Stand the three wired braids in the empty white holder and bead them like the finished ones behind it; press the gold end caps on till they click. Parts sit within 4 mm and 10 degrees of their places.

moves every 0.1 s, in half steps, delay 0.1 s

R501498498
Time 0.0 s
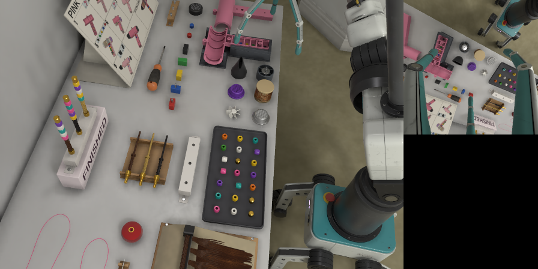C557 R555684457500600500480500402175t500404700i583548700m417548700e604645523

R495500491500496500500t500506500i495497500m505497500
R484504480499490502500t500512500i490494500m510494500
R472508469497482505500t500512500i490494500m510494500
R465512460497478505500t500511500i491495500m509495500
R463514459497478505500t500511500i490495500m510495500
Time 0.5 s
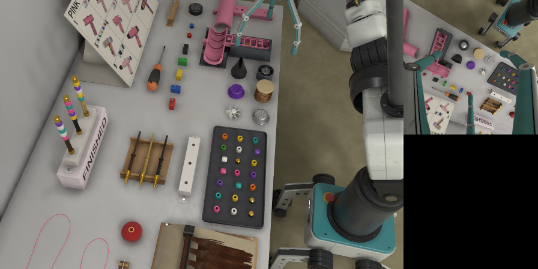C557 R552685455499600499485499401157t500415700i574542700m426542700e601644522

R462514457497478505500t500511500i490495500m510495500
R462514457495476506500t500511500i491495500m509495500
R462514457495476506500t500511500i491494500m509494500
R462514457495476506500t500511500i491494500m509494500
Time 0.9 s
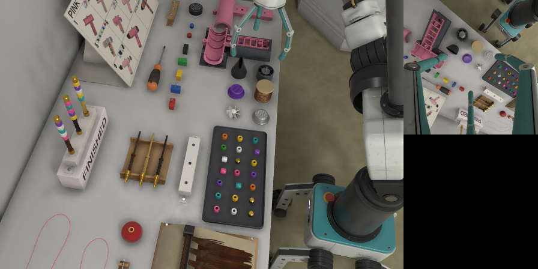C557 R545687448497600497498497400131t500429700i562536700m438536700e595644519

R461514460496476507500t500511500i490494500m510494500
R461514460496476507500t500511500i490495500m510494500e471502486
R461514460496476507500t500511500i490494500m510494500
R462514457495476506500t500511500i490494500m510494500
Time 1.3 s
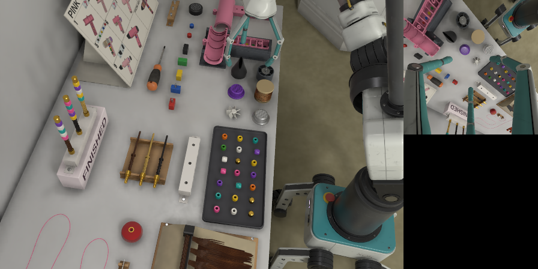C557 R538690442494600494513495401103t500443700i551529700m449529700e589644517

R462514457495476506500t500512500i490494500m510494500
R460514458495476506500t500512500i490494500m510494500
R461514460497478505500t500512500i490494500m511494500
R463514459497478505500t500512500i489494500m511494500
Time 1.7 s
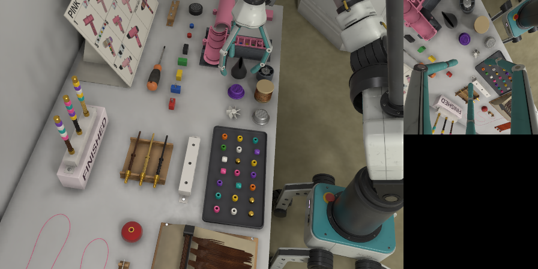C557 R531693435492599491527493404074t500458700i538522700m462522700e583644513

R463514459495476506500t500513500i489494500m511494500
R463514459496476507500t500513500i489494500m511494500
R460516458496476507500t500506500i489494500m511494500
R460516458496476507500t500506500i495497500m505497500
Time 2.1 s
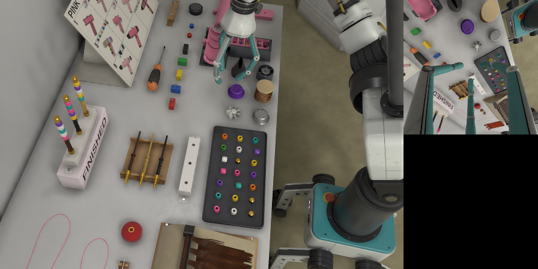C557 R524696428491599487540492409042t500474700i525515700m475514700e577645510

R460516458495476506500i495497500m504498500
R461514460495476506500t500510498i491495497m509495497
R461514460497478505500t500502499i498499499m502499499e467512479
R463514459497478505500t500499500i501500500e468508478
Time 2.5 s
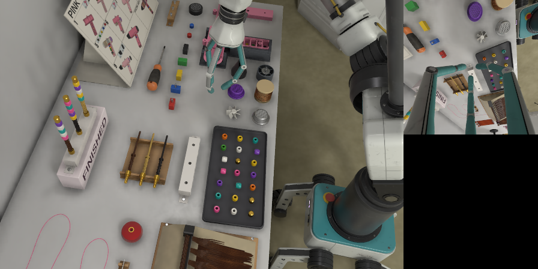C557 R517699421490598484553491415025t500481699i517510699m483510699e570647506

R462516457497476505500m496502501
R462516457496476507500m498501501
R461516460496476507500
R461516460496476507500
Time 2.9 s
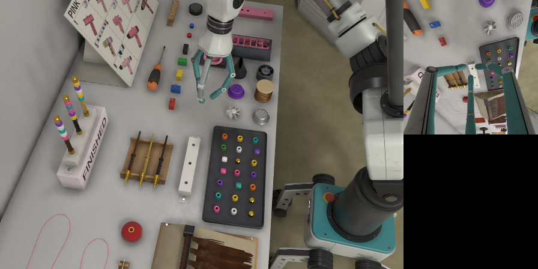C557 R510701414490598481564492424026t500481699i517510699m483510699e565648501

R461516460495476506500
R460516458495476506500
R460518458495478506500
R460516458495478506500
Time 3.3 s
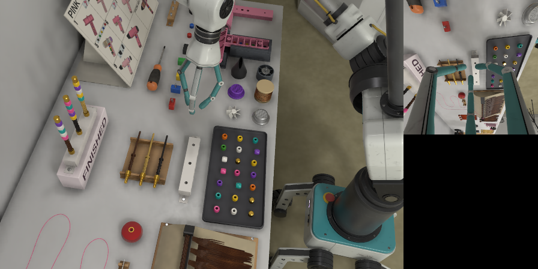C557 R504704407490597477574492434026t500481699i517510699m483510699e559651497

R461518460497476505500
R461518460498476507500
R461518460496476507500
R460518458496476507500
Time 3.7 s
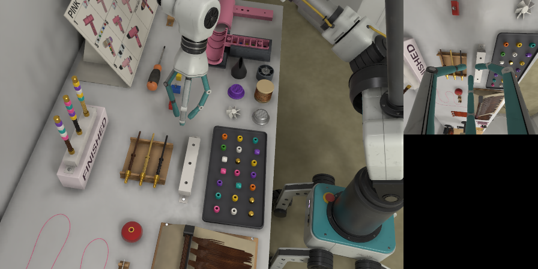C557 R497708400490596473583493445026t500481699i517510699m483510699e553655491

R460518458495476506500
R460520458495478506500
R460520458495478506500
R461522460496478507500
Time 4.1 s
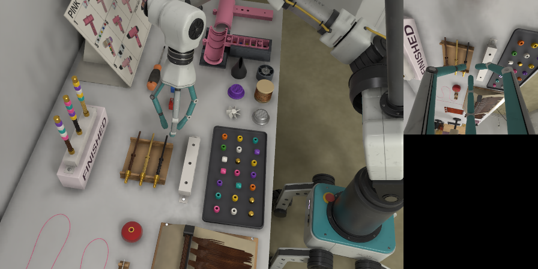C557 R489711393491595470590494457026t500481699i517510699m483510699e548659486

R461522460498476507500
R461524460498476507500
R461526460497476505500
R461532460495476506500
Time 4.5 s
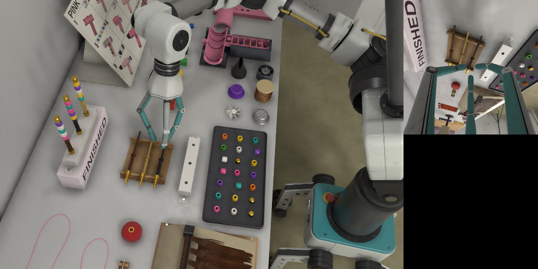C557 R483715387492594467595497470026t500481699i517510699m483510699e543663479

R461536460495478506500
R467540466497482505500
R478542475497486505500
R489534484
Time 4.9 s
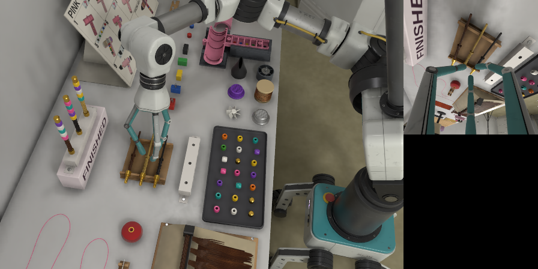C557 R476721380495593464598499483026t500481699i517510699m483510699e539668472

R496520493
hold
hold
hold
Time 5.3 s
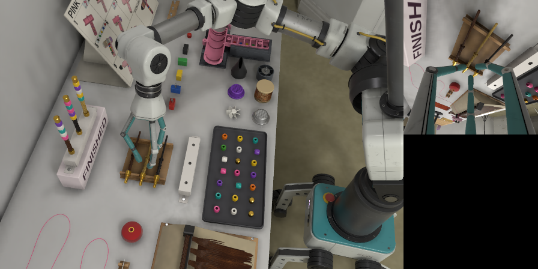C557 R474726378495593463599500486026t500481699i517510699m483510699e538671470

hold
hold
R503496497
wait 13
R500518500
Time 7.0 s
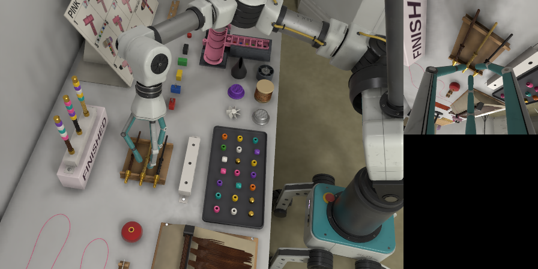C557 R474726378495593463599500486026t500481699i517510699m483510699e538671470

R497536503
R497546503
R499540502
R502524499
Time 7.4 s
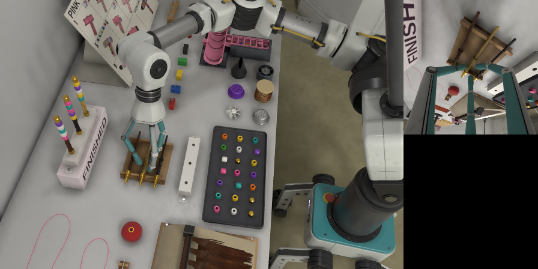C557 R474731379495593463599500486026t500481699i517510699m483510699e538674471

hold
R501502498
Rt500503500i498499500m502499500
Rt500505500i496498500m504498500
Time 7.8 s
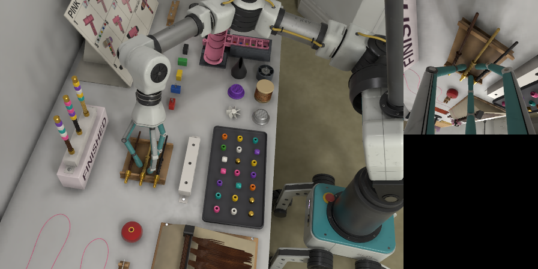C557 R474734379495593463599500486026t500481699i517510699m483510699e538675472

Rm504498500
Rt500505500i496498500m504498500
Rt500499500i496498500m504497500
Rt500499500i496498500m504497500
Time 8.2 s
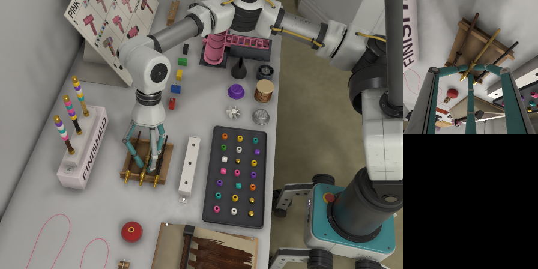C557 R474734379495593463599500486017t500485700i513507699m487508699e538675472

Ri496498500m504497500
Ri496498500m504498500
Ri496498500m504498500
Ri496497500m504498500
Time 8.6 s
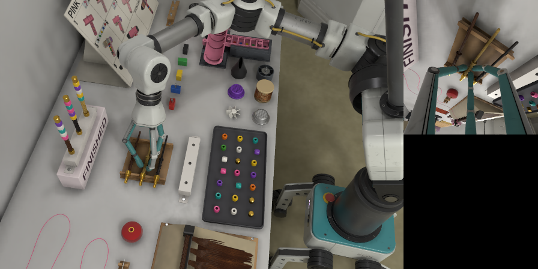C557 R474734379495593463599500486011t500483700i508505699m492505699e538675472

Ri496497500m504497500
Rt500503499i499499499m501499499
Rt500507498i495497497m506496497
Rt500509497i493495496m508495496
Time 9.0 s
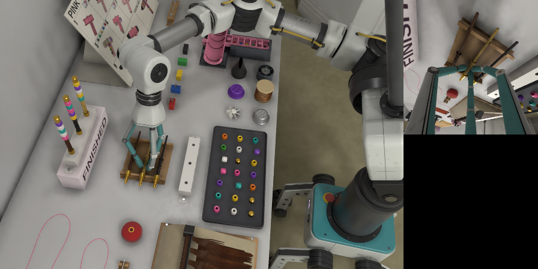C557 R474734379495593463599500486007t500483700i506504700m494503700e538675472

R502496499502500499500
R504478499505498503500
R508460500507494504500i493495497e501468489
R517452501515488510500
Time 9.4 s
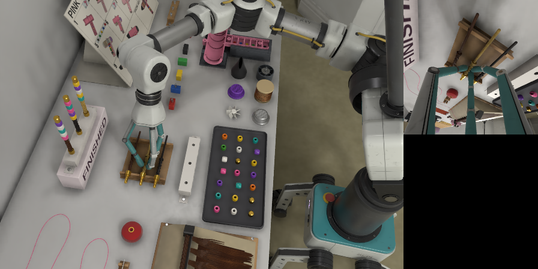C557 R474732379494593464599501486005t500485699i505504699m496503699e538675471

R526456505525480515500
R531464505533476519500
R533468507535474521500
R533474507536472523500
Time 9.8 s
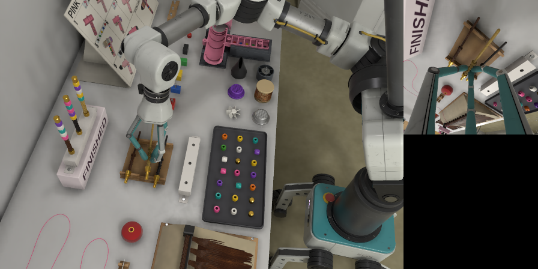C557 R477726381490596474600509496005t500485699i505504699m496503699e539665469

R533478507536472523500
R533480507536472523500
R536480508535472521500
R536482508535472521500
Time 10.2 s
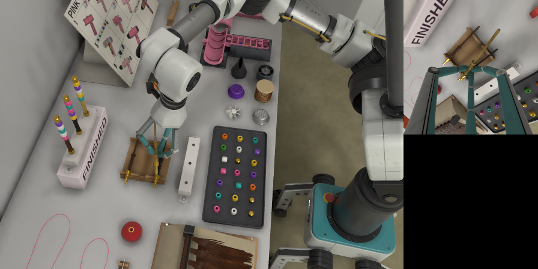C557 R482722384479598494596522518005t500485699i505504699m496503699e541655466

R536482508535472521500
R536482508536474523500
R536484508536474523500i493494497m506494497
R536486510536474523500
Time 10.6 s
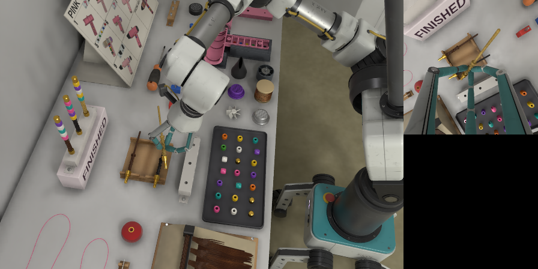C557 R487719386466594509588528538005t500485699i505504699m496503699e544647463

R536488508535472521500
R536488510535472521500
R536488510535472521500
R536488510536474523500
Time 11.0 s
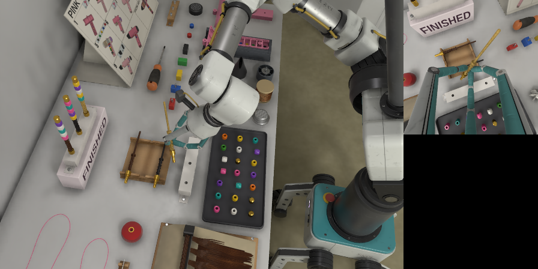C557 R492717389452585521577529557005t500485699i505504699m495503699e547639459

R536490510536474523500
R536492510536474523500
R535492513535472521500
R535494513535472521500
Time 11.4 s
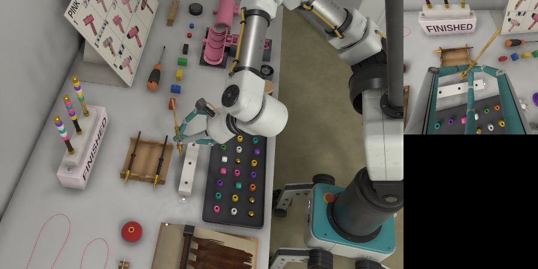C557 R497715392437572529563525574005t500485699i505504699m495503699e551632454

R537494512535474521500
R535496513536474523500e507486473
R535498513536474523500e500496473
R533502513535474521500
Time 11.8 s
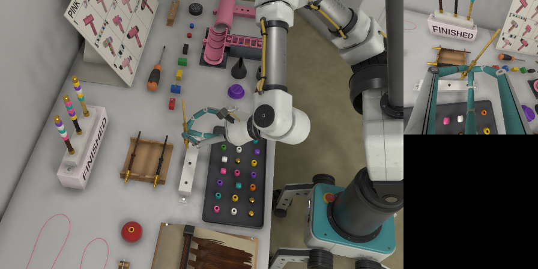C557 R502713394424557531547515587005t500485699i505504699m495503699e554627449

R531506514533476519500
R526514509525482515500
R518520505518486511500
R511518501
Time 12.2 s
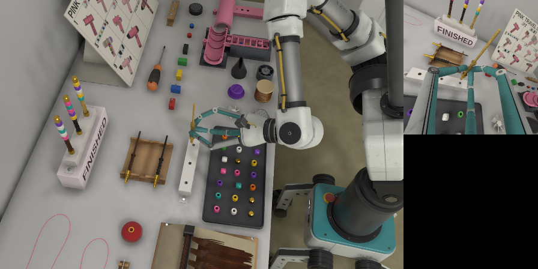C557 R506714396415543529534503594005t500485699i505504699m495503699e555625443

hold
hold
R502498499
hold
hold
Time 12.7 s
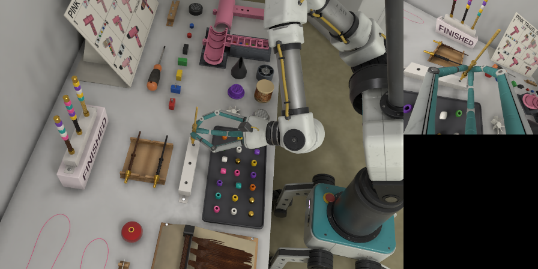C557 R507716397413541529532501595005t500485699i505504699m495503699e554626440

hold
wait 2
R501502498499500496500
R503506495500500492500
R501510496
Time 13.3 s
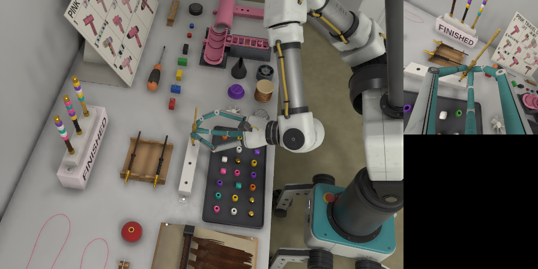C557 R506716397414542528532501595005t500485699i505504699m495503699e554626440

R501510496
R501512498
R501512498
hold
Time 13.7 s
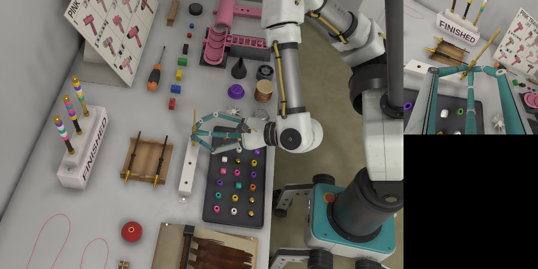C557 R507718396415544528532500595005t500485699i505504699m495503699e553627441

hold
hold
hold
R502508499
R502516499
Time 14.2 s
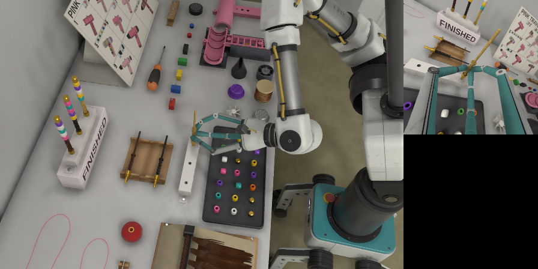C557 R507719396415544528532500595005t500485699i505504699m495503699e552628440

R501524498
R501522498t500505499i495495498m504495498
R501514498t500502499i498498499m501498499
Rt500499500i501500500m499500500
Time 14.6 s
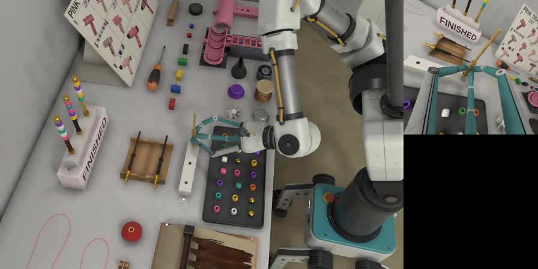C557 R506723397415544529532500595005t500485699i505504699m495503699e551630439

Rt500499500i501501500m499501500
Rt500498500i502501500m498501500
R501500498t500498500i502501500m498501500
Rt500495500i507504500m493504500
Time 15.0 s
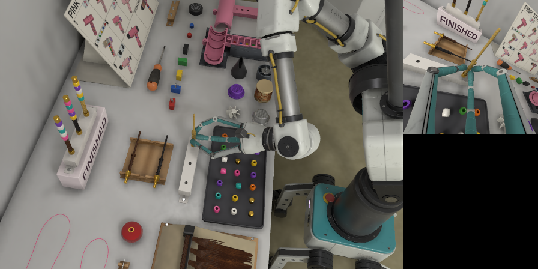C557 R507724396415544528532500595009t500483699i507505699m494504699e550631438

Rt500495500i509505500m490506500
Rt500497500i508504500
Rt500501500
R505494496t500503500
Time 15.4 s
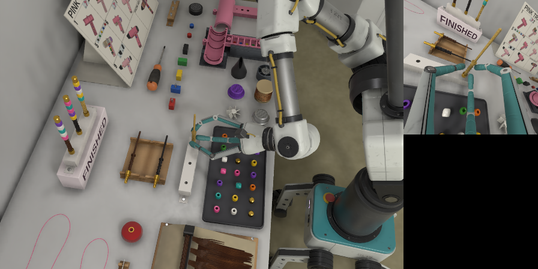C557 R506724396415544528532500595024t500478699i514509699m486508699e550631438

R519482492
R531466486498500501500i501500500
R534454480493504496500
R526452474487510491500
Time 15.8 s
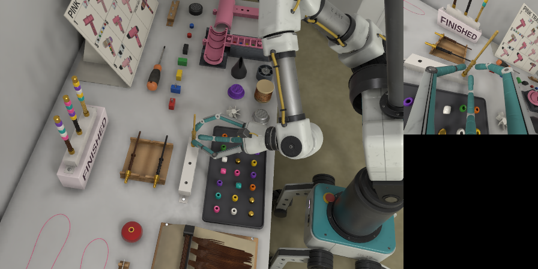C557 R509722396415544528532501595026t500480699i517510699m483510699e551630438

R511462467480518487500
R499476463472524483500
R490486461469526480500e486518523
R484490461467528479500
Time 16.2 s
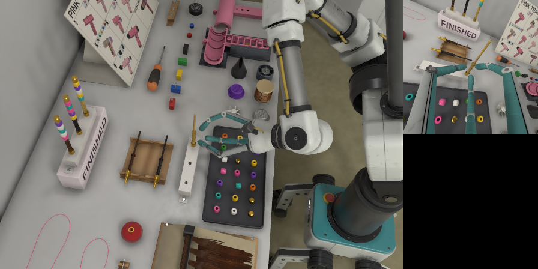C557 R512716391421553530540508591026t500480699i517510699m483510699e552628441

R480492462467528479500
R477496465465528479500
R472498469465526481500
R471498471467526481500
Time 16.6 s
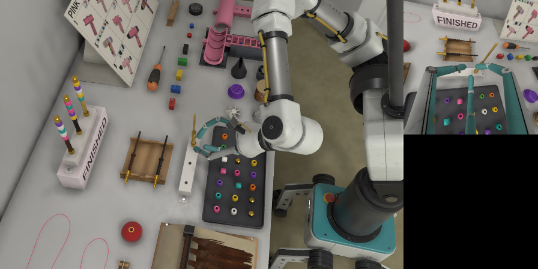C557 R509716385433568530556519581026t500480699i517510699m483510699e549632444

R471498471467526481500
R467498474467526479500
R467500479465526479500
R465500481465528479500
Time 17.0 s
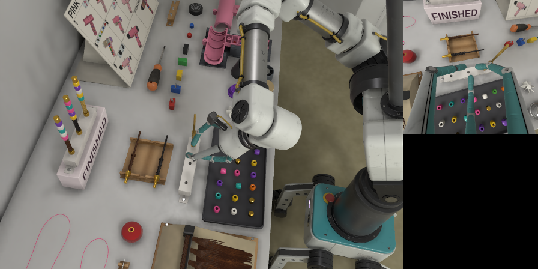C557 R506717381445579526569525568026t500480699i517510699m483510699e546638448

R464500484467528481500
R464500486467528481500
R463502488467526481500
R464502492465526481500
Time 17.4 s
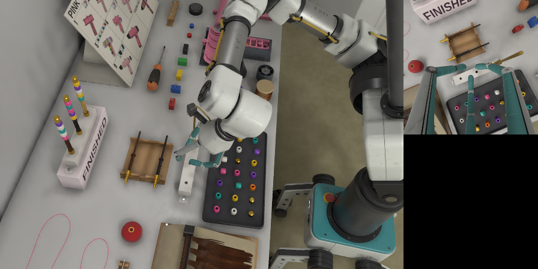C557 R500718377461591516583528548026t500480699i517510699m483510699e543645453

R463504496467526479500
R464504498465528479500
R465506500467528479500
R466506504467528481500
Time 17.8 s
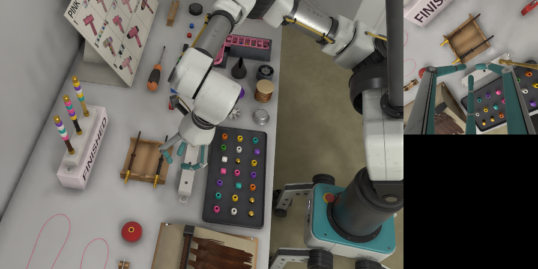C557 R494719375474596502593525529026t500480699i517510699m483510699e540653458

R466508506467526481500
R467508508467526481500
R467512510465528479500
R470512513465528481500
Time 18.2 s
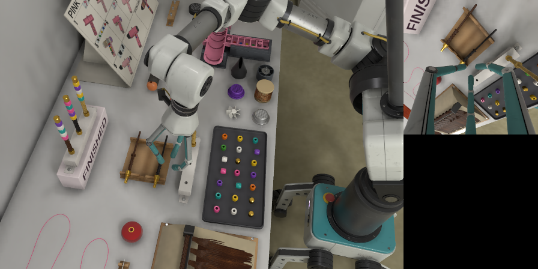C557 R489720375485598486598517509026t500480699i517510699m483510699e539661464

R473516514467526481500
R477518515470524482500
R483522511477518486500
R490524509485514490500
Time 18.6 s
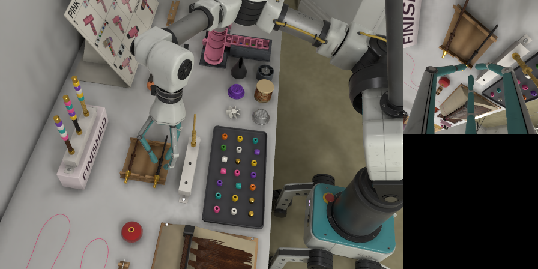C557 R484723377492595469599505491026t500480699i517510699m483510699e539670472

R497518503
hold
hold
hold
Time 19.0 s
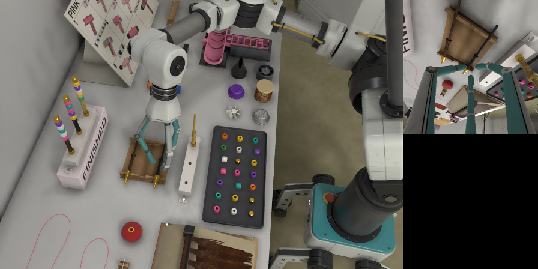C557 R483726378494593463599500485026t500480699i517510699m483510699e539675475

hold
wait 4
R501514498
R501532498498500501500
R501542498
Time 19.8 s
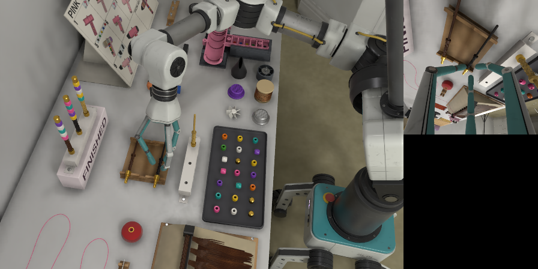C557 R483728377494593463599500485026t500480699i517510699m483510699e539675475

R502538499
R502522499
hold
hold
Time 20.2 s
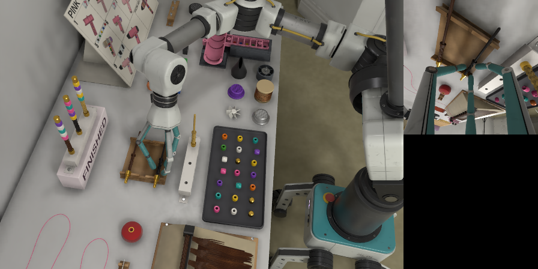C557 R483733377494592462599500485026t500480699i517510699m483510699e539679476

R501500498t500502500i498499500m501499500
Rt500504500i496498500m503498500
Rt500504500
Rt500504500i496498500m503498500
Rt500504500i496498500m503498500
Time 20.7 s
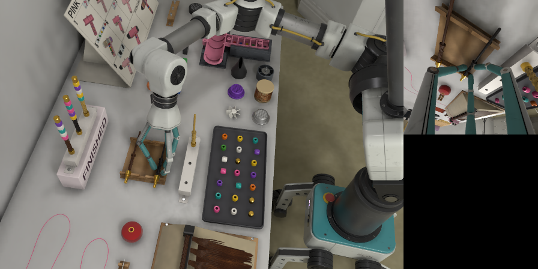C557 R483734377494592462599500485020t500484699i514508699m486509699e539680476

Rt500504500i496498500m503498500
Rt500499500i496498500m503498500
Rt500499500i501500500m503498500
Ri501500500m503498501
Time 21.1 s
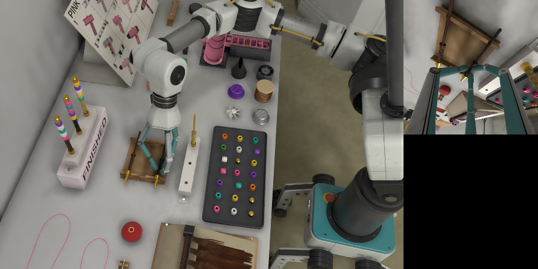C557 R483734377494592462599500485013t500486700i511507700m489507699e539680476

Rm503498500
Rt500501500i499499500m501500500
Rt500506498i493496498m505497497
R502496499
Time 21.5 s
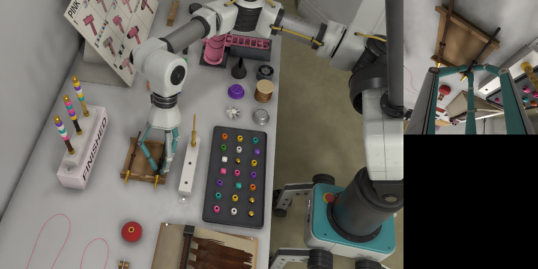C557 R483734377494592462599500485013t500485700i511507699m491506700e539680476

R504480499502498501500i495497498m504497498
R506464498507494504500i498497499m502497500
R511458495515488510500t500505499i498496499m502496500
R514462492524480516500e498446471
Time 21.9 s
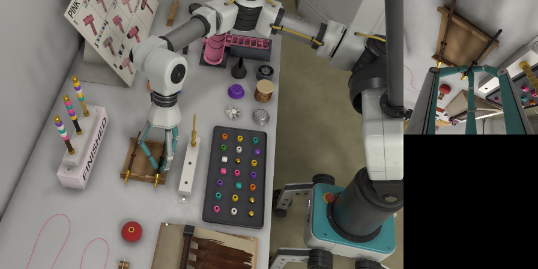C557 R483732378494593463599501486007t500486699i507506699m494505698e539678476

R518470490529476521500
R521472492532474522500t500506498i498496499
R521476494532474522500
R521478494534472523500
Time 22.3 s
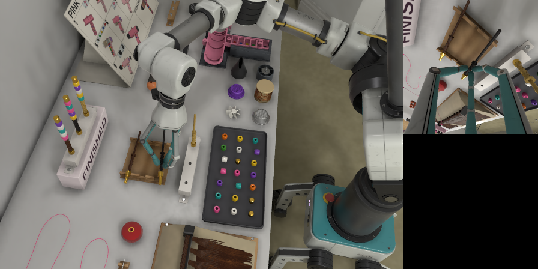C557 R485726377488596476599512500007t500486699i507505699m494505699e539668471

R521480494534472523500
R523482493534472523500t500506498i499495499m501496499
R523482493532472522500
R523484493532472522500
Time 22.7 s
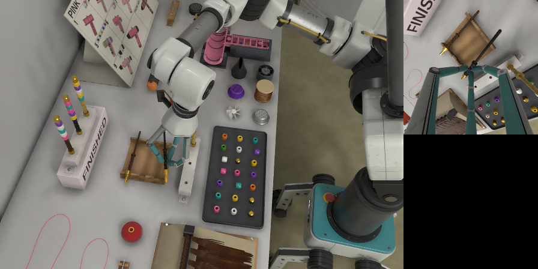C557 R488723378477597492595524519007t500487699i507505699m494505699e539659465

R524484495532474522500
R524486495534474523500m500495499
R524486497534472523500
R524486497534472523500i498495498
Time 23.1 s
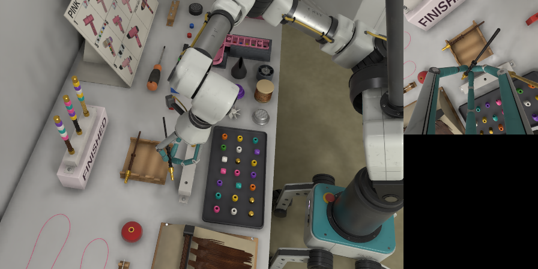C557 R491721378465594505587530539007t500486699i508505699m494505699e541651459

R524488497532472522500
R524486497532474522500
R525488499532474522500m501495499
R525490501533474521500t500507498
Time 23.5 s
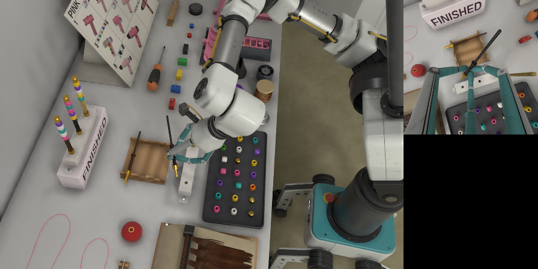C557 R494718378451586516575532558007t500486699i507505698m494504699e543644454

R525490501533472521500
R525492501532472524500i498494499
R523492501532472524500
R526492503532472524500t500508498
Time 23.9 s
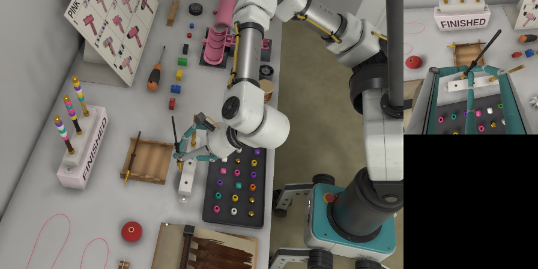C557 R496717379439577522562529573007t500486699i507505698m494504699e546638449

R524492503533474521500i498494498
R525494505533474521500
R525496505533474521500e521468467
R526498505532472522500
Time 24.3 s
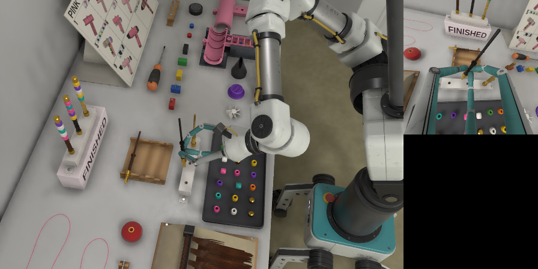C557 R500714380425561524544519588007t500486700i507504699m494504699e549633443

R525500505532474522500
R523504506529476521500
R518510505522482517500
R513514502515488510500
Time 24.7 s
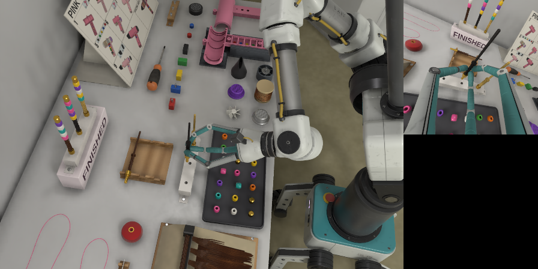C557 R503714381414547521528507596007t500486700i507504698m494504699e553628437

R508512500
R504508499
hold
R502500499500498500500
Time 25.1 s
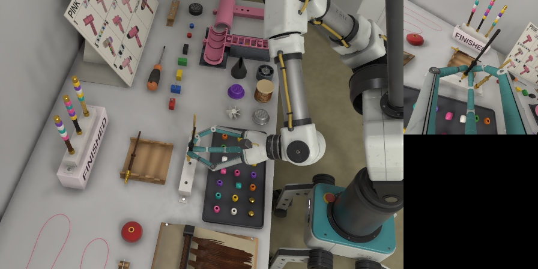C557 R504716382411541520522502597007t500486700i507504698m494504699e553628433

R501498498
hold
hold
hold
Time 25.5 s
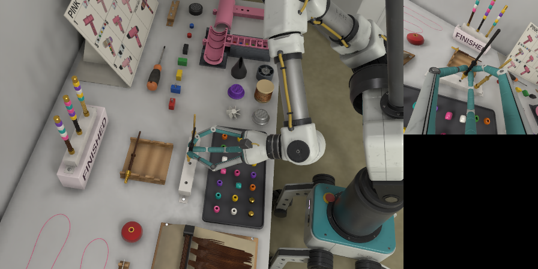C557 R504716382411541519521502598007t500486700i507504698m494504699e553628434

hold
R501498498499500498500
R499500498499500496500
R499500498498500492500
R499502498497500490500
R501502498497500490500
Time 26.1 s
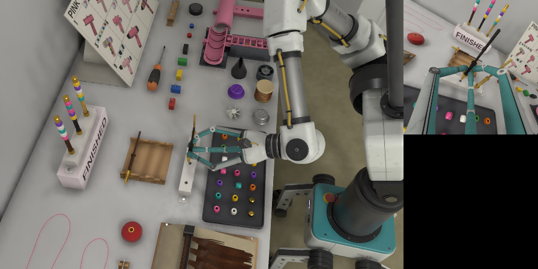C557 R504716382412543519521502598007t500486700i507504698m494504699e553628435

R501502498498500492500
R499504498t500509497i499495499
R499508498
R501510498
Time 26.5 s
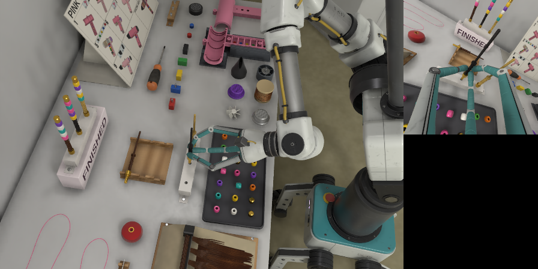C557 R504717382414548518522503598007t500486700i507504699m494504699e552628438

R501512498
hold
hold
hold
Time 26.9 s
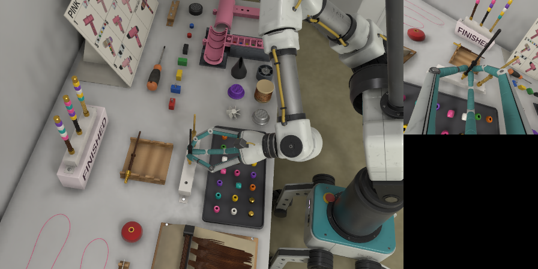C557 R504719382414548518522503598007t500486699i507505699m494504699e551629437

hold
R501508498
R501518498
R501524498
R501522498t500506498i499496499m501496499
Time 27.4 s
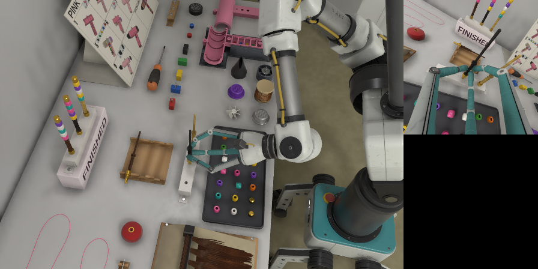C557 R504721382414548518522503598007t500486699i507505699m494504699e551630436

R501514498t500502500i500499500m500499500
Rt500499500i501500500m499500500
Rt500499500i501501500m499501500
Rt500498500i502501500m498501500
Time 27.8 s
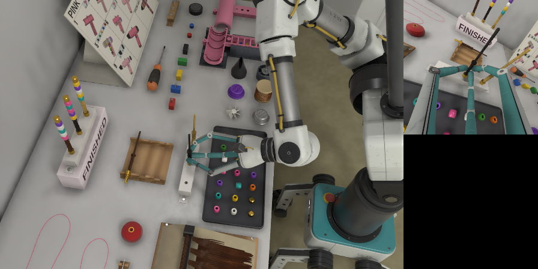C557 R504724381414548518522503598008t500485700i508505699m494504699e550632435

Rt500498500i503501500m497501500
Rt500495500i507503500m493503500
Ri507504500m492504500
Rt500498500m493504501
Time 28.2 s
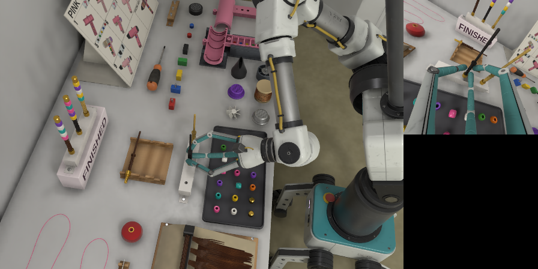C557 R504724381414548518522503598015t500482700i511507699m490506699e549632435

hold
R506496498
R519482494
R533462492498502499500m499500500
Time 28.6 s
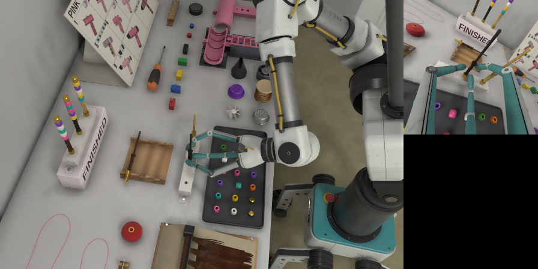C557 R504724381414548518522503598026t500480700i516510699m484510700e550632435

R537430491492508494500e524468524
R533408490486514489500e530458543
R518400490478520483500
R507406489473524481500
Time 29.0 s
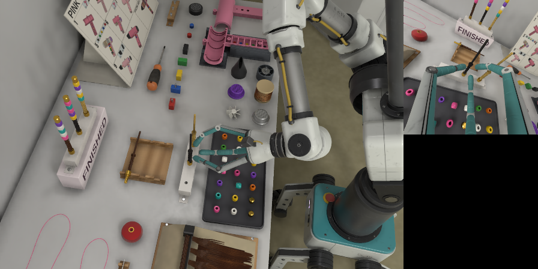C557 R509717381415550519524505597026t500480700i516510699m483510700e553627438

R495418491468528478500
R489428493468530478500
R483438492468530478500
R479446494468528478500
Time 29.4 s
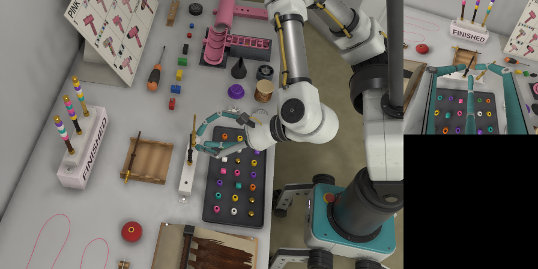C557 R510701380426564521541517590026t500480700i517510699m483510700e555625447

R475456493468528478500
R471464494468528478500
R467472493469530480500
R463480494471530479500
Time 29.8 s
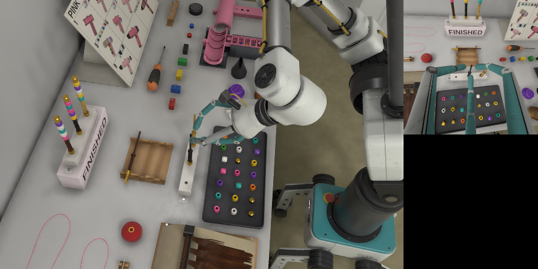C557 R507694379439577520558526577026t500480700i517510699m483510700e554627452

R459488496470528478500
R457496494468528478500
R453504495468528478500
R449510498469530480500
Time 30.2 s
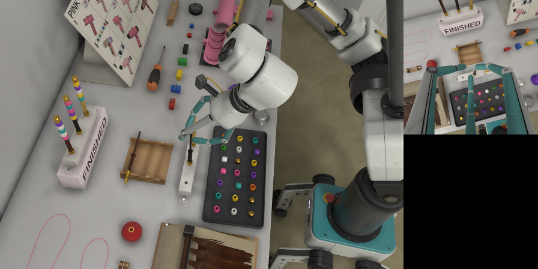C557 R501693378453587514574530561026t500480700i517510699m483510700e550632455

R448516499468530478500
R444522502468530478500
R442530503468528478500
R439538504469528480500
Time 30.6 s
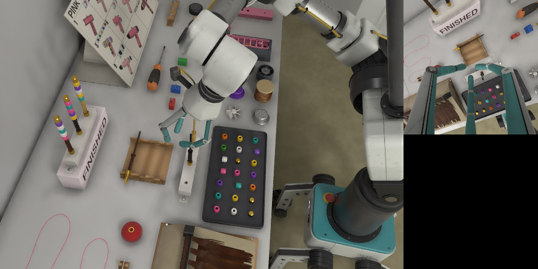C557 R493696377467594504587529541026t500480700i517510699m483510700e546640457

R439544504469528480500
R437548506468530478500
R436552509468530478500
R434556511468530478500
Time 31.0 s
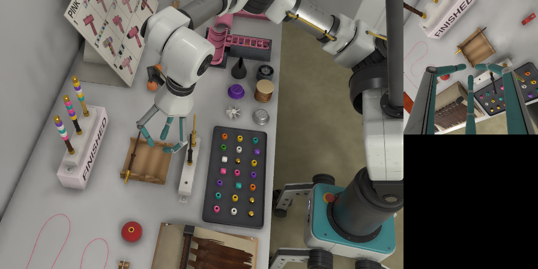C557 R483703377479597491595523521026t500480700i517510699m483510700e541651459

R435560513469528480500
R436564515469528480500
R438568514469528480500
R444570515471526481500
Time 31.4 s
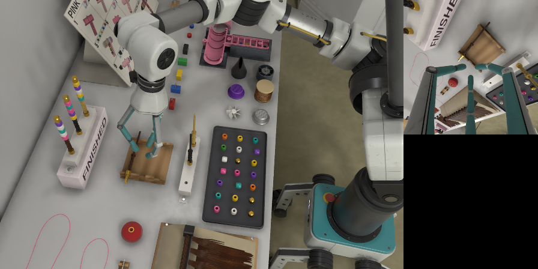C557 R472713379489596476599512501026t500480700i517510699m483510700e538663462

R458564513479520485500
R473552508487514491500
R488532503
hold
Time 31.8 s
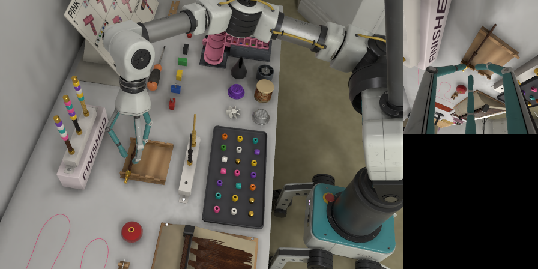C557 R464724380494593464599501487026t500480700i517510699m483510700e536674463

R499502498498500501500
hold
R501498498500500500500
hold
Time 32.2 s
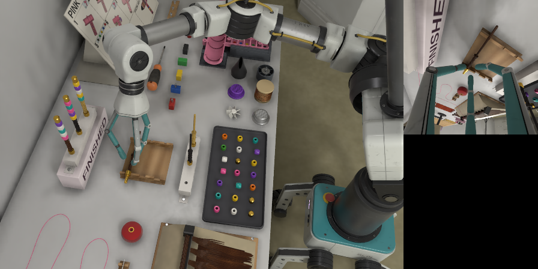C557 R464726381494593463599501486026t500480700i517510699m483510700e536675464

hold
hold
hold
R503516497
R505534496
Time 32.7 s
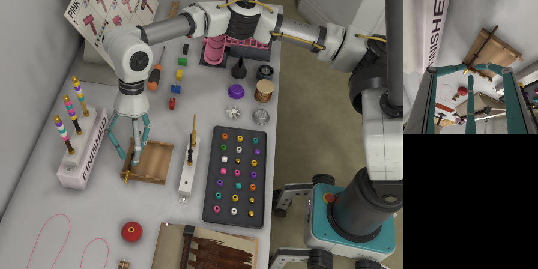C557 R464726381494593463599500486026t500480700i517510699m483510700e535675464

R503544497
R503540497
R501524498
hold
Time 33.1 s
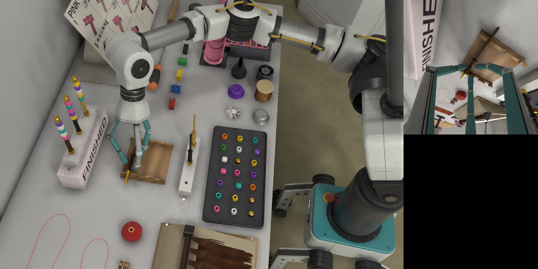C557 R464732380494593463599500486026t500480700i517510699m483510700e535679465

hold
Rt500503500i499499501m503499500
Rt500506500i497498501m505497500
Ri496498500
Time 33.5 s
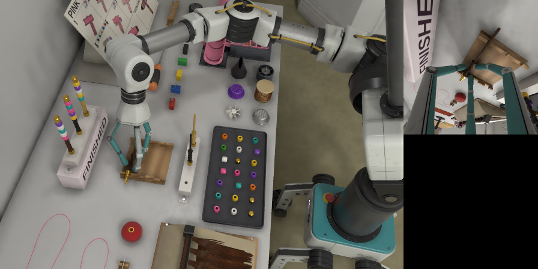C557 R464734380494593463599501486026t500481700i516510699m483510700e535679465

Rt500506500i495497500m505497500
Rt500500499i495497500m505497500
Rt500500499i496497500m505497500
Ri495497500m505497500
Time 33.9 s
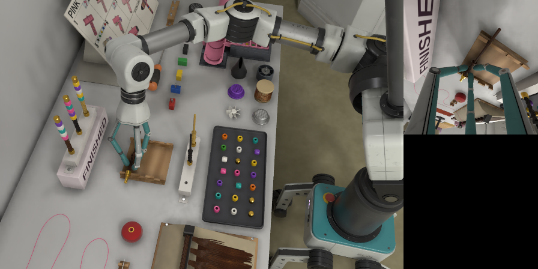C557 R464734380494593463599501486014t500485700i511507700m489506700e535679465

Ri495497500m505497500
Ri495497500m501500500
Ri495497499
Rt500505498i495497497m506496497
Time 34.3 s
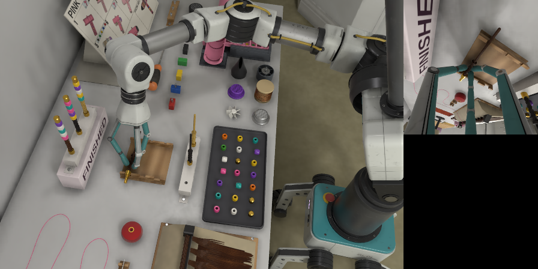C557 R464734380494593463599501486008t500483700i506504700m494504700e535680465

Rt500508497i493495496m511493495
R502494499m510494496
R503478497502498501500t500507498
R507460496505494503500t500506499m507494497
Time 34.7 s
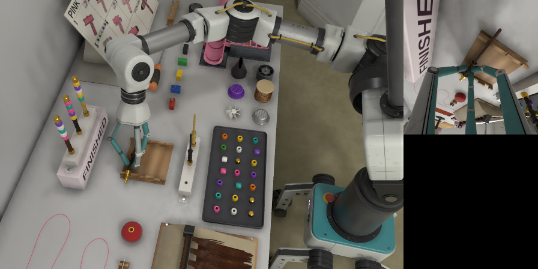C557 R464734380494593463599501486005t500485699i505503699m495504699e535679465

R516452489512488511500i493495497
R525454484520480517500
R530462481525474522500
R531466478528472523500e504446480
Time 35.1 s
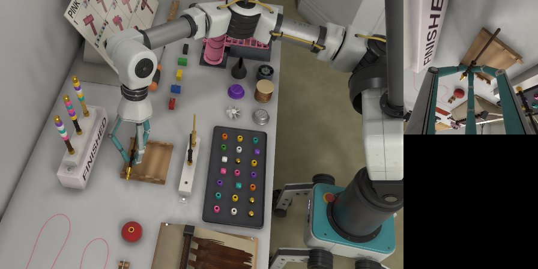C557 R466728380492594468599506492005t500484699i505503699m495503699e536674464

R533472478528472525500
R533472478528470525500
R533474478530470524500
R533476478530470524500t500507498i494495497m507494497
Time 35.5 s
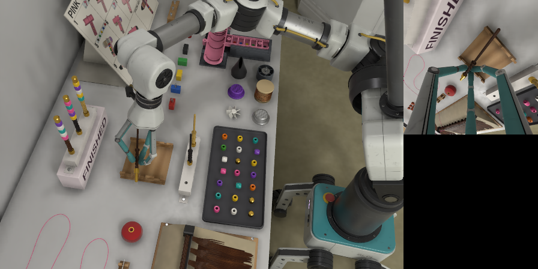C557 R470723377482597481597520511005t500484699i505503699m495503699e537665461

R533478478530470524500
R533478478528472525500
R534480480528472525500
R534480480528472525500
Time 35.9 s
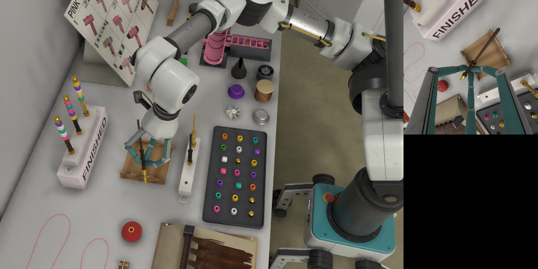C557 R474719374471595494590530531005t500484699i505503699m495503699e538656457

R534482480528470525500
R534482480528470523500m506493497
R534484481528470523500
R534486481528470525500i495495498
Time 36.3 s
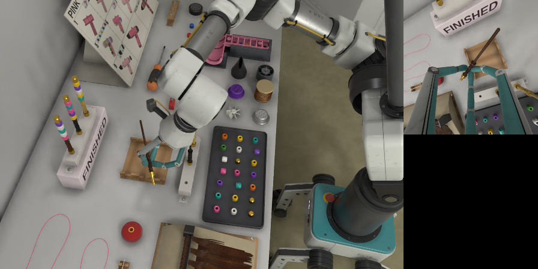C557 R479716372457590503578536551005t500484699i505503699m495503699e541649453

R537488483528472525500
R537488485528472525500
R535488485528472525500
R536490487530470524500
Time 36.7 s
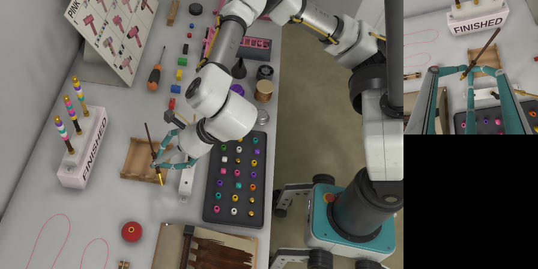C557 R483714370445583508565536567005t500484699i505503699m495503699e544642449

R536492487530470524500
R536494489530472524500
R537496491528472523500
R538498493528472523500
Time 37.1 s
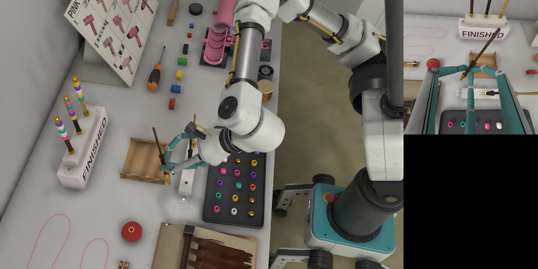C557 R489712368431571511544530584005t500484699i505502699m495503699e547636445

R538500495528470525500
R539502497528470525500
R539506499528472525500
R539508499528472525500e499500484
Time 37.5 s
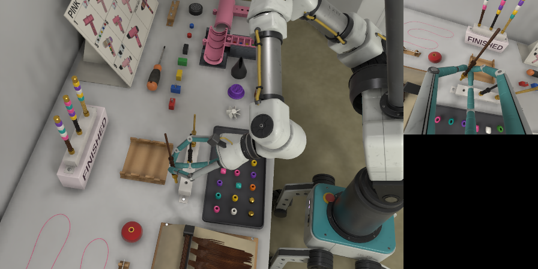C557 R494711367419559509525521595005t500484699i505502699m495503699e550631441

R538514501528472523500e497506482
R536518502525474522500e496506480
R528524502520480517500i496495498m505493497
R521526500514488511500
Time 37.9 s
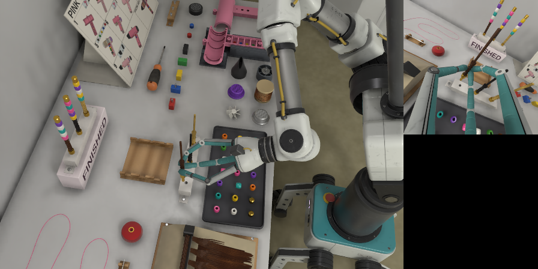C557 R499712367412547504509509599005t500484699i505502699m495503699e551630438

R512520498508494506500
R506512498
hold
R501498498500500500500
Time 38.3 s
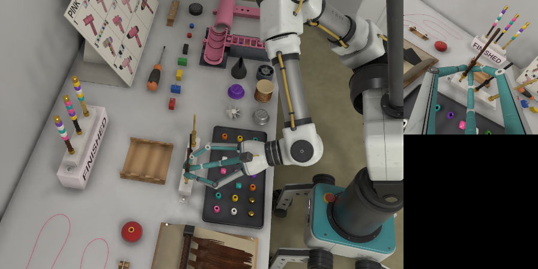C557 R502716367409541500501501600005t500484699i505502699m495503699e551630434

hold
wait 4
R498502501
R496506501501500498500
R496510501
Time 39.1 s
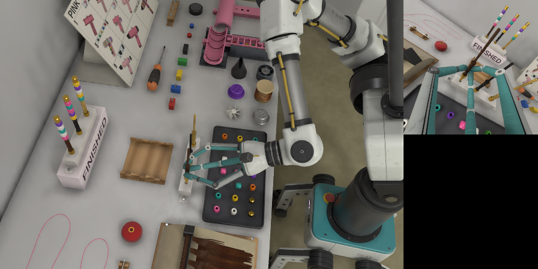C557 R502716367409541500501501600005t500484699i505502699m495503699e551631434

R499512498
R501512498
R501512498
R502508499
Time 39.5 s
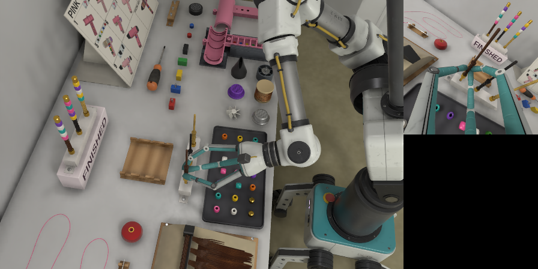C557 R501718367409542501501501600005t500484699i505502699m495503699e550632434

hold
hold
hold
R501508498
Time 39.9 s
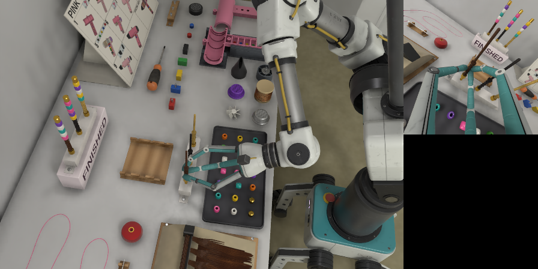C557 R501719368409542501501501600005t500484699i505502699m495503699e549632434

R501518498
R501524498
R501522498t500506498i497496498m504494498
R501514498t500502499i499499499m501498499
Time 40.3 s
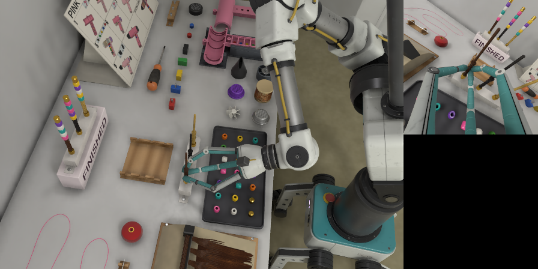C557 R501722368409542501501501600005t500484699i505502699m495503699e548634433

Rt500499500i501500500m499500500
Rt500499500i501501500m499501500
Rt500498500i502501500m498501500
Rt500498500i502501500m497501500
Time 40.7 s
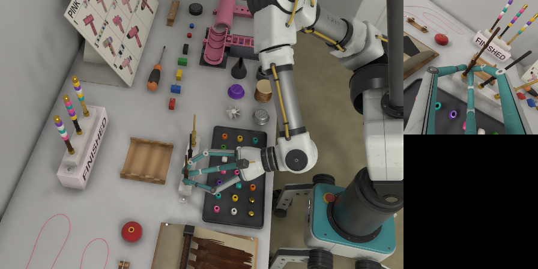C557 R501724367409542501501501600008t500482699i506503699m494504699e548635432

Rt500495500i506504500m493503500
Rt500495500i510506500m490506500
Rt500497500
Rt500501500
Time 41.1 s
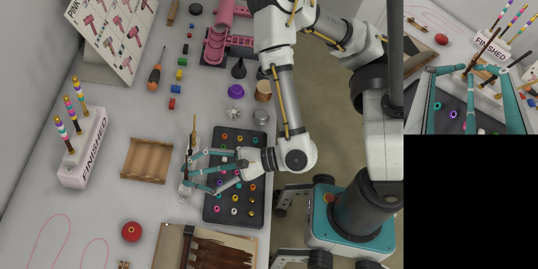C557 R501724367409542501501501600024t500477699i514508699m486508699e548635432

R506496498t500503500
R518482499t500503500
R535468498i499500500m501499500
R539458497495502497500t500502499i496498499m503498499
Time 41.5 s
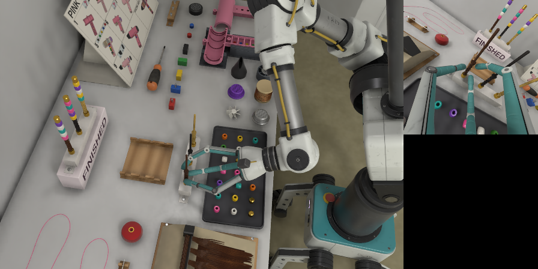C557 R503723368409542501501501600027t500480699i517510699m483510699e548635432

R532460495486506494500t500506498i491495497m509495497
R521472492476512488500t500502500i498499500m502499500e500498529
R514484490468518484500t500504499i496497499m505497499
R509490487464520484500t500497501i505503502m495503502
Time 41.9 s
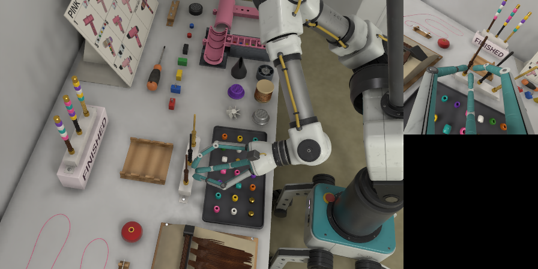C557 R508717367411546500506510599016t500484698i512507698m488507698e549632435

R509492487461522482500t500498501
R509496487461524482500
R507496488463526482500
R507498488463526482500
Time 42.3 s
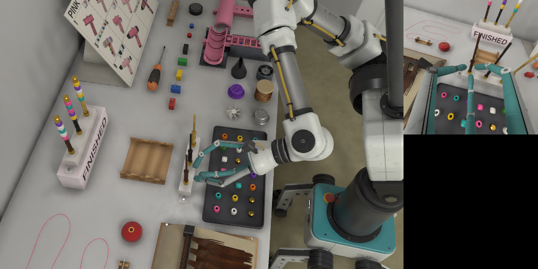C557 R509717365417555500521530593023t500482699i516509699m485509699e547635440

R507498488463526482500
R507498489463528482500
R507500488466528483500
R507500488468530483500
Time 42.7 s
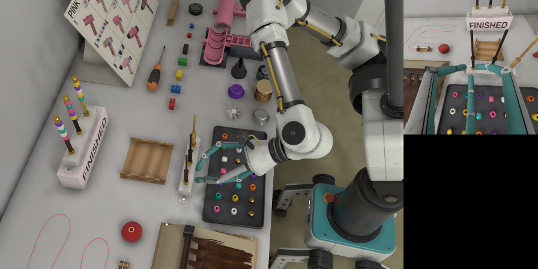C557 R511718363423564500539546580023t500482699i516509699m484509699e544640443

R507500488468530483500
R507500488468532483500
R507500488468532483500
R507500488470534482500e487526512
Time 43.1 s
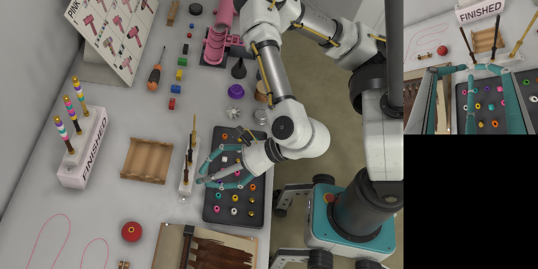C557 R512718362430572501557555562023t500482699i516509699m484509699e542645445

R505500488471534481500e489526505
R505500488471534481500e489528505
R506502486471536481500e488528503
R505502488473536481500
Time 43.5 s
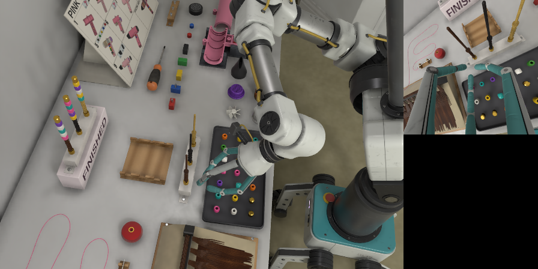C557 R513719360439579500573556539023t500482699i516509699m484509699e540649445

R507502488474538483500
R505502488476538482500
R507502488476538482500
R505502488478538482500
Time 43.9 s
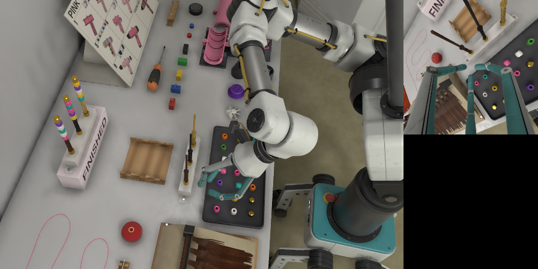C557 R515720358448585500585552513023t500482699i516509699m484509699e538653445

R505502488478540482500
R504502486480540481500
R504504486480540483500
R504504486482540482500
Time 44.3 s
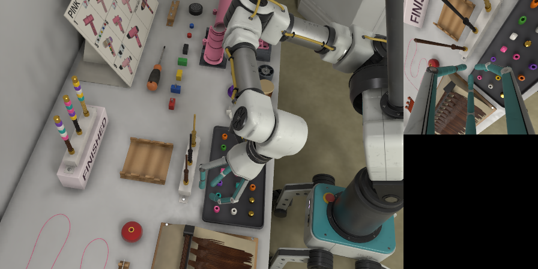C557 R516721356458591500590542486023t500482699i516509699m484509699e537657444

R507504488484542482500
R505502488484544482500
R505502488486544481500
R505504488486542481500
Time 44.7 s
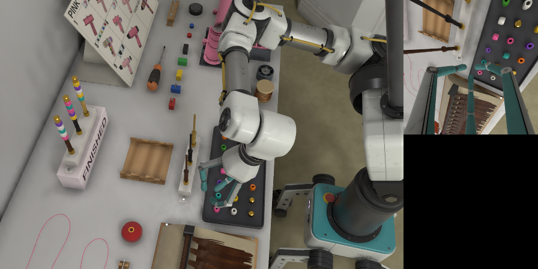C557 R517722355468595500587530461023t500482699i516509699m484509699e536661442

R505506488489542483500
R505506488489544483500
R507506488490544482500
R505506488490544482500
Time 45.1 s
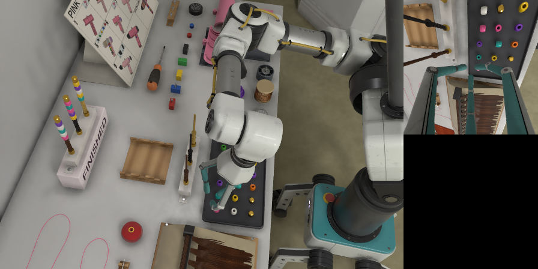C557 R518724353478598500577517438023t500482699i516509699m484509699e535664441

R505506488492544481500
R505506488494544481500
R505508488495542483500
R503506491497530488500
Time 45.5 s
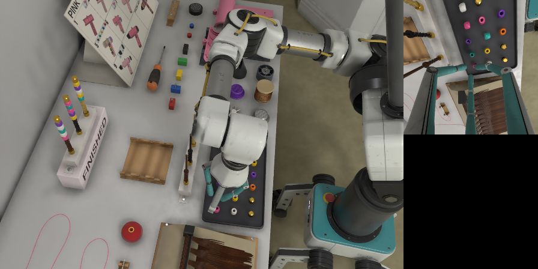C557 R520725351489599500559506420023t500482699i516509699m484509699e534667439

hold
R501498498499506498500
hold
hold
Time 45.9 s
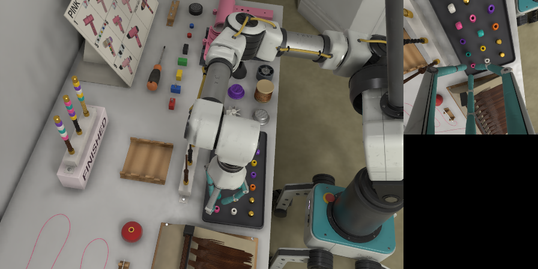C557 R520726350493600500551503414023t500482699i516509699m484509699e534669437

R503504495501512496500e501492498
R504508493499524490500e503486495
R502516491499528490500e502490493
R502518493500522492500
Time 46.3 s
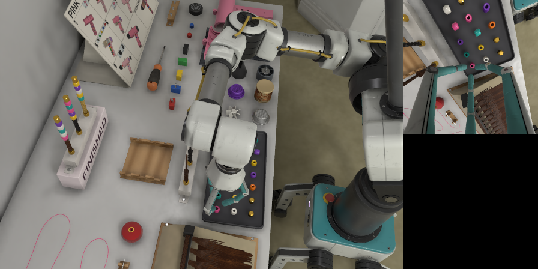C557 R521727350497600500544501410023t500482699i516509699m484509699e534668437

hold
hold
R502502499499502498500
R502500499
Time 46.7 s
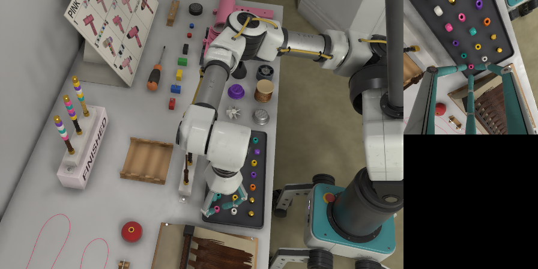C557 R521729349499600500537500407023t500482699i516509699m484509699e534667436

hold
hold
hold
R502512499
R502528501
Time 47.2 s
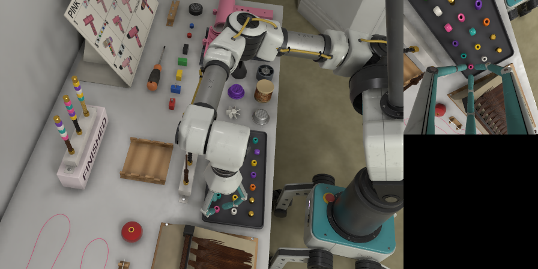C557 R521729349500600500537500407023t500482699i516509699m484509699e534668437

R502536501
R502534501
R502522499
hold
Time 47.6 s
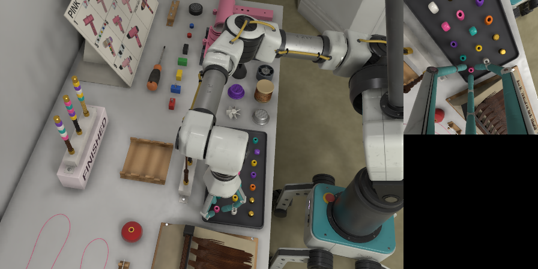C557 R521735350500600500537500407023t500482699i516509699m484509699e533670437

hold
Rt500503500i498499500m502499500
Rt500505500i496498500m504498500
Rt500505500
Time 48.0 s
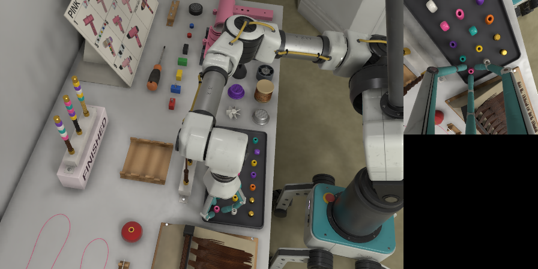C557 R521736350500600500537500407021t500483699i515509699m485509699e533671437

Rt500505500i496498500m504498500
Rt500505500i496498500m504497500
Rt500505500i496497500
Rt500503499i496498499m503498499
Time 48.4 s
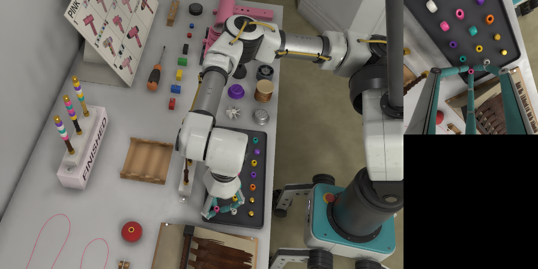C557 R521736350500600500537500407013t500488700i511507700m489507700e533671437

Rt500506497i491495496m509495496
R502496499
R502478499
R500454500t500506498
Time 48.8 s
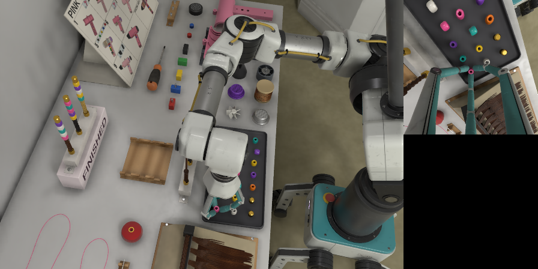C557 R521736350500600500537500407011t500489699i510506699m489507699e533671437

R492426507
R482406516
R470392526e515434510
R464386532e521424515
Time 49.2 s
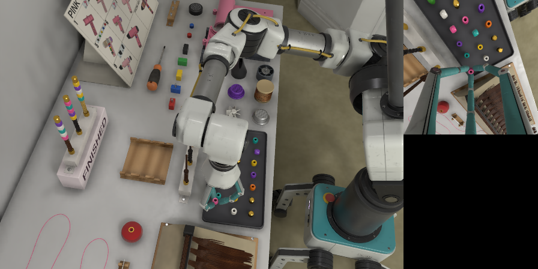C557 R519724351500600500537500407011t500489699i510506699m489507699e534666438

R458384535e523426514
R457384538e528420510
R453386539e528426504
R451388540e531426499
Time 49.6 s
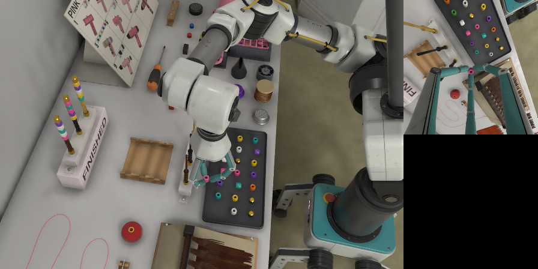C557 R512705358500600500537500407011t500489699i510506699m489507699e538653440

R452396535
R451412533
R460448520
R469482509502500501500e504494484
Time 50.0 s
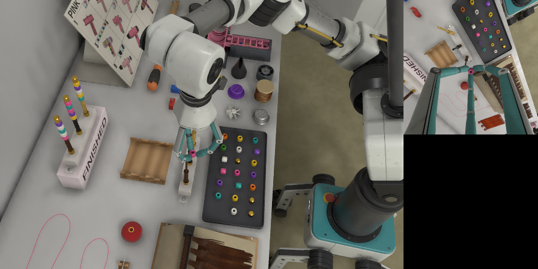C557 R503688364500600499537499407011t500489699i510506699m489507699e543642440

R483502499e499502490
Re500500494
hold
hold
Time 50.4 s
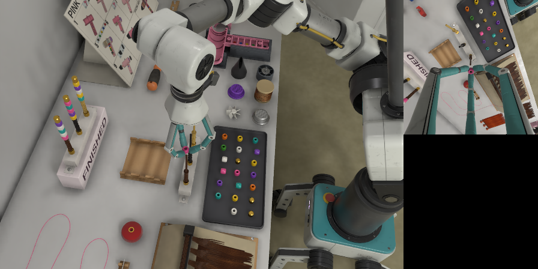C557 R500688365500600500537500407011t500489699i510506699m489507699e544641438

hold
hold
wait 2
R505518503
R507536508
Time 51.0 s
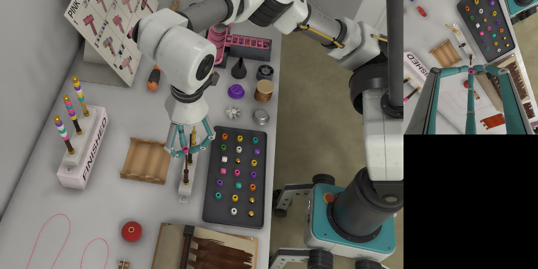C557 R500688365500600500537500407011t500489699i510506699m489507699e544641438

R507550508
R504556505
R504574499
R501592498
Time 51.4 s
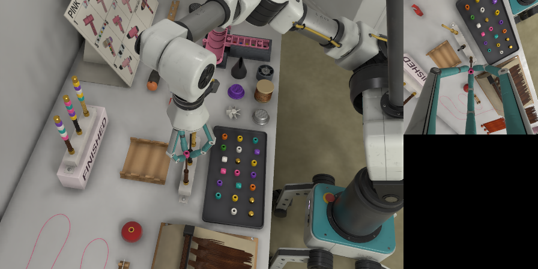C557 R501696366500600500537501407011t500489699i510506699m489507699e542644442

R501596498
R501582498t500504499i494497498m507496497
R503554497t500501499i498499499m502499499
Rt500499500i501500500m499500500
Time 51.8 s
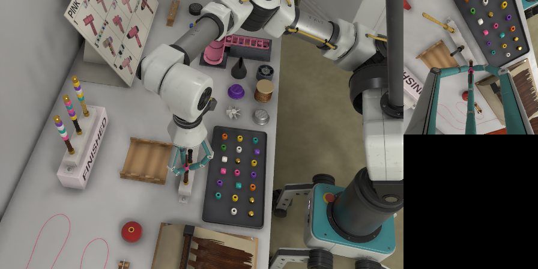C557 R500711366500600501537501407011t500489699i510506699m489507699e539650445

Rt500499500i501501500m499501500
R502500499t500498500i502501500m498501500
Rt500498500i502501500m498501500
Rt500496500i503502500m497502500
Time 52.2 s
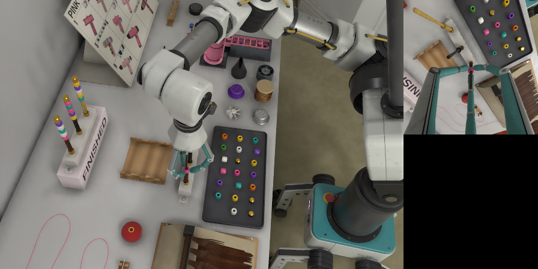C557 R501714366500600500537501407015t500487699i512507699m487508699e539652446

Rt500496500i503502500
Rm498501500
R511488495t500498500
R525472494
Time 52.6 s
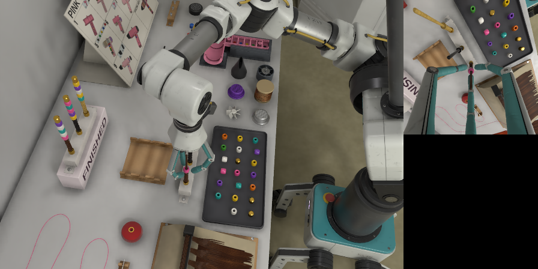C557 R501714366500600500537500407023t500482699i515509699m484509699e539652446

R553468488
R583480484
R605512475500500500500
R616542470
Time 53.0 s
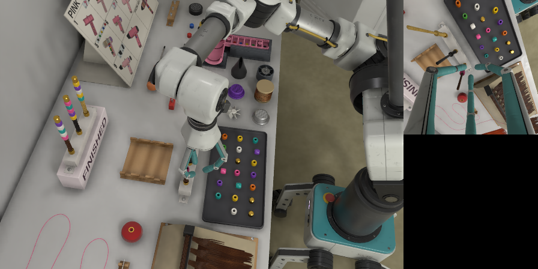C557 R510710364499600500537501407024t500482699i516509699m484509699e540649447

R613566466
R604580469499500498500
R584580473
R557570481
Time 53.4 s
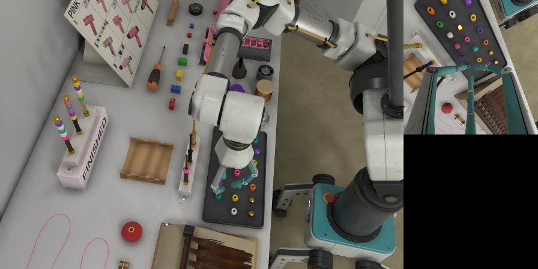C557 R528721359499600500537500407024t500482699i516509699m484509699e539651447

R530550489
R513528496
hold
hold
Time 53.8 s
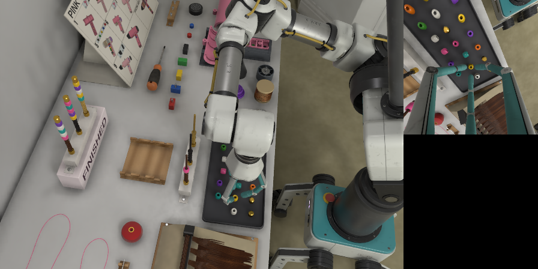C557 R533729358500600500537500407024t500482699i516509699m484509699e538655446

R501498498
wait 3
R501514498
R499528498
R499538498
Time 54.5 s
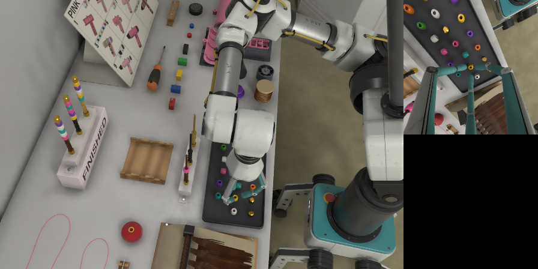C557 R533730357500600500537500407024t500482699i516509699m484509699e538655446

R499534498
R502522499
hold
hold
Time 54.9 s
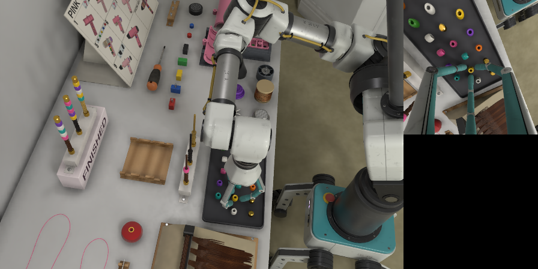C557 R533736358500600500537500407024t500482699i516509699m484509699e537658446

Rt500502500i498498500m502498500
Rt500504500i496497500m504497500
hold
Rt500504500i496498500m504498500
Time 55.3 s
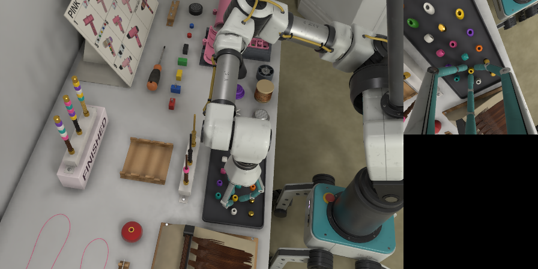C557 R533736358500600500537500407018t500484699i513507699m487507699e537658446

Rt500504500i496498500m504498500
Rt500504500i496498500m504498500
Rt500501500i498499499m502499499
Rt500505498i493496497m507496497
R501496498t500506498i491495496m509495496
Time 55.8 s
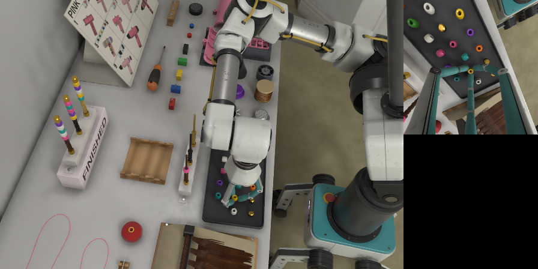C557 R533736358500600500537500407012t500487700i511506700m489506700e537658446

R499476498
R496450501
R483418513m508495497
R470398526
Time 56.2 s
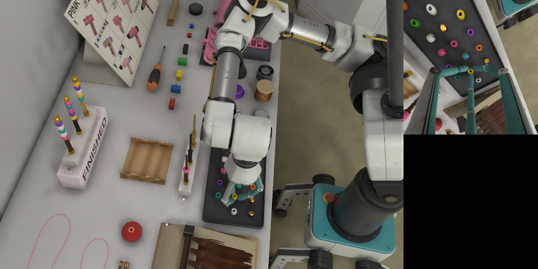C557 R533733358500600500537500407011t500488699i510506699m490506699e537657446

R455386538
R445384546
R438386550
R434390553
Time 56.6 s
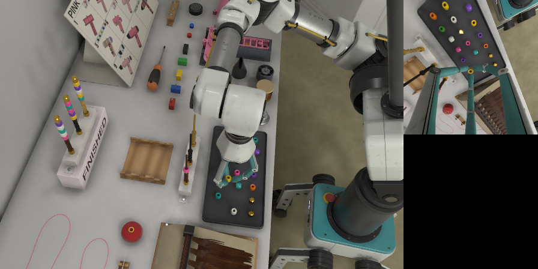C557 R526715363500600500537500407011t500488699i510506699m490506699e540650451

R431390554
R429394555
R426400553
R429416548
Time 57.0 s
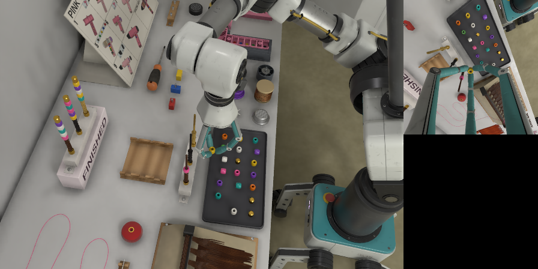C557 R514697373500600500537499407011t500488699i510506699m490506699e544644455

R441450532
R456486515
R474506504
hold
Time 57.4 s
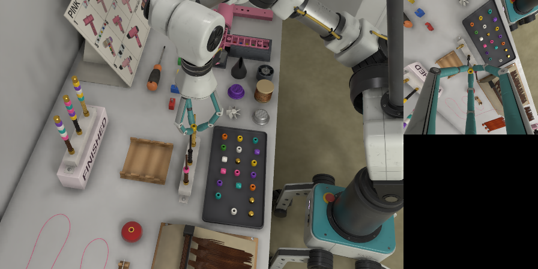C557 R503687380500600499537499407011t500488699i510506699m490506699e545641454

hold
hold
hold
hold
Rt500506498i493495497m507494497
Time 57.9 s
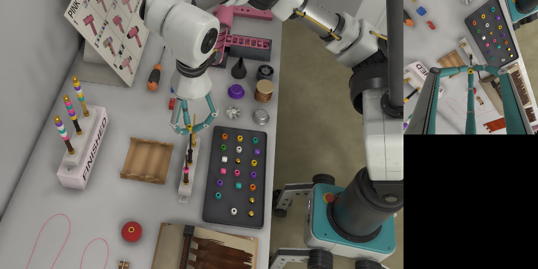C557 R502688380500600500537500407011t500488699i510506699m490506699e545641453

hold
hold
R506516500
R511536503
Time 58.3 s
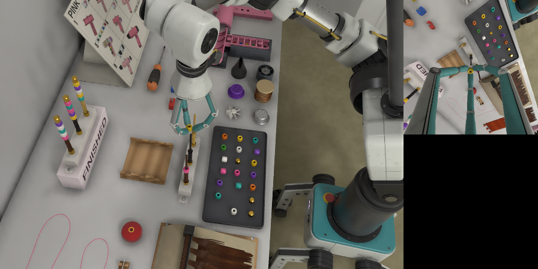C557 R502688380500600500537500407011t500488699i510506699m489505699e545641454

R509550503
R506556500
R503572497
R503590497
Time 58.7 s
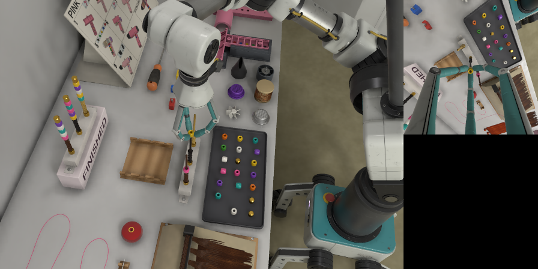C557 R503696380500600500537500407011t500488699i510506699m489505699e543645457

R502594499
R504582499t500505498i495496498m506496498
R503552497t500502499i498499499m502499499
R503526497t500499500i501500500m499500500
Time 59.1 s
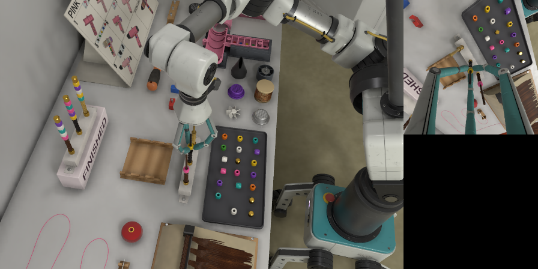C557 R503711381500600500537500407011t500487699i510505699m489506699e541652460

R501508498t500499500i501501500m499501500
Rt500498500i502501500m498501500
Rt500497500i502501500m498501500
Rt500496500i503502500m497502500
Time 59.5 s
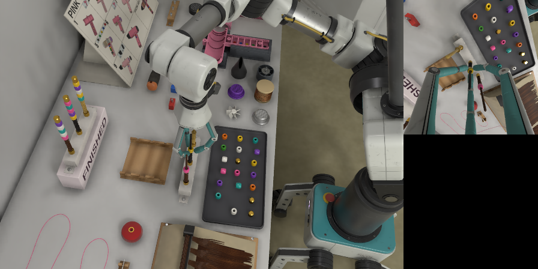C557 R503714380500600500537500407015t500485699i512507699m488507699e540653460

Ri503502500m497502500
Ri503502500
R510488497
R524472495
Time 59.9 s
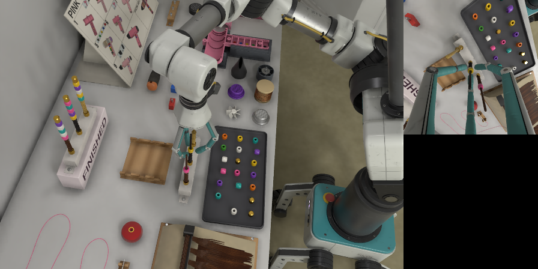C557 R503714380500600500537500407023t500482699i515509699m484509700e540653460

R544466485
R566478470
R574508449e499494484
R570542427e490504459
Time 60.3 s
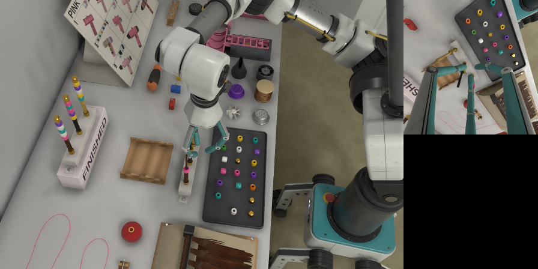C557 R510710378500600500537500407024t500482699i516509699m484509700e541651460

R558568414e481522443
R548584409e476534434
R535582423
R524570447
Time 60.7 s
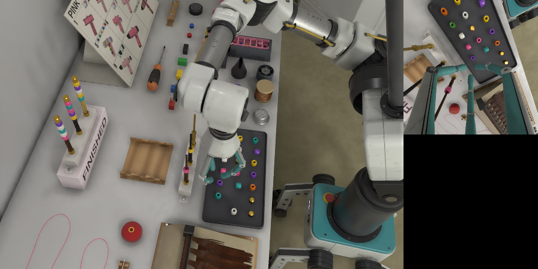C557 R520721364500600500537500407024t500482699i516509699m484509700e539652452

R512548471
R507526488
hold
hold
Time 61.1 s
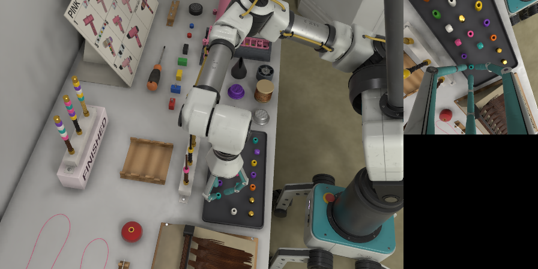C557 R522729359500600500537500407024t500482699i516509699m484509700e537656447

hold
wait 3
R501514498
R501528498
R503538497
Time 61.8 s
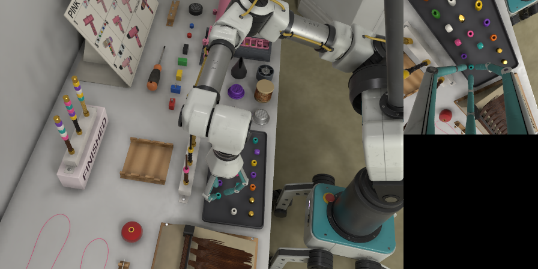C557 R522730359500600500537500407024t500482699i516509699m484509700e537657447

R503534497
R504520499
R502510499
hold
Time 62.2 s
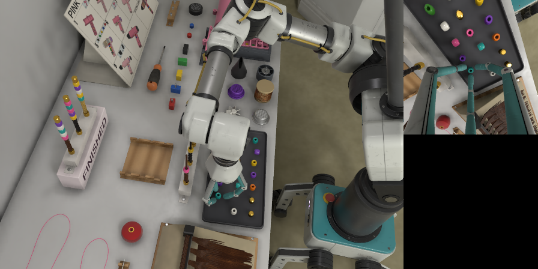C557 R522735359500600500537500407024t500482699i516509699m484509700e536660447

Rt500502500i498499500m503499500
R501498498t500504500i496498500m504498500
Rm504498500
Rt500504500i496498500m504497500
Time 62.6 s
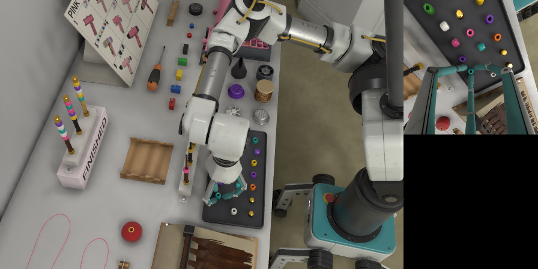C557 R522736359500600500537500407020t500484699i514508699m486508700e536660447

Rt500504500i496498500m504497500
Rt500504500i496498500m504497500
Rt500501500i498499499m503499499
Rt500505498i493496497m508496497
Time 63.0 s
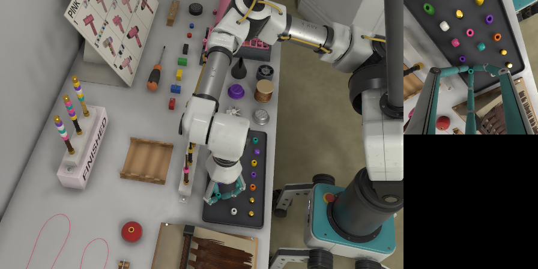C557 R522736359500600500537500407012t500487700i511507700m489506700e536660447

R501496498t500506497i491495496m509495495
R500474500m508495496
R497448505i492495497
R490418522
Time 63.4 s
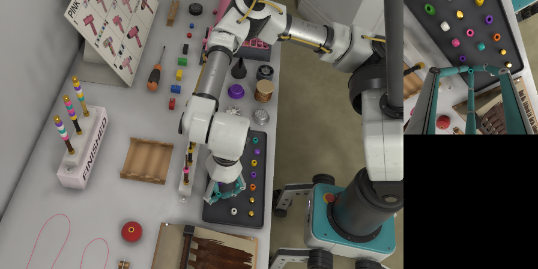C557 R522734359500600500537500407011t500488699i510506699m491506699e536660447

R483396541
R476388559
R471384571
R467388579
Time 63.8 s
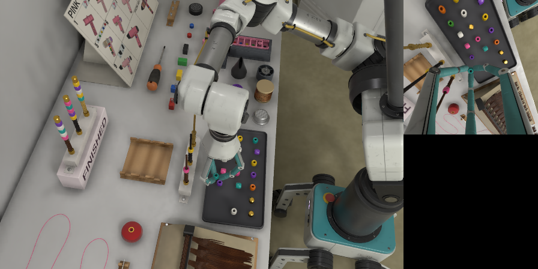C557 R519720365500600500537500407011t500488699i511506699m491506699e539653452

R464388582
R462392584m506494497
R461394587
R459402585502500499500e539450539
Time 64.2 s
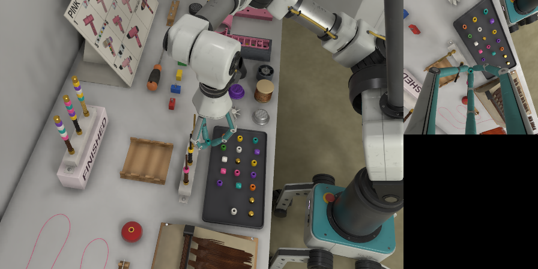C557 R512699381500600499537499407011t500487699i510506699m490505699e544646461

R459416581e536452529
R465448558
R472484533
R481506512
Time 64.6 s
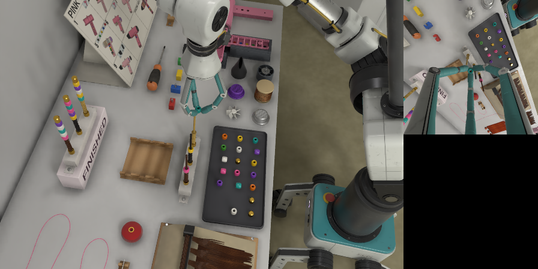C557 R507687393500600500537500407011t500487699i510506699m490505699e549638467

hold
R499500498
hold
hold
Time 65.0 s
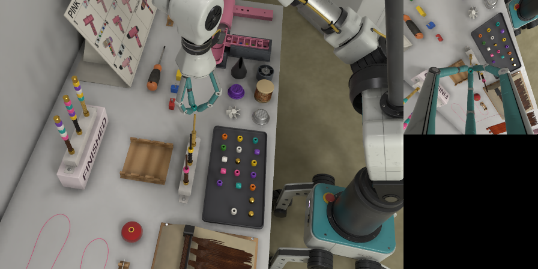C557 R504688395500600500537500407011t500487699i510506699m490505699e549639467

hold
Ri494494497
hold
hold
R506518500
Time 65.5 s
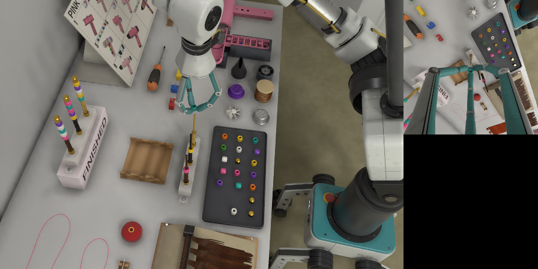C557 R504688395500600500537500407011t500487699i511505699m490505699e549639467

R511536503
R509550503
R504554501
R504572499
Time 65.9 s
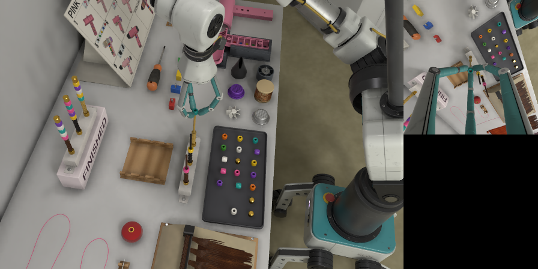C557 R505693395500600500537500407011t500487699i511505699m490505699e549641469

R503590497i493496497m506495498
R503594497
R501582498t500505499i495497498m505496499
R501552498t500502500i499499500m502499500
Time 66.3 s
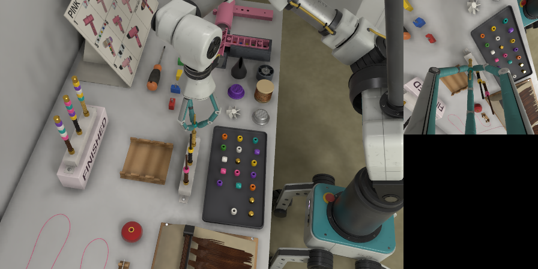C557 R505708395500600500537500407011t500487699i510506699m490505699e547647472

R501526498t500499500i501500500m500500499
R501508498t500499500i502500500m499501499
Rt500498499i502500499m498501499
Rt500498500i502501500m498501500
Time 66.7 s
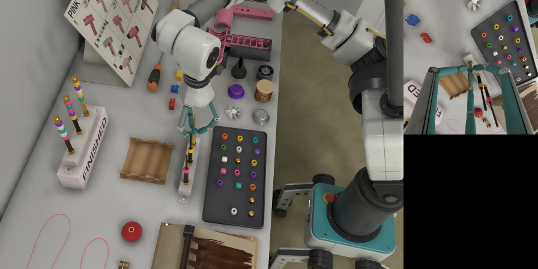C557 R505714395500600500537500407014t500485699i512506699m489506699e546651473

Rt500497500i502501500m498501500
Ri503502500m497502500
Ri502502500
R510488497i502502501m497502501
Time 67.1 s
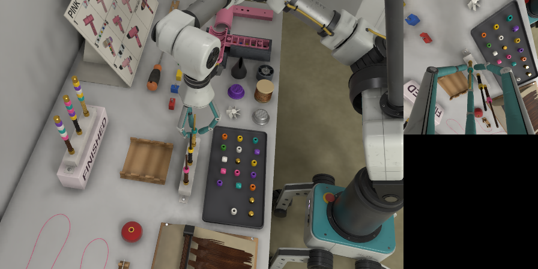C557 R505714395500600500537500407020t500482699i515507699m486508699e546651473

R524472495
R547464484t500499501
R571468466
R582488440
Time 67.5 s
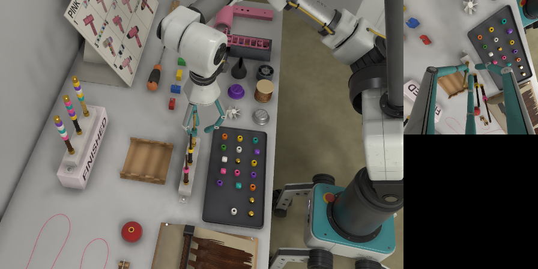C557 R510710394500600500537500407024t500482700i516509700m484509700e547649474

R578508410
R567524388
R557534377
R550540373
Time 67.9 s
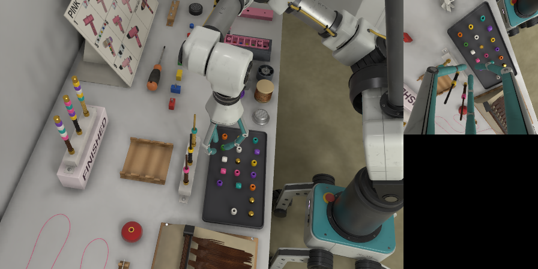C557 R522711379500600500537500407024t500481700i516509700m484509700e545646466

R546544374e477510394
R541552377e482512399
R537558387498500501500
R529560408
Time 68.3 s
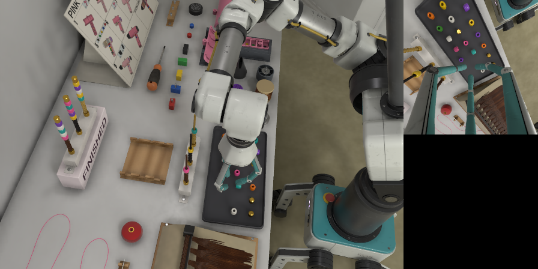C557 R529719358500600501537501407024t500481700i516509700m484509700e541647448

R520556440
R511542467
R505524488
hold
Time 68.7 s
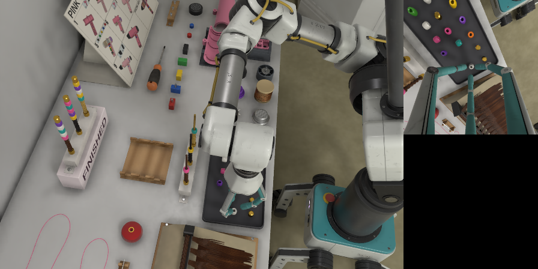C557 R532728348500600500537500407024t500481700i516509700m484509700e539650437

hold
hold
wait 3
R502514499
R502530499
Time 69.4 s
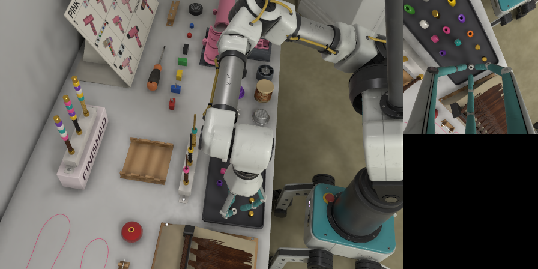C557 R532729348500600500537500407024t500481700i516509700m484509700e539651437

R502540499
R501536498
R501524498
hold
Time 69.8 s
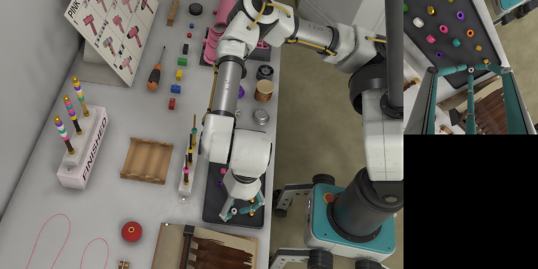C557 R532734348500600500537500407024t500481700i516509700m484509700e538653437

hold
Rt500504500i497499500m503499500
Rt500506500i495498500m505498500
Ri495497500
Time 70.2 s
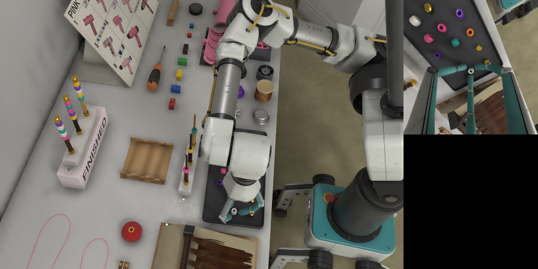C557 R532736348500600500537500407024t500481700i516509700m484509700e538654437

Rt500507499i495497500m505497500
Rt500507499i495497500m505497500
Rt500506500i495497500m505497500
Rt500503499i495497498m505497498
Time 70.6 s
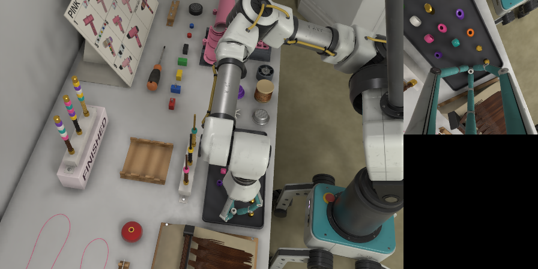C557 R532736348500600500537500407013t500488700i511506700m489507700e538654437

Rt500507497i489495495m511495495
R502496499i490495495
R500476500i491496496m510495496
R496450501
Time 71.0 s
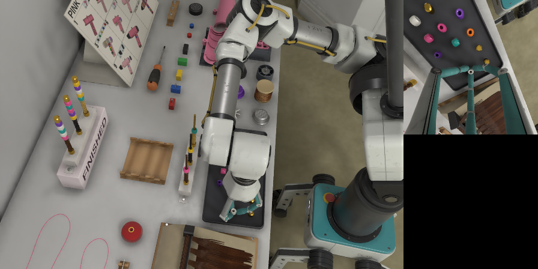C557 R532736348500600500537500407010t500489700i510505699m489506700e538654437

R482420510
R468400518
R452386529
R442384536
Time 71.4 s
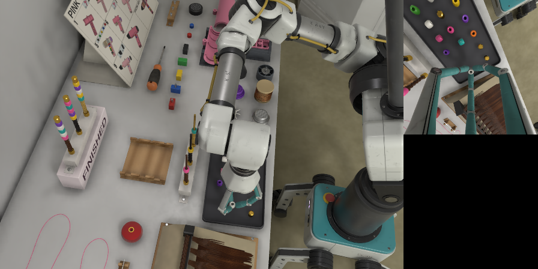C557 R529725350500600500537500407010t500489699i510506699m489507700e540649438

R435384540
R431388541
R427390541i491497497
R425392541
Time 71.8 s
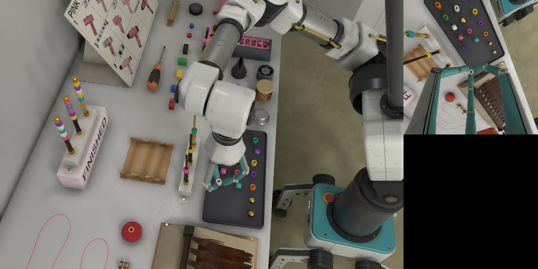C557 R519706356500600500537499407010t500489699i510506699m489507700e543643442

R422402540
R425416537
R438452523
R455486509
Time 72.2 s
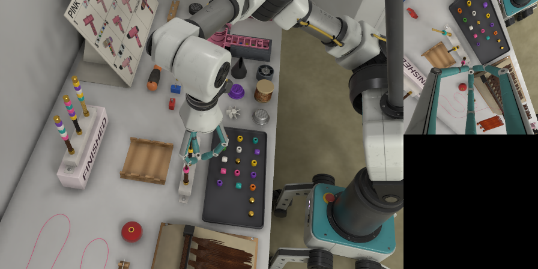C557 R506689363501600499537499407010t500489699i510506699m489507700e545639441

R475506499
hold
hold
hold
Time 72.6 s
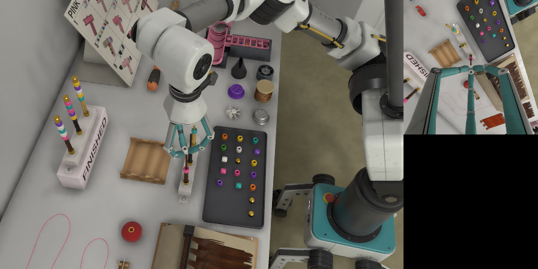C557 R499688365501600500537500407010t500489699i510506699m489507700e545639438

hold
hold
hold
R507514504
R512530507
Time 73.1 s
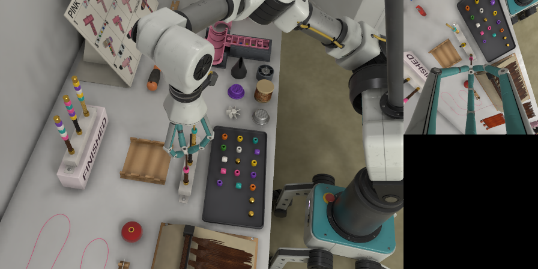C557 R499688365500600500537500407010t500489699i510506699m489507700e545639438

R511542507t500505498i490498497
R507548502
R504562499
R504576499
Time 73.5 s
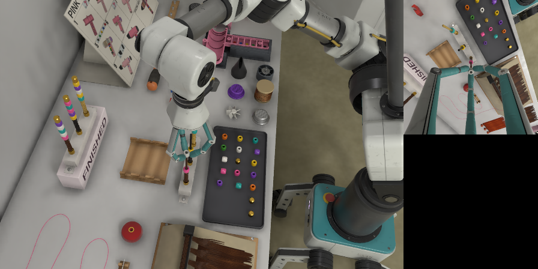C557 R501695366500600500537500407011t500489699i509507699m489507700e544641442

R502578499
R502570499t500503499i494497498m509496497
R501546498t500501500i498499499m503499499
Rt500499500i501500500m499500500
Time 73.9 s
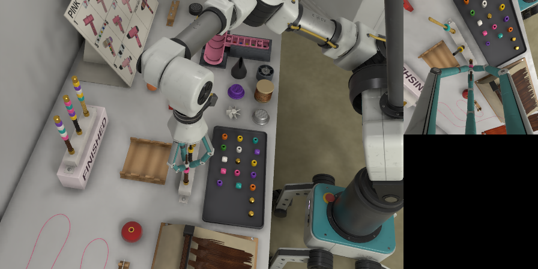C557 R501708366500600500537500407011t500489699i509507699m489507700e541647445

R501506498t500499500i501501500m499501500
Rt500498500i501501500m498501500
Rt500498500i502502500m498501500
Rt500495500i504503500m496502500
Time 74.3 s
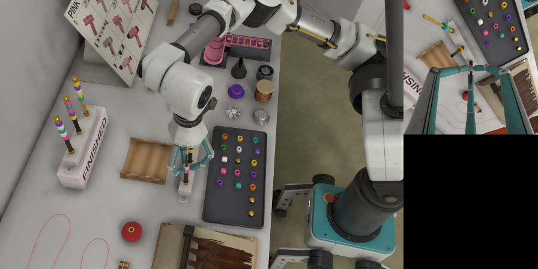C557 R501710366500600500537500407015t500487699i511508699m487508700e540648446

Ri504502500m497501500
Rt500496500
R510490497i502499500
R522474496
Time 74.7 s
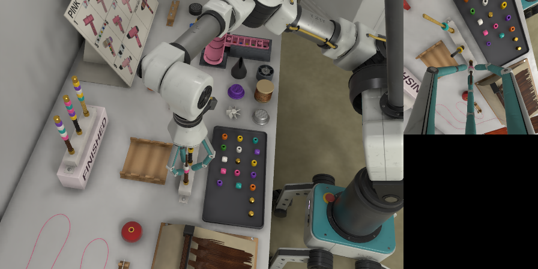C557 R501710366500600500537500407024t500482699i515510700m483509700e540648446

R544468493m501500500
R567480493
R580514497
R583558505
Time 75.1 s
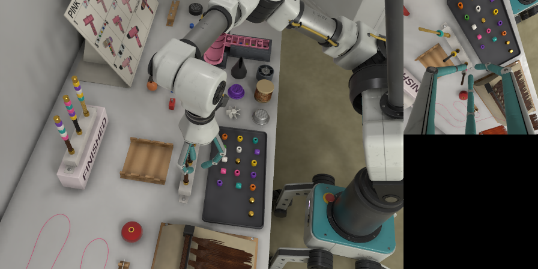C557 R508706366500600500537500407024t500481699i516509700m484509700e542646447

R575588513
R565602514
R550594512
R533576507
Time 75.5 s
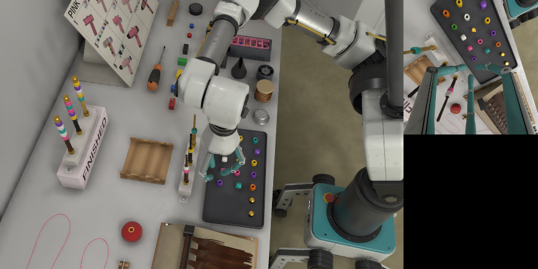C557 R520720368500600500537500407024t500481699i516509700m484509700e541649454

R518552503
hold
R504510499
hold
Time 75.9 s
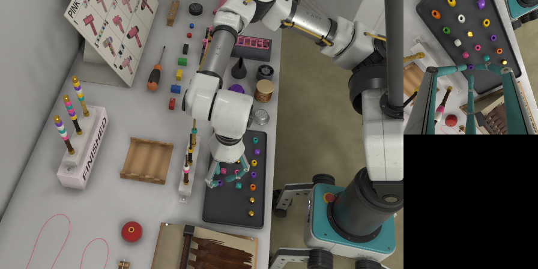C557 R523729368500600500537500407024t500481699i516509700m484509700e539653456

hold
hold
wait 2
R501514498
R501528498
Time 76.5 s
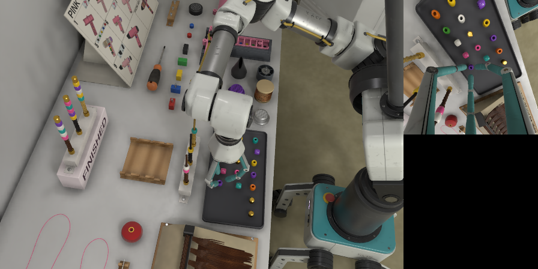C557 R523729369500600500537500407024t500481699i516509700m484509700e539654456

R501536498
R501532498
R501520498
R501510498
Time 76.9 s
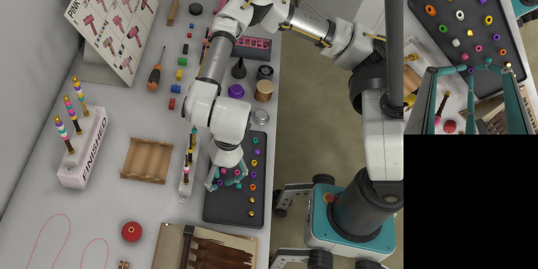C557 R523735368500600500537500407024t500481699i516509700m484509700e538656456

hold
Rt500502500i497499500m503498500
Rt500504500i495498500m505497500
Rt500504500m505497500
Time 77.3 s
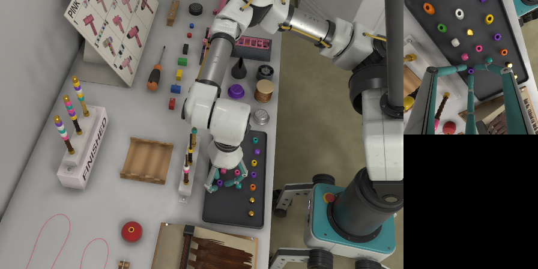C557 R523736368500600500537500407021t500482699i515509700m486508700e538657456

Rt500504500i496497500m505497500
Rt500504500i496497500m505497500
Rt500505500i496497500m505497499
Rt500503499i496498498m505497498
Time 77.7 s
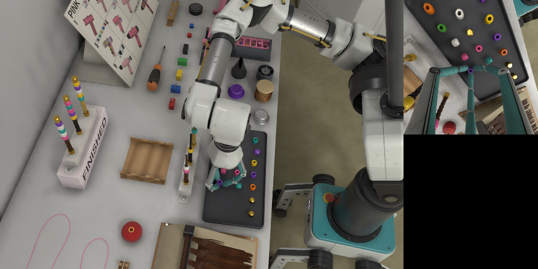C557 R523736368500600500537500407012t500486700i511506700m490506701e538657456

Rt500507497i491495495m510494495
R501496498
R499480498i492495497m509495496
R498456501t500506498m508495497
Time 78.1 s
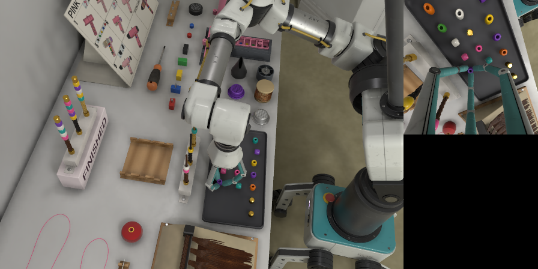C557 R523736368500600500537500407010t500487699i510506699m491505699e538657456

R491428505
R481404512
R470392519e521452508
R463386523502500499500e521456506
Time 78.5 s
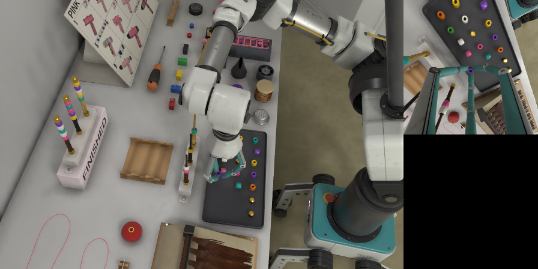C557 R521724370500600500537500407010t500487699i510506699m492506700e540653456

R460384527e521460506
R456384528m507494497e519462501
R452386529
R450388527
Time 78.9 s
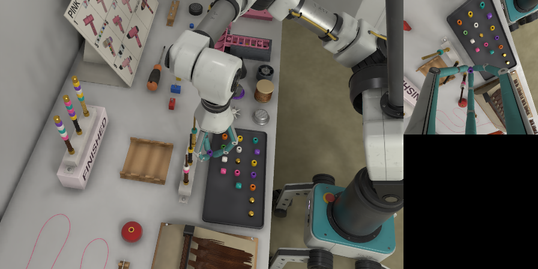C557 R514705375501600500537500407010t500487699i510506699m491505700e544645457

R449396526
R451412523
R458448514
R470482503
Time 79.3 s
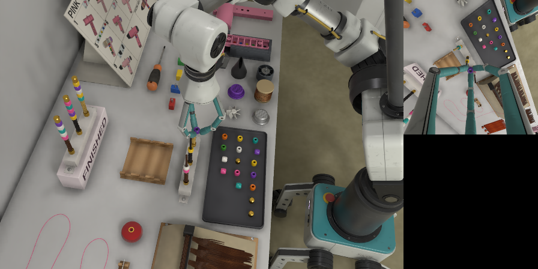C557 R505688379501600500537500407010t500487699i510506699m491505700e546639455

R482502497
hold
hold
hold
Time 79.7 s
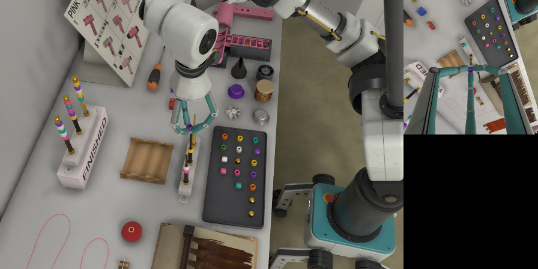C557 R502688380501600500537500407010t500487699i510506699m491505700e546638453

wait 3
R506516500
R511534501
R511546503m507493497
R506548500
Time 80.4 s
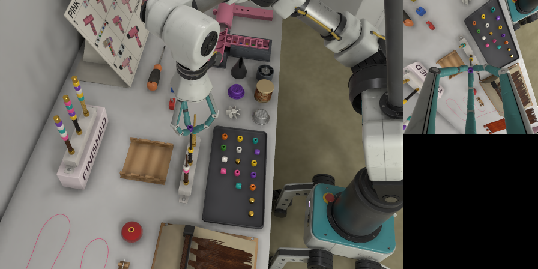C557 R502690380500600501537500407010t500487699i510506699m491505700e546639454

R504560499
R501574498
R501578498
R501570498t500505498i495497498m506496497
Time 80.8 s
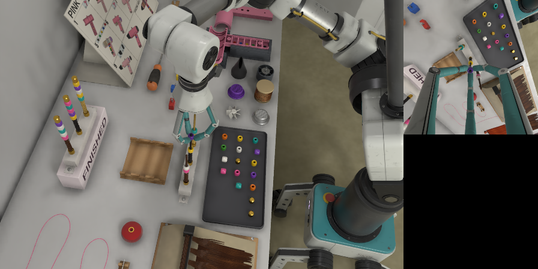C557 R503700380500600501537500407010t500486699i510506699m491504700e544644457

R503546497t500502499i498499499m502499499
R501524498t500499500i501500500m499500500
R501508498t500499500i501501500m499500500
Rt500498500i502501500m498501500
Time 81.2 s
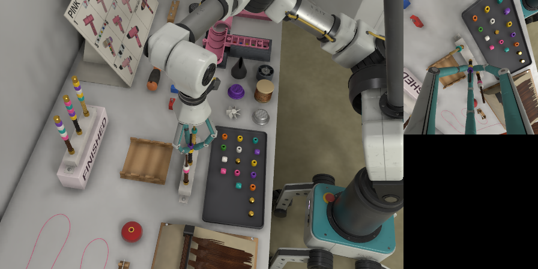C557 R503710380500600501537500407012t500486699i510506699m490505700e542648459

Rt500498500i502501500m498501500
Rt500496500i503502500m497502500
Rt500498500i503502500m495503500
Ri503502500
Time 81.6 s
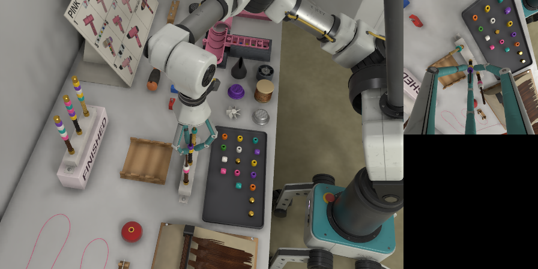C557 R503710380500600500537500407018t500483699i513508699m488506700e542648459

R508490498i502501500
R520474496
R541466496m500501500
R566468497
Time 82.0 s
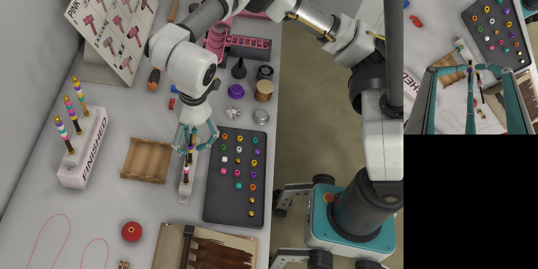C557 R504709380500600500537500407024t500482699i516509699m483509700e542648459

R585488512
R592512535
R590534557
R586548570
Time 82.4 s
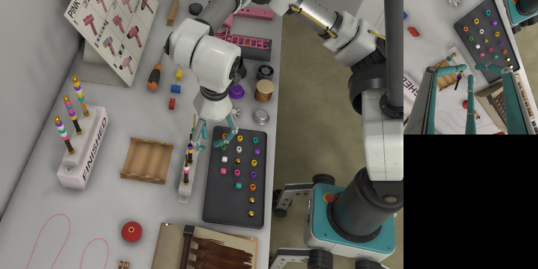C557 R516706382500600501537501407024t500482699i516509699m484509700e545645465

R581556576
R577560575
R571564571
R563566565500500500500e530534579
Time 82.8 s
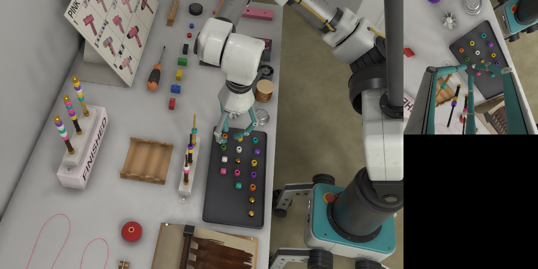C557 R529715394500600500537500407024t500482699i516509699m484509700e550648480

R548564550e523534564
R530556531e512530540
R515540514e502526520
R505522503e498516509
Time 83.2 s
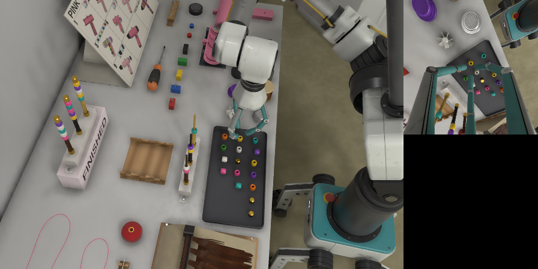C557 R538726404499600500537500407024t500482699i516509699m484509700e554653491

hold
hold
hold
hold
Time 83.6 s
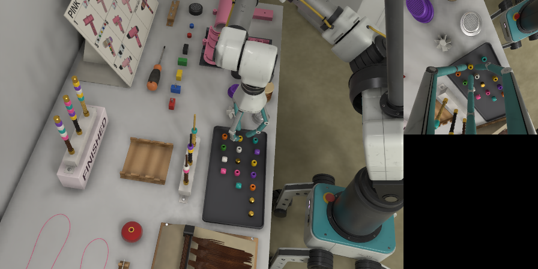C557 R539729405500600500537500407024t500482699i516509699m484509700e554655492

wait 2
R500514500499500498500
R500528500
R500538500
R501534498
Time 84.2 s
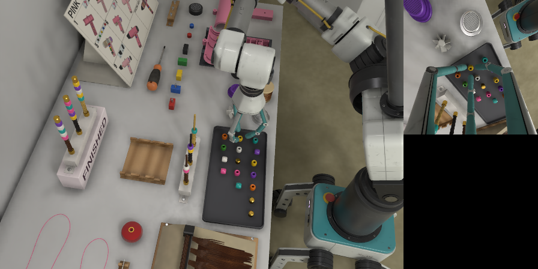C557 R539731405500600500537500407024t500482699i516509699m484509700e553656492

R501520498
hold
hold
Rt500502500i498499500m503498499
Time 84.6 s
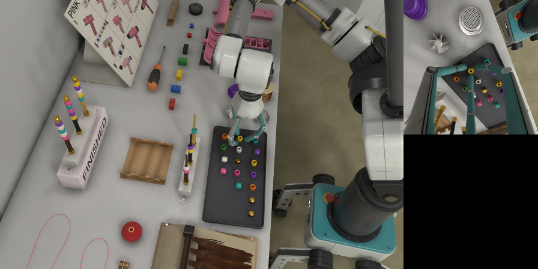C557 R539736405501600500537500407024t500482699i516509699m484509700e552658492

Rt500504500i496497500m505497499
Rm505497500
Rt500504500i496498500
Rt500504500i496498500m503498500
Ri496498500m504498500
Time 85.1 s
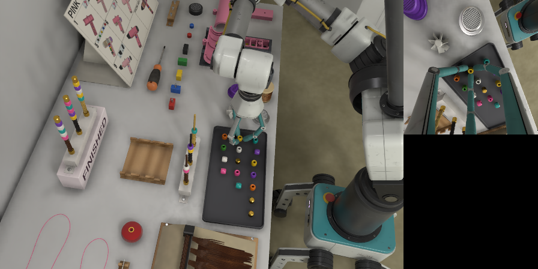C557 R539736405501600500537500407014t500486699i512507699m488507699e552658492

Rt500500501i499499500m501499500
Rt500504498i494496497m506496497
R501496498t500507497i491495496m509495496
R499476498
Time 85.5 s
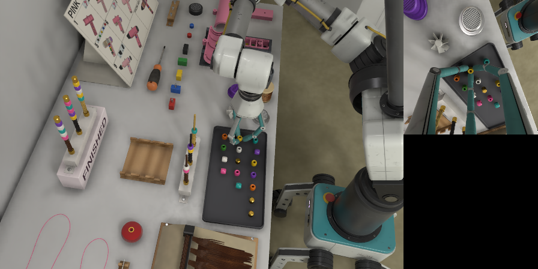C557 R539736405501600500537500407012t500487699i510506699m490506699e552658492

R497452497t500506498i492496497
R481420493
R465398487i493495497
R447386484
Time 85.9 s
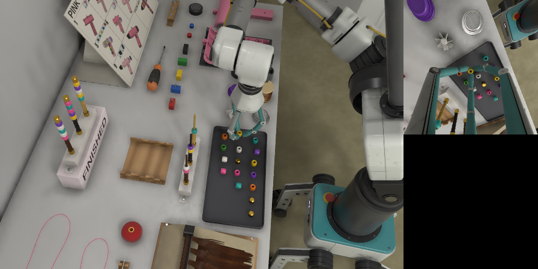C557 R537727405500600500537500407011t500488699i510506699m490506699e553656492

R436382481e500454465
R429384479e498452457
R424386477
R422388475
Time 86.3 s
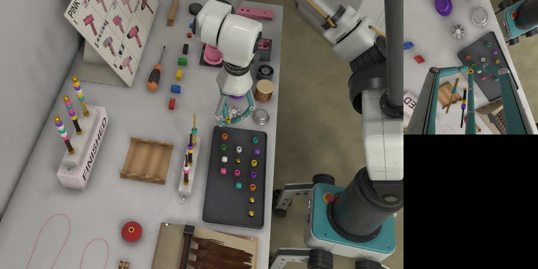C557 R526708402501600500537499407011t500488699i510506699m490506699e553648486

R418392476
R417402473m507494497
R419418472
R435454471
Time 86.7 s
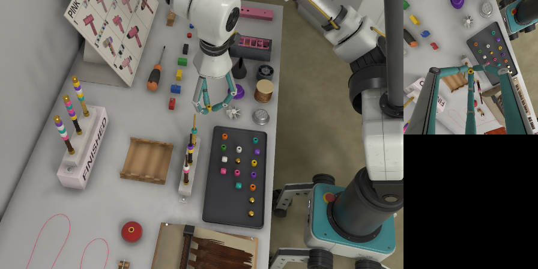C557 R512691398501600499537499407011t500488699i510506699m490506699e552641476

R453488476
hold
R489506493
hold
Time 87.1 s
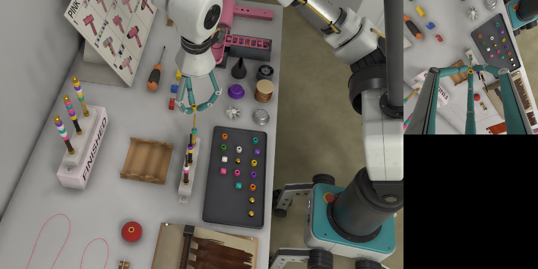C557 R504688395501600500537499407011t500488699i510506699m490506699e549639467

hold
hold
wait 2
R508514500
R513532502
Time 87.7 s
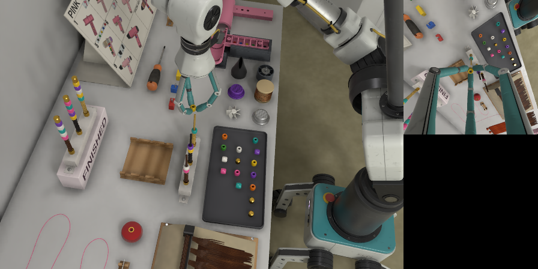C557 R504688395500600500537500407011t500488699i510506699m490506699e549639467

R511544503
R507548502
R504560499
R503574497
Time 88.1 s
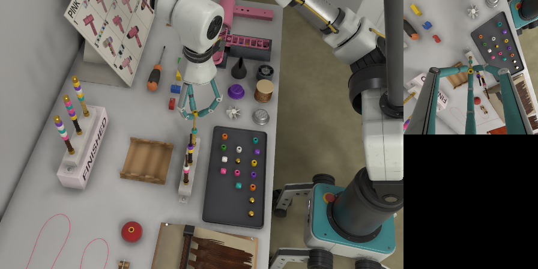C557 R505695395501600500537500407011t500488699i510506699m490506699e549642470

R501578498
R501568498t500504499i495496498m506496498
R502546499t500501499i498499499m502499499
R503524497t500499500i501500500m499500500
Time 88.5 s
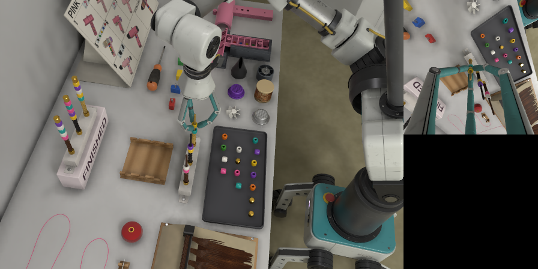C557 R505708395501600500537500407011t500487699i510506699m490506699e547648473

Rt500499500i501501500m499501500
Rt500498500i502501500m498501500
Rt500498500i502501500m498501500
Rt500497500i503502500m497502500
Ri503502500m497502500
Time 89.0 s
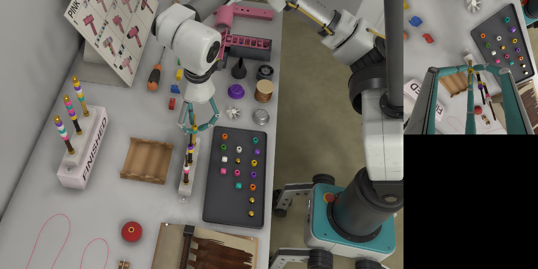C557 R505710395501600500537500407016t500485699i512507699m487507699e546649473

hold
R510488497t500499500i502501500
R524472495
R553464495
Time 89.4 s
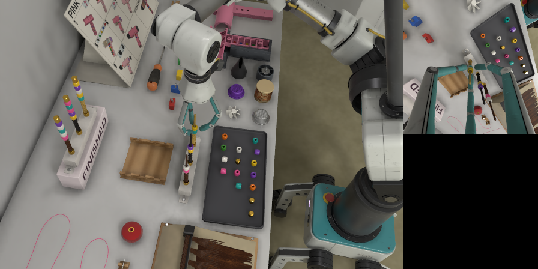C557 R505710395501600500537500407022t500482699i515509699m485509699e546649473

R589474497
R614500504
R626528517e527500555
R626550525
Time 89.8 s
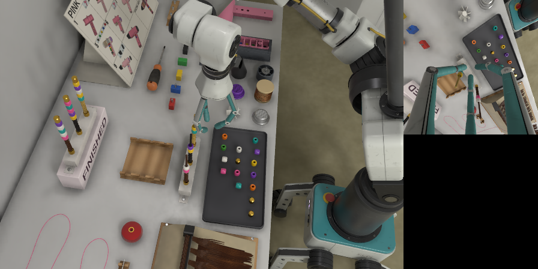C557 R517706395500600500537500407023t500482699i516509699m484509699e549646477

R624564530
R618574532
R607580531
R587574524502500499500
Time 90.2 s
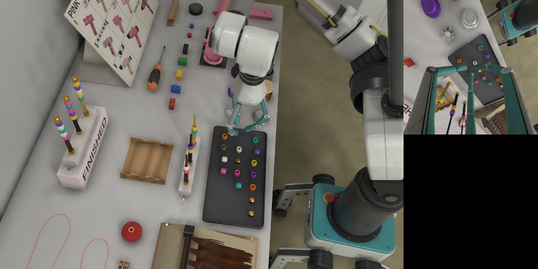C557 R538716400500600500537500407023t500482699i516509699m484509699e554648487

R557564516
R531548505
hold
R504510499
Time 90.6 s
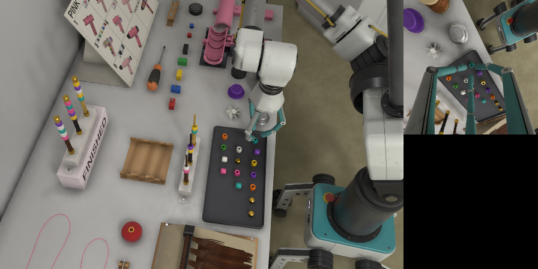C557 R549728403499600500537501407023t500482699i516509699m484509699e554652491

hold
hold
hold
hold
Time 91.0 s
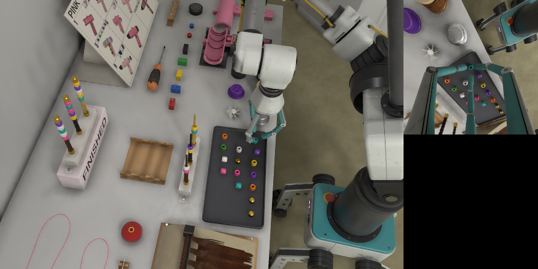C557 R550729404500600500537500407023t500482699i516509699m484509699e554653491

hold
R501514498
R502528499498500501500
R502536499
R502532499
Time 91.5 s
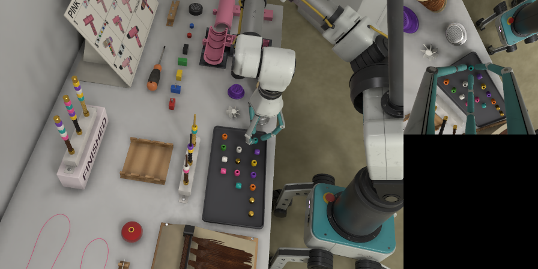C557 R550732404500600500537500407023t500482699i516509699m484509699e554654491

R501522498500500500500
hold
hold
Rt500501500i498499500m502499500
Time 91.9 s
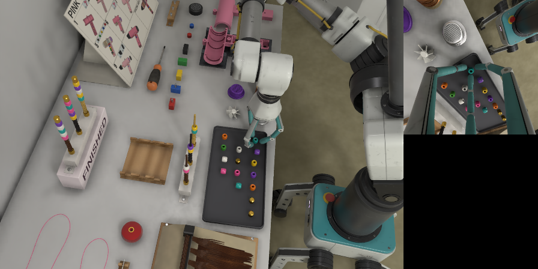C557 R550736404500600500537500407023t500482699i516509699m484509699e553657492

Rt500504500i496498500m504498500
hold
Rt500504500i496498500m504498500
Rt500504500i496498500m504498500
Ri496498500m504498500
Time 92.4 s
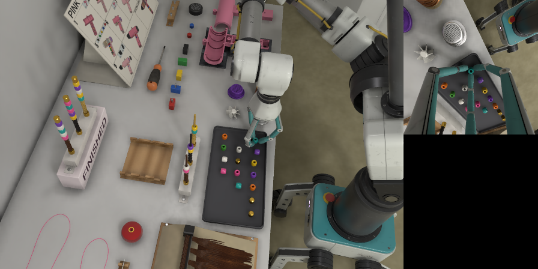C557 R550736404500600500537500407015t500486699i512507699m488507699e553657492

Rt500501500i499499499m502499499
Rt500504498i494496497m507496497
R501494498t500506498i491495496m509495496
R501476498e507488504
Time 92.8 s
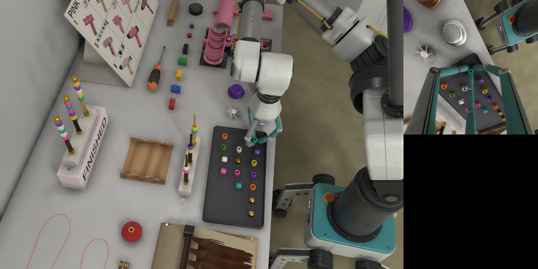C557 R550736404500600500537500407012t500487699i511506699m490506699e553657492

R496452493m508495497
R480426483t500506498
R461410468
R445402454
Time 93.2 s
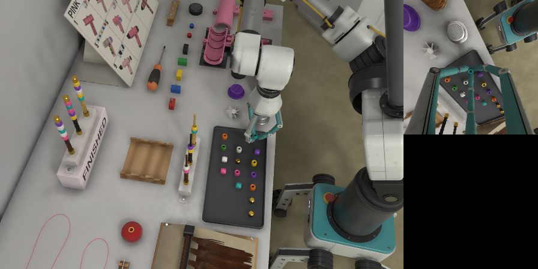C557 R548728402500600500537500407011t500488699i511506699m490506699e554653491

R433404445
R425406439
R420410436
R418414435
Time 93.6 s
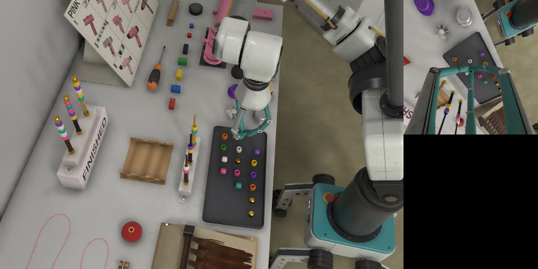C557 R536712394500600500537500407011t500488699i511506699m490506699e552647482

R417416433
R417418433
R415422431
R414424430
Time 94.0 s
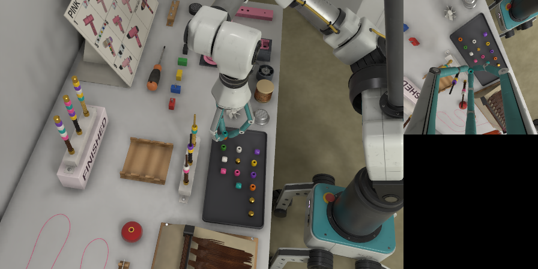C557 R522698383501600500537500407011t500488699i511506699m490506699e548641468

R414430428
R414442428
R419458432
R436486446
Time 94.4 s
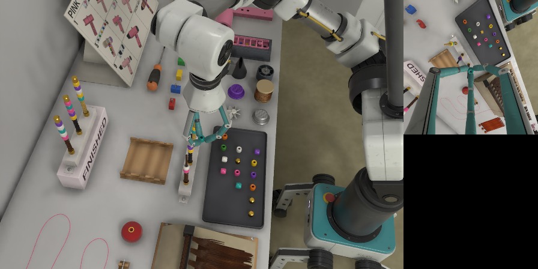C557 R507687371501600500537499407011t500488699i511506699m490506699e546638450

R458508463
R479514479
hold
hold
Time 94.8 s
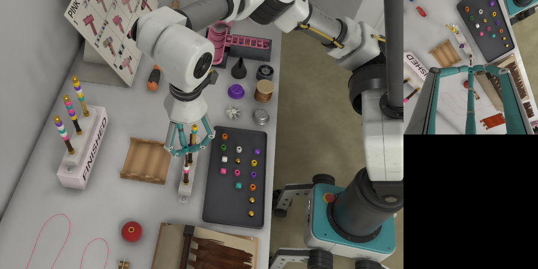C557 R500688365501600500537500407011t500488699i511506699m490506699e545639438

hold
Rm507494497
hold
hold
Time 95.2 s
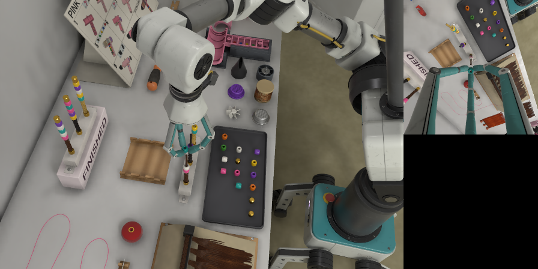C557 R499688365500600500537500407011t500488699i510506699m490506699e545639438

R507514502
R510530505
R510540505
R507542502
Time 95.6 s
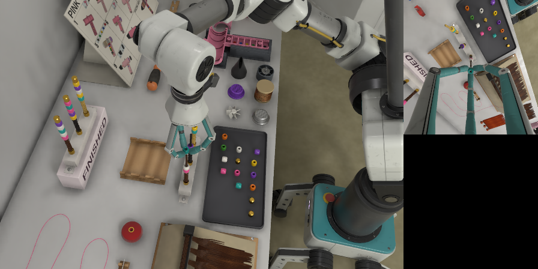C557 R500691366500600500537500407011t500488699i510506699m490505699e544640440

R504550499
R501560498
R502564499
R501558498t500505499i495496499m506496498
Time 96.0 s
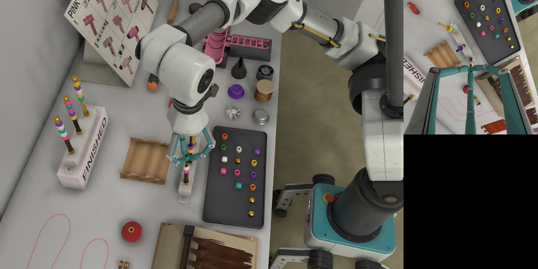C557 R501700366500600500537500407011t500488699i510506699m490505699e542643443

R504538499t500502499i498499499m502499499
R501520498t500499500i501500500m499500500
Rt500499500i501501500m499501500
Rt500498500i502501500m498501500
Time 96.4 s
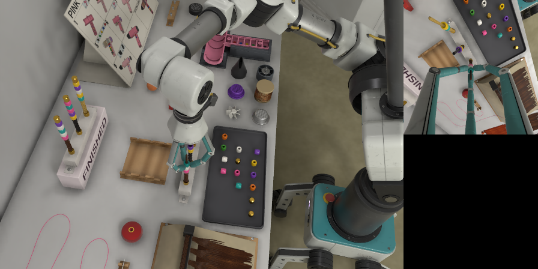C557 R501706366500600500537500407013t500487699i512507699m489506699e541647445

Rt500497500i502501500m498501500
Rt500497500i503502500m497501500
Rt500497500m497502500
Ri502501500
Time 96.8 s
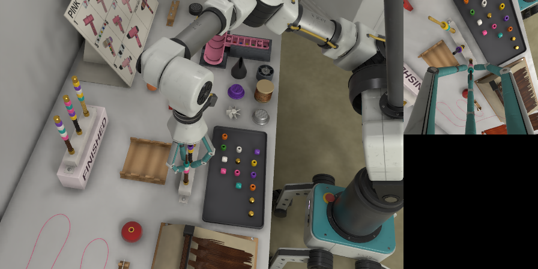C557 R501707366500600500537500407019t500483699i514508699m486507699e541647445

R510490497
R524474495
R546468495e511478509
R574476497i501500500e513474521
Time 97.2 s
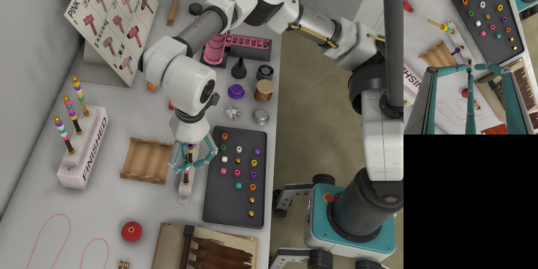C557 R502704366500600500537500407023t500482699i515509699m484509699e541646445

R596504507
R602538522
R602564534
R597580540
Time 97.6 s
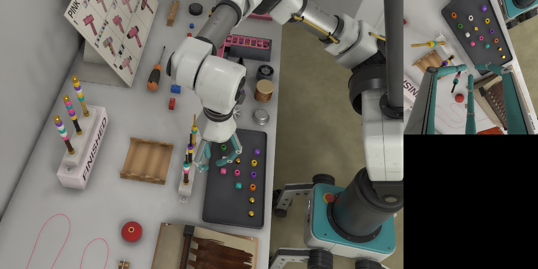C557 R517706368499600500537500407023t500482699i516509699m484509699e544643451

R589586540501500498500
R578590539
R561584530
R541570519
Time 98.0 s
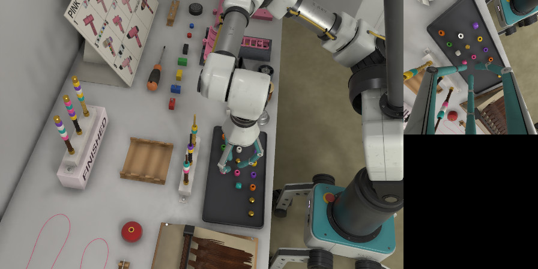C557 R530719374499600500537500407023t500482699i516509699m484509699e544646462

R521548508
hold
hold
hold
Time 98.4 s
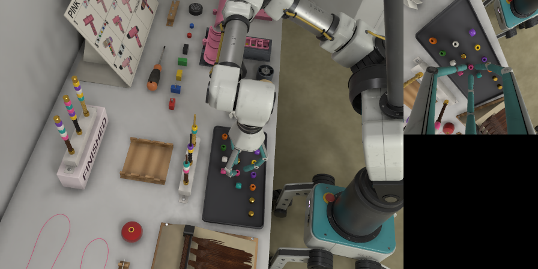C557 R536729377500600500537500407023t500482699i516509699m484509699e543650465

hold
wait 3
R499514498
R499530498
R499538498
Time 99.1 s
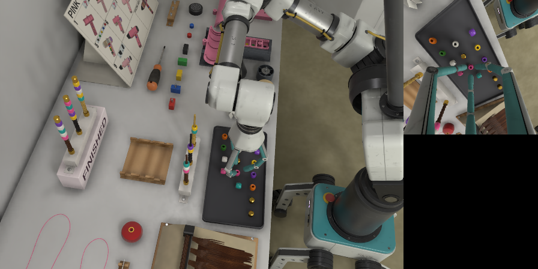C557 R535729377500600500537500407023t500482699i516509699m484509699e542651465

R501534498
R501522498
hold
hold
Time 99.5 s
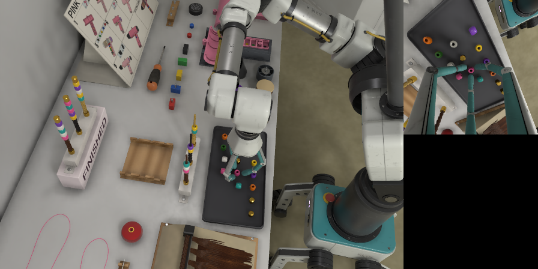C557 R535735376500600500537500407023t500482699i516509699m484509699e541654464

Rt500501500i498499500m502499500
Rt500504500i496498500m504498500
Ri496498500
Rt500504500i496498500m504498500
Rt500504500i496498500m504498500
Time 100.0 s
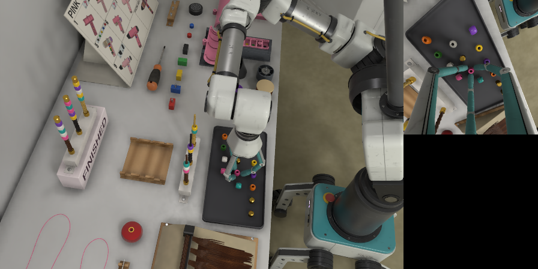C557 R535736376500600500537500407016t500485699i513507699m488507699e541654464

Ri496498500m504498500
Rt500501500i498499499m502499499
Rt500504498i493496497m507496497
R502496499t500506498i491495496m509495496
R502476499t500507498m509494497
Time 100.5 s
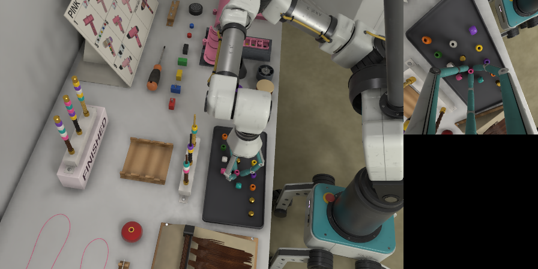C557 R535736376500600500537500407012t500487699i511506699m490506699e541654464

R498452499
R484422501
R466402504
R450388507i492495497
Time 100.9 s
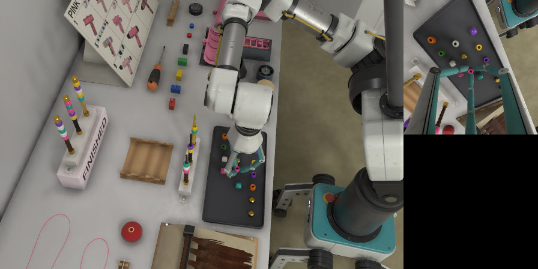C557 R534730377500600500537500407011t500488699i511506699m490506699e542651465

R440384508
R431384508
R428386509
R425388508
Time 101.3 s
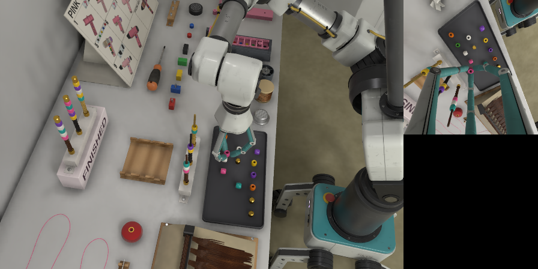C557 R525711378501600500537500407011t500488699i511506699m490506699e545645464

R423392508
R421400507501500502500
R421414503
R437450498
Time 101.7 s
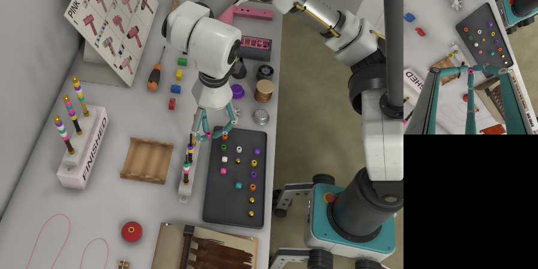C557 R511693380501600500537500407011t500488699i511506699m490506699e547640459

R456486492
R475506493
hold
hold
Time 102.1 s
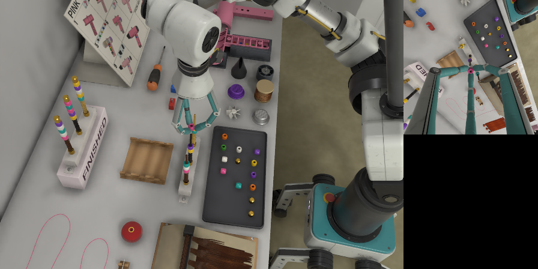C557 R502688380501600500537500407011t500488699i511506699m490506699e546639453

hold
hold
hold
hold
R506514500
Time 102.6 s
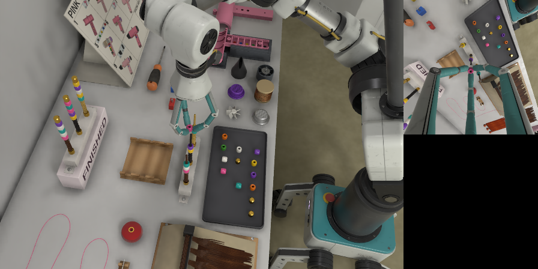C557 R502688380500600500537500407011t500488699i511506699m490506699e546639453

R509528503
R509538503
R505540503
R504550499
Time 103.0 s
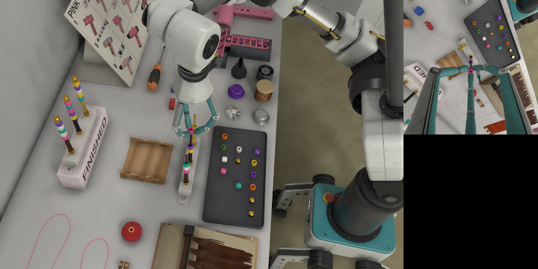C557 R503693380500600500537500407011t500488699i511506699m490506699e546640456

R502560499
R502562499i493495498m508493497
R501556498t500505498i494496498m506495497
R503538497t500502499i498499499m502498499
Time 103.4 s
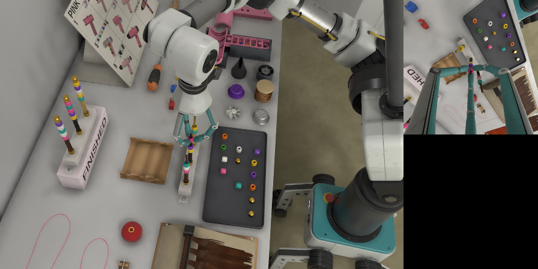C557 R503702381500600500537500407011t500488699i511506699m490506700e544644458

Rt500499500i500501500m500501500
R501508498t500499500i501501500m499501500
Rt500498500i502501500m498501500
R501500498t500497500i502501500m498501500
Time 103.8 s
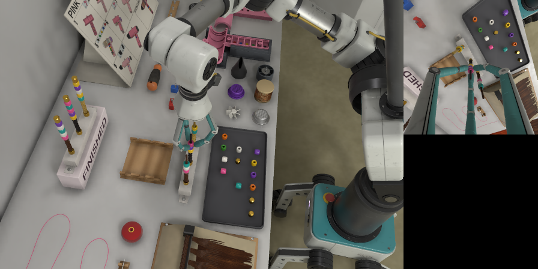C557 R503706381500600500537500407014t500486699i512507699m489507700e543647459

Rt500496500i503502500m497502500
Rm496502500
Ri502501500
R510488497
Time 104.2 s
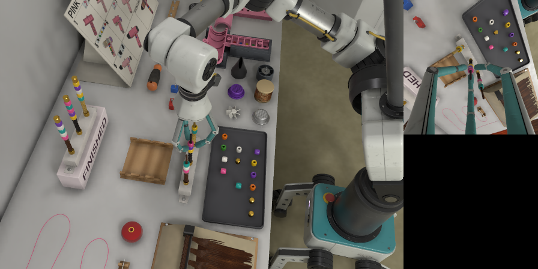C557 R503707381500600500537500407021t500482699i515508699m486509700e543647459

R524472495e508482500
R549466496
R577476500
R596506513
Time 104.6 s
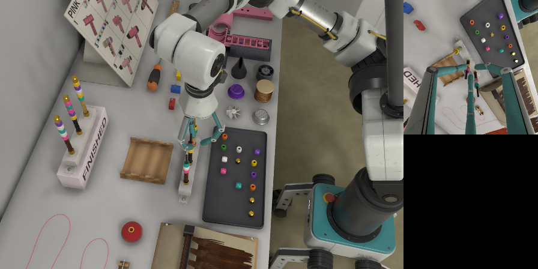C557 R507703380500600500537500407023t500482699i515509699m484509700e544644459

R601538532
R600564548
R596578555
R586586556
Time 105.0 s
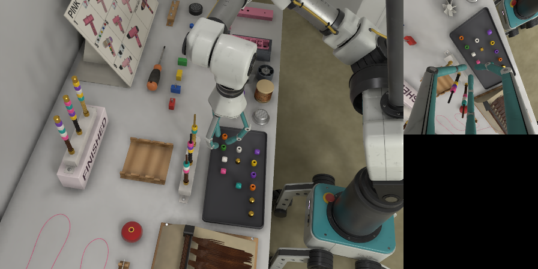C557 R524709386499600500537500407023t500482699i515509699m484509700e547644469

R578588552
R560584541
R539570526
R520550513
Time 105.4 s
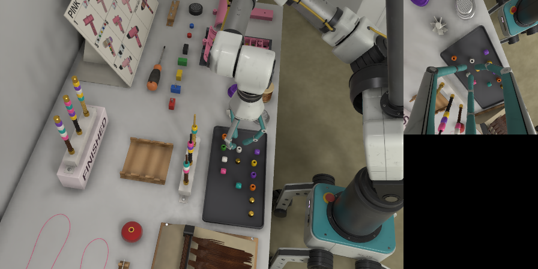C557 R536724394499600500537500407023t500482699i515509699m484509700e549650481

R509526503
hold
hold
hold
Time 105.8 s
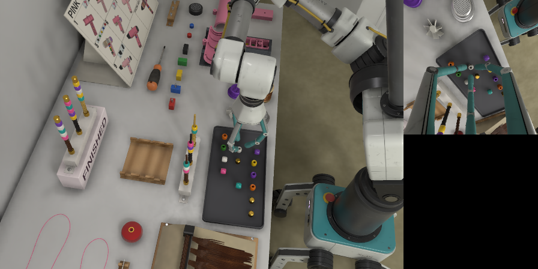C557 R538729396500600500537500407023t500482699i515509699m484509700e549653483

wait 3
R501514498
R501528498
R501536498
R501532498
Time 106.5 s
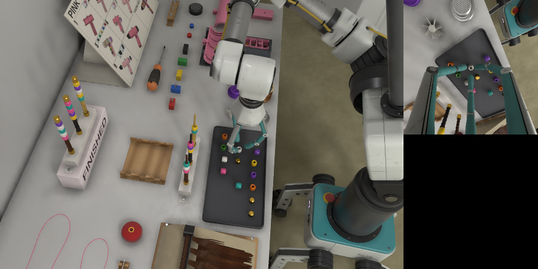C557 R538731395500600500537500407023t500482699i515509699m484509700e549654483

R501522498
hold
hold
Rt500502500i498499500m503498500
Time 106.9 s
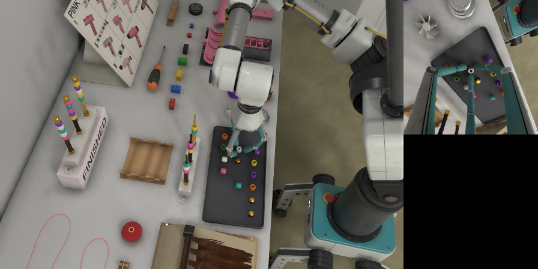C557 R537736395500600500537500407023t500482699i515509699m484509700e548656483

Rt500504500i496498500m505497500
hold
Rt500504500i496498500m505497500
Rt500504500i496497500m505497500
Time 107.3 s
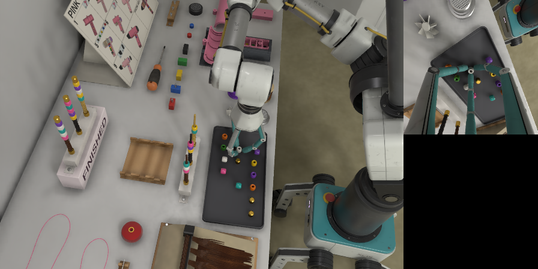C557 R538736395500600500537500407015t500485699i512507699m488507700e548656483

Rt500504500i496497500m505497500
Rt500502499i496498498m505497498
Rt500506497i491495495m510494495
R502496499i491495496
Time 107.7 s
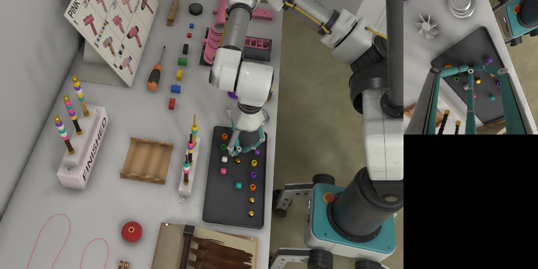C557 R537736395500600500537500407012t500487700i511506700m490506701e548656483

R501476498i492496497m508495496
R497450497
R482420497m507495497
R466400500e517462501
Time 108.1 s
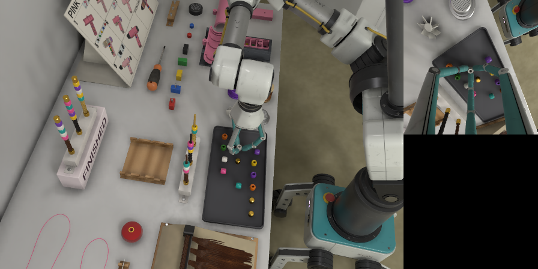C557 R537733395500600500537500407011t500487699i510506699m491506699e548655483

R450388500e517456493
R439384499
R431384500
R427386499
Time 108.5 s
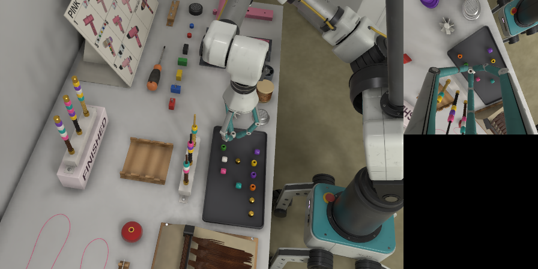C557 R530715396500600500537500407011t500487699i510506699m491506699e551648482

R424388498
R422390498
R419400495
R421414494
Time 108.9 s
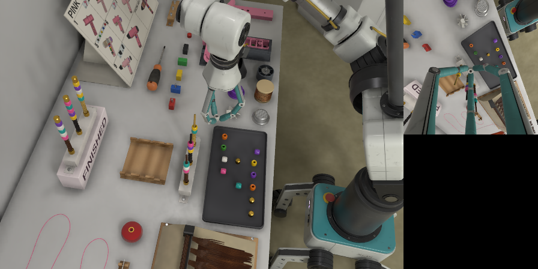C557 R517697396501600500537500407011t500487699i510506699m491506699e551642476

R436452490
R455486488
R476506490
Ri493495497m507494497
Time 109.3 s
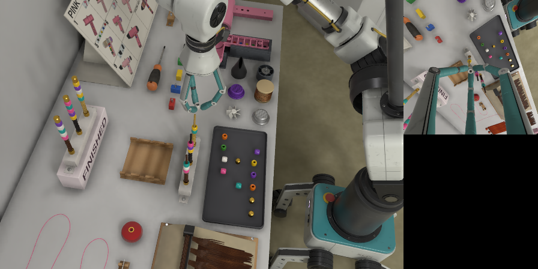C557 R505687395501600500537500407011t500487699i510506699m491506699e550639468

hold
hold
hold
R501498498
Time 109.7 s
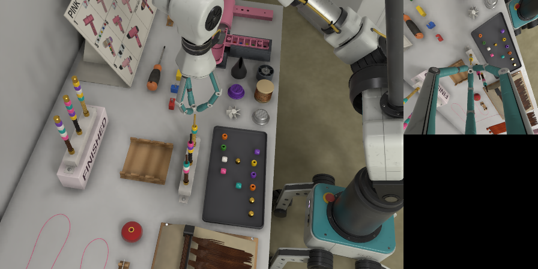C557 R504688394500600500537500407011t500487699i510506699m491505699e549639467

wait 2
R506514500
R509530503
R509540503
R504542501
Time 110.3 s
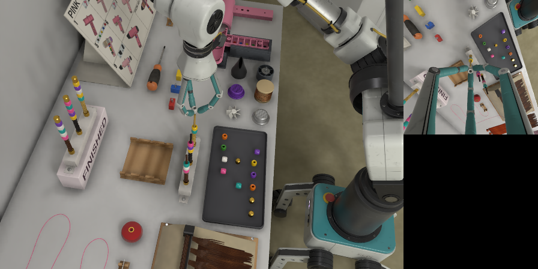C557 R505691395500600500537500407011t500487699i510506699m491505699e549640468

R504550499
R503558497
R501562498
R501556498t500505499i495496498m505495498
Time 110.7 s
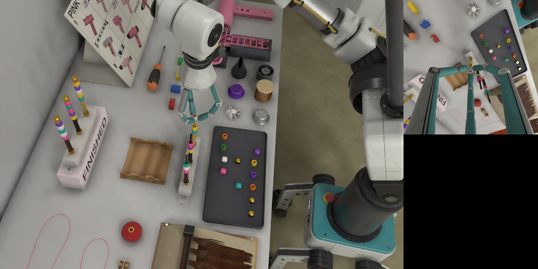C557 R505700395500600500537500407011t500487699i510506699m491505699e548644471

R501538498t500502499i498499499m502498499
R502520499t500499500i501500500m499500500
Rt500499500i501501500m499501500
Rt500498500i502501500m499501500
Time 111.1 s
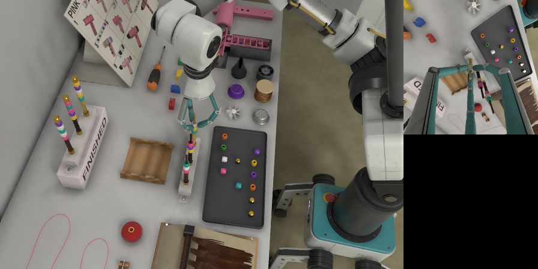C557 R505706395500600500537500407013t500486699i511506699m489506699e547647472

Rt500498500i502501500m498501500
Rt500497500i502501500m498501500
Rt500498500i503502500m496503500
hold
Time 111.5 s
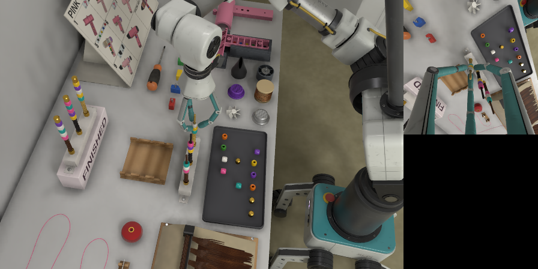C557 R505706395500600500537500407018t500483699i514507699m487507700e547647473

R509490495m497502500
R523472493t500499501
R543466491500496500500
R559472489500488500500
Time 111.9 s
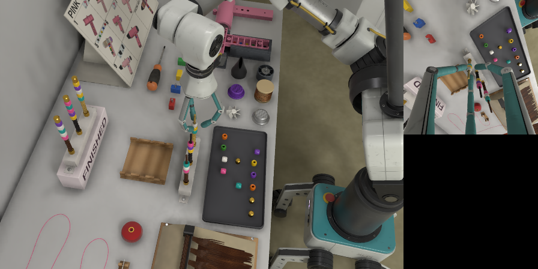C557 R507704395500600500537500407023t500482699i516509699m484509700e547647472

R563492487500478500500
R554512486500466500500e502508514
R544524487500458500500e497514509
R536532487500454500500
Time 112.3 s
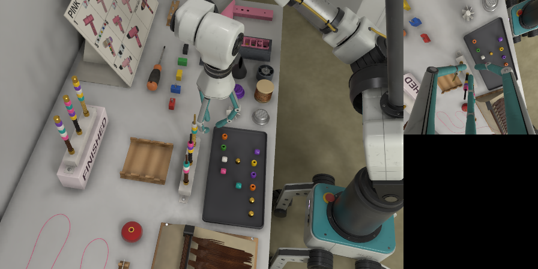C557 R515703393500600500547500412024t500481700i516509699m484509700e549645474

R530534487499452498500
R526536488501450498500
R525536486500450500500
R525538486500452500500
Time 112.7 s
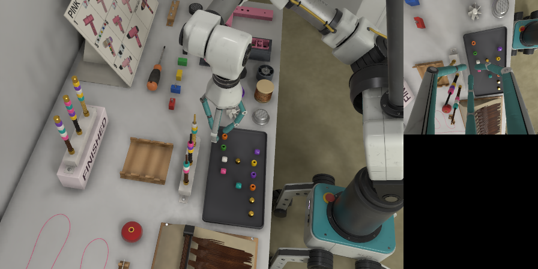C557 R521709391500600500569500428024t500481700i516509699m484509700e547648475

R521538487500452500500
R519538488500452500500
R517538489500452500500
R515538487500452500500
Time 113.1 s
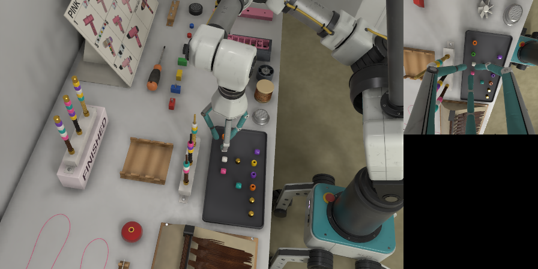C557 R524716389500600500588500453024t500481700i516509699m484509700e545653475

R513542488500452500500
R509544487500454500500
R507544489500462500500
R506542492500472500500
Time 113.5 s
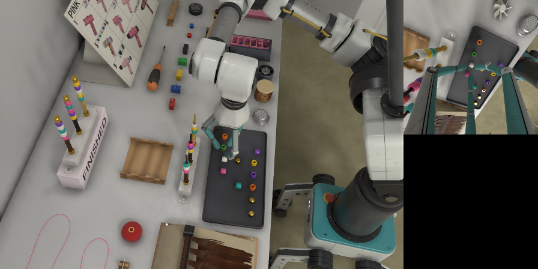C557 R526723388500600500597500476024t500481700i516509699m484509700e543658475

R503534495500484500500
R501520498500492500500
R501508498
hold
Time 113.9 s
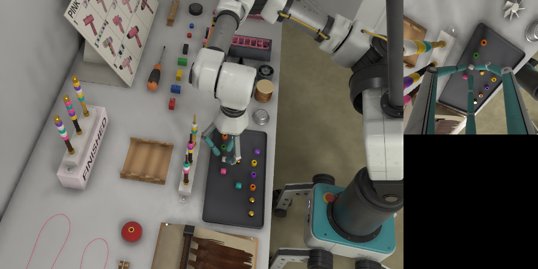C557 R527729387500600500599500489024t500481700i516509699m484509700e542662474

hold
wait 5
R501512498
R501526498502500501500
R501536498
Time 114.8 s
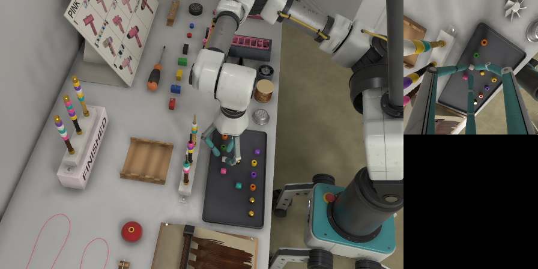C557 R527730387500600500599500489024t500481700i516509699m484509700e542663474

R501534498
R502522499
R502510499
hold
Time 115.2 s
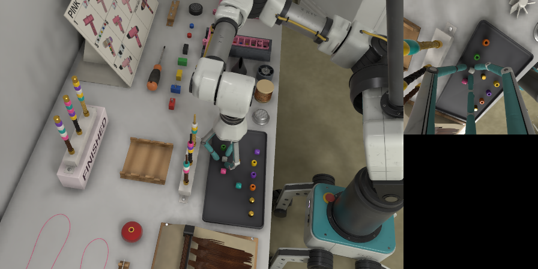C557 R526736387500600501599500489024t500481700i516509699m484509700e541665474

Rt500504500i498499501m503499500
Rt500506500i496498501m505497500
Rt500506500i496498500
Rt500506500i495497500m504497500
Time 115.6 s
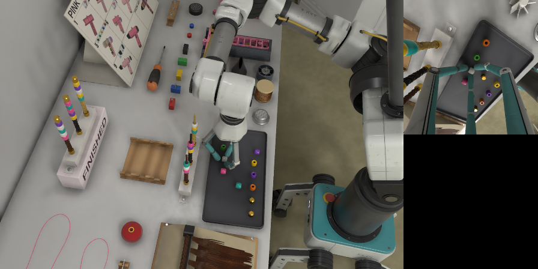C557 R526736387500600501599500489017t500486700i514507700m487508700e541666474

Rt500506500i499500500m501500500
Rt500506500
Rt500502499i496499499m503499499
Rt500504498i490494497m509495497
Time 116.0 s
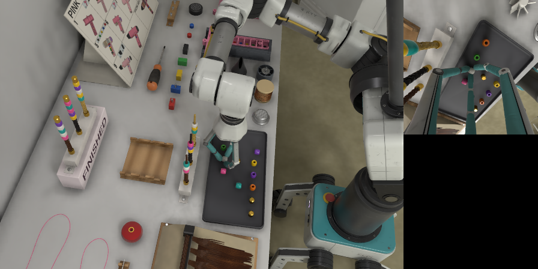C557 R526736387500600501599500489012t500491700i513507700m487507700e541666474

R501494498i489493496m510494496
R501476498501500502500i490495496
R498454494500500506500i491497497m509497497e508468500
R494434487501500516500e512448492
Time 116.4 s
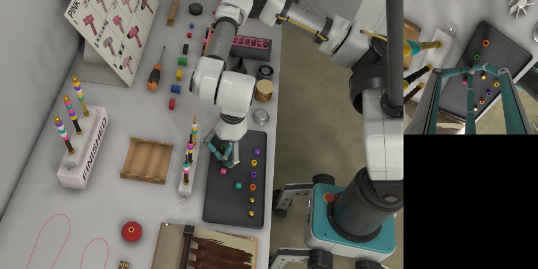C557 R526734387499600501599501489009t500492699i512505700m488505699e541665474

R490426480501498531500t500504498i491498497m509498497e516438489
R488426474504498541500
R486432473503496545500
R484438474504496547500
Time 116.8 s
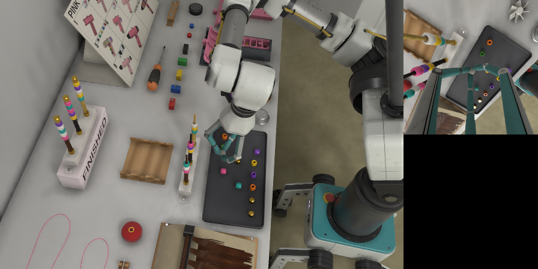C557 R523722384482598501598518490009t500493698i512506700m488506699e543655472

R483444472504496547500
R483448472502498548500
R483450472502496548500
R483452472502496548500
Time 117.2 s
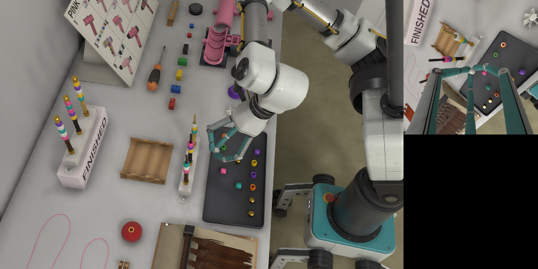C557 R518712380456590502589544492009t500493698i512506700m488506699e546644467

R481452472504496547500t500502500i490497497m510498498
R481454472504498547500
R482458474504498547500e524450462
R482458474502496548500
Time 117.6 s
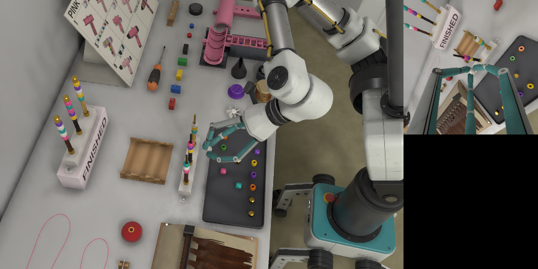C557 R513704376433574503574567495009t500493699i512506700m488506700e550635461

R481460472502496548500
R479462473504496547500
R479464473504498547500
R479466473504496547500
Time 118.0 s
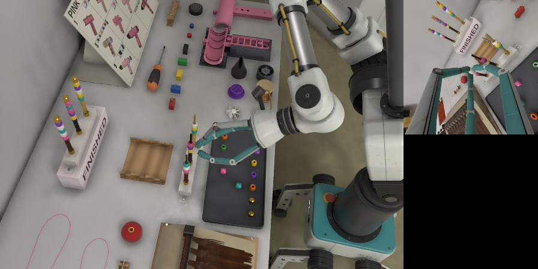C557 R509696372416554502554584497009t500493699i512506700m488506700e554627453

R479470473504496547500
R480478475503496545500
R481486477502498541500t500501499i490498496m510498496e508490435
R486500481501498533500
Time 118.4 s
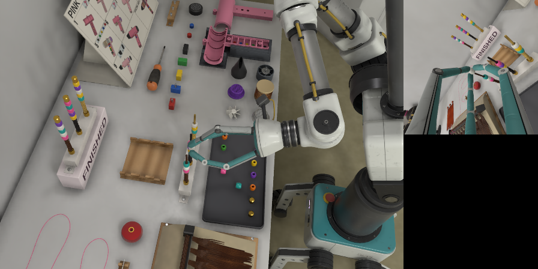C557 R504690368404529501529596500009t500493699i512506700m488506700e556623442

R492514486501498523500
R495516491
hold
hold
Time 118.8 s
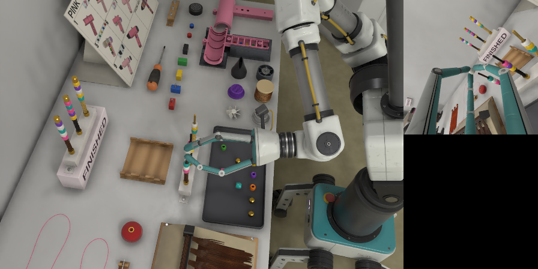C557 R502691365401517500517599500009t500492698i512506699m488506699e556624434

hold
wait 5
R502504499
R502512501
R502518501
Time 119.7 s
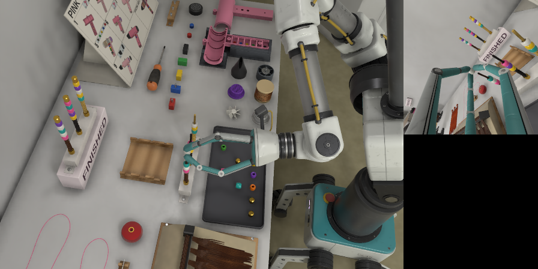C557 R502691366401517500517599500009t500492698i512506699m488506699e556624433

R502520499
R501520498
R501518498
R501512498
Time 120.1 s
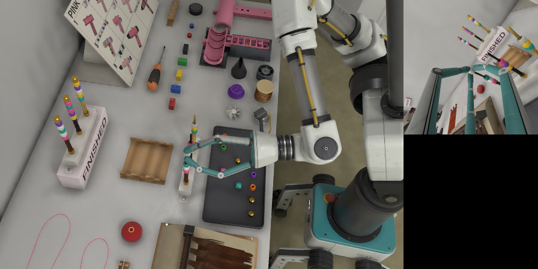C557 R502695366401517500517599500009t500492698i512506699m488506699e555626432

hold
hold
hold
Rt500501500i492499498m508498498
Ri497500499m503499499
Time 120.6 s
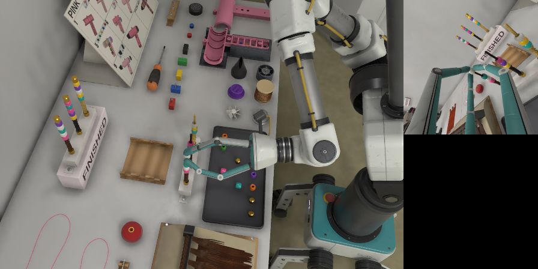C557 R502696366401517500517599500009t500492698i512506699m488506699e554627431

Rt500499500i501500500m499500500
Rt500498500i501501500m499501500
Rt500497500i502501500m499501500
Rt500497500m498502500
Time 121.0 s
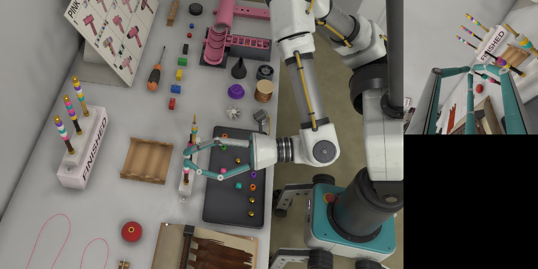C557 R502696366401517500517599500012t500491699i513507700m487506700e554627431

Rt500493500i504503500m496503500
Rt500493501i503502500m497502500
Ri501501500m499501500
hold
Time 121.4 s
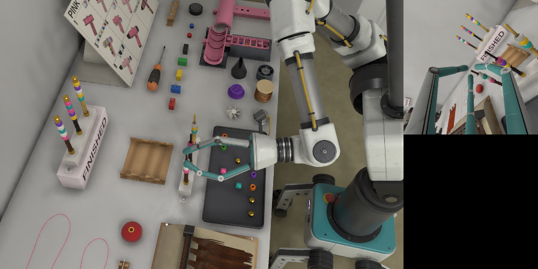C557 R502696366401517500517599500022t500484699i516509700m484509700e554627431

R506498498t500499500i499500500
R522496498501500498500t500499500
R541496498500500492500
R551500497499502482500e503492516
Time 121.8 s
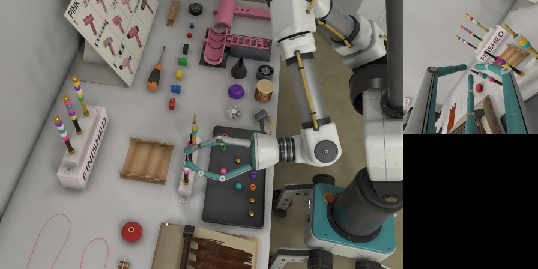C557 R504696366402518500518598500024t500482700i516509700m484509700e554627431

R552506499499504469500
R546512499498504459500
R539516499497504455500
R534518500496504453500
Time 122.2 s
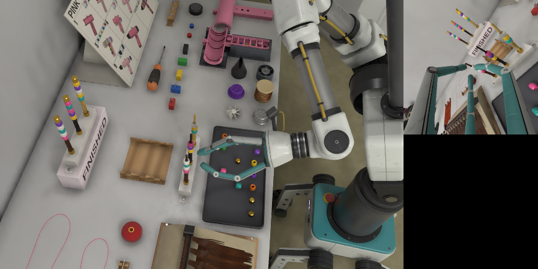C557 R512699366406535502535594499024t500482700i516509700m484509700e554626434

R531520499496502453500
R530520497498502452500
R529522498496502453500
R527522498496504453500e478534540
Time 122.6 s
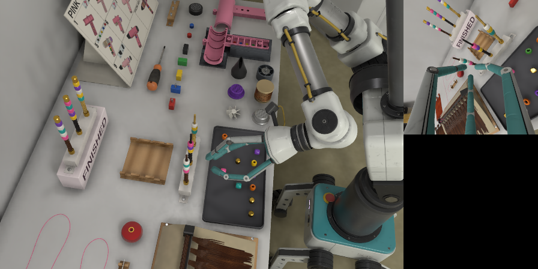C557 R518704366419559503559581496024t500482700i516509700m484509700e551630443

R525522499496504453500
R525522499497504455500
R525524499496502453500
R525526499498502452500
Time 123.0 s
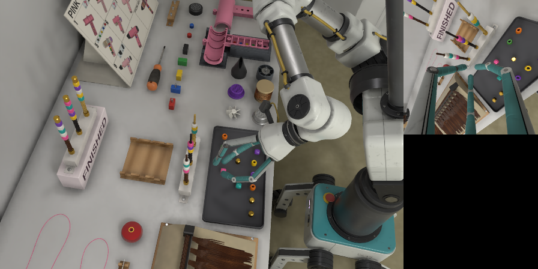C557 R523709366438579503578562493024t500482700i516509700m484509700e547636448

R523528499498502452500
R521530500499504454500
R521530500497504455500
R521534500496504453500
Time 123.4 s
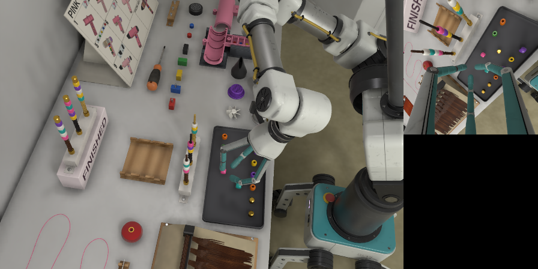C557 R529715367462592502592538491024t500482700i516509700m484509700e543644452

R518536499496504453500
R518540499497502455500
R516542499498502459500
R515544500499502469500
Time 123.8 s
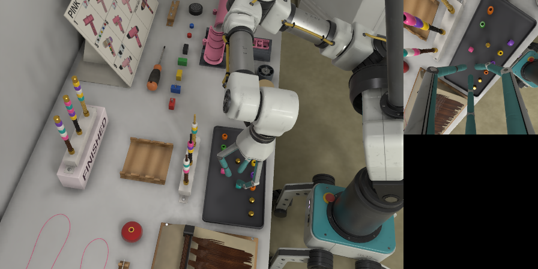C557 R533722367488599501599512489024t500482700i516509700m484509700e539655454

R510540499498502480500
R506528498
hold
hold
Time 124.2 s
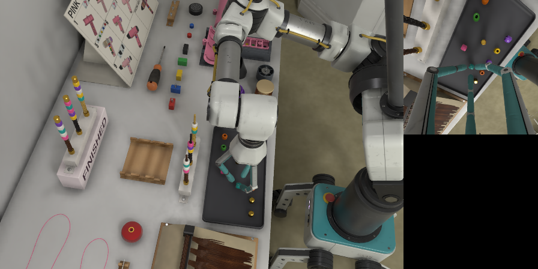C557 R536729367500600500599500488024t500482700i516509700m484509700e536663455

hold
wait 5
R501514498502500499500
R501528498
R501538498
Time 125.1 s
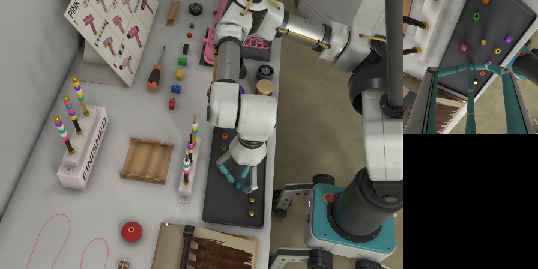C557 R536729367500600500599500488024t500482700i516509700m484509700e536664455

R502534499
R502522499
hold
R501502498
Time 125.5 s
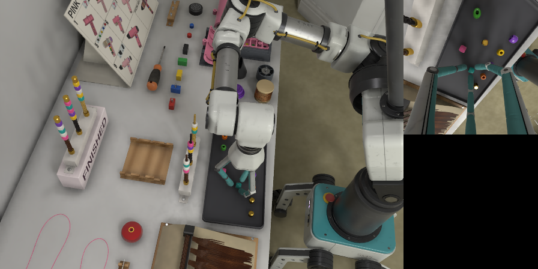C557 R536735367500600500599500488024t500482700i516509700m484509700e535667455

Rt500503500i497498500m503498500
Rt500505500i495497500m505497500
Rt500505500m505497500
Rt500505500i495497500m505497500
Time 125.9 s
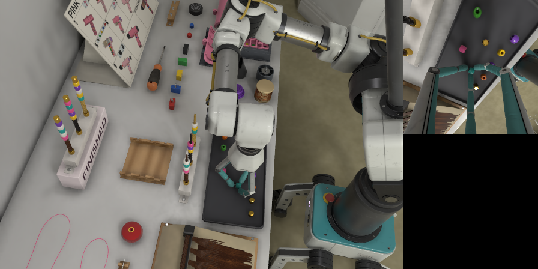C557 R536736367500600500599500488018t500484700i514508700m486508700e535667455

Rt500505500i499500500m501500500
Rt500505500m501500499
Rt500506500
Rt500503498i492496497m509496497
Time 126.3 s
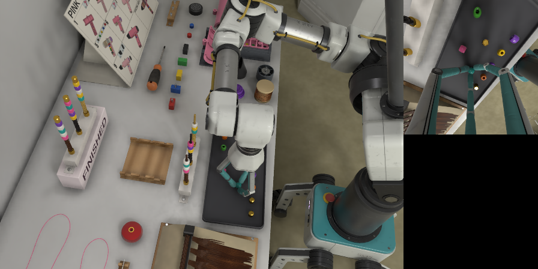C557 R536736367500600500599500488013t500491700i513507700m487507700e535667455

R501494498t500503498i488493496m512494497
R499476498501500502500
R498454499502500506500i490497497m509497497
R492434502503500518500i490499497m510498497
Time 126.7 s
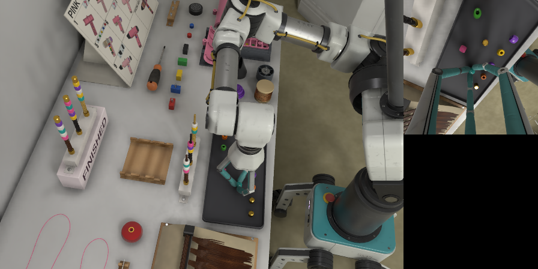C557 R535734367500600500599500488008t500493699i512504700m489504700e535666455

R485424506503500530500i490500497m510499497
R480426510504500541500
R477432513505500544500
R474438512505498546500
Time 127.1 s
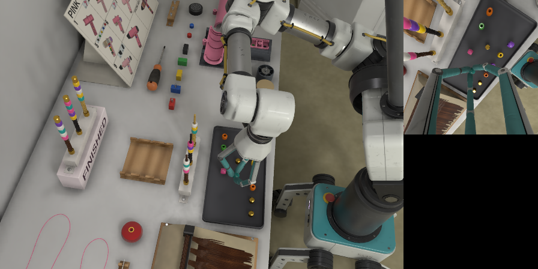C557 R531722369483598502598517488008t500493698i512505700m489505700e538656455

R474444512505498546500t500501500
R474446512505500546500
R474450512505500546500i489499497m511499497
R474452512506500548500
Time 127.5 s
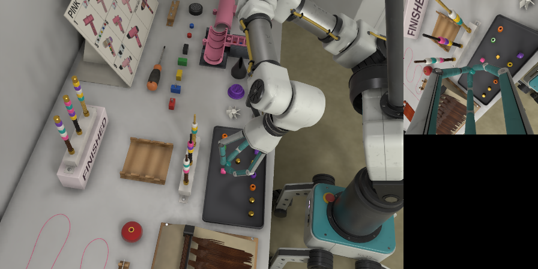C557 R525712371457590505590543489008t500493699i512505700m489505700e543645455

R474454512506500548500t500500499e534442494
R474454512506500548500
R474456512505500546500
R474458512507500546500t500502500i491496497m509496497
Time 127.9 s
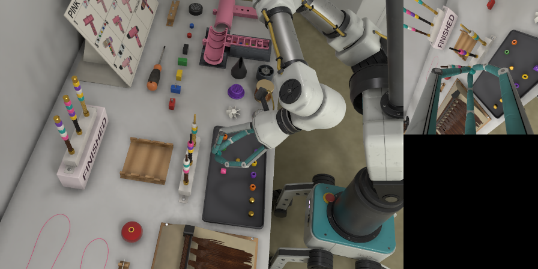C557 R519704374434575508574567491008t500493698i512505700m489505700e549634454

R472460512505500546500
R470462513505500546500
R470464513505500546500i491498497m510498497
R470466513505500546500t500502499
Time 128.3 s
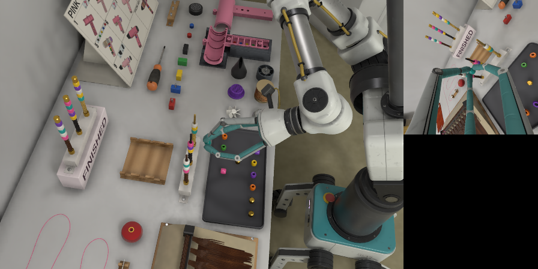C557 R513696377416554510554584494008t500493698i512504700m488504700e554627451

R472470512505500546500
R472476512505500546500e515480466
R474486510506498542500
R479502506505500532500
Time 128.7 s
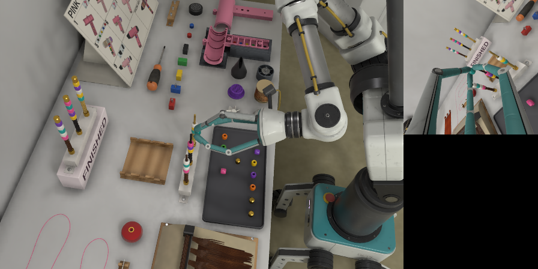C557 R507690379405530511529595497008t500494698i512504700m488504700e557623446

R487514504504500522500
R494516502i490499497
hold
hold
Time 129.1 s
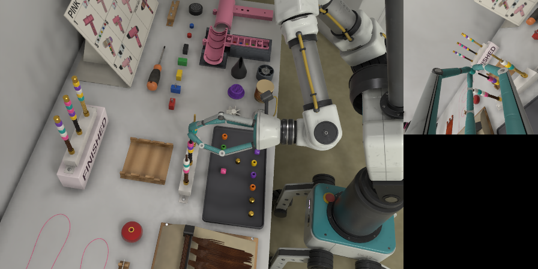C557 R504691380402518511518598499008t500494698i512505700m488504700e556623440

Rm510498497
hold
Rm510499497
hold
hold
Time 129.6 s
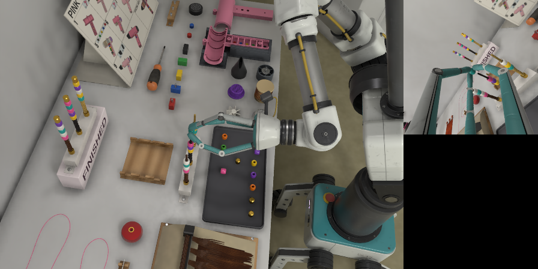C557 R504691380402517511517598499008t500494698i511505700m488504700e556623440

hold
R502508499
R502516499
R502526499
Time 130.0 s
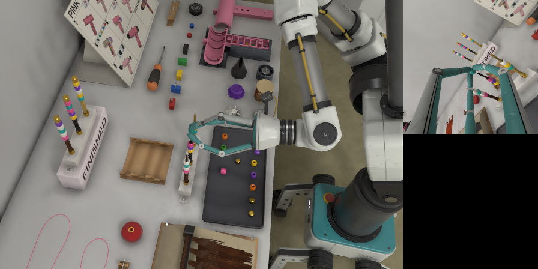C557 R504692380402518511518598499008t500494698i511505700m488505700e556624440

R501526498
R501518498
hold
hold
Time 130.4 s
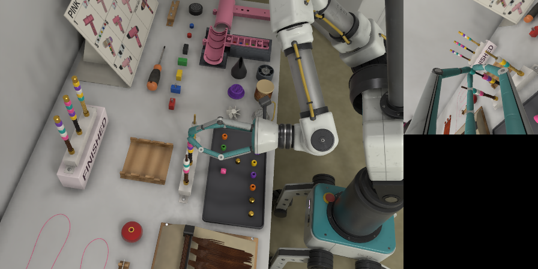C557 R504696380402518511518598499008t500494698i511505700m488505700e554626438

hold
Rt500501500i493499498m508499498
Rt500501500i498500499m503500499
Rt500499500i501500500m499500500
Rt500498500i501501500m499501500
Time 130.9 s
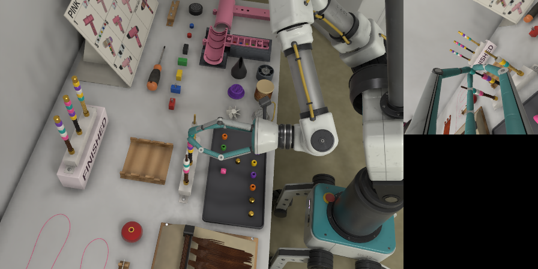C557 R504696380402518511518598499008t500494698i512505700m488505700e554626437

Rt500497500i501501500m498501500
Rt500497500i502501500m498501500
Rt500493501i504503500m496503500
Rt500492501i503503500
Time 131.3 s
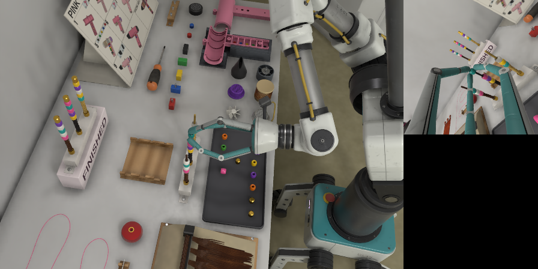C557 R504696380402518511518598499013t500491698i514506700m486506700e554626437

Rt500493501m498503499
Rm500501499
R506498498t500498500m501501499
R524496495498500499500i499500500
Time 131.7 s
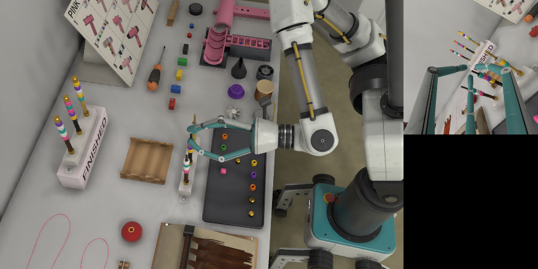C557 R504696380402518511518598499024t500483699i517509700m483509700e554626437

R544496493494504495500e503496489
R555498490490510486500
R555504488483518478500
R548508488479522473500e494506495
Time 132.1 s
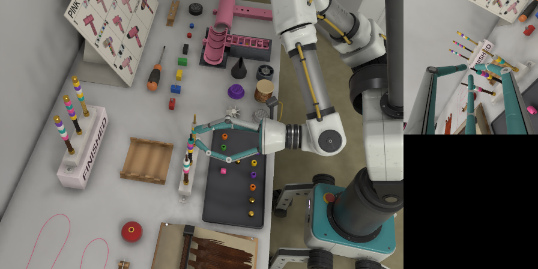C557 R509696380403521513520598496024t500482699i516509700m484509699e554626436

R545514489476524469500e501500496
R541514490476524469500e501498502
R538514489476524468500e490512509
R533516492476526468500e491508513
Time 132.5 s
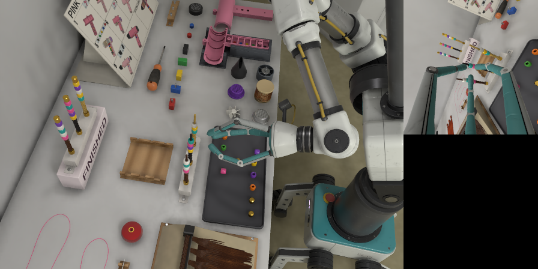C557 R517699379409536520533593482024t500482699i516509700m484509699e554626434

R533518492476526468500e494504516
R533516492476526468500e494506516
R531516491476524468500e485518525
R529518493476524468500
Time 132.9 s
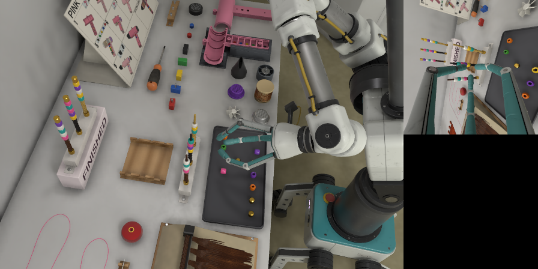C557 R524704378423558527546580461024t500482699i516509700m484509699e554627436

R527520494476524468500
R530520495476526468500
R527520494476526468500e480526537
R528522496476526468500e489514541
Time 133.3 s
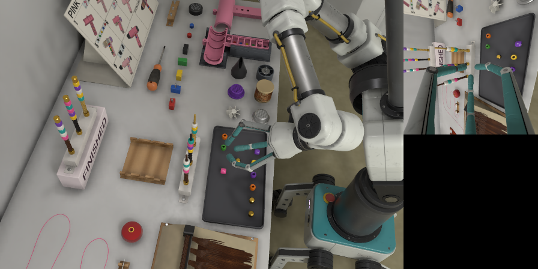C557 R530708377440575527553563444024t500482699i516509700m484509699e550632440

R526522496474524468500e492514544
R528522496474524468500e482532545
R526524496476524468500e473548548
R526526496476526468500e470556546
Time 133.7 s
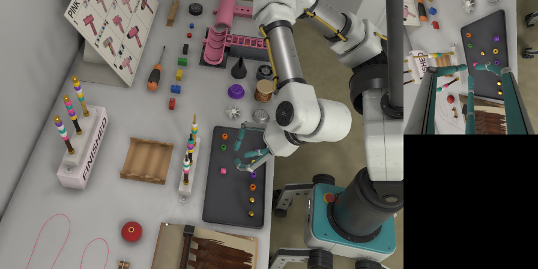C557 R536713377459588522554543428024t500482699i516509700m484509699e548634446

R524528497476526468500e473558550
R524530497476524468500e474562554
R525532499476524468500e477564557
R525536499476524469500
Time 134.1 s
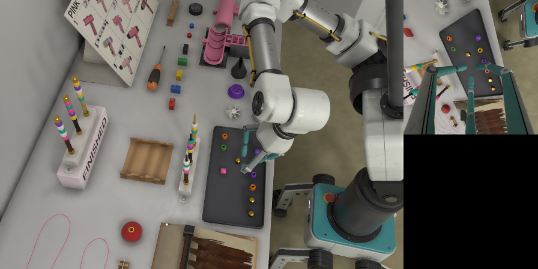C557 R541718376479597513548522415024t500482699i516509700m484509699e544643454

R525540499479522471500
R518542499483516478500
R512542498489510484500
R506528498494506493500
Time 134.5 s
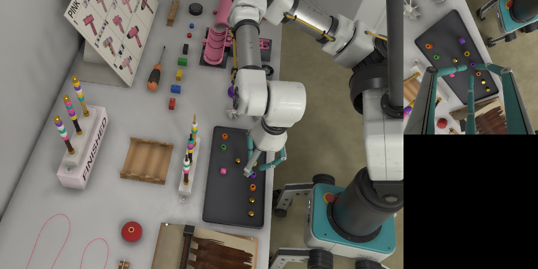C557 R546725375497600502539503408024t500482699i516509700m484509699e541653462

hold
hold
hold
hold
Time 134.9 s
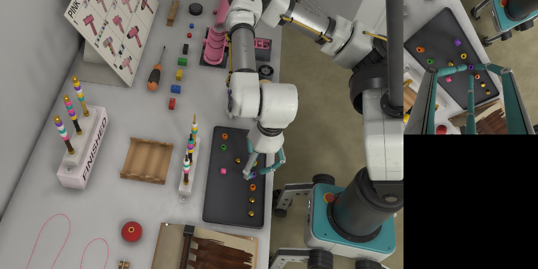C557 R547729375500600499537500407024t500482699i516509700m484509699e540657464

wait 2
R501514498502500499500
R501530498
R501538498501500498500
R502534499
R502522499
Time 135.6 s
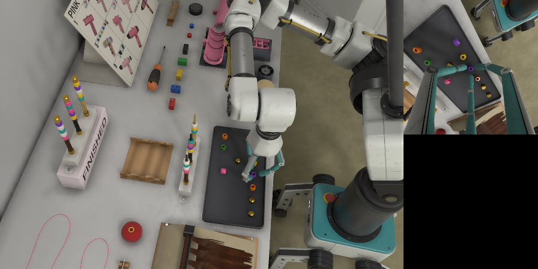C557 R547733375500600500537500407024t500482699i516509700m484509699e539659463

hold
hold
Rt500502500i497498499m502499500
Rt500504500i495497499m504498500
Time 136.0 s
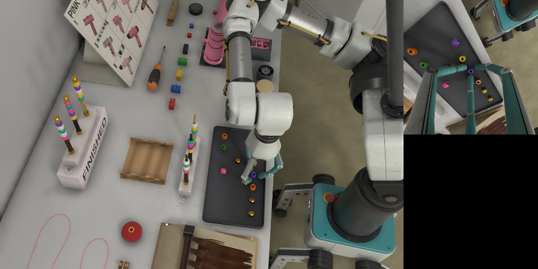C557 R547736375501600500537500407024t500482699i516509700m484509699e539660463

hold
Rt500504500i496498500m504498500
Rt500504500i497498500m504498500
Ri497498500m504497500
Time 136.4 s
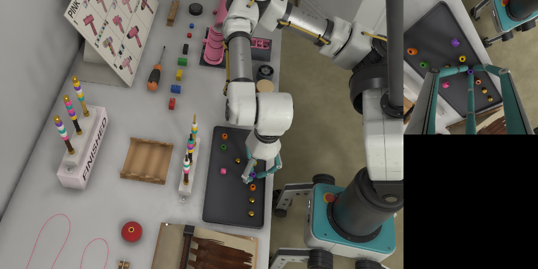C557 R547736375501600500537500407013t500487699i511506699m488507700e539661463

Rt500501499i498499499m502498499
Rt500505498i493496497m507496497
R501496498t500506497i491495496m509495496
R499478498t500506498i492496497m508495497
R496454501
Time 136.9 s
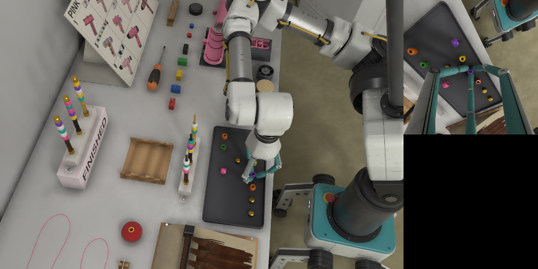C557 R547736375501600500537500407011t500487699i510506699m489506699e539660463

R482426510
R466406519
R447396526
R434394532
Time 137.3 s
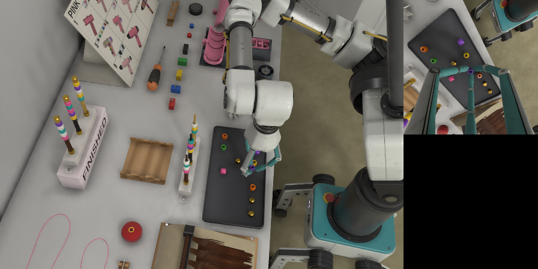C557 R544726377501600500537500407011t500488698i509506699m489506699e540656465

R427398536
R424402539
R420404540
R418406539i493495498e528448508
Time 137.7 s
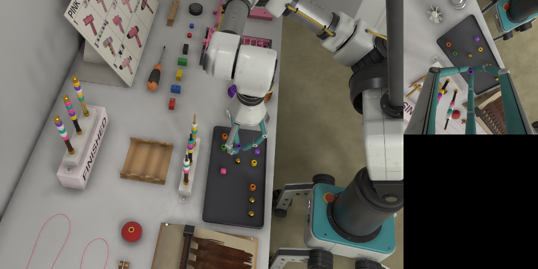C557 R532709383501600500537499407011t500488698i509506699m489506699e544651469

R416408540e526448503
R414410540e522454498
R411422537e516466489
R412438533e513466480
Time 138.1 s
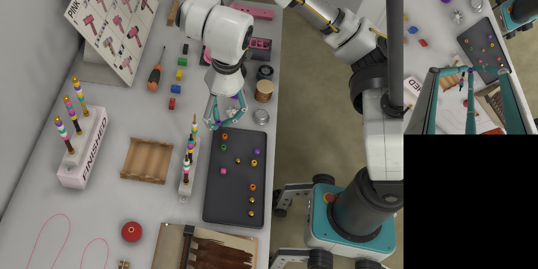C557 R518693390501600500537499407011t500488698i510505699m490506699e548643470

R433470520e506482484
R456498507e498496488
R477512499
hold
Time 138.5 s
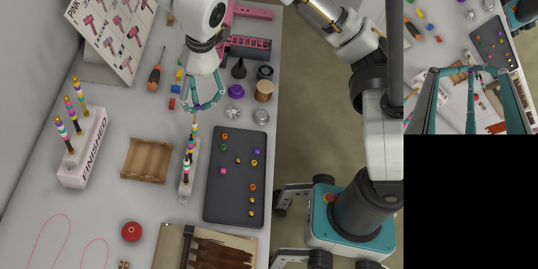C557 R505687394501600500537499407011t500488698i510505699m489506699e550638467

hold
R503498497501500502500
hold
hold
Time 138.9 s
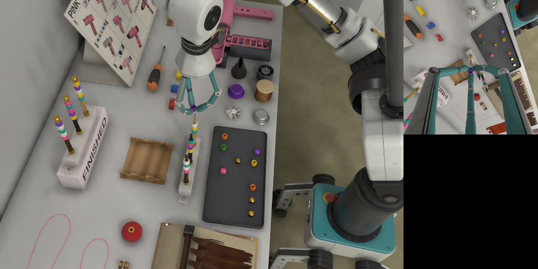C557 R504688394501600500537500407011t500488698i510505699m490506699e550638467

hold
R507516502
R512534505
R510548505
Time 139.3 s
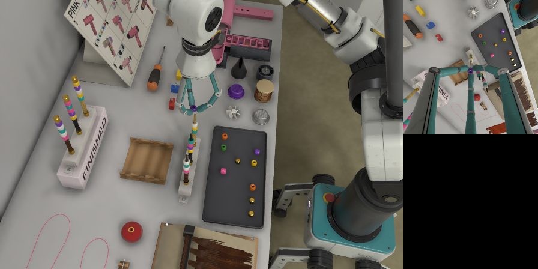C557 R504689395500600500537500407011t500488698i510505699m489506699e550639467

R507550504
R504554499
R503558497t500504499i494496497m506496497
R501544498t500501500i498499499m502499499
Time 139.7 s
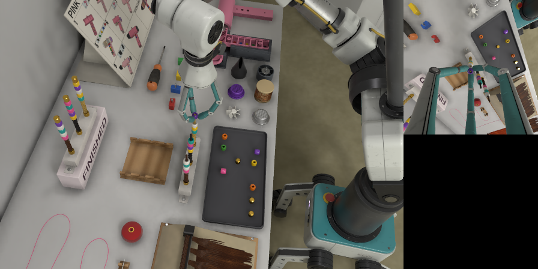C557 R505698395500600500537500407011t500488698i510505699m489506699e549642471

R501524498t500499500i501500500m499500500
Ri501501500m499501500
Rt500498499i502501500m498501500
Rt500498500i502501500m498501500
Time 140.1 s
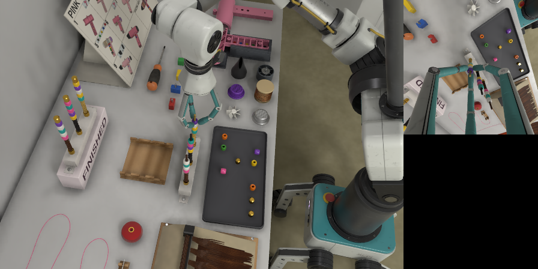C557 R505703395500600500537500407014t500486699i511506699m488507699e548645472

Rt500497500i503502500m497501500
Ri504503500m497502500
Rt500498501m498501500
R510490497
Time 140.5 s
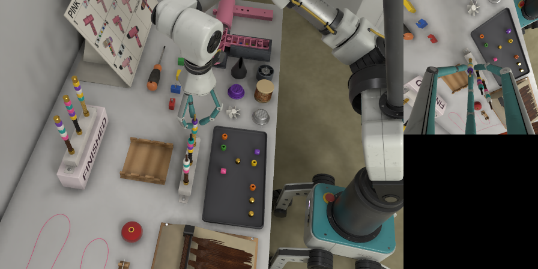C557 R505703395500600500537500407021t500483699i515509699m485509699e548645472

R522472496
R546466493500496500500t500499500
R574472490500486500500
R589494490500476500500
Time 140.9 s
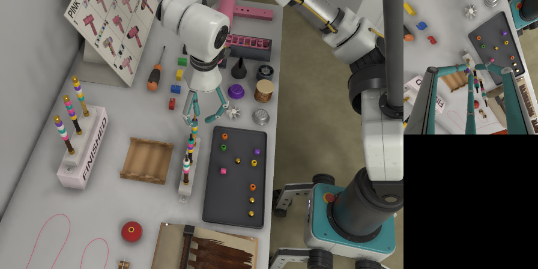C557 R510699395500600500538500408023t500482699i516509699m485509699e549643472

R586512493500464500500
R575526494500458500500
R565534495501454498500
R560536497501452498500
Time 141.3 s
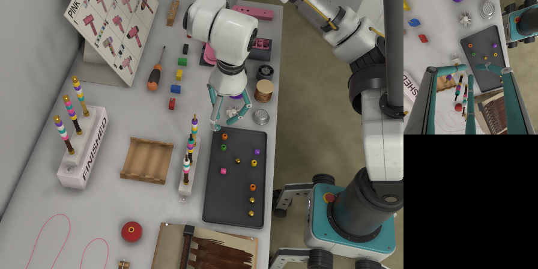C557 R523701394500600500556500417024t500481699i516509699m485509699e551643477

R558538497499452498500
R556538498500452500500
R554540499500452500500
R552540499500452500500
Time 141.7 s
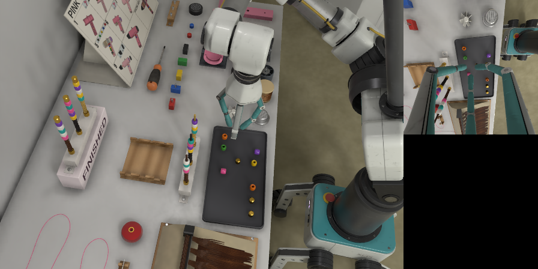C557 R533708394500600500577500436024t500481699i516509699m485509699e550647480

R552540499500452500500
R552542499500452500500
R552546499500452500500
R549550498501454498500e492530507
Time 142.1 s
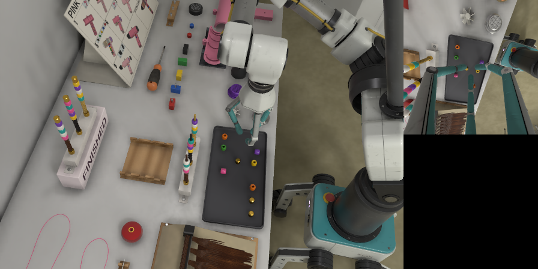C557 R541715394499600500592500460024t500481699i516509699m485509699e548652481

R548554498501456498500e491534511
R539554499500462500500
R529554500500474500500
R516542499500484500500
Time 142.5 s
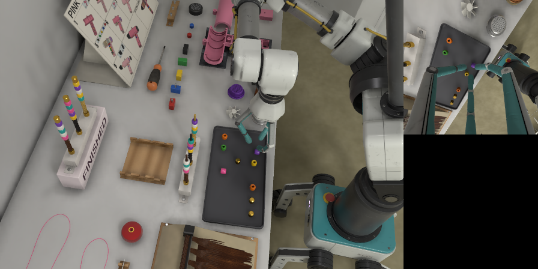C557 R549725394500600500599500484024t500481699i516509699m485509699e547657482

hold
hold
R501500498
hold
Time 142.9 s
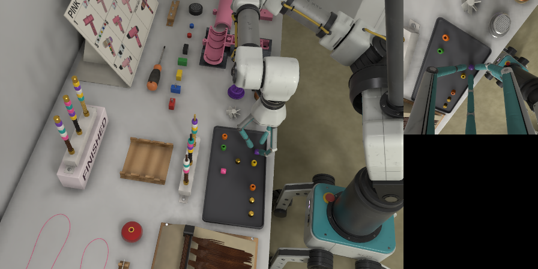C557 R550729394500600500599500488024t500481699i516509699m485509699e546660482

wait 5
R501514498
R501528498
R501536498
R501534498
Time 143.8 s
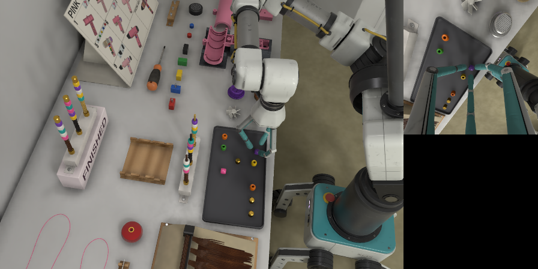C557 R550731394500600500599500488024t500481699i516509699m485509699e545661482

R503522497
hold
R501502498
Rt500503500i498499500m502499500
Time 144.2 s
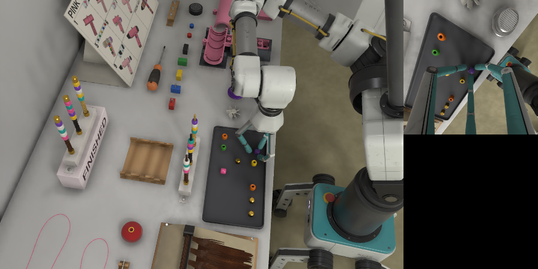C557 R550736394500600500599500488024t500481699i516509699m485509699e545664482

Rt500505500i496497500m504498500
hold
Rt500505500i496498500m504498500
Rt500505500i500501500m499500500
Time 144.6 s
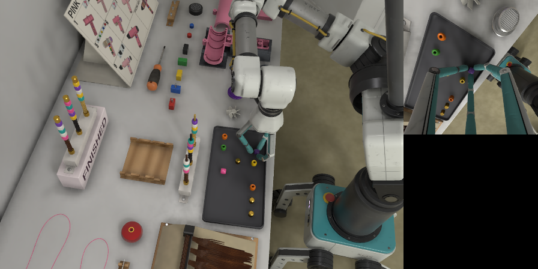C557 R550736394500600500599500488016t500486699i513507700m487507699e544664482

Rt500505500i500501500m499500500
Rt500505500
Rt500505500
Rt500505500
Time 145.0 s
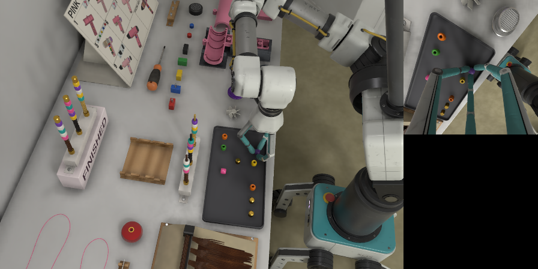C557 R550736394500600500599500488013t500492699i513508700m486508700e544664482

Rt500501500i499499500m502499500
Rt500504498i492495498m508496498
Rt500505498i491495497m509495497
R501494498
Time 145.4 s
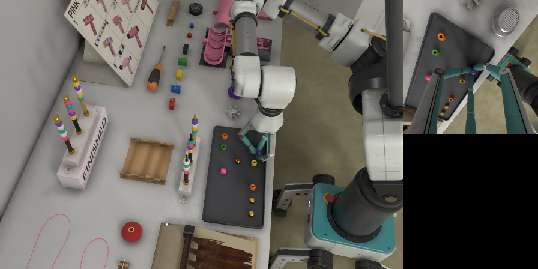C557 R550736394500600500599500488009t500495699i513507700m487507700e544664482

R501476498501502502500
R496452495499500504500
R485430486501500516500t500503499
R474418476502498529500
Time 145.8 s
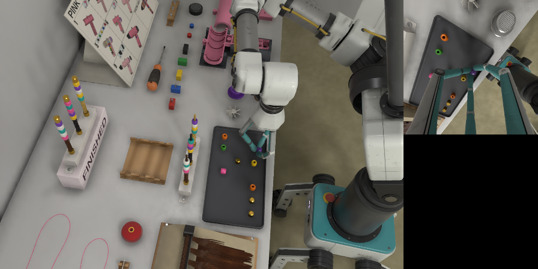C557 R549731394498600500599502488007t500496699i512506699m488506699e545662482

R464418469504498541500
R458426464503496545500
R456434463504496547500
R456440463504496547500
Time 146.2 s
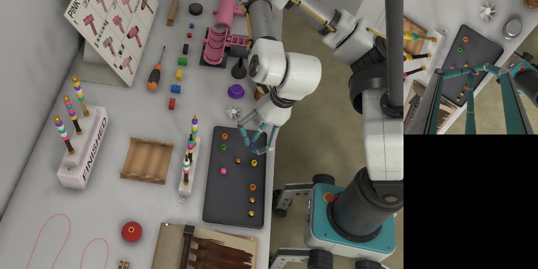C557 R542718389476597501597524490007t500496699i512506699m488506699e547650476

R456444463504498549500e522432460
R456448465502498549500
R454450466502496549500
R454452464502496548500
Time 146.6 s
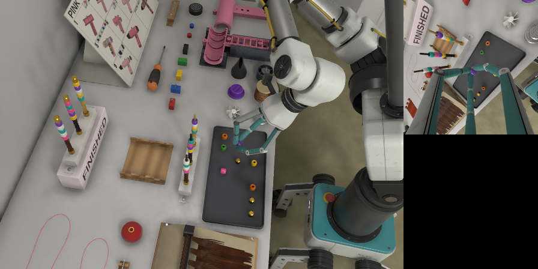C557 R532709384451587503586550492007t500496699i512506699m488506699e550638468

R454454464504496547500
R454456464504496547500
R454458466504496547500m508498498
R454460466502496548500
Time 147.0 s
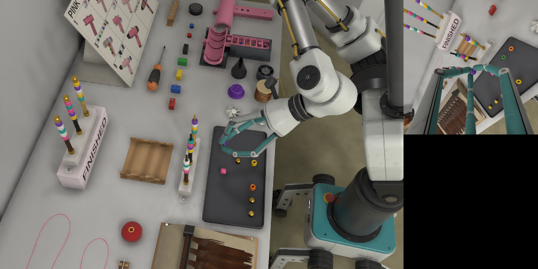C557 R522700378429570503570571495007t500496699i512506699m488506699e554630460

R454464466502496548500
R452466464502498549500e514470444
R450468465504498549500e514474435
R452472464504496549500e510482435
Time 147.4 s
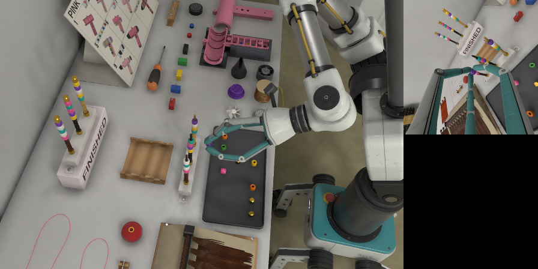C557 R513693372412548502548588497007t500496699i512506699m488507700e556624452

R452482466503496545500e504492436
R455494469502496541500
R468508476501498533500
R480520483502498522500
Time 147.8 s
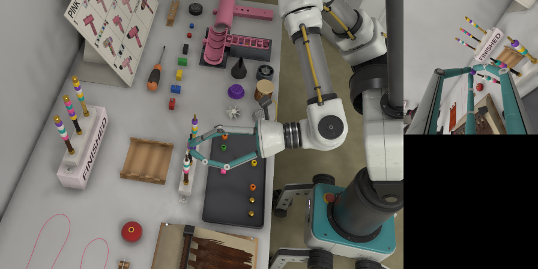C557 R504689367403524501524597499007t500496699i512506699m488507700e558622440

R491520490
hold
hold
hold
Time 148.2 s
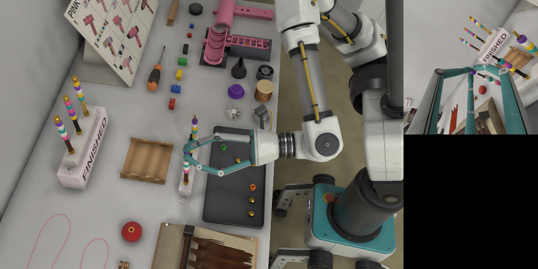C557 R502691366402517501517598500007t500496699i512506699m488507700e556624433

Ri492498497m508496497
hold
hold
hold
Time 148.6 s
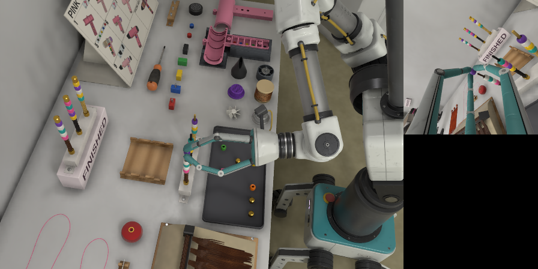C557 R502691366402517501517598500007t500496699i512507699m488506699e556624433

hold
R502508499
R502516499
R502524499
R501522498
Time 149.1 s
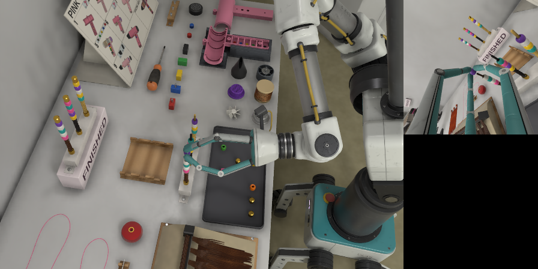C557 R502692366402517501517598500007t500496699i512507699m488506699e556624433

R501516498
hold
hold
hold
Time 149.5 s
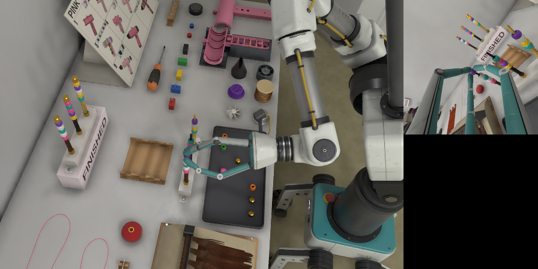C557 R502696366402517501517598500007t500496699i512507699m488506699e555626431

Ri493497498m509498497
hold
Rt500502500i496498499m504499499
Rt500499500i499500500m500499500
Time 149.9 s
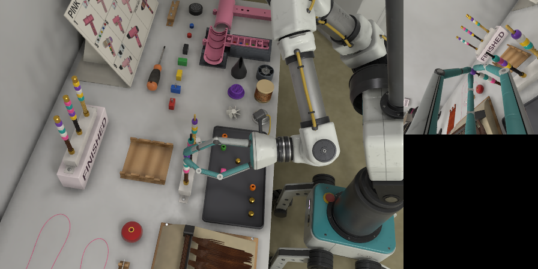C557 R502696366402517501517598500007t500496699i512507699m488506699e555626431

Ri500501500m499500500
Rt500498500i501501500m498500500
Rt500498500i502501500m498501500
Rt500497500i502502500m498502500
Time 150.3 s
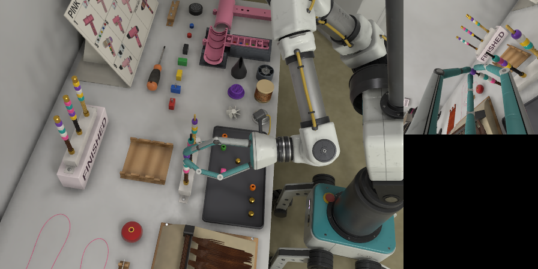C557 R502696366402517501517598500011t500495699i513508700m486507700e555626431

Rt500488500i506503500m495504500
Ri504502500m497503500
Ri502501500m499501500
Ri498499500m502499500
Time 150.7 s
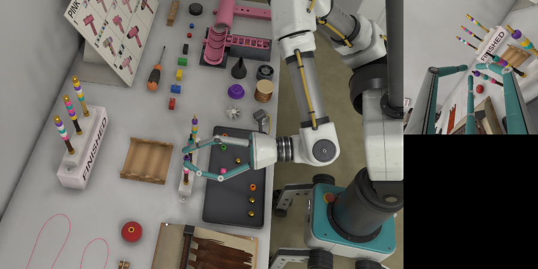C557 R502696366402517501517598500024t500484699i518510700m482510700e555626431

R512498498499500498500m502499500
R531496499499500496500t500499500e504494501
R544498501498502488500
R545504505499502475500
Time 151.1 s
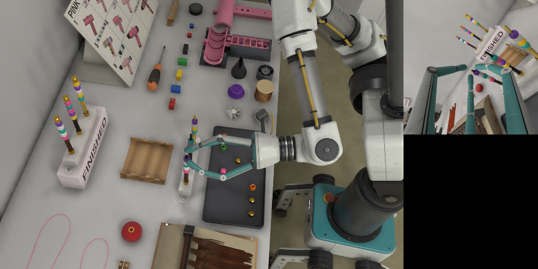C557 R504696366402519501519598500024t500482699i516509700m484509700e555626431

R538510508497502463500
R531516512498502457500
R526518511497502455500
R522520512498504452500
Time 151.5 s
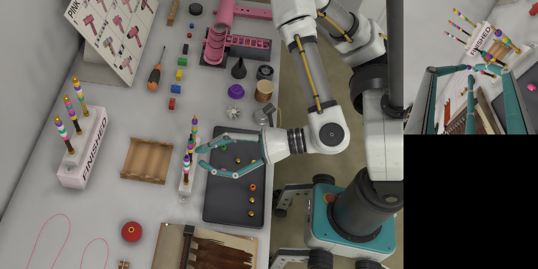C557 R511699368408538502538592498024t500481699i516509700m484509700e554626438

R518522511498504452500e481528564
R518522511496504453500e482530560
R517522509496502453500
R515522510496502453500
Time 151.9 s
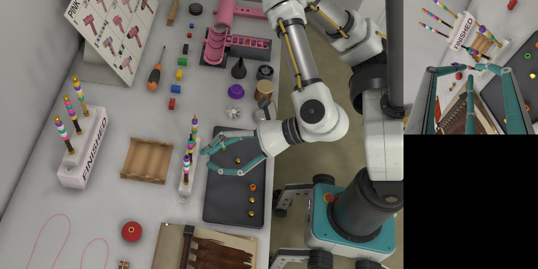C557 R515704370422562503562579496024t500481699i516509700m484509700e551630448

R514526511496502453500
R512528511497502455500
R512528511497502455500
R512526511497502455500
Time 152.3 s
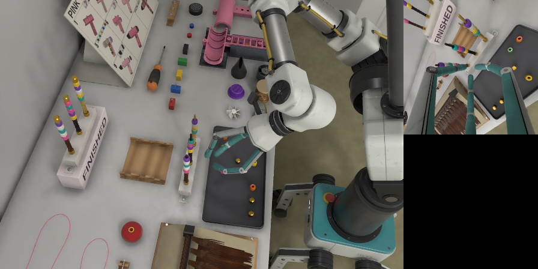C557 R518710372441581502581559493024t500481699i516509700m484509700e548637456

R512528511496504453500
R510530512498504452500
R510534512498502452500
R510536512498502452500
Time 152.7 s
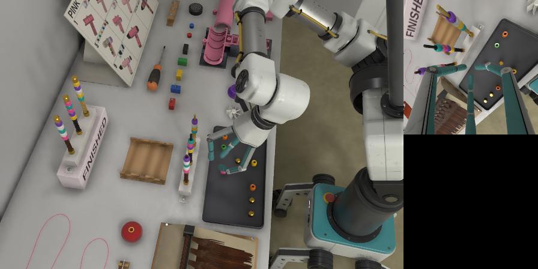C557 R521716375465594501593535491024t500481699i516509700m484509700e544646461

R510538512497502455500
R508540512498504457500
R507542508498502465500
R504542507499502475500
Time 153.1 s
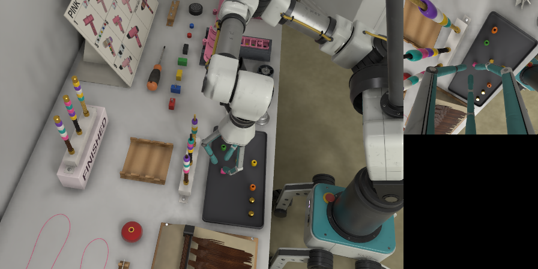C557 R524723377491600500599509489024t500481699i516509700m484509700e540656464

R503534503500500485500
R502520501
hold
hold
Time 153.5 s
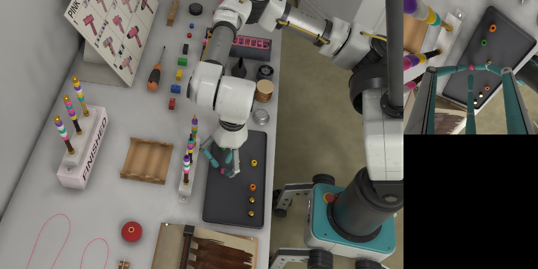C557 R525729378500600500599500489024t500481699i516509700m484509700e538663465

hold
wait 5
R503514497500502500500
R503528497
R501536498
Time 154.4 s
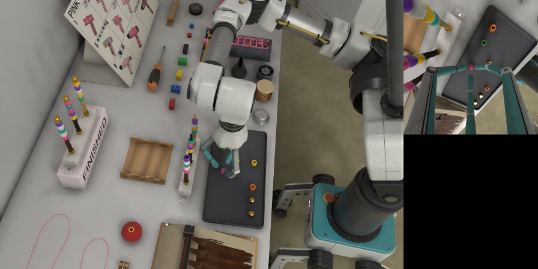C557 R526730378500600500599500488024t500481699i516509700m484509700e538663465

R501532498
R501522498
hold
hold
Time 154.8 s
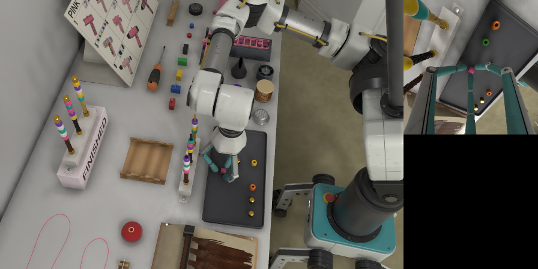C557 R526736377500600500599500488024t500481699i516509700m484509700e538666465

Rt500502500i497498500m503499500
Rt500504500i495497500m505497500
hold
Rt500504500i495497500m505497500
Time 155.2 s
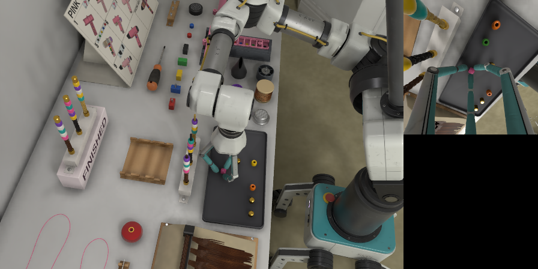C557 R526736377500600500599500488017t500484699i513507700m487507700e538666465

Rt500504500i499500499m501500499
Rt500504500
Rt500504500i500501499m500501499
Rt500504500
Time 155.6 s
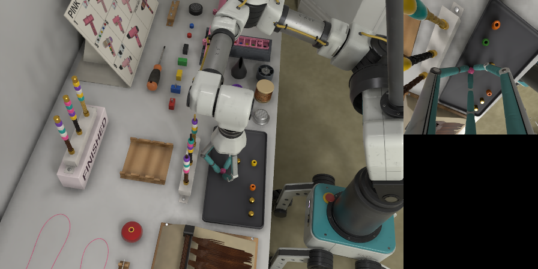C557 R526736377500600500599500488014t500488699i513507700m487507700e538666465

Rt500504500
Rt500501500
Rt500503499i494497498m506496498
Rt500503498i492496497m508496497
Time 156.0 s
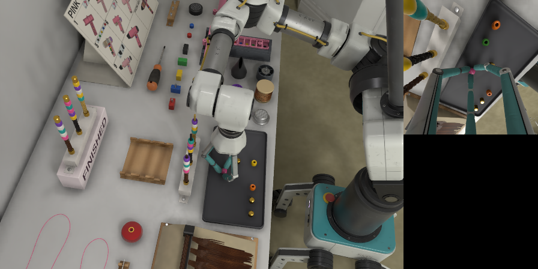C557 R526736378500600500599500488012t500492699i513507699m487507699e538666465

R501494498t500504498
R501476498501500502500e504482501
R499454498502500506500i493497498m507497498
R498436499503500518500
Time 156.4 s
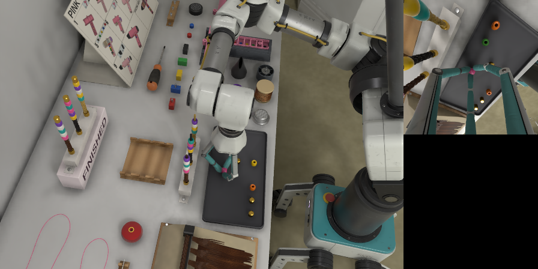C557 R525734377499600500599500488009t500493698i512506699m488506699e538666465

R494428500503500530500
R491430498504500541500
R489432499505500544500
R489438499505500546500
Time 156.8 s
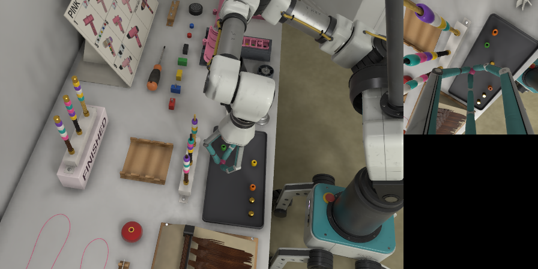C557 R523723378482598502598518488009t500493698i512506699m488506699e541655465

R489442499507500546500
R490446501505500546500
R489448499505500546500
R489450499505500546500
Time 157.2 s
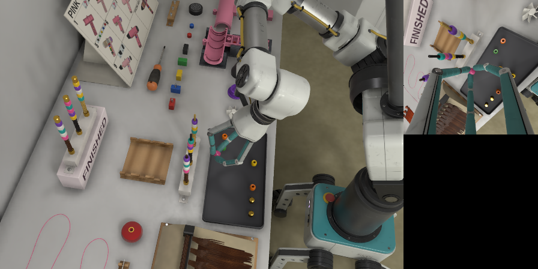C557 R519713378457590505589544489009t500493698i512506699m488506699e546643463

R489452499505500546500
R487454500505500546500
R487456500505500546500
R485458500505500546500
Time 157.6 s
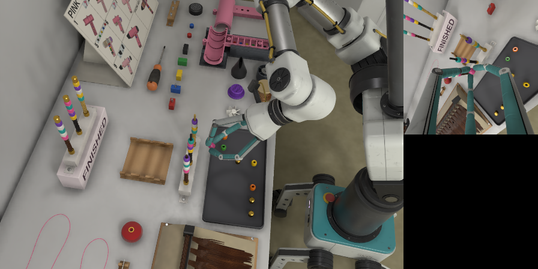C557 R515704379434575507574566491009t500493698i512506699m488506699e550634460

R484460501508500548500e528454469
R482462501508500548500
R482464501506500548500
R481466499505500546500
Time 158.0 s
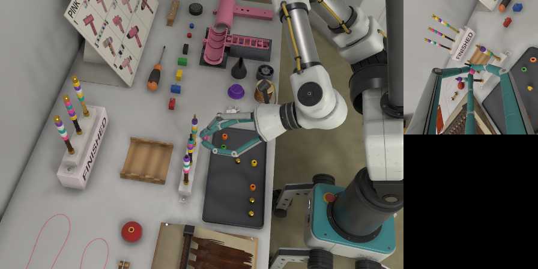C557 R511696379416554510553584494009t500493698i512506699m488506699e555626454

R479472500505500546500
R479478500505500544500
R479488500506500540500
R484500501503500532500
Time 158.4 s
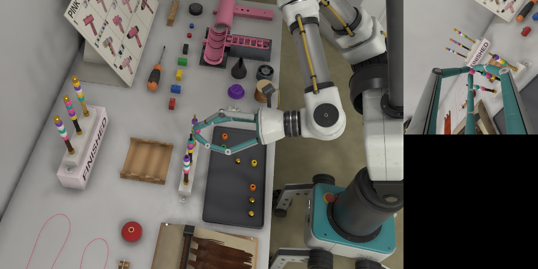C557 R506690380405530511529595496009t500493698i512506699m488506699e558622446

R489512499502500522500e493506462
R496514499e495504476
R499508498e497502490
hold
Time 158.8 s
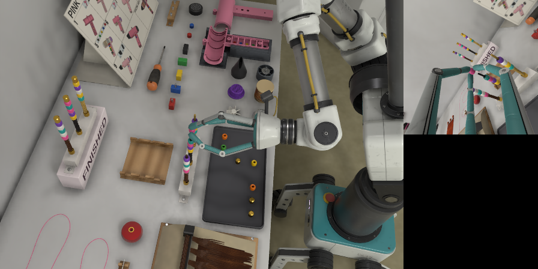C557 R504691380402518511517598498009t500493698i512506699m488506699e558622439

hold
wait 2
Rt500502500m508498498
hold
hold
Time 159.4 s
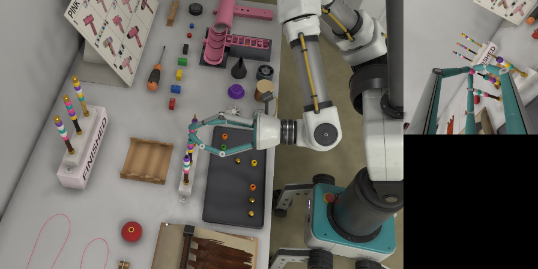C557 R504691380402518511517598498009t500493698i512506699m488506699e558622439

R499506498
R499512498
R499518498
R502518499
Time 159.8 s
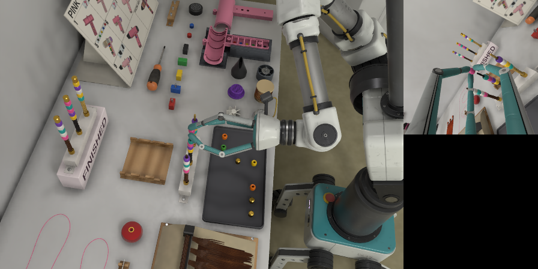C557 R504692380402518511517598498010t500493699i512506699m488506699e557622438

R502518499
R501516498
R501512498
hold
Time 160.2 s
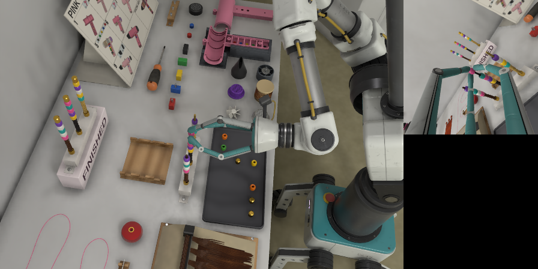C557 R504695381402518512517598498010t500493699i512506699m488506699e556624437

hold
hold
Ri494498498m505497498
Rt500501500i498499500m502499500
Rt500499500i501500500m499500500
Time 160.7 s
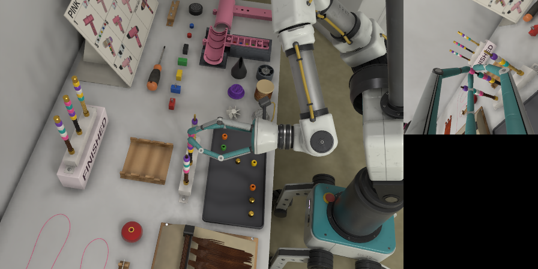C557 R504696381402518512517598498010t500493699i512506699m488506699e555625436

Rt500499500i501501500m499501500
Rt500498500i502501500m499501500
Rt500497500i502502500m498502500
Rt500492500i505503500m496503500
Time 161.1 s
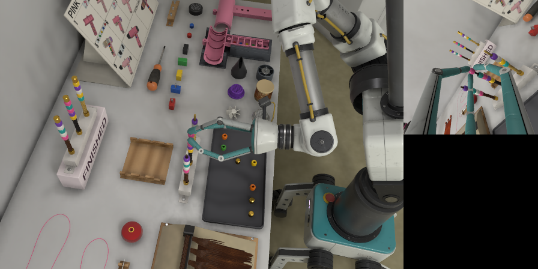C557 R504696381402518512517598498013t500492699i514507699m487507699e555625436

Rt500492500i503503500
Rt500493500i501501500m499501500
Ri499500500
R505498496
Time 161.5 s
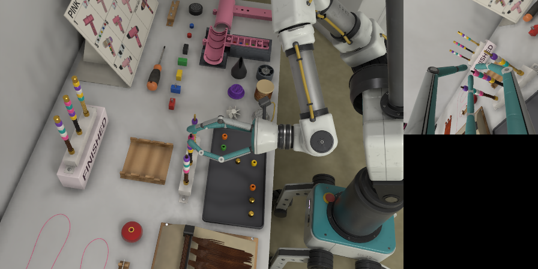C557 R504696381402518512517598498025t500483699i517510699m483510700e555625436

R522496496499500498500i499500500
R542494494496504495500
R557498494490510486500
R558502493484518480500e491510497
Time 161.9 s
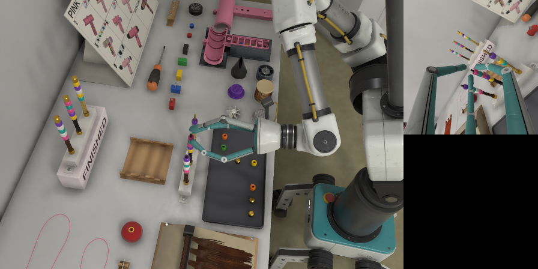C557 R507696380402519512519598497024t500482699i516509699m484509699e555625436

R551510495479522473500e485518505
R545512497478524469500e485516513
R541514498476524468500e490512515
R540514501476524468500e499502517
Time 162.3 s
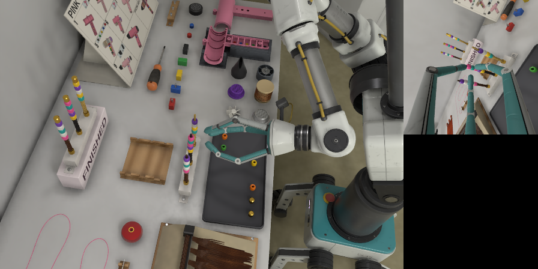C557 R516698380408534520531594484024t500481699i516509699m484509699e554627436

R536514502476526468500e496506520
R534514500476526468500e488514524
R532518501476526468500e479524529
R532518501476524468500e487516533
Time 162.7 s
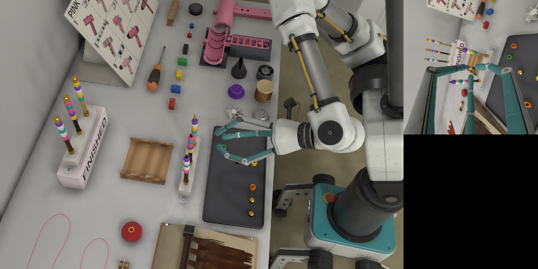C557 R523702381420553526544583465024t500481699i516509699m484509699e553627438

R532518503476524468500e496506535
R530518504476524468500e494510537
R528520504476524468500
R528522504476526468500
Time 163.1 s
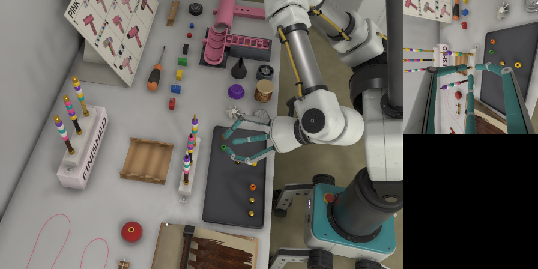C557 R529707382435571527552568448024t500481699i516509699m484509699e552629443

R526522505476526468500
R528522504476526468500
R528522504476524468500e486532552
R527524507476524468500e496520557
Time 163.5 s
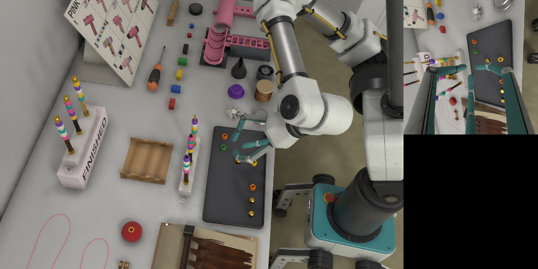C557 R535712383454585524554549431024t500481699i516509699m484509699e548635450

R527524507476524469500e497522559
R527526507476524468500
R525530507476526468500
R525532507476526468500
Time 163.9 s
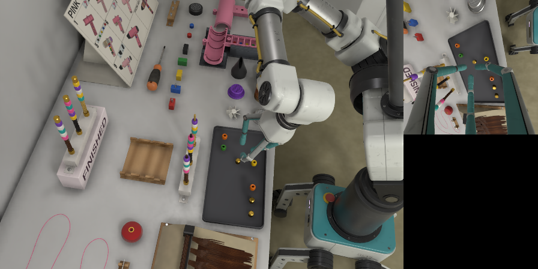C557 R540717384474595516550528418024t500481699i516509699m484509699e547639459

R525536507476524469500
R523540506479522471500
R518544505483516478500
R513540502489510484500
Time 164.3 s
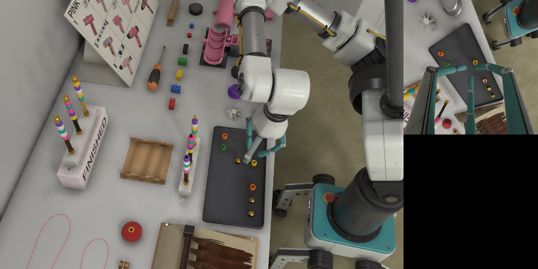C557 R545724385493600505541507409024t500481699i516509699m484509699e545649469

R508528500
hold
R501504498500502500500
hold
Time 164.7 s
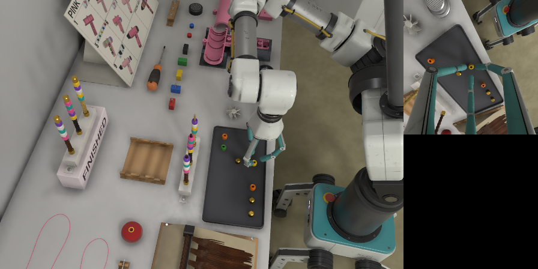C557 R547729385500600500537500407024t500481699i516509699m484509699e543655473

hold
hold
hold
R504512499
R504526499
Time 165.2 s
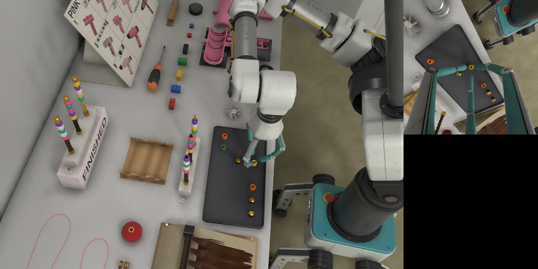C557 R547729385500600500537500407024t500481699i516509699m484509699e543655473

R504536499
R502534499
R501522498
R501510498
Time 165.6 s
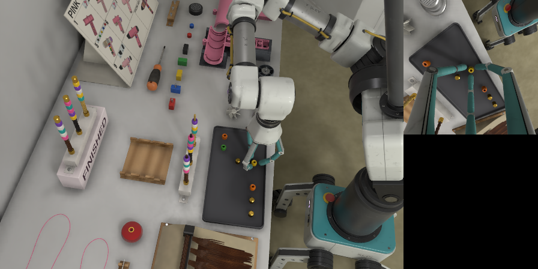C557 R548735385500600500537500407024t500481699i516509699m484509699e542658473

hold
Rt500502500i498499500m502499500
Rt500504500i496498500m504497500
Ri496498500
Rt500504500i496498500m504497500
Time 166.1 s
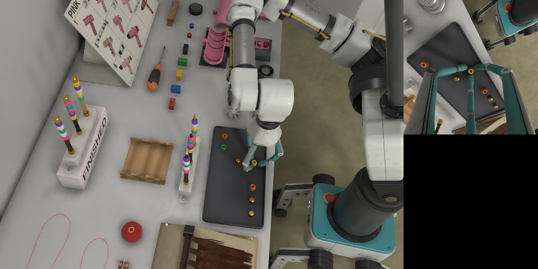C557 R548736385500600500537500407020t500483699i514509699m486508699e542658473

Rt500504500i496498500m504498500
Rt500504500i496498500m504498500
Rt500501500i499499499m502499499
Rt500504498i494496497m507496497
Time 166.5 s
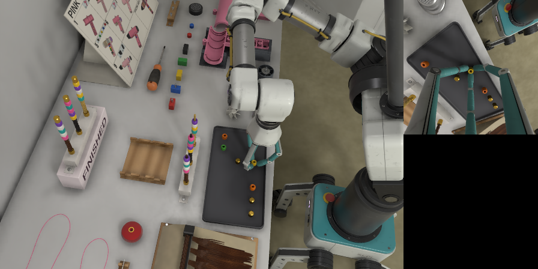C557 R548736385500600500537500407013t500487700i511507700m489506700e542658473

R502496499t500506497i491495496m509495496
R502478499t500507498i491495497
R498454499
R482426503m508494497
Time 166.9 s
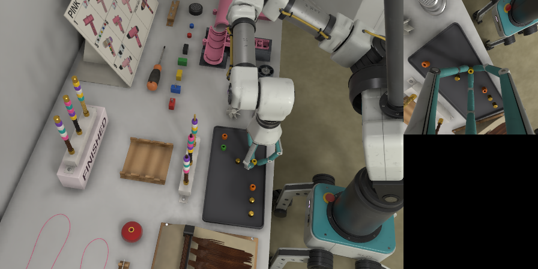C557 R548734385500600500537500407011t500488699i510506699m490506699e542658473

R465408508
R446398514
R434396518
R425398520
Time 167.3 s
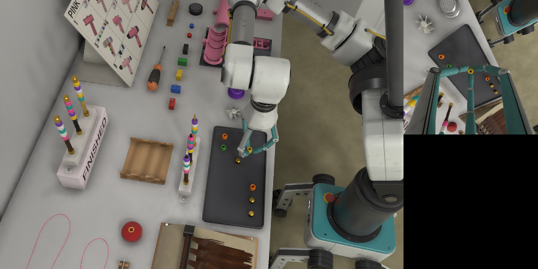C557 R541719387500600500537500407011t500488699i510506699m490505699e545653475

R421400521
R416402521
R415404521
R412408520e514458483
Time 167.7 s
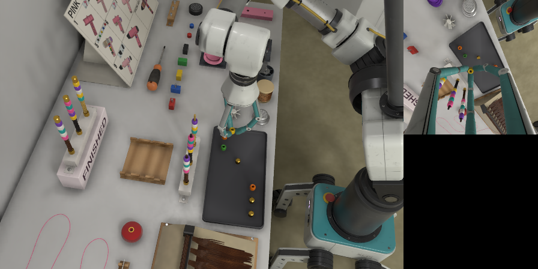C557 R527703391500600500537500407011t500488699i510506699m490505699e548648475

R412410520e520448477
R411420518e514456471
R414438513e501478468
R429472507e490500472
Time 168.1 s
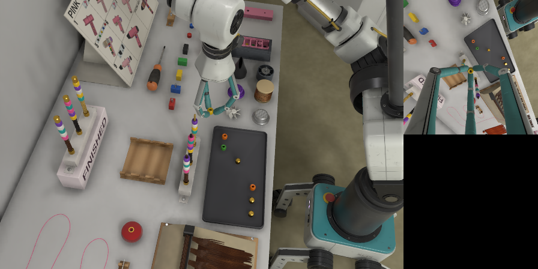C557 R512688394500600500537500407011t500488699i510506699m490505699e550640472

R452498500e488508481
R479510494e491510492
hold
hold
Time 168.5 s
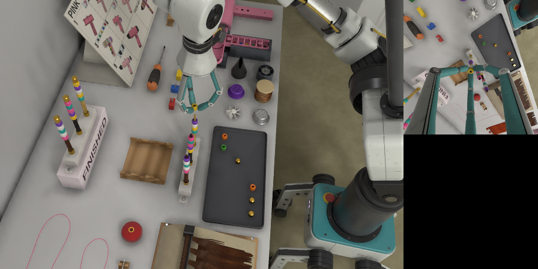C557 R504688395500600500537500407011t500488699i510506699m490505699e549640467

hold
R503496497
hold
hold
R506514498
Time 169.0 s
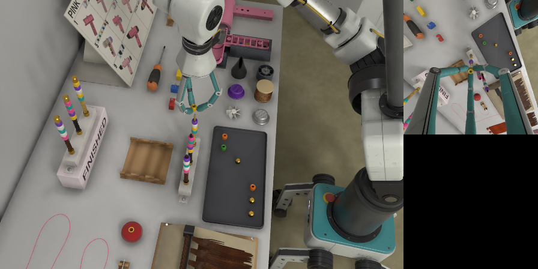C557 R504688395500600500537500407011t500488699i510506699m490505699e549640467

R509530502
R509540502
R506540500i493495498
R504540499
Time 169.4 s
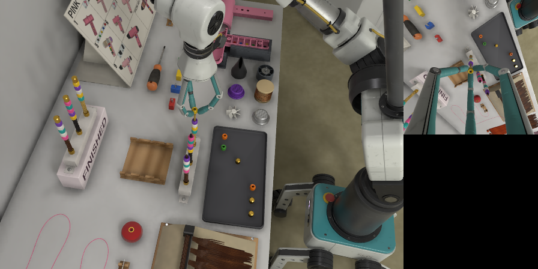C557 R505692395500600500537500407011t500488699i510506699m490505699e549641469

R503540497t500505498i495496498m506496498
R501530498t500502499i498499499m502499499
R501518498t500499500i500501500m499500500
Rt500499500i501501500m499501500
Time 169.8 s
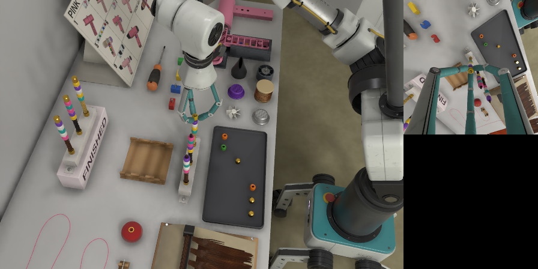C557 R505699395500600500537500407011t500487699i511506699m490506699e548644471

Rt500498500i502501500m498501500
Rt500497500m498501500
Rt500496500i503502500m497502500
Rm497502500
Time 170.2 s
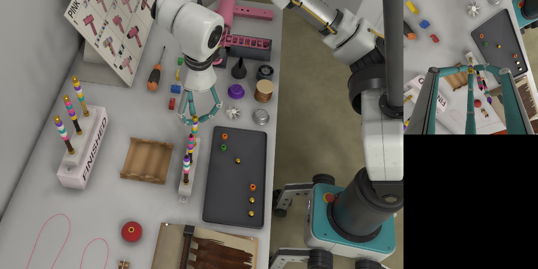C557 R505700395500600500537500407016t500485699i512508699m487507699e547645471

Ri503501500
R510490497t500499500
R524472495
R547468490
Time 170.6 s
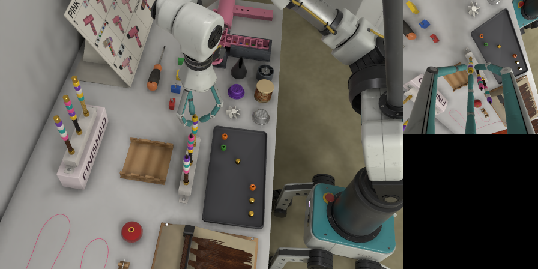C557 R505699395500600500537500407023t500482699i515509700m484509700e547645471

R576482483
R594518478
R596556473
R591586471499500498500
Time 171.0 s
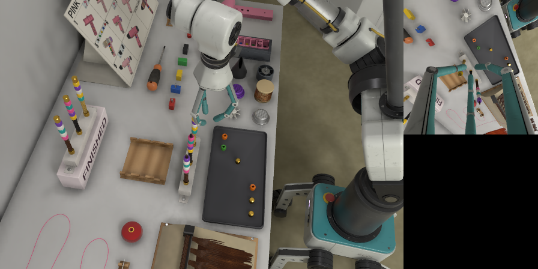C557 R515697393499600500537500407023t500482699i516509700m484509700e550642473

R583604469
R575610471
R565610474
R553598480e484536501
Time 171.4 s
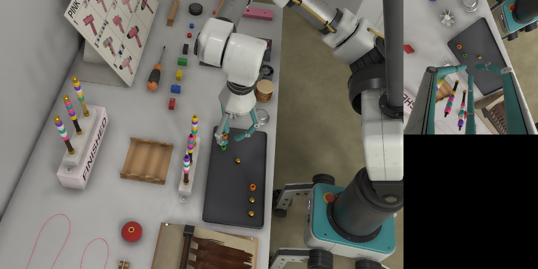C557 R529713389500600500537500407023t500482699i516509700m484509700e548647475

R533580486
R519554492
hold
hold
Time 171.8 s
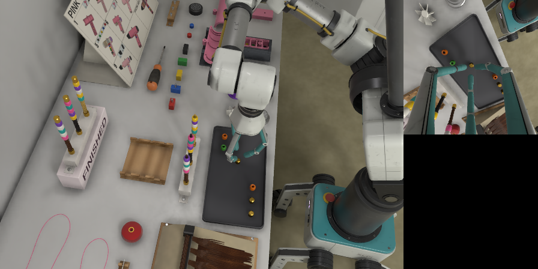C557 R536727386500600500537500407023t500482699i516509700m484509700e545652474

R501500498
hold
hold
hold
hold
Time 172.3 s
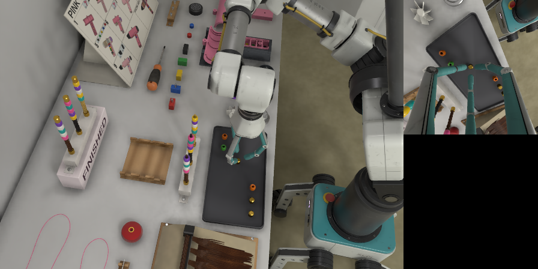C557 R537729386500600500537500407023t500482699i516509700m484509700e545653474

R501514498500498500500
R499528498
R499538498
R502534499
R503522497
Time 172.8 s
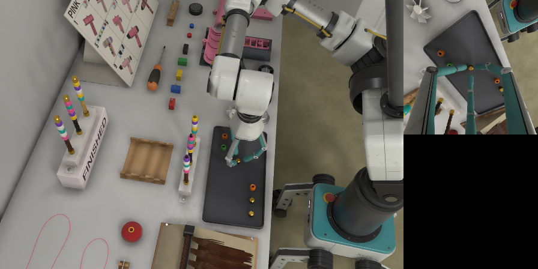C557 R536733386500600500537500407023t500482699i516509700m484509700e544655474

hold
hold
R502498499t500502500i497499500m503499500
Rt500504500i496498500m504498500
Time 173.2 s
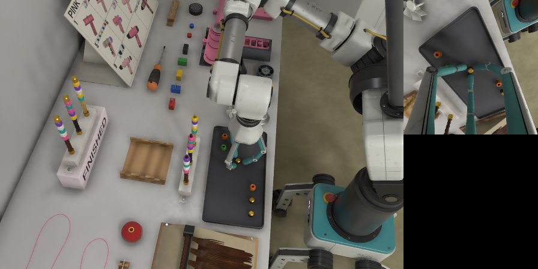C557 R536736386500600500537500407023t500482699i516509700m484509700e543656474

Rt500504500i496498500m504498500
Rt500504500i496497500m504497500
R501498498t500504500i496497500m504497500
Rt500504500i496497500m504497500
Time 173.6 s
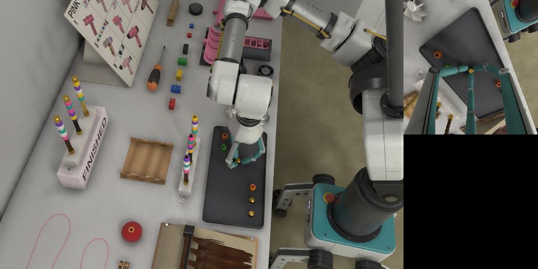C557 R536736386500600500537500407013t500487699i511506700m489506700e544656474

Rt500499500i499500500m501500500
Rt500504498i494497497m506497497
R501494498t500507498i491495496m509495496
R499474496t500507498
R494446495
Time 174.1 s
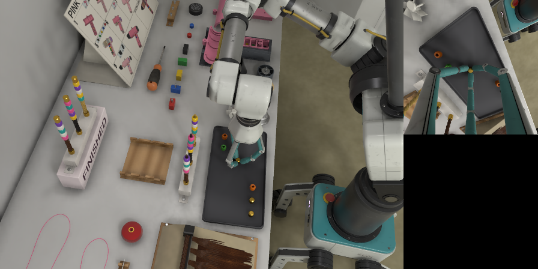C557 R536736386500600500537500407010t500487699i510505699m491505699e543656474

R479416485
R462394476i492495497
R444384465
R432382460
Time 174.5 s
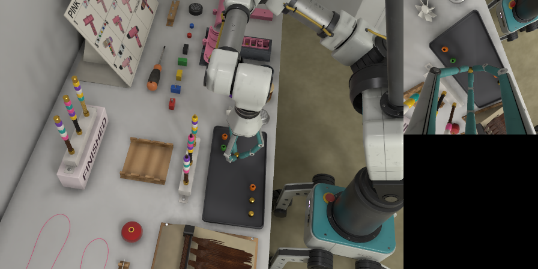C557 R533724384500600500537500407009t500488699i509506699m491505699e545651472

R424384456
R419388453
R419390451
R416394448
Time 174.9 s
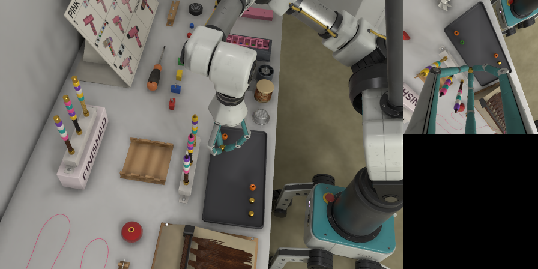C557 R521705378501600500537499407009t500488699i509505699m491505699e545644462

R415404446
R415420446
R432458454
R452492464
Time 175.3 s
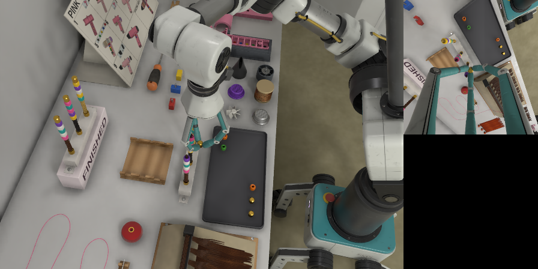C557 R506688369501600500538499407009t500488699i509505699m491505699e545639445

R475508478
R489506491
hold
hold
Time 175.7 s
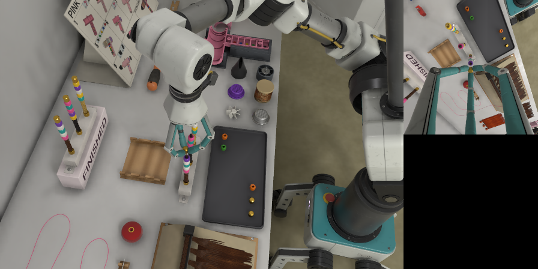C557 R500688365501600500538500407009t500488699i509505699m491505699e544640438

R501498498501500502500
hold
hold
hold
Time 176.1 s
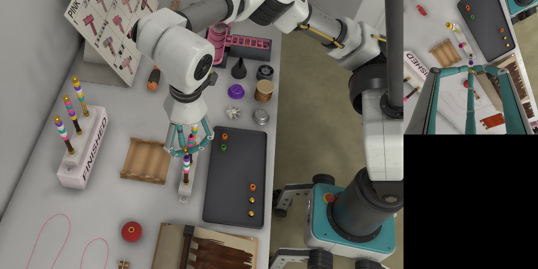C557 R499688365500600500538500407009t500488699i509505699m491505699e545640438

hold
R507514502
R509528503i492494497
R510536505
R507532502
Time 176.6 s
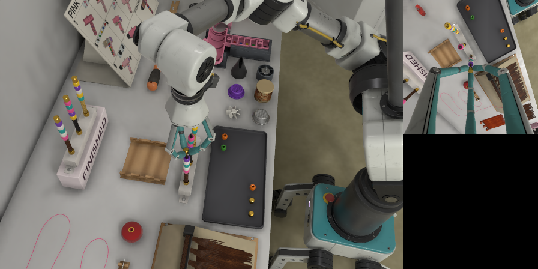C557 R500691365500600500538500407009t500488699i510505699m491505699e544640439

R504526499
R501520498t500504499i494496498m506497498
R501514498t500501499i498499499m502499499
Rt500499500i501500500m499500500
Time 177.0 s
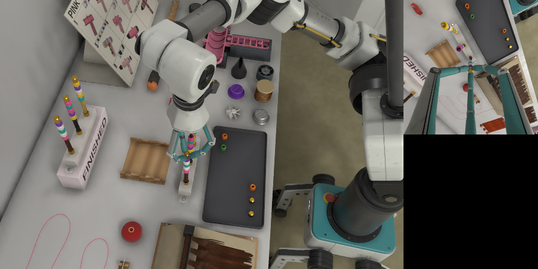C557 R501695365500600500538500407009t500488699i510505699m491505699e543642442

Rt500499500i501501500m499501500
Rt500498500i502501500m498501500
Rt500497500i502501500m498501500
Rt500495500i505503500m495503500
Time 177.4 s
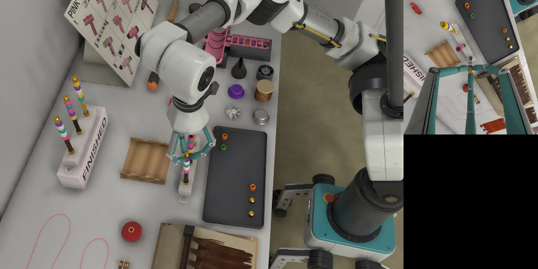C557 R501696365500600500538500407013t500486699i511506699m489506699e543643442

Rt500497500m495503500
Rt500498500
hold
hold
hold
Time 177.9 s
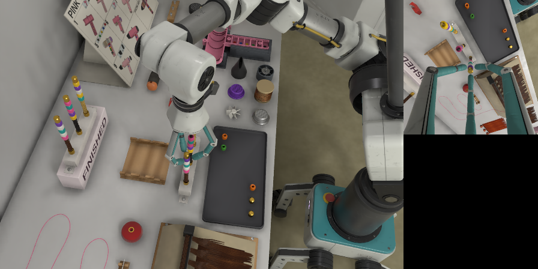C557 R501696365500600500538500407024t500482699i516509700m484509699e543643442

R502478499
R501462502t500502500i497499500m502499500
R502462501t500504500i495498500m504498500
hold
Rt500504500i496497500m504498500
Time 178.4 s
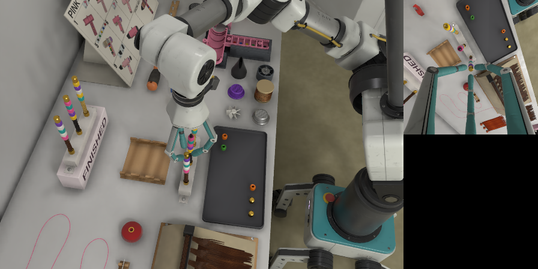C557 R501692366500600500537500407020t500484699i514508700m486508699e544641441

Rt500504500i496497500m504498500
Rt500504500i496497500m504498500
Rt500504500i496497500m504498500
Rt500504500i495497500m504498500
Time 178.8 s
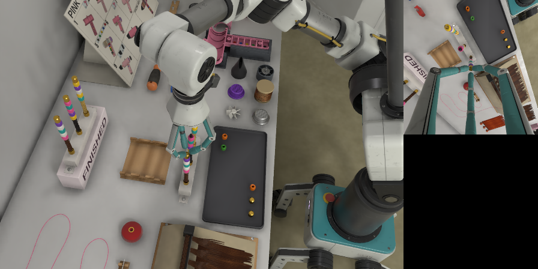C557 R501691366500600500538500407008t500489699i509505700m491506699e544641441

Rt500504500i495498500m504498500
Rt500504500i496498500m504498500
R501500498t500504500m504497500
R501506498t500501500i498499499m501499500
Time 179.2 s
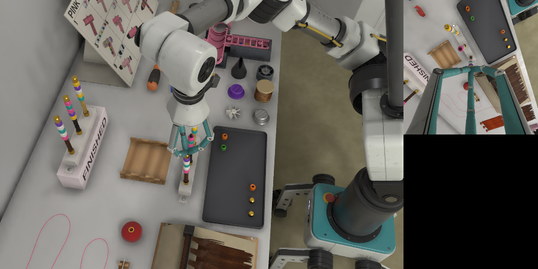C557 R501691366500600500538500407000t500493699i505503700m494504700e544641441

R501512498t500505498i492495496m506496497
R502514499i491495497m507496497
R502512499
R502512499t500506498i490494496m509495497
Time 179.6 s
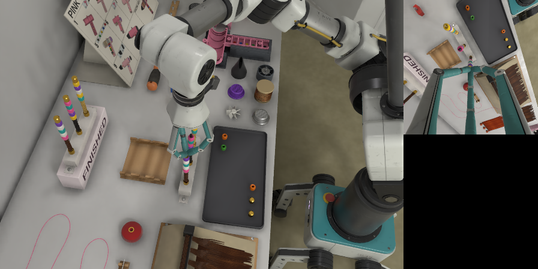C557 R501692366500600500538500407000t500494699i505502700m494503700e544641441

R499516498t500508497i488493495m510494496
R499516498
R499520498
hold
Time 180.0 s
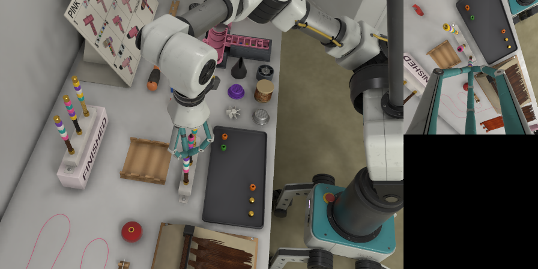C557 R501693366500600499538500407000t500494699i505502700m494503700e543642442

R499518498i489494496
R499508498t500504499i493496497m506497498
R499498498t500501500i498499499m502499499
R499496498t500492501i507505500m493504500
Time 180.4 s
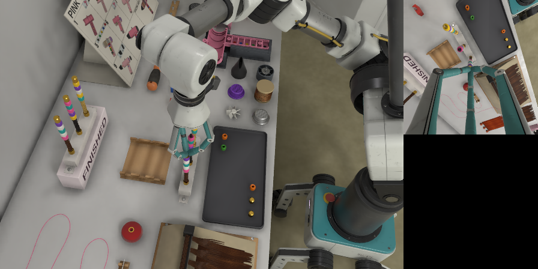C557 R501693366500600500537500407000t500494699i505502700m494503699e543642442

Rt500488501i511507500m490506500
Rt500487500i510506500
Rt500491500
Rt500499500
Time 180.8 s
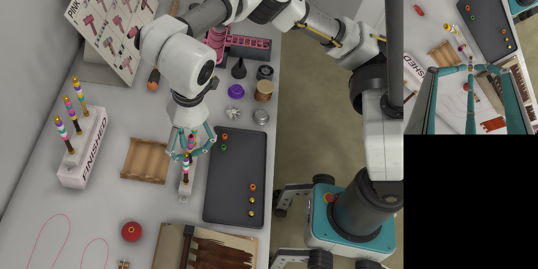C557 R500692366500600500538500407022t500481699i515509700m485508699e543642441

Rt500502500
R503510497
R503522497t500503500i497498500m502499500
R501524498t500505500i495497500m504498500
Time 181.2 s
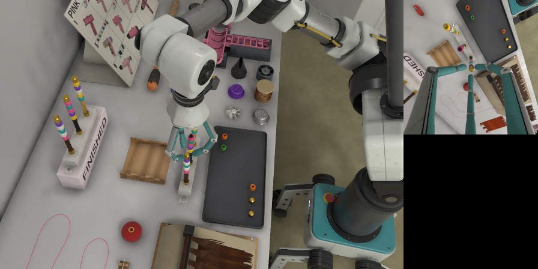C557 R501693366500600500538500407023t500482699i515509700m484509699e543641441

R501514498t500505500m504498500
Rt500505500i495497500m504498500
Rt500505500i495497500m504498500
Rt500505500i495497500m504497500
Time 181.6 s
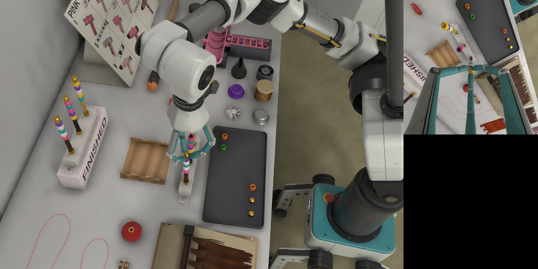C557 R501696366500600500538500407011t500488700i510506700m489507700e543643442

Rt500502499i497498499m503498499
Rt500506497i492495496m508495496
Rt500507497i490494495m510494496
Ri491495496m509495496
hold
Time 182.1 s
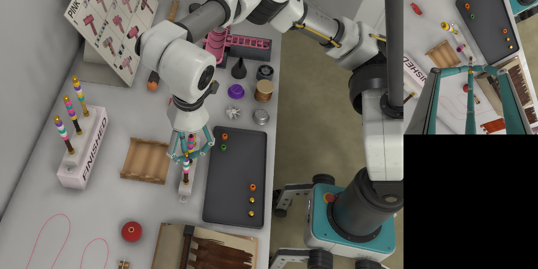C557 R501696366500600500538500407009t500489699i508505699m490506699e543643442

hold
R501488498
R503480497
R503480497
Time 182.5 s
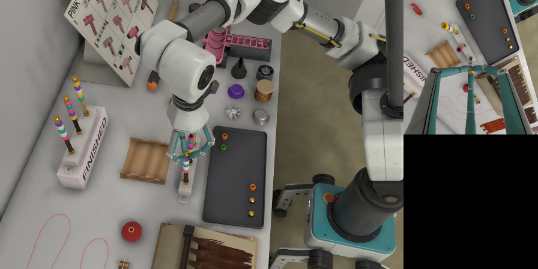C557 R501695366500600500538500407009t500489699i508505699m490506699e543643442

R503488497
hold
hold
hold
hold
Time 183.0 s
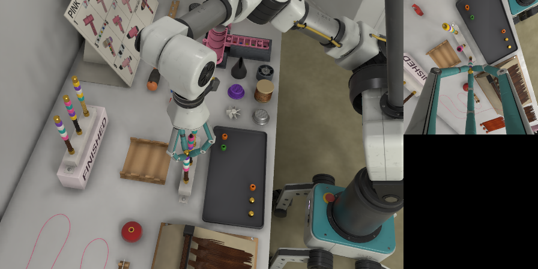C557 R501693366500600500538500407009t500489699i508505699m490506699e543642441

hold
R501510498
R501518498t500505499i494496498m506496498
R501518498t500502499i498499499m502499499
Rt500499500i501500500m499500500
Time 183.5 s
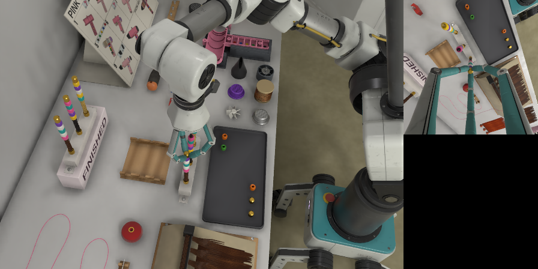C557 R501695366500600500538500407009t500489699i509505700m490506699e543642442

Rt500499500i501501500m499501500
Rt500498500i501501500m499501500
Rt500498500i502501500m498501500
Rt500494500i506503500m495503500
Rt500495500m496502500
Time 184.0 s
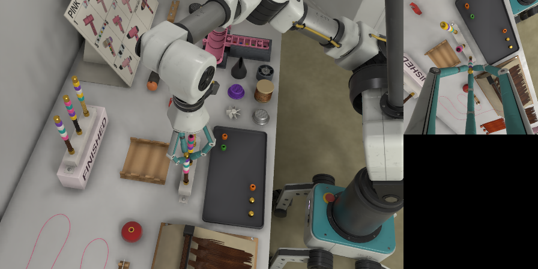C557 R501696366500600500538500407013t500487699i510506700m488507699e543643442

hold
hold
R502496499
R502478499
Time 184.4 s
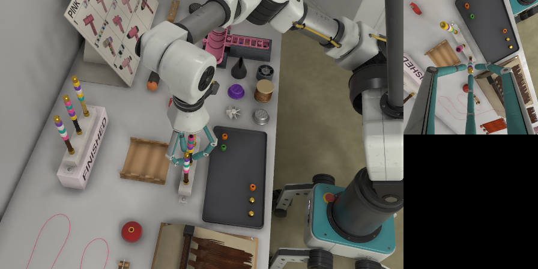C557 R501696366500600500538500407024t500482699i516509700m484509700e543643442

R506462498
R525462493
R550478487
R576510482
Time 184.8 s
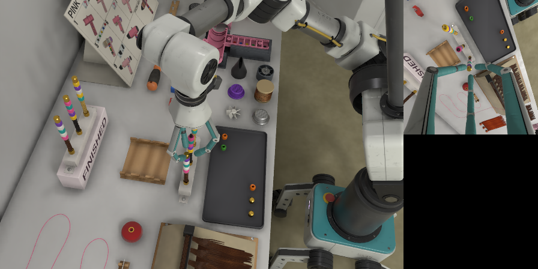C557 R503691365500600500537500407024t500482699i516509700m484509700e544641441

R590540479
R598564477e494512529
R599574477499502498500e490514524
R600578479
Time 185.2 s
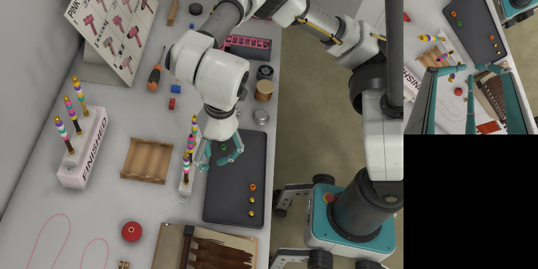C557 R517698362499600500538500407024t500482699i516509700m484509700e544640445

R598580477
R594584478
R588588480
R580588482
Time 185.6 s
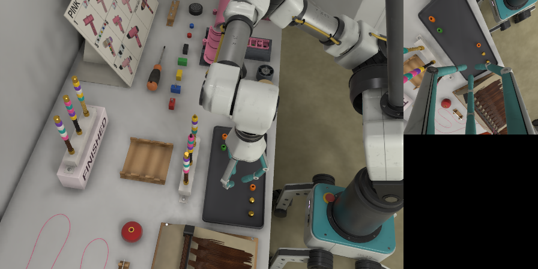C557 R533712359500600500537500407024t500482699i516509700m484509700e543643447

R568584484
R547572488
R529556493
R513534496
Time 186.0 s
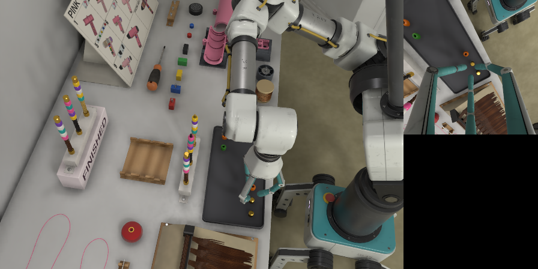C557 R544726356500600500537500407024t500482699i516509700m484509700e541647445

hold
hold
hold
hold
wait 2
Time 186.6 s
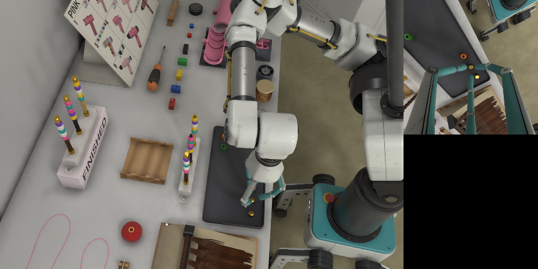C557 R545729356500600500537500407024t500482699i516509700m484509700e540649445

R499514498
R500528500
R500538500502500499500
R502534499
R501522498
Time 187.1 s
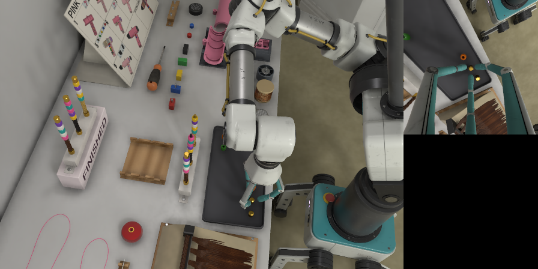C557 R544733356500600500537500407024t500482699i516509700m484509700e539651445

hold
hold
Rt500503500i497498500m502499500
Rt500505500i495497500m504498500
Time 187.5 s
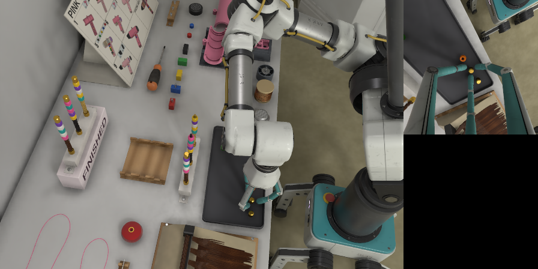C557 R544736356501600500537500407024t500482699i516509700m484509700e539652444

hold
Rt500505500i495497500m504497500
Rt500505500i495497500m504497500
Rt500505500i495497500m504497500
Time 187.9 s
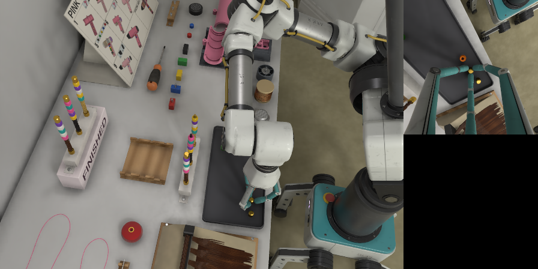C557 R544736356501600500537500407012t500488699i510506700m488507700e539652444

Rt500501499i497498498m503499499
Rt500505497i492496496m508496496
R502496499t500507497i490495495m510495496
R502476499m509495497
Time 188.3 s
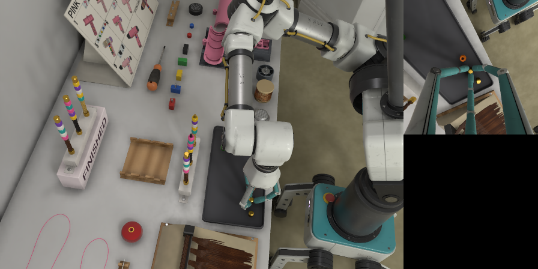C557 R544736356501600500537500407009t500489699i509505699m489506699e539652444

R496452501i491495497
R482424510t500505499m509495497
R465406521
R447396532
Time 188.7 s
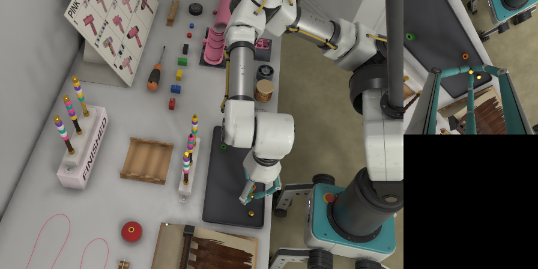C557 R543728357500600500537500407009t500490699i509505699m489506700e540649445

R435396540
R428398544
R423402548
R421404549
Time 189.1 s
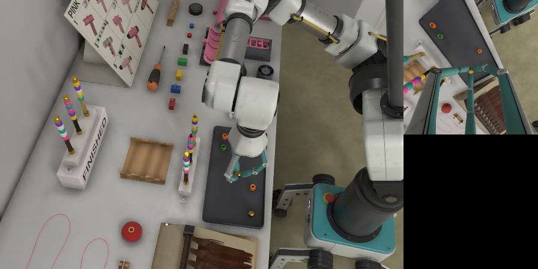C557 R532710364501600500537500407009t500489699i509505699m489505700e543644451

R418406547
R416408548
R414412548t500506498m510496496
R414422547
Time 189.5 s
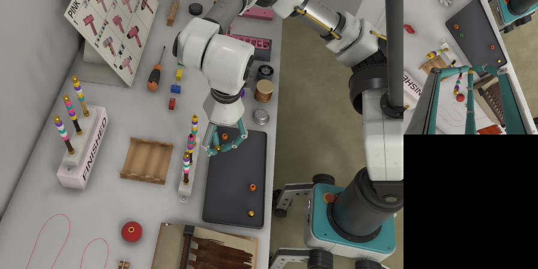C557 R517695373501600500537500407009t500489699i509505699m489505700e546640455

R414438540
R430472525
R453500510
R477512501
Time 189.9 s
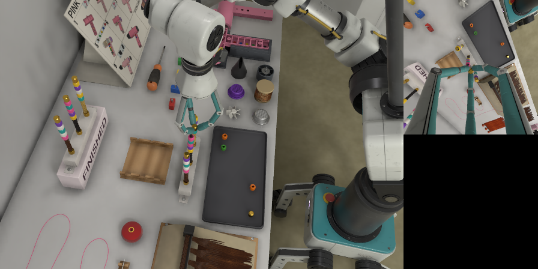C557 R504686380501600500537500407009t500490699i509505700m490506699e546638454

hold
hold
R501500498501500502500
hold
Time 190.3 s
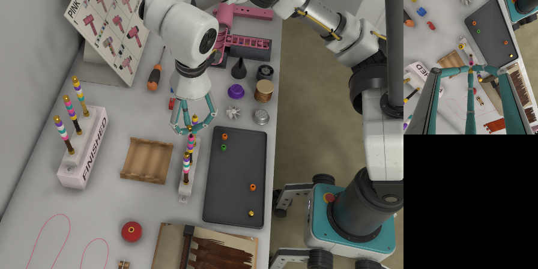C557 R502688380501600500537500407009t500490699i509505700m490506699e546639453

hold
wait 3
R509512502
R512526505
R512534505
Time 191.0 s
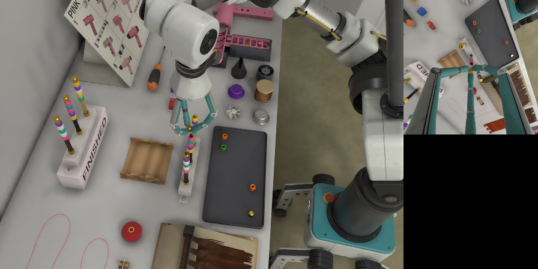C557 R502688380500600500537500407009t500490699i509505700m490506699e546639453

R507530502
R504526499
R504520499t500504499i493497498m507497498
R502514499t500501499i498499499m502499499
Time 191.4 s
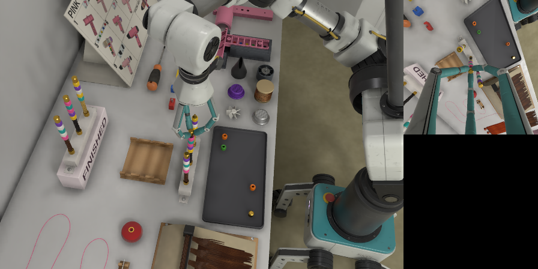C557 R503694381500600500537500407009t500490699i509505700m490506699e545642456

R501506498t500499500i501500500m499500500
Rt500499500i501500500m499501500
Rt500498500i502501500m499501500
Rt500497500i502501500m498501500
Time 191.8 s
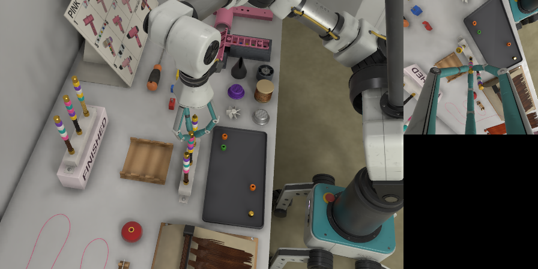C557 R503696381500600500537500407012t500488699i510505700m488506700e545642457

Rt500494500i506504500m495503500
Ri505503500m497502500
hold
hold
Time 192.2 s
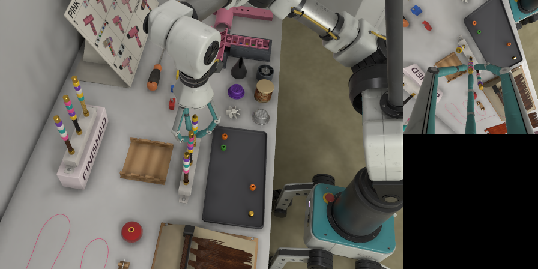C557 R503696381500600500537500407022t500483699i515508700m484509700e545642457

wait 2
R501478498
R499462498t500502501i497499500m503499500
R499462498t500504501i495497500m504497500
R501478498t500505500i495497500m504497500
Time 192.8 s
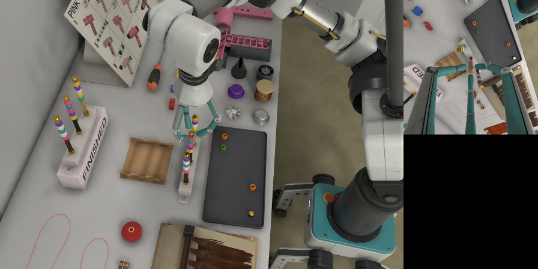C557 R503693381500600500537500407023t500482699i516509700m485509700e545641456

Rt500506500i495497500m504497500
Rt500506500i495497500m505498500
Rt500505500i495497500m505498500
Rt500506500i495497500m505498500
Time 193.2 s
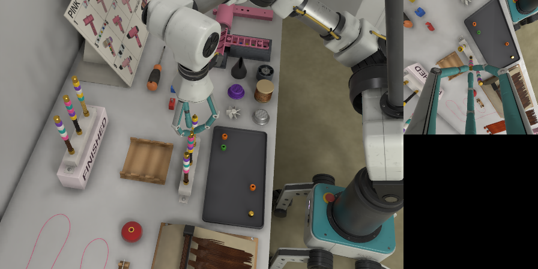C557 R503691381500600500537500407009t500489700i509505700m490505700e545640455

Rt500506500i495497500m504497500
Rt500505500i496498500m504497500
R501506498t500505498i494497497m505497498
R501512498t500507497i491495496m507495497
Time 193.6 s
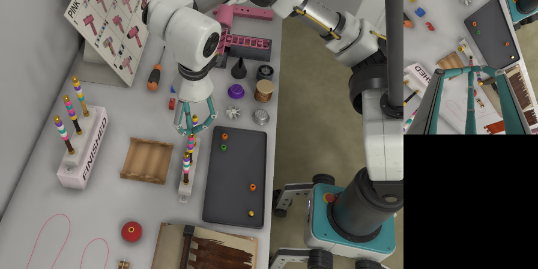C557 R503691381500600500537500407000t500494701i506503701m494504700e545640455

R501514498m507495497
R502512499i492495497
R502512499t500508497i490494496m509494496
R502514499t500509497i488493496m511493496
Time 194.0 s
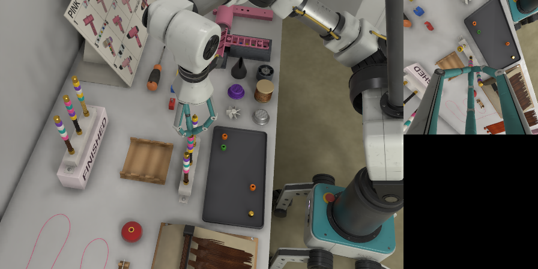C557 R503692381500600500537500407000t500495700i505503700m495503700e545641456

R499518498
R501520498
R499520498
R499518498i489493496
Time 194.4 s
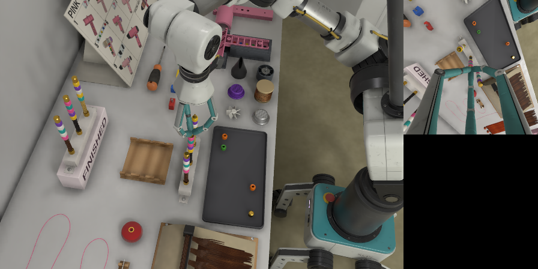C557 R503692381500600500537500407000t500495700i505503700m495503700e545641456

R498508499t500505498i493495497m507496497
R499498498t500501499i497498498m503498498
R500496500t500493500i506503500m495503500
R502494499t500488500i511506500m490506500
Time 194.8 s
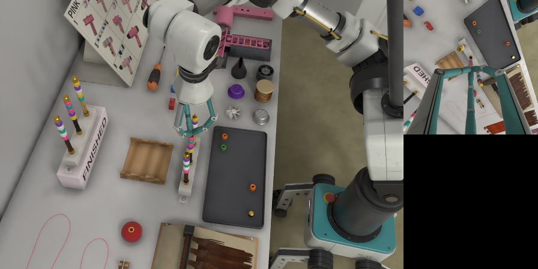C557 R503693381500600500537500407000t500495700i505503700m495503700e545642456

R504494499t500487500
Ri506503500m494503500
Rt500498500
R501500498
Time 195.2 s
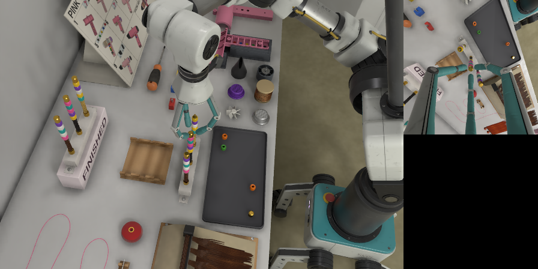C557 R503692381500600501537500407023t500481699i515509700m485509700e545641456

R503512497t500501500
R503524497t500502500i497499500m503498500
R503522497t500505500i495498500m505497500
R501512498i495497500
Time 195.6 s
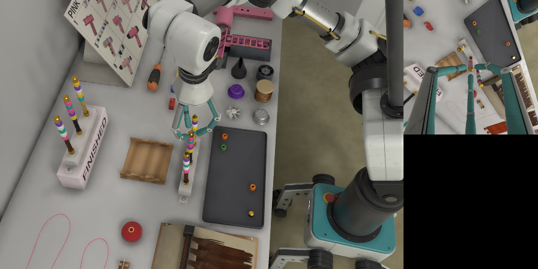C557 R503694381500600500537500407022t500482699i515509700m485508700e545642456

Rt500505500i495497500m505497500
R501500498t500505500i495497500m505497500
Rt500501500i499499500m501500500
Rt500504498i494496497m506497497
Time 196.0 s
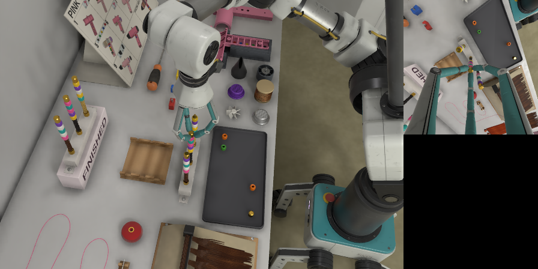C557 R503695381500600500537500407010t500488700i510506700m490506700e545642457

Rt500506497i490494495m510494495
hold
Ri492495497m508495497
Rt500507498
hold
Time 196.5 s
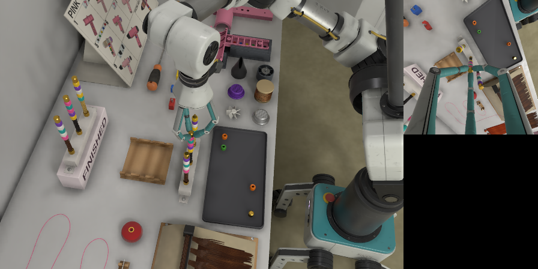C557 R503696381500600500537500407009t500488699i509505699m491505699e544643457

hold
R501488498
R501480496
R503480495
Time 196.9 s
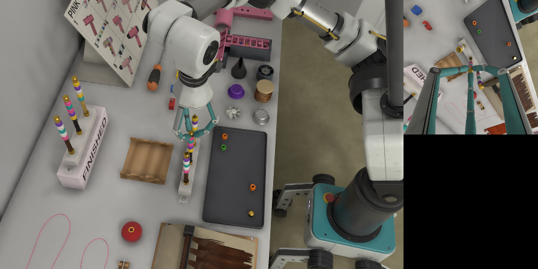C557 R503695381500600500537500407009t500488699i509505699m491505699e545643456

hold
hold
hold
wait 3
R501508498
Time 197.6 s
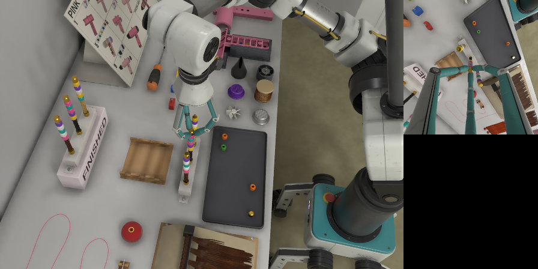C557 R503693380500600500537500407009t500488699i509505699m491505699e545642456

R501518498t500505499i494496498m506497498
R501518498t500502499i498499499m502499499
Rt500499500i501500500m499500500
Rt500499500i501501500m499500500
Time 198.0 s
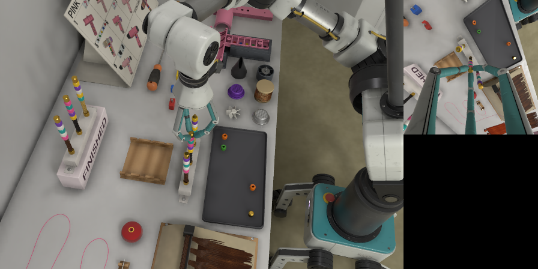C557 R503696380500600501537500407010t500488699i510506700m491505699e544643456

Rt500498500i502501500m498501500
Rt500497500i502501500m498501500
Rt500495500i505503500m495503500
hold
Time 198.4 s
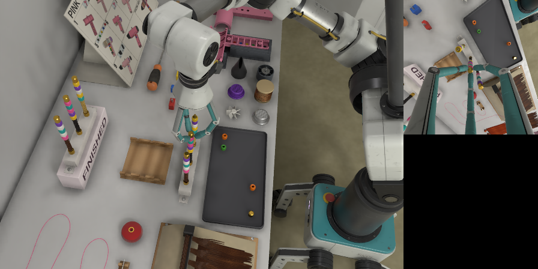C557 R503696380500600501537500407015t500485699i512507700m488506699e544643456

Rt500498500m496502500
hold
R501494498
R501476498
R505458494
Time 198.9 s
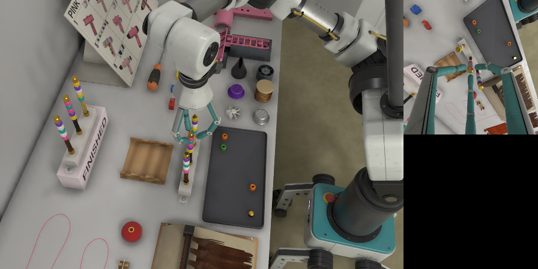C557 R503696380500600500537500407024t500482699i516509700m484509700e544643456

R527460477
R550478458
R572512439
R585540429
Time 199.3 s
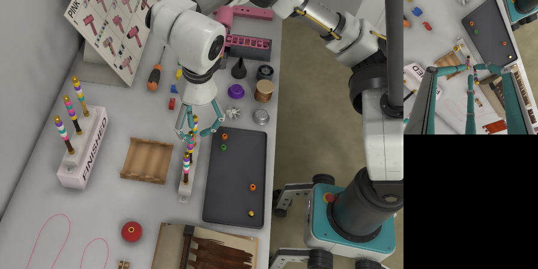C557 R506690378500600500537500407024t500482699i516509700m484509700e546640454

R591562427
R591572427e488514474
R589576428
R588580430
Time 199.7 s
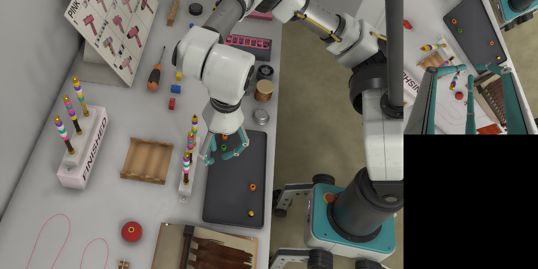C557 R520699366500600501537501407024t500482699i516509700m484509700e544641450

R586584431498500499500
R580586432
R573588438
R564588448
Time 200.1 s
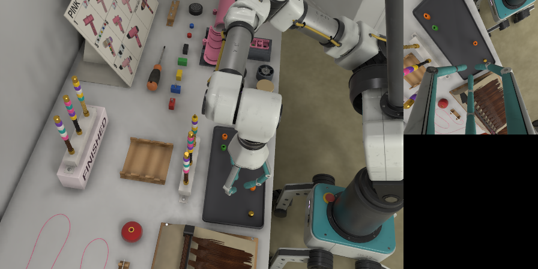C557 R534713354500600500537500407024t500482699i516509700m484509700e543643442

R545578463
R527562479
R514536490
R505516496
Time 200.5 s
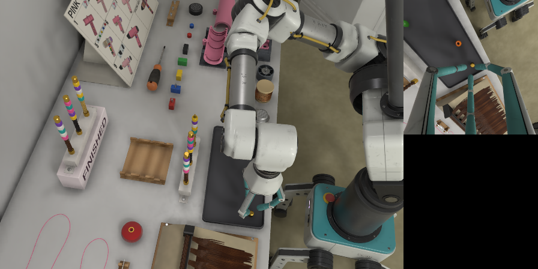C557 R543727347500600500537500407024t500482699i516509700m484509700e540648436

hold
hold
hold
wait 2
R501514498
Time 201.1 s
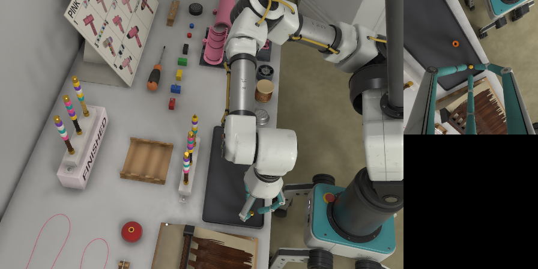C557 R543729347500600500537500407024t500482699i516509700m484509700e540649436

R502530499
R502538499
R502534499
R502522499
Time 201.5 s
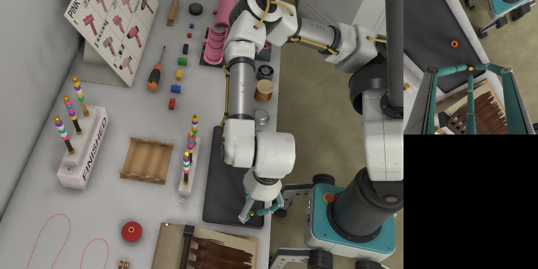C557 R543733347500600500537500407024t500482699i516509700m484509700e539651435

hold
hold
Rt500502500i497498500m503499500
Rt500504500i495497500m505498500
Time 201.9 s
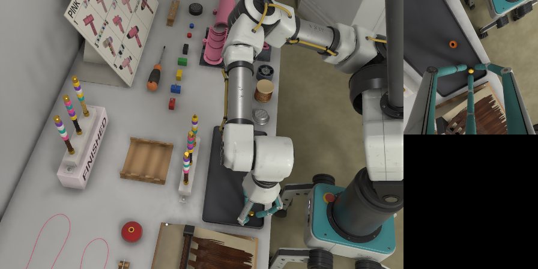C557 R543736347500600500537500407024t500482699i516509700m484509700e539652435

hold
Rt500504500i495497500m504497500
Rt500504500i495497500m504497500
Rt500504500i495497500m504497500
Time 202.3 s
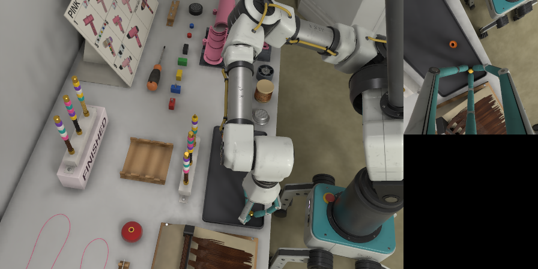C557 R543736347500600500537500407012t500486699i510506700m489506700e539652435

Rt500501500i498499499m502499499
Rt500504498i493496497m507496497
R501496498t500506497i490494495m509495495
R502478499i491495496m509495496
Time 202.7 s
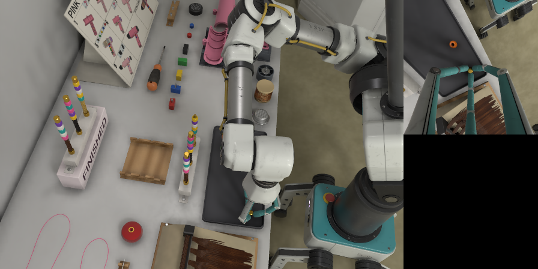C557 R543736347500600500537500407010t500487699i509505700m490505699e539652435

R499454502
R485428519m507496497
R472412538
R459404558
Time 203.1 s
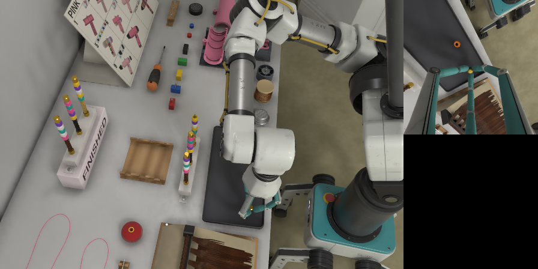C557 R542728349500600500537500407009t500488699i508505699m491505699e540650436

R450406569
R444408577
R440412580
R439414581
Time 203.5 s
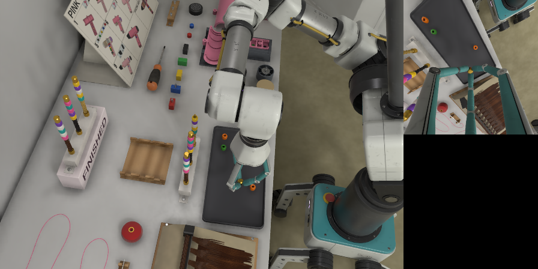C557 R533713360500600499537499407009t500488698i508505699m491505699e542644448

R439416581
R437420581502500501500m507495498
R435422582
R433424583
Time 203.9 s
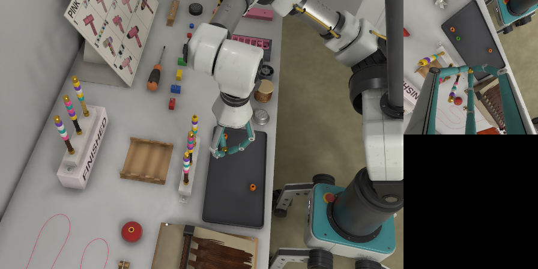C557 R522699375500600499537499407009t500488698i508505699m490505699e546641458

R433428583
R430438581
R432452574
R445480552i493495497m508495497
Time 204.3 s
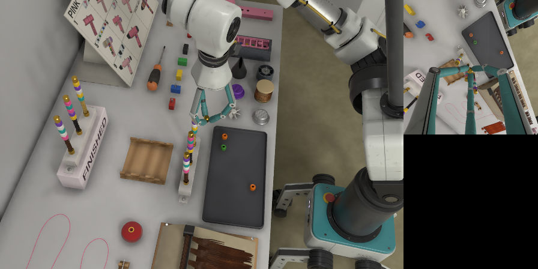C557 R511687389500600500537500407009t500488698i508505699m490505699e549639465

R462506526
R481516506
hold
hold
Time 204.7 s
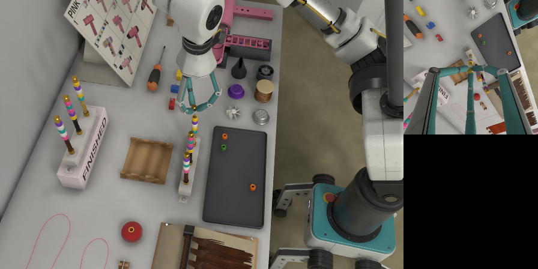C557 R504688394500600500537500407009t500488698i508505699m490505699e549640467

hold
hold
R501498498
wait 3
R507512502
R510526505
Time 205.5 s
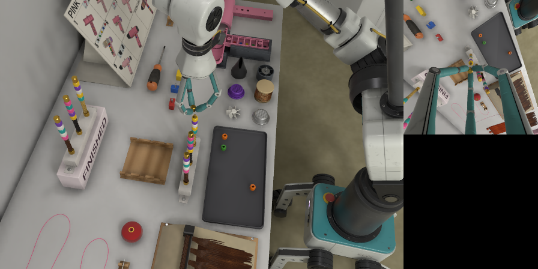C557 R504688394500600500537500407009t500488698i508505699m490505699e549640467

R510534505
R507530504
R504524499
R503520497t500504499i495496498m506496498
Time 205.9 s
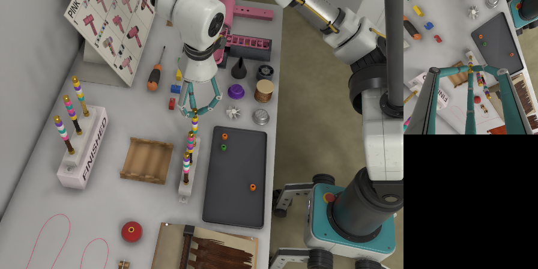C557 R505693395500600500537500407009t500488698i508505699m490505699e548642470

R501514498t500501499i498499499m502499499
Rt500499500i501500500m499500500
Rt500499500i501501500m499501500
Rt500498500i502501500m498501500
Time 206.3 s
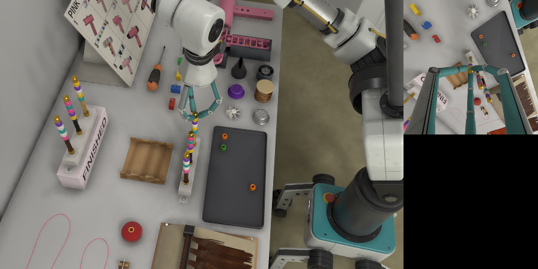C557 R505696395500600500537500407010t500487698i509505699m490505699e548644471

Rt500498500i502501500m498501500
Rt500496500i503502500m497502500
Ri505503500m496503500
Rt500498501
Ri503502500
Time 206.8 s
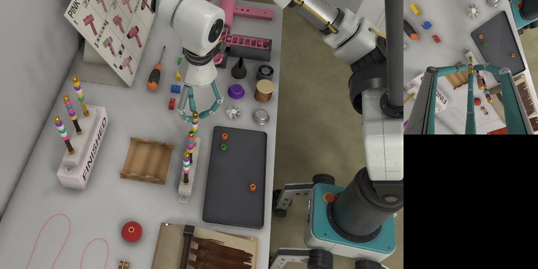C557 R505696395500600500537500407019t500482699i513507699m486508699e548644471

hold
hold
R500478500
R498462501t500503500i498499500m502499500
R500462500t500505500i496498500m504498500
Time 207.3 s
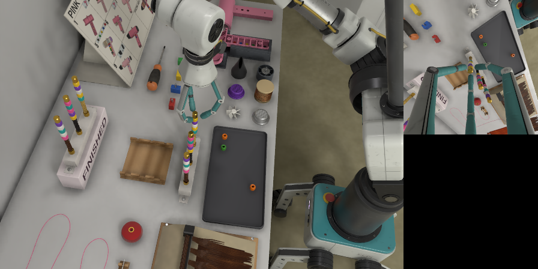C557 R505695395500600500537500407023t500482700i516509699m484509699e548643470

Rt500505500
Rt500505500i496498500m504498500
Rt500505500i496497500m504497500
Rt500505500i496497500m504497500
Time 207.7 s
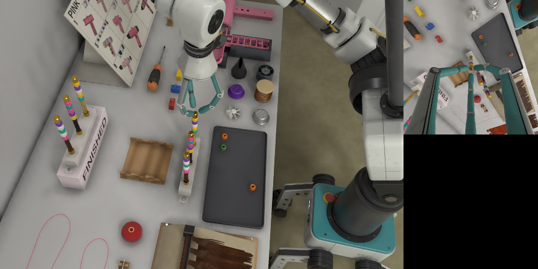C557 R505691396500600500537500407014t500488700i512507699m488507699e549642469

Rt500505500i496497500m504497500
Rt500505500i496498500m504498500
Rt500505500i496498500m504498500
Ri496498500m504498500
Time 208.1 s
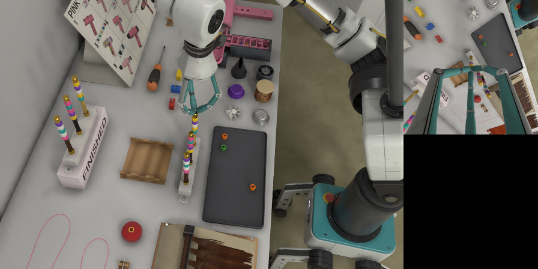C557 R505691396500600500537500407002t500494700i507504699m493504699e549642469

Rt500503499i498498499m503498499
R501504498t500506497i494496497m507496497
R501510498i493496497
R501514498t500506498
R501512498i494496498
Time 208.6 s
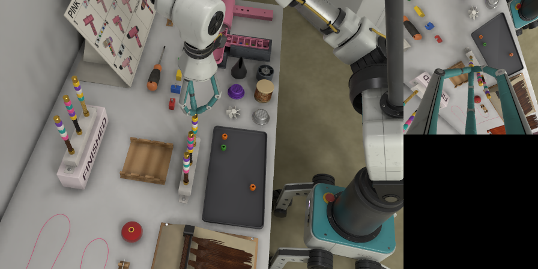C557 R505692396500600500537500407000t500496699i505504699m495504700e549642470

R501510498
R501514498t500509497i490494496m509494496
R500518500
R500518500
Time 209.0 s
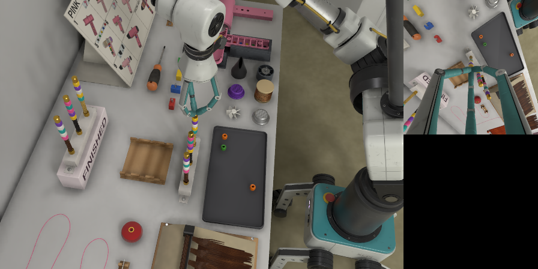C557 R505693396500600500537500407000t500496699i505504699m495504699e548642470

R499520498
R499518498t500508497
R499506498t500504498i494496497m506496497
R499496498t500499500i498498499m502498499
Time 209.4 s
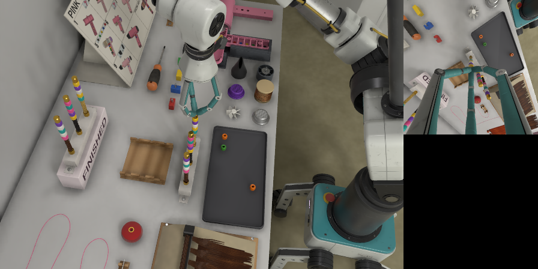C557 R505693396499600500537500407000t500496699i505504699m495504699e548643470

R499494498t500490500i506503500m493503500
Rt500486501i510505501m490505501
Rt500487501
Rt500494500
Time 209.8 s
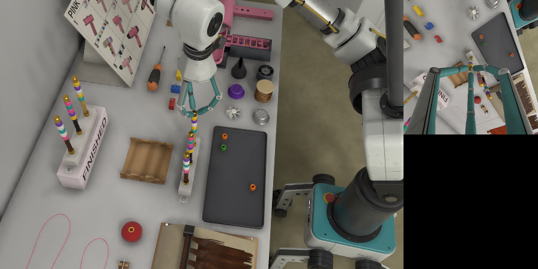C557 R505692396500600500537500407016t500485699i512507699m488507699e548642470

Rt500499500
R501500498t500501500
R503512497
R503524497t500503500i497498500m503498500
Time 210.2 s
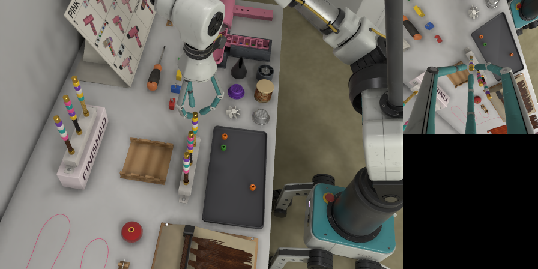C557 R505692396500600500537500407022t500482700i515509700m485509700e548642470

R501522498t500506500i495497500m505497500
R501512498
Rt500505500i495497500m505497500
Rt500506500i495497500m505497500
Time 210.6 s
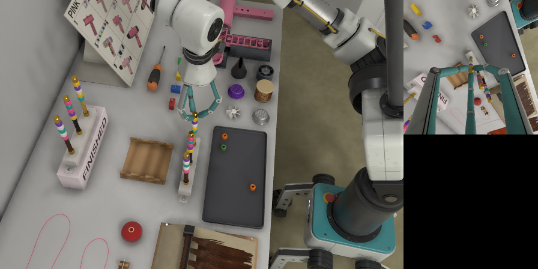C557 R505696396500600500537500407012t500487700i511506700m489506700e548644471

Rt500502499i498498499m502498499
Rt500506497i493496496m507495496
Rt500507497i490494495m510494495
Rm509495496
Ri492494497
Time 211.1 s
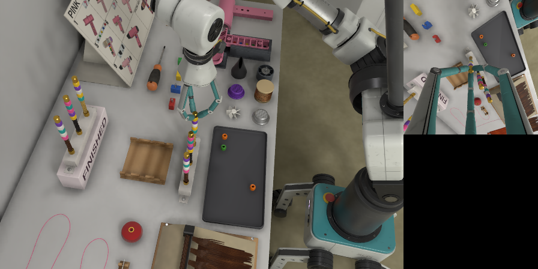C557 R505696396500600500537500407009t500489699i509506699m491505699e548644471

hold
hold
hold
hold
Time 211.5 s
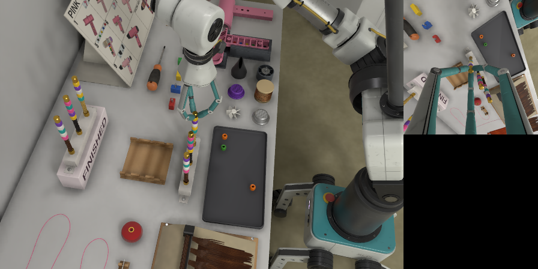C557 R505696396500600500537500407009t500489699i510506699m491506699e548644471

R501488498
R501480498
hold
R501488498
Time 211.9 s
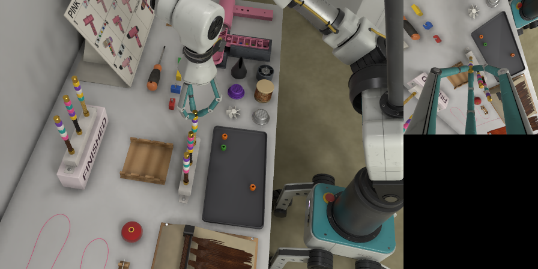C557 R505694396500600500537500407009t500489699i510506699m491506699e548643470

hold
hold
hold
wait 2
R503510497
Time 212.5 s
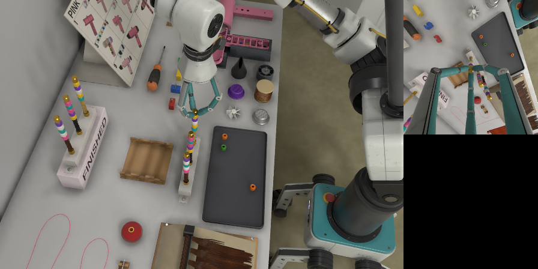C557 R505693396500600500537500407009t500489699i510506699m491506699e548643470

R503518495t500505498i494496498m506496498
R503518497t500502499i498499499m502499499
Rt500499500i501500500m499500500
Rt500499500i501501500m499501500
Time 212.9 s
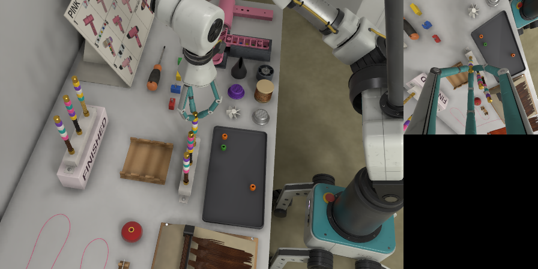C557 R505696395500600500537500407009t500488699i510506699m491506699e548644470

Rt500498500i502501500m498501500
Rt500497500i502501500m498501500
Rt500494500i505502500m495503500
R501498498i504502500
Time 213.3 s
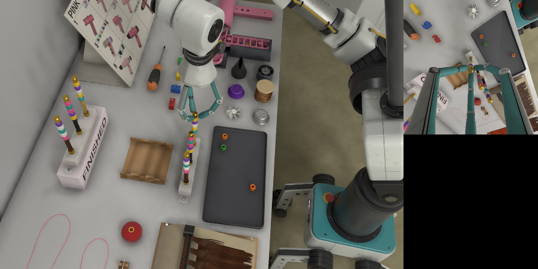C557 R505696395500600500537500407015t500485699i512507700m488507699e548644471

Rt500497500
hold
R501494498t500498500i503502500m497501500
R501478498t500492500i507504500m492504500
R508458498t500487500i512507500m488507500
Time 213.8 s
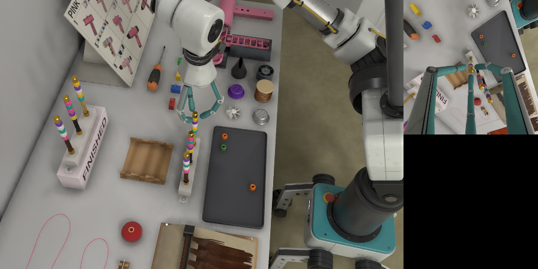C557 R505696395500600500537500407024t500481699i516509700m484510699e548644471

R530444497t500484500i514508500m485508500
R561442496t500484500i515509500m486508500e522470510
R593452495i510506500e528470525
R611464496m495503500e531474535
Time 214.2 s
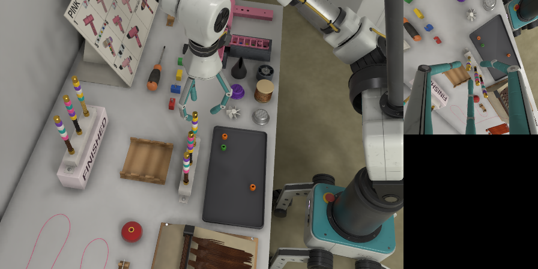C557 R507690395500600500537500407055t500466700i529517700m470517700e550640470

R616476497
R608484497
R585488498
R562490498499498498500
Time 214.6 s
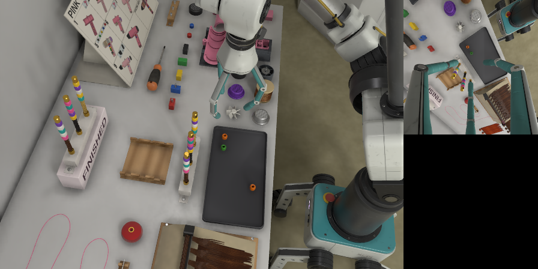C557 R527684395499600500537501407071t500458699i537521700m464521700e555635476

R537494497
hold
hold
hold
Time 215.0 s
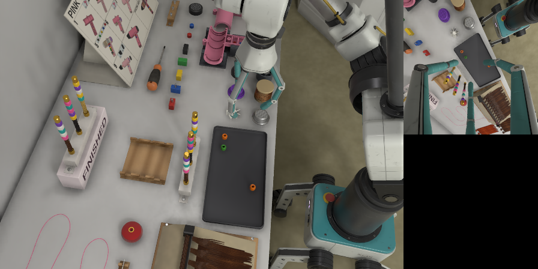C557 R535683395499600500537500407071t500458699i537521700m464521700e557634477

hold
hold
hold
hold
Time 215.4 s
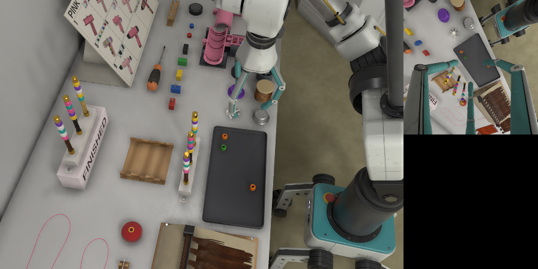C557 R535683395500600500537500407071t500458699i537521700m464521700e557634477

hold
hold
hold
hold
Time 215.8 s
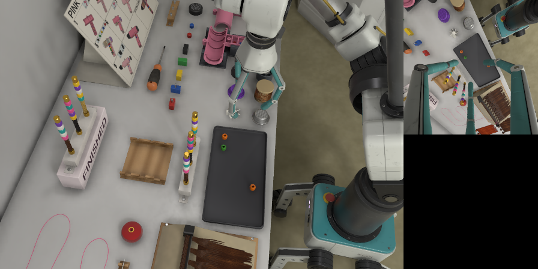C557 R535683395500600500537500407071t500458699i537521700m464521700e557634477

done
